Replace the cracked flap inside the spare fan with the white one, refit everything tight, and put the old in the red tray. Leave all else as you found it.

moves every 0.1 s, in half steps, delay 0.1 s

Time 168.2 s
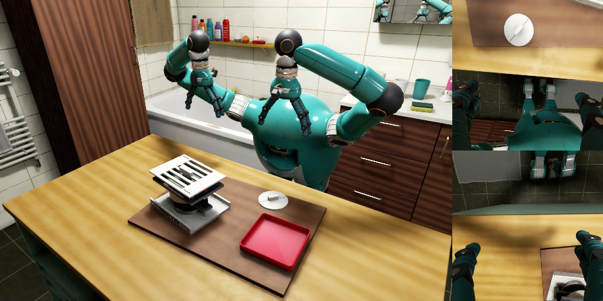C529 R477596509501600500582500443126t500425646i512574647m488574647e446574566 L541591456499600500418500557126t500575645i512426647m488426647e605569443

hold
R500496500 L500496500
R501486502e502484503 L501486502e502486503
R501472502e505470507 L501472502e503470505
R501460502498500501500e506458505 L501460502e503460508
R501452502e507456503 L501452502498500501500e501456509
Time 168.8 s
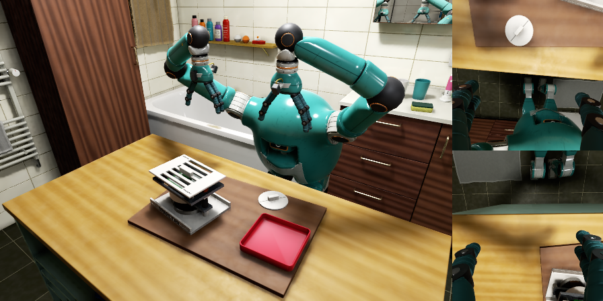C529 R477590509500600500582500443126t500425646i512574647m488574647e447568566 L541585456499600500418500557126t500575645i512426647m488426647e605563444

R501444502e510454500 L501444502e499452513
R500452500e508456502 L500450500e500456510
R500460500e507460503 L500460500e500460507
R500460500e504460502 L500462500e502460506
R500458500e505458504 L500460500e502458506
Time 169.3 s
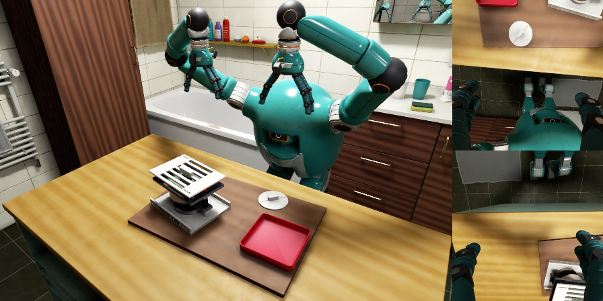C529 R477576510500600500582500443126t500425646i512574647m488574647e449556567 L541571457499600499418500557126t500575645i512426647m488426647e606552447

R500456500e505456504 L500454500e501456509
R500458500e505458504 L500456500e500458507
R500456500e505458504 L500456500e500456507
R500460500e505458504 L500460500e502458506
R500460500e504460502 L500460500e502460506
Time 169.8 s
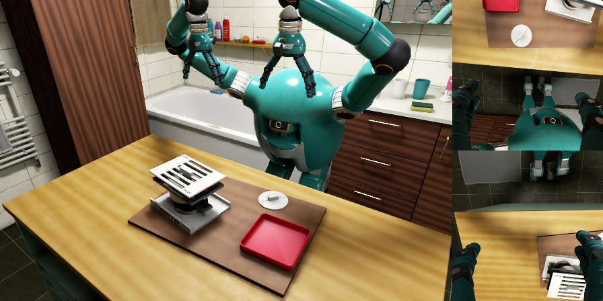C529 R477565510500600499582500443126t500425646i512574647m488574647e450544568 L541560457499600499418500557126t500575645i512426647m488426647e606540449

R501460497e503460501 L500460500e502460506
R501468497e502462503 L499468498e503460505
R499480498e500468507 L498480497e504468502
R496494498502500499500e499484503 L497496495502500499500e502486499
R498504497 L498504497
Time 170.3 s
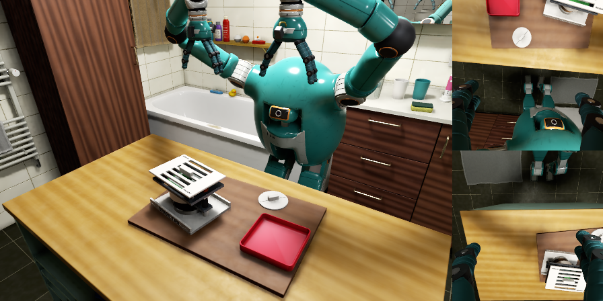C529 R477559509501600501582500443126t500425646i512574647m488574647e451535569 L541554456500600500418500557126t500575645i512426647m488426647e607531450

hold
hold
hold
E500547
hold
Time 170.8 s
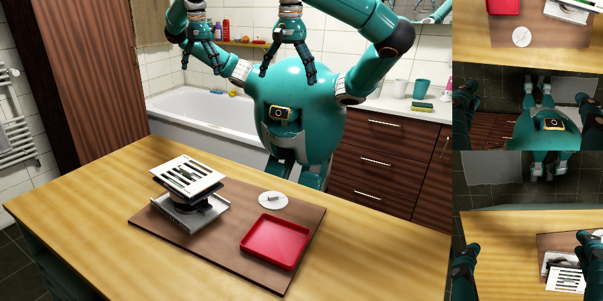C529 R477559509501600500582500443126t500425646i512574647m488574647e451536568 L541553456499600500418500557126t500575645i512426647m488426647e606531449

hold
hold
R500498500
hold
R499500498500498500500t500502500i500498500m500498500 L499500498t500497500i500503500m500503500
R495510489500488500500t500511500i500489500m500489500 L495512486500488500500t500489500i500511500m500511500
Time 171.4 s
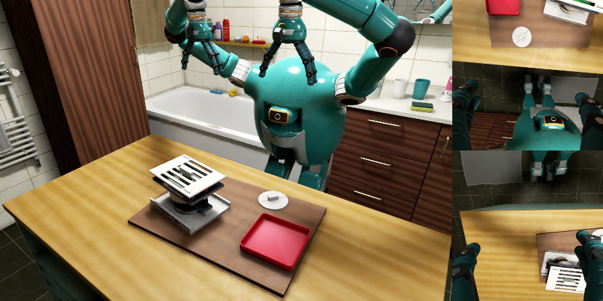C529 R477559509501600500582500443126t500425646i512573647m488573647e451536568 L541553456499600500418500557126t500575646i512427647m488427647e606531449

R490526478500472500500t500512500i500488500m500488500 L491526470500474500500t500488500i500512500m500512500
R482540464500458500500t500511499i500489499m500489499 L486544449500460500500t500489500i500511500m500511500
R478550454500448500500t500508499i500490499m500490499 L481556433500448500500t500492500i500511500m500511500
R478554450500442500500t500506500i500489500m500489500e492520474 L479562427500442500500t500494500i500511500m500511500
R478554450500440500500t500506500i500488500m500488500e498512480 L479564424500440500500t500495500i500511500m500511500
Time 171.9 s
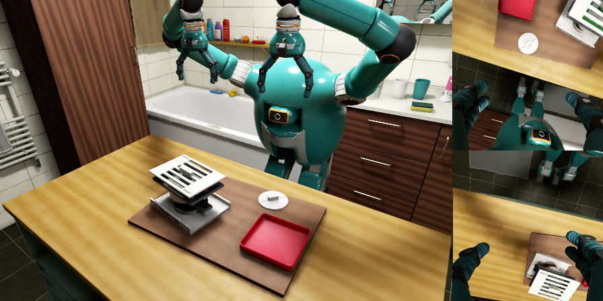C529 R472568500501600501597500474100t500440645i512557646m488557646e448541562 L537564444500600500403500526100t500560646i512443647m488443647e606536446

R478554450498440501500t500506500i500487500m500487500e497514475 L481564426500440500500t500494500i500511500m500511500
R476556451498440501500t500507500i500488500m500488500e494524470 L481566426499440498500t500493500i500511500m500511500
R478554450497442499500t500508500i500490500m500490500 L478564425497440499500t500492500i500511500m500511500
R478556450500442500500t500508500i500495500m500495500 L478566425498440501500t500492500i500504500m500504500
R478554450498440501500t500509500i500496500m500496500 L479562427498440501500t500491500i500505500m500505500
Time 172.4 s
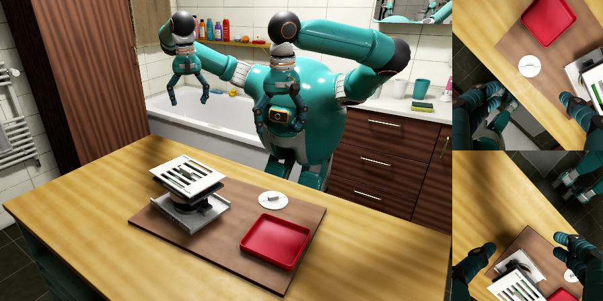C529 R466583487500600500596499529073t500450646i512541647m488541647e447548553 L531582423500600500405500470074t500550646i512459647m488459647e600544442

R478554450498442501500t500509500i500498500m500498500 L480562429500442500500t500491500
R479546459500450500500t500503500i500494500m500494500 L482554439500452500500t500501500i500502500m500502500
R485536467500460500500t500501500i500499500m500499500e502516479 L487538453497464499500t500490499i500511499m500511499
R492520481498476501500t500505500i500497500m500497500 L493520476497480499500t500496500i500501500m500501500
Rt500503500i500502500m500502500 L497506492t500489498i500507499m500507499
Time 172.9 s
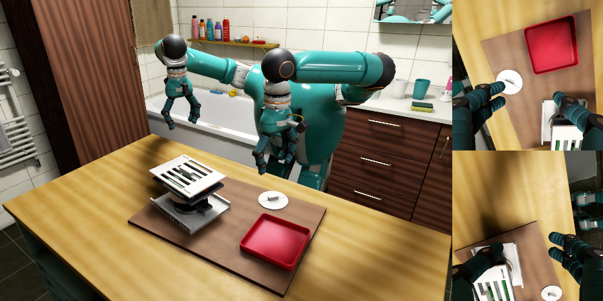C529 R461596475500600501572500569061t500458646i512536647m488536647e447554546 L526596407501600500428501431055t500539646i512466647m488466647e592550440

Lt500501500i500496500m500496500
Lt500502500i500496500m500496500
hold
B503498500
B513493502
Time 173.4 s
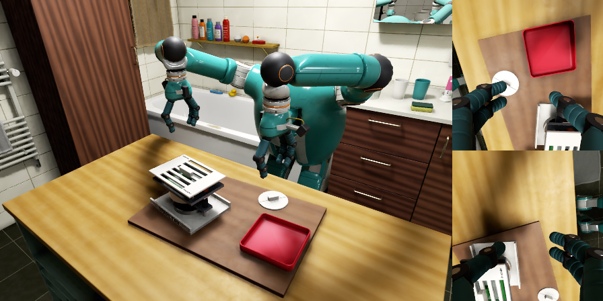C529 R460596475499600500572500569060t500461646i512538647m488538647e447554546 L526596407500600500428500431060t500539646i512462647m488462647e592550440

B527485504
B537479505
B539478505
B532482504
B518490502
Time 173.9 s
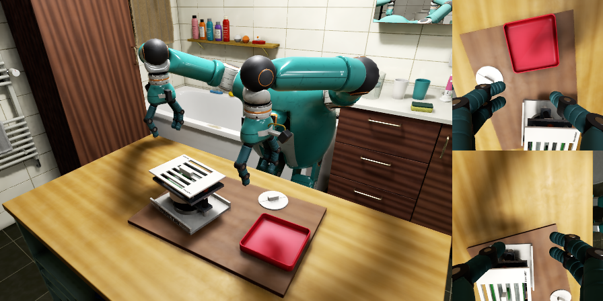C529 R444597465500600500571500570060t500461646i512538647m488538647e429554535 L511596397501600500429500430060t500539646i512462647m488462647e576550431

hold
hold
hold
hold
hold
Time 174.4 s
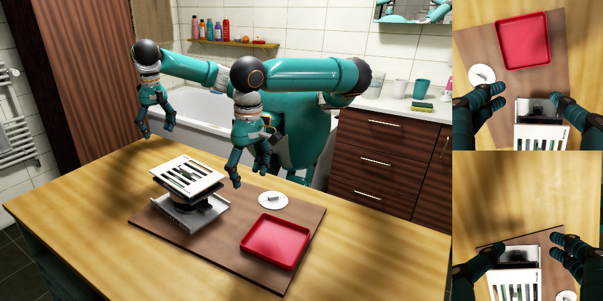C529 R443596464499600500571500571060t500461646i512538647m488538647e428554534 L510596397500600500429500430060t500539646i512462647m488462647e575550431

hold
hold
R514502481t500504500i500496500m500496500 L494508502506498506500
R529506457t500512500i500488500m500488500 L487520502512496511500
R547510433t500512500i500488500m500488500 L482530502520496516500
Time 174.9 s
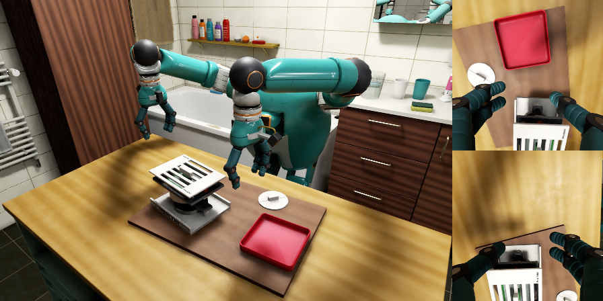C529 R446596460500600500571500571053t500464646i512534647m488534647e430554530 L508598397496600504430500429060t500539646i512462647m488462647e575552430

R557510419t500512500i500488500m500488500 L481534503523494521500
R561510414t500504499i500497499m500497499e564500419 L479538504524494522500
R562510413t500515495i500489497m500489497 L478538503524494522500
R562510413t500503500i500498500m500498500 L477538506524494522500
R557508416t500513496i500490498m500490498 L476536507524494522500
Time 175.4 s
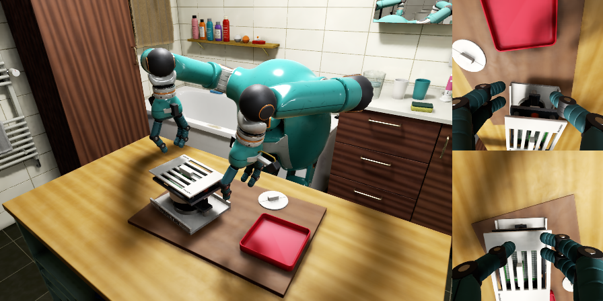C529 R460599439500600501571500571025t500480644i512522645m488522645e448556507 L502607398479595524433503426060t500539646i512462647m488462647e577562426

R547508430t500497502i500500501m500500501 L477538506526494521500
R534506451t500506499i500495499m500495499 L477540506526494521500
R515504476t500494503i500503502m500503502 L474538505523492521500
L476538507523492521500
Ri500503501m500503501 L480530506519496518500
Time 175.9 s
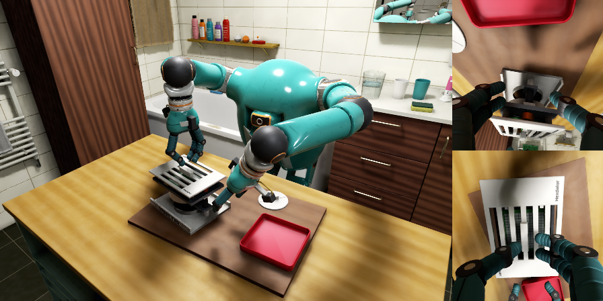C529 R469600425500600500571500571019t500482645i512519646m488519646e463559497 L495617400459581542437508423060t500539646i512462647m488462647e577575423

R500500500 L487524502514496514500
L494514502
L498504501
hold
hold
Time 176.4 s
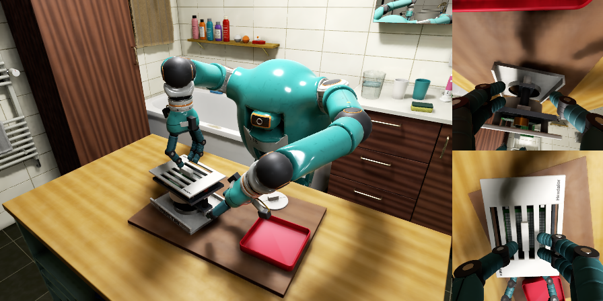C529 R469600425499600500571500571025t500478646i512521646m488521646e463559497 L493621401451573548438510422060t500539646i512462647m488462647e578579422

R494514499 L489516509
R490528499501500497500 L479530519
R493532500 L472542526502502499500
R497524499500500500500 L470540527
R500514500e497498502 L476534525
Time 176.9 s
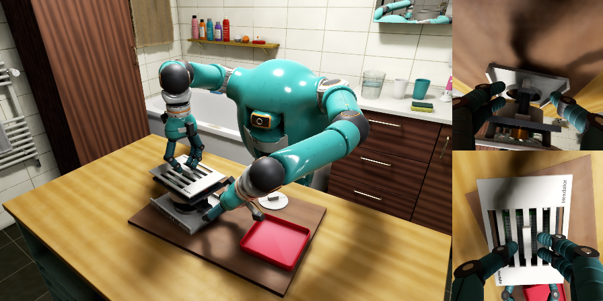C529 R468606425501600500571500571025t500478646i512521646m488521646e460562498 L488627405452573549437510423060t500539646i512462647m488462647e575583423

L482526519
L487522513
L492524510
L497520502
L499526503
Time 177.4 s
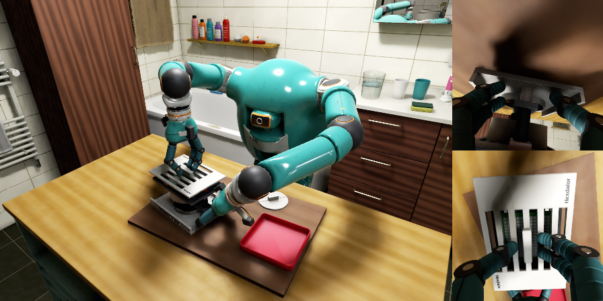C529 R468607425500600500571500571025t500478646i512521646m488521646e460561498 L484633409451573548437509423059t500538645i512462646m488462647e574585423

L499528503
R499502498
Li500501501
Lt500502501
Lt500503501
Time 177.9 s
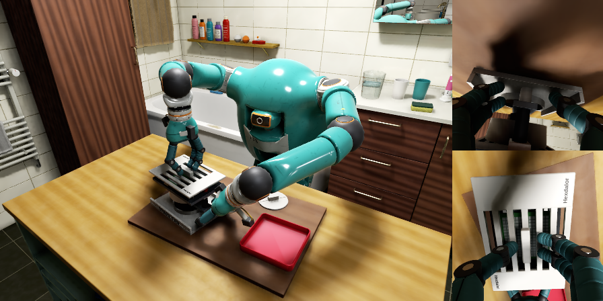C529 R468607425500600500571500571025t500478646i512521646m488521646e460561498 L484633409451572548437509423059t500538645i512461646m488462647e574585423

hold
R497500495 Li500502502
hold
Lt500504501
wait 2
Rt500506500i500495500m500495500
hold
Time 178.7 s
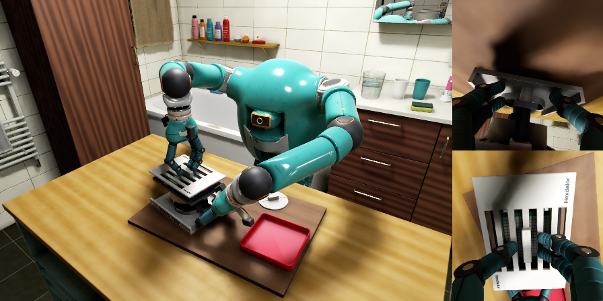C529 R468607425500600500571500571024t500479646i512520646m488520646e461561498 L484633409451572549437509423059t500538645i512462647m488462647e574585423

R495502496 Lt500504501
Rt500506500i500495500m500495500
R498502497t500506500i500495500m500495500
Rt500506500i500495500m500495500
Rt500501499i500495500m500495500
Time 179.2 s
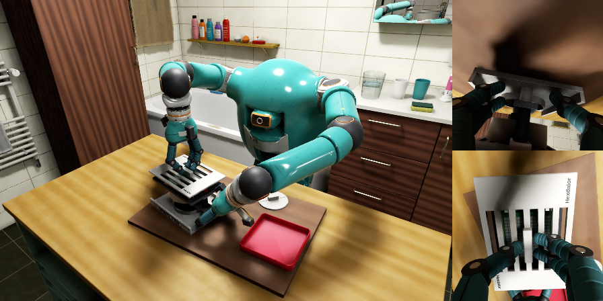C529 R468607425500600500571500571009t500487647i512513647m488513647e461561497 L484633409451572549437509423059t500539646i512462647m488462647e574585423

Rt500508496i500495498m500495498
Rt500521489i500486493m500486493
Rt500531481i500477488m500478488 Lt500505501
Rt500533479i500476487m500476487
R499500498i500475487
hold
R499498498
R497494499
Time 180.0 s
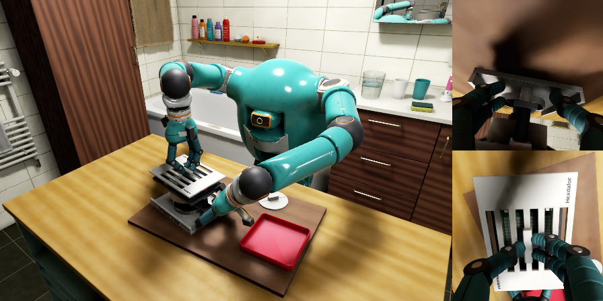C529 R468607425500600500571500571006t500489645i512512646m488512646e461561498 L484633409451572549437509423059t500538646i512462647m488462647e574585423

R496486501
R493480504
R492472506 Lt500506500
R491482504
R491484501
R492484503 Li500501501
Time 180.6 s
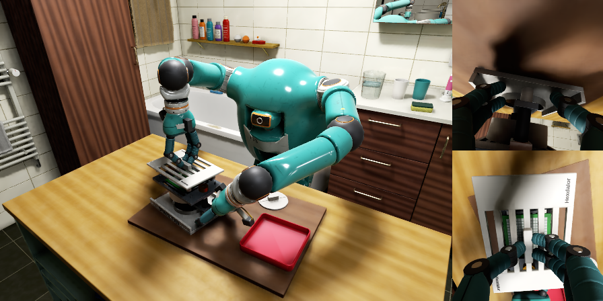C529 R466601426500600500571500571005t500490645i512512646m488512646e460559499 L484633409451572549437510423060t500539645i512463647m488462647e574585423

R491486504
R494492502 Li500500501
Lt500505501
hold
hold
hold
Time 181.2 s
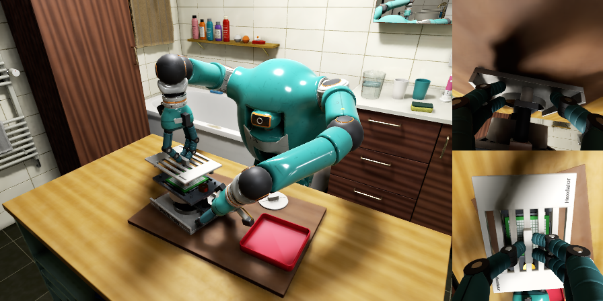C529 R466599427500600500571500571005t500489645i512512646m488512646e460558499 L484633409451572549437510423060t500539645i512462647m488462647e574585423

hold
R496504498t500530481m500475487
R496506498
Li500499500
R498502497
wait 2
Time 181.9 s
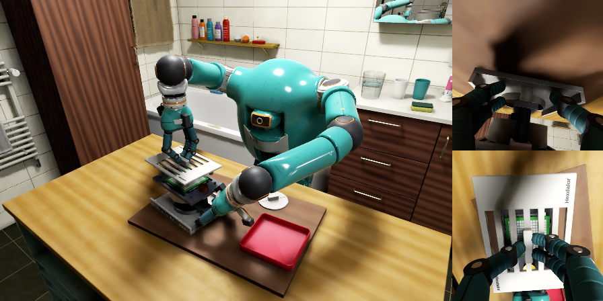C529 R465600427500600500571500571005t500489645i512512646m488512646e460558499 L484633409451572548437509423060t500539645i512462646m488462647e574585423

R479502512 L499514503t500493501i500508501m500508500
R457502529502500499500 L502498499t500489501i500512501m500512500
R433500547 L514478486t500488500m500512500
R420498560502500499500e428490558 L529454471499502498500t500487499i500512500m500512500
R416498565 L534432468491504494500t500492498i500505499m500505499
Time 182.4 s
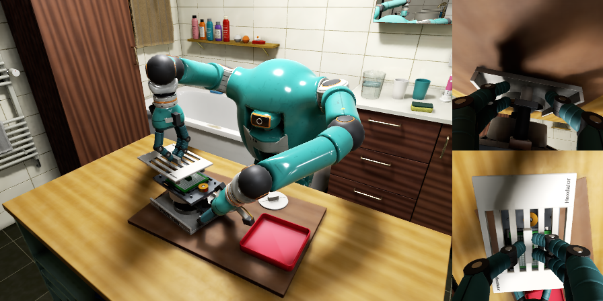C529 R455600435501600501571499571005t500489645i512512646m488512646e446557509 L486630407452573549437510423040t500529646i512472647m488473647e575583423

R415500566503500498500 L529426471483506489500t500480493i500515495m500515495
R412502566 L518436481476510485500t500498500i500503500m500501500
R412502563 L508446490473510482500t500490497i500510498m500509498
R415506564502500499500e456502563 L500450500472510480500t500506503i500498502m500497502
R422518559504500499500e464506555 L493456507472510480500t500495499i500504499m500504499
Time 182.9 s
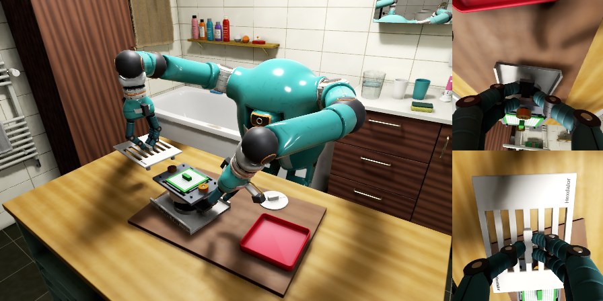C529 R431600453502600502571497571005t500489645i512512646m488512646e431558526 L492612401465586536433503426016t500516643i512483645m488483645e571568425

R442544543e469520540 L480464521472508480500t500505503i500497502m500497502e465448523
R464572526e472532530 L466472535472506480500
R485586510e480532520 L449484553476504478500t500505502i500497501
R495592503 L434496568478502478500
R500588500i500474486 L429500571480500480500m500499500
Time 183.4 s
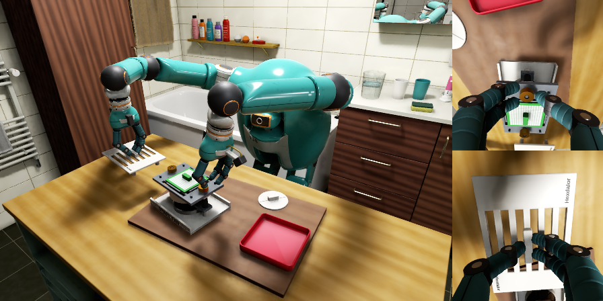C529 R421616462502600504571496571005t500489645i512512646m488512646e424565533 L483605410485598515428499430022t500520646i512481647m488481647e558557434

R502584499499500498500 L432500571480500480500
R502564499 L445500558484500484500
R501540502 L460500541488500489500
R502518499 L480502521
hold
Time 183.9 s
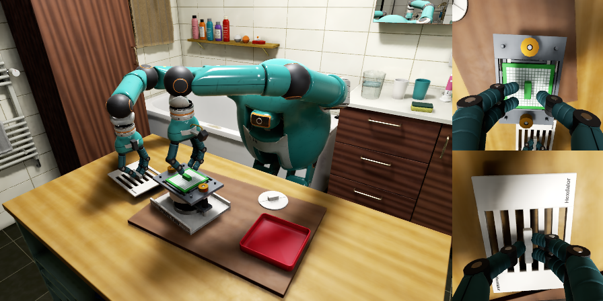C529 R421633462502600503571496571005t500489645i512512646m488512646e423572533 L469605426499600499428499430023t500521646i512480646m488480647e541556447

R500504500 L501502497500500500500
hold
hold
Rt500523488i500480490m500481491 L500516500
R500500500t500508496i500493497m500493497 L502532499502500499500
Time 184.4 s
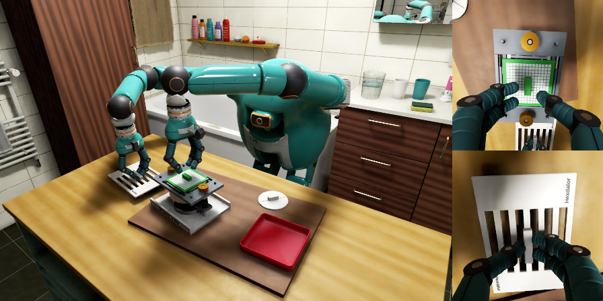C529 R421633462502600503571496571005t500489645i512512646m488512646e423572533 L469605425499600499428499430023t500521646i512480646m488480647e541556446

R500498500t500499500i500501500m500501500 L501534497
R500498500t500498500i500502500m500502500 L499526498
Rt500497500i500503500m500503500 L500516500
Rt500497500i500504500m500504500
Rt500492500i500506500m500506500
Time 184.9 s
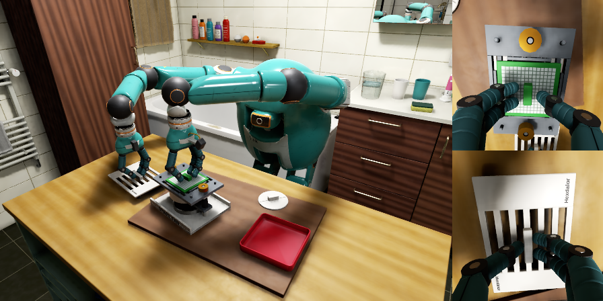C529 R421632462502600504571496571012t500486645i512515646m488515646e423572533 L469611425500600500428500430023t500521645i512480646m488480647e541558445

hold
hold
hold
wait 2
R501498502
hold
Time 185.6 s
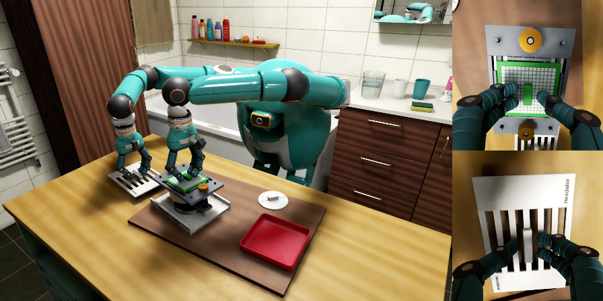C529 R421632462502600504571496571025t500478645i512520646m488520646e423572534 L469611425499600500428500430023t500521645i512480646m488480647e541558445

R501498502 Lt500501500
hold
hold
hold
R500476500 Lt500496500i500504500m500505500
R499448498500502500500e507472496
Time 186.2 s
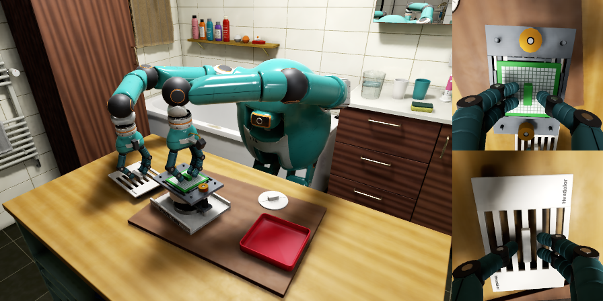C529 R421632462502600504571496571025t500478645i512520646m488520646e423571534 L469612425500600500428500430023t500521645i512480646m488481646e541558445

R501422497500510500500e511460498 Lt500495500i500504500
R503410498501524502500e513460494 Lt500495500i500505500m500505500
R504422495501550502500e512466492 Lt500496500m500505500
R506448494501572502500e512476492 Lt500496500i500504500
R507468493501582502500e510480493 Lt500495500i500505500m500505500
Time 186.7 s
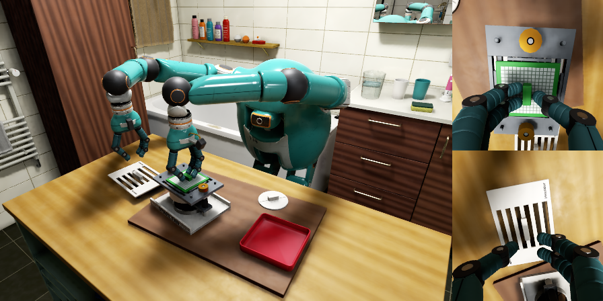C529 R422612461503600503587496549025t500478645i512520646m488520646e426562533 L469611425500600500428500430011t500515645i512486647m488487647e541558445

R508478490501584502500e510482493 Lt500499500i500501500m500501500
R508484490501584502500e509486492 Lt500497499i500503499m500503499
R509488492499580503500e505490497 Lt500493496i500506497m500506497
R505498497501550502500e503494498 Lt500489495i500508496m500509496
R499496498
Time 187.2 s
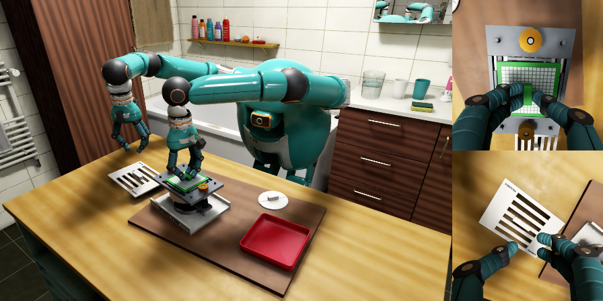C529 R424607459502600502597498475025t500478645i512520646m488520646e428558531 L469612425500600500428500430008t500513645i512488646m488489646e541559445

R499500498500502500500 Li500507497
hold
hold
R503498498500534500500t500498500i500502500m500502500 L500490500
R506494494501570502500 L500478500
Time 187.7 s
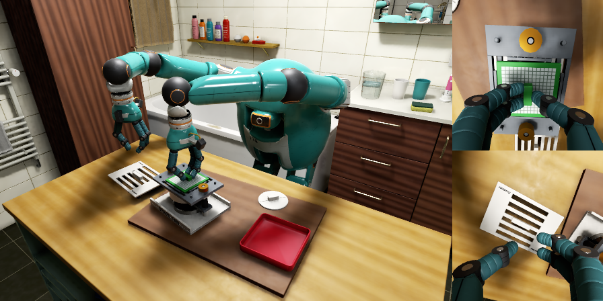C529 R424606459502600502593498465025t500478645i512521646m488521646e428558531 L469611425500600500428500430008t500513645i512488646m488489646e541558445

R507494493499584503500 L500470500
R507496493499584503500e506488498 L500474500
R507496493501586502500e509486499 L500484500
R509496492501584502500e509488496
R509500492501584502500e508490494
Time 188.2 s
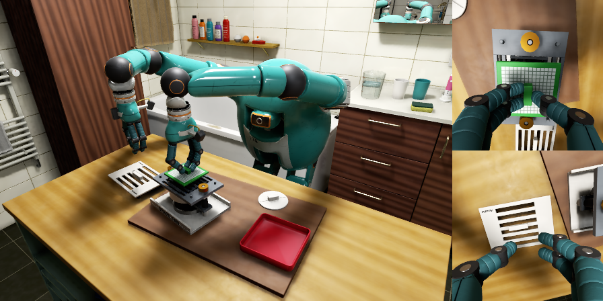C529 R426605457501600501540500408029t500477645i512522647m488522646e430555530 L469606425500600500428500430008t500513645i512488646m488489646e541557446

R509498492499580503500 L500498500
R506500494499568503500
R504502495500554500500
R502500496500530500500
R502500499500510500500
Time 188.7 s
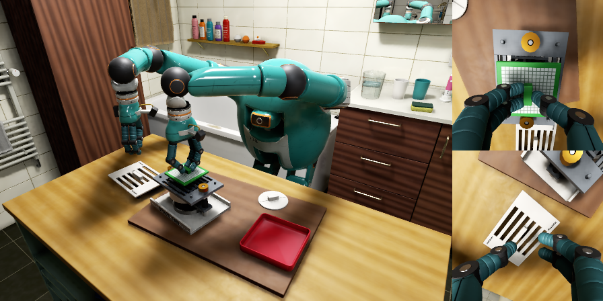C529 R427605455500600501486501401029t500477645i512522647m488522646e431554528 L469606425500600500428500430008t500513645i512488646m488489646e541556446

hold
hold
R519500489 L521500488
R541502475 L546500475
R566502458e529494461 L573500461
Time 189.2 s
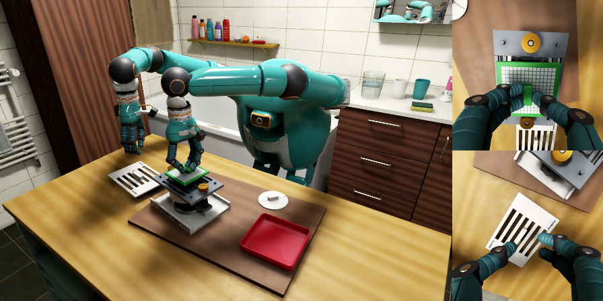C529 R432605453500600501485501401029t500477645i512522647m488522646e433554526 L474606423500600500428500430008t500513645i512488646m488489646e546555443

R580502451e539494450 L589502453
R587502450e545494448 L597500450
R582504450 L597500450500500500500
R564500460 L592498451
R549504472 L595504451500500500500e588494477
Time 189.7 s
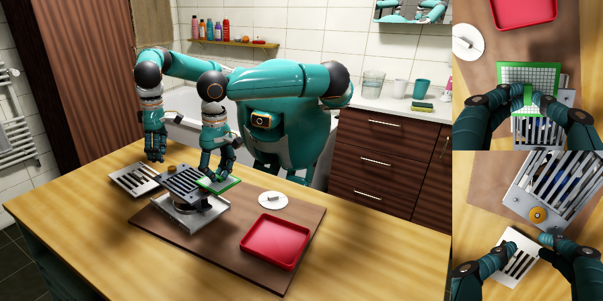C529 R451605441500600501485501401029t500477645i512522647m488522646e444553513 L496606411499600499428499430007t500513645i512488646m488489646e571552431

R524502486 L595500451e585494484
L595498451e582498489
L594500450500500500500
L594500450
L595500451
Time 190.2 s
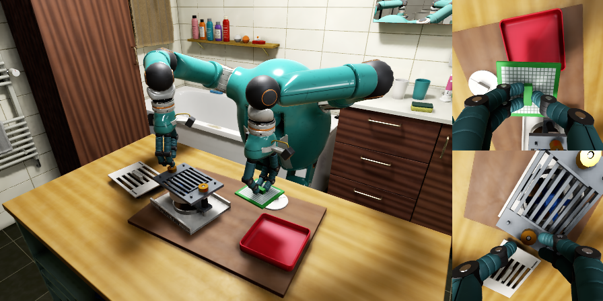C529 R456606438500600501485501401029t500477645i512522647m488522646e446554511 L522606397498600499428498430007t500513645i512488646m488489646e594552428

L595500451500502500500
L594500450
L594500450
L592504451e549504508
L587512454
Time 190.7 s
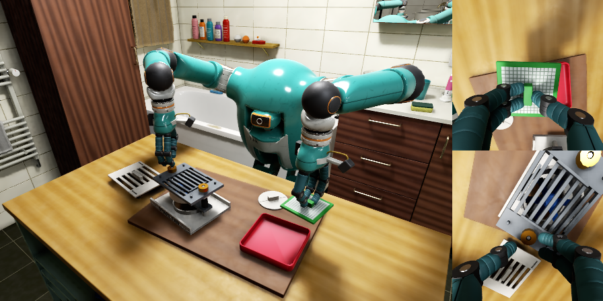C529 R456606438500600501485501401029t500477645i512522647m488522646e446553511 L551606382498600499428498431007t500513645i512488646m488489646e610555429

L566536466
L547566476500500500500
L523582487
L507586496
L498586501
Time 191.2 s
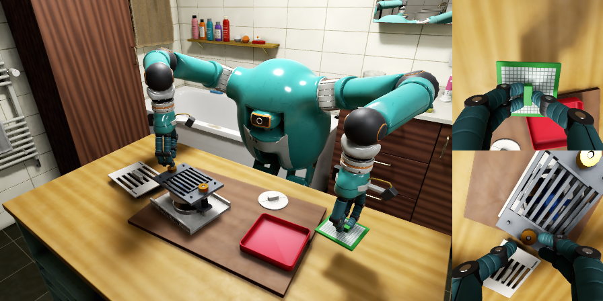C529 R456606438500600501485501401029t500477645i512522647m488522646e446553511 L562623376498600500428498431007t500513645i512488646m488489646e617561428

R500500500 L498582501
L500562500
L500540500
L500518500
hold
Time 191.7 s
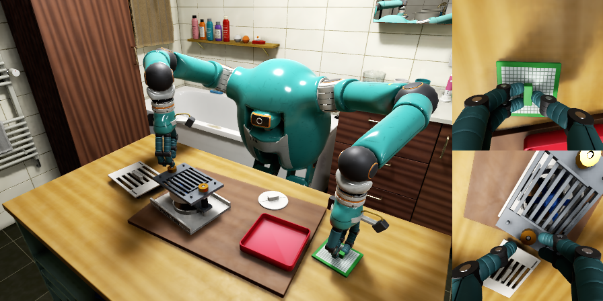C529 R456606438500600501485501401029t500477645i512522647m488522646e446553511 L561637376498600499428498431007t500513645i512488646m488489646e617566427

hold
hold
R502516499 L501504502t500492497i500505498m500506498
R502530499 L500502500t500497499i500502499m500502499
R500532500 L500498500t500501500i500499500m500499500
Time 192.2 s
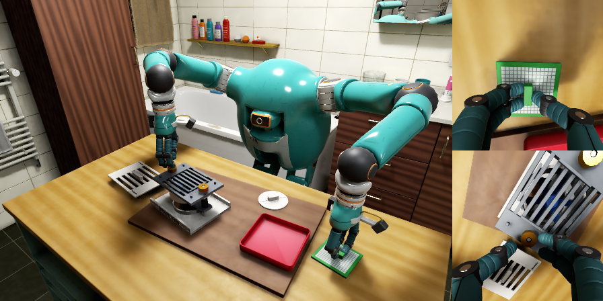C529 R456609438500600501485501401029t500477645i512522647m488522646e445555511 L561637376498600499428498431008t500513645i512488646m488489646e617566427

R500526500 Lt500502500i500498500m500498500
R500514500 Lt500504500i500497500m500497500
Lt500504500i500496500m500496500
Lt500505500i500495500m500494500
L502498499
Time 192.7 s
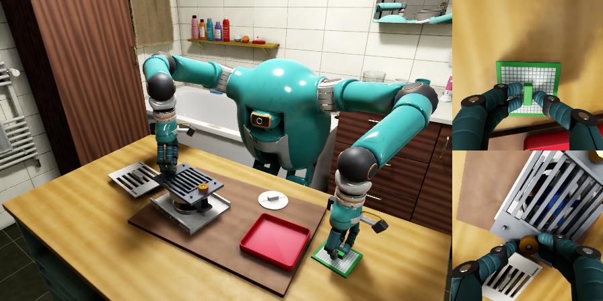C529 R456613438500600501485501401029t500477645i512522646m488522646e444556511 L561637376498600499428498431017t500518645i512484646m488484646e617566427

hold
hold
L498476501t500504500i500496500m500496500e499482506
L500450500e500476507
R500500500 L500424500
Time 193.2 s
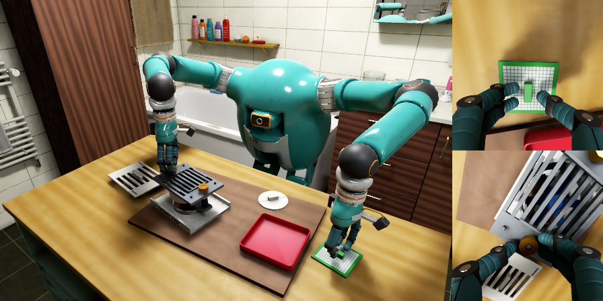C529 R456613438500600501485501401029t500477645i512522646m488522646e444557511 L562631376498600499428498431027t500523645i512479646m488479646e617563428

L498406501500502500500
L486400504500510500500
L472406512500522500500
L446434524499542498500
L422462535499562498500
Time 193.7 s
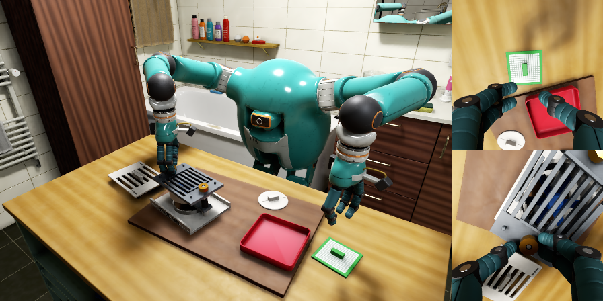C529 R456613438500600501485501401029t500477645i512522646m488522646e444557511 L555608379498600499417497445029t500524645i512478646m488478646e613556429

L408484542499576498500e444486492
L403496543500578500500e440490492
L403500543500578500500e438496493
L405504541500578500500
L405500541500578500500
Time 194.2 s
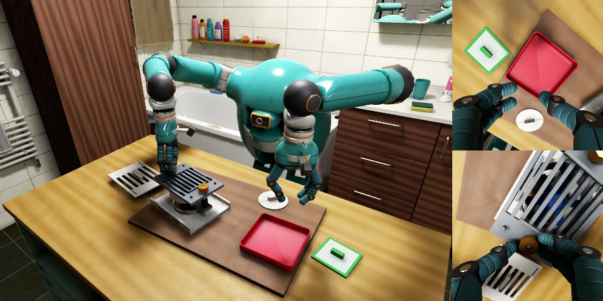C529 R456613438500600501485501401029t500477645i512522646m488522646e444556511 L527606392499600500402499521029t500524645i512478646m488478646e596555427

L406500543500578500500
L405500544498578501500
L405502544498578501500
L405500541500578500500
L405500541500578500500
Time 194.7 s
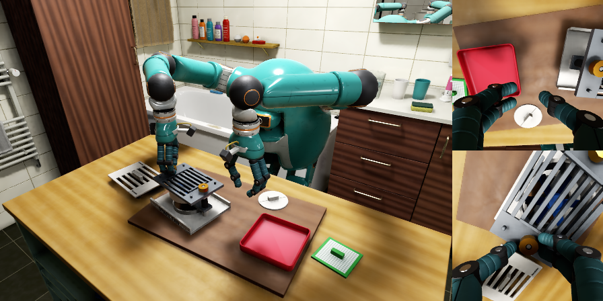C529 R456613438500600501485501401029t500477645i512522646m488522646e444556511 L504606402499600500436499577029t500524645i512478646m488478646e574557428

L403500543500578500500e407504530
L410500541497574499500
L428498533498560501500
L448498523498544501500
L472502512500524500500
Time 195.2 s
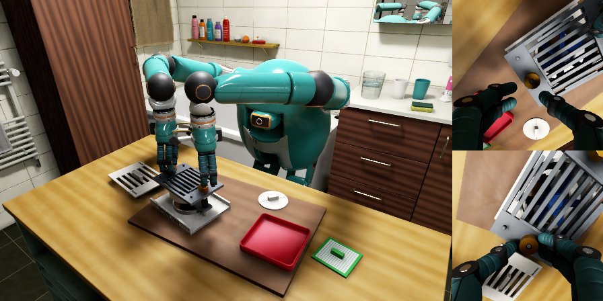C529 R456613438500600501485501401029t500477645i512522646m488522646e444557511 L482606413500600499494501600029t500524645i512478646m488478646e553559436

L491500504500508500500
L500500500
hold
L502502499
L504516499
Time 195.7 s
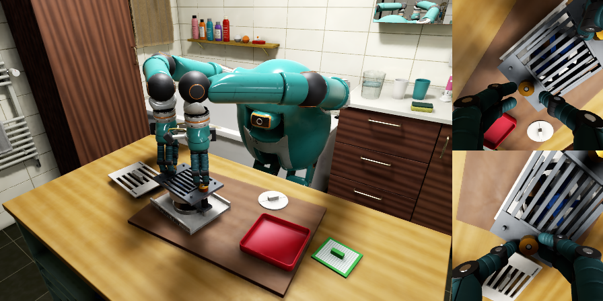C529 R456613438500600501485501401029t500477645i512522646m488522646e444557511 L481606413499600500495500600029t500524645i512478646m488478646e552559437

L504528499
L504532499
L502524499
L500514500
hold
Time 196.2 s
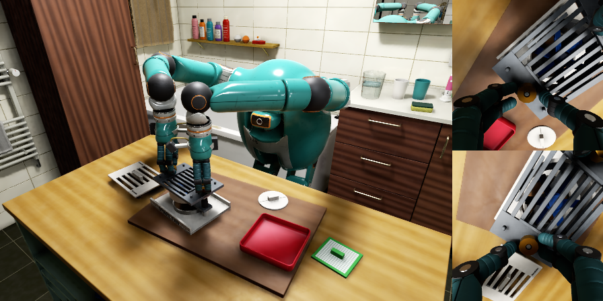C529 R456613438500600501485501401029t500477645i512522646m488522646e444557511 L482612413499600500495500600029t500524645i512477647m488478646e554562435

Li500500501
hold
Rt500503500i500496500m500496500 Lt500497501i500503501m500503501
R500500500500498500500t500504500 L498502501501498502500t500496501i500505500m500504501
R500500500500496500500t500504500i500495500m500495500 L497502499500496500500i500506499m500505500
R500502500500496500500t500504500i500495500m500495500 L499502498500494500500t500495500i500505500m500506500
R500502500500494500500t500499500i500501500m500499500 L497504499500492500500t500497499i500503499m500503499
R498500501500480500500t500506498i500496498m500495498 L497504499500480500500t500491496i500507497m500507497
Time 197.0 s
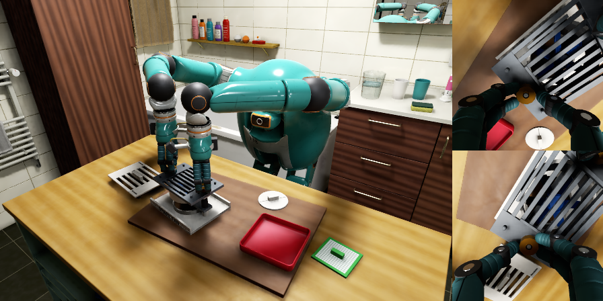C529 R456613438500600500489500401020t500480645i512518647m488518647e444557511 L482612413499600500491500600020t500519646i512482647m488482647e553562435

R498502501500462500500t500513495i500491497m500490496e498500501 L498504501499464498500t500485493i500512495m500512495
R497500499500430500500t500520491i500485494m500485494 L497502499499430498500t500482492i500514494m500514494
R499500498500402500500 L497500499500400500500t500482492i500514494m500514494
R499500498500388500500t500519491i500484494m500485494e494510499 L499500498500388500500i500515495m500515495
R499500498500386500500t500519492 L499500498500388500500
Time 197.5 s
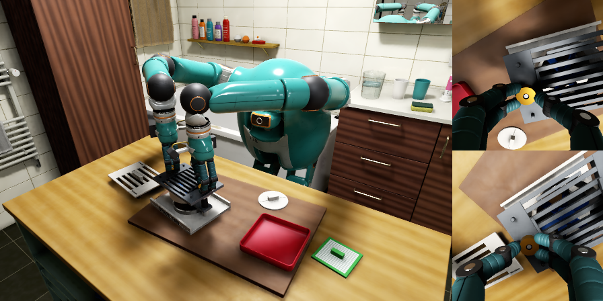C529 R455613438500600500547500412017t500483644i512517646m488517646e443559511 L481612413499600500436499577016t500517644i512484646m488484646e553561436

R499500498500386500500e497506499 L499500498500386500500m500514495
R499500498500384500500 L499500498500384500500
R501500497500386500500 L501500497500386500500
R502500499500386500500e497508502 L501500497500386500500
R502500499498386501500 L502500499502386499500e499488506
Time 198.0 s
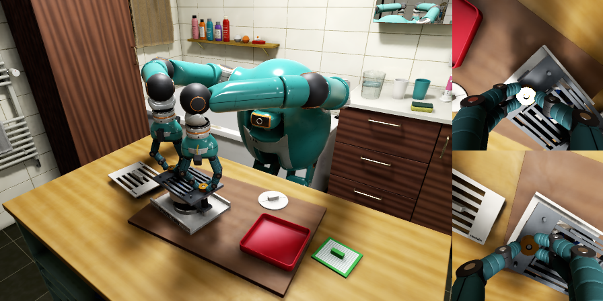C529 R455613438500600500600500499017t500483644i512516646m488517646e442561510 L481612412499600500402499482016t500517644i512484646m488484646e553559436

R502500499501386502500 L502500499502386499500
R502500499501386502500 L502500499500386500500
R502500499500386500500 L503500501500386500500
R503500501500386500500e499506496 L503500501500386500500
R503500501500392500500 L503502501500392500500e499486506
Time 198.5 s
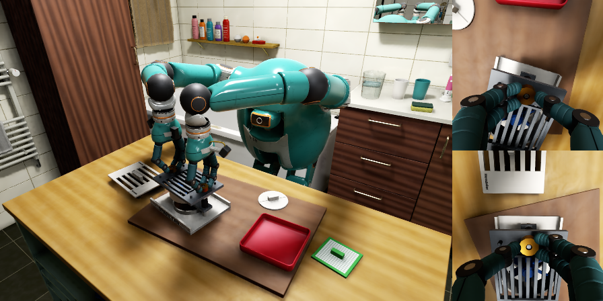C529 R455613437500600500540500592017t500482644i512516646m488517646e442564509 L481612412499600500479499402016t500517644i512484646m488485646e552556437

R501500502500434500500 L503500501500434500500
R500500500500476500500
hold
L501502502500500500500
hold
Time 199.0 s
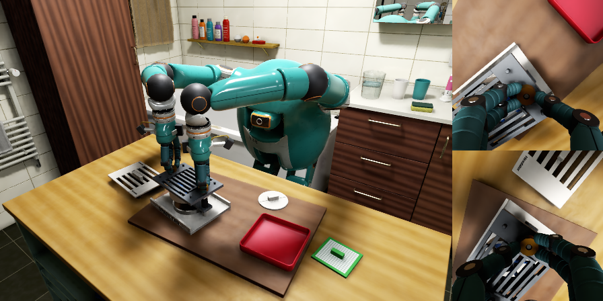C529 R456613437500600500511500599017t500482645i512516646m488517646e442564509 L481612412499600499509500400016t500517644i512485646m488485646e552555438

hold
R501500502500502500500t500515494i500489496m500489496 L501500502502504499500t500486495i500511496m500510496
R501498502500506500500t500505498i500496499m500496499 L501500502502508499500t500495499i500504499m500504499
R500498500500516500500t500499500i500501500m500501500 L501500502500516500500t500501500i500499500m500499500
R500498500500532500500t500498500i500502500m500502500 L501500502500532500500t500502500i500498500m500498500
R500500500500562500500t500497500i500503500m500503500 L500500500500564500500t500503499i500497500m500497500
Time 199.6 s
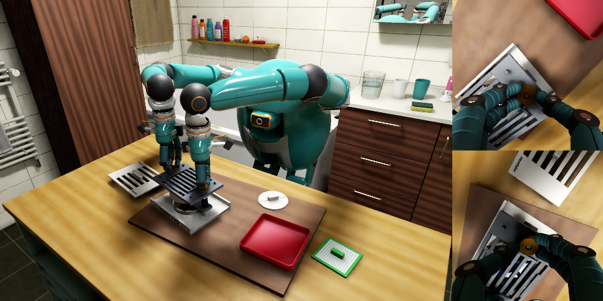C529 R456613437500600500524500597021t500480645i512517646m488519646e442564509 L481612412499600500496500400020t500520645i512483646m488483646e552555438

R500500500500590500500e503488501 L500500500498592501500i500497500m500497500
R498500501500602500500t500499500i500502500 L500500500498604501500
R498498501500606500500 L500500500500604500500t500499500
R498500501500606500500i500501500e501494502 L498500501500606500500t500500501i500498500m500498500
R498500501500606500500t500499500i500502500m500501500 L497500502500608500500t500501501i500498500m500498500
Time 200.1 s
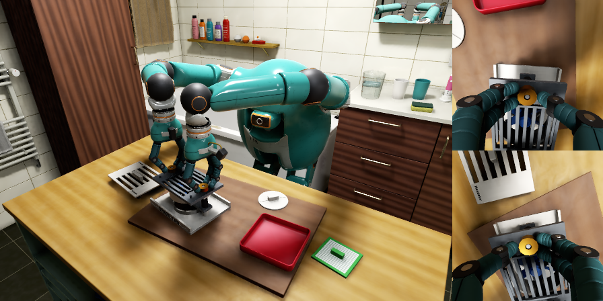C529 R455612437499600500595501530025t500478645i512520646m488520646e442562510 L481612412499600500412499453025t500521645i512480646m488480646e553558437

R501500502500606500500m500502500e502488503 L498500501500606500500i500498500m500498500
R501502502499608498500t500498500 L499502503500606500500t500502500
R501500502499608498500t500499501i500501501 L501500502498606501500i500499500m500499500
R499500503500606500500e501488502 L501500502498606501500t500501500
R500500500500606500500 L500500500500606500500
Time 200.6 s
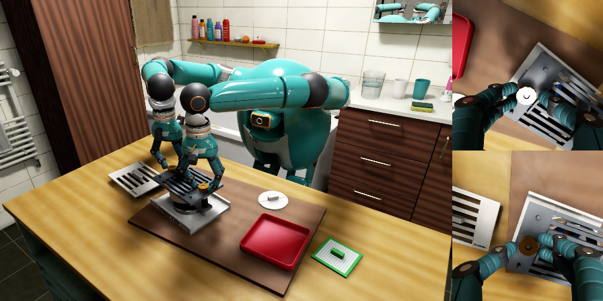C529 R455613438499600500583500444028t500477646i512522647m488522646e443560511 L481612413499600500408499539028t500523645i512478646m488478646e553560436

R500498500499606498500e504486502 L500500500500606500500
R500500500499606498500 L500500500500606500500
R501500502500604500500i500501500 L501500502500604500500
R503502501502588499500e506492501 L501502502500590500500
R502500499500570500500 L502500499500570500500
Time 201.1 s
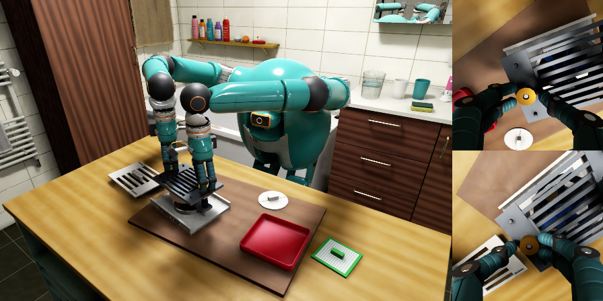C529 R456613438500600500497500400028t500477646i512522647m488522646e444557511 L481612413499600500484500599028t500523645i512478646m488478646e553562435

R500500500500540500500 L502500499500540500500
hold
R500500500500502500500
R500500500
hold
Rt500505500i500496500m500497501 Lt500497500i500504500m500504500
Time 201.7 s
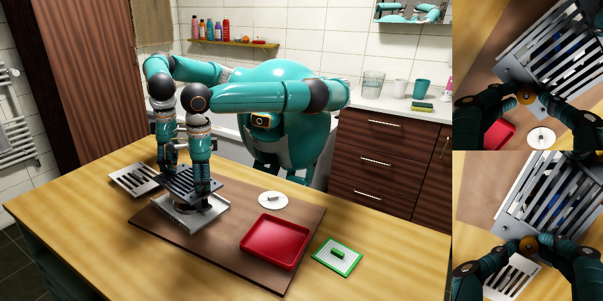C529 R456612438499600500485500401028t500477646i512523647m488522646e444556511 L482612413499600500495500600029t500523645i512478646m488478646e553563435

R500500500500498500500t500506500i500495500m500496501 L500500500500498500500t500496500
R500500500500496500500t500506500i500495500m500496500 L500500500500496500500i500504500m500504500
R500500500500494500500t500501500i500495500m500494500 L500500500500496500500t500496500i500504500m500504500
R500500500500492500500t500505498i500497499m500497499 L500500500498494501500t500496500i500504500m500504500
R498500501500482500500t500511495i500493497m500493497 L500500500500480500500t500498499i500502499m500502499e499490503
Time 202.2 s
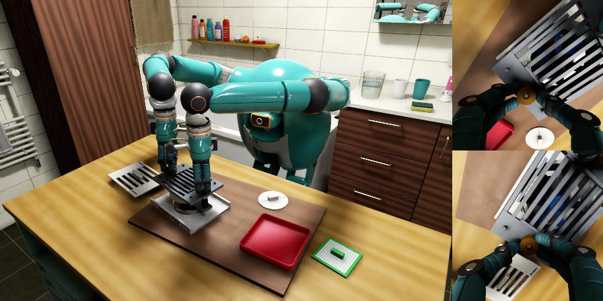C529 R456612438499600500490500401020t500481646i512518647m488518647e444556511 L482612413499600500492500600020t500519645i512482647m488482647e553562435

R498500501500462500500t500516493i500490496m500491496 L500500500500462500500t500493497i500506498m500506498
R498500501500430500500m500491496e498502501 L498500501500430500500t500488495i500509496m500509496
R499498498500402500500t500513495m500491497 L498500501500402500500t500492497i500506498m500506498
R499498498500390500500t500510497i500492497m500493498 L499498498500388500500t500492497i500507498m500506498
R499498498500386500500 L499498498500386500500
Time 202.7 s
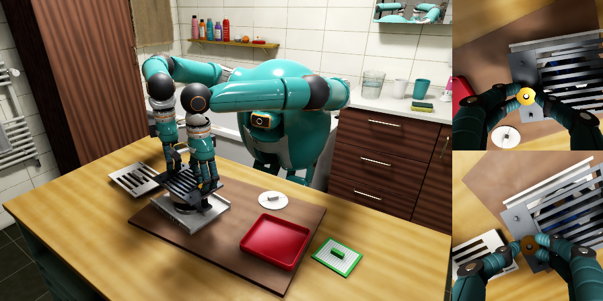C529 R455613438500600500556500417018t500482645i512518646m488517646e443559511 L481612413499600500429500571017t500517644i512483646m488484646e553560435

R499498498500384500500e497510499 L500498500500386500500
R502500499500386500500 L500498500500386500500t500491497i500507498m500507498
R502500499500386500500e501506494 L502500499500386500500
R502500499500386500500 L501500497500388500500i500508497
R502500499500386500500t500512495i500491497m500492497 L502498499500386500500
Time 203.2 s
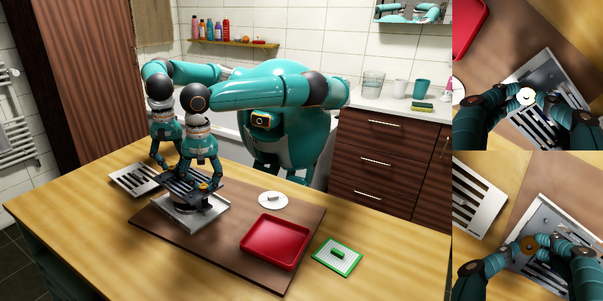C529 R455612438500600500600500510018t500482646i512518646m488517646e442561510 L481612412499600499404499472017t500517644i512484646m488484646e553558437

R503500501500386500500e499508498 L502498499500386500500
R503498501500384500500t500513495i500490497 L502500499500384500500
R503498501499386503500t500514494i500489496m500491497 L502500499500386500500t500490496
R503500501498386501500t500513495i500490497m500492497e499504498 L503500501500386500500t500489496i500508497m500508497e499488506
R503500501500394500500t500514494i500489496m500491497 L503498501500394500500
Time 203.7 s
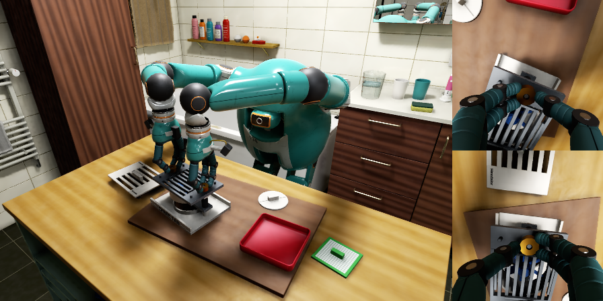C529 R456612437500600500539500592018t500483645i512517646m488517646e442564510 L481612412499600499479499402016t500517644i512484646m488484646e552556438

R501498502500434500500t500515494m500490497 L503498501500434500500t500488495i500510497m500509497
Lt500487495
L500500500500496500500m500510497
hold
hold
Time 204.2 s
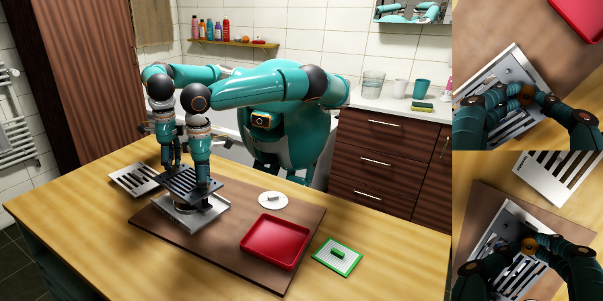C529 R456612437500600500511500599017t500483645i512517646m488517646e442564509 L482612412500600499509499400016t500517644i512484646m488484646e552555438

Rt500511495i500491497m500493497 L501498502500502500500t500490496i500508497m500507497
R499498503500506500500t500504499i500497499m500498499 L501498502500506500500t500497499i500503499m500502499
R499498503500516500500t500499500i500501500m500501500 L501498502500516500500t500501500i500499500m500499500
R500498500500532500500t500498500i500502500m500502500 L500498500500532500500t500502500i500498500m500498500
R498498501500562500500t500497500i500504500m500503500 L500498500500562500500t500503500i500497500m500497500
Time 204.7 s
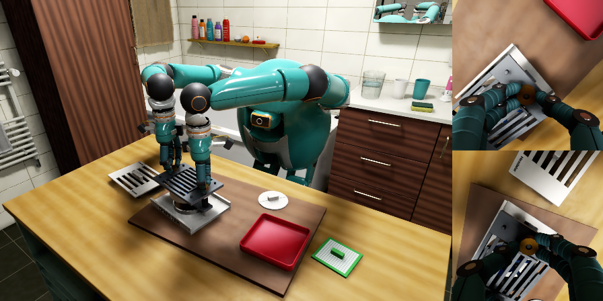C529 R456612437500600500529500596022t500480646i512519646m488519646e442564509 L481612412500600500489499401020t500519645i512482646m488482646e552555438

R498500501500590500500t500497500i500504500m500503500e501490502 L498500501500590500500i500497500m500497500
R500500500500604500500 L498500501500604500500t500502500m500497500
R500500500500606500500t500498500 L498500501500606500500
R498502501502606499500m500501500e502490503 L500502500500606500500i500498500m500498500
R498500501502606499500m500501500 L500500500500606500500t500501500
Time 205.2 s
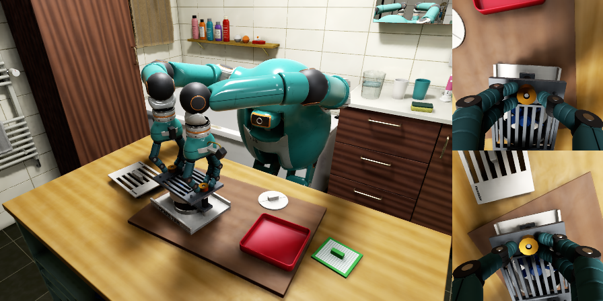C529 R455612438500600500592500540028t500477646i512522646m488522646e442562510 L481612412500600500417499444026t500522645i512479646m488479646e552558437

R501498502500606500500 L499498503500606500500t500501500
R501500502500606500500e501490504 L499500503500606500500t500502500m500499500e502502499
R498500501500608500500 L499500503500608500500
R498498501500608500500 L500498500500606500500
R501500502500606500500e501490502 L500502500500606500500
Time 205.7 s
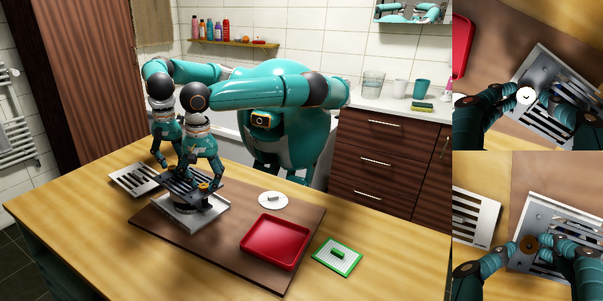C529 R455612438500600500577500436028t500477646i512522646m488522647e443560511 L481612413500600500412500548029t500524645i512478646m488478646e552560436

R503500501500606500500 L500500500500606500500
R501500502500604500500e504488502 L501500502500606500500
R501500502499604498500 L501500502500604500500
R500498500500590500500e505486504 L503500501500588500500
R502500499500572500500 L500498500500572500500
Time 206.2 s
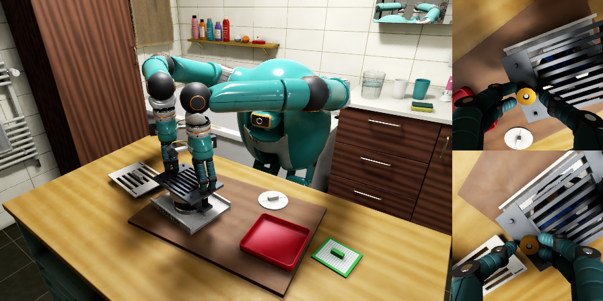C529 R456612438500600500503500400028t500477646i512522646m488522647e444557511 L482612413500600500477500597029t500524645i512478646m488478646e553562435

R502500499500540500500 L500500500500540500500
L500502500500514500500
hold
hold
R500500500500498500500t500505500i500496500m500496500 L500500500500496500500t500497500i500504500m500504500
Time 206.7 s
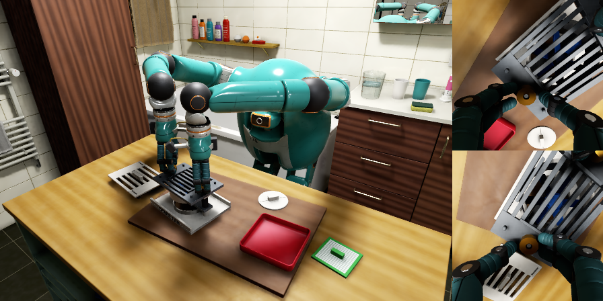C529 R456612438500600500486500401028t500477646i512522646m488522647e444556511 L482612413500600500496500600029t500524645i512478646m488478646e553562435

R500500500500496500500t500506500m500495500 L500500500500494500500t500496500i500505500
R500502500500496500500i500496500 Lm500504500
R500502500500492500500t500501500i500496500m500495500 L500500500500494500500t500496500i500505500m500504500
R500500500500480500500t500504498i500498499m500498499 L500500500500480500500t500496500m500504500
R500500500500462500500t500510496i500494498m500494498 L500500500500462500500t500499501i500501500m500501500
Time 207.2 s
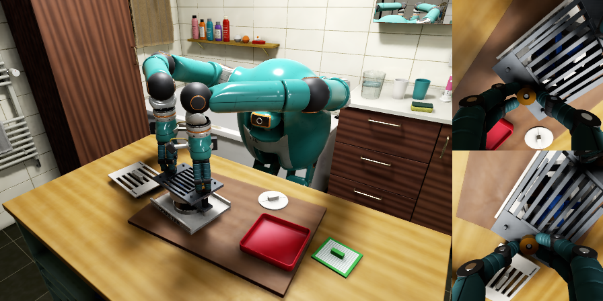C529 R456612438500600500498500400020t500481646i512519646m488517646e444557511 L482612413500600500483500599019t500519645i512483647m488483647e553562435

R500502500500432500500t500515493i500490496m500491496 L500500500500430500500t500497499i500503499m500503499
R500500500500402500500t500515494i500489496m500491496e496510498 L500500500500402500500t500492497i500507497m500506498
R499500498500388500500m500491497 L500500500500390500500t500488495i500510496m500509497
R499498498500386500500i500489496e498506497 L500498500500384500500
R500498500500386500500 L500498500500384500500t500491497i500508498m500507498e501486504
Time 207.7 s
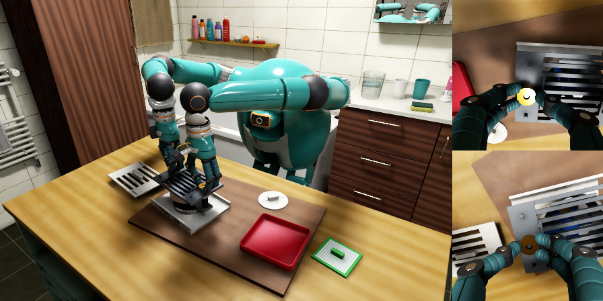C529 R455612438500600500572500431017t500483645i512518646m488516646e443559511 L481612413500600500416500554017t500518645i512484646m488484646e553561436

R502498499500386500500 L500498500500386500500
R502498499500384500500e499510496 L502498499500386500500t500490497i500509498m500507498
R502498499500384500500 L502500499500386500500t500490497i500508498
R503498501500386500500e500504500 L502500499500386500500i500508497
R503500501500386500500 L502500499500384500500t500490496m500506498
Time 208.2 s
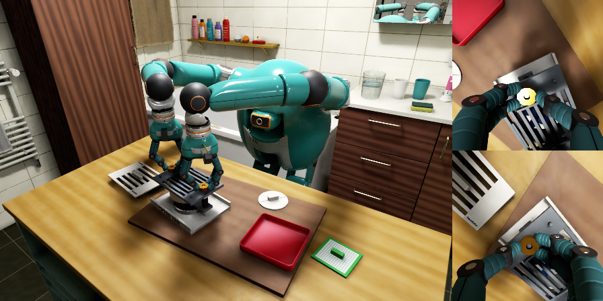C529 R455612438500600500591500540017t500483645i512518646m488516646e443562510 L481612412500600500418500443017t500518645i512484647m488484646e553558437

R503500501500386500500 L502500499500384500500i500507497
R500500500498386501500 L502500499500386500500t500491497
R500498500498386501500e497506499 L502500499500386500500
R500498500500392500500 L503500501500392500500
R500500500500432500500 L503500501500432500500
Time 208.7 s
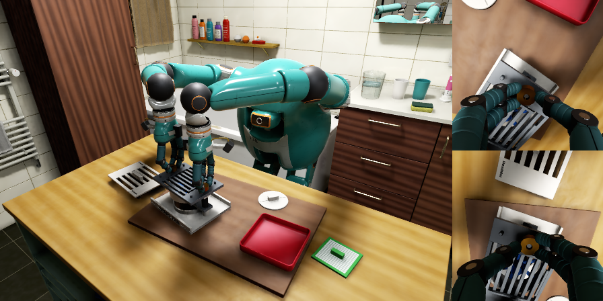C529 R456612437500600500521500598017t500483645i512518646m488516646e442565509 L482612412499600500498500400017t500518645i512484646m488484646e553555438

R500500500500476500500 L502500499500476500500t500490496
Lt500489495i500509497m500508497
Lt500488495i500510497m500509497
Rt500510497i500492498m500493498 Lt500490496i500508497m500507497
R498498501500502500500t500503499i500497499m500498499 L500500500500502500500t500497499i500503499m500503499
R498498501500506500500t500499500i500501500m500501500 L500498500500506500500t500501500i500499500m500499500
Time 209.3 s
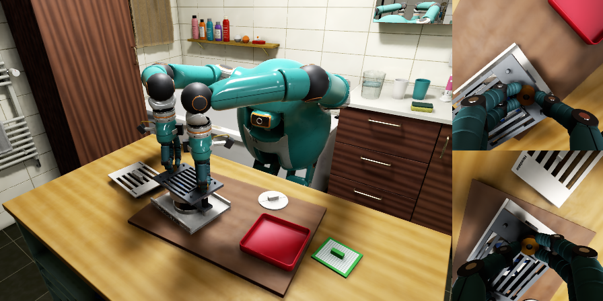C529 R456612437500600500511500599018t500483645i512518646m488516646e442565509 L482612412499600500508500400017t500517645i512484647m488483646e553555438

R498498501500516500500t500498500i500502500m500502500 L500498500500516500500t500503500i500498500m500498500
R498498501500532500500t500497500i500503500m500503500e501490502 L500500500500532500500t500504500i500497500m500497500
R498498501500562500500i500503500 L500500500500562500500t500504500i500496500m500496500
R500500500500590500500i500501500m500502500 L500500500500590500500i500497500
R500502500500602500500e502492499 L498500501500602500500t500501500m500497500
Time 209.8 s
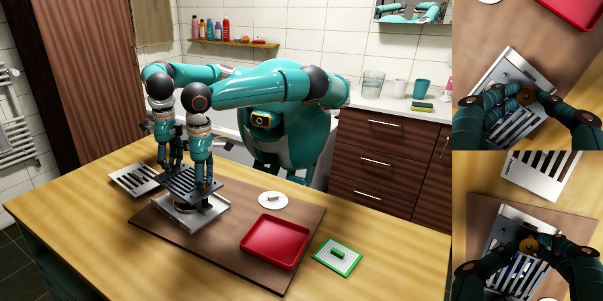C529 R456612438500600500545500589024t500479645i512521646m488520646e442564510 L482612412499600500473500404025t500522645i512480647m488480647e553557437

R500502500501606502500 L498500501498606501500i500499500e501502497
R500500500500608500500t500498500m500501500 L499500503498608501500t500501500i500499500
R500498500500606500500i500501500m500502500 L498498501500606500500
R499504503502606499500t500498500 L498504501499606498500
R499500503500606500500e499490503 L498500501500606500500
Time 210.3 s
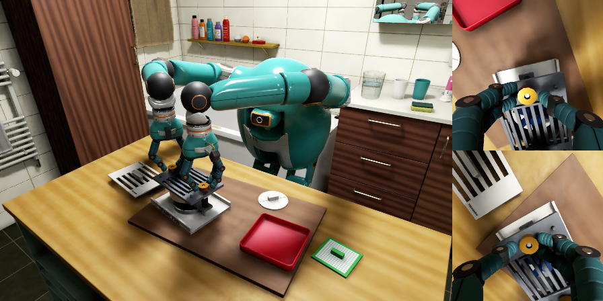C529 R455612438500600500599500511027t500477645i512521646m488522646e443561510 L482612412500600500405500470029t500523645i512478647m488477647e553558437

R499498503500606500500 L501498502500608500500
R501498502500606500500 L501498502500606500500e502502499
R500496500500606500500 L499496503498606501500
R500502500500606500500e503488501 L501500502500606500500
R501502502500606500500 L502502499500606500500
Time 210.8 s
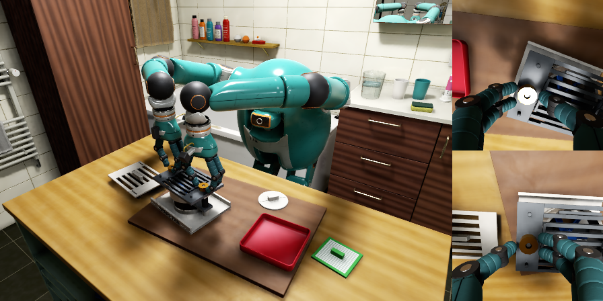C529 R455612438500600500563500422028t500477645i512522646m488522646e443559511 L482611413499600499423500564029t500523645i512478647m488477647e553560436

R503500501500604500500 L500500500500604500500
R500502500500590500500e506490501 L501502502500590500500
R500498500500572500500 L500500500500570500500
R501498502500540500500 L502500499500540500500
L500496500
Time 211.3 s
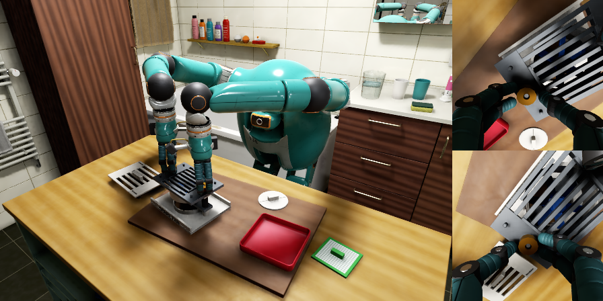C529 R456612438500600500488500401028t500477645i512522646m488522646e444556511 L482612413499600500493500600029t500523645i512478647m488477647e553562435

R500502500500502500500
hold
hold
R500500500500498500500t500504500i500497500m500496500 L500500500500498500500t500497501i500505500m500504500
R500502500500496500500t500505500i500496500 L500502500500496500500t500496501m500505500
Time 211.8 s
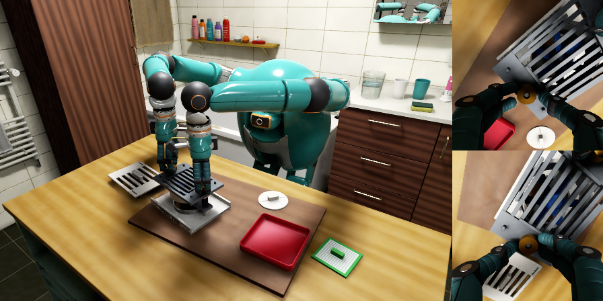C529 R456612438500600500486500401028t500477645i512522646m488522646e444556511 L482612413499600500494500600028t500523645i512478647m488478647e554562435

R501502502500494500500m500496500 L500502500500494500500t500496500i500506500m500505500
R501502502500492500500t500504500i500496500m500496500 L500502500500492500500t500495500i500504500m500505500
R500500500500480500500t500499500i500499500m500496500 L500500500500482500500t500496499i500503499m500502499
R500500500500462500500t500505498i500497499m500497499 L500500500500464500500t500493497i500506497m500504498
R500500500500430500500t500511496i500492498m500494498e497506499 L498500501500430500500t500492496i500507497m500504498
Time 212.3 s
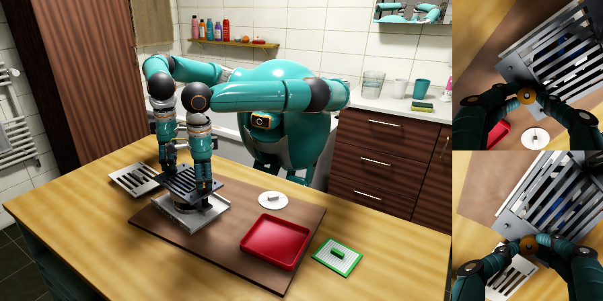C529 R456612438500600500503500400020t500481645i512519646m488517646e443557511 L482612413499600500478500598019t500519646i512483647m488483646e554562435

R500500500500402500500t500513495i500491497m500492497 L498500501500400500500t500491496i500508497m500505498
R500500500500390500500t500509497i500493498m500494498e498510497 L500500500500388500500
R499500498500386500500t500509497i500493498m500493498 L499500498500388500500t500491497i500509497m500506498
R502500499500384500500t500510497i500492498e497508499 L499498498500386500500
R502500499500386500500t500511496m500492497 L501498497500386500500e496488505
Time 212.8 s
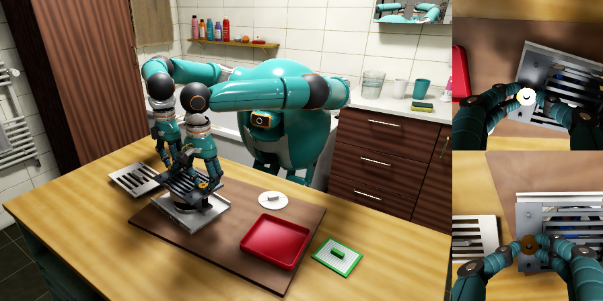C529 R455612438500600500590500457016t500483645i512517646m488516646e442560511 L481612413500600500403500525017t500518645i512483646m488484646e553560436

R502498499500386500500t500512495i500491497 L502498499500386500500
R502500499500384500500t500514495i500490497m500490497 L502500499500384500500t500490496
R500500500500386500500t500514494i500490496e499506498 L502500499500386500500t500490497m500505499
R500498500500386500500 L502498499500386500500
R502500499501384502500m500490496 L502500499500384500500
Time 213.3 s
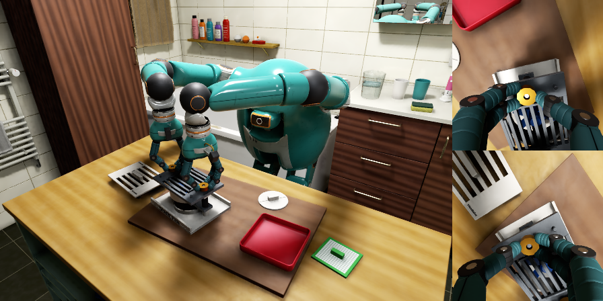C529 R456612438500600500581500559016t500483645i512517646m488516646e442562510 L481612412499600500432499427017t500518645i512483646m488484646e552557437

R503500501501384502500e500508500 L502500499500384500500t500489496
R501500502500386500500 L503500501500386500500t500488495i500510497m500507497
R501500502500394500500 L503500501500394500500t500487494i500511496m500508497
R500498500500432500500 L503500501502434499500t500486494m500509497
L503500501502476499500
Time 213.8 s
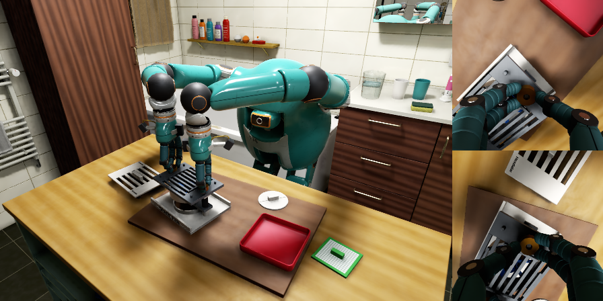C529 R456612437500600501512499599016t500483645i512517646m488515646e442565509 L482612412499600500507500400016t500517645i512483646m488484646e552555438

R498500501
R498500501498500501500
hold
hold
R498498501500502500500t500510496i500492497m500493497 L501500502500502500500t500490496i500509497m500506498
R498498501500506500500t500503499i500497499m500498499 L501498502500506500500t500497499i500503499m500502499
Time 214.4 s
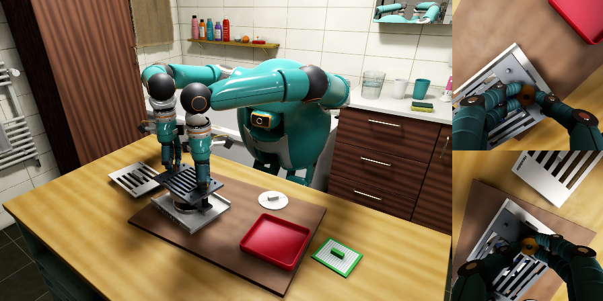C529 R456612437500600500511500599016t500483645i512517646m488516646e442565509 L482612412499600500509500400016t500517645i512483646m488484646e552555438

R498498501500518500500t500499500i500501500m500501500e501490502 L501498502500518500500t500501500i500499500m500499500
R498498501500532500500t500498500i500502500m500502500 L501498502500534500500t500502500i500498500m500498500e499494503
R498498501500562500500t500497500i500503500m500503500 L500498500500562500500t500503500i500497500m500496500
R498498501500590500500t500497500i500504500m500503500 L498498501500590500500t500503500i500496500
R498504501502604499500 L500504500500604500500i500497500m500497500
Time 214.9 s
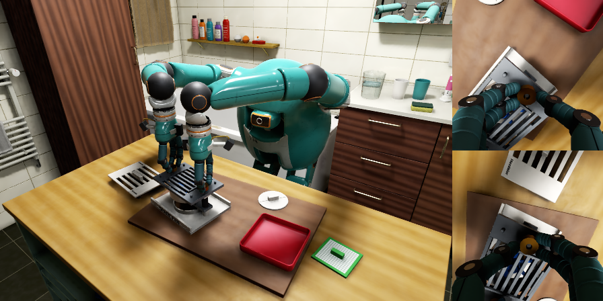C529 R456612438500600500553500585023t500479645i512520646m488519646e442563510 L482611412500600500464500407024t500521645i512480646m488481646e552556438

R500502500500606500500i500501500e501492502 L500500500498608501500
R501500502500606500500 L498500501500606500500i500499500
R501498502500606500500t500499500m500501500 L498500501500606500500t500501500i500499500m500499500
R498500501500606500500i500501500m500502500e503488501 L498500501500606500500m500499500
R498500501500606500500t500498500 L500500500500606500500
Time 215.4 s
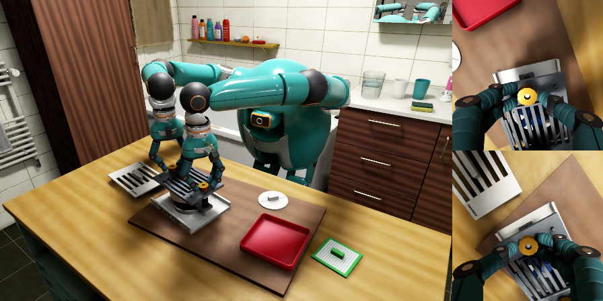C529 R456612438500600500599500511026t500478645i512521646m488521646e442561510 L481612412500600500404500470027t500523645i512478646m488479646e552559437

R501498502500606500500 L501500502500606500500m500499500
R501498502500608500500e502488503 L499500503501608502500
R501500502500606500500 L501500502501606502500
R500500500500606500500 L501500502500606500500
R500502500500608500500e504490502 L500500500500608500500
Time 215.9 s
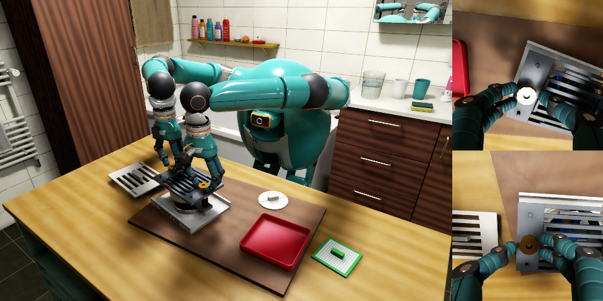C529 R456612438499600500564501423029t500476645i512522646m488522646e443559511 L482611413499600500423499564028t500523645i512478646m488478646e553561435

R503500501499604498500 L500500500500604500500
R503498501499590498500 L501500502500590500500
R500502500500570500500e504492499 L501502502500570500500
R500500500500540500500 L500498500500540500500
R500500500500514500500 L502498499500514500500
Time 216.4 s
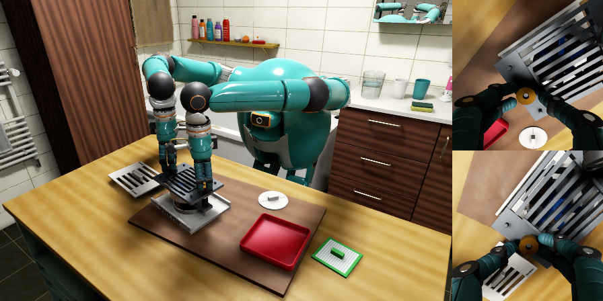C529 R456612438500600500488500401029t500476645i512522646m488522646e444556511 L482612413500600500493500600028t500523645i512478646m488478646e553562435

hold
hold
R500500500500498500500t500504500i500497500m500497500 L500502500500498500500t500496500i500504500m500503500
R501500502500496500500i500496500m500496500 L500502500500496500500m500504500
R501500502500494500500t500505500 L500502500500494500500t500495500i500504500
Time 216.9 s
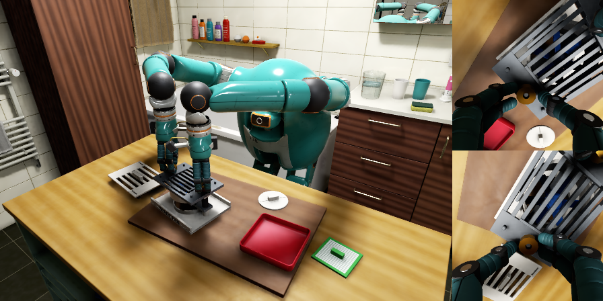C529 R456612438500600500487500401024t500479645i512521646m488520646e444556511 L482612413500600500494500600024t500521645i512480646m488480646e553562435

R500500500500492500500t500505500i500496500m500496500 L500502500500492500500t500496500i500505500m500504500
R500500500500480500500i500496500m500496500 L500502500500480500500i500499500m500504500
R500500500500462500500t500502499i500499500m500499500 L500502500500462500500t500497499i500503499m500501500
R500500500500430500500t500507497i500495498m500495498 L500502500500430500500t500494498i500505498m500503499
R500500500500404500500t500513494i500491496m500491496e499506498 L497500499500402500500t500490496i500509497m500506498e499488506
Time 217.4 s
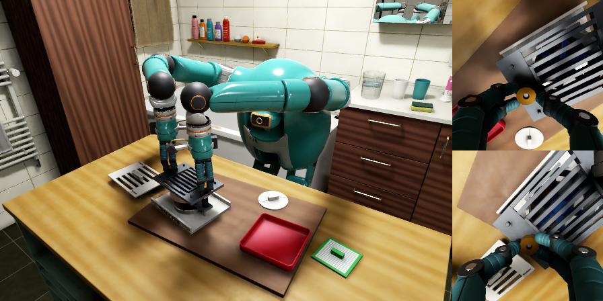C529 R456612438500600500528500404018t500483645i512517646m488518646e443558511 L482612413500600500454500589019t500518645i512481646m488483646e553562435

R499500498500390500500t500513494i500490496m500490496 L499500498500390500500
R499498498500386500500t500514495m500489497 L499500498500386500500i500509497m500506498
R500498500500386500500t500513495e498508497 L499500498500386500500
R500500500501386502500 L501500497500386500500
R502498499501386502500m500489496 L501500497500386500500t500490496m500506498
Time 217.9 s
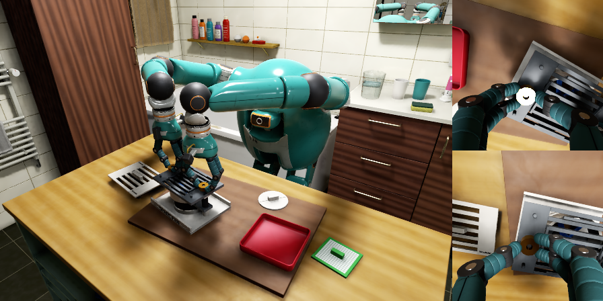C529 R455612438500600500595500467016t500484645i512517645m488517646e442560511 L481612413499600500401499514017t500517645i512482646m488484646e553559436

R502498499500386500500e499508496 L502500499500386500500i500509498
R502500499500384500500 L502500499500384500500t500489496i500510497
R503500501500386500500 L503500498500386500500t500490497i500509498
R503498501500386500500e499506498 L503500498502386499500t500489496i500509497m500506498
R503498501500386500500 L504500499502386499500t500487495i500511496m500507497
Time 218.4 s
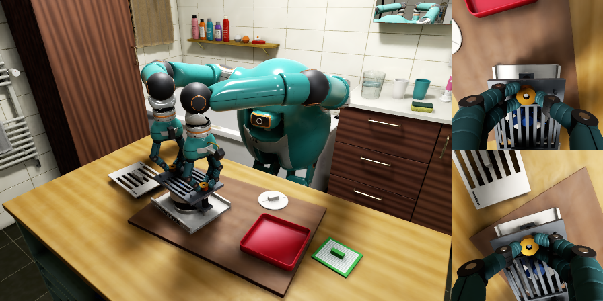C529 R456612438500600500566500575016t500483645i512516645m488517646e442563510 L481612412499600500449500414017t500517645i512482646m488484646e553557437

R503500501501386502500 L503500501499386498500t500486494i500512496m500509497e497484509
R503500501501394502500e502502496 L503500501499394498500
R501498502500432500500 L503500501502432499500
R500498500500476500500 L503500501
R500500500 L503500501500496500500t500489496i500510497m500507498
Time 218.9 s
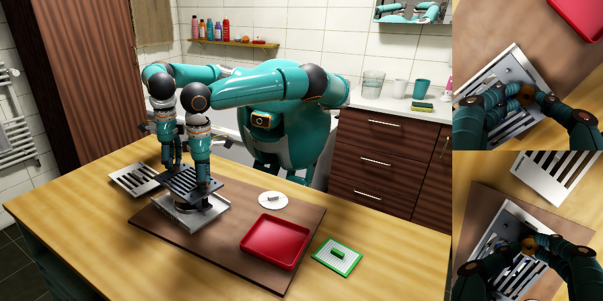C529 R456612438500600500511500599016t500483645i512516645m488516646e442564509 L482612412499600500509500400017t500517645i512482646m488484646e552555438

Lt500487495i500511496m500508497
Li500512496m500509497
hold
hold
R499498503
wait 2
R501498502500502500500t500507497i500496499m500495498 L501500502500504500500t500493497i500506498m500504498
R501498502500506500500t500500499i500499500m500499500 L501500502500508500500t500499500i500501500m500501500
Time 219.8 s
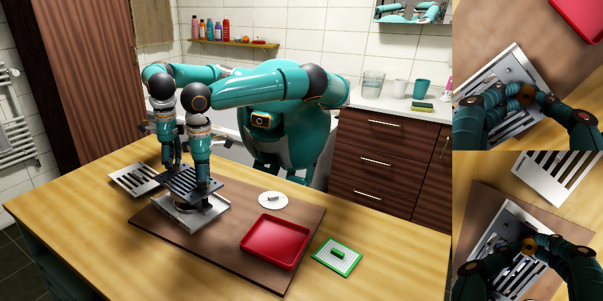C529 R456612438499600500512500599017t500483645i512516646m488517646e442564510 L482612412499600500508500400017t500517645i512482646m488484646e552555438

R499496503500516500500t500499500i500502500m500502500 L501498502500516500500t500502500i500498500m500498500
R499496503500530500500t500498500i500503500m500503500 L501498502500532500500t500503500i500497500m500497500
R500498500500562500500t500498500i500504500m500504500 L501500502500564500500t500503500i500496500m500496500
R500500500500590500500 L500500500500592500500i500498500
R498502501500604500500t500499500i500501500e501490504 L498500501500604500500m500498500
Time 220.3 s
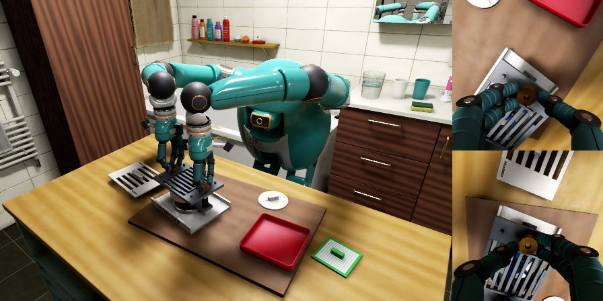C529 R456611438500600500554500584024t500479645i512520646m488520646e442564510 L482612412500600500463500407025t500521645i512478647m488480646e553556438

R498500501500606500500 L498500501500606500500t500501500
R498498501500606500500t500499500 L498500501500606500500t500501500m500499500
R500500500500606500500t500498500i500501500m500501500e502490503 L498502501500606500500t500502500i500499500m500498500
R500500500500606500500 L498500501498606501500
R501500502500608500500i500502501 L499498503500608500500
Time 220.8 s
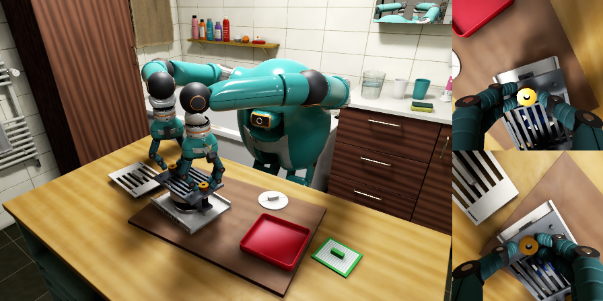C529 R456611438500600500600500491027t500477645i512521646m488522646e443561510 L481611413500600499401499490028t500523645i512478647m488478646e553558436

R499502503500608500500e499490506 L501500502500608500500
R499500503500606500500m500501500 L500500500500606500500
R500498500500606500500i500501500 L500500500500606500500
R500500500500606500500e504490502 L501498502500606500500
R501502502500606500500 L501500502500606500500
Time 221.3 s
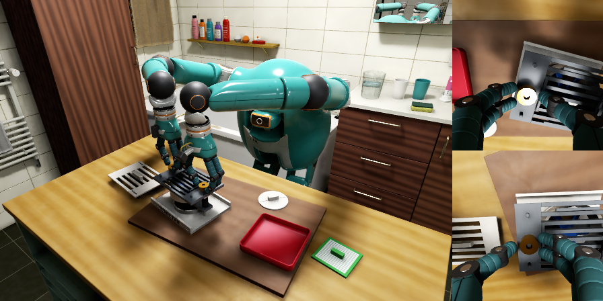C529 R456612439500600501555501417029t500477645i512522647m488523646e443558511 L482611413500600500430500572029t500523645i512477647m488478646e553561435

R501498502498604501500 L503500501500604500500
R502500499498590501500e504488502 L501500502500588500500
R502500499500572500500 L500500500500570500500
R503500501500540500500 L500500500501542502500
hold
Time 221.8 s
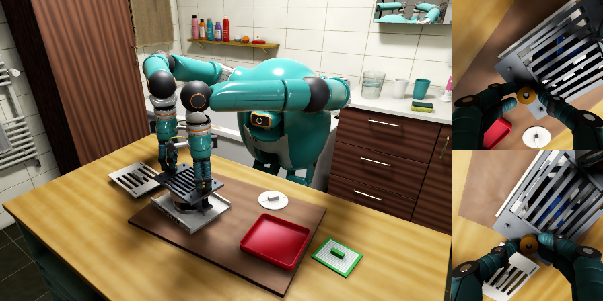C529 R456612439499600500486500401029t500477645i512523646m488523646e444556511 L482612413499600500495500600029t500523645i512477647m488478646e553562435

L500500500500502500500
hold
Rt500503500i500496500m500496500 Lt500496500i500504500m500503500
Rt500504500i500495500 L500500500500496500500i500505500m500504500
R499500498500496500500m500496500 Lt500495500i500505500
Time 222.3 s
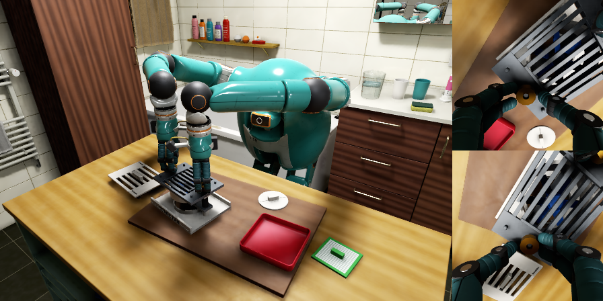C529 R456611439499600500486500401024t500479645i512520646m488520646e444556511 L482612413499600500495500600024t500521645i512480647m488480646e554562435

R499502498500494500500t500504500i500495500m500496500 L500500500500496500500t500495500i500505500m500504500
R500502500500492500500t500499500i500499500m500500501 L500498500500492500500i500500499m500504501
R498502501500482500500t500504499i500497499m500497499 L500498500500480500500t500498499i500503499m500501500
R498502501500462500500t500509496i500493497m500493497 L500500500500462500500t500494497i500507497m500503498
R500500500502430499500t500515495i500489496m500489496e497504499 L499500498500430500500t500490496i500510497m500506497
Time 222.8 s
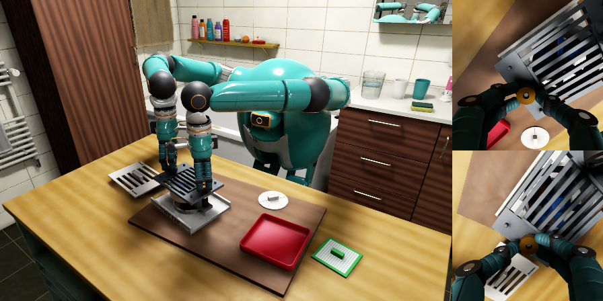C529 R456612439499600500503500400018t500482645i512517646m488517646e443557511 L482612413499600500478500598019t500518645i512481647m488482646e553562435

R500500500502402499500t500511496i500491497m500492497 L497500499500402500500
R499500498500390500500i500490497 L497498499500390500500
R499500498500388500500t500511496m500491498e496510501 L500498500500388500500
R500498500500386500500 L499498498499386498500e497486507
R500498500500386500500 L499498498499384498500
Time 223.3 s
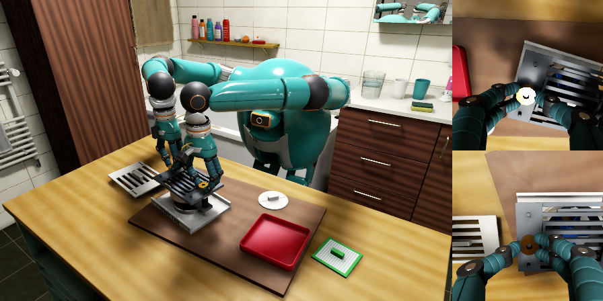C529 R456612438500600500585500448017t500483645i512517646m488517646e443560511 L481612413500600500406500535018t500517645i512482646m488484645e553560436

R500500500500386500500t500513495i500489496m500490496e497508499 L502498499500386500500t500490496i500509497m500506498
R499500498500384500500i500488496m500489496 L502500499500386500500t500488495i500511497m500507498
R500500500500386500500 L502500499500386500500t500487495m500508498
R500500500500388500500e498506501 L502500499500386500500t500486494i500512496
R500500500500384500500 L502500499500384500500
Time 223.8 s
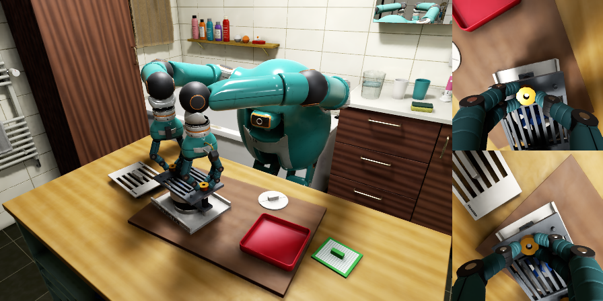C529 R456612438500600500581500559016t500483645i512516646m488516646e442562510 L481611412500600500432500427017t500517645i512482647m488484646e552557437

R500500500500386500500 L503500501499386498500
R500500500500388500500e501506497 L503500501499386498500
R500500500498394501500 L503500501500394500500
R501500502498432501500 L501500502500434500500
L501500502500476500500
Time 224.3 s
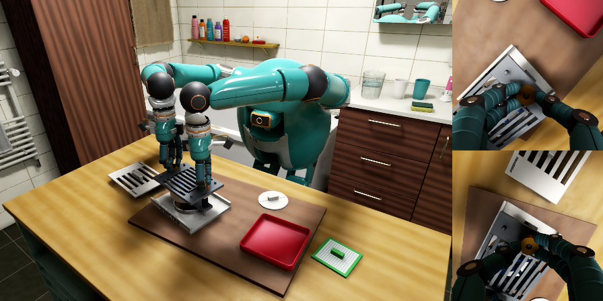C529 R456612438500600500511500599016t500483645i512516646m488516646e442564510 L482611412500600500508500400017t500517645i512482647m488484646e552555438

hold
hold
Rt500510496i500492497m500493497 L501498502500504500500t500490496i500509497m500506498
R500500500500506500500t500504499i500497499m500497499 L501498502500508500500t500496499i500503499m500502499
R498500501500516500500t500499500i500501500m500501500 L501498502500518500500t500501500i500499500m500499500
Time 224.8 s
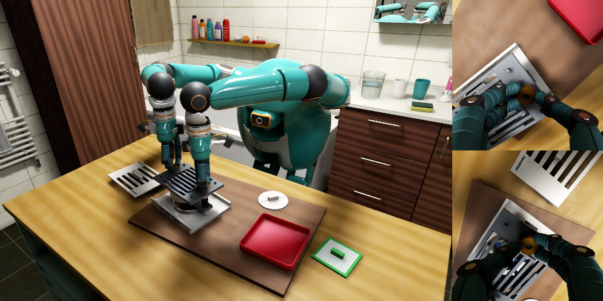C529 R456612438500600500515500599017t500482645i512516646m488517646e442564510 L482611412500600499505499400018t500518645i512482647m488484646e552555438

R498500501500532500500t500498500i500502500m500502500 L501498502500532500500t500502500i500498500m500498500
R498500501500562500500t500497500i500503500m500503500 L500500500502562499500t500503500i500497500m500496500
R498500501502590499500t500497500i500504500m500503500e503490498 L498500501502592499500i500497500
R500500500502602499500i500503500m500503500 L498500501500604500500t500502500i500497500m500497500e497504499
R500498500500606500500i500503500 L500500500500606500500
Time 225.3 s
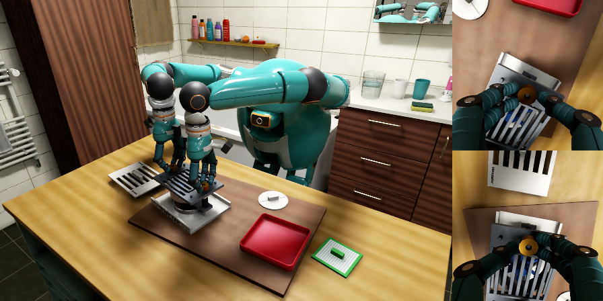C529 R456612438501600500570499572025t500478645i512520646m488520646e442563510 L482611412500600500445500416025t500521645i512479647m488480646e552557438

R500498500500606500500t500499500m500502500e503488501 L498496501501606502500
R498498501500606500500t500499500 L498500501501606502500m500499500
R499500503500606500500t500499500i500501500 L498502501500606500500t500501500
R499502503502606499500t500499500 L500502500500606500500m500499501
R500500500502606499500e504488502 L498498501500606500500
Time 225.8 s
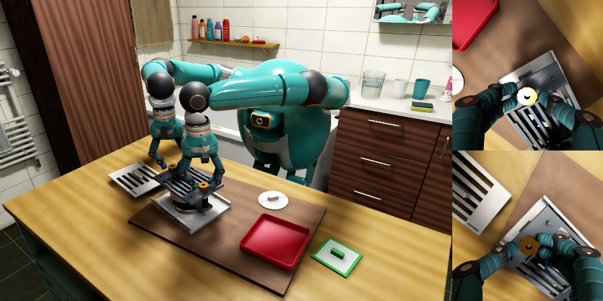C529 R456612438500600500598500481028t500477645i512522646m488522646e442561511 L481611413500600500400500500027t500523645i512478647m488479646e552559437

R501500502501606502500 L501500502500606500500t500501500m500499500
R503500501501606502500 L501502502500606500500
R501500502500608500500e501492504 L501500502500608500500
R500500500500606500500 L501500502500606500500
R500500500500602500500e505486504 L501500502502602499500
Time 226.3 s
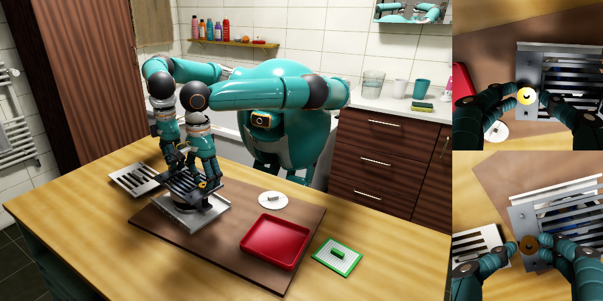C529 R456611439500600500537500407028t500477645i512522646m488522646e443558511 L482611413500600499446501584029t500523645i512478647m488478646e553560436

R503502501500588500500 L502502499502590499500
R500498500500572500500 L500498500501572502500
R500502500500540500500 L500500500500540500500
L500500500
R500500500500502500500
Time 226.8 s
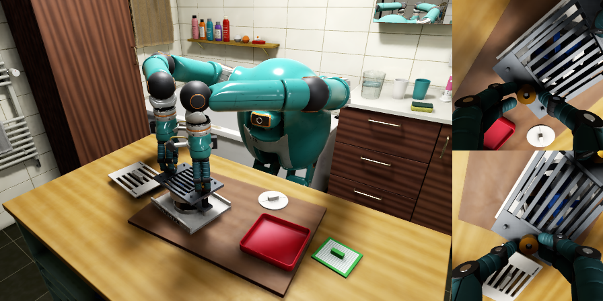C529 R456612439500600500485500401028t500477645i512522646m488522646e444557511 L482611413500600500496500600029t500523645i512478647m488478646e553562435

hold
hold
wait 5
R500502500500498500500t500504500i500496500m500496500 L500500500500498500500t500495500i500505500m500504500
R500502500500496500500 L500502500500496500500
R500500500500494500500t500504500i500496500m500496500 L500502500500496500500i500505500
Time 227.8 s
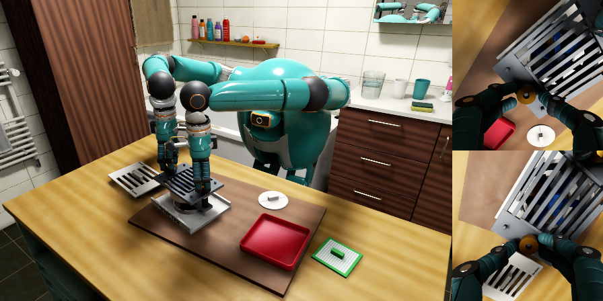C529 R456612439500600500486500401025t500478645i512521646m488521646e444557511 L482611413500600500495500600025t500521645i512479647m488479646e553562435

R500500500500492500500t500504500i500495500m500496500 L500502500500492500500t500496500i500504500m500504500
R500500500500480500500t500503499i500498499m500498499 L500502500500480500500t500498499i500502499m500501500
R500500500500464500500t500508497i500495498m500494498 L500502500500464500500t500492497i500506497m500505498
R500500500500436500500t500513494i500491496m500490496e498502501 L499502498500436500500t500487495i500510496m500509497
R500500500500414500500t500514495i500490497 L499500498500414500500t500486494i500511496m500511496
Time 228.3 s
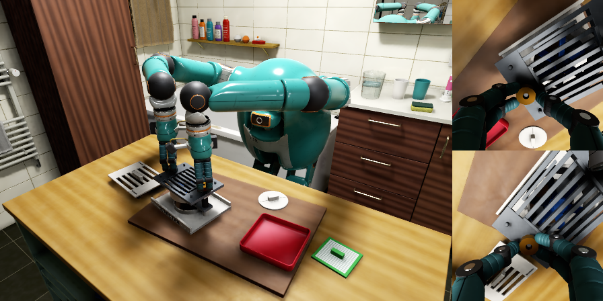C529 R456612439500600500516500401018t500482645i512517646m488518646e443558511 L482612413500600500465500594017t500517645i512484646m488482646e553561435

R500500500500402500500t500513495i500490497m500489496 L500498500500402500500i500510497
R500502500500400500500e494510499 L500498500500400500500t500487495
R499498498500402500500 L500498500500400500500i500507498m500512496e502490503
R498498501500402500500 L501498502500400500500m500515495
R498498501498400501500 L499498503500400500500i500502500m500517495
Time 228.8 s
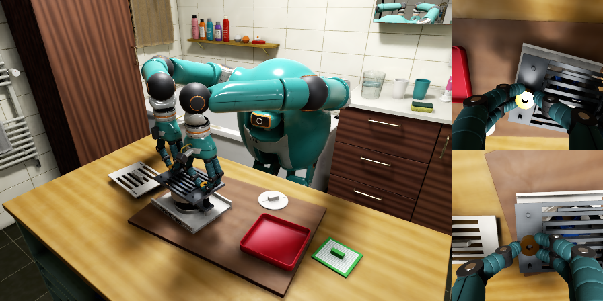C529 R456612438500600500584500446017t500483644i512517646m488517646e442560511 L482612412500600500407500538013t500515644i512490644m488479647e552559436

R500500500500400500500e499506498 L498500501498400501500m500520493
R502500499500402500500 L495500503499400503500t500493497i500503498m500518494
R502500499500400500500 L493500507501400502500t500496499i500503499m500516495
R502496499500400500500e502504496 L491496508501400502500t500498499i500502499
R502494499500406500500 L492494506500408500500
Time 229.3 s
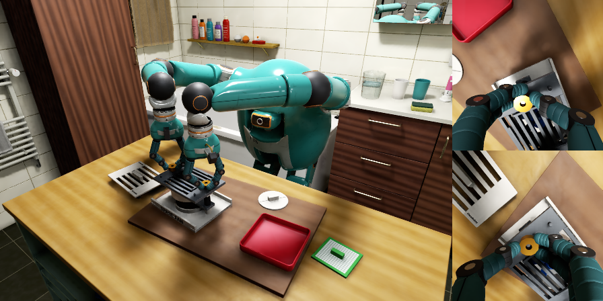C529 R456612438500600500594500535017t500483645i512516646m488517646e442562510 L483612412500600500415500448010t500511643i512494643m488476648e553558436

R503494498499442498500 L493494504501442502500t500496498m500520493
R505498497499480498500 L495498503501478502500t500494498m500520493
hold
Lm500518494
Li500498501m500517494
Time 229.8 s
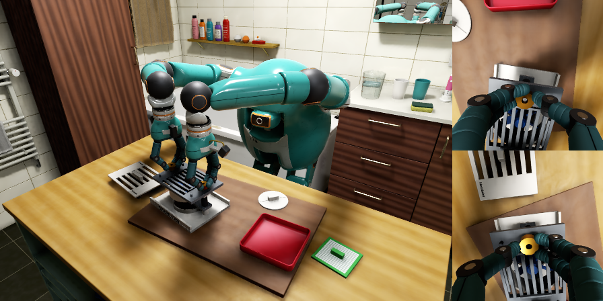C529 R455611438500600500576500566016t500483645i512516646m488516646e442563510 L482611412500600500438500421011t500515644i512495643m488479647e553557437

Lt500494498m500514495
R503494498 L495498503498502501500t500497499i500499501m500507498
R504484499 L495500503498504501500t500500499i500499500m500499500
R504478499 L498502504501512502500t500501500i500498500m500498500
R503478498500500500500 L498502504501524502500t500503500i500497500m500497500
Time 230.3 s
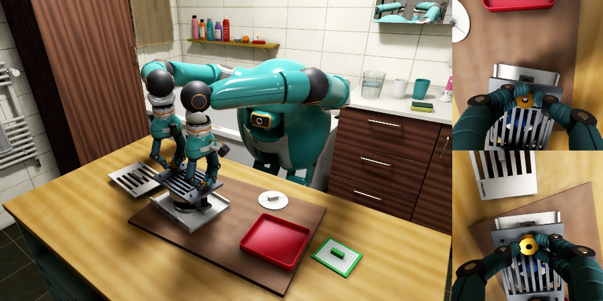C529 R456608438500600500575500566016t500483645i512516646m488516645e442562510 L482611412499600500434499425013t500516645i512494642m488478647e553557437

R502484499 L498502504500552500500t500504500i500495501m500496500
R500492500 L496502505500586500500t500506500i500488502
L496502505500606500500t500506500i500484503m500500499
L498500504500610500500t500505500i500483503m500502499e496504498
L501500502500608500500t500502501i500490503
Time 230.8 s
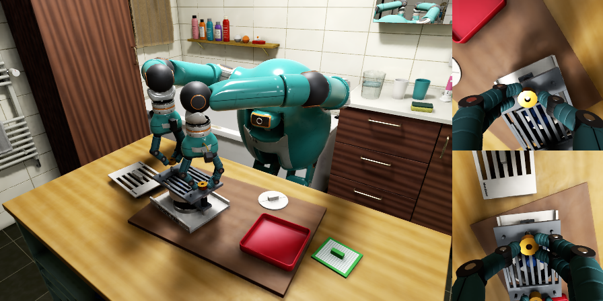C529 R456607438500600500575500566016t500483645i512516646m488516645e443561510 L481611413499600500401499490029t500524645i512480645m488476647e553559436

L500500500500608500500i500497502m500502500
L502500499500608500500
L501500502500610500500t500499500i500502500
L501500502498610501500
Rm500492497 L501500502500608500500
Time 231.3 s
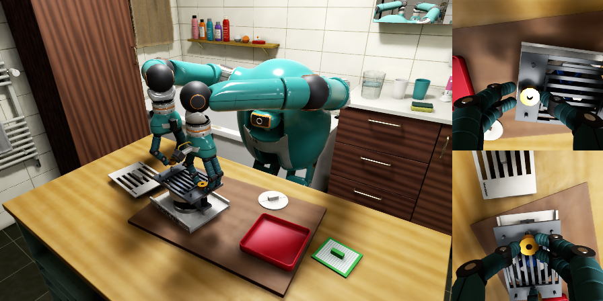C529 R456607438500600500575500566016t500483645i512516646m488516645e443561510 L482611413499600500448500585030t500524646i512477647m488477647e553561435

L502500499500598500500
L502500499500580500500
L502500499500552500500
L500500500500522500500
L500500500
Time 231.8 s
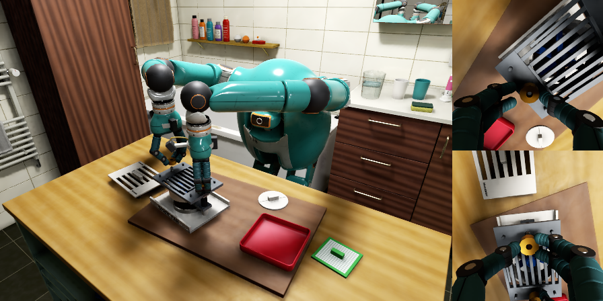C529 R456607438500600500575500566016t500483644i512516646m488516646e443561510 L482611413500600500496500600030t500524646i512477647m488478647e553562435

L500500500500500500500
Lt500499500i500501500m500501500
R500500514 L498500501t500495500i500506500m500505500
R500500536e472490530 L498502504500496500500
R499498563e455488552 L497502507t500499500i500506500m500505500
R499498585501500497500e446492570 L496502505500496500500t500498500i500501500m500501500
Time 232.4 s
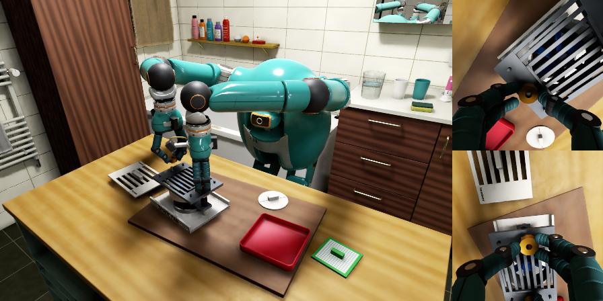C529 R456607445500600500575501566016t500483644i512516646m488516646e438559516 L482611414500600500495500600022t500521646i512482647m488482647e553562435

R499500597e444494578 L497502502500486500500t500495498i500503499m500502499e499494503
R500500601e449496582 L497502502500470500500t500490497i500506498m500505498
R501496603502500499500e456494585 L498498501500446500500t500491497
R501500603e463496582 L498500501500420500500i500506498m500506498
R500506598503502498500e469496583 L500500500500406500500t500492497m500508498
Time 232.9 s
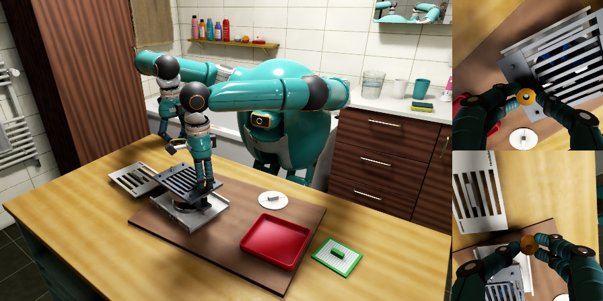C529 R456607473501600500576499566016t500483644i512516646m488516646e424558539 L481612414499600500456500590017t500517645i512484646m488482646e553561436

R500516594 L502500499500402500500i500506498m500508497
R501534574 L502498499500400500500t500491496m500510496
R501560545 L501498502500400500500t500489496i500504498m500513495
R499578520 L498500501500400500500t500490496m500515495
R499582506501500497500 L498500501500400500500t500489496i500502499m500519493
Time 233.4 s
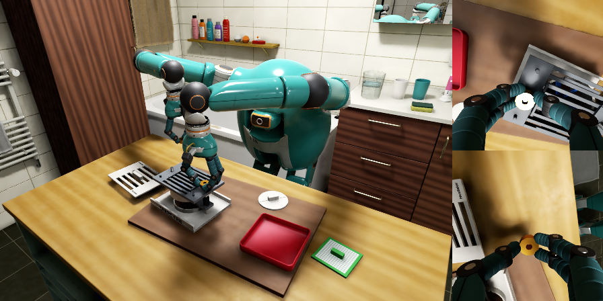C529 R457619489501600501576498565016t500483644i512516646m488516646e419562552 L481612413500600499402500519014t500515644i512490644m488479647e553559436

R500582500e493526497 L496500505501398502500t500491497i500505499m500519494
R500580500 L495498503501398502500t500494498m500520494
R500564500 L495498503500400500500m500520493
R498546501 L497496502500400500500t500492497i500502499m500511497
R498524501 L497492502500424500500t500496499i500500501m500506498
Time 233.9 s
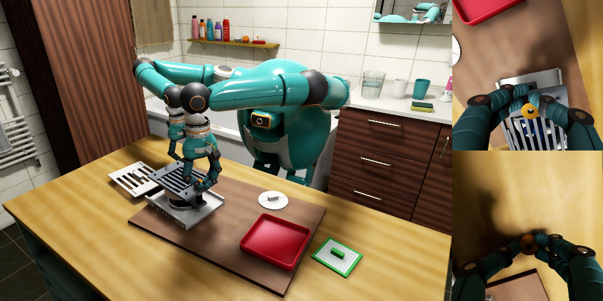C529 R457639489502600501576497565016t500483644i512516646m488516645e417570551 L481611413500600500432499427000t500506641i512494643m488492644e552558437

L500494500500466500500t500501502i500497502m500499502
Lt500511505i500491504m500493503
Lm500492503
hold
Li500497500m500498500
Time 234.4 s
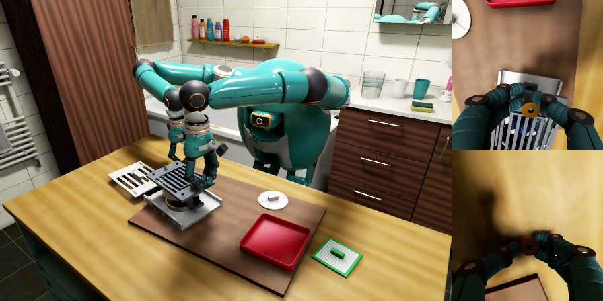C529 R457639489503600501576497565016t500483644i512516646m488516645e417570551 L481611413500600500438499422013t500515645i512486647m488484647e552557437

hold
R500500500
Ri500490496m500492498
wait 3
Lt500507500i500493500m500494500
R499502498 L500498500t500508500i500492500m500493500
L500486500
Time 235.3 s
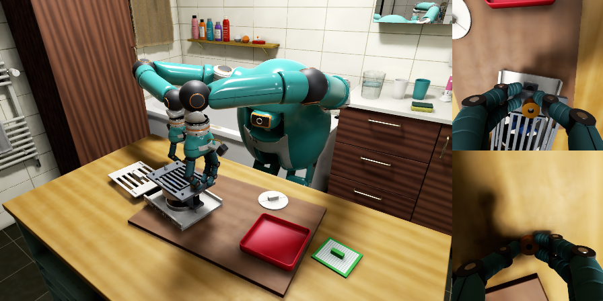C529 R457639489502600501576497565016t500483644i512516646m488516646e417570551 L481611413500600500438499422019t500519646i512483646m488482647e552557437

L500476500
L498472501
R498504501 L500474500
L500484500
hold
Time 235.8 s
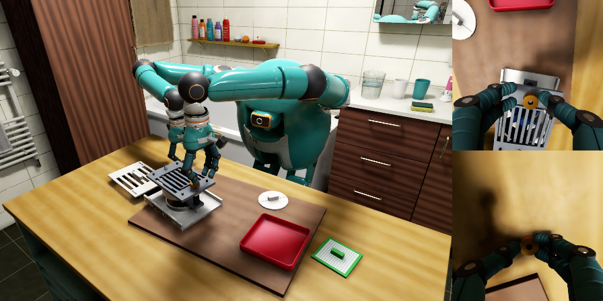C529 R457639489502600501576497565016t500483644i512516646m488516646e417570551 L481605414500600499438499422029t500524646i512477646m488478647e551555439

R500502500 L499500498
hold
L500500500
Rt500509497i500492497m500494498 L498500501
Rt500503499i500497499m500498499 L488502503
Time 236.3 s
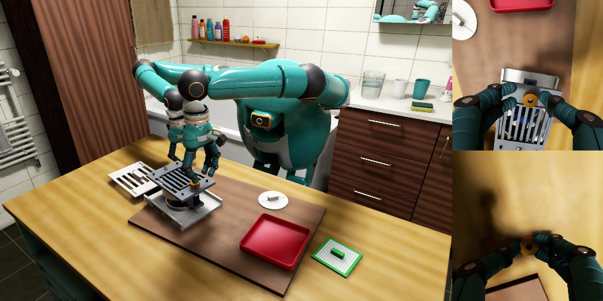C529 R457639489502600501576497565017t500483645i512516646m488516646e417570551 L481605414500600500438499422029t500524646i512477646m488478647e551555439

R500500500t500499500i500501500m500501500 L478504507
Rt500498500i500502500m500502500 L473504511
R500498500t500497500i500503500m500503500 L475504509
L486502504
R500498500i500502500m500502500
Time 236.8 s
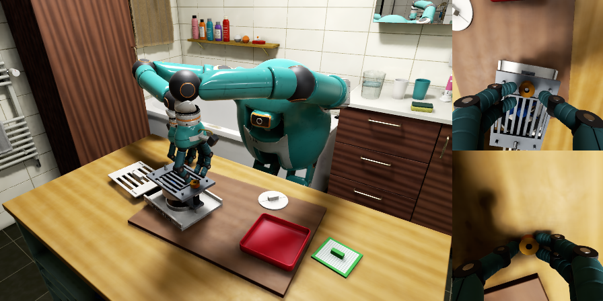C529 R457638489502600501576497565023t500479645i512520646m488519646e417570551 L475605415500600500438500422029t500524646i512477646m488478647e545557443

Rt500499500m500502500
Rt500498500i500502500 L500500500
Rm500502501
Rt500498501i500502501
R500496500 L500502500
R500478500 L498514501500498500500
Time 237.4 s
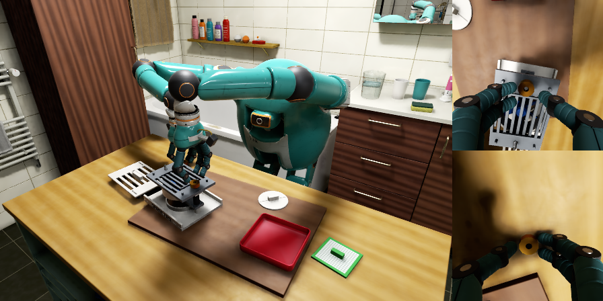C529 R457638489502600501576497565029t500477645i512522647m488522647e417570551 L475606416500600500438499422029t500524646i512477646m488478647e545557443

R500454500 L498526501
R500428500 L500528500
R500414500 L500524500
R500440500 L500514500
R500480500
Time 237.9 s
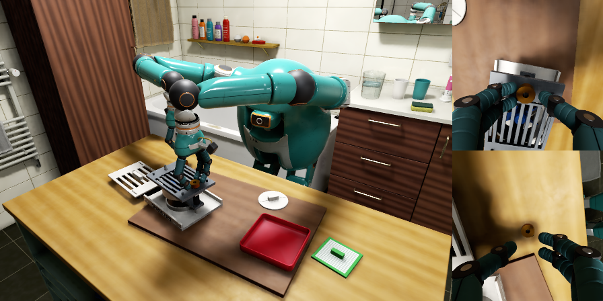C529 R457621489502600501576497565029t500476646i512523647m488522647e418564553 L475611416500600499438499421029t500524646i512477646m488478647e545559441

hold
hold
hold
R491460494501498502500t500496500i500503500m500504500e506480498 Lt500495500i500504500m500505500
R477422484499496503500t500488500i500512500m500512500e511468495
R456426467499494503500t500480500i500520500m500520500e509476492 L503500501502502499500t500494500i500505500m500505500
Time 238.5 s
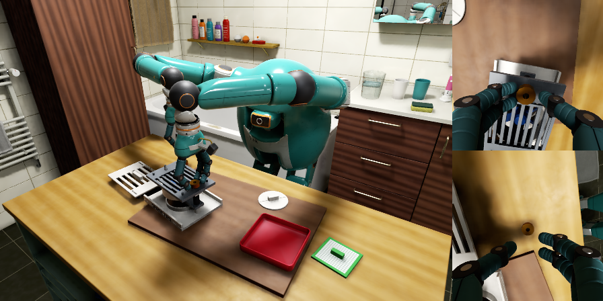C529 R454613487502600501575498566036t500473646i512526647m488526647e420560552 L475611416500600499438499421023t500521646i512480646m488481647e546559441

R440452456499494503500t500475500i500526500m500526500 Lt500496500i500505500m500504500
R441476458499494503500t500473500i500528500m500528500 L500502500500500500500t500497499i500501500m500502499
R456492469497494502500t500471499i500527499m500529499 Lt500491497i500504499m500506498
R477500484t500478500i500523499m500524499 L500500500t500486494i500508496m500510496
Ri500515499 Lt500485494i500510496m500512496
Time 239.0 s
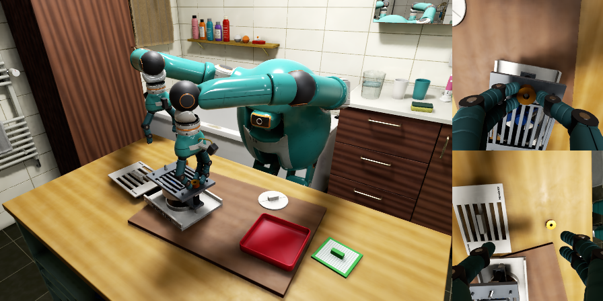C529 R442606479500600500572500570107t500437646i512561647m488561647e421560549 L475611416500600500438500421019t500519646i512482646m488482647e546559441

Rt500492499 Lt500485494i500511496m500513496
R500500500
Rt500498499 Lt500485494
hold
hold
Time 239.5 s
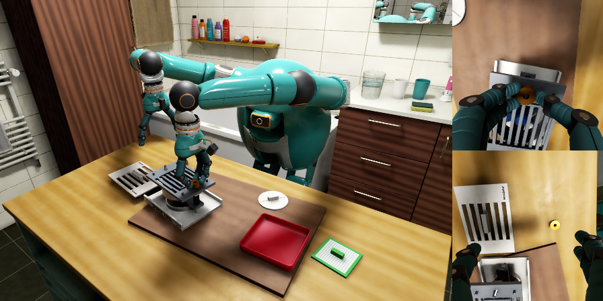C529 R442606479500600500572500570126t500426645i512572647m488572646e421560548 L475611416500600500438500421017t500518645i512483646m488483647e546559441

L507500496
L514500493
L519500489
L520500487
L518500488
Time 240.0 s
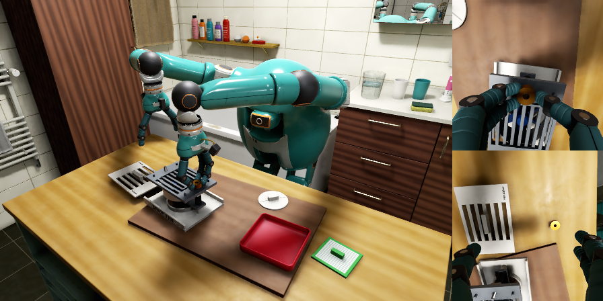C529 R442606479500600500572500570126t500426645i512572647m488572646e421560549 L478611415500600500438500422017t500518645i512483646m488483647e549559439

L517500489
L517496489
L513494491
hold
hold
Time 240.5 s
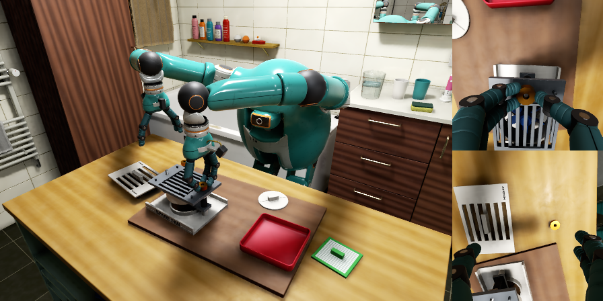C529 R442606478500600500572500570126t500426645i512572647m488572646e421560549 L481611412500600500438500421018t500518645i512483646m488483647e552558437

hold
L502496499500514500500
L502496499500530500500
L500498500500544500500
L500498500501554502500
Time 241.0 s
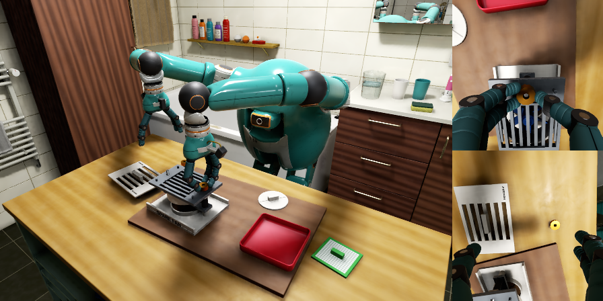C529 R441606478500600500572500570126t500426645i512572647m488572646e421560549 L481611412500600500424500435018t500518645i512483646m488483647e552559437

L500498500500560500500
L500498500500558500500
L499498503500548500500
L501498502500536500500
L500498500500520500500
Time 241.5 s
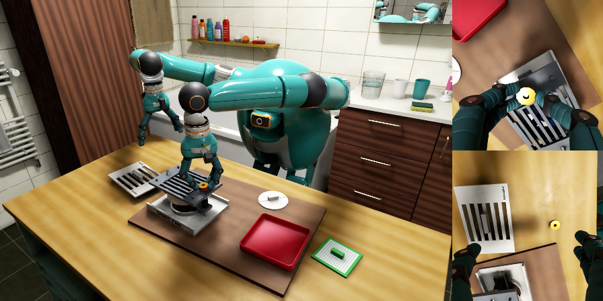C529 R442606478500600500572500570126t500426645i512572647m488572646e421560549 L481611412500600500403500474017t500518645i512483646m488484647e552560436

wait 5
L498496501
hold
hold
hold
L500496500500488500500
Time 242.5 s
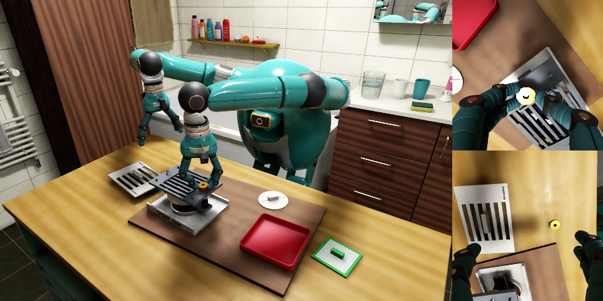C529 R442606479500600500572500570126t500426645i512572647m488572646e421560549 L481611412500600500402500479017t500518645i512483646m488483647e551560437

L500496500500470500500
L500496500500442500500
L502496499498418501500
L503496501498408501500
Re500498500 L503496501500410500500m500513495e500484507
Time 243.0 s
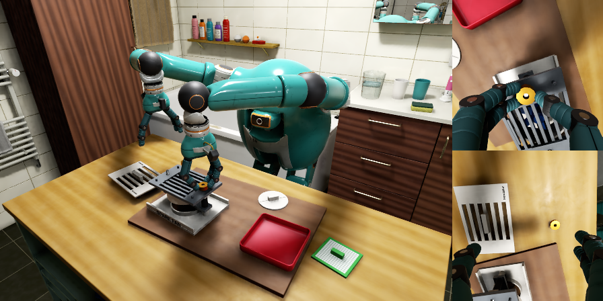C529 R442606479500600500572500570126t500426645i512572647m488572646e421560549 L481611412499600500430499429017t500518645i512483646m488483647e552559437

L500494500502432499500
L498494501500458500500
L500502500500480500500
L500500500500494500500
hold
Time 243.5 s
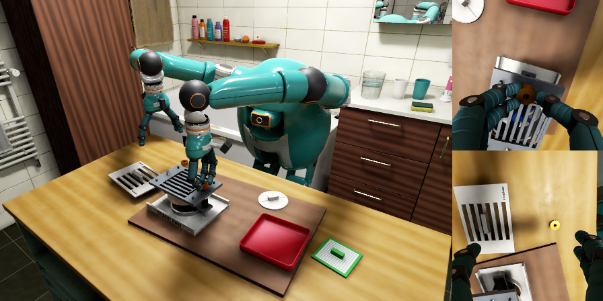C529 R442606478500600500572500570126t500426645i512572647m488572646e421559548 L481610412500600500459500409017t500518645i512483646m488483647e552557438

hold
hold
hold
L500502500
hold
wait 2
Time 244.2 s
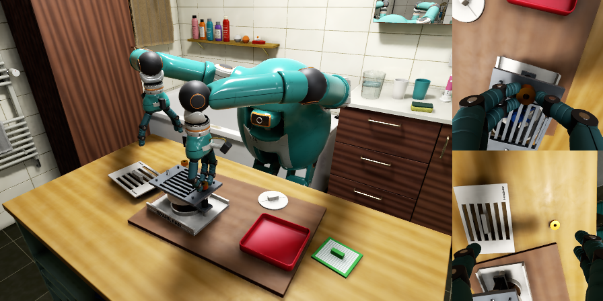C529 R442606479500600500572500570126t500426645i512572647m488572646e421559549 L481611412500600500459500409017t500518645i512483646m488483647e552557438

L500492500
L500484500
L501480502
L501482502
hold
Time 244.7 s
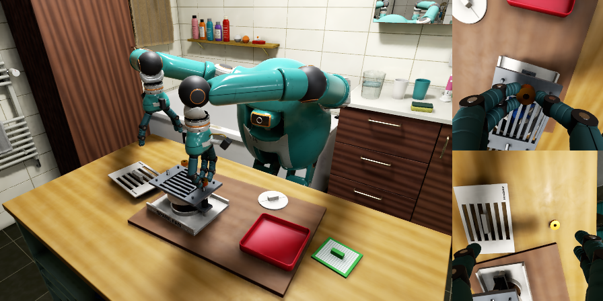C529 R442606479500600500572500570126t500426645i512572647m488572646e421559549 L481607412500600500459500409017t500518645i512483646m488483647e551555438

L500496500
hold
hold
R509500482 L515500483500508500500
R518500462500498500500 L533500466500516500500t500486495m500514494
R529500440500496500500 L551504447501522502500
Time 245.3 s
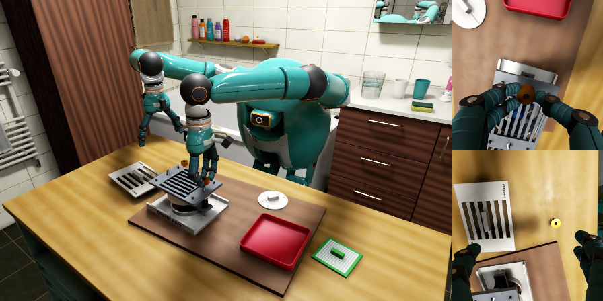C529 R444606473500600500571500570126t500426645i512572647m488572646e422560544 L486606408500600500452500412017t500518645i512483646m488484647e554555437

R538500424500494500500 L562510437501528502500
R543500416500494500500e540496416 L556532443501524502500
R540500416500494500500e546496417 L540556459501518502500
R540500416500494500500e551500418 L522572478502510499500
R542498415498494501500e557500419 L507576493500504500500
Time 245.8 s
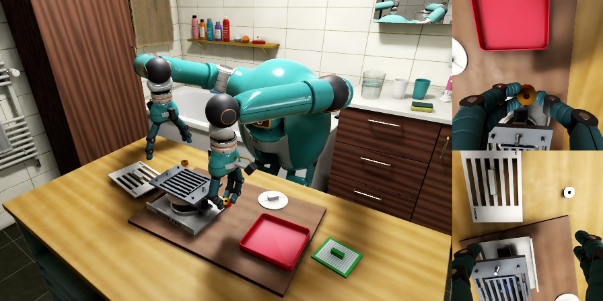C529 R454606452501600501567499574126t500426645i512572647m488572646e433559522 L497617396499600502438500421017t500518646i512483646m488484646e564561430

R540504416498494501500e563502422 L501584502
R540502416500494500500 L500576500
R541500417500494500500 L500554500
R539500421498494501500 L498534501
R529500440498494501500 L499516503
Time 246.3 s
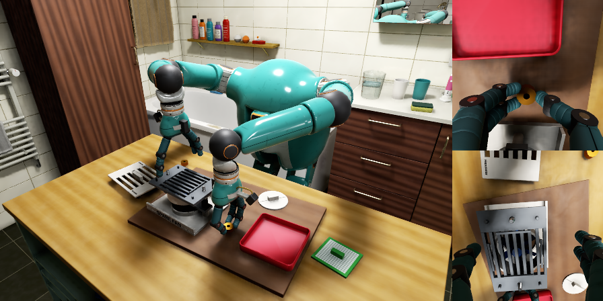C529 R465606430500600501563499578126t500426645i512572647m488572646e454561501 L497635396499600501438500421017t500518646i512483646m488484646e565569427

R520500458
R509500477
R502500492
hold
hold
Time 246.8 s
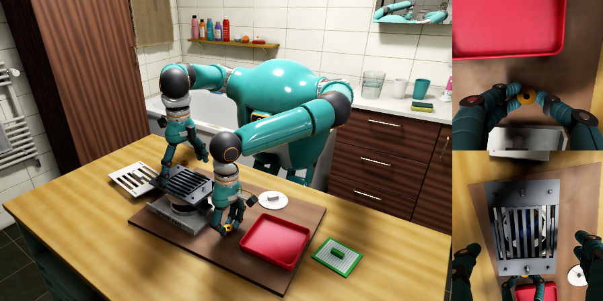C529 R467606424500600501562499579126t500426645i512572647m488572646e463563496 L497635396499600501438500421017t500518646i512484646m488484646e565569427

hold
hold
R496516498 L500502500t500492498i500505499m500506498
R492532496 L500500500t500501500i500501500m500501500
R495542496 Lt500501500i500498500m500499500
R499542498 L500498500t500503500i500497500m500498500
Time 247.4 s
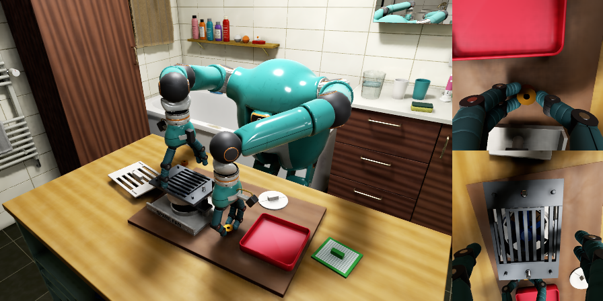C529 R466612423500600501562500579126t500426645i512572647m488572646e461566496 L497635396499600501438500421020t500520646i512483646m488483647e565569427

R500534500 Lt500503500i500496500m500496500
R500524500 Lt500503500
R500512500 Lm500497500
Lm500498500
R500500500 Li500499500m500498500
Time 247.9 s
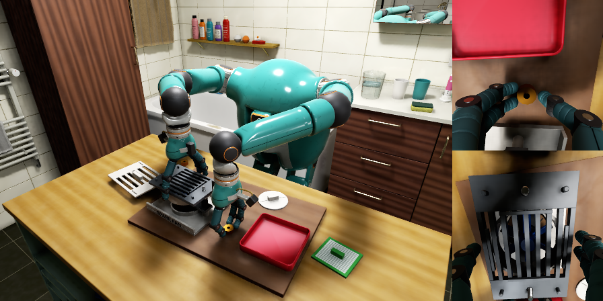C529 R466617423500600501562500579126t500426645i512572647m488572646e459568496 L497634396499600501438500421028t500523646i512479646m488479647e565569427

hold
Rt500505500i500496500m500495500 Li500499500
R500500500499500498500t500506500i500495500
R501500502t500506500i500495500m500495500
Rt500504500i500495500m500495500
Rt500503500i500495500m500495500
Rt500503500i500495500m500495500
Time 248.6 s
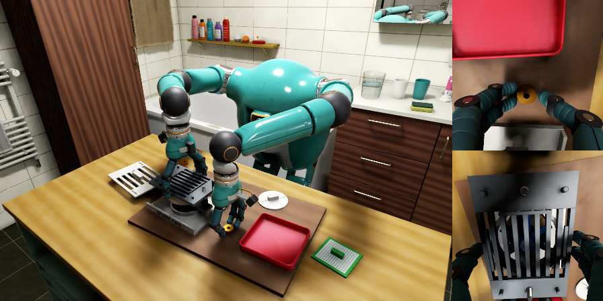C529 R467618423501600500562500579114t500433645i512565647m488564647e458569497 L497634396499600501438500421029t500523646i512478646m488478647e565569427

Rt500501501i500499500m500498500
Rt500508503i500494502m500494502
Rt500516504i500489503m500489503
Rt500518503i500486502m500486502
R500502500t500518502i500485502m500485502
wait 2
R500486500 L500476500
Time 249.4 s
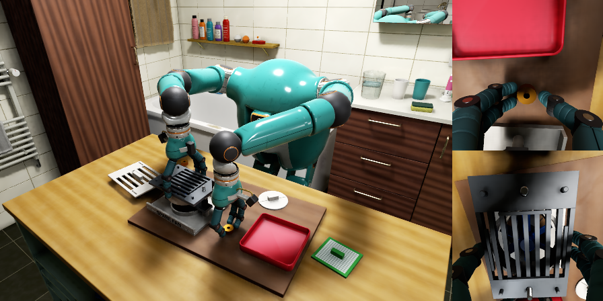C529 R467617423501600500562500579111t500435646i512563647m488563647e458568497 L497634396499600501438500422029t500523646i512478646m488478647e565569427

R500470500e510478501 L500448500e496470508
R500460500 L499418498
R500462500 L500410500
R500478500 L500440500
hold
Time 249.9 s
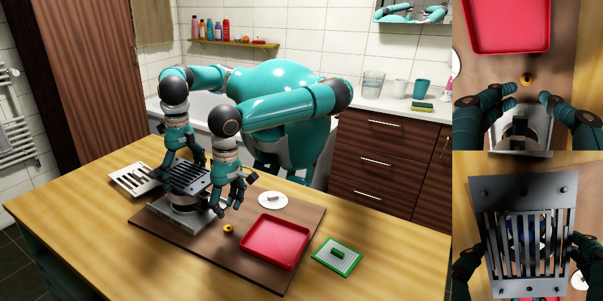C529 R467609423501600500562500579111t500435646i512563647m488563647e461564496 L497617396498600501438500421029t500523646i512478646m488478647e564561430

hold
hold
R492498524 L497476502t500504499i500496500m500496500
R484498549497502499500 L489452509t500512499i500488500m500488500
R473498575 L466446532t500520500i500480500m500480500
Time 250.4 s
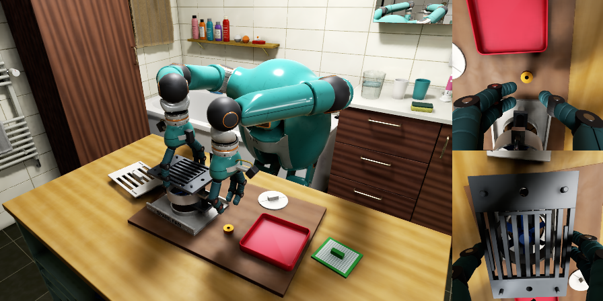C529 R465610428500600499562500578111t500435646i512563647m488563647e453563501 L496612397498600501438500422036t500527645i512474646m488474647e563559431

R471498594498504497500e401492583 L443456552499500498500t500525500i500474500m500475500
R468500603498504497500e406490594 L429474566t500527500i500472500m500472500
R469500605498504497500e419492595 L425490571t500528499i500474500m500472499
R469500605499504496500e432496593 L422500571499502498500t500518500i500479500m500479499
R468498603499504496500e442498596 L424498567497502499500t500512500
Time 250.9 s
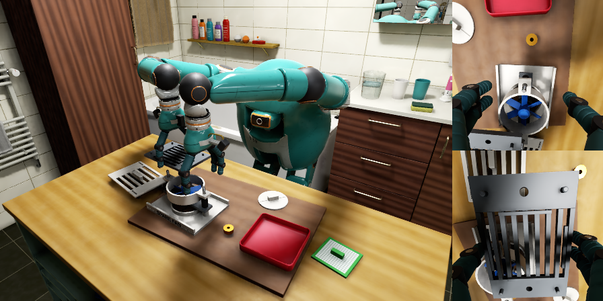C529 R457610455502600496565501576111t500435646i512563647m488563647e430561526 L478605414500600501438500422112t500565646i512437647m488436647e547557441

R468498603e449500601 L439500557t500507500
R468500603501502497500e459498601 L457502540m500498500
R470498599499504496500 L477500520t500501500
R469500602498504497500
R468500603498504497500
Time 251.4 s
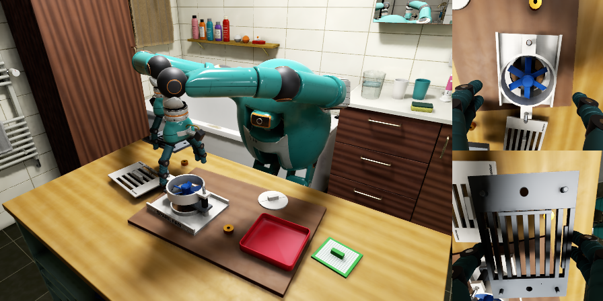C529 R449610484505600494568501574111t500435646i512563647m488563647e419561555 L468605423500600500437500422123t500571646i512431647m488431647e537558449

R469504598
R474528584501502497500
R481554561501502497500
R488574532
R495584511500502500500e498512516
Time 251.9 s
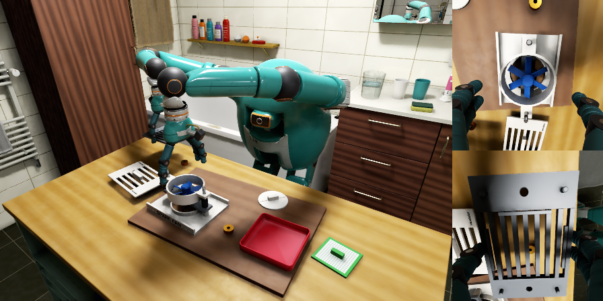C529 R443620503507600493569500572111t500435646i512563647m488563647e418564578 L468605423500600500437500422123t500571646i512431647m488431647e537558449

R498586501
R500578500500500500500
R501562502 L501500502
R500540500
R502518499
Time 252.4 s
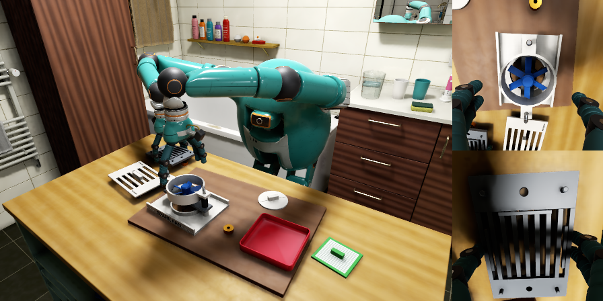C529 R442639503507600493569500572111t500435646i512563647m488563647e417569577 L468605423500600500437500422123t500571646i512431647m488431647e538558448

R502504499
hold
hold
R500502500t500515502i500487502m500487502 L499522498
R500500500t500507501i500494501m500494501 L501544497
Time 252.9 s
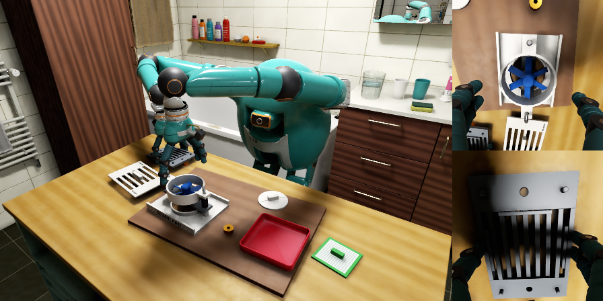C529 R443639503507600493569500572111t500435646i512563647m488563647e417569577 L468607423500600500437500422123t500571646i512431647m488431647e538559448

Rt500499500i500501500m500501500 L501558497
R500498500t500499500i500502500m500502500 L500558500500498500500
Rt500498500i500503500m500503500 L500548500
Rt500497500i500504500m500504500 L500530500
Rt500494500i500507500m500506500 L501514502
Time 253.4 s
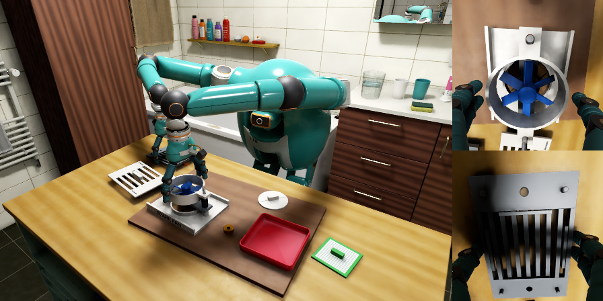C529 R443639503507600493569500572118t500432645i512567647m488566647e417569577 L468620423500600500438500422123t500571646i512431647m488431647e540564444

Rm500505500
Rm500504500 L500500500
hold
R500498500 Lt500496500i500503500m500504500
R500480500 Lt500495500i500504500m500505500
R500458500 L500498500i500504500m500505500
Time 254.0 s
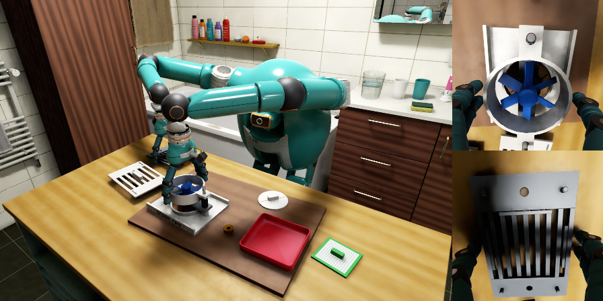C529 R443636503507600493569500572126t500426645i512572647m488572647e417568577 L468621423500600500438500422115t500567646i512434647m488435647e540564444

R498434501 L500498500500502500500t500497500i500504500m500505500
R500418500 Lt500498500i500504500m500505500
R499408496 Lt500498500i500504500m500505500
R500408486501498502500 Lt500497500i500504500m500505500
R497422463502496503500e501480451 Li500504500m500505500
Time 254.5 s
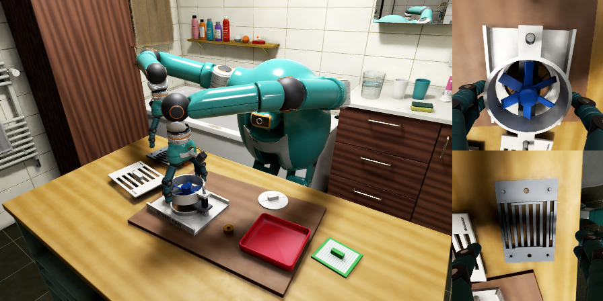C529 R442615502506600493569501572126t500426645i512572647m488572647e418563577 L468621423500600500437500422106t500563646i512439647m488441647e540564444

R495438446504496502500e501480432 Lt500497500m500505500
R497466459504496502500 Lt500502500i500504500m500500501
Lm500499500
Lt500497500i500501500m500503500
R499500503 Lt500491501i500504501m500508501
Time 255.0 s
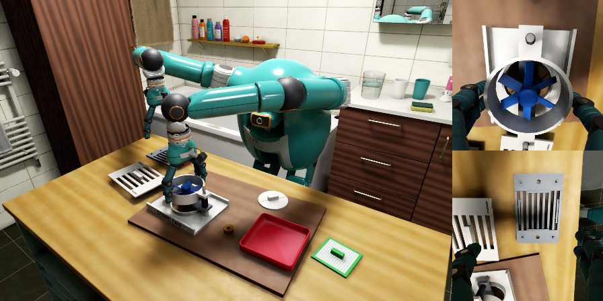C529 R442607495505600495567500574126t500426645i512572647m488572647e418560567 L468621423500600500437500422105t500564646i512442647m488442647e540564444

Lt500487501i500508501m500511501
Lt500488501i500509501
R497498478501500502500t500509500i500492500m500492500 L500490500t500488501i500510501m500512501
R495494438502496503500t500512500i500488500m500488500 L500472500
R495496412506492506500t500512500i500489500m500489500 L499456498
R493498406506492506500t500508500i500489500m500489500 L501448497
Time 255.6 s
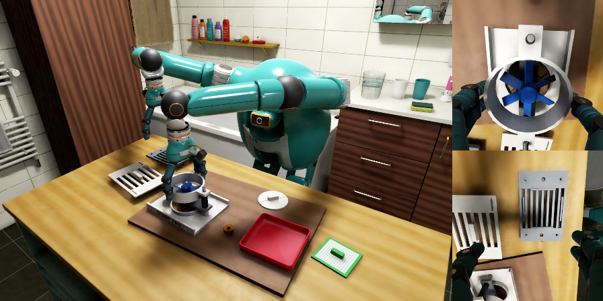C529 R441606484503600498565500576107t500437646i512562647m488562647e419561555 L468615423500600500437500422101t500561646i512442647m488443647e539562445

R493500418504492507500t500506500i500489500m500489500 L500446500
R496500440502494506500t500505500i500489500m500489500e519494439 L500450500
R498500465t500506500i500489500m500489500 L501466502
Rt500507500i500489500m500489500
R499500498t500507500i500489500m500489500
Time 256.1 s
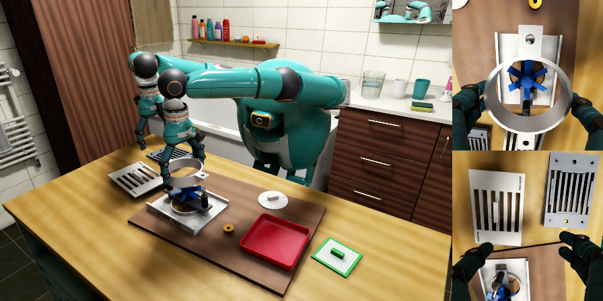C529 R439606470500600500562500579085t500445646i512548647m488548647e423561541 L468605423500600500437500422101t500561646i512442647m488443647e538558448

R500500500500500500500t500508500i500489500m500489500
R500500500t500508500i500488500m500488500
Rt500509500i500488500m500488500
Rt500509500i500488500m500488500
Rt500510500i500488500m500488500
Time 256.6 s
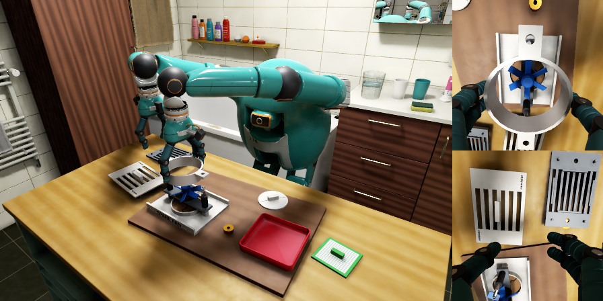C529 R439606470500600500562500579057t500457646i512531647m488531647e423561540 L468605423500600500437500422101t500561646i512442647m488443647e538558448

Rt500512500i500494500m500494500
R501500497t500512500i500495500m500495500 L502500499
R506500484t500513499 L520498494
R513500465t500503499i500496499m500496499 L544498490
R522500442t500503500i500499500m500499500 L574498485
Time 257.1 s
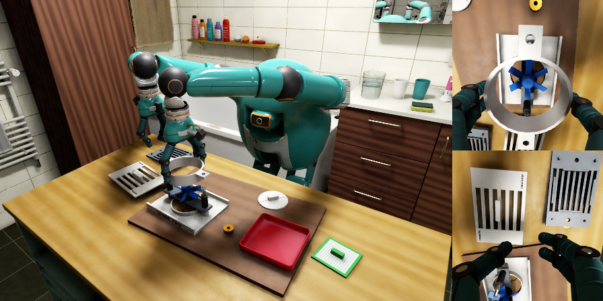C529 R440606468500600500562500579031t500474646i512522647m488522647e424561537 L471605422500600500437500422101t500561646i512442647m488443647e544556444

R529500425t500502499i500498499m500498499 L593500481
R531500417t500507499i500496499m500496499 L601500478e608472452
R532500414t500501500i500500499m500500499 L602500480502500499500
R531500417t500501500i500502500m500502500 L603498482
R529500421t500499501 L603498482
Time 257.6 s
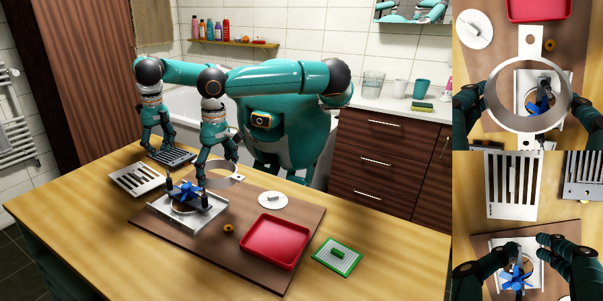C529 R448606446500600501562500579024t500478645i512519646m488519646e437562516 L496605417499600500437499422101t500561646i512442647m488443647e573550431

R523502434 L604500479502500499500
R518502455 L602500480
R508500476 L602500480
L602498480
L602498480502500499500e590502510
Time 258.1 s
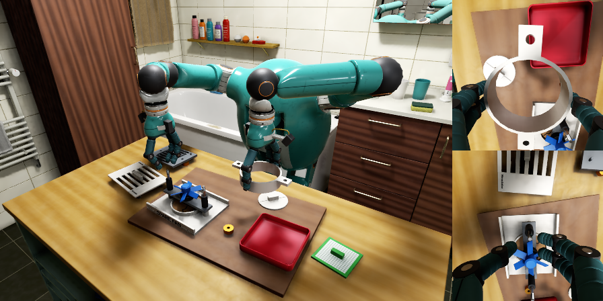C529 R452606433500600500562500579027t500477646i512521646m488521646e447563506 L524605411499600500437500422101t500561646i512442647m488443647e600550429

Re499490503 L604498479
L599498480
L601500478
L602500480
L602500480
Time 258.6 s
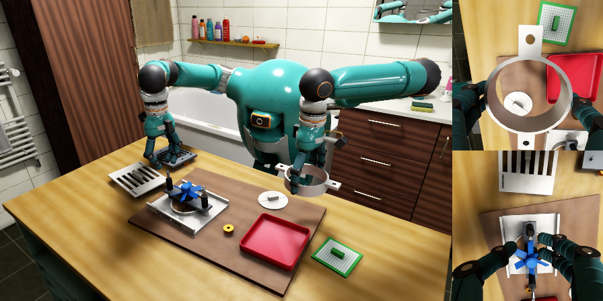C529 R452606433500600500562500579027t500477646i512521646m488521646e447562506 L553605405500600501438500422101t500561646i512442647m488443647e624554434

L601498478
L601500478502500499500
L599506480
L595514480
L572538486
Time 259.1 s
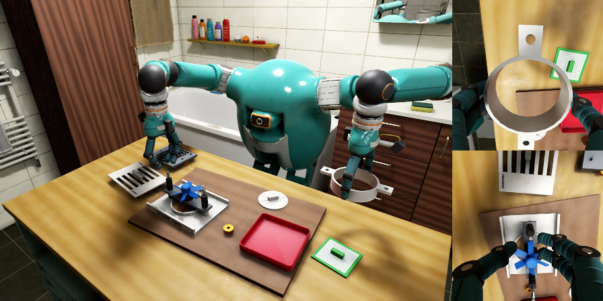C529 R452606433500600500562500579027t500477646i512521646m488521646e447562506 L581606400500600501438501422101t500561646i512442647m488443647e642560443

L545566492
L519582497
L504584499
L500584500
L500580500
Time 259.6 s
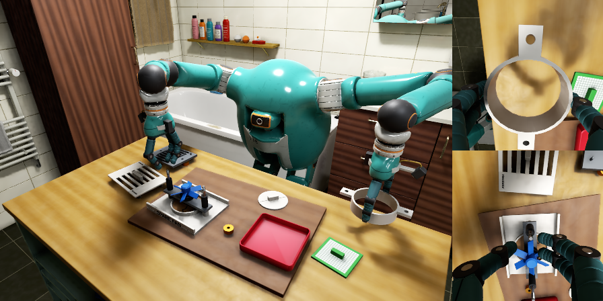C529 R452606433500600500562500579027t500477646i512521646m488521646e447562506 L589625398500600502438502422101t500561646i512442647m488443647e646563445

L500562500
L500538500
L498520501
hold
hold
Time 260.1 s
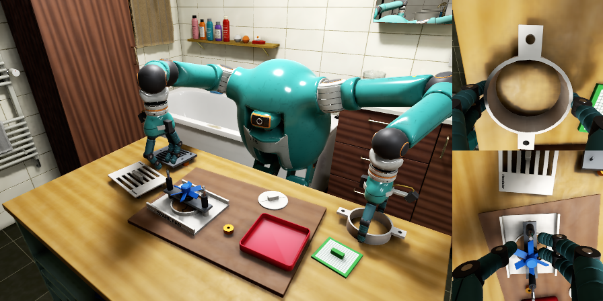C529 R452606433500600500562500579027t500477646i512521646m488521646e447562506 L589637398500600501438501422101t500561646i512442647m488443647e646565444

hold
hold
hold
R502522499 L503500501t500493501i500505500m500506500
R502546499 Lt500499500i500501500m500501500
R500564500502500499500 L500498500t500501500i500498500m500499500
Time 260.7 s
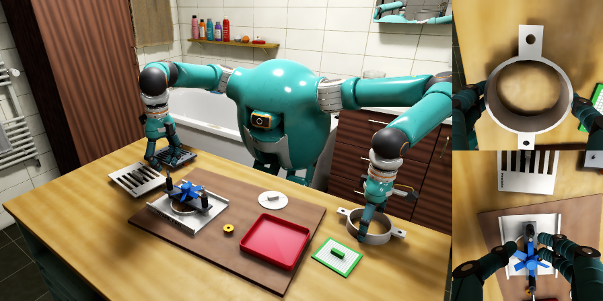C529 R452611433500600500562500579027t500477646i512521646m488521646e446564506 L589637398500600501438501422102t500561645i512442647m488443646e646565445

R500566500 Lt500503500i500497500m500497500
R501552502 Lt500504500i500496500m500496500
R501534502 Lt500506500i500493500m500492500
R500516500 Lt500507500i500492500m500490500
Li500493500
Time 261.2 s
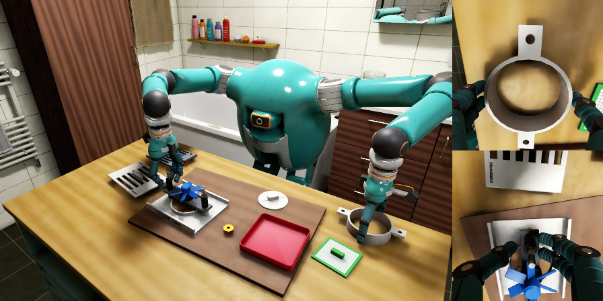C529 R452623434500600501562499579027t500477646i512521646m488521646e443570506 L589637398500600501438501422117t500568645i512434647m488434647e646565444

Lt500502500
hold
Rt500505500i500497501m500497501 L500496500t500493500i500504500m500505500
Rt500506500i500496501m500496501 L500478500t500486500i500511500m500512500
R500498500500498500500 L500454500i500511500m500512500
Rt500506500i500494500m500494500 L499426498t500492500i500511500m500511500
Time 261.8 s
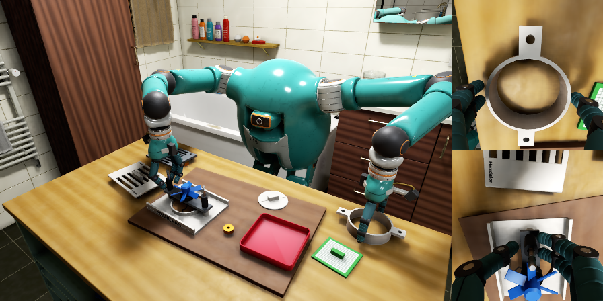C529 R452623433500600501562499579021t500481646i512519647m488519647e443570506 L589633398500600501438501422107t500562646i512438647m488438647e646564445

Rt500506500i500494500m500494500 L497406499t500496500i500511500m500512500
Rt500506500i500494500m500494500 L488400501t500496500i500511500m500512500
Rt500506500i500497500m500494500 L475408502t500495500i500511500m500512500
Rt500503499i500497499m500497499 L446432505t500493500i500511500m500512500
Rt500506497i500494497m500495497 L417458509t500492500i500511500m500512500
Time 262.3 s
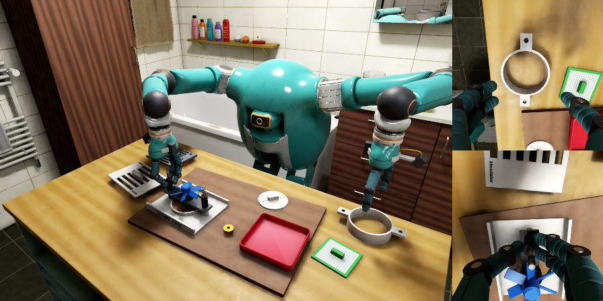C529 R452623433500600501561500579010t500487647i512514648m488514648e444570506 L585609398500600501438501422082t500553646i512453647m488455647e642561443

Rt500510495i500491496m500492496 L402482512t500491500i500512500m500512500e436480461
Rt500511495i500490496m500491496 L397496511t500491500i500512500m500512500e432480463
Rt500511495 L395500512t500491500i500512500m500512500e428484464
L398502513t500491500i500512500m500512500e425490466
L400502512498500501500t500488500i500506500m500505500e421488471
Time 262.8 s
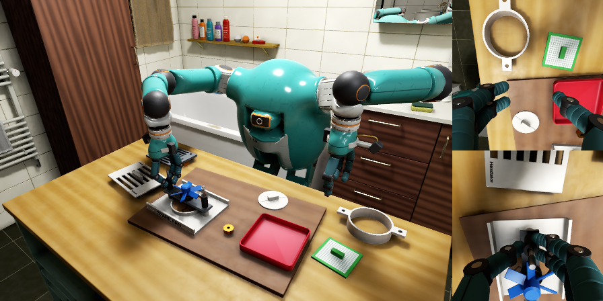C529 R452623433500600501561499579007t500488645i512513647m488512646e444570506 L555605402500600502438501422049t500539646i512472647m488474647e623556432

L398500513t500488500i500506500m500505500
L398498513t500488500i500504500
L398502513t500499499i500504499m500503499
L397502511t500496499i500506499m500505499
L400502512t500499500i500501500m500501500
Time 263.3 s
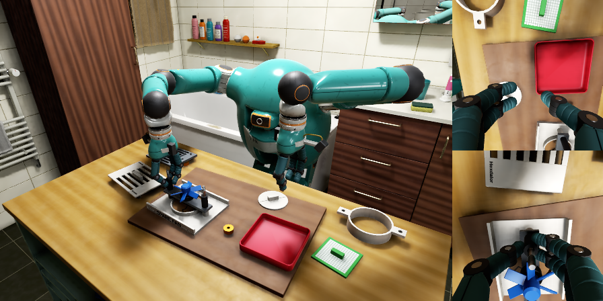C529 R452623433500600501561499579007t500489645i512513647m488512646e444570506 L527606406500600501438501422032t500528645i512479646m488479646e598555427

L398500513t500493499i500503499m500503499
L398500513t500491498i500505499m500505499e402498508
L398500513498500501500t500500501i500499500m500499500e400496516
L397500511t500500501i500497501m500497501
L400500512
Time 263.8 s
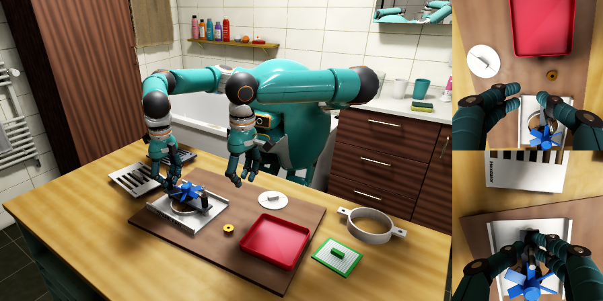C529 R452623433500600501561499579007t500489645i512513647m488512646e444570506 L499606409500600501438501422024t500522645i512481646m488481646e571555430

L404500511
L422500509498498501500
L444500506
L472500502498500501500
L493500500
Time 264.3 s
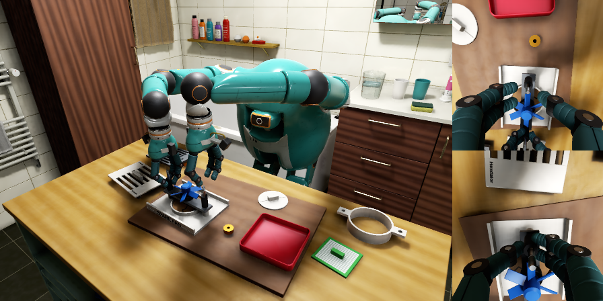C529 R452623434500600501561499579007t500489645i512513647m488512646e444570506 L481606412500600501438501421026t500522645i512479647m488479647e550558438

hold
hold
R498484501 L498522501
R498468501 L498546501
R500456500 L500564500
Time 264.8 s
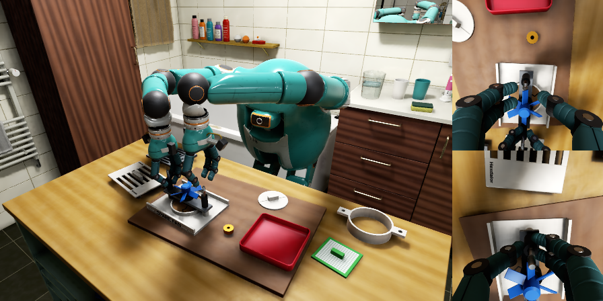C529 R452620434500600500561500579007t500489645i512513647m488512646e444569506 L481609412500600500438500422026t500522645i512479647m488479647e551560437

R500452500e512468499 L500564500
R502448499e515468497 L500552500
R500450500 L500534500
R500456500 L500516500
R500464500
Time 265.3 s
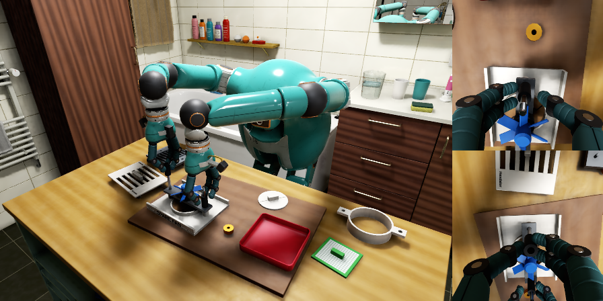C529 R452607434500600500561500579007t500489645i512513647m488512646e447562506 L481622412500600500438500422026t500522645i512479647m488479647e552566434

R500480500
hold
hold
hold
hold
R513500523 Lt500496500i500505500m500504500
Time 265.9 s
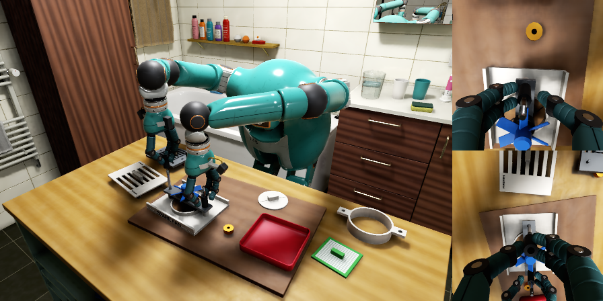C529 R453604434500600501561499579007t500489645i512513647m488512646e448561506 L481622411500600500438500422026t500522645i512479647m488479647e552566434

R528500546 L500498500498502501500t500495500m500505500
R539500570503500501500e452490547 Li500506500
R549500585e454486554 Lt500495500i500506500m500505500
R554500592e459482554 Lt500495500i500506500m500505500
R554506592504500499500 Lt500495500i500501500m500505500
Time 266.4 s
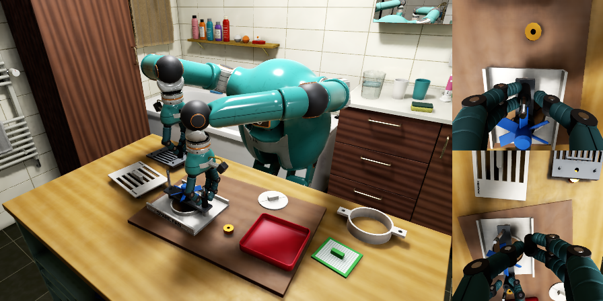C529 R465604455499600502561499579007t500489645i512513647m488512646e436558519 L481622412500600500437499422012t500515645i512486647m488486647e553565434

R546524580 L500498500t500495500m500505500
R537550562 Lt500495500m500500499
R520572534 Lt500498499i500505499m500502499
R509586513e488532501 Lt500495497i500508497m500506497
R501588502 Lt500492495i500511496m500510496
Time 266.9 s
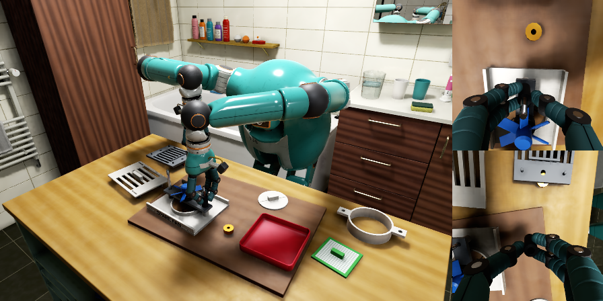C529 R472621466499600503561498579007t500489645i512513647m488512646e430563525 L481622412499600500437499422008t500512645i512487647m488487646e553565434

R500582500 Lt500494497i500507497m500507497
R500564500 Li500506498m500506499
R500540500 Lm500505499
R500520500
hold
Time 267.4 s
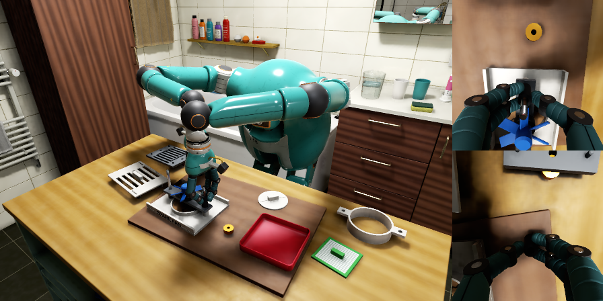C529 R472633466499600503561498579007t500489645i512513647m488512646e429570524 L481622412499600500437499422007t500512645i512487646m488488647e553565434

hold
hold
hold
R499502498t500505498i500495498m500496499 L499484498
Rt500501500i500499500m500499500 L499468498
R500500500t500498500i500501500m500501500 L500456500
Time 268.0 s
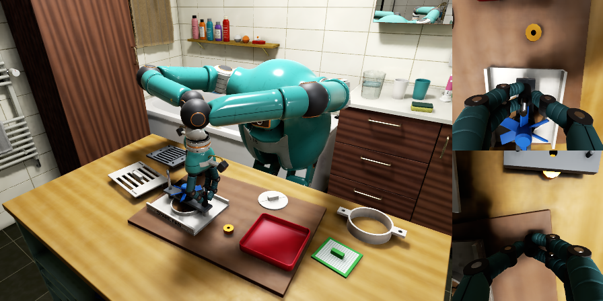C529 R472633466499600503561498579009t500488645i512514647m488513647e429570524 L481618412499600500437499422007t500512645i512487647m488488647e552564435

Rt500497500i500503500m500503500 L500450500t500493497i500507497m500506497
Rt500496500i500504500m500504500 L499448498t500494498i500506498m500506498
Rt500491500i500508500m500508500 L500450500
Rm500508500 L500456500m500505498
Ri500504500m500505500 L500464500
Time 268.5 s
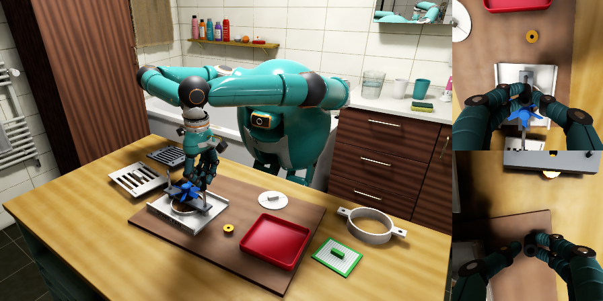C529 R472633466499600503561498579025t500479645i512522647m488521646e429570524 L481605412499600500437499422007t500512645i512488646m488488646e551558438

Ri500501500m500502500 L500480500
hold
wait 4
L499502498
hold
hold
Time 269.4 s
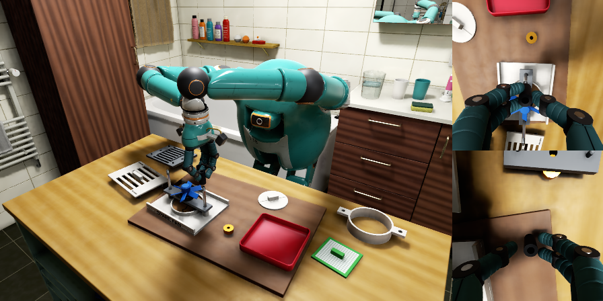C529 R472633466499600503561498579027t500478645i512522647m488522647e429570524 L481603411499600500437499422007t500512645i512488646m488488646e550557439

hold
R500476500t500492500i500507500m500507500 L522500500
R500448500 L548500500
R501418497e509458503 L575498498
R497406492m500503500e513450501 L593500498503500501500e601480464
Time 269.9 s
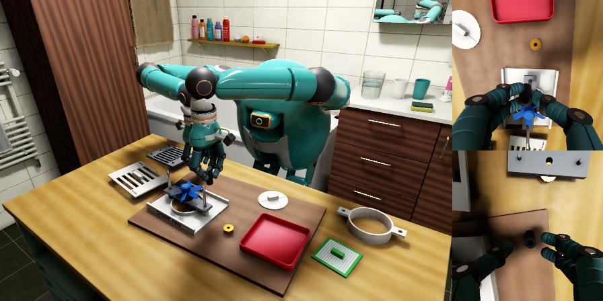C529 R472622466499600503561498579040t500471645i512528647m488527647e429565524 L490603411499600499437499422007t500512645i512488646m488488646e562555433

R487410470 L600500498t500493497
R476426446 L602500497502500499500
R465458422497502499500 L602502497i500505498
R458484408 L600500496t500492497i500506498m500506498
R454498406e546506446 L599500497i500507498
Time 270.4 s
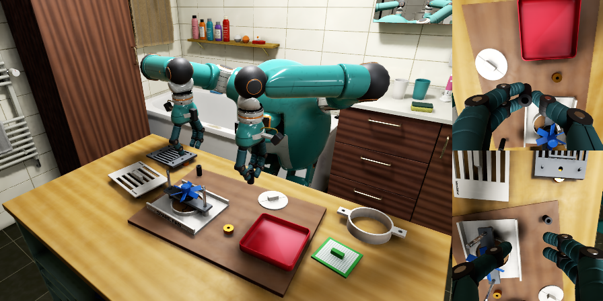C529 R464606450500600502562498579042t500470645i512529647m488529647e437560516 L518603410499600500437500422007t500512645i512488646m488488646e591553428

R456502409498500501500e555506442 L600500498i500506498
R465502422 L600502498t500494497i500505498m500505498
R475504444497500502500 L594510497
R485502469 L575534498
L550558500502500499500
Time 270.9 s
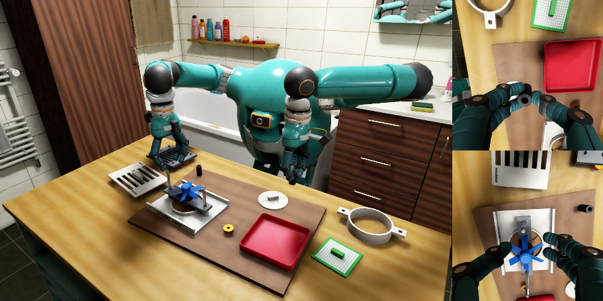C529 R456606432500600501562499579042t500470645i512529647m488529647e449562504 L544609410500600500437500422007t500512645i512488647m488488646e615555430

L526574502
L508580502
L500582500
L500576500e496516493
L500556500
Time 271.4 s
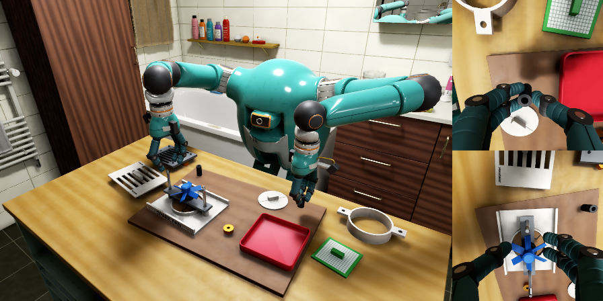C529 R456606432500600500562500579042t500470645i512529647m488529647e449562504 L546628410500600501437501422007t500512645i512488647m488488646e618562429

L500534500
L500516500
hold
Lt500492497i500506498m500505498
L500504500t500491497m500506498
R500504500 Lt500493497i500505498m500505498
R500520500 L500502500t500498499i500502499m500502499
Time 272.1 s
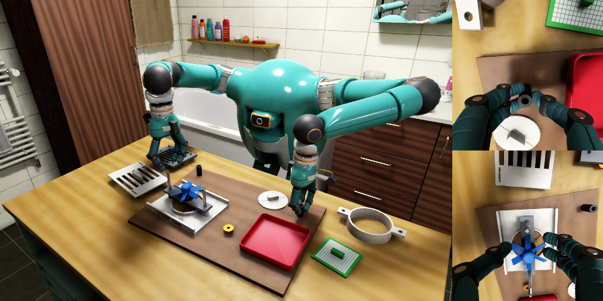C529 R456606432500600500562500579042t500470645i512529647m488529647e449562504 L546632410500600501437500422007t500512645i512488646m488489646e618563428

R501542497501500497500 L500500500t500501500i500499500m500499500
R501560497 L500498500t500502500i500498500m500498500
R502570499500500500500 Lt500503500i500496500m500496500
R500570500e486528504 Lt500504500i500495500m500495500
R500562500e489526502 Lt500508500i500492500m500492500
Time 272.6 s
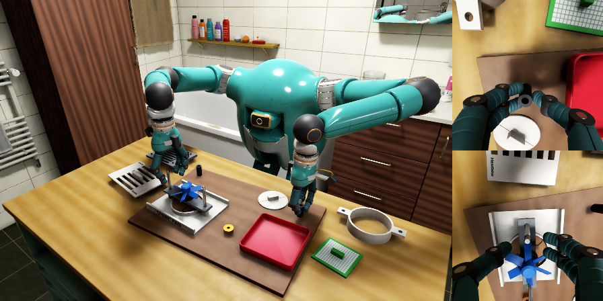C529 R456621432500600501562499579042t500470645i512529647m488529647e446570505 L546632410500600501437501422012t500515645i512485646m488486646e618563428

R500548500e493522500 Li500494500
R500534500e496514501
R500512500 Lt500502501m500498501
hold
hold
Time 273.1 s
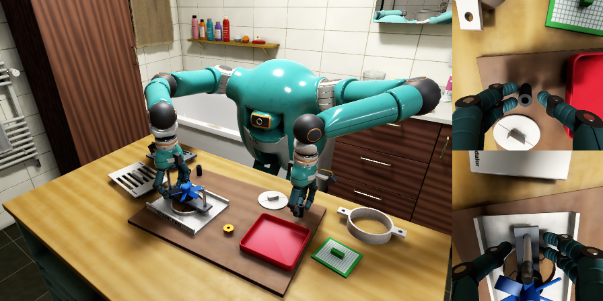C529 R456630432500600501562499579042t500470645i512529647m488529647e445573505 L546632410500600501437501422027t500522645i512479646m488479646e618563428

hold
R497500499t500504500i500495500m500496500 L500476500
Rt500505500i500494500m500495500 L500448500
Rm500495500 L496420498
Rt500505500i500494500m500495500 L493408500
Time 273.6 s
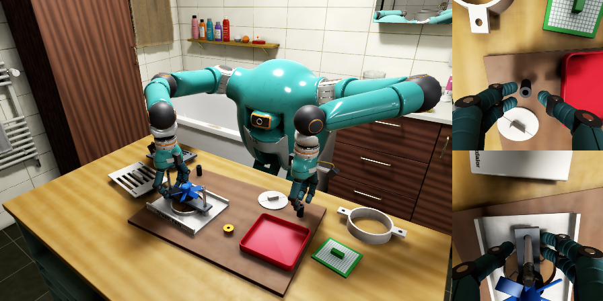C529 R455630432500600501562499579033t500474645i512524647m488525647e444573505 L546622410500600501437500422027t500522646i512479646m488478647e618560429

Rt500505500i500494500m500495500 L493440500
Rt500505500i500499500m500495500 L497480499
Rt500505499i500495498m500496499
Rt500517494i500485495m500487496
Rt500527487i500476490m500478491
Rt500530485i500474490m500476490
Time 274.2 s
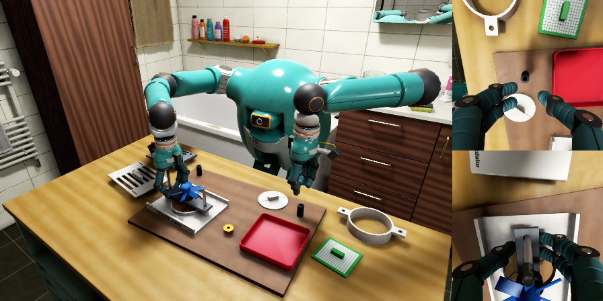C529 R455630432500600501562499579026t500478645i512521647m488521647e444573505 L545614410500600501437501422027t500522646i512479646m488478647e617558430

Rt500531485i500474489m500475490
Rt500530485
R500496500 L496496501t500499499m500501499
R500480500 L467472498t500499500i500501501m500501500e466482496
R500464500499498498500 L435448493i500501500
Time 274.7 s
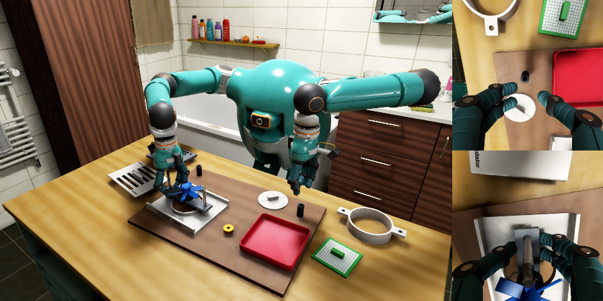C529 R455629432500600501562499579025t500479645i512521647m488521646e445572505 L544613410500600501437501422026t500522645i512479646m488479647e615557429

R498452501498498497500 L410458490
R498446501497500495500 L401482492
R500440500 L415496494
R500438500497500495500 L440500497
R501444502i500473489m500480491 L470502498
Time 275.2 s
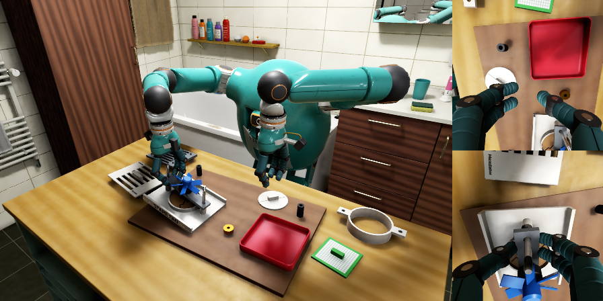C529 R455614432504600499561499579023t500479645i512521647m488517646e445566506 L520606408500600501437501422025t500522646i512480646m488479647e592554427

R500456500496500498500
R502474499 L500500500
hold
hold
hold
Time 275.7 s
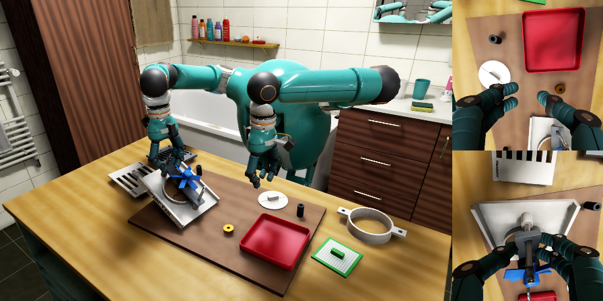C529 R455609432505600497561499579023t500479645i512521647m488517646e446564506 L519606408500600501437501422025t500521646i512480646m488479647e591554427

hold
L502498499
hold
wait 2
R499500503497500495500
R498506504494500492500
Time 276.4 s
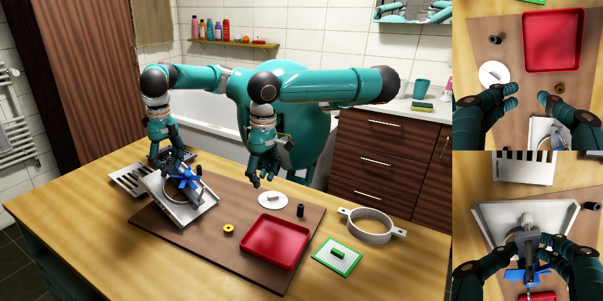C529 R455609432505600497561499579023t500479645i512521647m488517646e445564507 L519605407500600501437501422025t500521646i512480646m488479647e591554427

R499510506493500490500
R499512506492500488500e474508519
R501512504492500488500e476508521
R499512506492500488500e476510521
R501512504492500488500
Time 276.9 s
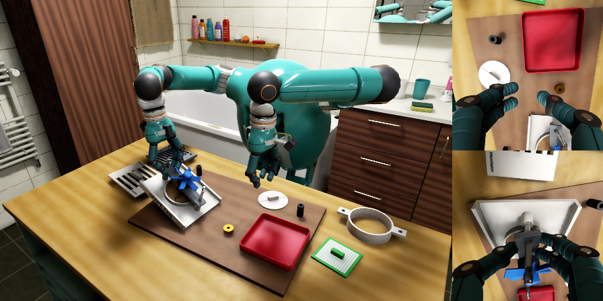C529 R455612433514599491562498579023t500479645i512521647m488517646e439567512 L519605407500600501437501422025t500521646i512480646m488479647e591554427

R501512502491500489500
R501514502492500488500
R501514504492500488500
R502514503493500490500
R501512502493500490500
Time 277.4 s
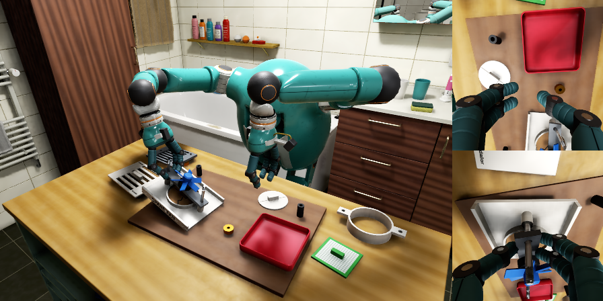C529 R455616434524596484561498579023t500479644i512521647m488517646e433572516 L519606407500600501437501422025t500521646i512480646m488479647e591554427

R501512502493500490500
R501514502491500489500
R501514502492500491500
R502512503493500490500
R504510502493500490500
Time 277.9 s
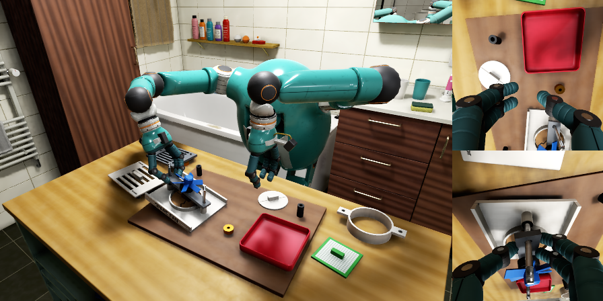C529 R456620434533592477561498579022t500480644i512522647m488516645e429577521 L519605407500600501437501422025t500521646i512480646m488479647e591554427

R501512502494500492500t500528486m500481491
R503510501496500493500t500523489i500467486m500495498
R503510501496500493500i500464485m500498501
R503508501496500493500
R503508501496500493500
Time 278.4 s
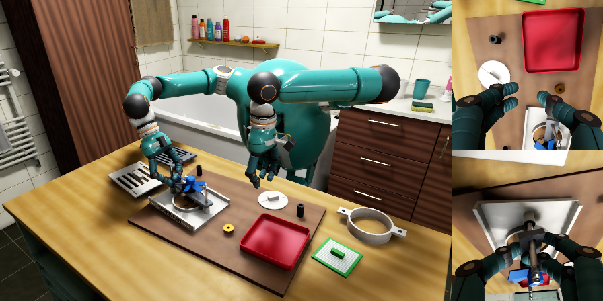C529 R456623434538589474561497579011t500484643i512525648m488498638e427580523 L519606407500600501437501422025t500521646i512480646m488479647e591554427

Rt500524489i500464485m500498500
hold
hold
hold
R500502500501500497500t500522490i500468488m500501501
R498506501500500493500t500516493i500472490m500506502
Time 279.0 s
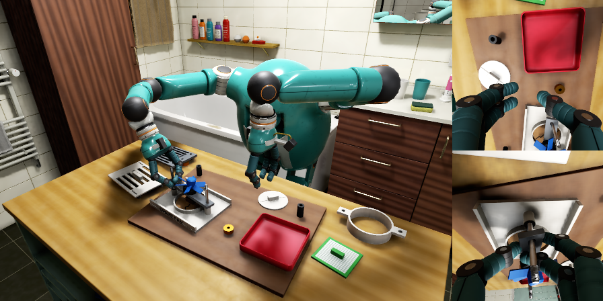C529 R456624434540587472561497579010t500484644i512525648m488497639e427582524 L519606407500600501437501422025t500521646i512480646m488479647e591554427

R498508501501500490500t500512496i500475492m500508504
R498510501502500489500t500509497i500477493m500509504
R497512499502500489500t500508498i500479494m500508503
R497512499502500489500t500507498i500480494
R497512499502500489500i500481494m500504501
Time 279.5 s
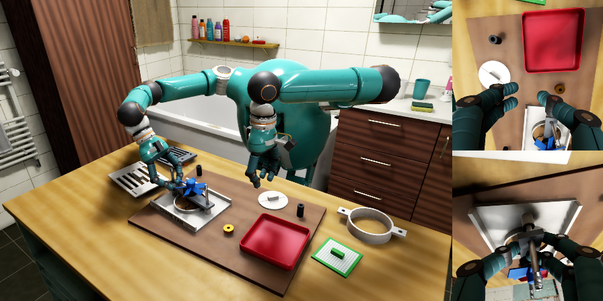C529 R456627435548583474561490579017t500482645i512525648m488506643e427586524 L519605408500600501437501422025t500521646i512480646m488479647e591554427

R499510498502500489500t500507498i500482495
R499510498503500491500
R497508499503500493500t500506498i500483495m500503501
R499504498499500496500
hold
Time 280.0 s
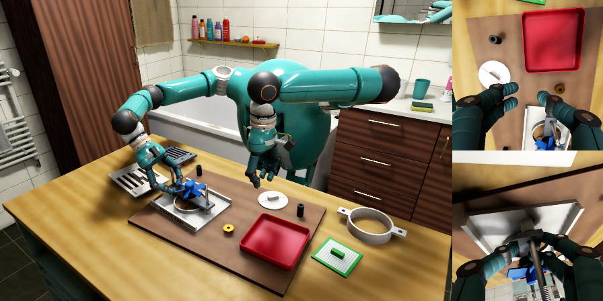C529 R456629435556579475560483578018t500481646i512525648m488508643e427589523 L519606407500600501437501422025t500521646i512480646m488479647e591554427

hold
R499502498501500502500t500505499i500487497m500502501 L500500500
Rt500502499i500496499m500501500
Rt500499500i500501500
Rt500498500i500502500m500502500
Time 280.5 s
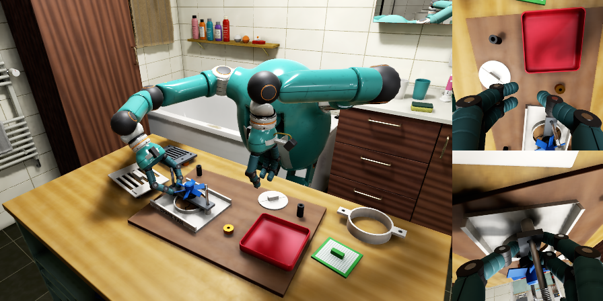C529 R456629435555580475560483578020t500480646i512527648m488508643e427589523 L519605408500600501437501422025t500521646i512480646m488479647e591554427

Rt500496500i500503500m500504501
R502500499t500495500i500503500m500505501
Rt500489500i500509499m500520503
Ri500508498m500525503
Ri500504498m500527502
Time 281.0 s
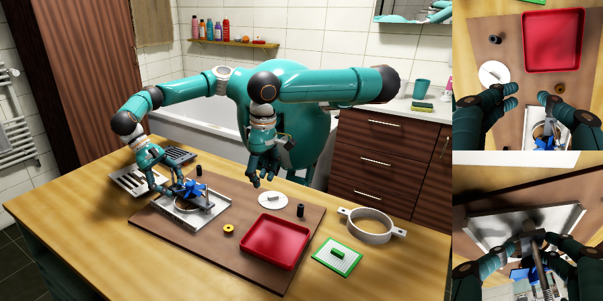C529 R456629434555580475560483578044t500469646i512535647m488527646e427589523 L519605408500600501437501422025t500521646i512480646m488479647e591554427

Ri500498499m500513501
Ri500496500m500502501
Rm500496501
hold
Rm500497500
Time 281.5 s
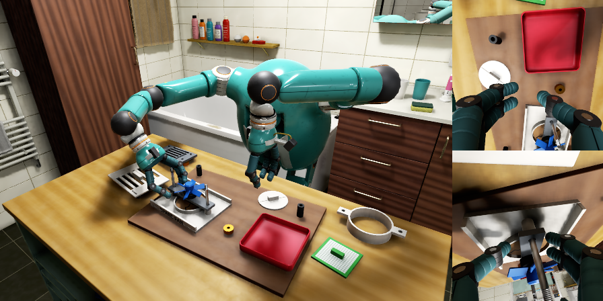C529 R456629434555580475560483578046t500468646i512531647m488532647e427589522 L519605408500600501437501422025t500521646i512480646m488479647e591554427

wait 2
R498498501
R497492502502500503500
R497486502502500506500e501478497
R498482504503500508500
R496482505504500509500
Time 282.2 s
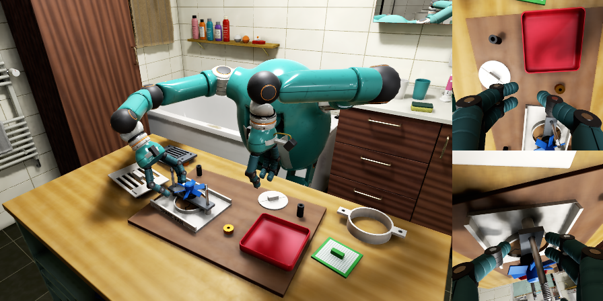C529 R455627435553581476560484578046t500468646i512531647m488531647e427585522 L519605408500600501437501422025t500521646i512480646m488479647e591554427

R495484503504500509500
R497484502504500507500
R498490501
hold
hold
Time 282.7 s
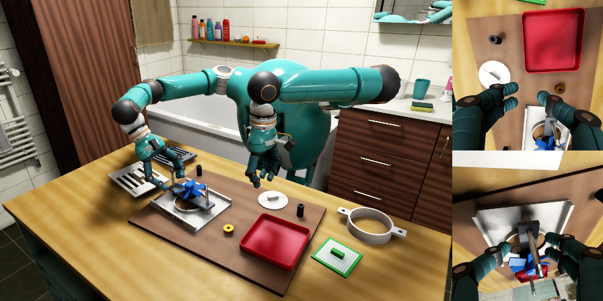C529 R454624436548585479561485577046t500468646i512531647m488531647e428582522 L519606408500600501437501422025t500521646i512480646m488479647e591554427

hold
R500490500504498509500t500505500i500496500m500495500
R503478501508498519500t500506500i500495500
R504466499511498527500i500495500m500495500
R503462498514500532500t500504500i500495500m500495500
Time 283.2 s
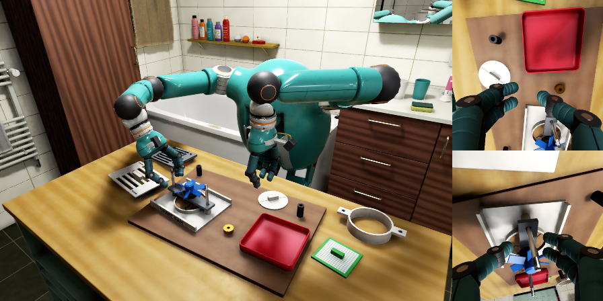C529 R455620436538591484562488578037t500473646i512527647m488527647e431577519 L519605408500600501437501422025t500521646i512480646m488479647e591554427

R503460498515500533500t500504499i500497499m500497499
R505460497515498533500t500501500i500497500m500498500
R508462494515498533500
R518462488514500532500
R541470471514500524500
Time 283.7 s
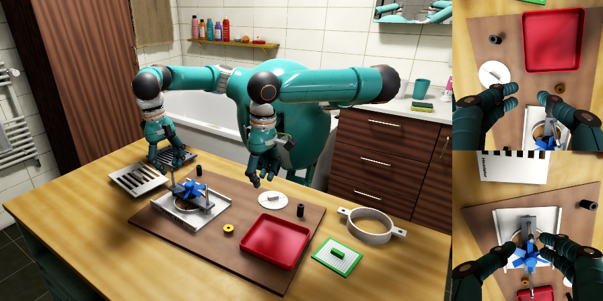C529 R457608434507600498564497577032t500475646i512524647m488524647e443565508 L519605408500600501437501422025t500521646i512480646m488479647e591554427

R561480457513498513500
R559492458511498505500
R544498466506500501500
R522500483
hold
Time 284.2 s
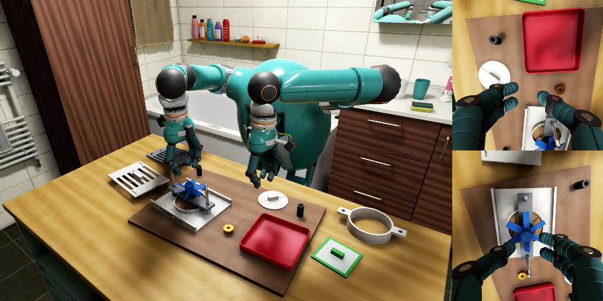C529 R468606426503600505564494577032t500475646i512523647m488524647e464564495 L519606407500600501437501422025t500521646i512480646m488479647e591554427

R500500500499500498500
hold
R501504497
R501518497500502500500
R502536496502504499500e496514501
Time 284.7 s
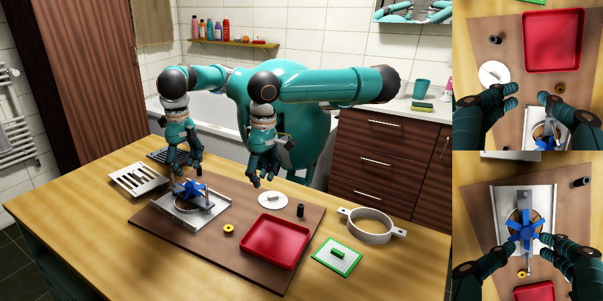C529 R468609425504600505564494576032t500475646i512523647m488524647e464564495 L519605408500600501437501422025t500521646i512480646m488479647e591554427

R502548496e491518501
R502552499
R500540500
R500526500
R500512500
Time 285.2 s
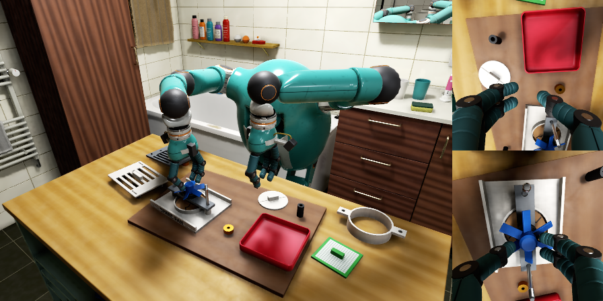C529 R469619425504600506565493576032t500475646i512523647m488524647e461569495 L519605408500600501437501422025t500521646i512480646m488479647e591554427

hold
hold
R498502501t500505500i500496500m500496500
R497502502498500501500t500506500i500495500m500495500
Ri500495500m500495500
Rt500506500i500495500m500495500
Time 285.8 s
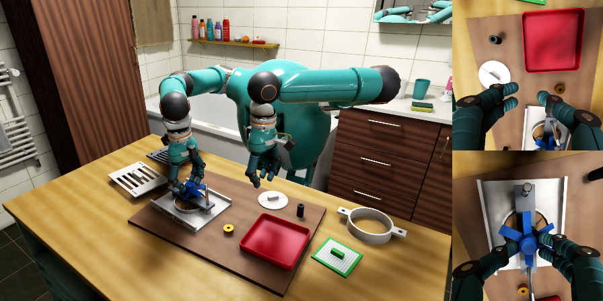C529 R468620425504600505565494576023t500480646i512519647m488520647e459570496 L519605408500600501437501422025t500521646i512480646m488479647e591554427

Rt500506500i500495500m500495500
Rt500501500i500498500m500498500
Rt500506497i500495498m500495498
Rt500512494i500491496m500491496
Rt500517492i500487495m500488495
Ri500488496
hold
Ri500488496m500488496
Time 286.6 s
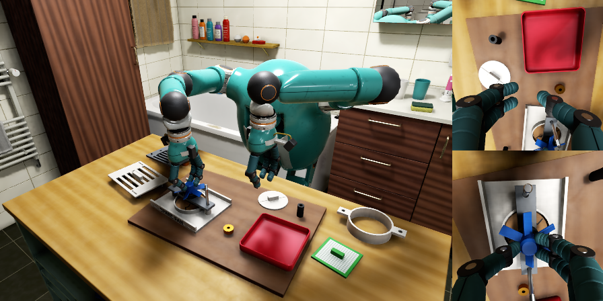C529 R468620425504600505565494576017t500483645i512517646m488517646e460570496 L519605408500600501437501422025t500521646i512480646m488479647e591554427

R501498502
R501492502
R500484500
R500478500
R501480502
hold
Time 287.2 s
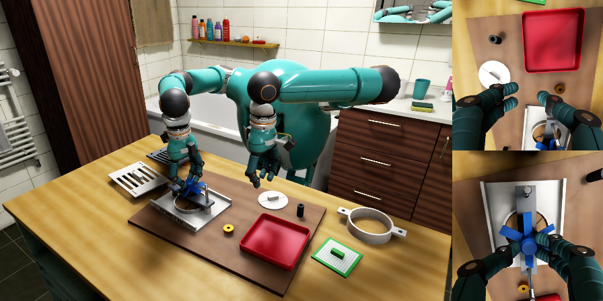C529 R468617425504600505565494576017t500483645i512517646m488517646e460568496 L519605408500600501437501422025t500521646i512480646m488479647e591554427

R500494500
hold
hold
R500484500
R500470500
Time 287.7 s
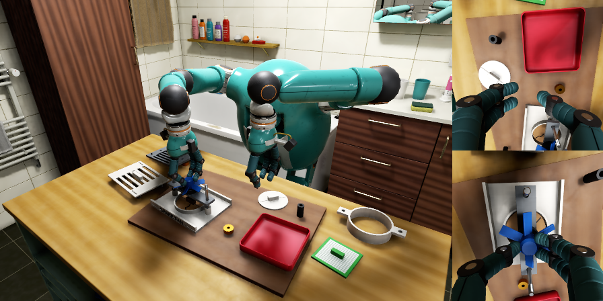C529 R468616425504600505565494576017t500483645i512517646m488517646e461567496 L519605408500600501437501422025t500521646i512480646m488479647e591554427

R500460500
R501456502
R500452500
R500456500
R502460499
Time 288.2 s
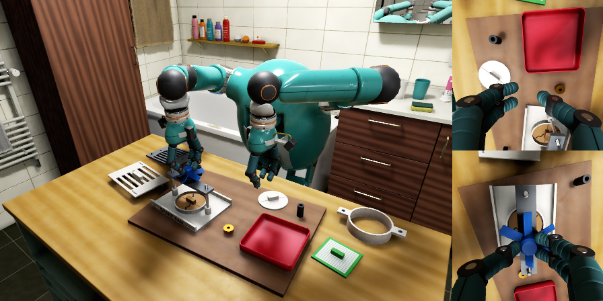C529 R468603425504600505565494576017t500483645i512517646m488517646e466562495 L519605408500600501437501422025t500521646i512480646m488479647e591554427

R500468500
R500480500
hold
R500498500
hold
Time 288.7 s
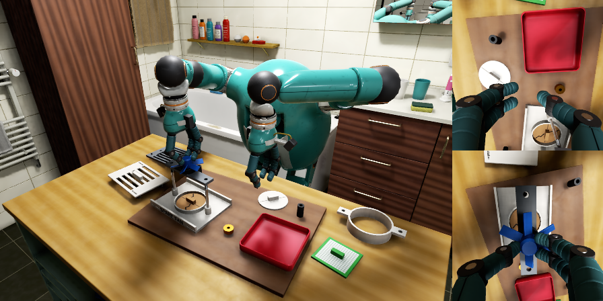C529 R468599425504600505565494576017t500483645i512517646m488517646e469560494 L519606408500600501437501422025t500521646i512480646m488479647e591554427

hold
hold
R483498514 L480500506
R466498528e435490532 L457500514
R443500545500500500500e416490546 L430500525
R432500557e409494558 L415498530
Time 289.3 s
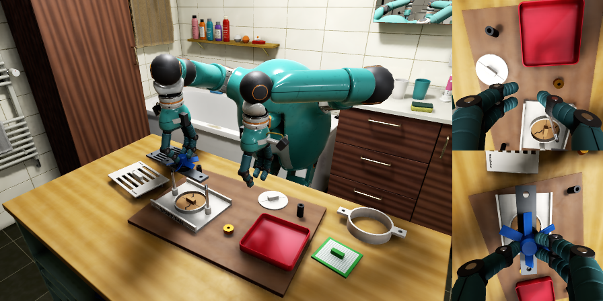C529 R460599432503600505565494576017t500483645i512517646m488517646e458559500 L508606411500600501437501422025t500521646i512480646m488479647e583554427

R427500563e415494559 L410500531500502500500
R428496562 L408498532
R428498562 L408500532
R426498561 L408500532498502501500
R424498563 L407500530
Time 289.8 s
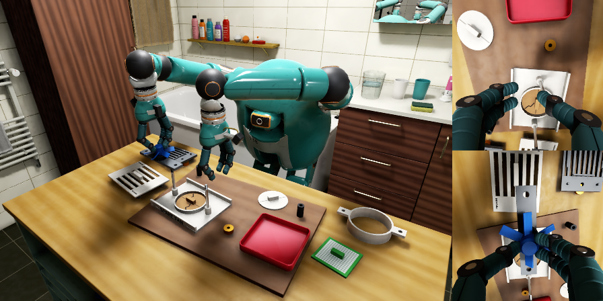C529 R442599448504600505565494576017t500483645i512517646m488517646e437559517 L486605419500600501436501423025t500521646i512480646m488479647e559556434

R426498561e454500562 L412500530
R427498560e462496562 L432500524
R431498558 L452500518
R446498545 L476500507
R463498532
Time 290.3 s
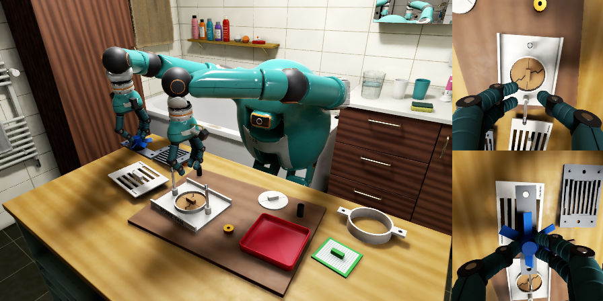C529 R422599465504600505565494576017t500483645i512517646m488517646e427559532 L469605425500600501436501423025t500521646i512480646m488479647e540559445

R481500518 L502500499
hold
hold
hold
L503518501500504500500
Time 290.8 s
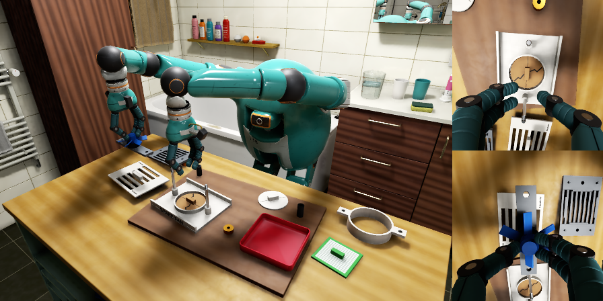C529 R421599466504600505565494576017t500483645i512517646m488517646e426559534 L469606425500600501436500423025t500521646i512480646m488479647e541559445

L504536502500508500500
L503552501
L501562502
L501566502
R500498500 L500566500
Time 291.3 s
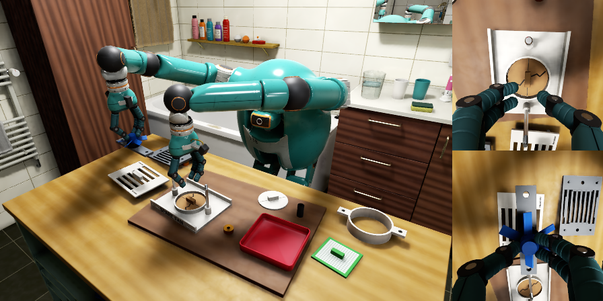C529 R421599466504600505565494576017t500483645i512517646m488517646e426559534 L470621425500600501433500426025t500521646i512480646m488479647e543565441

L500560500
L501554502
L502540499
L500526500
L500512500
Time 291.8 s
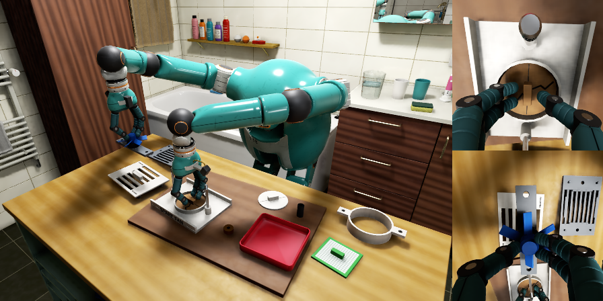C529 R421599466504600505565494576017t500483645i512517646m488517646e426559534 L470632425500600500433500425025t500521645i512480646m488479647e544571439

hold
Rt500515495i500487495 L500506500500500500500
hold
Lt500496500i500504500m500505500
L501504502500502500500t500495500
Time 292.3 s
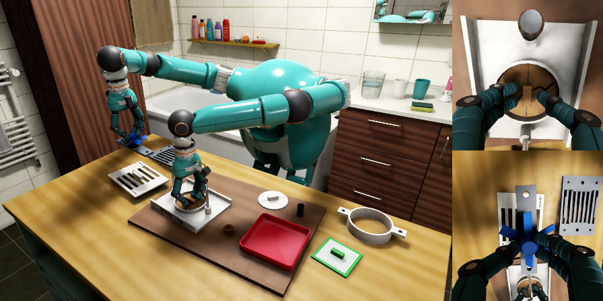C529 R421599466504600505565494576017t500483646i512516646m488517646e426559534 L470632425499600500433500426023t500520646i512481646m488480647e544571439

L502504503499504498500i500504500
Lt500495500i500504500m500505500
Lt500495500i500504500m500505500
Lt500495500i500504500m500505500
L500504500t500495500i500504500m500505500
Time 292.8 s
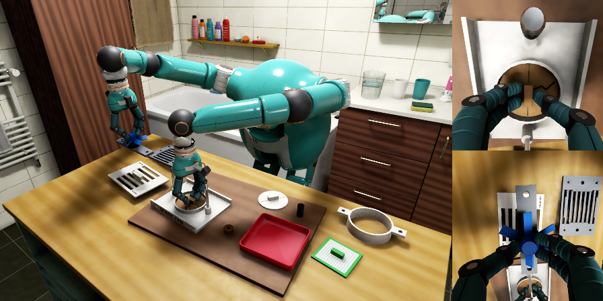C529 R421599466504600505565494576017t500483646i512516646m488517646e426559534 L470632425500600499432499427011t500514646i512486646m488487647e544570439

Lt500500499i500504500m500505500
Lt500498499i500501499m500502499
Lt500494497i500504498m500504498
Lt500489495i500505497m500506497
Lt500488495i500507497m500507497
Lt500489496
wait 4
L501484502e501484504
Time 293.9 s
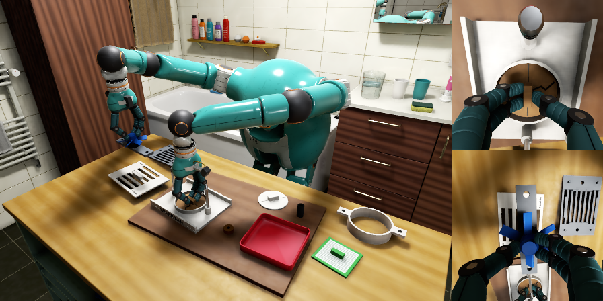C529 R421599466504600505565494576017t500483646i512516646m488517646e426559534 L470632425500600500432500427007t500513645i512488646m488489646e544570439

L501466502
L500450500
L500448500
L500444500
L500444500
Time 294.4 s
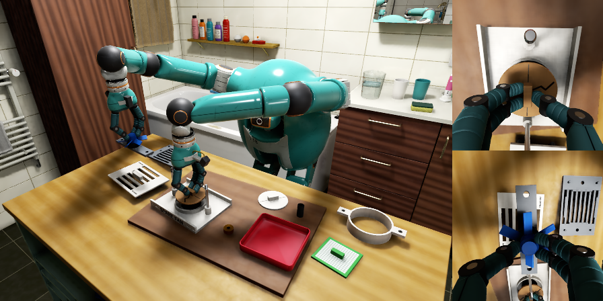C529 R421599466504600505565494576017t500483646i512516646m488517646e426559534 L470622425500600500432500427007t500513645i512488646m488488646e544564441

L498446501
L498446501
L500452500
L500462500
L500478500
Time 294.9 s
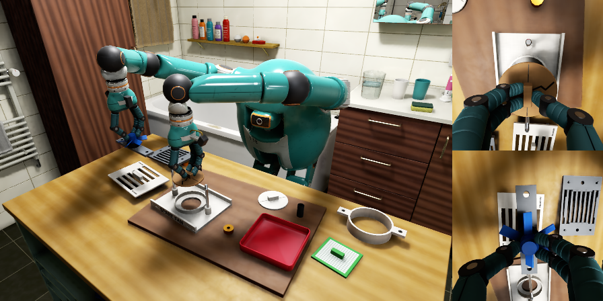C529 R421599466504600505565494576017t500483646i512516646m488517646e426559534 L470607426500600500432500427007t500513645i512488646m488488646e542558444

hold
hold
hold
hold
L520500487
L543500471
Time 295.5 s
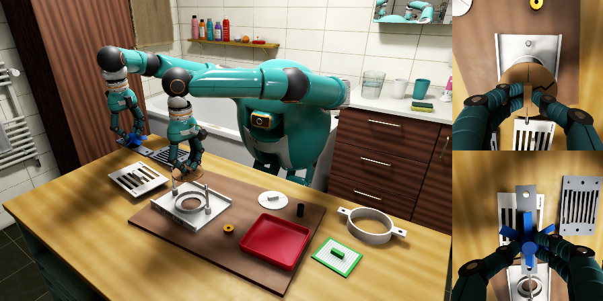C529 R421599466504600505565494576017t500483646i512516646m488517646e426559534 L471606425500600500432500427007t500513645i512488646m488488646e543558443

L567500453
L582500443
L587500440
L587502440
L587500440502500499500
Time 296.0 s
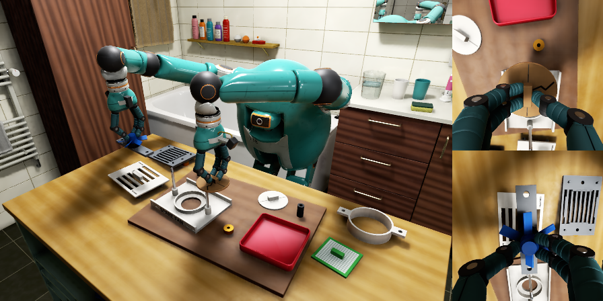C529 R421599466504600505565494576017t500483646i512516646m488517646e426559534 L495606408500600500432500427007t500513645i512488646m488488646e564556432

L587500440
L589500439
L587502440e566496487
L585506441
L581516444
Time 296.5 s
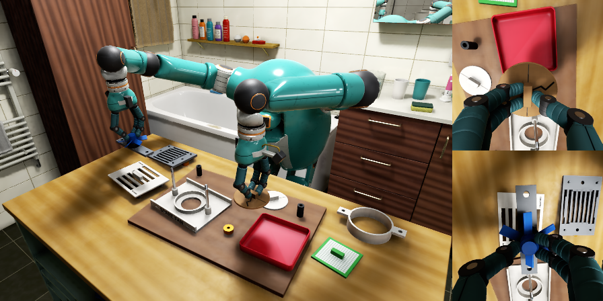C529 R421599466504600505565494576017t500483646i512516646m488517646e426559534 L516607393500600500432500427007t500513645i512488646m488488646e583557427

L562550456
L538576475
L517576489
L503558498
L499530503
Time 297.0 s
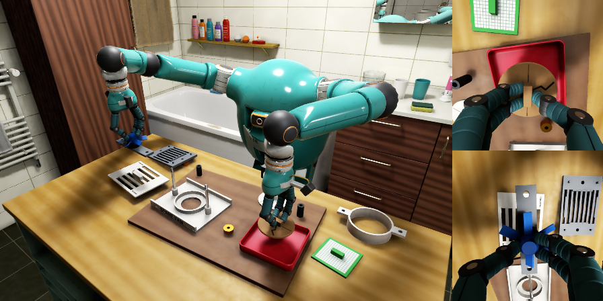C529 R421599466504600505565494576017t500483646i512516646m488517646e426559534 L526624386500600500432501427007t500513645i512488646m488488646e591564424

hold
hold
Rt500516493i500488495m500489496
L499502498
L499512498
L500526500
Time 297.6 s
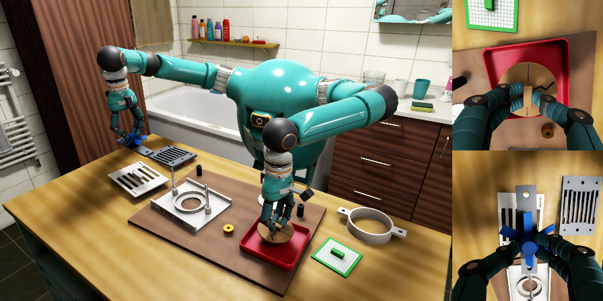C529 R421599466504600505565494576016t500483646i512516646m488517646e426559534 L526626386500600500432500427007t500513645i512488646m488488646e591565423

L502536499
L502540499
L500532500
L500520500
L500510500
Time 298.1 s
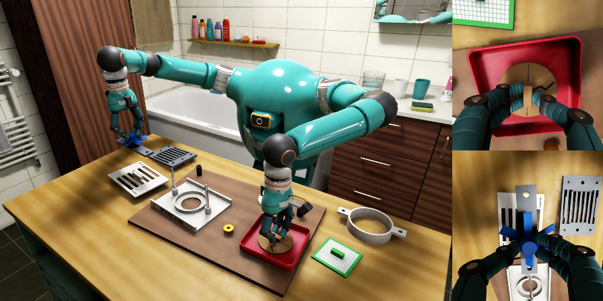C529 R421599466504600505565494576016t500483646i512516646m488517646e426559534 L526633386500600500432500427007t500512645i512488646m488488646e591569423

hold
L500504500499500498500
hold
Lm500508497
Lt500493497i500506498m500506497
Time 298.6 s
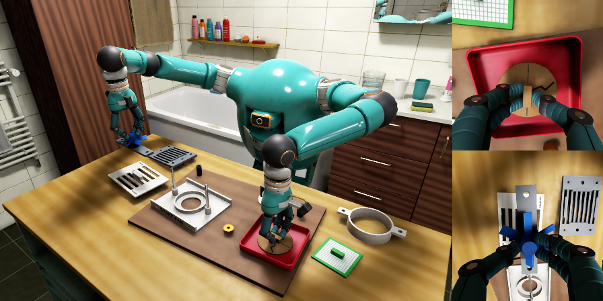C529 R421599466504600505565494576016t500483646i512516646m488517646e426559534 L526633386501600499432500426010t500514645i512486646m488487646e591568423

Lt500498499i500502499m500502499
L500500500t500501500i500499500m500499500
Lt500502500i500498500m500498500
L500498500t500503500i500497500m500497500
Lt500505500i500496500m500496500
Lt500507500i500494500m500494500
Li500496500
hold
Li500499500
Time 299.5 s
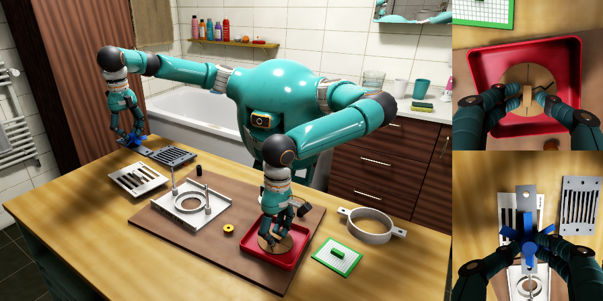C529 R421599466504600505565494576016t500483646i512516646m488517646e426559534 L526633386501600499432500427024t500521645i512480646m488480646e591568423

Lt500501501
L500496500
L500478500
L500456500
L500428500
L501410504500498500500
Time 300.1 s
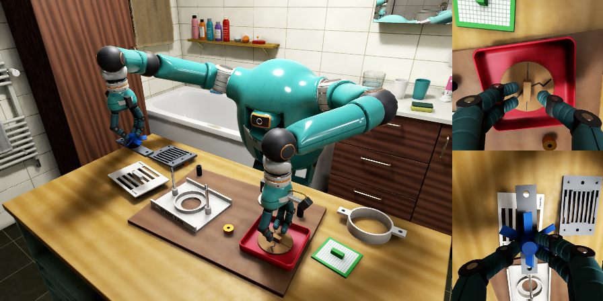C529 R421599466504600505565494576016t500483646i512516646m488517646e426559534 L526624386501600499432500427025t500522646i512480646m488480646e591565423

L502408518500490500500e506452516
L505420533500480500500
L507446546500472500500
L508472555500468500500
L509490557502466499500
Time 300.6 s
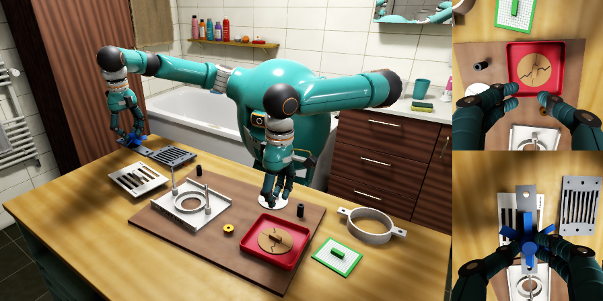C529 R421599466504600505565494576016t500483646i512516646m488517646e426559534 L527606396500600499448499415025t500522646i512480646m488480646e595555427

L509496557503464501500
L507500558501464502500
L507500558500464500500
L507500558500464500500
L509500557502466499500
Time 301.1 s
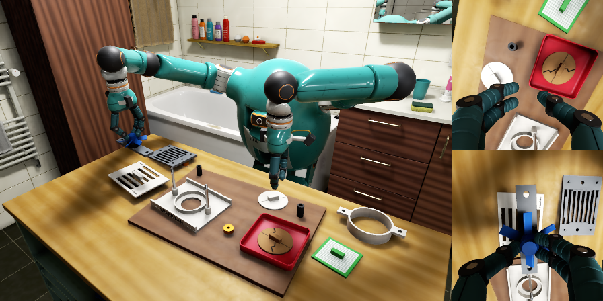C529 R421599466504600505565494576016t500483646i512516646m488517646e426559534 L529606410500600499476499403025t500522646i512480646m488480646e602552428

L509500557502466499500
L507504558501464502500
L507522558501466502500
L507542550500468500500e511500502
L505568533502478499500e502510496
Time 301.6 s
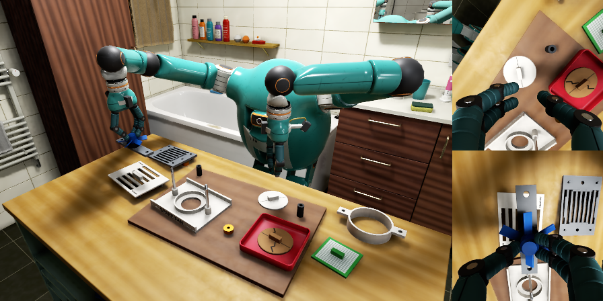C529 R421599466504600505565494576016t500483646i512516646m488517646e426559534 L531609426500600500508500400025t500522646i512480646m488480646e606551430

L503584515502490499500e496520491
L501576504
L501554502
L501528502
hold
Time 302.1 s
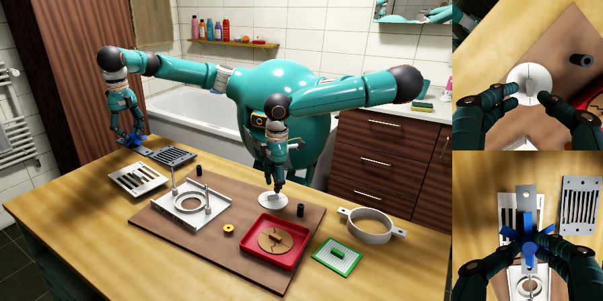C529 R421599466504600505565494576016t500483646i512516646m488517646e426559534 L532627429501600500515500401025t500522646i512480646m488480646e605556427

hold
hold
L497508495501492502500
L493518493501486502500
L494524494500486500500
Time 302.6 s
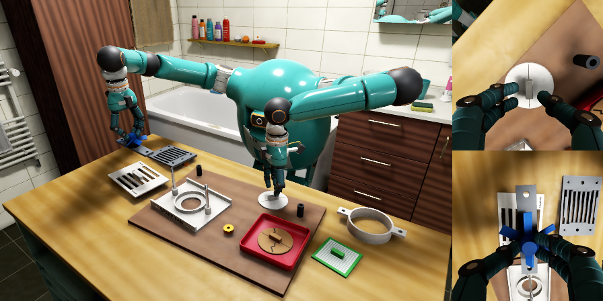C529 R421599466504600505565494576016t500483646i512516646m488517646e426559534 L531630428500600501521501402025t500522646i512480646m488480646e605556427

L496526498500492500500
L497526499
L500522500
L500512500
hold
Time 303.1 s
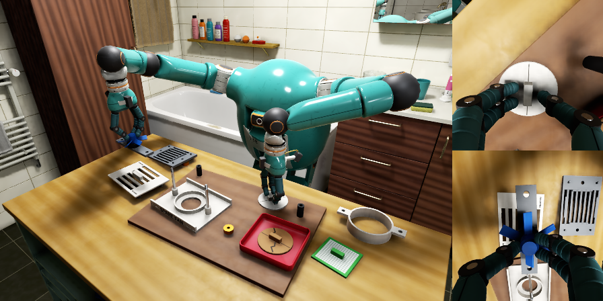C529 R421599466504600505565494576016t500483646i512516646m488517646e426559534 L530634428500600500524500403024t500522646i512480646m488480646e603559426

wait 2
L501504502500498500500t500495500i500504501m500504501
hold
Lt500494500i500504500m500504500
Lt500494500i500506500m500506500
Lt500494500i500506500m500506500
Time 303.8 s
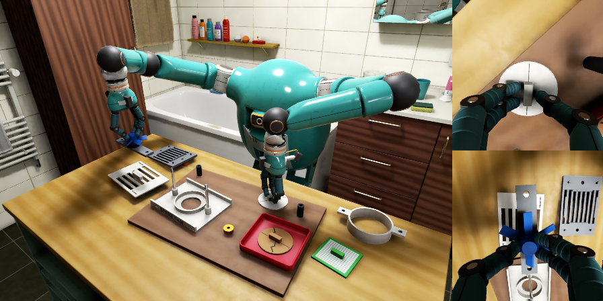C529 R421599466504600505565494576016t500483646i512516646m488517646e426559534 L530634428499600500525500403017t500517646i512484647m488483647e603559426

Lt500495500m500505500
Lt500494500i500506500m500506500
Lt500497499i500503499m500502499
Lt500494497i500505498m500505498
Lt500489495i500508496m500508496
Lt500488495i500509496m500509496
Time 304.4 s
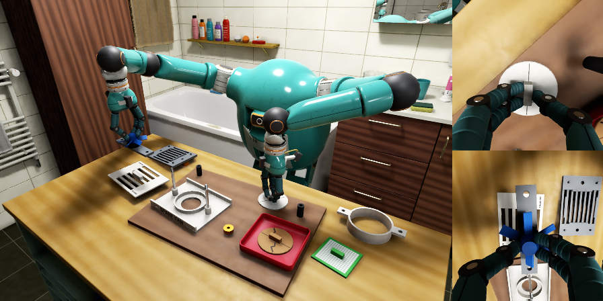C529 R421599466504600505565494576016t500483646i512516646m488517646e426559534 L530634428499600500525500403008t500513646i512488647m488488647e603559426

hold
L500502500
L501484502
L501460502
L502434499
L499420498
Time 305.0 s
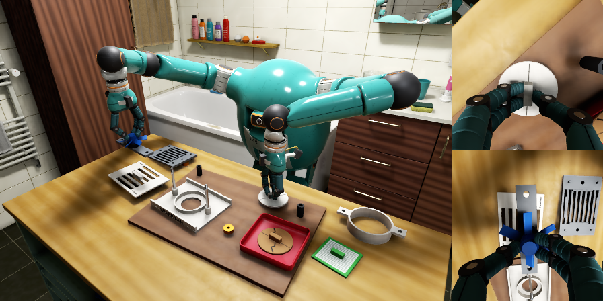C529 R421599466504600505565494576016t500483646i512516646m488517646e426559534 L530626428499600500525500403007t500513645i512489647m488489647e605556427

L500416500e503466515
L500420500e503466515
L500432500
L500448500
L500474500
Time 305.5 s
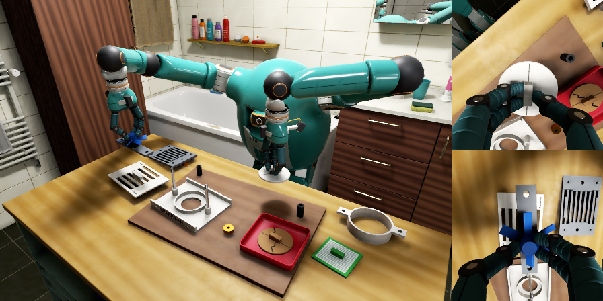C529 R421599466504600505565494576016t500483646i512516646m488517646e426559534 L530608428499600500525500403007t500513645i512489647m488489647e606549430

hold
hold
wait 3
L499502498
hold
hold
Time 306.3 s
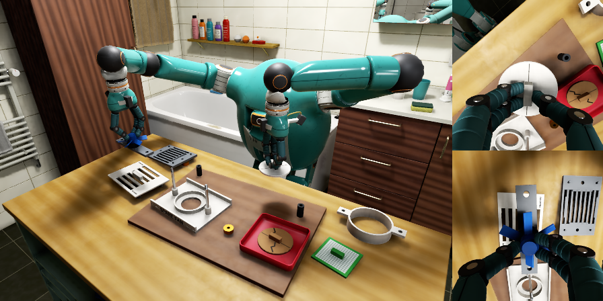C529 R421599466504600505565494576016t500483646i512516646m488517646e426559534 L530606428500600500525500403007t500513645i512489647m488489647e605549430

hold
L481500501500510500500
L458498499500520500500
L438498498500526500500
L428500497500532500500
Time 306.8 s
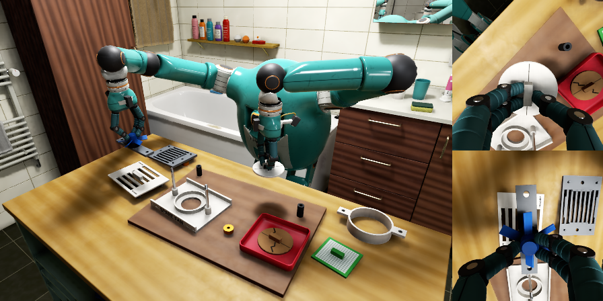C529 R421599466504600505565494576016t500483646i512516646m488517646e426559534 L520606427500600501509501400007t500513645i512489647m488489647e597549429

L424500498500536500500
L424498498498536501500
L424498498498534501500
L422498499500536500500
Ri500489496 L424500498500536500500e423508515
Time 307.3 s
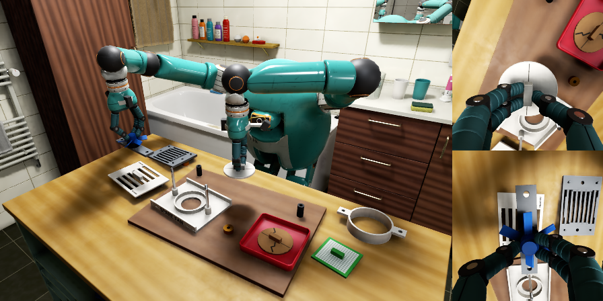C529 R421599466504600505565494576016t500483646i512516646m488517646e426559534 L501606427501600501479501402007t500513645i512489647m488489647e576551430

L424500498498534501500e424508519
L424498498499534503500e426510523
L424498498499536503500
L423498496498536501500
L426500497498534501500
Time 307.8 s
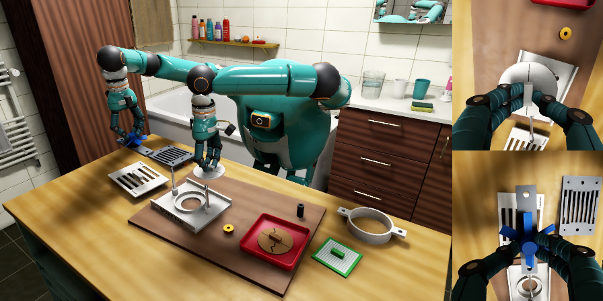C529 R421599466504600505565494576016t500483645i512516646m488517646e426559534 L480605426500600500448500415007t500513645i512489647m488489647e554555437

L437498499500528500500
L453498498498522501500
L474500498498512501500
hold
L500500500
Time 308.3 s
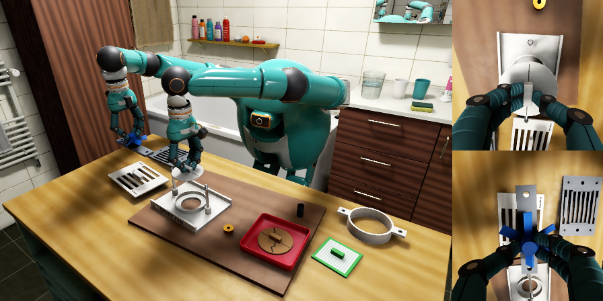C529 R421599466504600505565494576016t500483645i512516646m488517646e426559534 L470605426500600500434500425007t500513645i512489647m488489647e541558445

hold
hold
hold
L500498500
hold
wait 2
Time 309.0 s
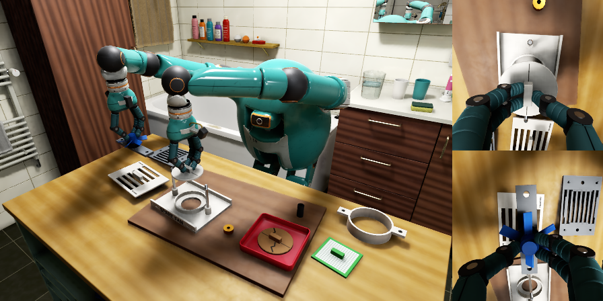C529 R421599466504600505565494576016t500483645i512516646m488517646e426559534 L470605426500600500435500424007t500513645i512489647m488489647e541558445

L500524500
L501550502
L503574501
L500580500
L500574500
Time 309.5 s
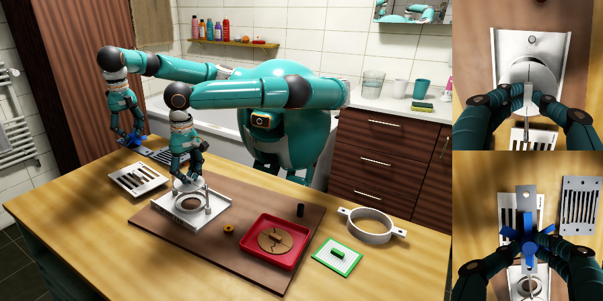C529 R421599466504600505565494576016t500483645i512516646m488517646e426559534 L470619426500600500435500424007t500513645i512489647m488489647e543564441

L500556500
L500532500
hold
hold
hold
L500502500498500497500
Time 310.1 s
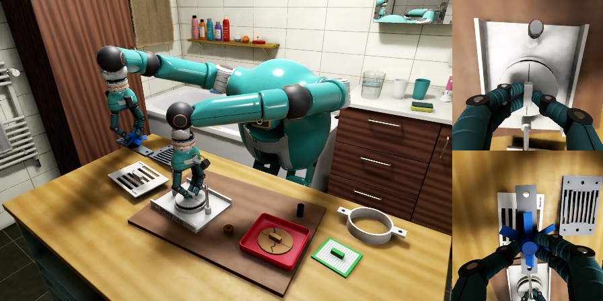C529 R421599466504600505565494576016t500483645i512516646m488517646e426559534 L470627426500600500435500424007t500513645i512489647m488489647e543568440

L500506500497500495500
L500508500
L500510500
L500512500
L501512502
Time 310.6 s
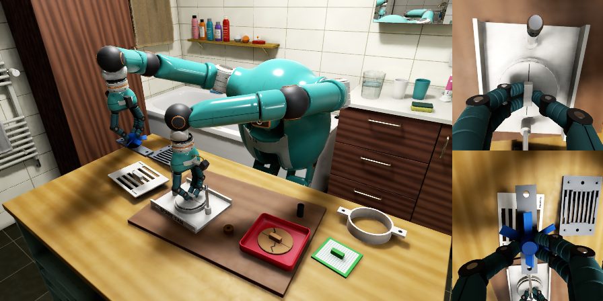C529 R421599466504600505565494576016t500483645i512516646m488517646e426559534 L470629426502600498435500424007t500513645i512489647m488489647e542569440

L499510503
L500510500
hold
hold
hold
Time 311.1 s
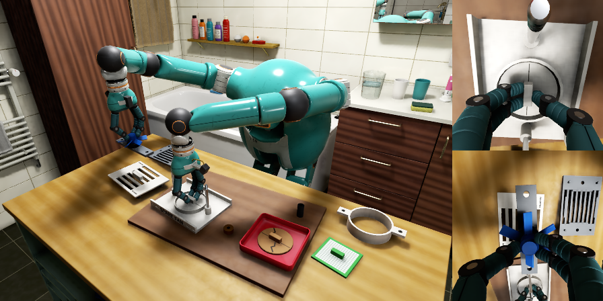C529 R421599466504600505565494576016t500483645i512516646m488517646e426559534 L470632426502600498435500424007t500513645i512489647m488489647e542570440

Lt500494498i500505499m500504499
L500498500t500499500i500501500m500501500
L500496500t500502500i500498500m500498500
Lt500503500i500497500m500497500
Lt500504499i500496499m500496499
Lt500507500i500493500m500493500
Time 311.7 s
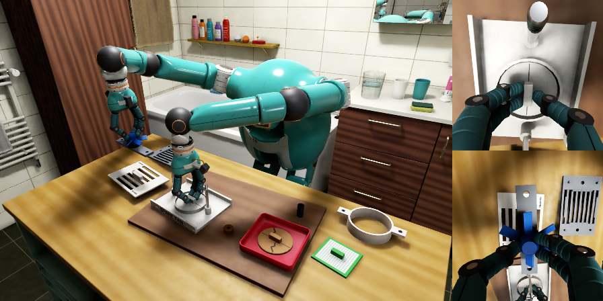C529 R421599466504600505565494576016t500483645i512516646m488517646e426559534 L470631426502600498435500424013t500516646i512486647m488486647e542570440

Lm500494500
Lt500504500
Li500498500
hold
L500496500
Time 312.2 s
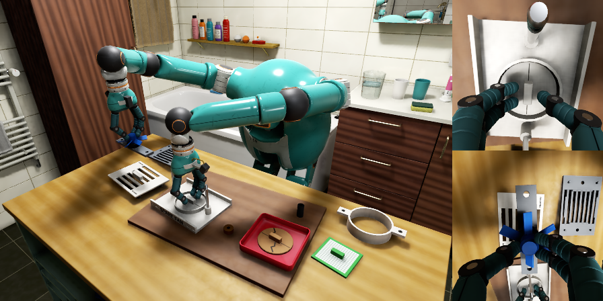C529 R421599466504600505565494576016t500483645i512516646m488517646e426559534 L470631426502600498435500424025t500522646i512480647m488480647e542570440

L500482500
L500462500
L500442500
L500428500
L500424500
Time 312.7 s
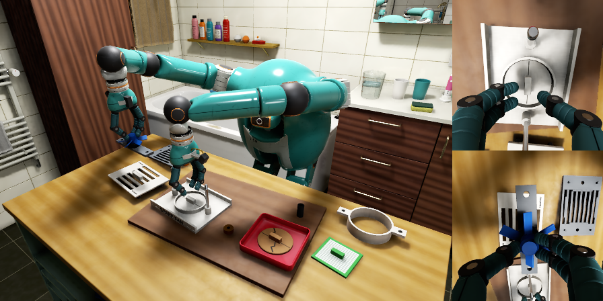C529 R421599466504600505565494576016t500483645i512516646m488517646e426559534 L470617426502600498435500424025t500522646i512480647m488480647e542564442

L499428503
L498440501
L500456500
L502478499
hold
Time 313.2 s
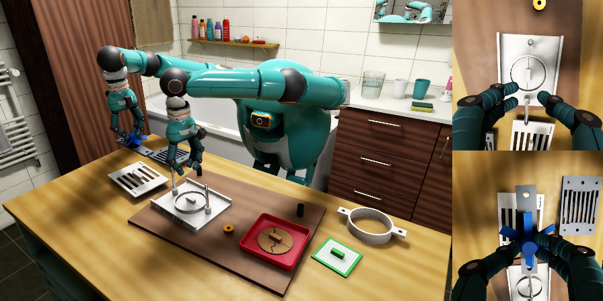C529 R421599466504600505565494576016t500483645i512516646m488517646e426559534 L470606426502600499435500424025t500522646i512480647m488480647e540558446

L500500500
hold
R503496498 L503500501t500501500i500499500m500499500
R514488488 L523500494
R529482476 L547500488
R552484456 L575500483
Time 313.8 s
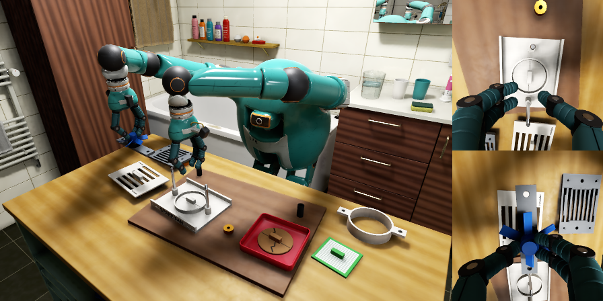C529 R425596462504600505565494576016t500483645i512516646m488517646e428559531 L477606424502600498435500424027t500523646i512479647m488479647e546557441

R571490441 L593500481
R579496435e546490438 L603500477501502502500e610478453
R578500436500498500500e550490438 L603500477e607486462
R578498436e556496436 L602498480e601492471
R578500434t500517492e566498432 L602500480
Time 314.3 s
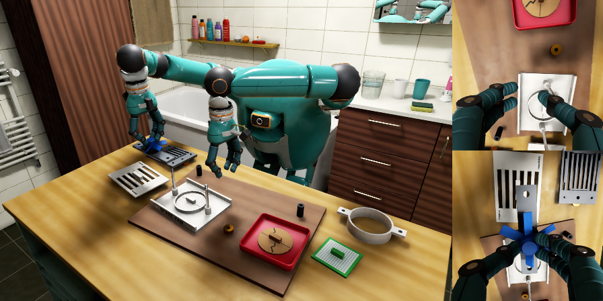C529 R446596444504600505564493576016t500483645i512516646m488517646e440557514 L504605418501600498434499425027t500523646i512479647m488479647e575553429

R578500434 L602500480503500501500
R578498436 L601500478
R576500437 L601498478
R569504442499500503500 L599500480
R551516457 L599504480
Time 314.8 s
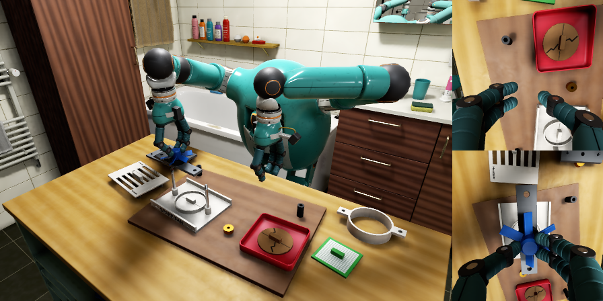C529 R464596428503600505564494577016t500484645i512517646m488517646e464558497 L529605413500600499434499425027t500523646i512479647m488479647e602554428

R528524477 L595514480e587508515
R509520492 L574542485501500502500e571514513
L544570490
L523574494
L508558497
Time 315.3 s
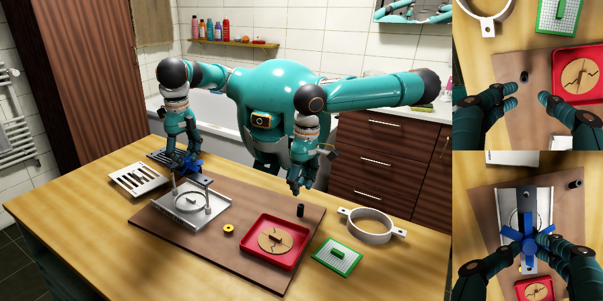C529 R468600425503600505564495576016t500484645i512517646m488517646e469560494 L546618409499600499434499425027t500523646i512479647m488479647e619559430

R500498500 L500532500
L498510501
hold
hold
R502504499499500498500 L499514503502500499500
R502510499498500497500 L499528503
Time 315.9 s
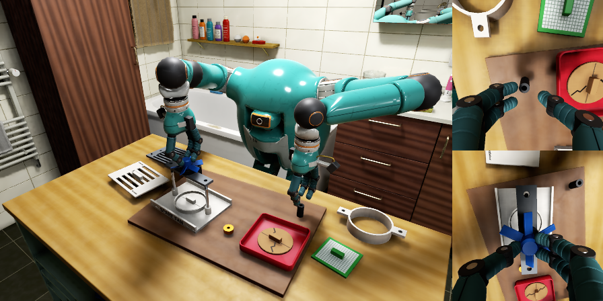C529 R468600425503600505564495577016t500484645i512517646m488517646e468560494 L546623410500600500434500425027t500523646i512479647m488479647e619561429

R500512500 L499534503
R500510500 L501534502
R500504500 L501528502
L502520499
L500510500
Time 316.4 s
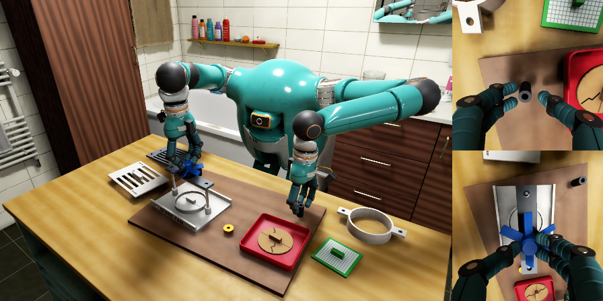C529 R468602425504600504564494577016t500484645i512517646m488517646e466562495 L546631410500600500434500425027t500523646i512479647m488479647e618563428

L500504500
hold
hold
R501512502 Lt500496500i500505500m500505500
R499522503 L502498499t500495500i500506500m500506500
R498522501 Lt500495500i500506500
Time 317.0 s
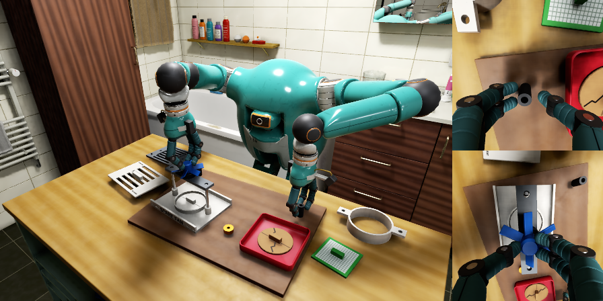C529 R468605425504600504564494577016t500484645i512517646m488517646e464563495 L546632410500600500434500425021t500520646i512482647m488482647e618564428

R500514500 Lt500495500i500506500m500506500
Rt500515494m500488496 Lt500495500i500506500m500506500
Lt500495500i500506500m500506500
Lt500495500i500506500m500506500
Lt500499499i500502499m500502499
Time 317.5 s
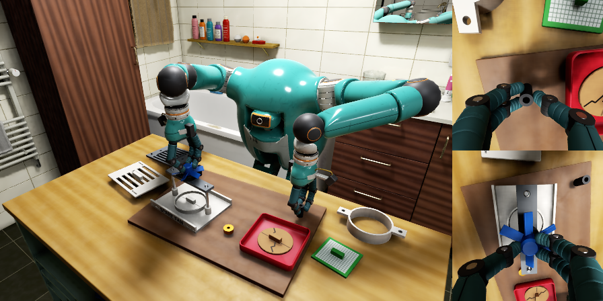C529 R468605425504600503564495577016t500484645i512517646m488518646e463563496 L546632410500600500434500425009t500514646i512489648m488489648e618564428

Lt500493497i500506497m500506497
Lt500487494i500510495m500510495
Lt500483492i500513494m500512494
hold
L500496500m500512495
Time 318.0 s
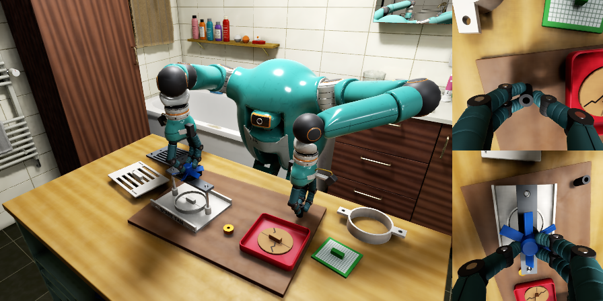C529 R468605425504600503564495577016t500484645i512517646m488518646e463563496 L546632410500600500434500425006t500513645i512490647m488490646e618564428

R499508498 L499476498
R498502497 L499452498
L499430498e502470511
R502502499 L499414498e499470510
R504498502 L498410501e496474508
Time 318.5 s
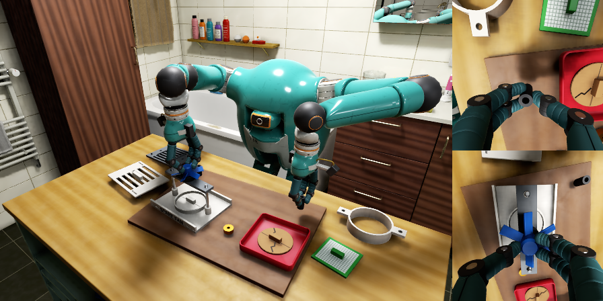C529 R468606425504600504564494577017t500484645i512517646m488518646e464563495 L546620409500600500434500425006t500513645i512490647m488490646e619559430

R504498502 L498414501e493474507
R502498503 L500426500
R498500504 L500446500
L500468500
R497498502
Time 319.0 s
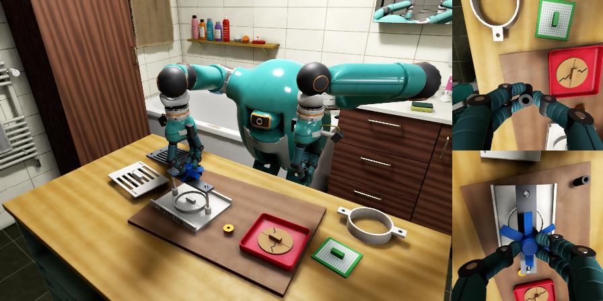C529 R468606425504600504564495577017t500484645i512517646m488518646e463563496 L546600410500600500434500425006t500513645i512490647m488490646e617554431

R497498499
R498498497 L500502500
hold
R503500501
R503506501
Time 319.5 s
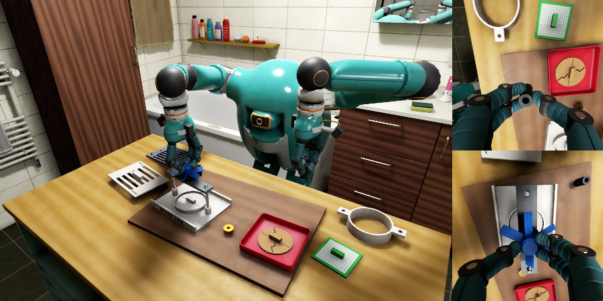C529 R468605425504600504564494576017t500484645i512517646m488518646e464563495 L546600410500600500434500425006t500513645i512490647m488490646e617554431

R502512499
R500510500
hold
hold
hold
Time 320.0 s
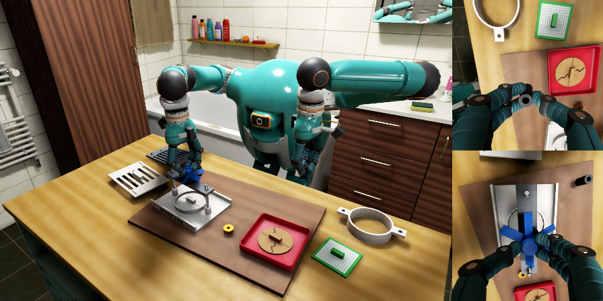C529 R468607425504600504564494577017t500484645i512517646m488518646e463564496 L546600410500600500434500425006t500513645i512490647m488490646e617554431

R500518500e494502502
R500538500e487512502
R498548501502500499500e483522504
R501548502e483526504
R501540502e486522504
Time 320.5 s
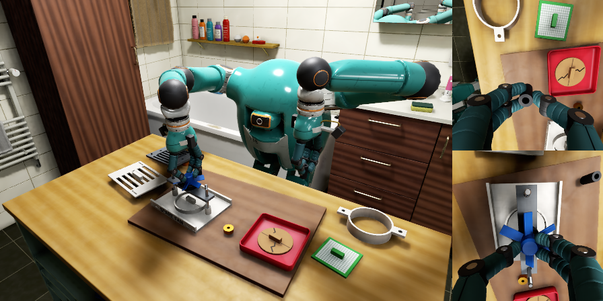C529 R468616425504600505564494577017t500484645i512517646m488518646e460568496 L546600410500600500434500425006t500513645i512490647m488490646e617554431

R502522499e495508503
R500512500
hold
hold
hold
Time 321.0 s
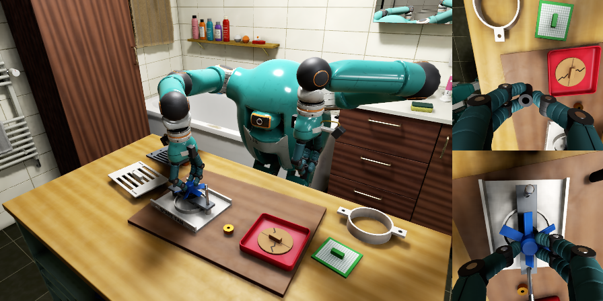C529 R468620425504600505564494577019t500483645i512518647m488518647e459569496 L546600410500600500434500425006t500513645i512490647m488490646e617554431

Rt500508497i500494498m500494498
Rt500501500i500499500m500499500
R500498500t500498500i500502500m500502500
R500496500t500497500i500503500m500503500
Rt500497500i500504500m500504500
Rt500495500i500505500m500505500
Ri500503500m500503500
hold
Rt500498500
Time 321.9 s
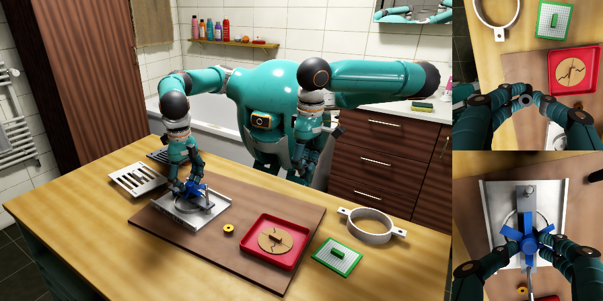C529 R468619425504600505564494577030t500476646i512523647m488524647e459569496 L546600410500600500434500425006t500513645i512490647m488490646e617554431

hold
R500498500
R500486500
R500472500
R500456500
R500448500
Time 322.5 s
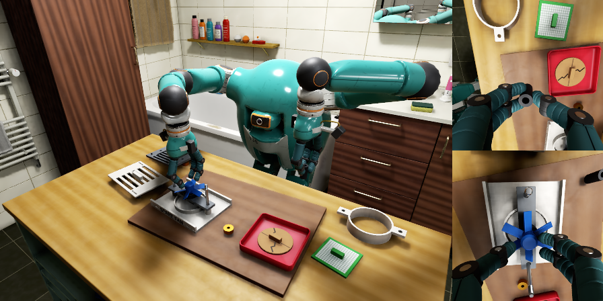C529 R468614425504600505564494577031t500476646i512523647m488524647e461567496 L546600410500600500434500425006t500513645i512490647m488490646e617554431

R500454500
R500466500
R500484500
hold
R500500500
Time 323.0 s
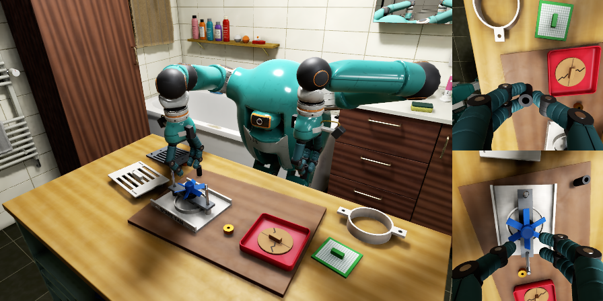C529 R468606425504600505564494577031t500476646i512523647m488524647e464563495 L546600410500600500434500425006t500513645i512490647m488490646e617554431

hold
R501500504t500501500m500499500 L496500501
R502500521498500501500t500505499i500497499m500496499 L477500501
R502500542t500501500i500499500m500499500 L453500502502500499500
R503498565498500501500t500505498i500496499m500496499e418486554 L431500505
R504500582497502502500t500499500i500500501m500500501e416480565 L420500505
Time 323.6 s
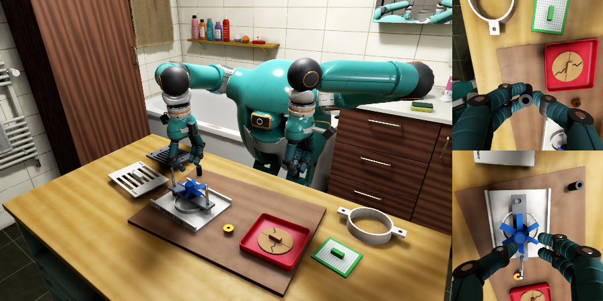C529 R469606436503600503564496576025t500479645i512521646m488521646e451561503 L535600410501600501434501425006t500513645i512490647m488490646e608553429

R506500592 L410500505499500498500
R508502598498500501500t500498501m500501500 L402502505
R508506598499500503500 L398502505502500499500
R509514597499500503500 L398500505
R508540577498500501500e461506550 L398500505500500500500
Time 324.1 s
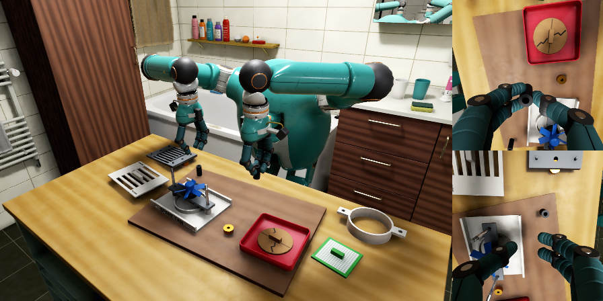C529 R471608460500600500565500576027t500477645i512522647m488521646e433559522 L511600412502600502434503425006t500513645i512490647m488490646e581553428

R505568547e471520532 L399500507499500498500
R501574523 L398502505
R500560507 L401504503
R500536500 L426512504500500500500
L456524503
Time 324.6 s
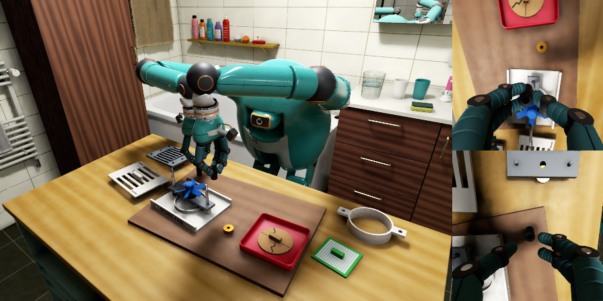C529 R471623466500600500565500576027t500477645i512522647m488521646e428565526 L484602414504600503434505425006t500513645i512490647m488490646e552557437

L483522499
hold
hold
R500500500
L500500500
R500510500501502502500 L500504500
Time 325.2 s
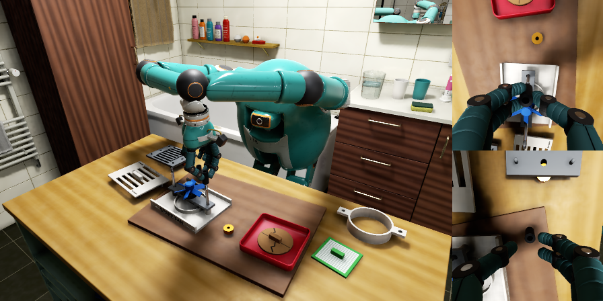C529 R472623466500600500565500576027t500477645i512522647m488521646e428565526 L483604414504600502434504425006t500513645i512490647m488490646e550558438

R500522500 L502510499
R500532500 L502514499498500501500
R500534500 L500512500
R501530502 L500508500
R501522502
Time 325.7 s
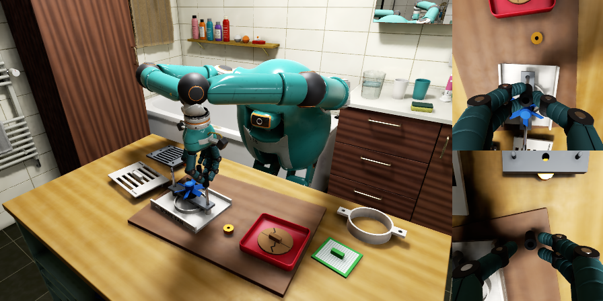C529 R471631466499600500566500575027t500477645i512522647m488521646e428569525 L483607414503600502434503425006t500513645i512490647m488490646e551559437

R500512500
hold
hold
R500500500t500501500i500497499m500499500 L500516500
Rt500505500i500494499m500496500 L500534500t500487495m500510496
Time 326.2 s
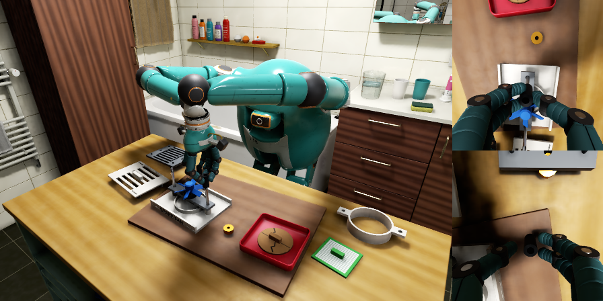C529 R472632466499600500566500575027t500477645i512522647m488521646e428570525 L483608414503600502434503425006t500513645i512490647m488490646e551560437

L502544499t500488495i500511495
Rt500505500i500495500m500496500 L500544500m500509497e504512492
R500500500t500505500i500496500m500496500 L501544502t500489496i500510496m500508497
Rt500505500i500496500m500496500 L501542502
Rt500505500i500496500m500496500 L500532500t500490496i500509496
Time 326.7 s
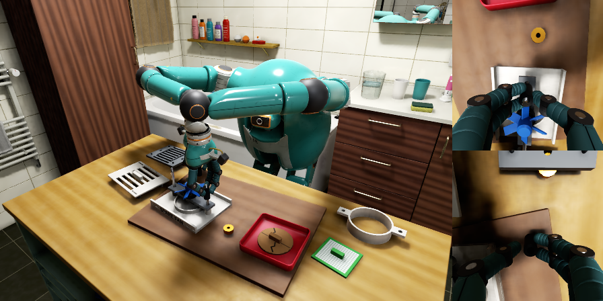C529 R472632466499600500566500575013t500485645i512514646m488516646e428570525 L483620414503600502434503425006t500513645i512490646m488490647e553564434

Rt500505500i500496500m500496500 L500520500
Rt500500501i500499500m500496500
Rt500501500m500499500 L500504500
Rt500505498i500497499m500497499
Rt500510496i500494498m500495498
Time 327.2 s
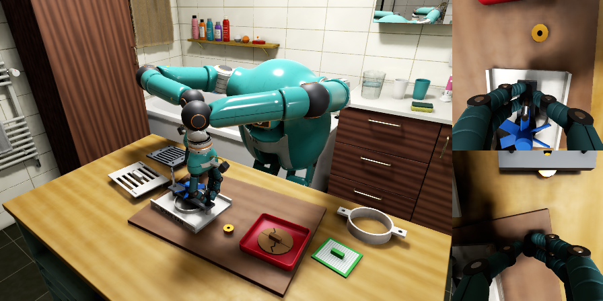C529 R472632466499600500566500575010t500486646i512513647m488513647e428570525 L483622414503600501434503425006t500513645i512490646m488490646e553565434

R500496500t500508496 Lt500493497i500507498m500506498
R500476500t500508497i500493498m500494498 L500502500t500497499i500502499m500502499
R499452498e505470504 L500500500t500501500i500499500m500499500
R499430498 Lt500502500i500498500m500498500
R500414500 L500500500t500503500i500497500m500497500
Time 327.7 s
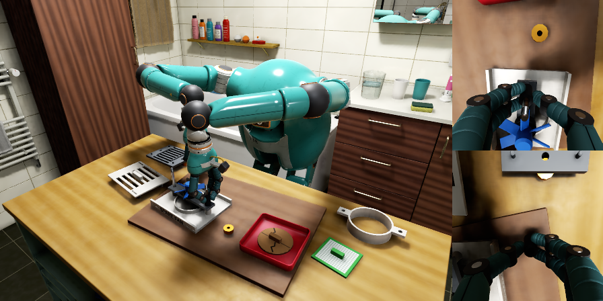C529 R471623466499600500566500575007t500489645i512512647m488513647e428565526 L483622414503600502434503425009t500515645i512488647m488488647e553565434

R500410500 Lt500504500i500496500m500496500
R500412500 Lt500509500i500490500m500489500
R500426500i500493497m500493497e512464504 Lt500506500m500491500
R500444500t500508496e513468501 Li500494500m500494500
R498468501 L498498501
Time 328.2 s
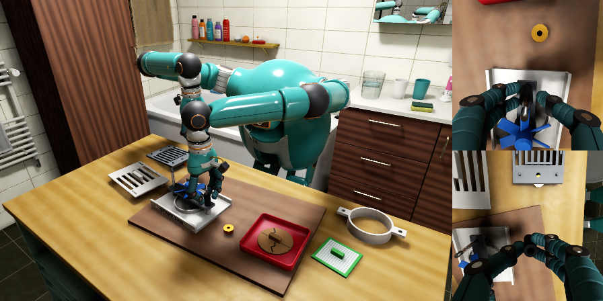C529 R472603466500600500566500575007t500488645i512512647m488513646e431555527 L483623414503600502434503425026t500522645i512480647m488479647e553565434

Rt500509496
Ri500493497 L500502500
hold
R499500496i500492497 L500496500
R492500484502500499500t500510496 L500482500
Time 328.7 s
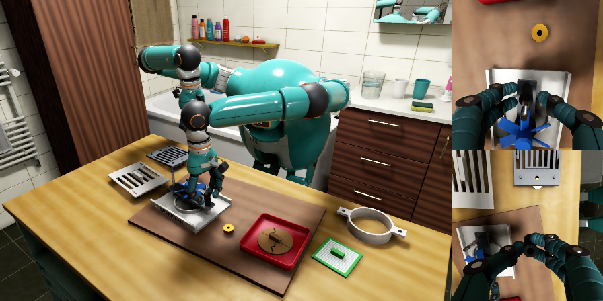C529 R471600466500600500566500575007t500488645i512512646m488513646e432555527 L483622414503600502434503425027t500522645i512479647m488479647e553565434

R482502469m500493497 L500464500
R472502447503500501500 L500446500
R463502431503500501500m500492497 L500436500
R461502423503500501500 L500442500
R458504422503500501500e542508448 L500458500
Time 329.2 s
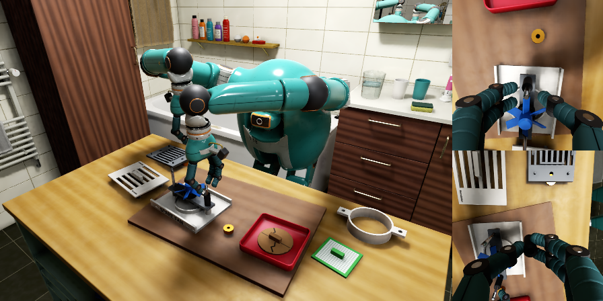C529 R464601453500600503566498575006t500489645i512512646m488513646e438558517 L483610414503600502434503425027t500522645i512479647m488479647e552559437

R458504422503500501500e551504447 L500478500
R462506429
R476516453
R488524479
R496518493
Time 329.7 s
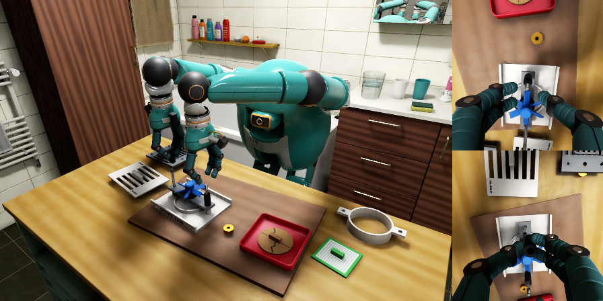C529 R455603437501600505566496575006t500489645i512512646m488513646e448561506 L483606414503600502434503425027t500522645i512479647m488479647e551558437

hold
hold
hold
R501504502501500502500 L522500497t500504500i500496500m500496500
R501510502499500503500 L548500492t500513500i500487500m500487500
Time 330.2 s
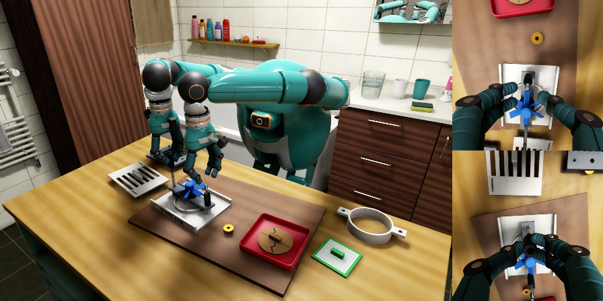C529 R455605436500600505566497575006t500489645i512512646m488513646e447561506 L483606414503600502434503425027t500522645i512478647m488478647e553558436

R503512501 L578500487t500521500i500480500m500480500
R503510501 L595500487500498500500t500526500i500474500m500474500
R500506500 L604500486t500527500i500472500m500472500
L603500485t500529500i500473500m500471500
L603500485501498502500i500478499m500478499e604492486
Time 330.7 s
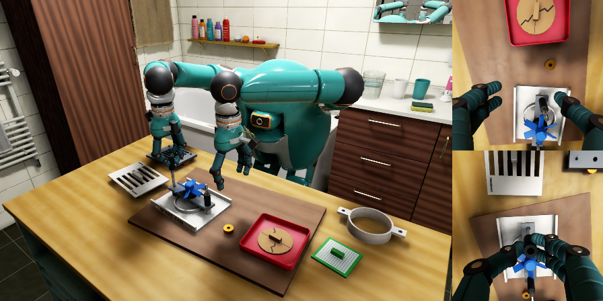C529 R455607437499600504566498575006t500489645i512512646m488513646e446562506 L509606410502600501435502424097t500558646i512444648m488443648e580555427

L601500486i500487499e600490496
L604498486500498500500t500505499m500495499
L604500486
L603500485502498499500t500501500
L603500485
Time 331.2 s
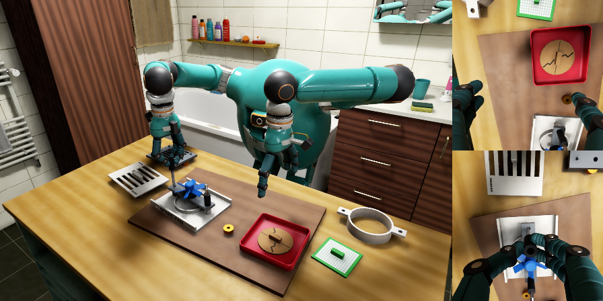C529 R455607437499600504566497575006t500489645i512512646m488513646e446562506 L535606406501600501436501423122t500570645i512431647m488431647e608555428

L603498485500498500500
L603498485
L603500485500498500500
L603500485
L603500485
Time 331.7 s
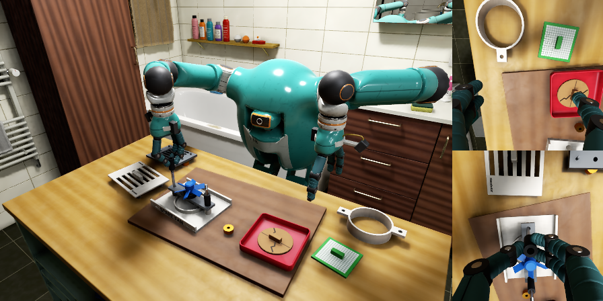C529 R455607437499600504566497575006t500489645i512512646m488513646e446562506 L563605402501600501437501422123t500571646i512431647m488431647e631558436

L601504486500498500500
L594518486
L582538489
R500500500 L550568493500500500500
L522588497
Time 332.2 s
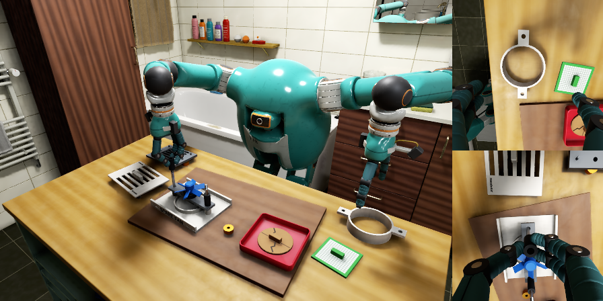C529 R455607437499600504566498575006t500489645i512512646m488513646e446562506 L588612398500600501438501421123t500571646i512431647m488431647e646562445

L506580498
L500556500
L499528503
L501510502
hold
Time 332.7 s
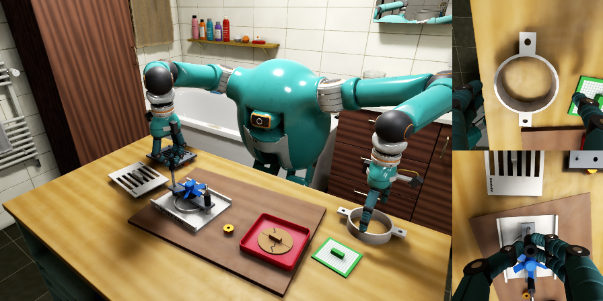C529 R455607437499600504566498575006t500489645i512512646m488513646e446562506 L589627398500600501438501422123t500571646i512431647m488431647e647564446

hold
R500516500 L500512500498498501500
R500534500 L503526501
R500544500 L504536502
R500544500 L501536502
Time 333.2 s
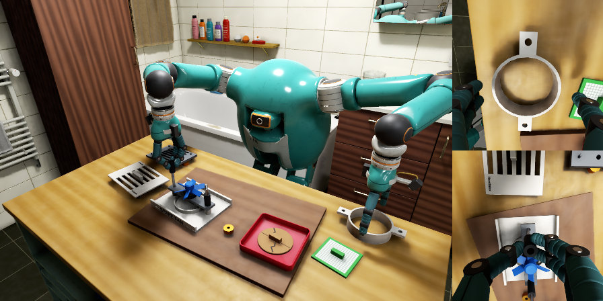C529 R455612437499600504566497575006t500489645i512512646m488513646e445565507 L589631398500600500439500421123t500571646i512431647m488431647e647564446

R500544500 L500530500
R500542500 L500520500
R500532500e496510501 L500510500
R501520502
hold
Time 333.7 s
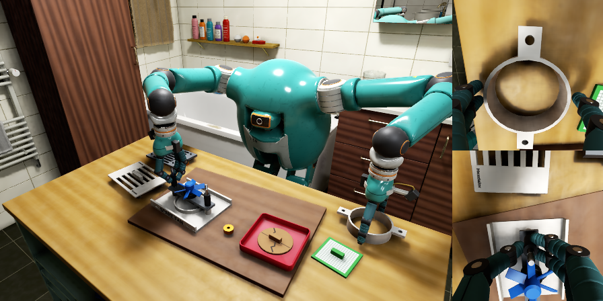C529 R455622437499600505566497575006t500489645i512512646m488512646e443569507 L589637398500600500439500421123t500571646i512431647m488431647e647565445

R500504500
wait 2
R500500500t500508497i500493497m500494498 Lt500495500i500504500m500504500
Rt500503499i500498499m500498499 L501502502i500505500m500505500
R500498500t500499500i500501500m500501500 Lt500495500m500505500
Rt500498500i500502500m500502500 Lt500497500i500504500m500505500
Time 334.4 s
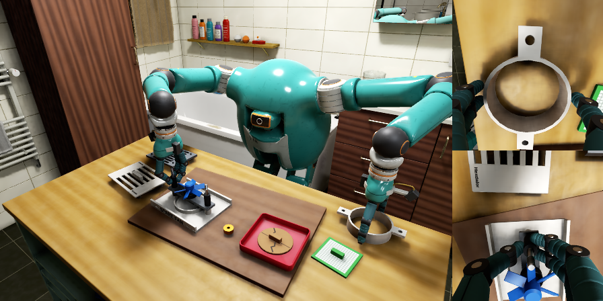C529 R455623437499600504566497575008t500488646i512512646m488513646e443569507 L590637398500600500439500421113t500566646i512436647m488436647e647565445

R500498500t500497500i500503500m500503500 Li500504500m500505500
Rt500496500i500504500m500504500 Lt500498500i500504500m500505500
Rt500491500i500509500m500509500 Lt500497500i500504500m500505500
Rt500493500i500507500m500506500 Lt500497500i500504500m500505500
Rt500495500 Lt500497500i500505500m500505500
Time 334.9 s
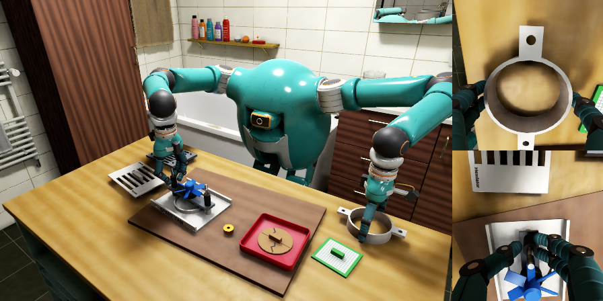C529 R455623437499600504566497575024t500479646i512520646m488521646e443569507 L590637398500600500439500421104t500563646i512441647m488442647e647565445

Lt500502500i500505500m500499500
Lt500498500i500501500m500501500
Lt500493501i500503501m500505501
R500498500 L500496500t500487502i500506501m500509501
R500482500 L500474500t500487502i500509501m500510501
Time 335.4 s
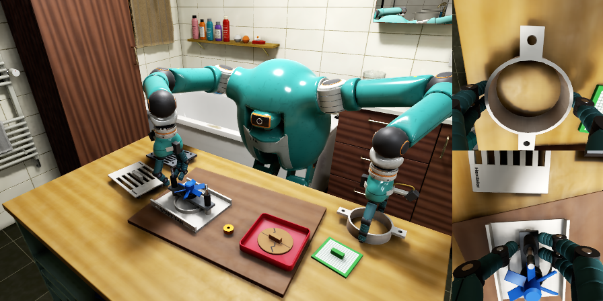C529 R455622437499600504566498575027t500478646i512522647m488521646e443569507 L590637398500600500439500421102t500562646i512442647m488443647e647565445

R500464500 L499450498t500487501i500510501m500511501
R502444499 L500428500
R500436500 L500416500
R500444500 L500410500
R500460500 L499412498
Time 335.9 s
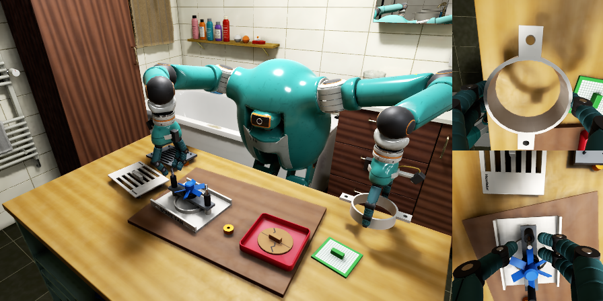C529 R455609437499600504566498575027t500478646i512522647m488521646e446563507 L590617398500600500439499421101t500561646i512442647m488443647e647563447

R500478500 L497426499
L500444500
L500470500
L500492500
hold
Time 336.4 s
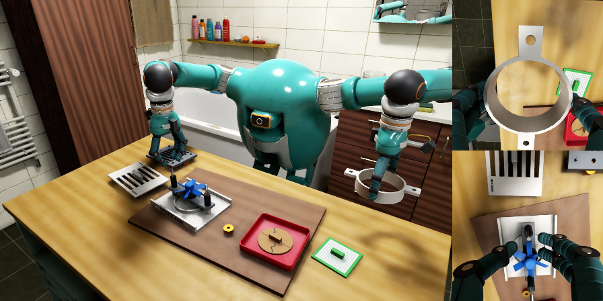C529 R455606437499600504566497575027t500478646i512522647m488521646e447562506 L590605398500600500439500421101t500561646i512442647m488443647e646562446

hold
R497500521499500498500t500491500i500508500m500508500 L474500505
R491500544t500483500i500517500m500517500 L450500512
R482500570498500497500t500476500i500524500m500524500 L423498518
R479498588495502496500t500473500i500527500m500527500 L408500520500502500500
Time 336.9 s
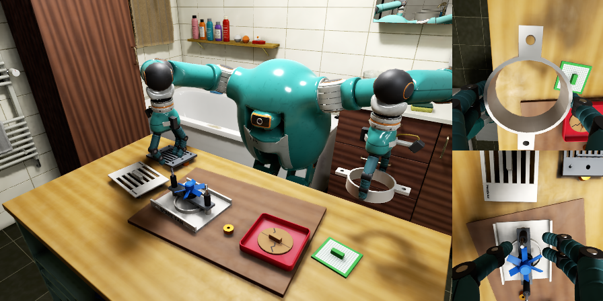C529 R454606445500600503566498575055t500463646i512535647m488535647e438562515 L580605400500600500439500421101t500561646i512442647m488443647e641561442

R479498598495502496500t500475500i500528500m500528500 L397500523
R480498600498502497500t500472499i500528499m500524500e443496595 L397500523
R480500600498502497500i500520499m500520499e451492600 L396500524500502500500
R480500597497502495500t500488499 L397500523e420488467
R479500598497502495500t500495500 L397500523
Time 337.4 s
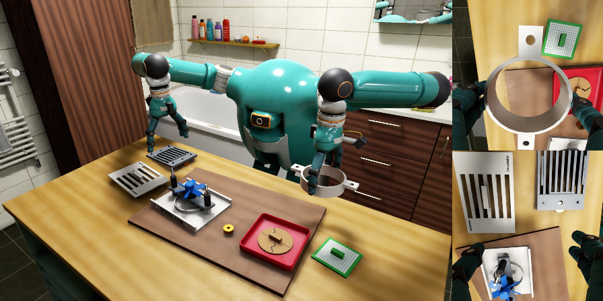C529 R448606475503600498568499574126t500428645i512571646m488570646e422561541 L549605407500600500437500422101t500561646i512442647m488443647e622560431

R479498598497502495500 L396498524501502502500
R479502598498502497500t500499500m500501500 L397502523
R479504595498502497500 L397500523500502500500
R483528583498500497500 L397500523
R487556567498500497500 L397500523498502501500
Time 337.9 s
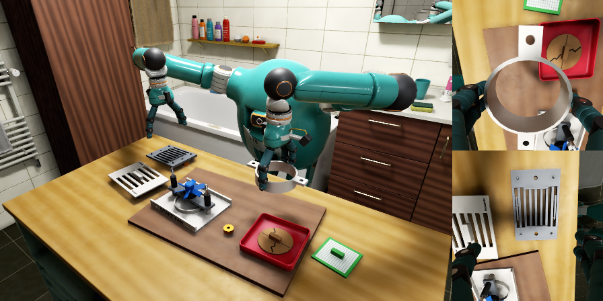C529 R443610500506600494569500573126t500427645i512572646m488572646e418562571 L520605414500600501436501423101t500561646i512442647m488443647e596559425

R492578539 L396500521
R497586514 L396500521e402494512
R500576500 L396500524501502502500
R499552498 L397498523
R500528500 L397500523500502500500
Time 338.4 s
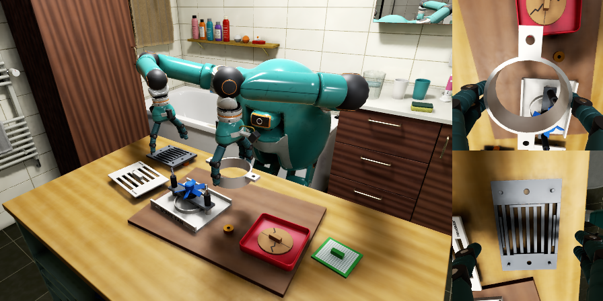C529 R442628503506600495569500573126t500427645i512572646m488572646e417567577 L495605420500600501435501424101t500561646i512442647m488443647e568559429

L396500524498502501500
L396502524498502501500
L405508520
L441526513
L479538504
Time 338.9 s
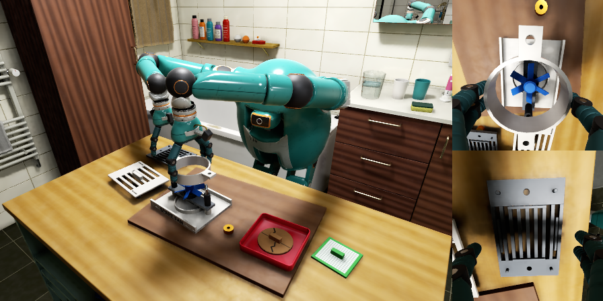C529 R442629503506600494569500573126t500427645i512572646m488572646e417568577 L470609426501600501434501425101t500561646i512442647m488443647e542562443

L498528497
L501510497
hold
hold
R501514502500502500500 L501504502500502500500
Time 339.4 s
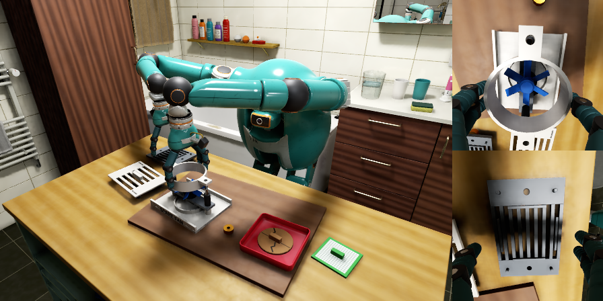C529 R442629503506600494569500573126t500427645i512572646m488572646e417568577 L470611425500600501434500425101t500561646i512442647m488443647e542564442

R504528502499502498500 L502510503499504503500
R503536501e500502500 L501514502
R500536500 L500510500500500500500
R500530500 L500506500
R501522502
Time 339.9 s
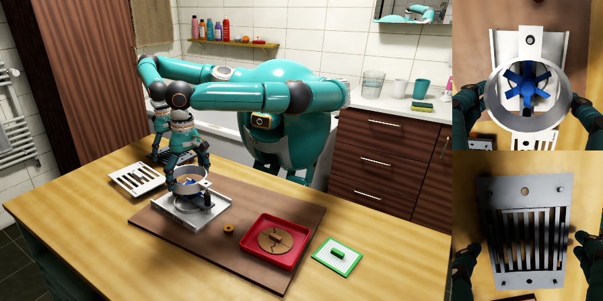C529 R443637503507600494569500572126t500427645i512572646m488572646e416569577 L470614426499600500433500426101t500561646i512442647m488443647e543565441

hold
R500502500
hold
hold
R499500498t500505500i500494500m500494500 L500512500t500483502i500514501m500515501
L500522500t500482502i500515501m500516501
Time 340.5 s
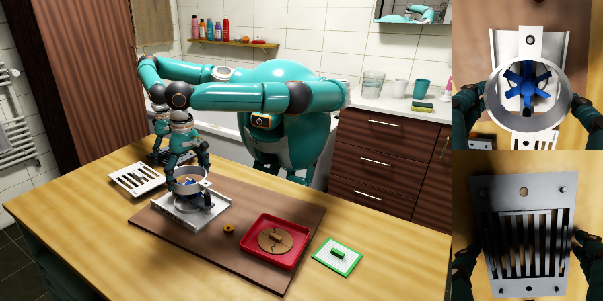C529 R443639503507600494569500572126t500427646i512571646m488571646e416570577 L470615426499600500433500426101t500561646i512443647m488443647e543566440

R499500498t500505500i500495500m500494500 L500526500t500481501m500517500
Rt500504500i500495500m500495500 L500522500i500515501
Ri500495500m500495500 L500518500
Rt500503500i500495500m500495500 L500512500
Rt500502501i500498501m500498501
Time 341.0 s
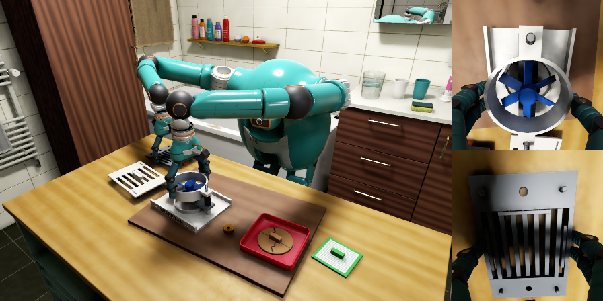C529 R442639503507600494569500572113t500432645i512563646m488563646e416570577 L470621426499600500433500426100t500561646i512443647m488443646e544568439

Rt500510503i500494502m500494502
Rt500517504i500489503m500488503
Rt500518503i500486502m500486502
Rt500519502i500485501m500485501
hold
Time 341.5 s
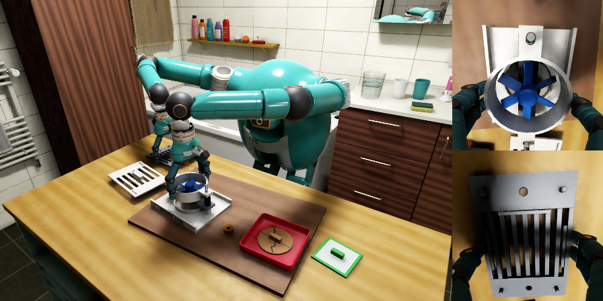C529 R442639503507600494569500572111t500434646i512562647m488562647e416570577 L470621426499600500433500426100t500561646i512443647m488443646e544568439

hold
Ri500486502
R500496500 Lt500485501i500511501m500512501
R500482500 Lt500495501i500504501m500504501
R500462500 L500498500t500501500i500499500m500499500
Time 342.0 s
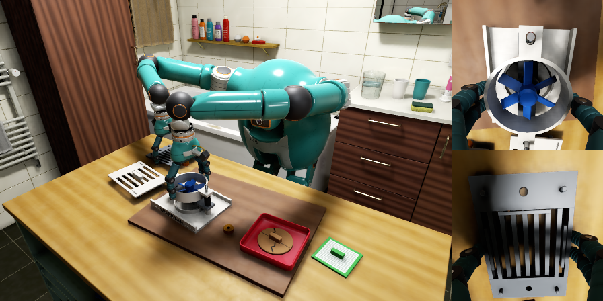C529 R442636503507600494569500572111t500435646i512562647m488562646e416569577 L470621426499600500433500426102t500561645i512442647m488443646e544568439

R500444500 Lt500502500i500498500m500498500
R500432500 L500498500t500503500i500497500m500497500
R500426500 L500498500t500504500i500496500m500496500
R500426500 Lt500509500i500490500m500489500
R500426500 Lt500506500
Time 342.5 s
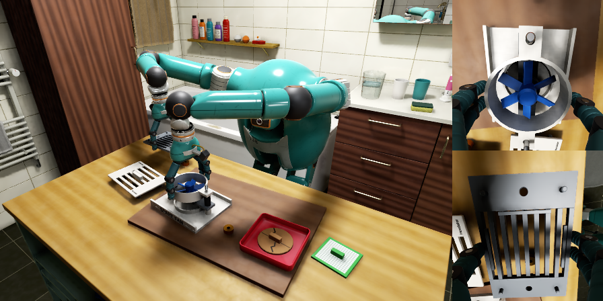C529 R443619503507600493569500572111t500435646i512562647m488562646e418565578 L470620426499600500433500426113t500567645i512437647m488437647e544568439

R500430500501500502500
R500440500 Lm500499500
R500456500
R500478500
hold
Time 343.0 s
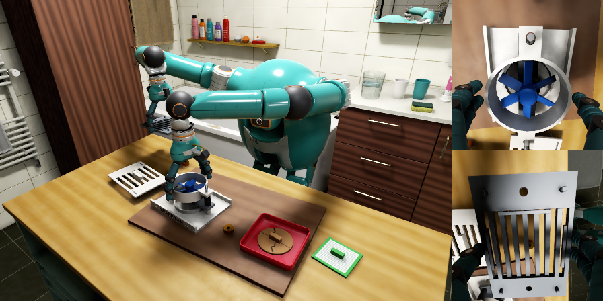C529 R442605503507600494569500572111t500435646i512562647m488562646e418562576 L470620426499600500433500426123t500571645i512430647m488431646e544568439

hold
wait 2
L500484500
L500468500
L500450500
L500442500
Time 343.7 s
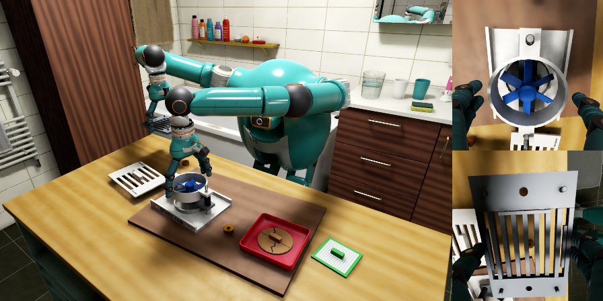C529 R442606503507600494569500572111t500435646i512562647m488562646e418562576 L470614426499600500433500426123t500571645i512430647m488431646e543565441

L500450500
L500462500
L500480500
hold
hold
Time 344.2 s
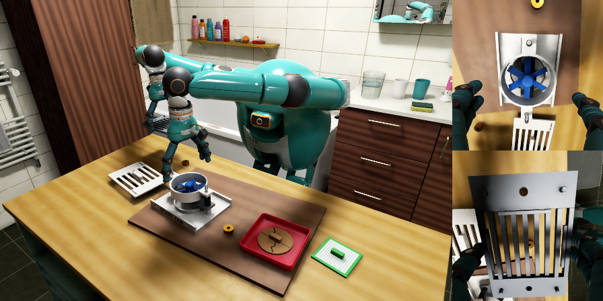C529 R442606503507600494569500572111t500435646i512562647m488562646e418562576 L470606426499600501433500426123t500571645i512430647m488431646e542561443

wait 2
R507500481e500492478 L516502484502498499500t500491500i500508500m500509500
R514500457 L535502462t500487500i500512500m500512500
R524498431501500502500 L554500440500496500500i500511500m500512500
R531500417502498503500 L567502427499494498500t500492500i500511500m500512500
R533500409502498503500 L572500421i500511500m500512500
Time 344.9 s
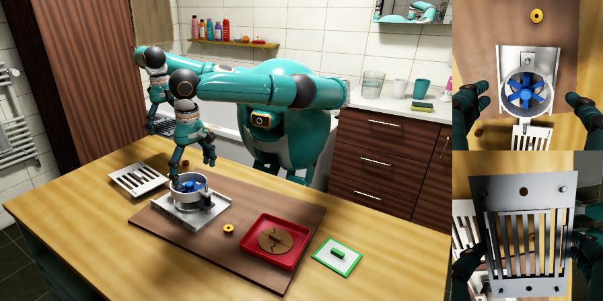C529 R446606492506600495569500572111t500435646i512562647m488562646e418561561 L478606417500600501435500424099t500558646i512442647m488443647e551561437

R533500409502498503500 L571504422500496500500t500496500i500511500m500512500
R533500409e526496401 L565520428500494500500t500495500i500511500m500512500
R533500409501498502500e533492406 L557542438t500493500i500511500m500512500
R533500409502498503500 L537570461t500491500i500511500m500512500
R533498409 L516586484t500491500i500512500m500512500
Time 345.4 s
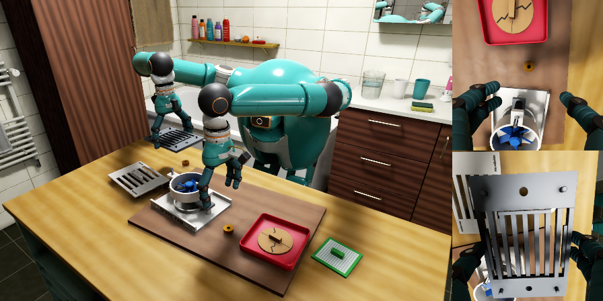C529 R456606465503600498568499574111t500435646i512562647m488562646e426561533 L496615397500600501438501422072t500549646i512460647m488462647e563566429

R533500409501498504500 L505582497t500491500i500512500m500512500
R533500409 L500558500t500491500i500512500m500512500
R534500407499498503500 L498530501t500489500i500511500m500505500
R531500410502498503500 Lt500488500i500506500m500505500
R532502411e587496425 L501500502500498500500t500488500i500504500
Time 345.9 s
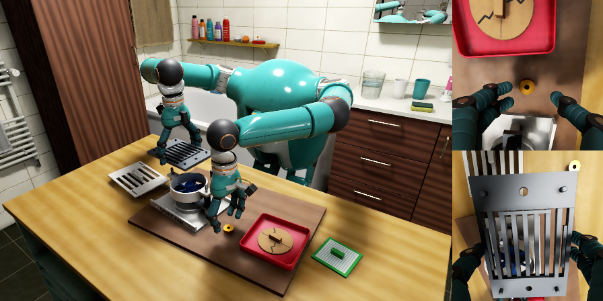C529 R463606442501600499566500575111t500435646i512562647m488562646e443562509 L497628396500600501438501422045t500537646i512474647m488475647e565573427

R530506415499500503500 Lt500498500m500502500
R519516442499500503500 Lt500496499i500506499m500505499
R509524470 Lt500496500i500501500m500501500
R501518490498500501500 Lt500494499i500503499m500503499
Lt500489497i500506498m500506498
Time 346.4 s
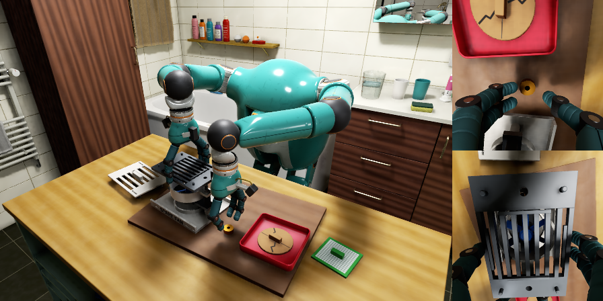C529 R469610426500600501566500575111t500435646i512562647m488562646e458564498 L497628396500600501438501421031t500527646i512479647m488479646e565573427

Lt500498500i500500499m500499500
Lt500500501i500497501m500497501
R500500500 L500502500
R500506500500498500500 L499516498498500501500i500497501
R502510499 L501530497498502501500
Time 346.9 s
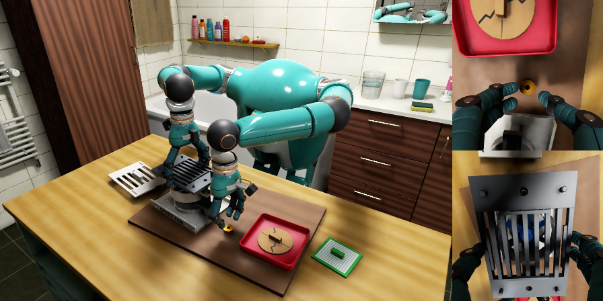C529 R469610426499600500566500575111t500435646i512562647m488562646e458564498 L497628397500600500438500421029t500524646i512478647m488478646e565573426

R502512499 L501534497
R502510499 L501526497
R500506500 L500514500
hold
hold
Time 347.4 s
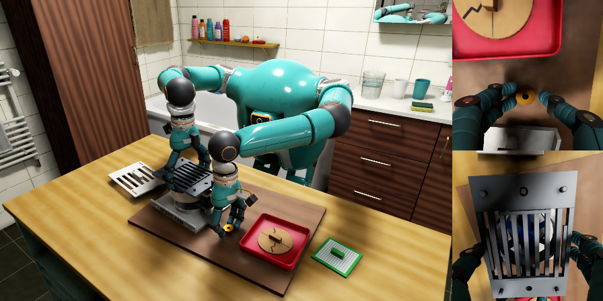C529 R469613426499600500565500576111t500435646i512562647m488562646e458566498 L497635396500600500438500422029t500524646i512477647m488478647e566576426

L500500500
R500502500 Lt500495500i500504500m500504500
R498512501 Li500505500m500505500
R499522503 L500500500501498502500t500494500i500505500m500505500
R501522502 Lt500494500i500505500m500505500
R500514500 Lt500499500i500506500m500501500
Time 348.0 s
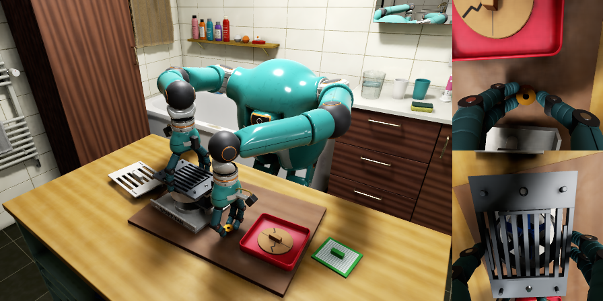C529 R469616426499600500565500576111t500435646i512562647m488562646e456567498 L497635396499600500438500421020t500519646i512482647m488481647e566576426

R500508500 Lt500494497i500505498m500505498
Lt500488495i500509497m500509497
R500500500 Lt500485494i500509496m500511496
Lt500488496i500508497m500508497
Lm500509497
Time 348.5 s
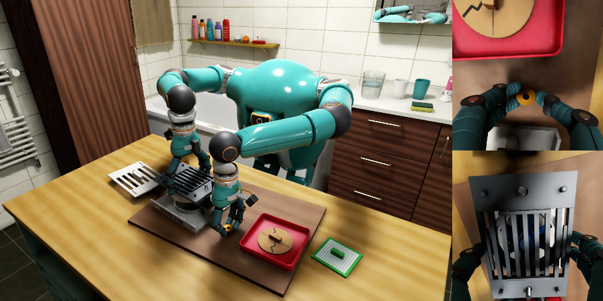C529 R469617426499600500565500576111t500435646i512562647m488562646e456568498 L497635396499600500438500421018t500518645i512483647m488482647e566576426

hold
hold
Rt500509502i500492502m500492502 L500476500
R500498500t500501500i500500501m500500501 L500448500e496470505
Rt500498500i500501500m500501500 L500426500e494456509
R500498500t500497500i500502500m500502500 L500416500
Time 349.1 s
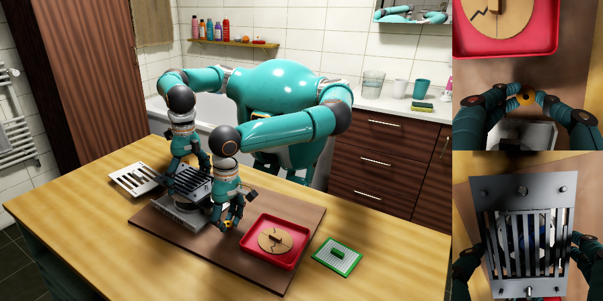C529 R469617426499600500565500576114t500433646i512564647m488564647e456568498 L497625396499600500438500421018t500518645i512483647m488482647e566570427

R500498500t500496500i500503500m500503500 L500410500
Rt500493500i500508500m500509500 L498414501
Rt500495500m500507500 L500424500
Rt500498500 L500444500t500487495i500510496m500510496
L500470500t500485494i500511496m500512496
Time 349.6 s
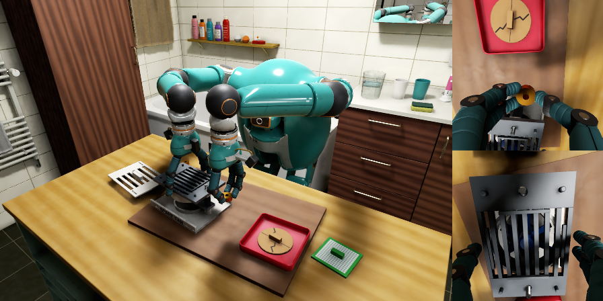C529 R469617426499600500565500576126t500426646i512572647m488572646e456568498 L497605396499600500438500421018t500518645i512483647m488482646e562561431

L500490500t500484493i500512495m500513495
hold
L500500500
R500496500 Lt500489496i500508497m500509497
R500478500
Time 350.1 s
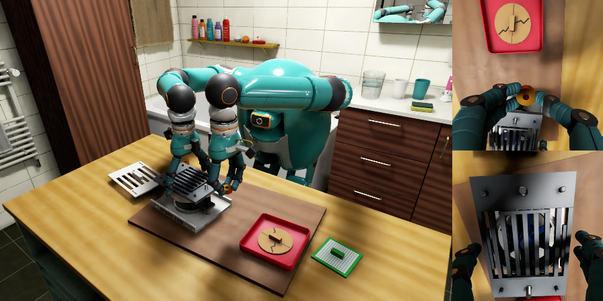C529 R469616426499600500565500576126t500427646i512572647m488572646e456568498 L497603396499600500438500421017t500517645i512484646m488483646e562560431

R500460500
R500452500
R501456502
R501472502
hold
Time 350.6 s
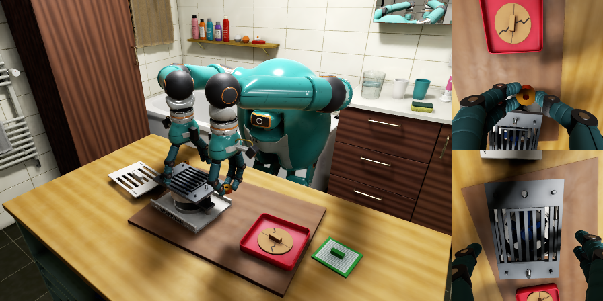C529 R469606426499600500565500576126t500427646i512572647m488572646e459563498 L497603396499600500438500421017t500517645i512483646m488482646e562560431

hold
hold
R496500519t500508500i500492500m500491500 L494500506500492500500
R490500543500502500500t500512500i500488500m500488500e447488535 L488500515500482500500
R483500569500506500500t500511500i500489500m500488500 L481500522500474500500
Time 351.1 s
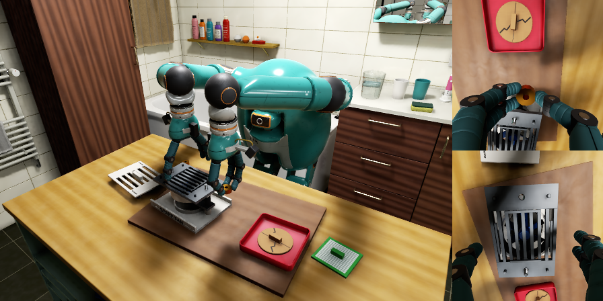C529 R468606430499600500566501575115t500433646i512565647m488565647e453562502 L496603397499600500444500417017t500517645i512483646m488482646e561560431

R481500587502506499500t500508500i500489500m500489500 L479498526500470500500
R479500595501506497500t500506500i500489500m500488500 L480498528500468500500
R479498598501506497500t500505500i500489500m500488500 L480500528500466500500
R479500598502508499500t500506500i500489500m500488500 L479500526502466499500
R479500595502508499500t500507500i500489500m500488500e448492580 L479500526502468499500
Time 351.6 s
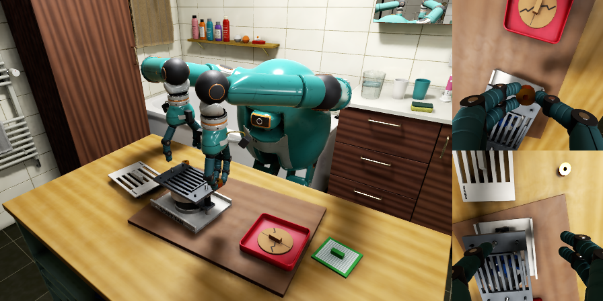C529 R463606456500600500571501571087t500444646i512549647m488548647e432561522 L490603405499600501471500404017t500517645i512483646m488482646e558559433

R479500595502506499500t500508500i500489500m500488500 L480502528500468500500
R479498595502506499500t500508500i500489500m500488500 L480502528500466500500
R480502597503506501500t500509500i500488500m500488500 L480502528500466500500
R482512592502506499500t500509500i500488500m500488500 L481506525500468500500
R484540573502504499500t500509500i500488500m500488500 L485516517500478500500
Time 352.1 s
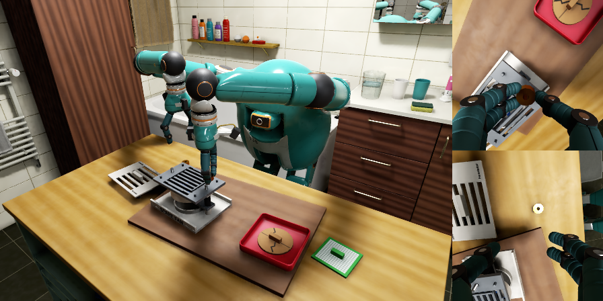C529 R458607482500600500575500566059t500456646i512533647m488531647e421560545 L485604412499600500502500400017t500517645i512483646m488482646e555559435

R487568549502504499500t500510500i500493500m500495500e479522552 L491522511500488500500
R494586523t500512500i500494500m500495500e486526526 L497518502502494499500
R500588507t500512500i500496500m500498500 L500506500
R501576502t500503499i500498499
R502552499t500505498i500494499m500495499
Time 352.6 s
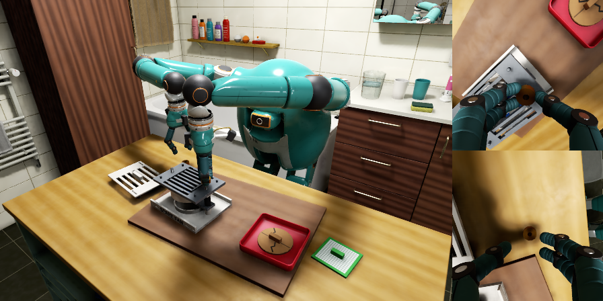C529 R456628489500600501576499565035t500471646i512524647m488523647e418568552 L483607414500600501508501400017t500517645i512483646m488482646e554560435

R500526500t500505500i500499500m500499500
R500508500t500506499i500497499m500497499
Rt500511497i500493498m500493498
Rt500501500i500499500m500501500
Rt500499501i500503501m500503501
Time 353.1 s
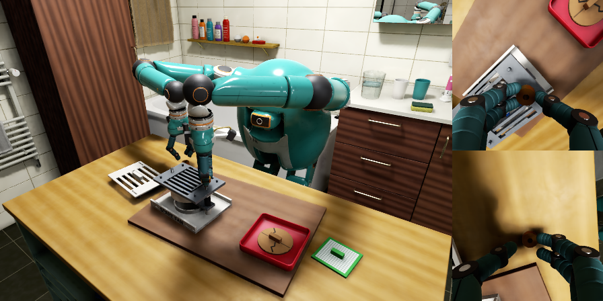C529 R457632489500600501576499565021t500480644i512518645m488518645e417569551 L483607414500600501508501400017t500517645i512483646m488482646e554560435

hold
R499500498
hold
hold
R500498500
hold
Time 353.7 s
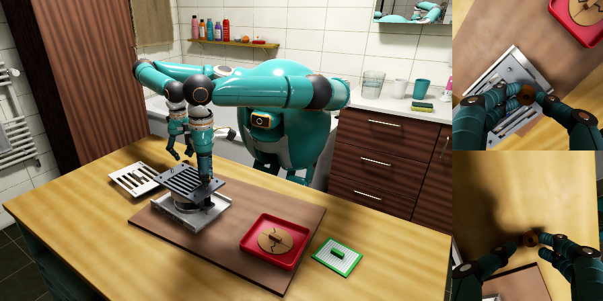C529 R456632489500600501576499565029t500476645i512523647m488522647e417569551 L483607414500600501508501400017t500517645i512483646m488482646e555560435

hold
R504512499498500501500 L500504500499500503500
R507522500 L500510500499500506500
R507524500 L502512499
R503522501 L502510499498498501500
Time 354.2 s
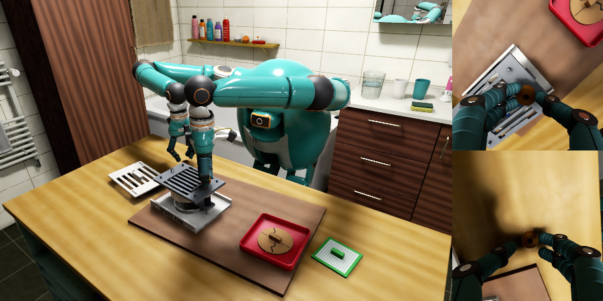C529 R457634489500600500576500565029t500476645i512523647m488522647e417571550 L483609414497600501508501400017t500517645i512483646m488482646e557561433

R500520500
R500516500 L500502500500500500500
R500510500
L500500500
hold
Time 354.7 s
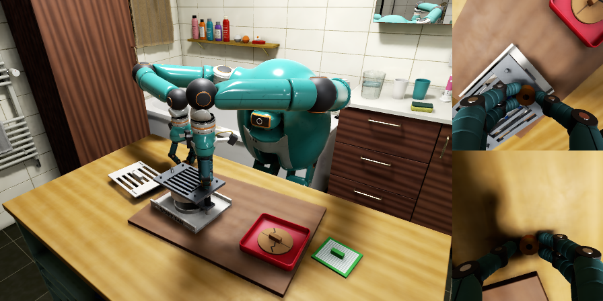C529 R457638489500600500576500565029t500476645i512523647m488522647e417573550 L484610413497600500509500400017t500517645i512483646m488482646e557561433

hold
Rt500505500i500495500m500495500 L500504500
L500508500
Rt500505500i500495500m500495500 L500510500
Rt500505500i500495500m500495500 L500508500
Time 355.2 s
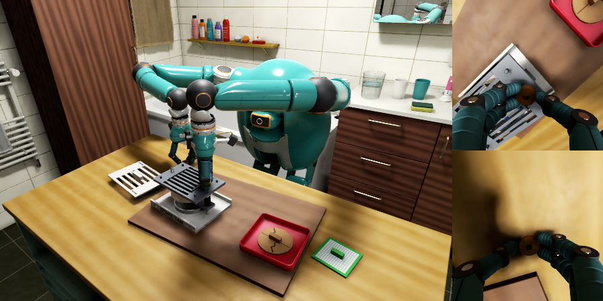C529 R457638489500600500576500565021t500480645i512518647m488518647e417573550 L483611413497600500509500400017t500517645i512483646m488482646e557562433

Rt500499500i500495500m500499500 Lt500490496i500507498
Rt500499500i500498500
Rt500506498i500497499m500495498
Rt500514495i500494497m500491496
Rt500511497i500496498m500493498
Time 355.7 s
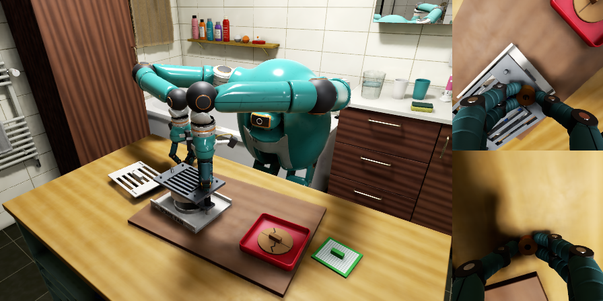C529 R457638489500600500576500565018t500482645i512516647m488517647e417573550 L483612413497600500508500400018t500518645i512483646m488482646e557562433

Rt500510496i500494497m500492497
Rt500510496i500492497m500491497
hold
R502496499t500511496m500490497
R502480499i500491497
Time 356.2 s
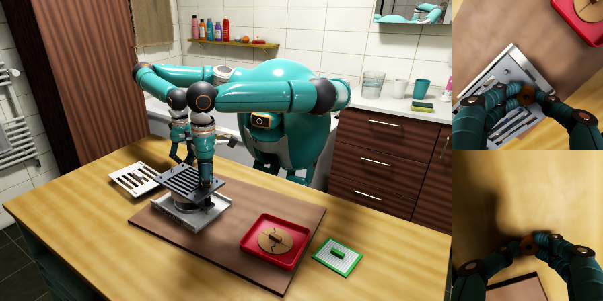C529 R458638489500600500576500565017t500483645i512516646m488517647e417573550 L483612413497600500509500400018t500518645i512483646m488482646e557562433

R500460500
R498440501t500512496e504468507
R500428500m500490496e509464503
R500422500t500513495i500490497m500489496e510466501
R500424500t500514494i500489496m500488495e510466501
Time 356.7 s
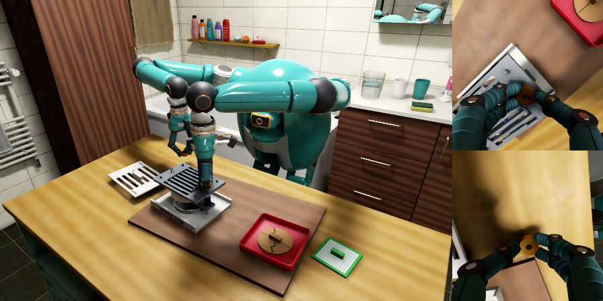C529 R458622489500600500576500565016t500483645i512516646m488516646e418565551 L483612413497600500508500400018t500518645i512483646m488482646e557562433

R500424500m500488496 Lt500489496m500510497
R500424500 Lt500487495i500509497m500511496
R500440500
R500456500501500502500
R500476500
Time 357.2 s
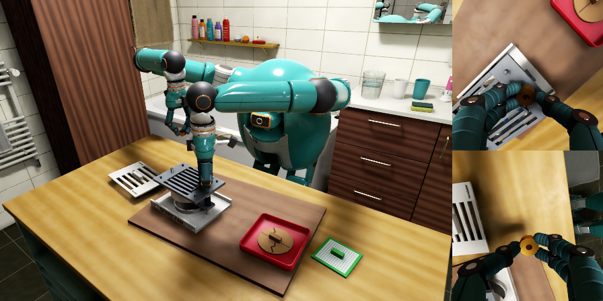C529 R458605489500600500576500565016t500483645i512516646m488516647e420558551 L483612413497600500509500400017t500517645i512484646m488483646e557562433

hold
hold
hold
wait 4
R500502478502492499500
R499502455502480499500
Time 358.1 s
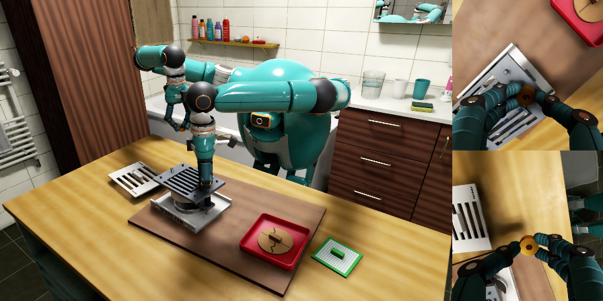C529 R458604487500600501574500567016t500483645i512516646m488516647e421558549 L483612414497600500509500400017t500518645i512484646m488483646e557562433

R497500435500472500500
R497500423500468500500
R499500419500466500500e525504433
R499500419500464500500e529502435
R499500419500464500500e532504436
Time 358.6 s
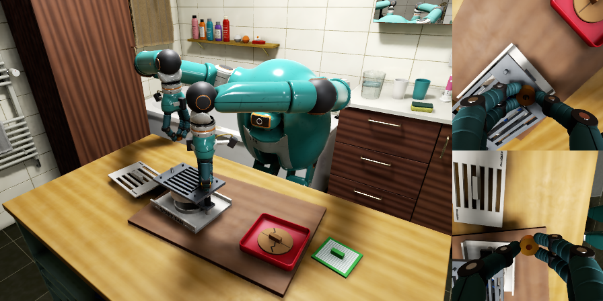C529 R457604467500600502551498586016t500483645i512516646m488516647e427560532 L483612413497600500509500400017t500517645i512484646m488483646e557562433

R496500418500464500500 Lt500486495i500510497m500512496
R496500418499464498500 Lt500485494i500510496
R497502420500464500500
R497502420498464501500
R498504422498466501500
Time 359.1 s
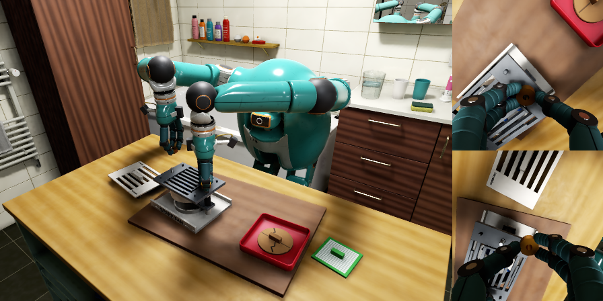C529 R456604443500600503516497599016t500483645i512516646m488516647e439563513 L483612413497600500509500400017t500517645i512484646m488483646e557562433

R498516443498476501500 Lt500490496i500507498m500509497
R498524468498486501500
R498520487 Lt500489496m500510497
Li500508497
hold
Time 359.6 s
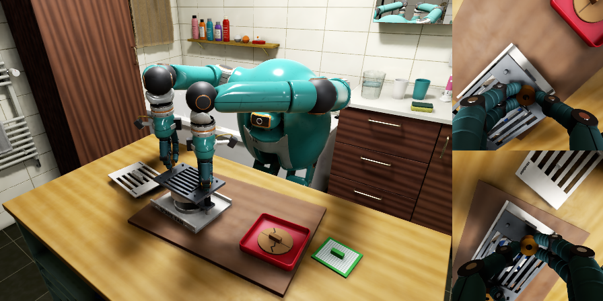C529 R455608437500600502507498600016t500483645i512516646m488516647e445565507 L483612413497600500509500400018t500517645i512483646m488482646e557562433

hold
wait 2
R501504502
R501510502499500498500
R501512502 Lt500490497i500507498
R500510500
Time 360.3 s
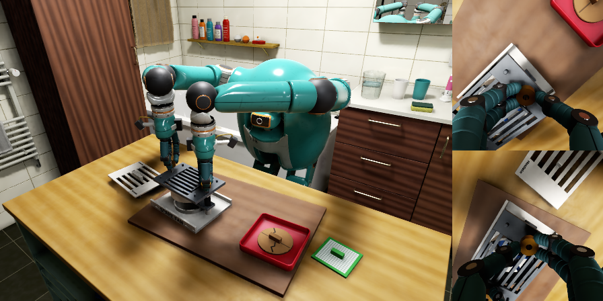C529 R455609437500600501507499600016t500483645i512516646m488516647e443566508 L483612413497600500509500400018t500518645i512484646m488482646e557562433

R500506500
hold
hold
hold
R500502500
R500506500
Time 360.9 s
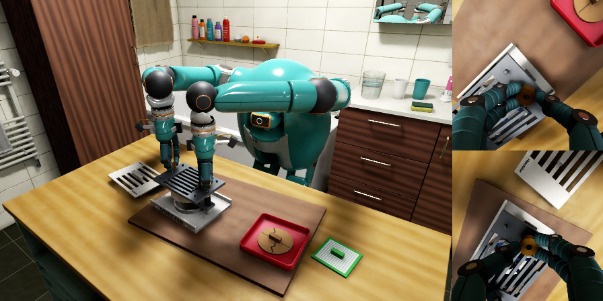C529 R455610437500600501507499600016t500483645i512516646m488516647e443567508 L483612413497600500509500400018t500518646i512483646m488482646e557562433

R500510500
R500510500
hold
hold
hold
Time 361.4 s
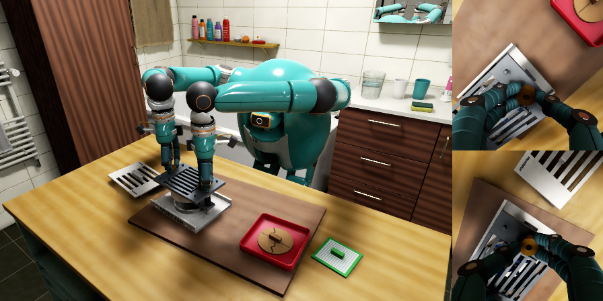C529 R456612437500600501507499600016t500483645i512516646m488516647e443568508 L483612413497600500509500400018t500518646i512483646m488482646e557562433

R500500500500516500500e501490502 L500502500500516500500
R500500500500538500500 L499502498500538500500t500490496m500509497
R500500500500572500500t500513495m500489496 L497502499500572500500i500507498
R498500501500602500500 L497502499499602498500
R498500501500614500500e496494505 L497500499499616498500t500488495i500508497m500510496
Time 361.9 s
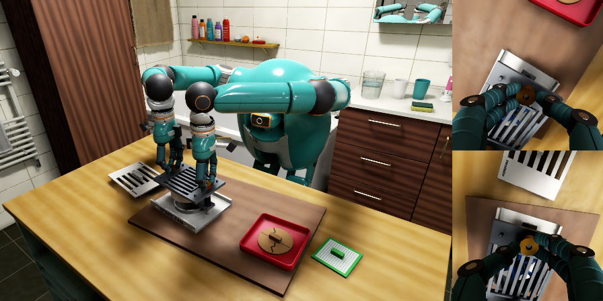C529 R455612437501600501554499584016t500483645i512516646m488516647e443567508 L483612413498600501460500408018t500518645i512483646m488482646e556563433

R499500503500620500500 L498500501500620500500t500486495i500510497m500512496
R501500502501620502500 L498502501498620501500t500486494i500511496m500513495
R501500502501618502500t500512495i500491496e501490502 L498500501498618501500t500485494
R501500502500618500500 L500500500498618501500
R501500502500618500500e499490506 L500500500500618500500
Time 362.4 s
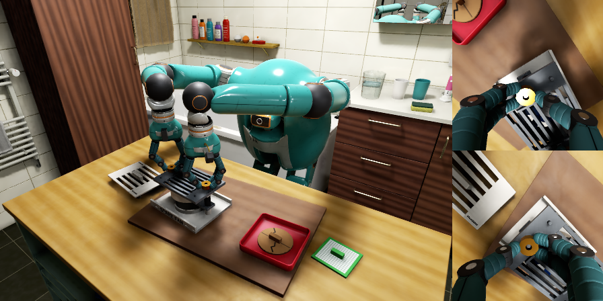C529 R455612437501600500597499477016t500483645i512516646m488516646e442565509 L483612414500600501400500508017t500517645i512484646m488483646e554565433

R501500502502618499500 L500500500500620500500
R501500502501618502500t500514494i500490496m500489496e502488503 L500500500498618501500
R503500501501618502500 L500500500498618501500
R503500501500618500500 L502500499498618501500
R502500499500620500500e504488499 L502500499499620503500
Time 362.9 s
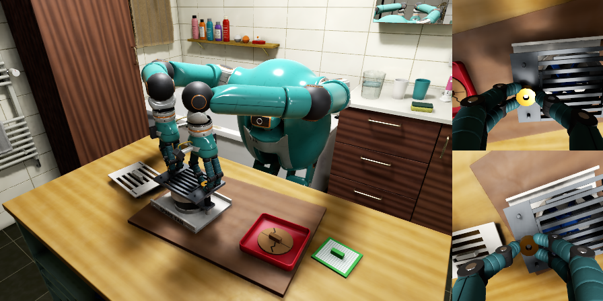C529 R456612438500600500524500403016t500483645i512516646m488516646e442562510 L483612414500600500462500592017t500517645i512484646m488483646e554567433

R502500499500612500500 L502500499501612502500
R502500499500570500500 L501500497500570500500
R500500500500526500500 L499500498500526500500
hold
hold
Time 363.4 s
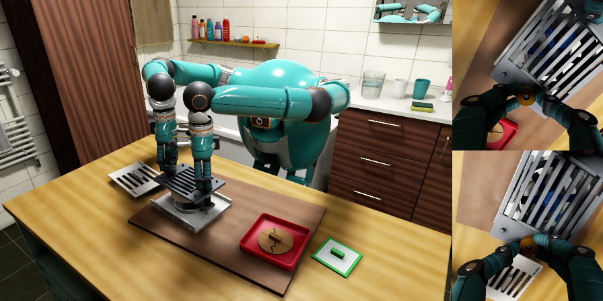C529 R456612438500600500482500402016t500483645i512516646m488516646e443561510 L483612414500600500504500600017t500517645i512484646m488483646e555568432

Rt500511496i500492498m500491497 L499500498500496500500t500489496i500507498m500509497
R500498500502494499500t500504499i500497499m500497499 L499498498500494500500t500496499i500502499m500503499
R500496500502484499500t500499500i500501500m500501500 L499496498500484500500t500501500i500499500m500499500
R500496500500468500500t500498500i500502500m500502500 L499496498500468500500t500502500i500498500m500498500
R500498500499436498500t500497500i500503500m500503500 L499496498498436501500t500503499i500496500m500497500
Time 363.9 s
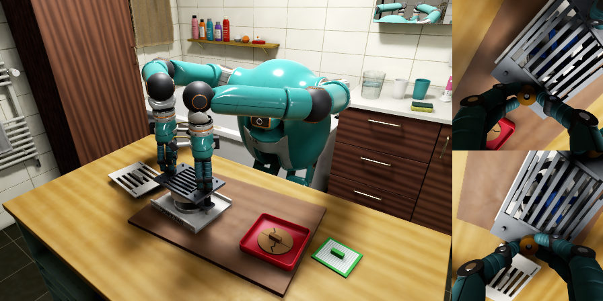C529 R456612438500600501494501400020t500481646i512518646m488518647e443561510 L483611414500600500491500600021t500520646i512483646m488481646e554567433

R500498500499408498500t500497500i500503500m500504500e498504501 L498498501498406501500t500503499i500495500m500496500e501488502
R497500499500394500500 L500500500500392500500m500497500
R499500498500390500500 L500500500500390500500t500502500
R499504498500390500500t500499500i500502500e499508498 L499504498500392500500
R499500498500390500500t500499500m500501500 L497500499500390500500i500499500
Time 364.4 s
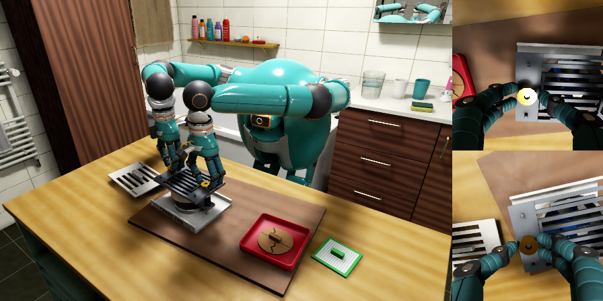C529 R455612437500600501584500446027t500478646i512521646m488522647e443563509 L483611414500600500409500541028t500523645i512478646m488478646e555565433

R500500500500392500500t500499500 L500498500500392500500
R500500500500390500500t500499500i500501500e499506498 L500500500500392500500
R499500498499390498500 L501500497500390500500
R501500497499392498500 L501500497500390500500
R501500497500392500500e504502495 L502498499500392500500
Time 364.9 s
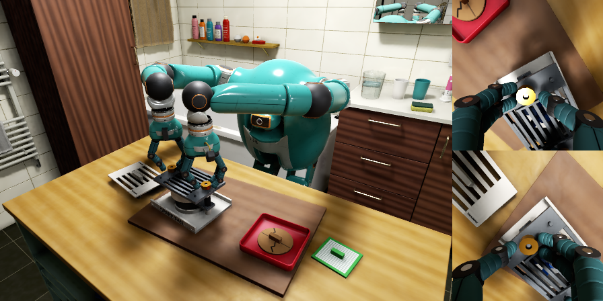C529 R455612437501600500590499544029t500477646i512522646m488522647e442566509 L483611413500600500418500443028t500523645i512478646m488478646e554564433

R502500499500390500500 L502500499500392500500
R500498500500390500500 L502500499500390500500
R500502500500394500500 L500502500500392500500
R502500499500408500500e502500499 L500500500500408500500
R502500499500428500500 L500500500500428500500
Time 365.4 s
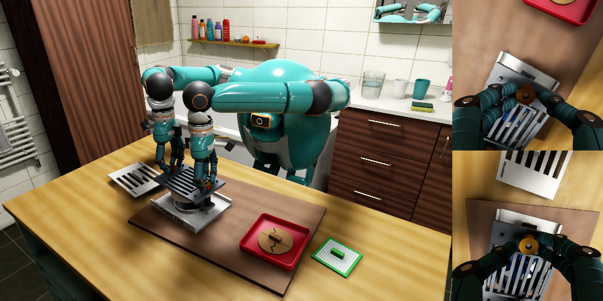C529 R456612437500600501524499597029t500477646i512522646m488522647e443567508 L483611413500600500490500400028t500523645i512478646m488478646e555563434

R500498500498460501500 L503500501500460500500
R500502500500486500500 L500500500500486500500
L500500500
R500500500
hold
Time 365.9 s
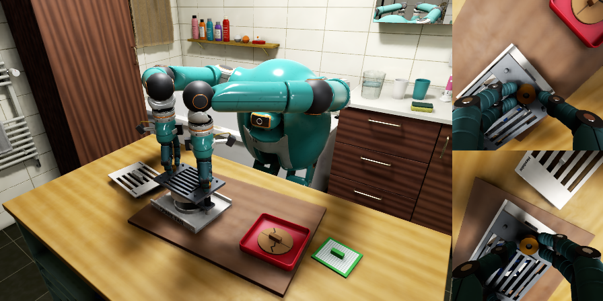C529 R456612437500600501507499600029t500477646i512522646m488522647e443567508 L483611413500600500509500400028t500523645i512478646m488478646e555563434

hold
hold
R500498500
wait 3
R500502500500502500500t500506500i500495500m500494500 L500502500500502500500t500496500i500504500m500505500
R500502500500504500500 L500502500500504500500
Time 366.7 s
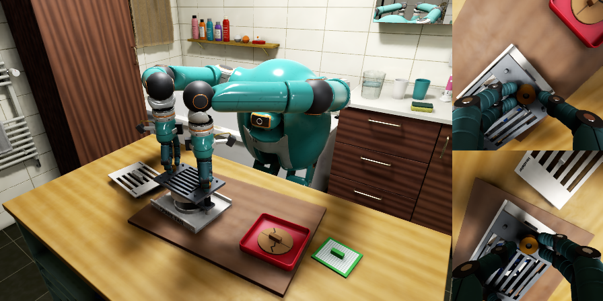C529 R456612437500600501508499600024t500479646i512520646m488520647e443567508 L483612413500600500508500400025t500522645i512479646m488480646e555563434

R498502501500504500500 L500502500500504500500t500496500i500504500
R498502501500506500500t500501500i500499500m500499500 L500500500500508500500t500496500i500504500m500504500
R500502500500520500500t500505498i500498499m500496498 L500500500500520500500t500498500i500501500m500502500
R500502500500538500500t500509496i500495498m500493497 L500500500500538500500t500495498i500503499m500504499e501494502
R498502501500572500500t500511496i500493498m500492497 L498500501500572500500t500492497i500506498m500507498
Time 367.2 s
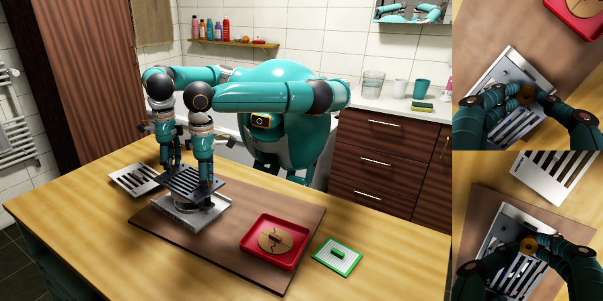C529 R456612437500600501524499597018t500482645i512517646m488517646e443567508 L483612413500600500491500400020t500519645i512482646m488482647e555562434

R498500501500600500500i500494498e499492503 L498500501500600500500t500491496i500507497m500508497
R498500501500614500500t500511496i500493498m500493498 L498500501500614500500t500490497i500508498m500510497
R498500501500616500500t500510496i500494498 L498500501500616500500m500509497
R499500503500618500500e498492504 L498500501500618500500
R499500503500618500500 L498500501501618502500
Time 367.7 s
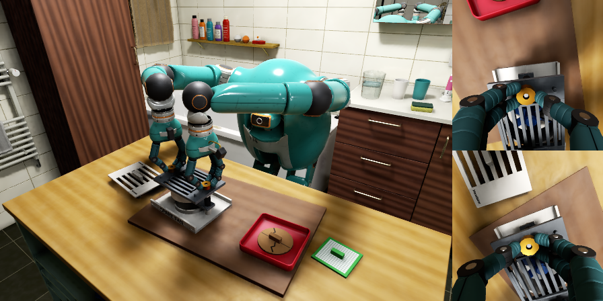C529 R455612437500600500598500520016t500483645i512517646m488517646e442565509 L483612414500600500406500466017t500517645i512483646m488483646e554564433

R501500502500618500500i500493498m500492498 L501500502501618502500
R501500502500618500500t500512495i500492497m500491497e499492506 L501500502500618500500t500489496i500508497m500510497
R501500502500618500500t500510496i500493498m500492498 L500500500498618501500t500490496i500507498m500509497
R501500502500616500500t500512495i500492497m500492497e501490502 L500500500498616501500
R501500502500616500500t500509497i500494498m500493498 L500500500500616500500
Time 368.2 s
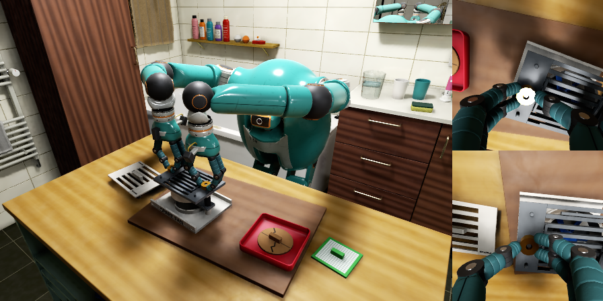C529 R455612438500600500570500429016t500483645i512517646m488516646e442563510 L483612414499600500420500560017t500518645i512484646m488483647e555566433

R503500501500616500500t500510497i500493498e502488503 L500500500500616500500t500489495i500507497m500510496
R502500499502618499500 L500500500500618500500t500490496m500509497
R502500499502610499500t500509497i500494498 L502500499500610500500t500488495i500508497m500511496
R500500500500568500500e501492504 L500500500500568500500t500490496i500507498m500509497
Rt500510496 L500500500501526502500i500506498
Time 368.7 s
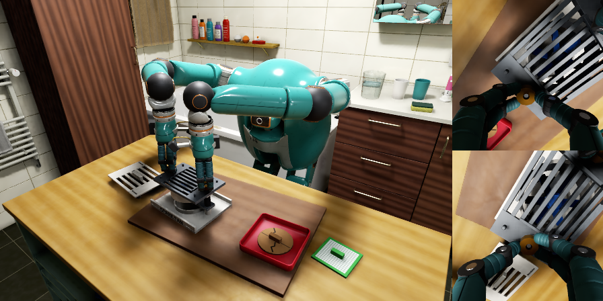C529 R456612438500600500483500401017t500483645i512516646m488516646e443561510 L483612414500600500502500600017t500518645i512484646m488483646e555567432

R500500500500504500500
L500500500500500500500
Rt500507497i500495498m500495498 Lt500493498i500505499m500506498
R500500500500498500500t500502499i500498499m500498499 L500498500500498500500t500498499i500502499m500502499
R500500500500494500500t500499500i500501500m500501500 L499498498500494500500t500501500i500499500m500499500
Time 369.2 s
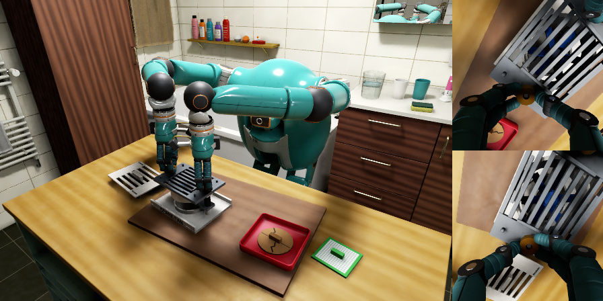C529 R456612438500600500482500402017t500482645i512517646m488517646e443561510 L483612414499600500503500600018t500518645i512483646m488482647e555567432

R500500500500484500500t500498500i500502500m500502500 L497498499500484500500t500502500i500498500m500498500
R500498500500468500500t500497500i500503500m500503500 L498498501500468500500t500503500i500496500m500497500
R499500498500438500500t500496500i500504500m500504500 L500500500500436500500t500503500i500496500m500497500
R499500498500408500500m500504500e499508498 L500500500500408500500m500498500
R498500501500394500500i500501500 L500500500500394500500m500498500
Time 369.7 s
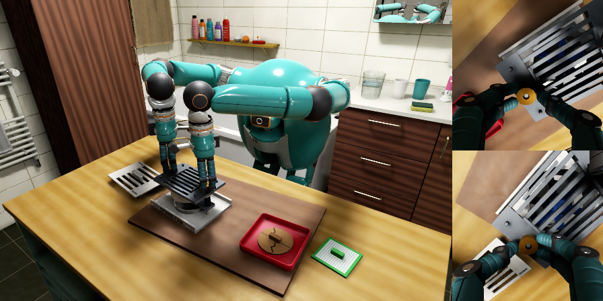C529 R455612438500600500537500407027t500478645i512521646m488521646e443562510 L483612414499600500449500586026t500522645i512479646m488479647e555567433

R498498501500390500500t500499500i500501500e499504498 L499500498502390499500t500501500i500499500
R499500498500390500500t500499500 L499500498500390500500t500501500i500499500
R501500497500390500500 L499502498500390500500
R499500498500390500500e499506498 L499500498500390500500e501488504
R499502498498390501500 L500500500500390500500
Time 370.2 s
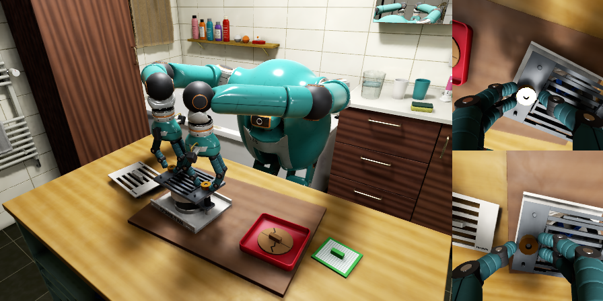C529 R455612437500600500597500474028t500477645i512522646m488522646e442564509 L483612414499600500401499511028t500523645i512478646m488478647e555565433

R500500500498392501500 L500498500500392500500
R500502500500392500500e499508498 L502502499502392499500
R501500497500390500500 L501500497502390499500
R502500499500390500500 L500500500500390500500
R502500499500392500500e502500496 L500502500499392498500
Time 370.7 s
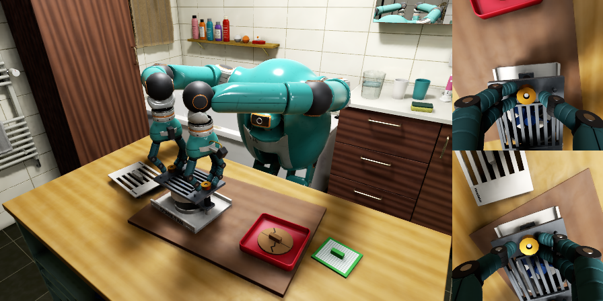C529 R455612437500600500565500576029t500477645i512522646m488522646e442567509 L483612414499600500447500415029t500523645i512478646m488478647e555563433

R502498499500394500500 L502498499500394500500
R500500500500408500500 L502500499500408500500
R500500500500428500500 L502498499500428500500
R500500500498460501500 L501502502502460499500
R500500500498486501500 L500500500500486500500
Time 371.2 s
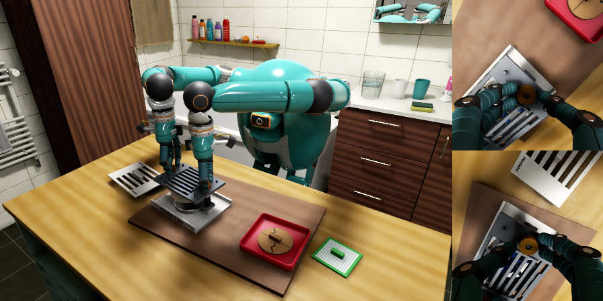C529 R456612437500600500508500600029t500477645i512522646m488522646e442567508 L483612413499600500507500400029t500523645i512478646m488478647e555562434

R500500500 L500500500
hold
Rt500504500i500497500m500496500 Lt500496500i500504500m500504500
R500500500500502500500t500505500i500496500m500495500 L500500500500502500500t500495500m500505500
R500500500500504500500t500505500 L500500500500504500500t500495500i500504500m500505500
R502500499500504500500t500505500i500496500m500495500 L500500500500506500500t500496500i500504500m500505500
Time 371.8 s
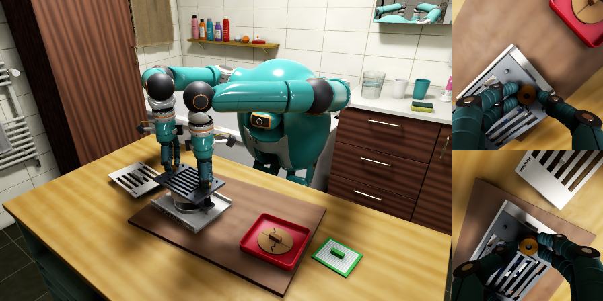C529 R456612437500600500508500600022t500480645i512519646m488519647e442567509 L483612413499600500508500400022t500520645i512481646m488481647e555562434

R502500499500508500500t500501500i500496501m500499500 L500500500500508500500t500497499i500502500m500502499
R500502500500520500500t500504499i500498500m500496499 L500502500500520500500t500492496i500505498m500506497
R500502500500538500500t500509496i500495498m500493497 L500502500500538500500t500486494i500509496m500510496
R500502500500570500500t500511496i500495497m500492497e502492499 L500500500502570499500i500510496m500511496
R500500500502600499500t500510496i500495498 L498500501502600499500t500486495
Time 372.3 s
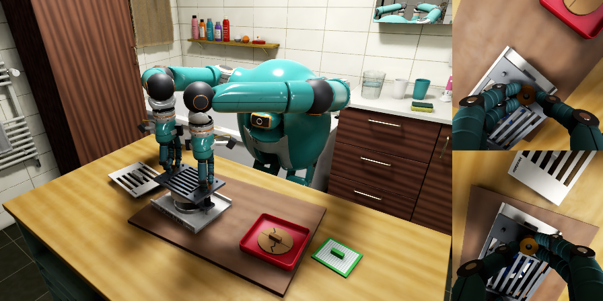C529 R456612437500600500539500592017t500483645i512517646m488517646e442567509 L483612413500600500476500403017t500517645i512484646m488483646e555563433

R498500501500614500500t500510497i500493498m500492498 L498500501500614500500
R499500503500618500500e499490503 L498498501498618501500
R501500502500618500500 L499498503500618500500t500489496i500508498m500509497
R501500502502618499500 L501500502500618500500t500492497i500506498m500507498
R501500502500618500500e501492502 L501500502501618502500
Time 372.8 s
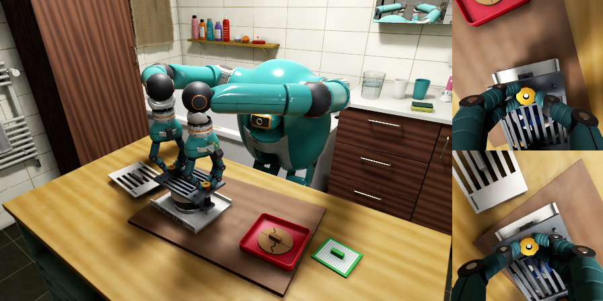C529 R455612437500600501600500509016t500483645i512516646m488516646e442565509 L483612414500600500403500476017t500517645i512483646m488483646e554565433

R501500502501618502500t500511496 L501500502501618502500i500506498
R501500502500616500500 L501500502500618500500t500491497
R501500502500618500500e501490502 L501500502500618500500
R503500501500618500500 L500500500500616500500
R502500499500618500500 L502500499500618500500
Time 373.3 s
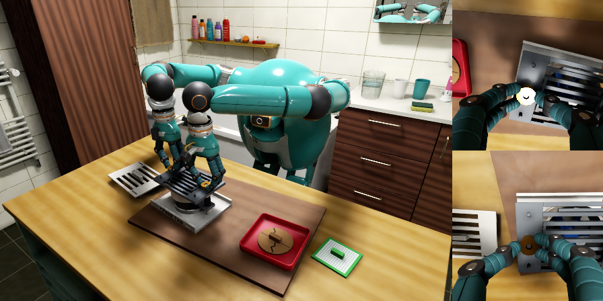C529 R455612438500600501562501422016t500483645i512516646m488516646e443563510 L483612414500600500427500568017t500517645i512483646m488483646e554567433

R502500499500618500500e502490503 L502500499500620500500
R502500499500610500500t500512495i500492497m500492497 L502500499501610502500t500490496i500507498m500508497
R502500499500568500500m500491497 L500500500501568502500
R502500499500526500500
Rt500513495i500491497
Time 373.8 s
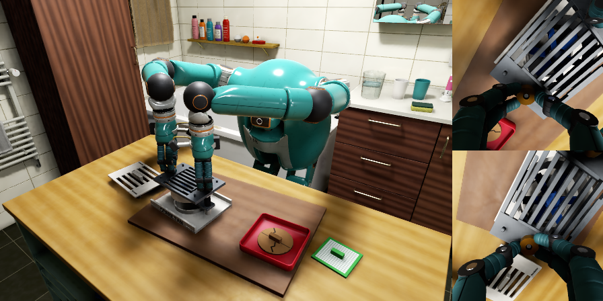C529 R456612438500600501482501402016t500483645i512516646m488516646e443561510 L483612414500600500504500600017t500517645i512484646m488483646e555568432

Rm500490497 L500500500500500500500
R499500498500498500500t500510496i500493498m500493498 Lt500492497i500505498m500506498
R499500498500496500500t500504499i500498499m500497499 L499498498500498500500t500497499i500502499m500502499
R500500500500494500500t500499500i500501500m500501500 L499498498500494500500t500501500i500499500m500499500
R500498500500484500500t500498500i500502500m500503500 L500498500500484500500t500502500i500498500m500498500
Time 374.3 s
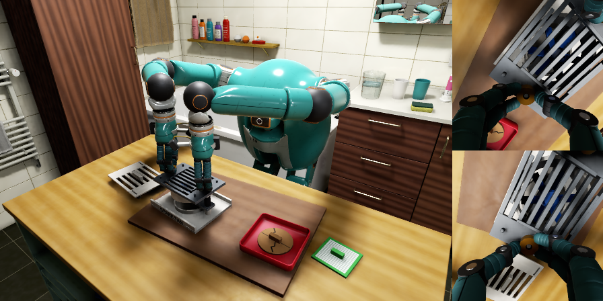C529 R456612438500600501482501402017t500482646i512517646m488516646e443561510 L483612414500600500503500600018t500518645i512483646m488483646e555568432

R500498500500468500500t500497500i500503500m500504500 L500498500500468500500t500503500i500496500m500497500
R499500498500436500500t500496500i500504500m500504500e502498499 L500498500500436500500t500503500m500497500
R500502500500408500500i500503500m500503500 L498500501500408500500e499490503
R498500501500394500500 L499502498499394498500t500502500i500498500
R497498499499392498500 L499500498499392498500m500499500
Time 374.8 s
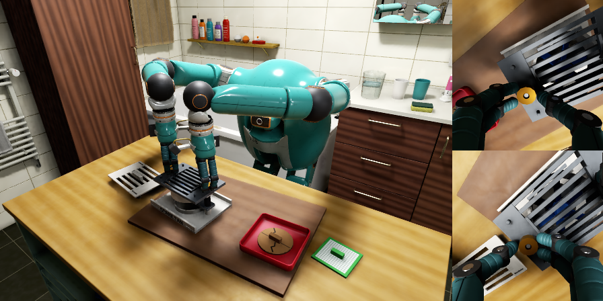C529 R456612438500600501537501407026t500478646i512521646m488521647e443562510 L483611414500600500450500586026t500522645i512479646m488479646e555566433

R497504499502390499500t500499500i500501500m500501500 L500502500500390500500t500501500m500499500
R499500498500390500500 L499498498500390500500t500501500
R502500499500390500500e500504500 L499500498500390500500i500499500
R499500498500390500500 L500500500500392500500
R501498497499392498500 L502500499500392500500
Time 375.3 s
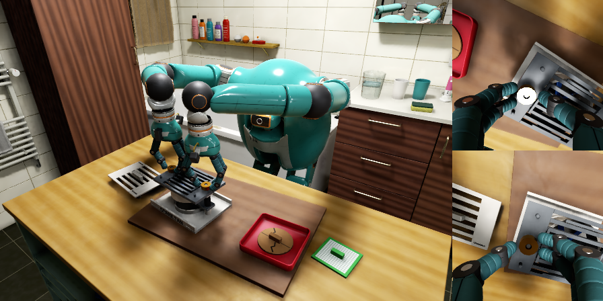C529 R455612437500600501599500484028t500477646i512522646m488522647e443564509 L483612414500600500400500502028t500523645i512478646m488478646e554565433

R501500497499390498500 L501500497500390500500
R500500500500390500500e500502500 L499500498499390498500
R500500500500392500500 L500500500499390498500
R502500499500390500500 L503500501500390500500
R502502499500394500500e500506500 L502500499500394500500
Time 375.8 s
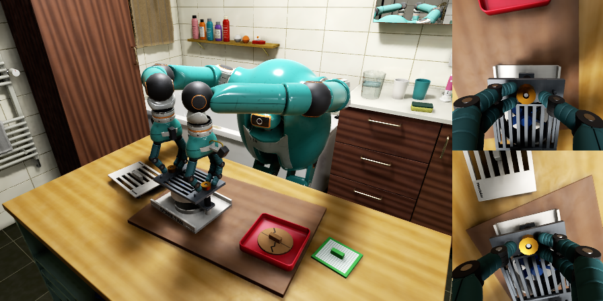C529 R455612437500600501557499582029t500476646i512522646m488522647e443567508 L483612414500600500456500410029t500523645i512478646m488478646e555564433

R502500499500410500500 L502500499500410500500
R500498500500430500500 L500500500500430500500
R500500500500460500500 L500500500500460500500
R500500500499486498500 L500500500500486500500
hold
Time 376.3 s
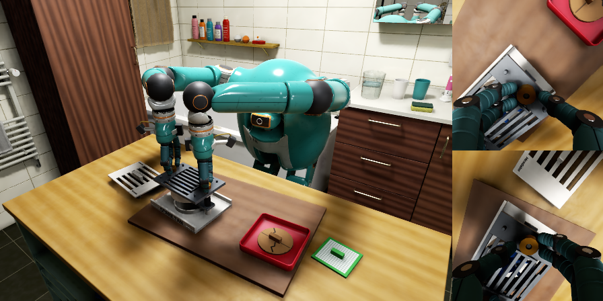C529 R456612437500600501507499600029t500476646i512522646m488522647e443567508 L483612413500600500508500400029t500523645i512478646m488478646e555563434

R500500500500500500500
Rt500505500i500497501m500496500 Lt500496500i500503500m500504500
R500500500500502500500t500506500i500496501m500495500 L500502500500502500500t500495500i500504500
R500500500500504500500i500496500m500495500 L500502500500504500500m500504500
R501502502500506500500t500502500m500498500 L500502500500506500500t500495500i500504500m500505500
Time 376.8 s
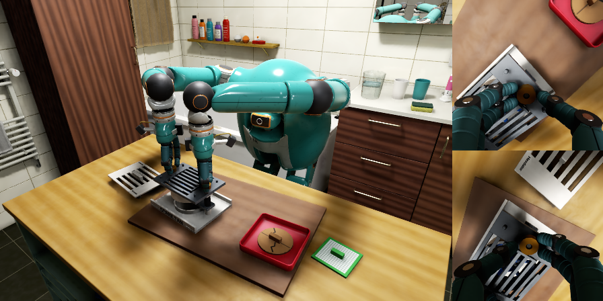C529 R456612437500600501508499600021t500481646i512519647m488519647e442568508 L483612413500600500507500400021t500519645i512481646m488481646e555563433

R501502502500508500500t500506498i500496499m500496499 L500500500500508500500t500497500i500504500
R500502500500520500500t500510496i500493498m500493498 L500500500500520500500t500499500i500499500m500501500
R500500500500538500500t500511495i500492497m500492497e501490502 L498502501500538500500t500494497i500503499m500504498
R498500501500570500500t500512495i500492497m500492497 L498502501500570500500t500488495i500507497m500508496
R498500501500600500500t500512495i500491497m500492497 L498500501500600500500t500485494i500510497m500511496
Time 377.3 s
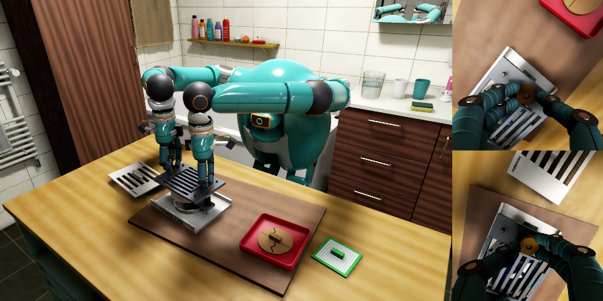C529 R456612437500600501531499595017t500483645i512517646m488516646e442566508 L483612413500600500484500401018t500518645i512482646m488483646e555564433

R499500503500614500500 L499500503500614500500
R499498503501618502500t500512495e501490504 L499500503500618500500i500509497
R499498503501616502500t500513495i500490497m500491497 L499498503500616500500
R501500502500616500500t500515494i500489496 L501498502500616500500t500491497i500506499m500507498
R501500502500618500500m500490497e501490502 L501500502500618500500
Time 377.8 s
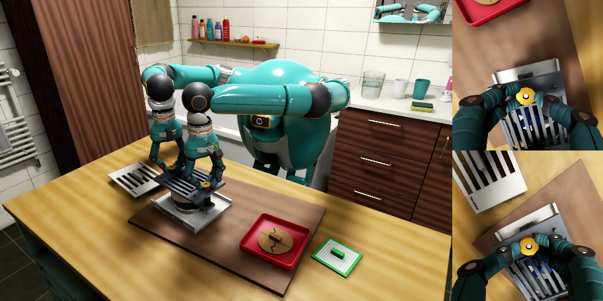C529 R455613437500600501598500520016t500483645i512516646m488516646e442565509 L483612414500600500406500466016t500517645i512483646m488484646e554565433

R501500502500618500500 L501500502500618500500e502500499
R501498502500616500500 L501500502500618500500i500506498
R501500502500618500500 L501500502500618500500t500490496
R503500501500618500500 L500500500500618500500
R503500501501618502500e504490499 L502500499500618500500
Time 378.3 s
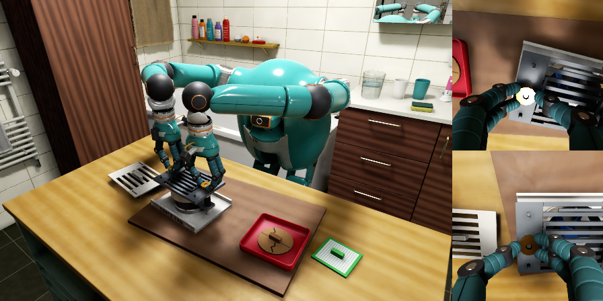C529 R455613438500600500562500421016t500483645i512516646m488516646e442563510 L483612414500600499427501569017t500517645i512483646m488483646e554566433

R503500501500616500500 L502500499502616499500
R502500499500610500500 L502500499502610499500t500489496i500507497m500509497
R500500500500568500500 L500500500501568502500i500508497
Lt500491497i500506498m500507498
R499500498500504500500 L500500500500504500500
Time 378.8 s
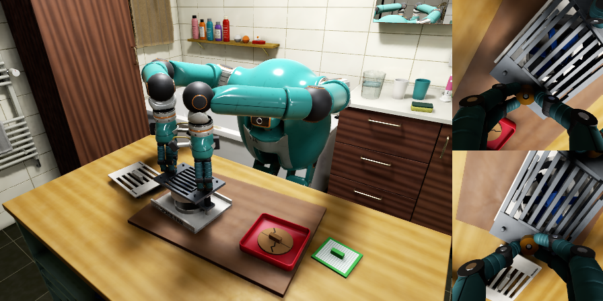C529 R456613438500600501482500402016t500483645i512516646m488516646e443562510 L483612414500600500504500600017t500517645i512483646m488483646e555567432

Lt500491496
Rt500511496i500492498m500493498 Lt500493497i500504498m500506498
R499498498500498500500t500504499i500497499m500498499 L499500498500498500500t500498499i500502499m500502499
R500498500500494500500t500499500i500501500m500501500e501494502 L499498498500494500500t500501500i500499500m500499500
R500498500500484500500t500498500i500502500m500502500e501494502 L498498501500484500500t500502500i500498500m500498500
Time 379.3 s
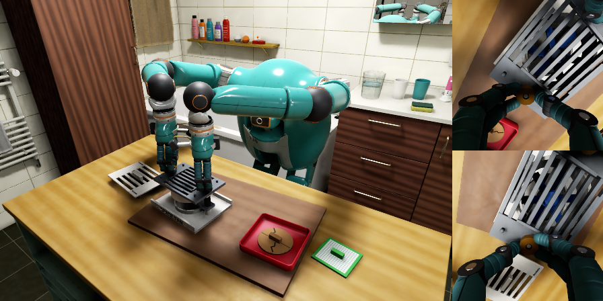C529 R456612438500600501483501401018t500482646i512517646m488517646e443561510 L483612414500600500502500600019t500518645i512483646m488483646e555567432

R500500500500468500500t500497500i500503500m500503500 L498498501500468500500t500503500i500496500m500496500
R499500498500436500500t500497500i500504500m500504500 L500500500500436500500t500503500i500496500m500496500
R499498498500408500500m500504500 L499500498500408500500t500503500
R498500501500394500500t500498499i500502500e499504496 L499500498500394500500t500502500
R498500501500390500500 L498500501500390500500t500502500
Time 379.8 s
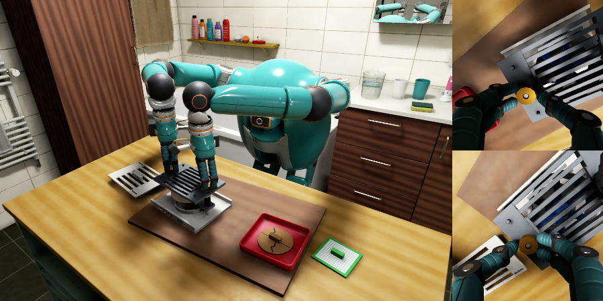C529 R456612438500600501547501412026t500478646i512521646m488521646e442563510 L483612414500600500441500581027t500522645i512478646m488478646e554567433

R499500498500390500500t500499500i500501500m500501500 L500500500500390500500
R499502498500392500500e501504497 L501502497500392500500
R499502498500392500500m500501500 L501500497498392501500e500490500
R499500498500390500500 L500500500498390501500
R502500499500390500500 L500498500500390500500
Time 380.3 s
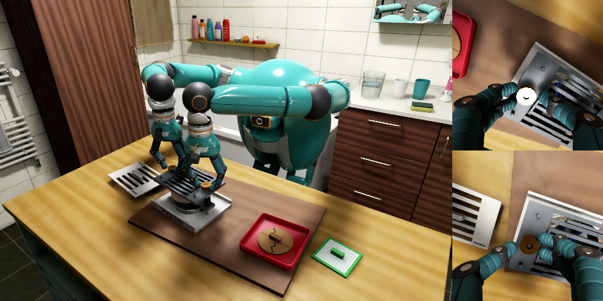C529 R455612437500600500599500484028t500477645i512522647m488522646e442564509 L483612414500600499400500502028t500523645i512478646m488478647e555565433

R502500499500390500500 L501500497502390499500
R501500497500392500500e502504496 L499500498500392500500i500499501
R500500500500390500500t500499500 L500502500500390500500
R500500500500390500500 L502500499500390500500
R500502500500394500500e499506498 L502500499500392500500
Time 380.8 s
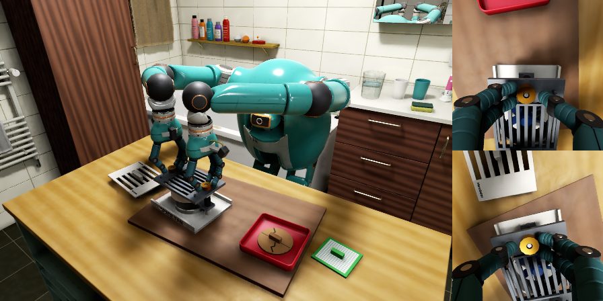C529 R456612437500600500565500576029t500477645i512522647m488523646e442567508 L483612414500600500447500415029t500523645i512477647m488478647e555564433

R502500499500408500500 L502500499500408500500
R502498499500430500500 L501500502500430500500
R500498500500460500500 L500498500500460500500
R500500500500486500500 L500500500
hold
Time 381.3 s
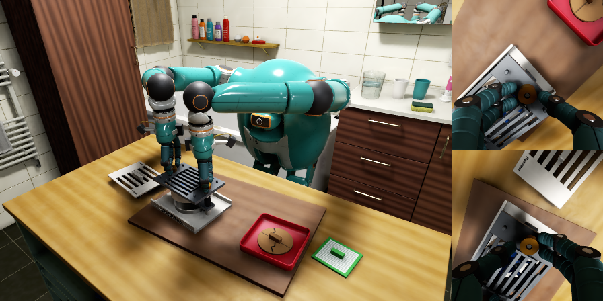C529 R456612437500600501507499600029t500476645i512522647m488523646e442568508 L483612413500600500508500400029t500523645i512477647m488478646e555563433

hold
R500500500500502500500t500504500i500496500m500496500 L502502499499502498500t500496500i500505500m500504500
R500500500500504500500t500505500i500495500m500495500 L502502499499504498500t500495500i500506500m500505500
R500502500500504500500t500505500 L500500500500504500500i500506500
R501502502500508500500t500505500i500495500m500495500 L500500500500508500500t500496500i500505499m500505500
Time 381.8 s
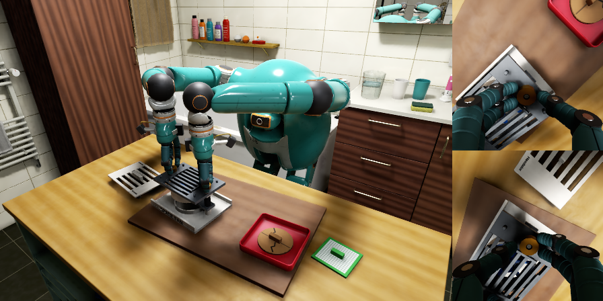C529 R456612437500600501509499600022t500480645i512518647m488519647e442568508 L483612413500600500506500400021t500520645i512482647m488482647e555563433

R500500500500520500500t500502499i500499499m500498499 L500500500500520500500t500497499m500502499
R500500500500538500500t500506497i500496498m500496498e501492502 L500500500500538500500t500491497i500507498m500506498
R500500500500570500500t500509496i500494497m500493497 L499502498500570500500t500486494i500510496m500510496
R500500500500600500500i500494498 L498500501500600500500i500510496
R498500501500614500500t500509497i500494498e499492503 L498500501500614500500t500486495i500511496m500512496
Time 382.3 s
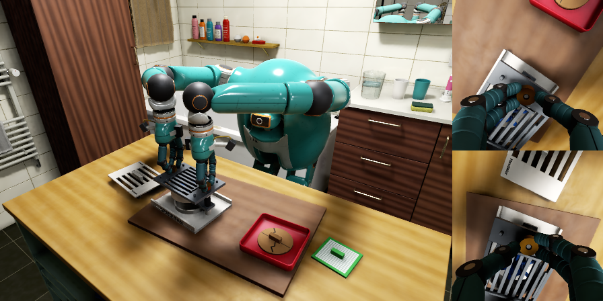C529 R456613437500600501557500582017t500482644i512516646m488517646e442567508 L483612413500600499455499410016t500517645i512484646m488483646e555564433

R500498500500616500500 L498500501500616500500t500491497i500507498m500508498
R501498502500616500500 L499500503502616499500
R501498502500618500500 L501500502502618499500
R501500502500618500500t500509496i500493498m500493498e501488502 L501500502500618500500
R501498502500618500500 L501500502500618500500
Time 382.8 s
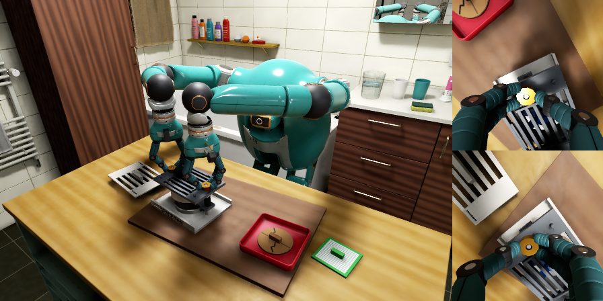C529 R455613438500600501599500487017t500483645i512516646m488517646e442565509 L483612414500600499400500498016t500517645i512484646m488483646e554566433

R501498502500618500500 L501500502500618500500
R500500500500618500500t500510497e501492502 L501500502500618500500t500489496i500508497m500509497
R500498500501618502500 L501500502500618500500t500491496i500507497m500508497
R502498499501618502500 L503500501502616499500
R503500501500616500500t500511496i500492498m500492498e503488501 L503500501502616499500t500491497i500507498
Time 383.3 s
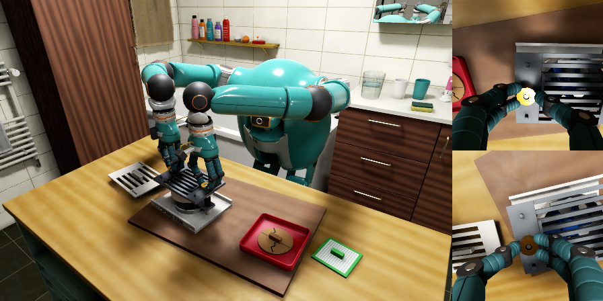C529 R456613438500600501543501410017t500483645i512516646m488517646e443563509 L483612414500600499444500583016t500517645i512484646m488483646e555567432

R501500502500608500500t500512495i500491497 L502500499500610500500e502498499
R501498502500570500500m500491497 L500498500500570500500t500490497
R500500500i500490497 L500500500500524500500
R500500500500504500500t500513495m500490497 Lt500490496
hold
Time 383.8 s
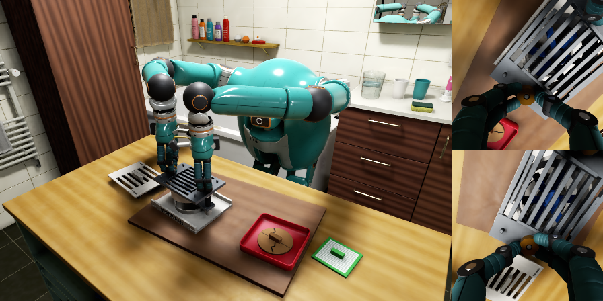C529 R456613438500600501482501402016t500483645i512516646m488517646e443561510 L483612414500600500504500600016t500517645i512484646m488484646e555567432

Ri500490496 Lm500507498
Rt500510496i500492497m500492497 Lt500493497i500505498m500505498
R498500501500498500500t500503499i500497499m500497499 L500498500500498500500t500498499i500502499m500502499
R498498501500494500500t500499500i500501500m500501500 L500498500500494500500t500501500i500499500m500499500
R498498501500484500500t500498500i500502500m500502500 L500498500500484500500t500502500i500498500m500498500
R500498500500468500500t500497500i500503500m500503500 L500498500500468500500t500503500i500496500m500497500
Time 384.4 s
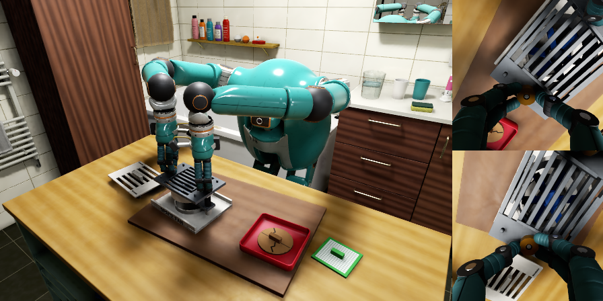C529 R456613438500600500485500401019t500482645i512517646m488518646e443561510 L483612414500600500500500600019t500519645i512484647m488482646e555567432

R500500500500434500500t500497500i500503500m500504500 L498498501500436500500t500504500i500496500m500496500
R499500498500404500500t500497500i500503500 L498500501500406500500i500496500m500497500
R497500499500390500500e497510499 L499502498500392500500
R499500498500386500500i500502500 L499502498500390500500i500498500m500499500
R500500500500386500500t500499500m500501500e499506498 L500500500498390501500m500499500
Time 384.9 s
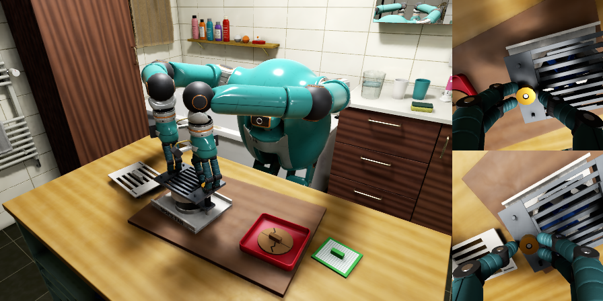C529 R455612438500600500558500419026t500478645i512521647m488522646e442564510 L483612414500600500432500573028t500523645i512479647m488479646e555566433

R500502500500386500500t500499500 L500500500498390501500
R499498498500384500500e500504500 L499498498500388500500
R501500497500386500500t500499500 L499500498500388500500
R501500497500384500500 L499500498500388500500
R502500499500384500500e501506497 L502500499500388500500
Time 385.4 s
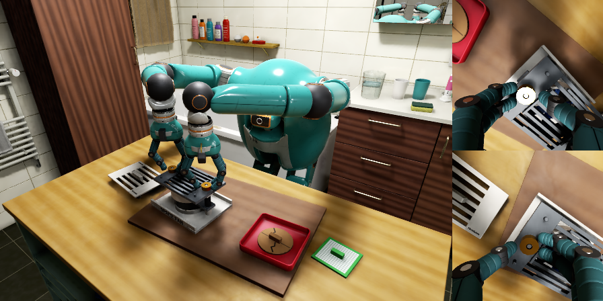C529 R456612437500600500597500523029t500477645i512522646m488522647e442566509 L483612414500600499405500468028t500523645i512478647m488478646e555565433

R500500500500386500500 L502500499500390500500
R500500500500388500500 L502500499500392500500
R500502500500406500500e501502497 L502500499500408500500
R502500499500428500500 L502500499500428500500
R500498500500460500500 L500500500500460500500
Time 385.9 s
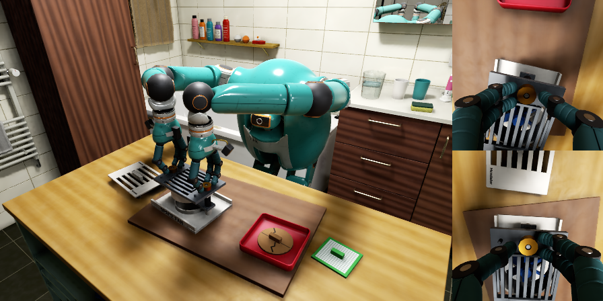C529 R456612437500600501541500591029t500476645i512522646m488522647e442567508 L483612413500600500466500406028t500523645i512478647m488478646e555564433

R500500500500486500500 L500500500500486500500
hold
hold
R500500500500504500500t500504500i500496500m500496500 L500500500500504500500t500496500i500504500m500504500
R499500498i500495500m500495500 L500500500500506500500t500495500i500505500m500505500
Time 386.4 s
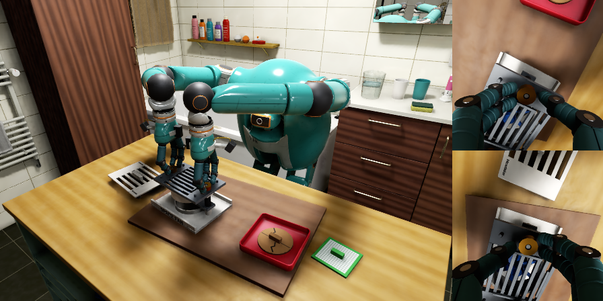C529 R456612437500600501536499593028t500477645i512522646m488522647e442567508 L483612413500600500471500404028t500523645i512478647m488478646e555564433

R499502498500504500500t500505500 Li500505500
R502502499500508500500t500504500i500495500m500495500 L498500501500506500500t500496500i500505500m500505500
R502500499500520500500t500503499i500498499m500498499 L498500501500520500500t500496499i500503499m500503499
R500500500500538500500t500509496i500493497m500493497 L500500500500538500500t500489496i500508497m500508497
R500500500500570500500t500515493i500488495m500489495 L498500501500568500500t500483492i500512495m500512495
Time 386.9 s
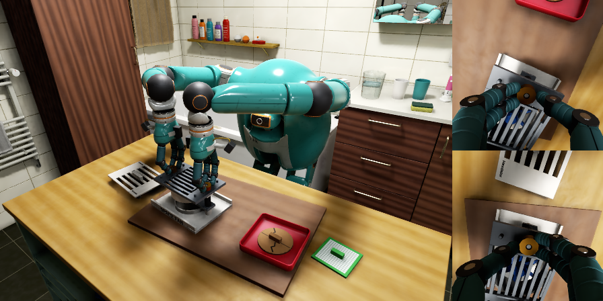C529 R456613437500600501547499588020t500481645i512518647m488518647e442567508 L483612413500600500460500408020t500519646i512483647m488483647e555564433

R500500500500598500500t500516493i500487495m500488495e501488502 L498500501500596500500t500483492i500512495
R500498500500610500500t500516494i500487496m500488496 L498500501500608500500t500482493i500514495m500513496e501496502
R500498500500616500500t500514495i500488496m500489497 L498498501500612500500m500513495
R500498500500616500500t500512496i500489497m500491498 L500498500500612500500t500488496i500510497m500509497
R501500502500616500500t500510496i500491497m500492498 L501500502500612500500
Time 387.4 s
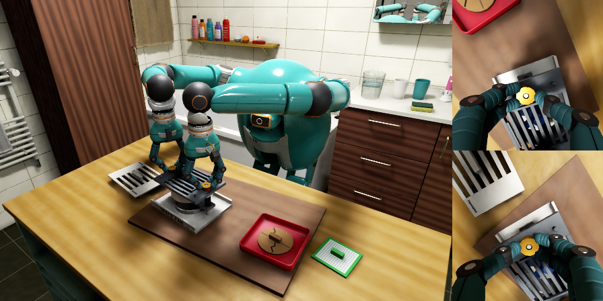C529 R456613437500600501599500514017t500483645i512517646m488516646e442565509 L483612413500600499403500477017t500517645i512483646m488483646e555565433

R501500502500614500500t500512495i500490497m500491497e499490503 L501500502500610500500i500511496
R500500500500616500500t500511496i500491497m500492497 L501500502500612500500t500487495i500512496
R500500500501616502500 L500498500500612500500t500488495m500508497
R500500500500614500500t500512495 L500498500500612500500t500487494i500514495
R500500500500616500500t500514494i500489496m500490496e502488503 L500500500500614500500t500486494i500515495m500508497
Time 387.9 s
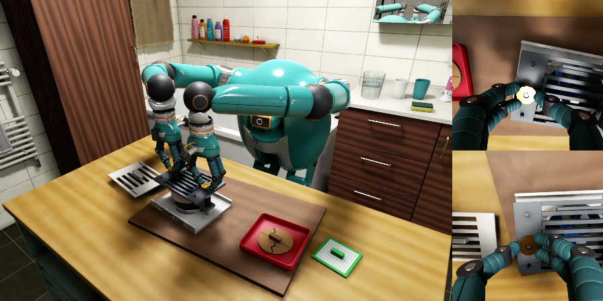C529 R456613437500600500559501419018t500482645i512517646m488516646e442564509 L483612414500600499430500572017t500517645i512482647m488485646e555566432

R501500502500612500500t500516493i500488495m500488495 L499498503500608500500t500485494i500517494m500509497
R501498502500590500500t500516493 L499498503500588500500t500484493i500517493
R500500500500564500500i500491497m500487495 L502502503502564499500t500485494i500518493
R499498498500534500500i500492497 L502498503502534499500t500486494m500508497
R499498498500512500500 L501498502500512500500
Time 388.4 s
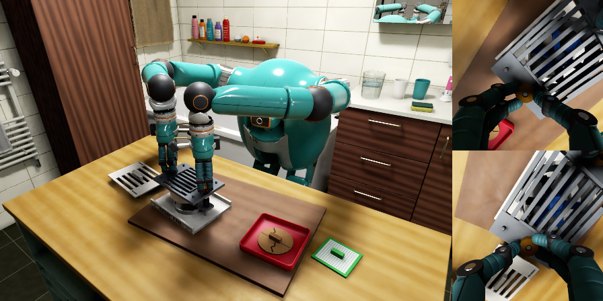C529 R456613438500600500484500401015t500483645i512513645m488517646e443562510 L483612414499600499502501600015t500515644i512481647m488486646e555567432

Lt500488495i500518493m500507497
hold
Rt500512495i500494498m500490497 Lt500491496i500513495m500505498
Rt500504498i500498499m500497499 Lt500497499i500505499m500502500
R498496501t500499500i500501500m500501500 Lt500501500i500499500m500499500
Rt500498500i500502500m500502500 Lt500502500i500498500m500498500
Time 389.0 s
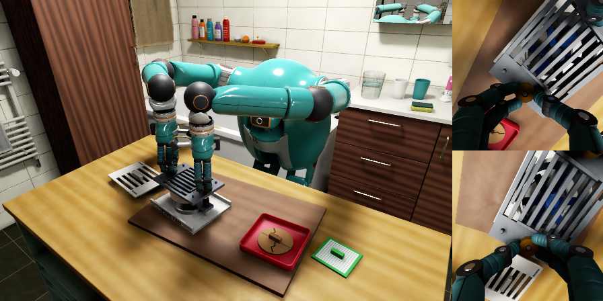C529 R456613437500600500482500402017t500481645i512514645m488518646e443562510 L483612414499600499504501600017t500516645i512479648m488485646e555567432

Rt500497500i500504500m500503500 L501498502t500503500i500498500m500497500
Rt500496500i500504500m500504500 Lt500504500i500497500m500496500
Rt500495500i500508500m500504500 Lt500506500i500497499m500492500
R500500500t500497501i500509501 Lt500505501m500492500
Ri500506501m500502500 L500500500t500504501i500499499m500495500
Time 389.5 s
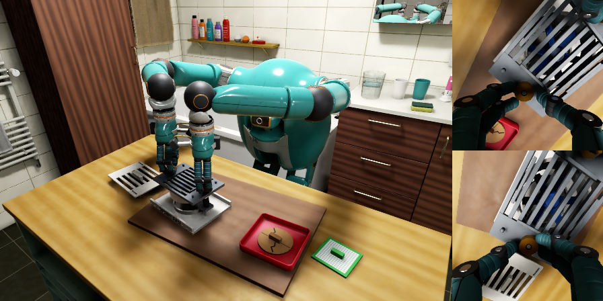C529 R456612438500600500481500402029t500476645i512522646m488523646e443562510 L483612414499600499504501600029t500523645i512475647m488478646e555567432

Ri500502501 Li500501500
Rt500499500m500501500
R500498500 L500498500t500501500
R500488500 L500486500
R500474500 L500474500
R500470500 L498470501
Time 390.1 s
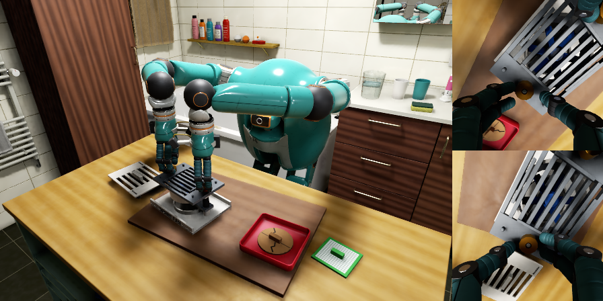C529 R456610438500600500481500402032t500475645i512524647m488524647e443561510 L483609414499600499504501600032t500525646i512476647m488476646e555565433

R502474499e507482500 L500474500
R500484500 L500484500
R500494500
hold
hold
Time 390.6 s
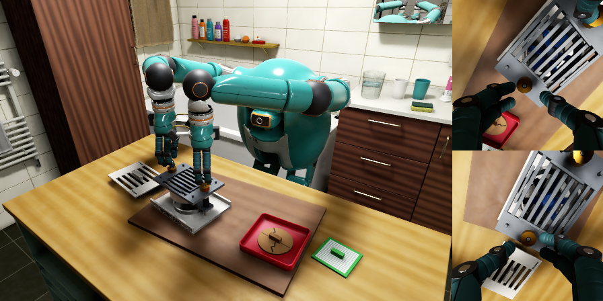C529 R456606437500600500481500402032t500475645i512524647m488524647e445558510 L483605414499600499504501600032t500525646i512476647m488476646e554563434

R488500508500478500500t500504500i500496500m500497500 L519500489500482500500t500496500i500505500m500503501
R477500516500454500500t500504499i500496499m500497499 L543500478500464500500t500497499i500503499m500502500
R468500521500436500500t500503500i500497500m500497500 L565500468500444500500t500491498i500507498m500506499
R463498524500424500500t500505499i500496499m500496499 L578498462500430500500t500498499i500502499m500502499
R460498527500418500500t500510497i500492498m500492498e471502529 L587500457500424500500t500493498i500506499m500506499
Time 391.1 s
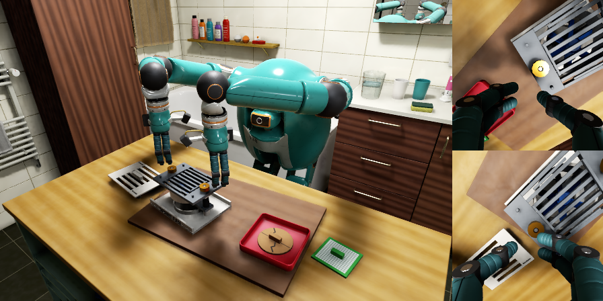C529 R450606442500600500526500403025t500479645i512520646m488521646e439560514 L496605408499600499466501594021t500519644i512481646m488480646e567563428

R460500527500416500500t500502500i500498500m500499500e474500529 L589500457502424499500t500502501i500499501m500500501
R460500527500416500500t500497501i500502501m500502501 L589500457502422499500t500497500i500502500m500502500
R460500527500416500500 L588498459500422500500t500504502i500498501m500499501
R458500528500416500500 L587502457500422500500
R461500528500416500500 L587500457500422500500t500503501
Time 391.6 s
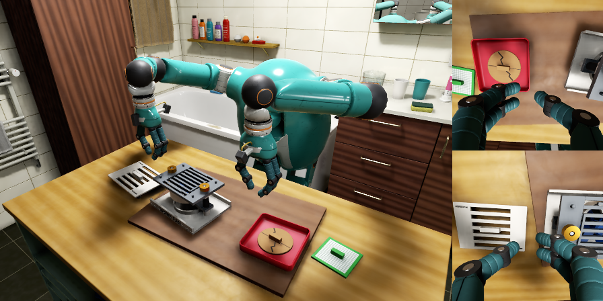C529 R439606449500600500587500450023t500479645i512520647m488520646e432562522 L520605396499600499412500547021t500520645i512482646m488481647e588563424

R460500527500416500500e480502528 L587500457500422500500i500499500
R458500528501416502500e483500525 L589500457501422497500i500499500e558492505
R460500527501416502500e483504525 L588500459501424497500
R460502527500416500500e482506527 L587498457500424500500
R460512527502416499500e483512525 L588502456500422500500
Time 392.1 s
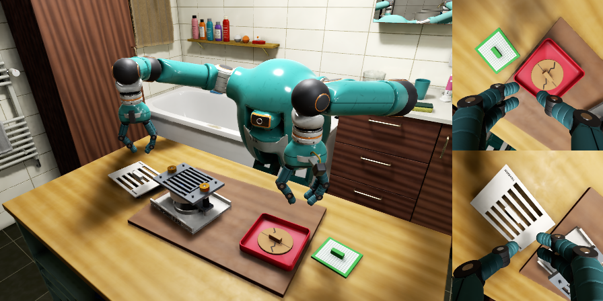C529 R427607458500600500594500533024t500479645i512520647m488520646e427563529 L547605383500600500405500469023t500521646i512481646m488481647e605563425

R462524525500420500500e482514527 L585506458500424500500
R470554520500436500500 L573532466500434500500
R480578513500456500500 L556562475499452498500
R490578507500478500500 L531584485499474498500
R497556502 L510588493500490500500
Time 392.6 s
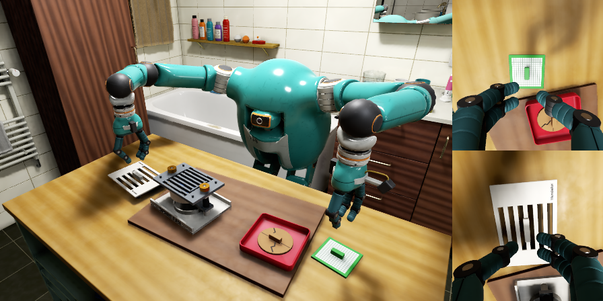C529 R421621462500600501572500570024t500479645i512520647m488520646e422571535 L561617376500600499428500431023t500521646i512480646m488481647e616566427

R500530500 L503576501
R500510500500500500500 L501554502
L500528500
hold
hold
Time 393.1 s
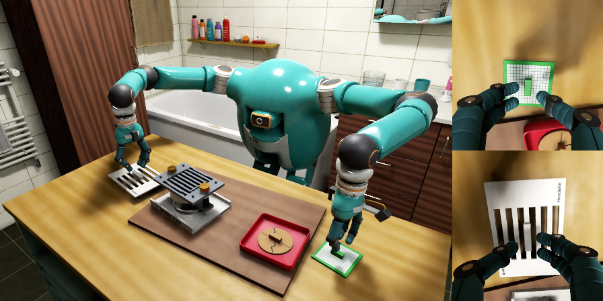C529 R421625462500600501571500570024t500479645i512520647m488520646e422573535 L562629376500600500429500430023t500521646i512480646m488481647e617571426

hold
R500512500 L498512501
R500524500500498500500 L498526504
R500528500 L498528504
R500522500 L498522501
R501520502 L500520500
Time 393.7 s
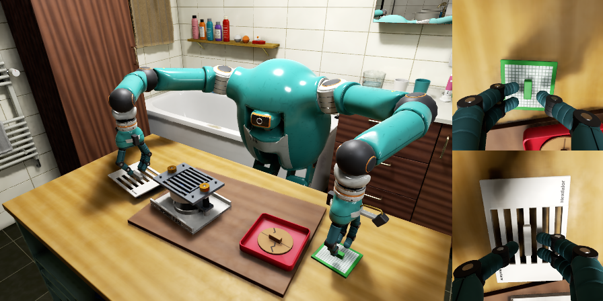C529 R421630462500600501571500571024t500479645i512520647m488520646e421575535 L561634376500600500429500430023t500521646i512480646m488481647e617572426

R500518500 L500518500
R500512500 L500512500499500503500
R500504500
L501502502500500500500
Lm500499500
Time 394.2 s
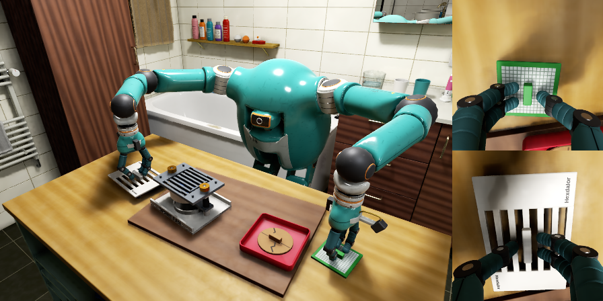C529 R421633462500600501571500571024t500479645i512520647m488520646e421576535 L561637376499600499429499430023t500521646i512480646m488481647e618573426

Rt500504500i500495500m500496500 Lt500496500i500504500m500504500
Rm500495500 Lt500495500i500505500m500505500
R500500500499500498500t500505500i500494500 Lt500495500
Rt500505500i500494500m500495500 L502502499t500495500i500505500m500505500
Rt500504500i500494500m500495500 Lt500495500i500505500m500505500
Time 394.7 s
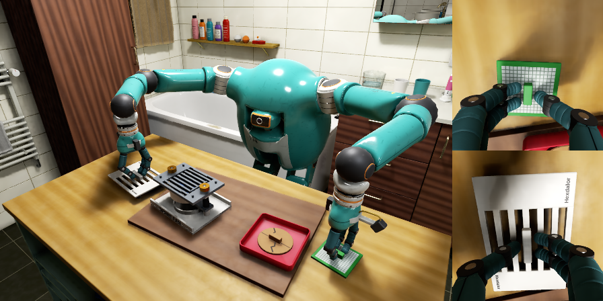C529 R421633462500600500571500571014t500484645i512514647m488515647e421576536 L561637376499600499429499430013t500516645i512485646m488486647e618573426

Rt500504500i500494500m500495500 Lt500495500i500505500m500505500
Rt500499500i500499499m500495500 Lt500499500i500502500m500501500
Rm500495500 Lt500496498i500503499m500503499
Rt500504498i500496498m500498499 Lt500492496i500506497m500506497
Rt500509497i500492498m500496498 Lt500489495i500508496m500508496
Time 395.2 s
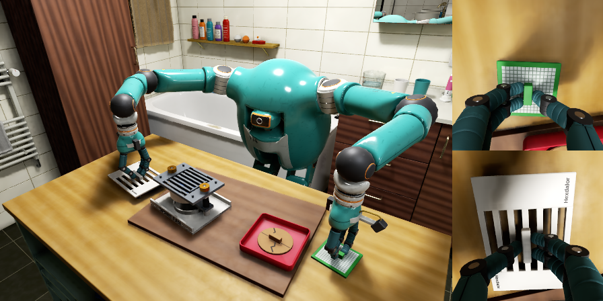C529 R421633462500600500571500571010t500484646i512512647m488511647e421576536 L561637376499600499429499430009t500514646i512488647m488488647e618573426

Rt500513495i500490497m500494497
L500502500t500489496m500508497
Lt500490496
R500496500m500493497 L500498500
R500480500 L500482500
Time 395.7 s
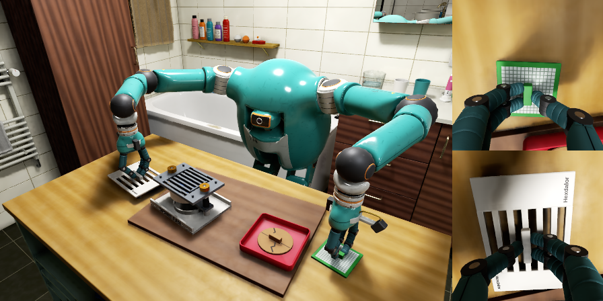C529 R421632462500600500571499571007t500486645i512510647m488511647e421576536 L561637376500600500429499430007t500513645i512488646m488488646e618573426

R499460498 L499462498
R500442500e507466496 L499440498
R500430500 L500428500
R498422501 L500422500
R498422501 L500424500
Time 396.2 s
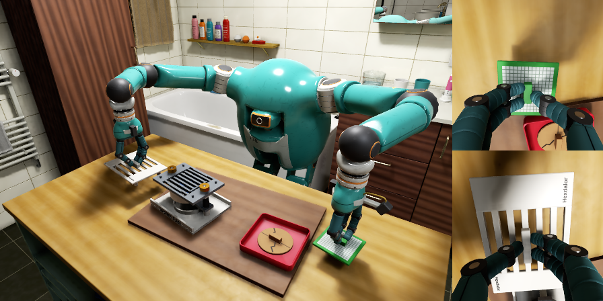C529 R421617462501600500571500571007t500486645i512510647m488511646e423569535 L561621376499600499429499430000t500506642i512493644m488493645e617568427

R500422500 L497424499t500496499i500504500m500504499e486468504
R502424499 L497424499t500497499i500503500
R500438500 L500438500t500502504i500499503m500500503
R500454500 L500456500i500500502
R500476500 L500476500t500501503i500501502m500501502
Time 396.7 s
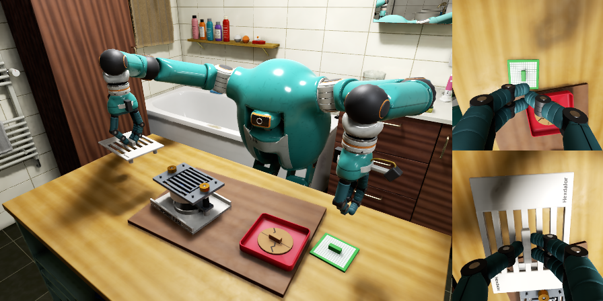C529 R421598462501600500571500571007t500486645i512510647m488511646e426562533 L561603376499600499429499430000t500506645i512494646m488494647e614562427

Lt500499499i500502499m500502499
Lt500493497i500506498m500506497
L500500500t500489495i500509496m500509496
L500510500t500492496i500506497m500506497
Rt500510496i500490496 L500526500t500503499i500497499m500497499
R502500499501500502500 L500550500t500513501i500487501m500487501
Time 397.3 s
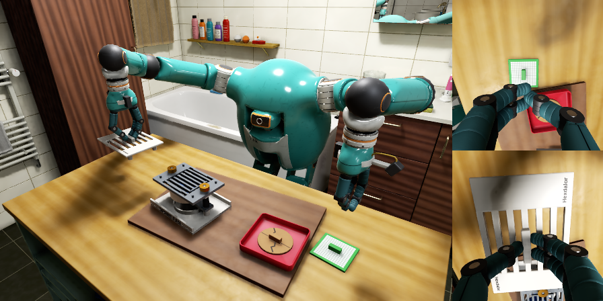C529 R421598462501600500571500571007t500486645i512510647m488511646e426561532 L561605376499600499429499430000t500504644i512496645m488496646e614562427

L502572499t500517501i500484501m500484501
L502582499
L501586502
L501574502
L500556500
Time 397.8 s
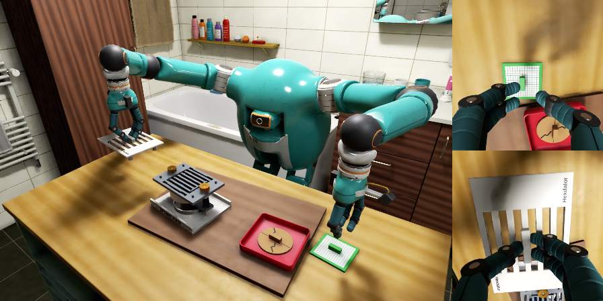C529 R421598462500600500571500571007t500486645i512510647m488511646e426561532 L561626376500600500429500430023t500521645i512481646m488481647e617569426

L500532500
L500514500
hold
hold
hold
L501500516500494500500
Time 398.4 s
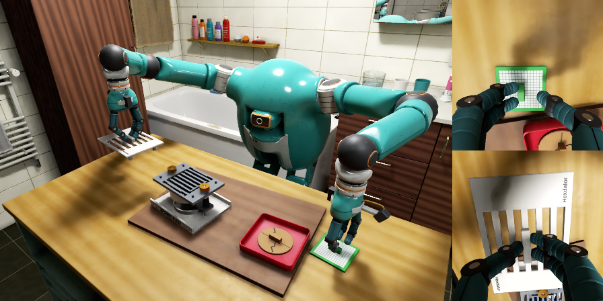C529 R421598462500600500571500571007t500486645i512510647m488511646e426561532 L561630376500600499429499430024t500521645i512480646m488480647e618571426

L500500529500490500500
L500498522500492500500
hold
L500500500
hold
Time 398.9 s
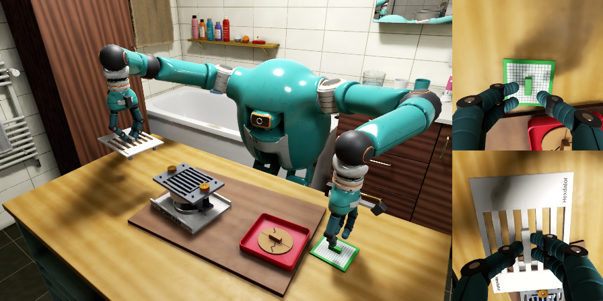C529 R421598462500600500571500571007t500486645i512510647m488511646e426561532 L561630380500600499432499426024t500521645i512480646m488480647e620570427

L500502500
L500512500
L499524498
L500528500
L500524500
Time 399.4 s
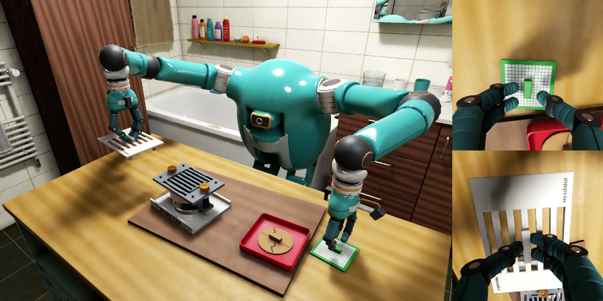C529 R421598462500600500571500571007t500486645i512510647m488511646e426561532 L561635380500600500432499426024t500521645i512480646m488480647e620572427

L500520500
L500516500
L501510502
L500504500
hold
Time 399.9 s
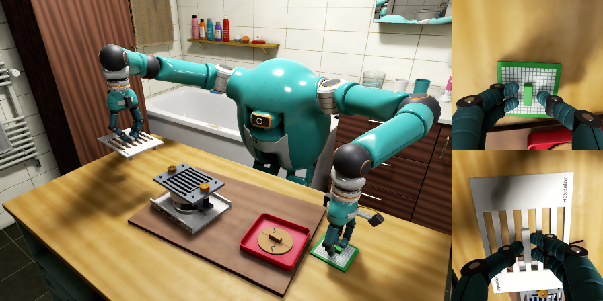C529 R421598462500600500571500571007t500486645i512510647m488511646e426561532 L561637380500600499432499426024t500521645i512480646m488480646e620573427

hold
Lt500498500i500501500m500501500
Ri500489495 L500504500502500499500t500494498i500504499m500504499
Lt500490497i500507498m500507498
Lt500490497i500508498m500508498
hold
Lt500495499i500505499m500505499
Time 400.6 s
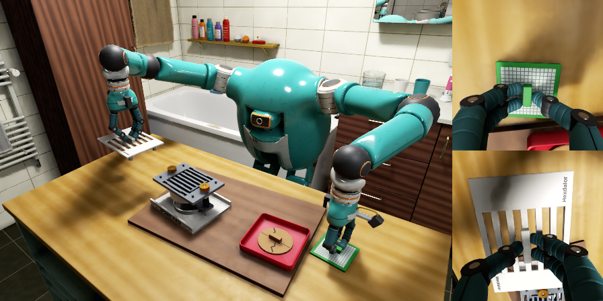C529 R421598462500600500571500571007t500486645i512510646m488511646e426561532 L561637380500600500432500426008t500513643i512487645m488487645e620573426

hold
Lt500495498m500504499
Lt500494498i500505499m500505499
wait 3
Lt500493498
Lm500505499
hold
Li500506498m500506498
hold
L500498500
L500482500
L500462500e499480503
L500442500
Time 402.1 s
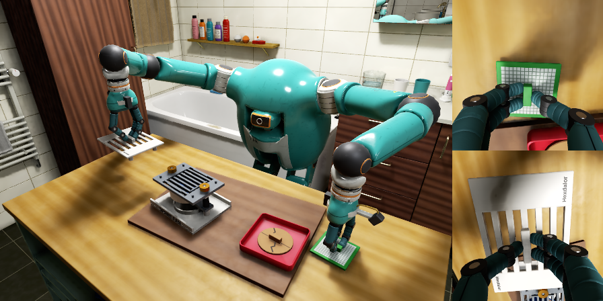C529 R421598462500600500571500571007t500486645i512510646m488511646e426561532 L561632380500600500432500426008t500512644i512487645m488488646e620571427

L499428498
L499424498
L499422498
L500422500
L498426501
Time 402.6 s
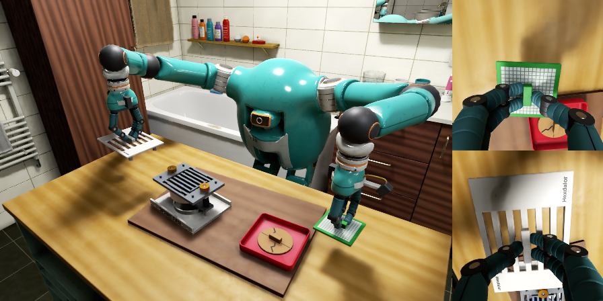C529 R421598462500600500571500571007t500486645i512510646m488511646e426561532 L561611380500600500432500426008t500512644i512487645m488488646e618565428

L499438498
L499456498
L500478500
L500492500
hold
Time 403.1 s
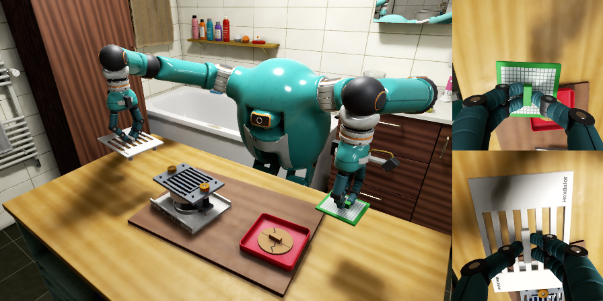C529 R421598462500600500571500571007t500486645i512510646m488511646e426561532 L561603380500600500432500426008t500512644i512487645m488488646e616562428

hold
L479502512
L453502524
L428500536e464494493
L415500542e454490492
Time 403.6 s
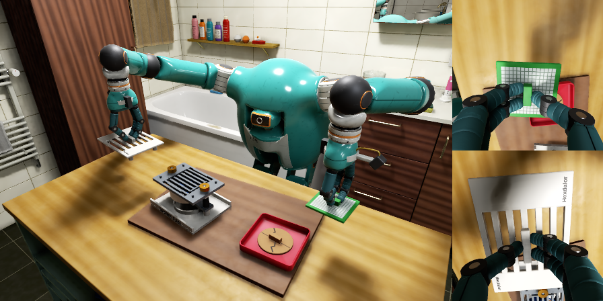C529 R421598462500600501571500571007t500486645i512510646m488511646e426561532 L550603385500600500432500426008t500512644i512487645m488488646e611561427

L406502546e444492492
R500496500 L404500547
L405504549500502500500
L404498547499502503500
L404500547
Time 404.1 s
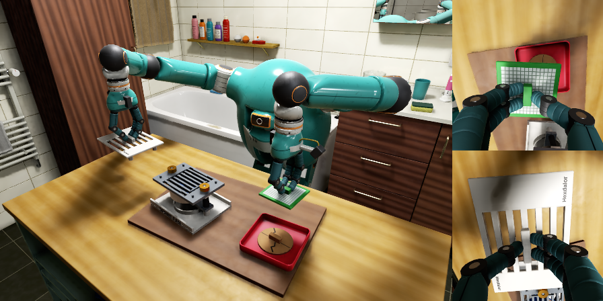C529 R421598462500600500571500571007t500486645i512510646m488511646e426561532 L526603397500600500432500427008t500512644i512487645m488488645e594560425

L404502547
L406502546
L406502546
L404500547500502500500
L404500547
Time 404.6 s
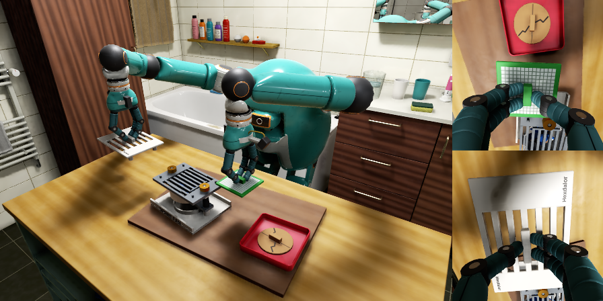C529 R421598462500600500571500571007t500486645i512510646m488511646e426561532 L497603411500600500431500428008t500512644i512487645m488488645e571560428

L405500549
L405502549t500492497i500506499
L406504546
L412506544
L437516532498502501500
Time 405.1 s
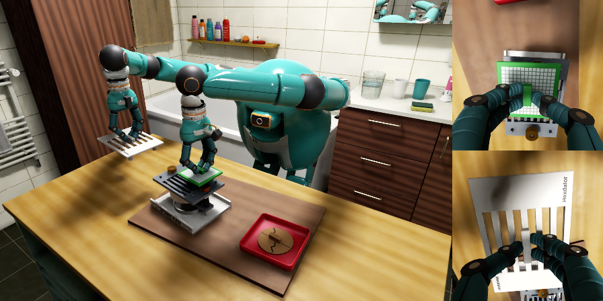C529 R421598462500600500571500571007t500486645i512510646m488511646e426561532 L474604423500600501431500428008t500512644i512487646m488488646e546561440

Rt500509497i500489495 L467524515
L488518503
hold
L500502500
hold
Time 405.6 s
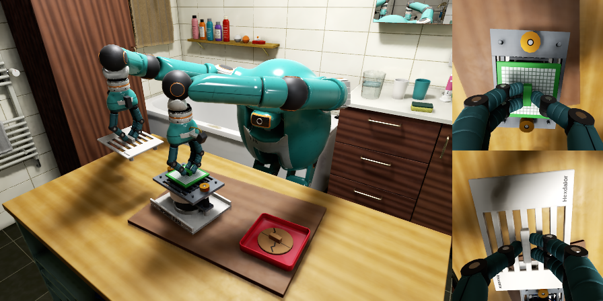C529 R421598462500600500571500571007t500485646i512509646m488510646e426561532 L470608425500600500430500428008t500512644i512487646m488488646e542563443

hold
Li500507497m500507498
L500502500
L500508500501500497500
L500512500
L500514500501500497500
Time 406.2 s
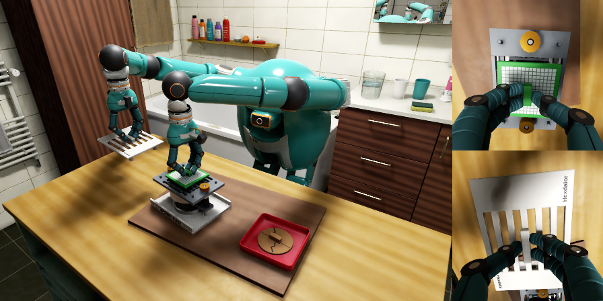C529 R421598462500600500571500571007t500485646i512509646m488510646e426561532 L470609425501600500430501428008t500512644i512488646m488488646e541564443

L500512500
L500512500499500498500
L500508500
hold
hold
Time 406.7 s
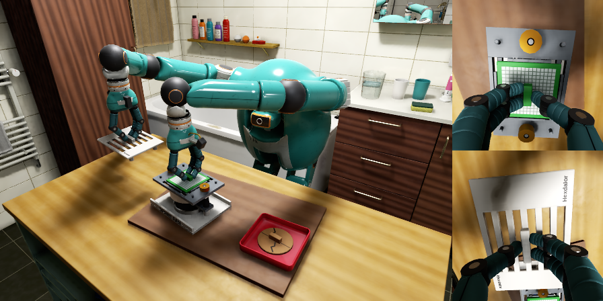C529 R421598462500600500571500571007t500485646i512509646m488510646e426561532 L470612425502600500431501428008t500512644i512488646m488488646e541565443

L498500501t500496498i500503499m500503499
Lt500501500i500501500m500501500
L500496500t500502500i500498500m500498500
Lt500502500i500497500m500497500
L500496500t500503500i500496500m500496500
Lt500503500i500496500m500496500
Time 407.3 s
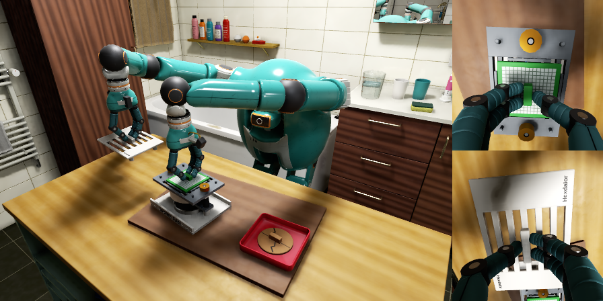C529 R421598462500600500571500571007t500485646i512509646m488510646e426561532 L470611425502600500431501428012t500515644i512486646m488486646e540565443

Lt500504500i500496500m500496500
hold
Lt500503501m500498501
Lm500498501
L500498500
L500488500i500499500
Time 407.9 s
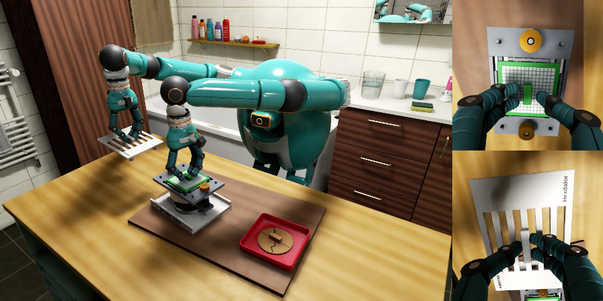C529 R421598462500600500571500571007t500485646i512509646m488510646e426561532 L470611425502600500431501428022t500520645i512481646m488481647e540565443

L500476500
L500472500
Rt500511496m500494498 L500476500
L500484500
hold
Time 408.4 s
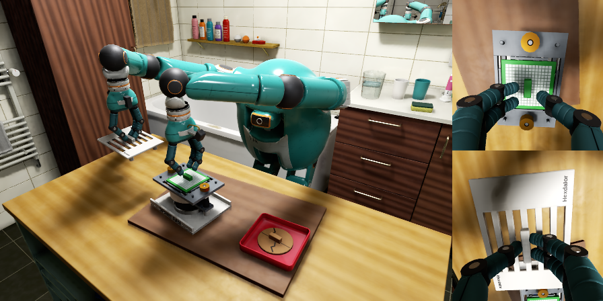C529 R421598462500600500571500571007t500486646i512510646m488511646e426561532 L470605425502600500430501428023t500521645i512480646m488481647e539562445

hold
hold
hold
R517500489 L514500486
R536500474 L531500470
R558500457502500499500 L550500452
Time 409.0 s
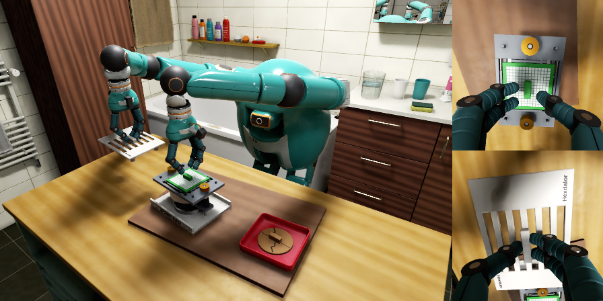C529 R426598458500600501571500571007t500486646i512510646m488511647e427561530 L474605421502600500431501428023t500521645i512480646m488481647e542562443

R571498448 L562500442501500502500
R578500444 L568500436
R578500444502498499500e548492442 L568502436
R579500442e556488439 L568500436
R578500441 L568500436499500503500
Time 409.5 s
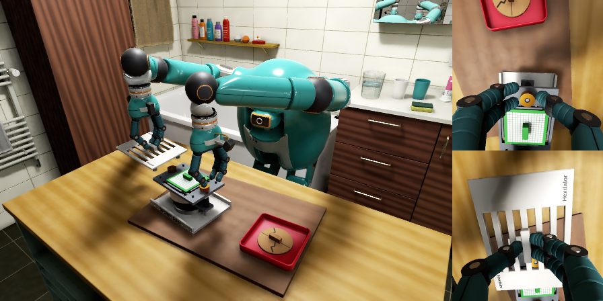C529 R445598444501600502570498571007t500486646i512510646m488511647e439560514 L490605405501600500430501428023t500521645i512480646m488481647e558562432

R577502442 L568502436
R578500444501500497500 L563498439
R576502445 L550500452
R571506448 L536500467e523496494
R549516465 L518500483e512492499
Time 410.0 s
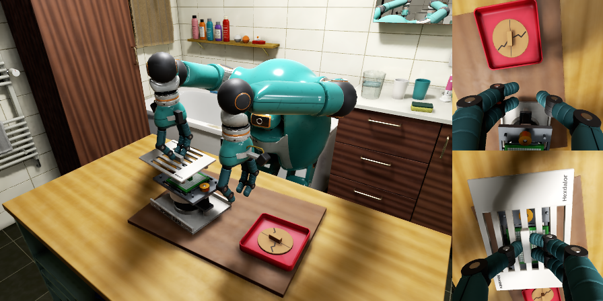C529 R465599428503600503570496571007t500486646i512510646m488511647e460561498 L505605391500600500430500428023t500521645i512480646m488481647e569562428

R524524482
R506518494500500500500
hold
hold
hold
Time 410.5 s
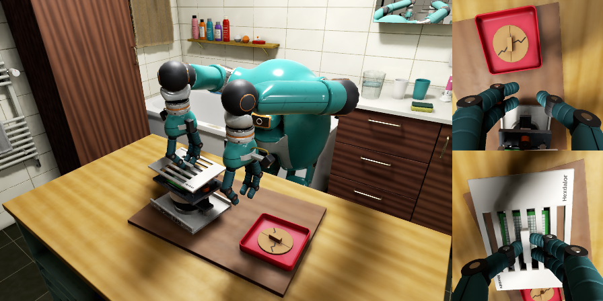C529 R468602426502600503570496571007t500486646i512510646m488511647e463563496 L506605390500600500431500428023t500521645i512480646m488481647e569562428

R500498500497502502500
R500498500494504502500 L500500500
R502498499492504503500
R502500499494504502500
R502500499496502501500
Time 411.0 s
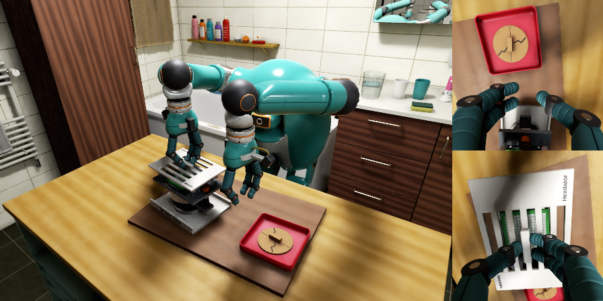C529 R469602426500600498572501569007t500486646i512510646m488511647e459562498 L506605390500600500431500428023t500521645i512480646m488481647e569561428

hold
hold
R498506501
R498510501
R498512501
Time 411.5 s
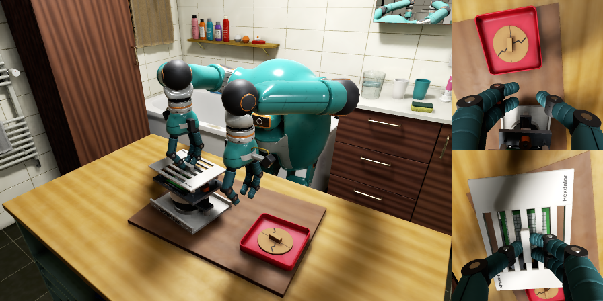C529 R469604426500600497572502569007t500486646i512510646m488511647e458563498 L506605390500600500431500428023t500521645i512480646m488481647e569562428

R498512501e493498507
R500512500
R500508500
R500510500
R500508500
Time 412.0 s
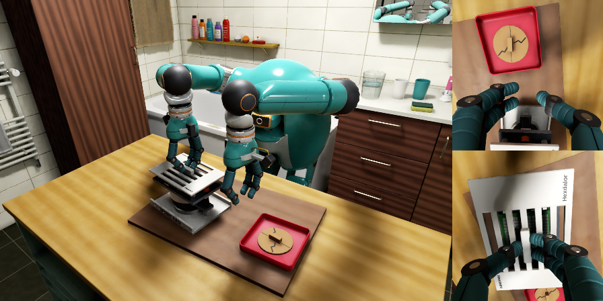C529 R468606426500600497572502569007t500486646i512510646m488511647e457564499 L506605390500600500431500428023t500521645i512480646m488481647e569561428

R500506500
hold
hold
R500508500
R500512500
R498518501
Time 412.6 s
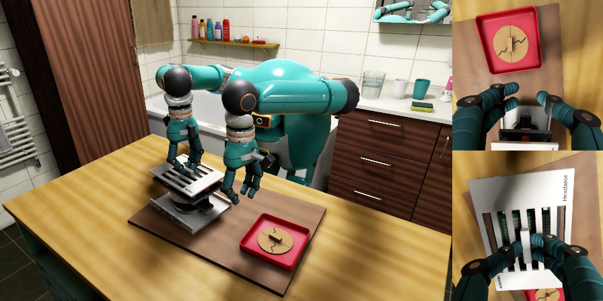C529 R468607426500600497572502569007t500486646i512509646m488511646e456564499 L506605391500600500431500428023t500521645i512480646m488481647e569561428

R498522501t500510496i500491496
R497526499
R497530499502502499500t500511496i500492498m500493497
hold
R497528499
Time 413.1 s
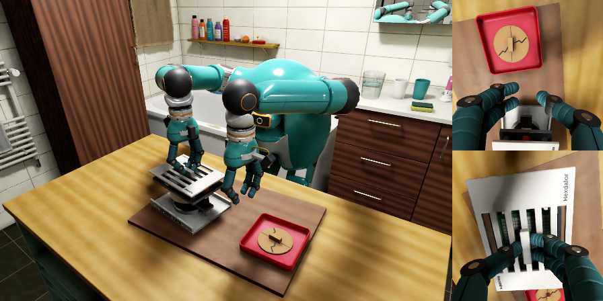C529 R468608426500600495573503569007t500486645i512509646m488511646e455565500 L506605391500600500431500428023t500521645i512480646m488481647e569561428

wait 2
R498518501
R498510501
R498502501
R498496501
R498496501
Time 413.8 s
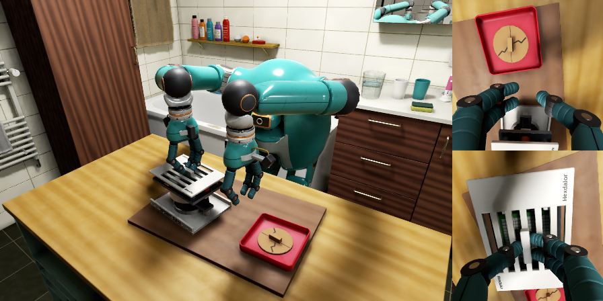C529 R468607426500600497573502569007t500486645i512510646m488511646e456564499 L506605390500600500431500428023t500521645i512480646m488481647e569561428

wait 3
Rt500508497i500493498m500494498
R498496501t500503499i500498499m500498499
R498494501t500499500i500501500m500501500
R500494500t500498500i500502500m500502500
R500494500t500497500i500503500m500503500
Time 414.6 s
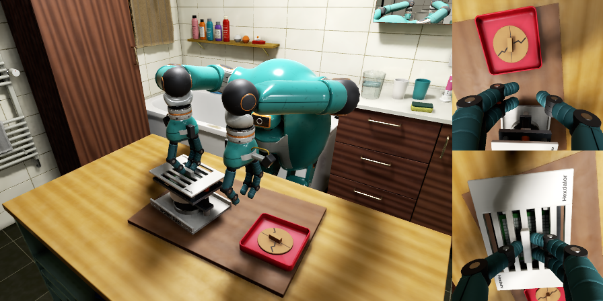C529 R468607426500600497573502569010t500485646i512511647m488513647e456564499 L506605390500600500431500428023t500521645i512480646m488481647e569561428

Rt500496500i500504500m500504500
Rt500494500i500508500m500507500
Rt500496500
hold
hold
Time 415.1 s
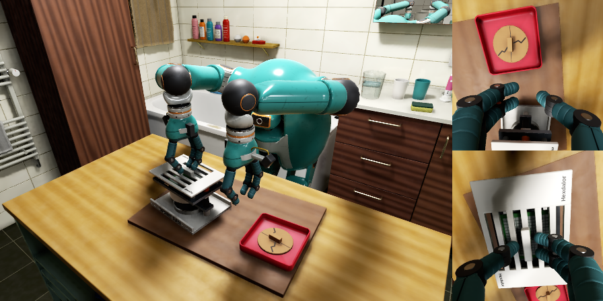C529 R468606426500600497573502569023t500479646i512519647m488519647e456564499 L506605390500600500431500428023t500521645i512480646m488481647e569561428

hold
hold
R500502500
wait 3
R500480500t500493500i500507500m500507500
R498458504t500484500i500516500m500516500
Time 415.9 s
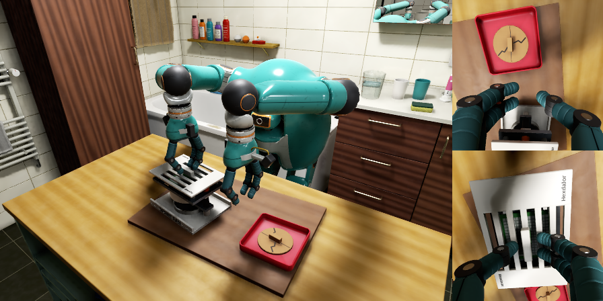C529 R468603426501600497573502569030t500476646i512523647m488523647e457563499 L506605390500600500431500428023t500521645i512480646m488481647e569561428

R489440517t500478500i500522500m500522500
R476436535t500483499i500517499
R461452557e446472548
R453472574
R448484580t500499500i500502500
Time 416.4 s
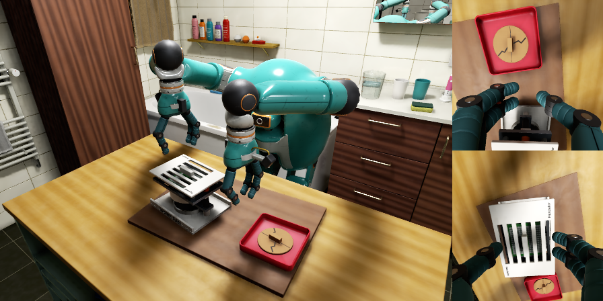C529 R461591438500600496573502569069t500456645i512542647m488542647e447556509 L506605390500600500431500428023t500521645i512480646m488481647e569561428

R450486576
R462488562e453486560
R474492541e475476545
R486494522
hold
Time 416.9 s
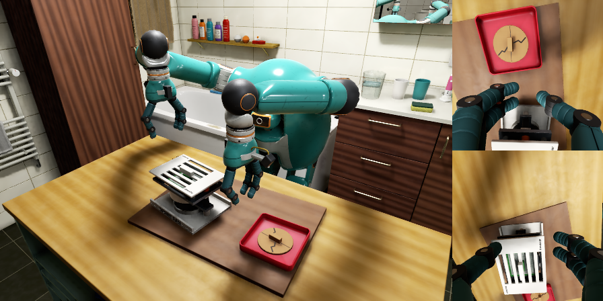C529 R452589452501600497573502569070t500456645i512543647m488543647e435553522 L506605390500600500431500428023t500521645i512480646m488481647e569561428

hold
hold
hold
hold
hold
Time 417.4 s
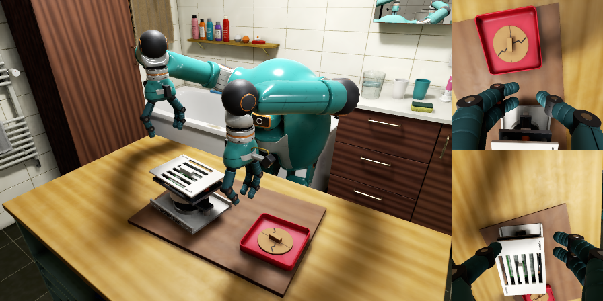C529 R452589452501600497573502569070t500456645i512543647m488543647e435553522 L506605390500600500431500428023t500521645i512480646m488481647e569561428

hold
hold
hold
hold
hold
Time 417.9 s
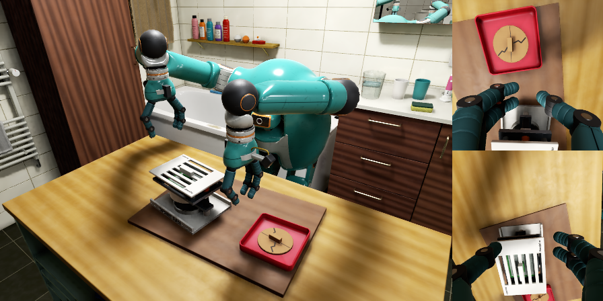C529 R452589452501600497573502569070t500456645i512543647m488543647e435553522 L506605390500600500431500428023t500521645i512480646m488481647e569561428

done
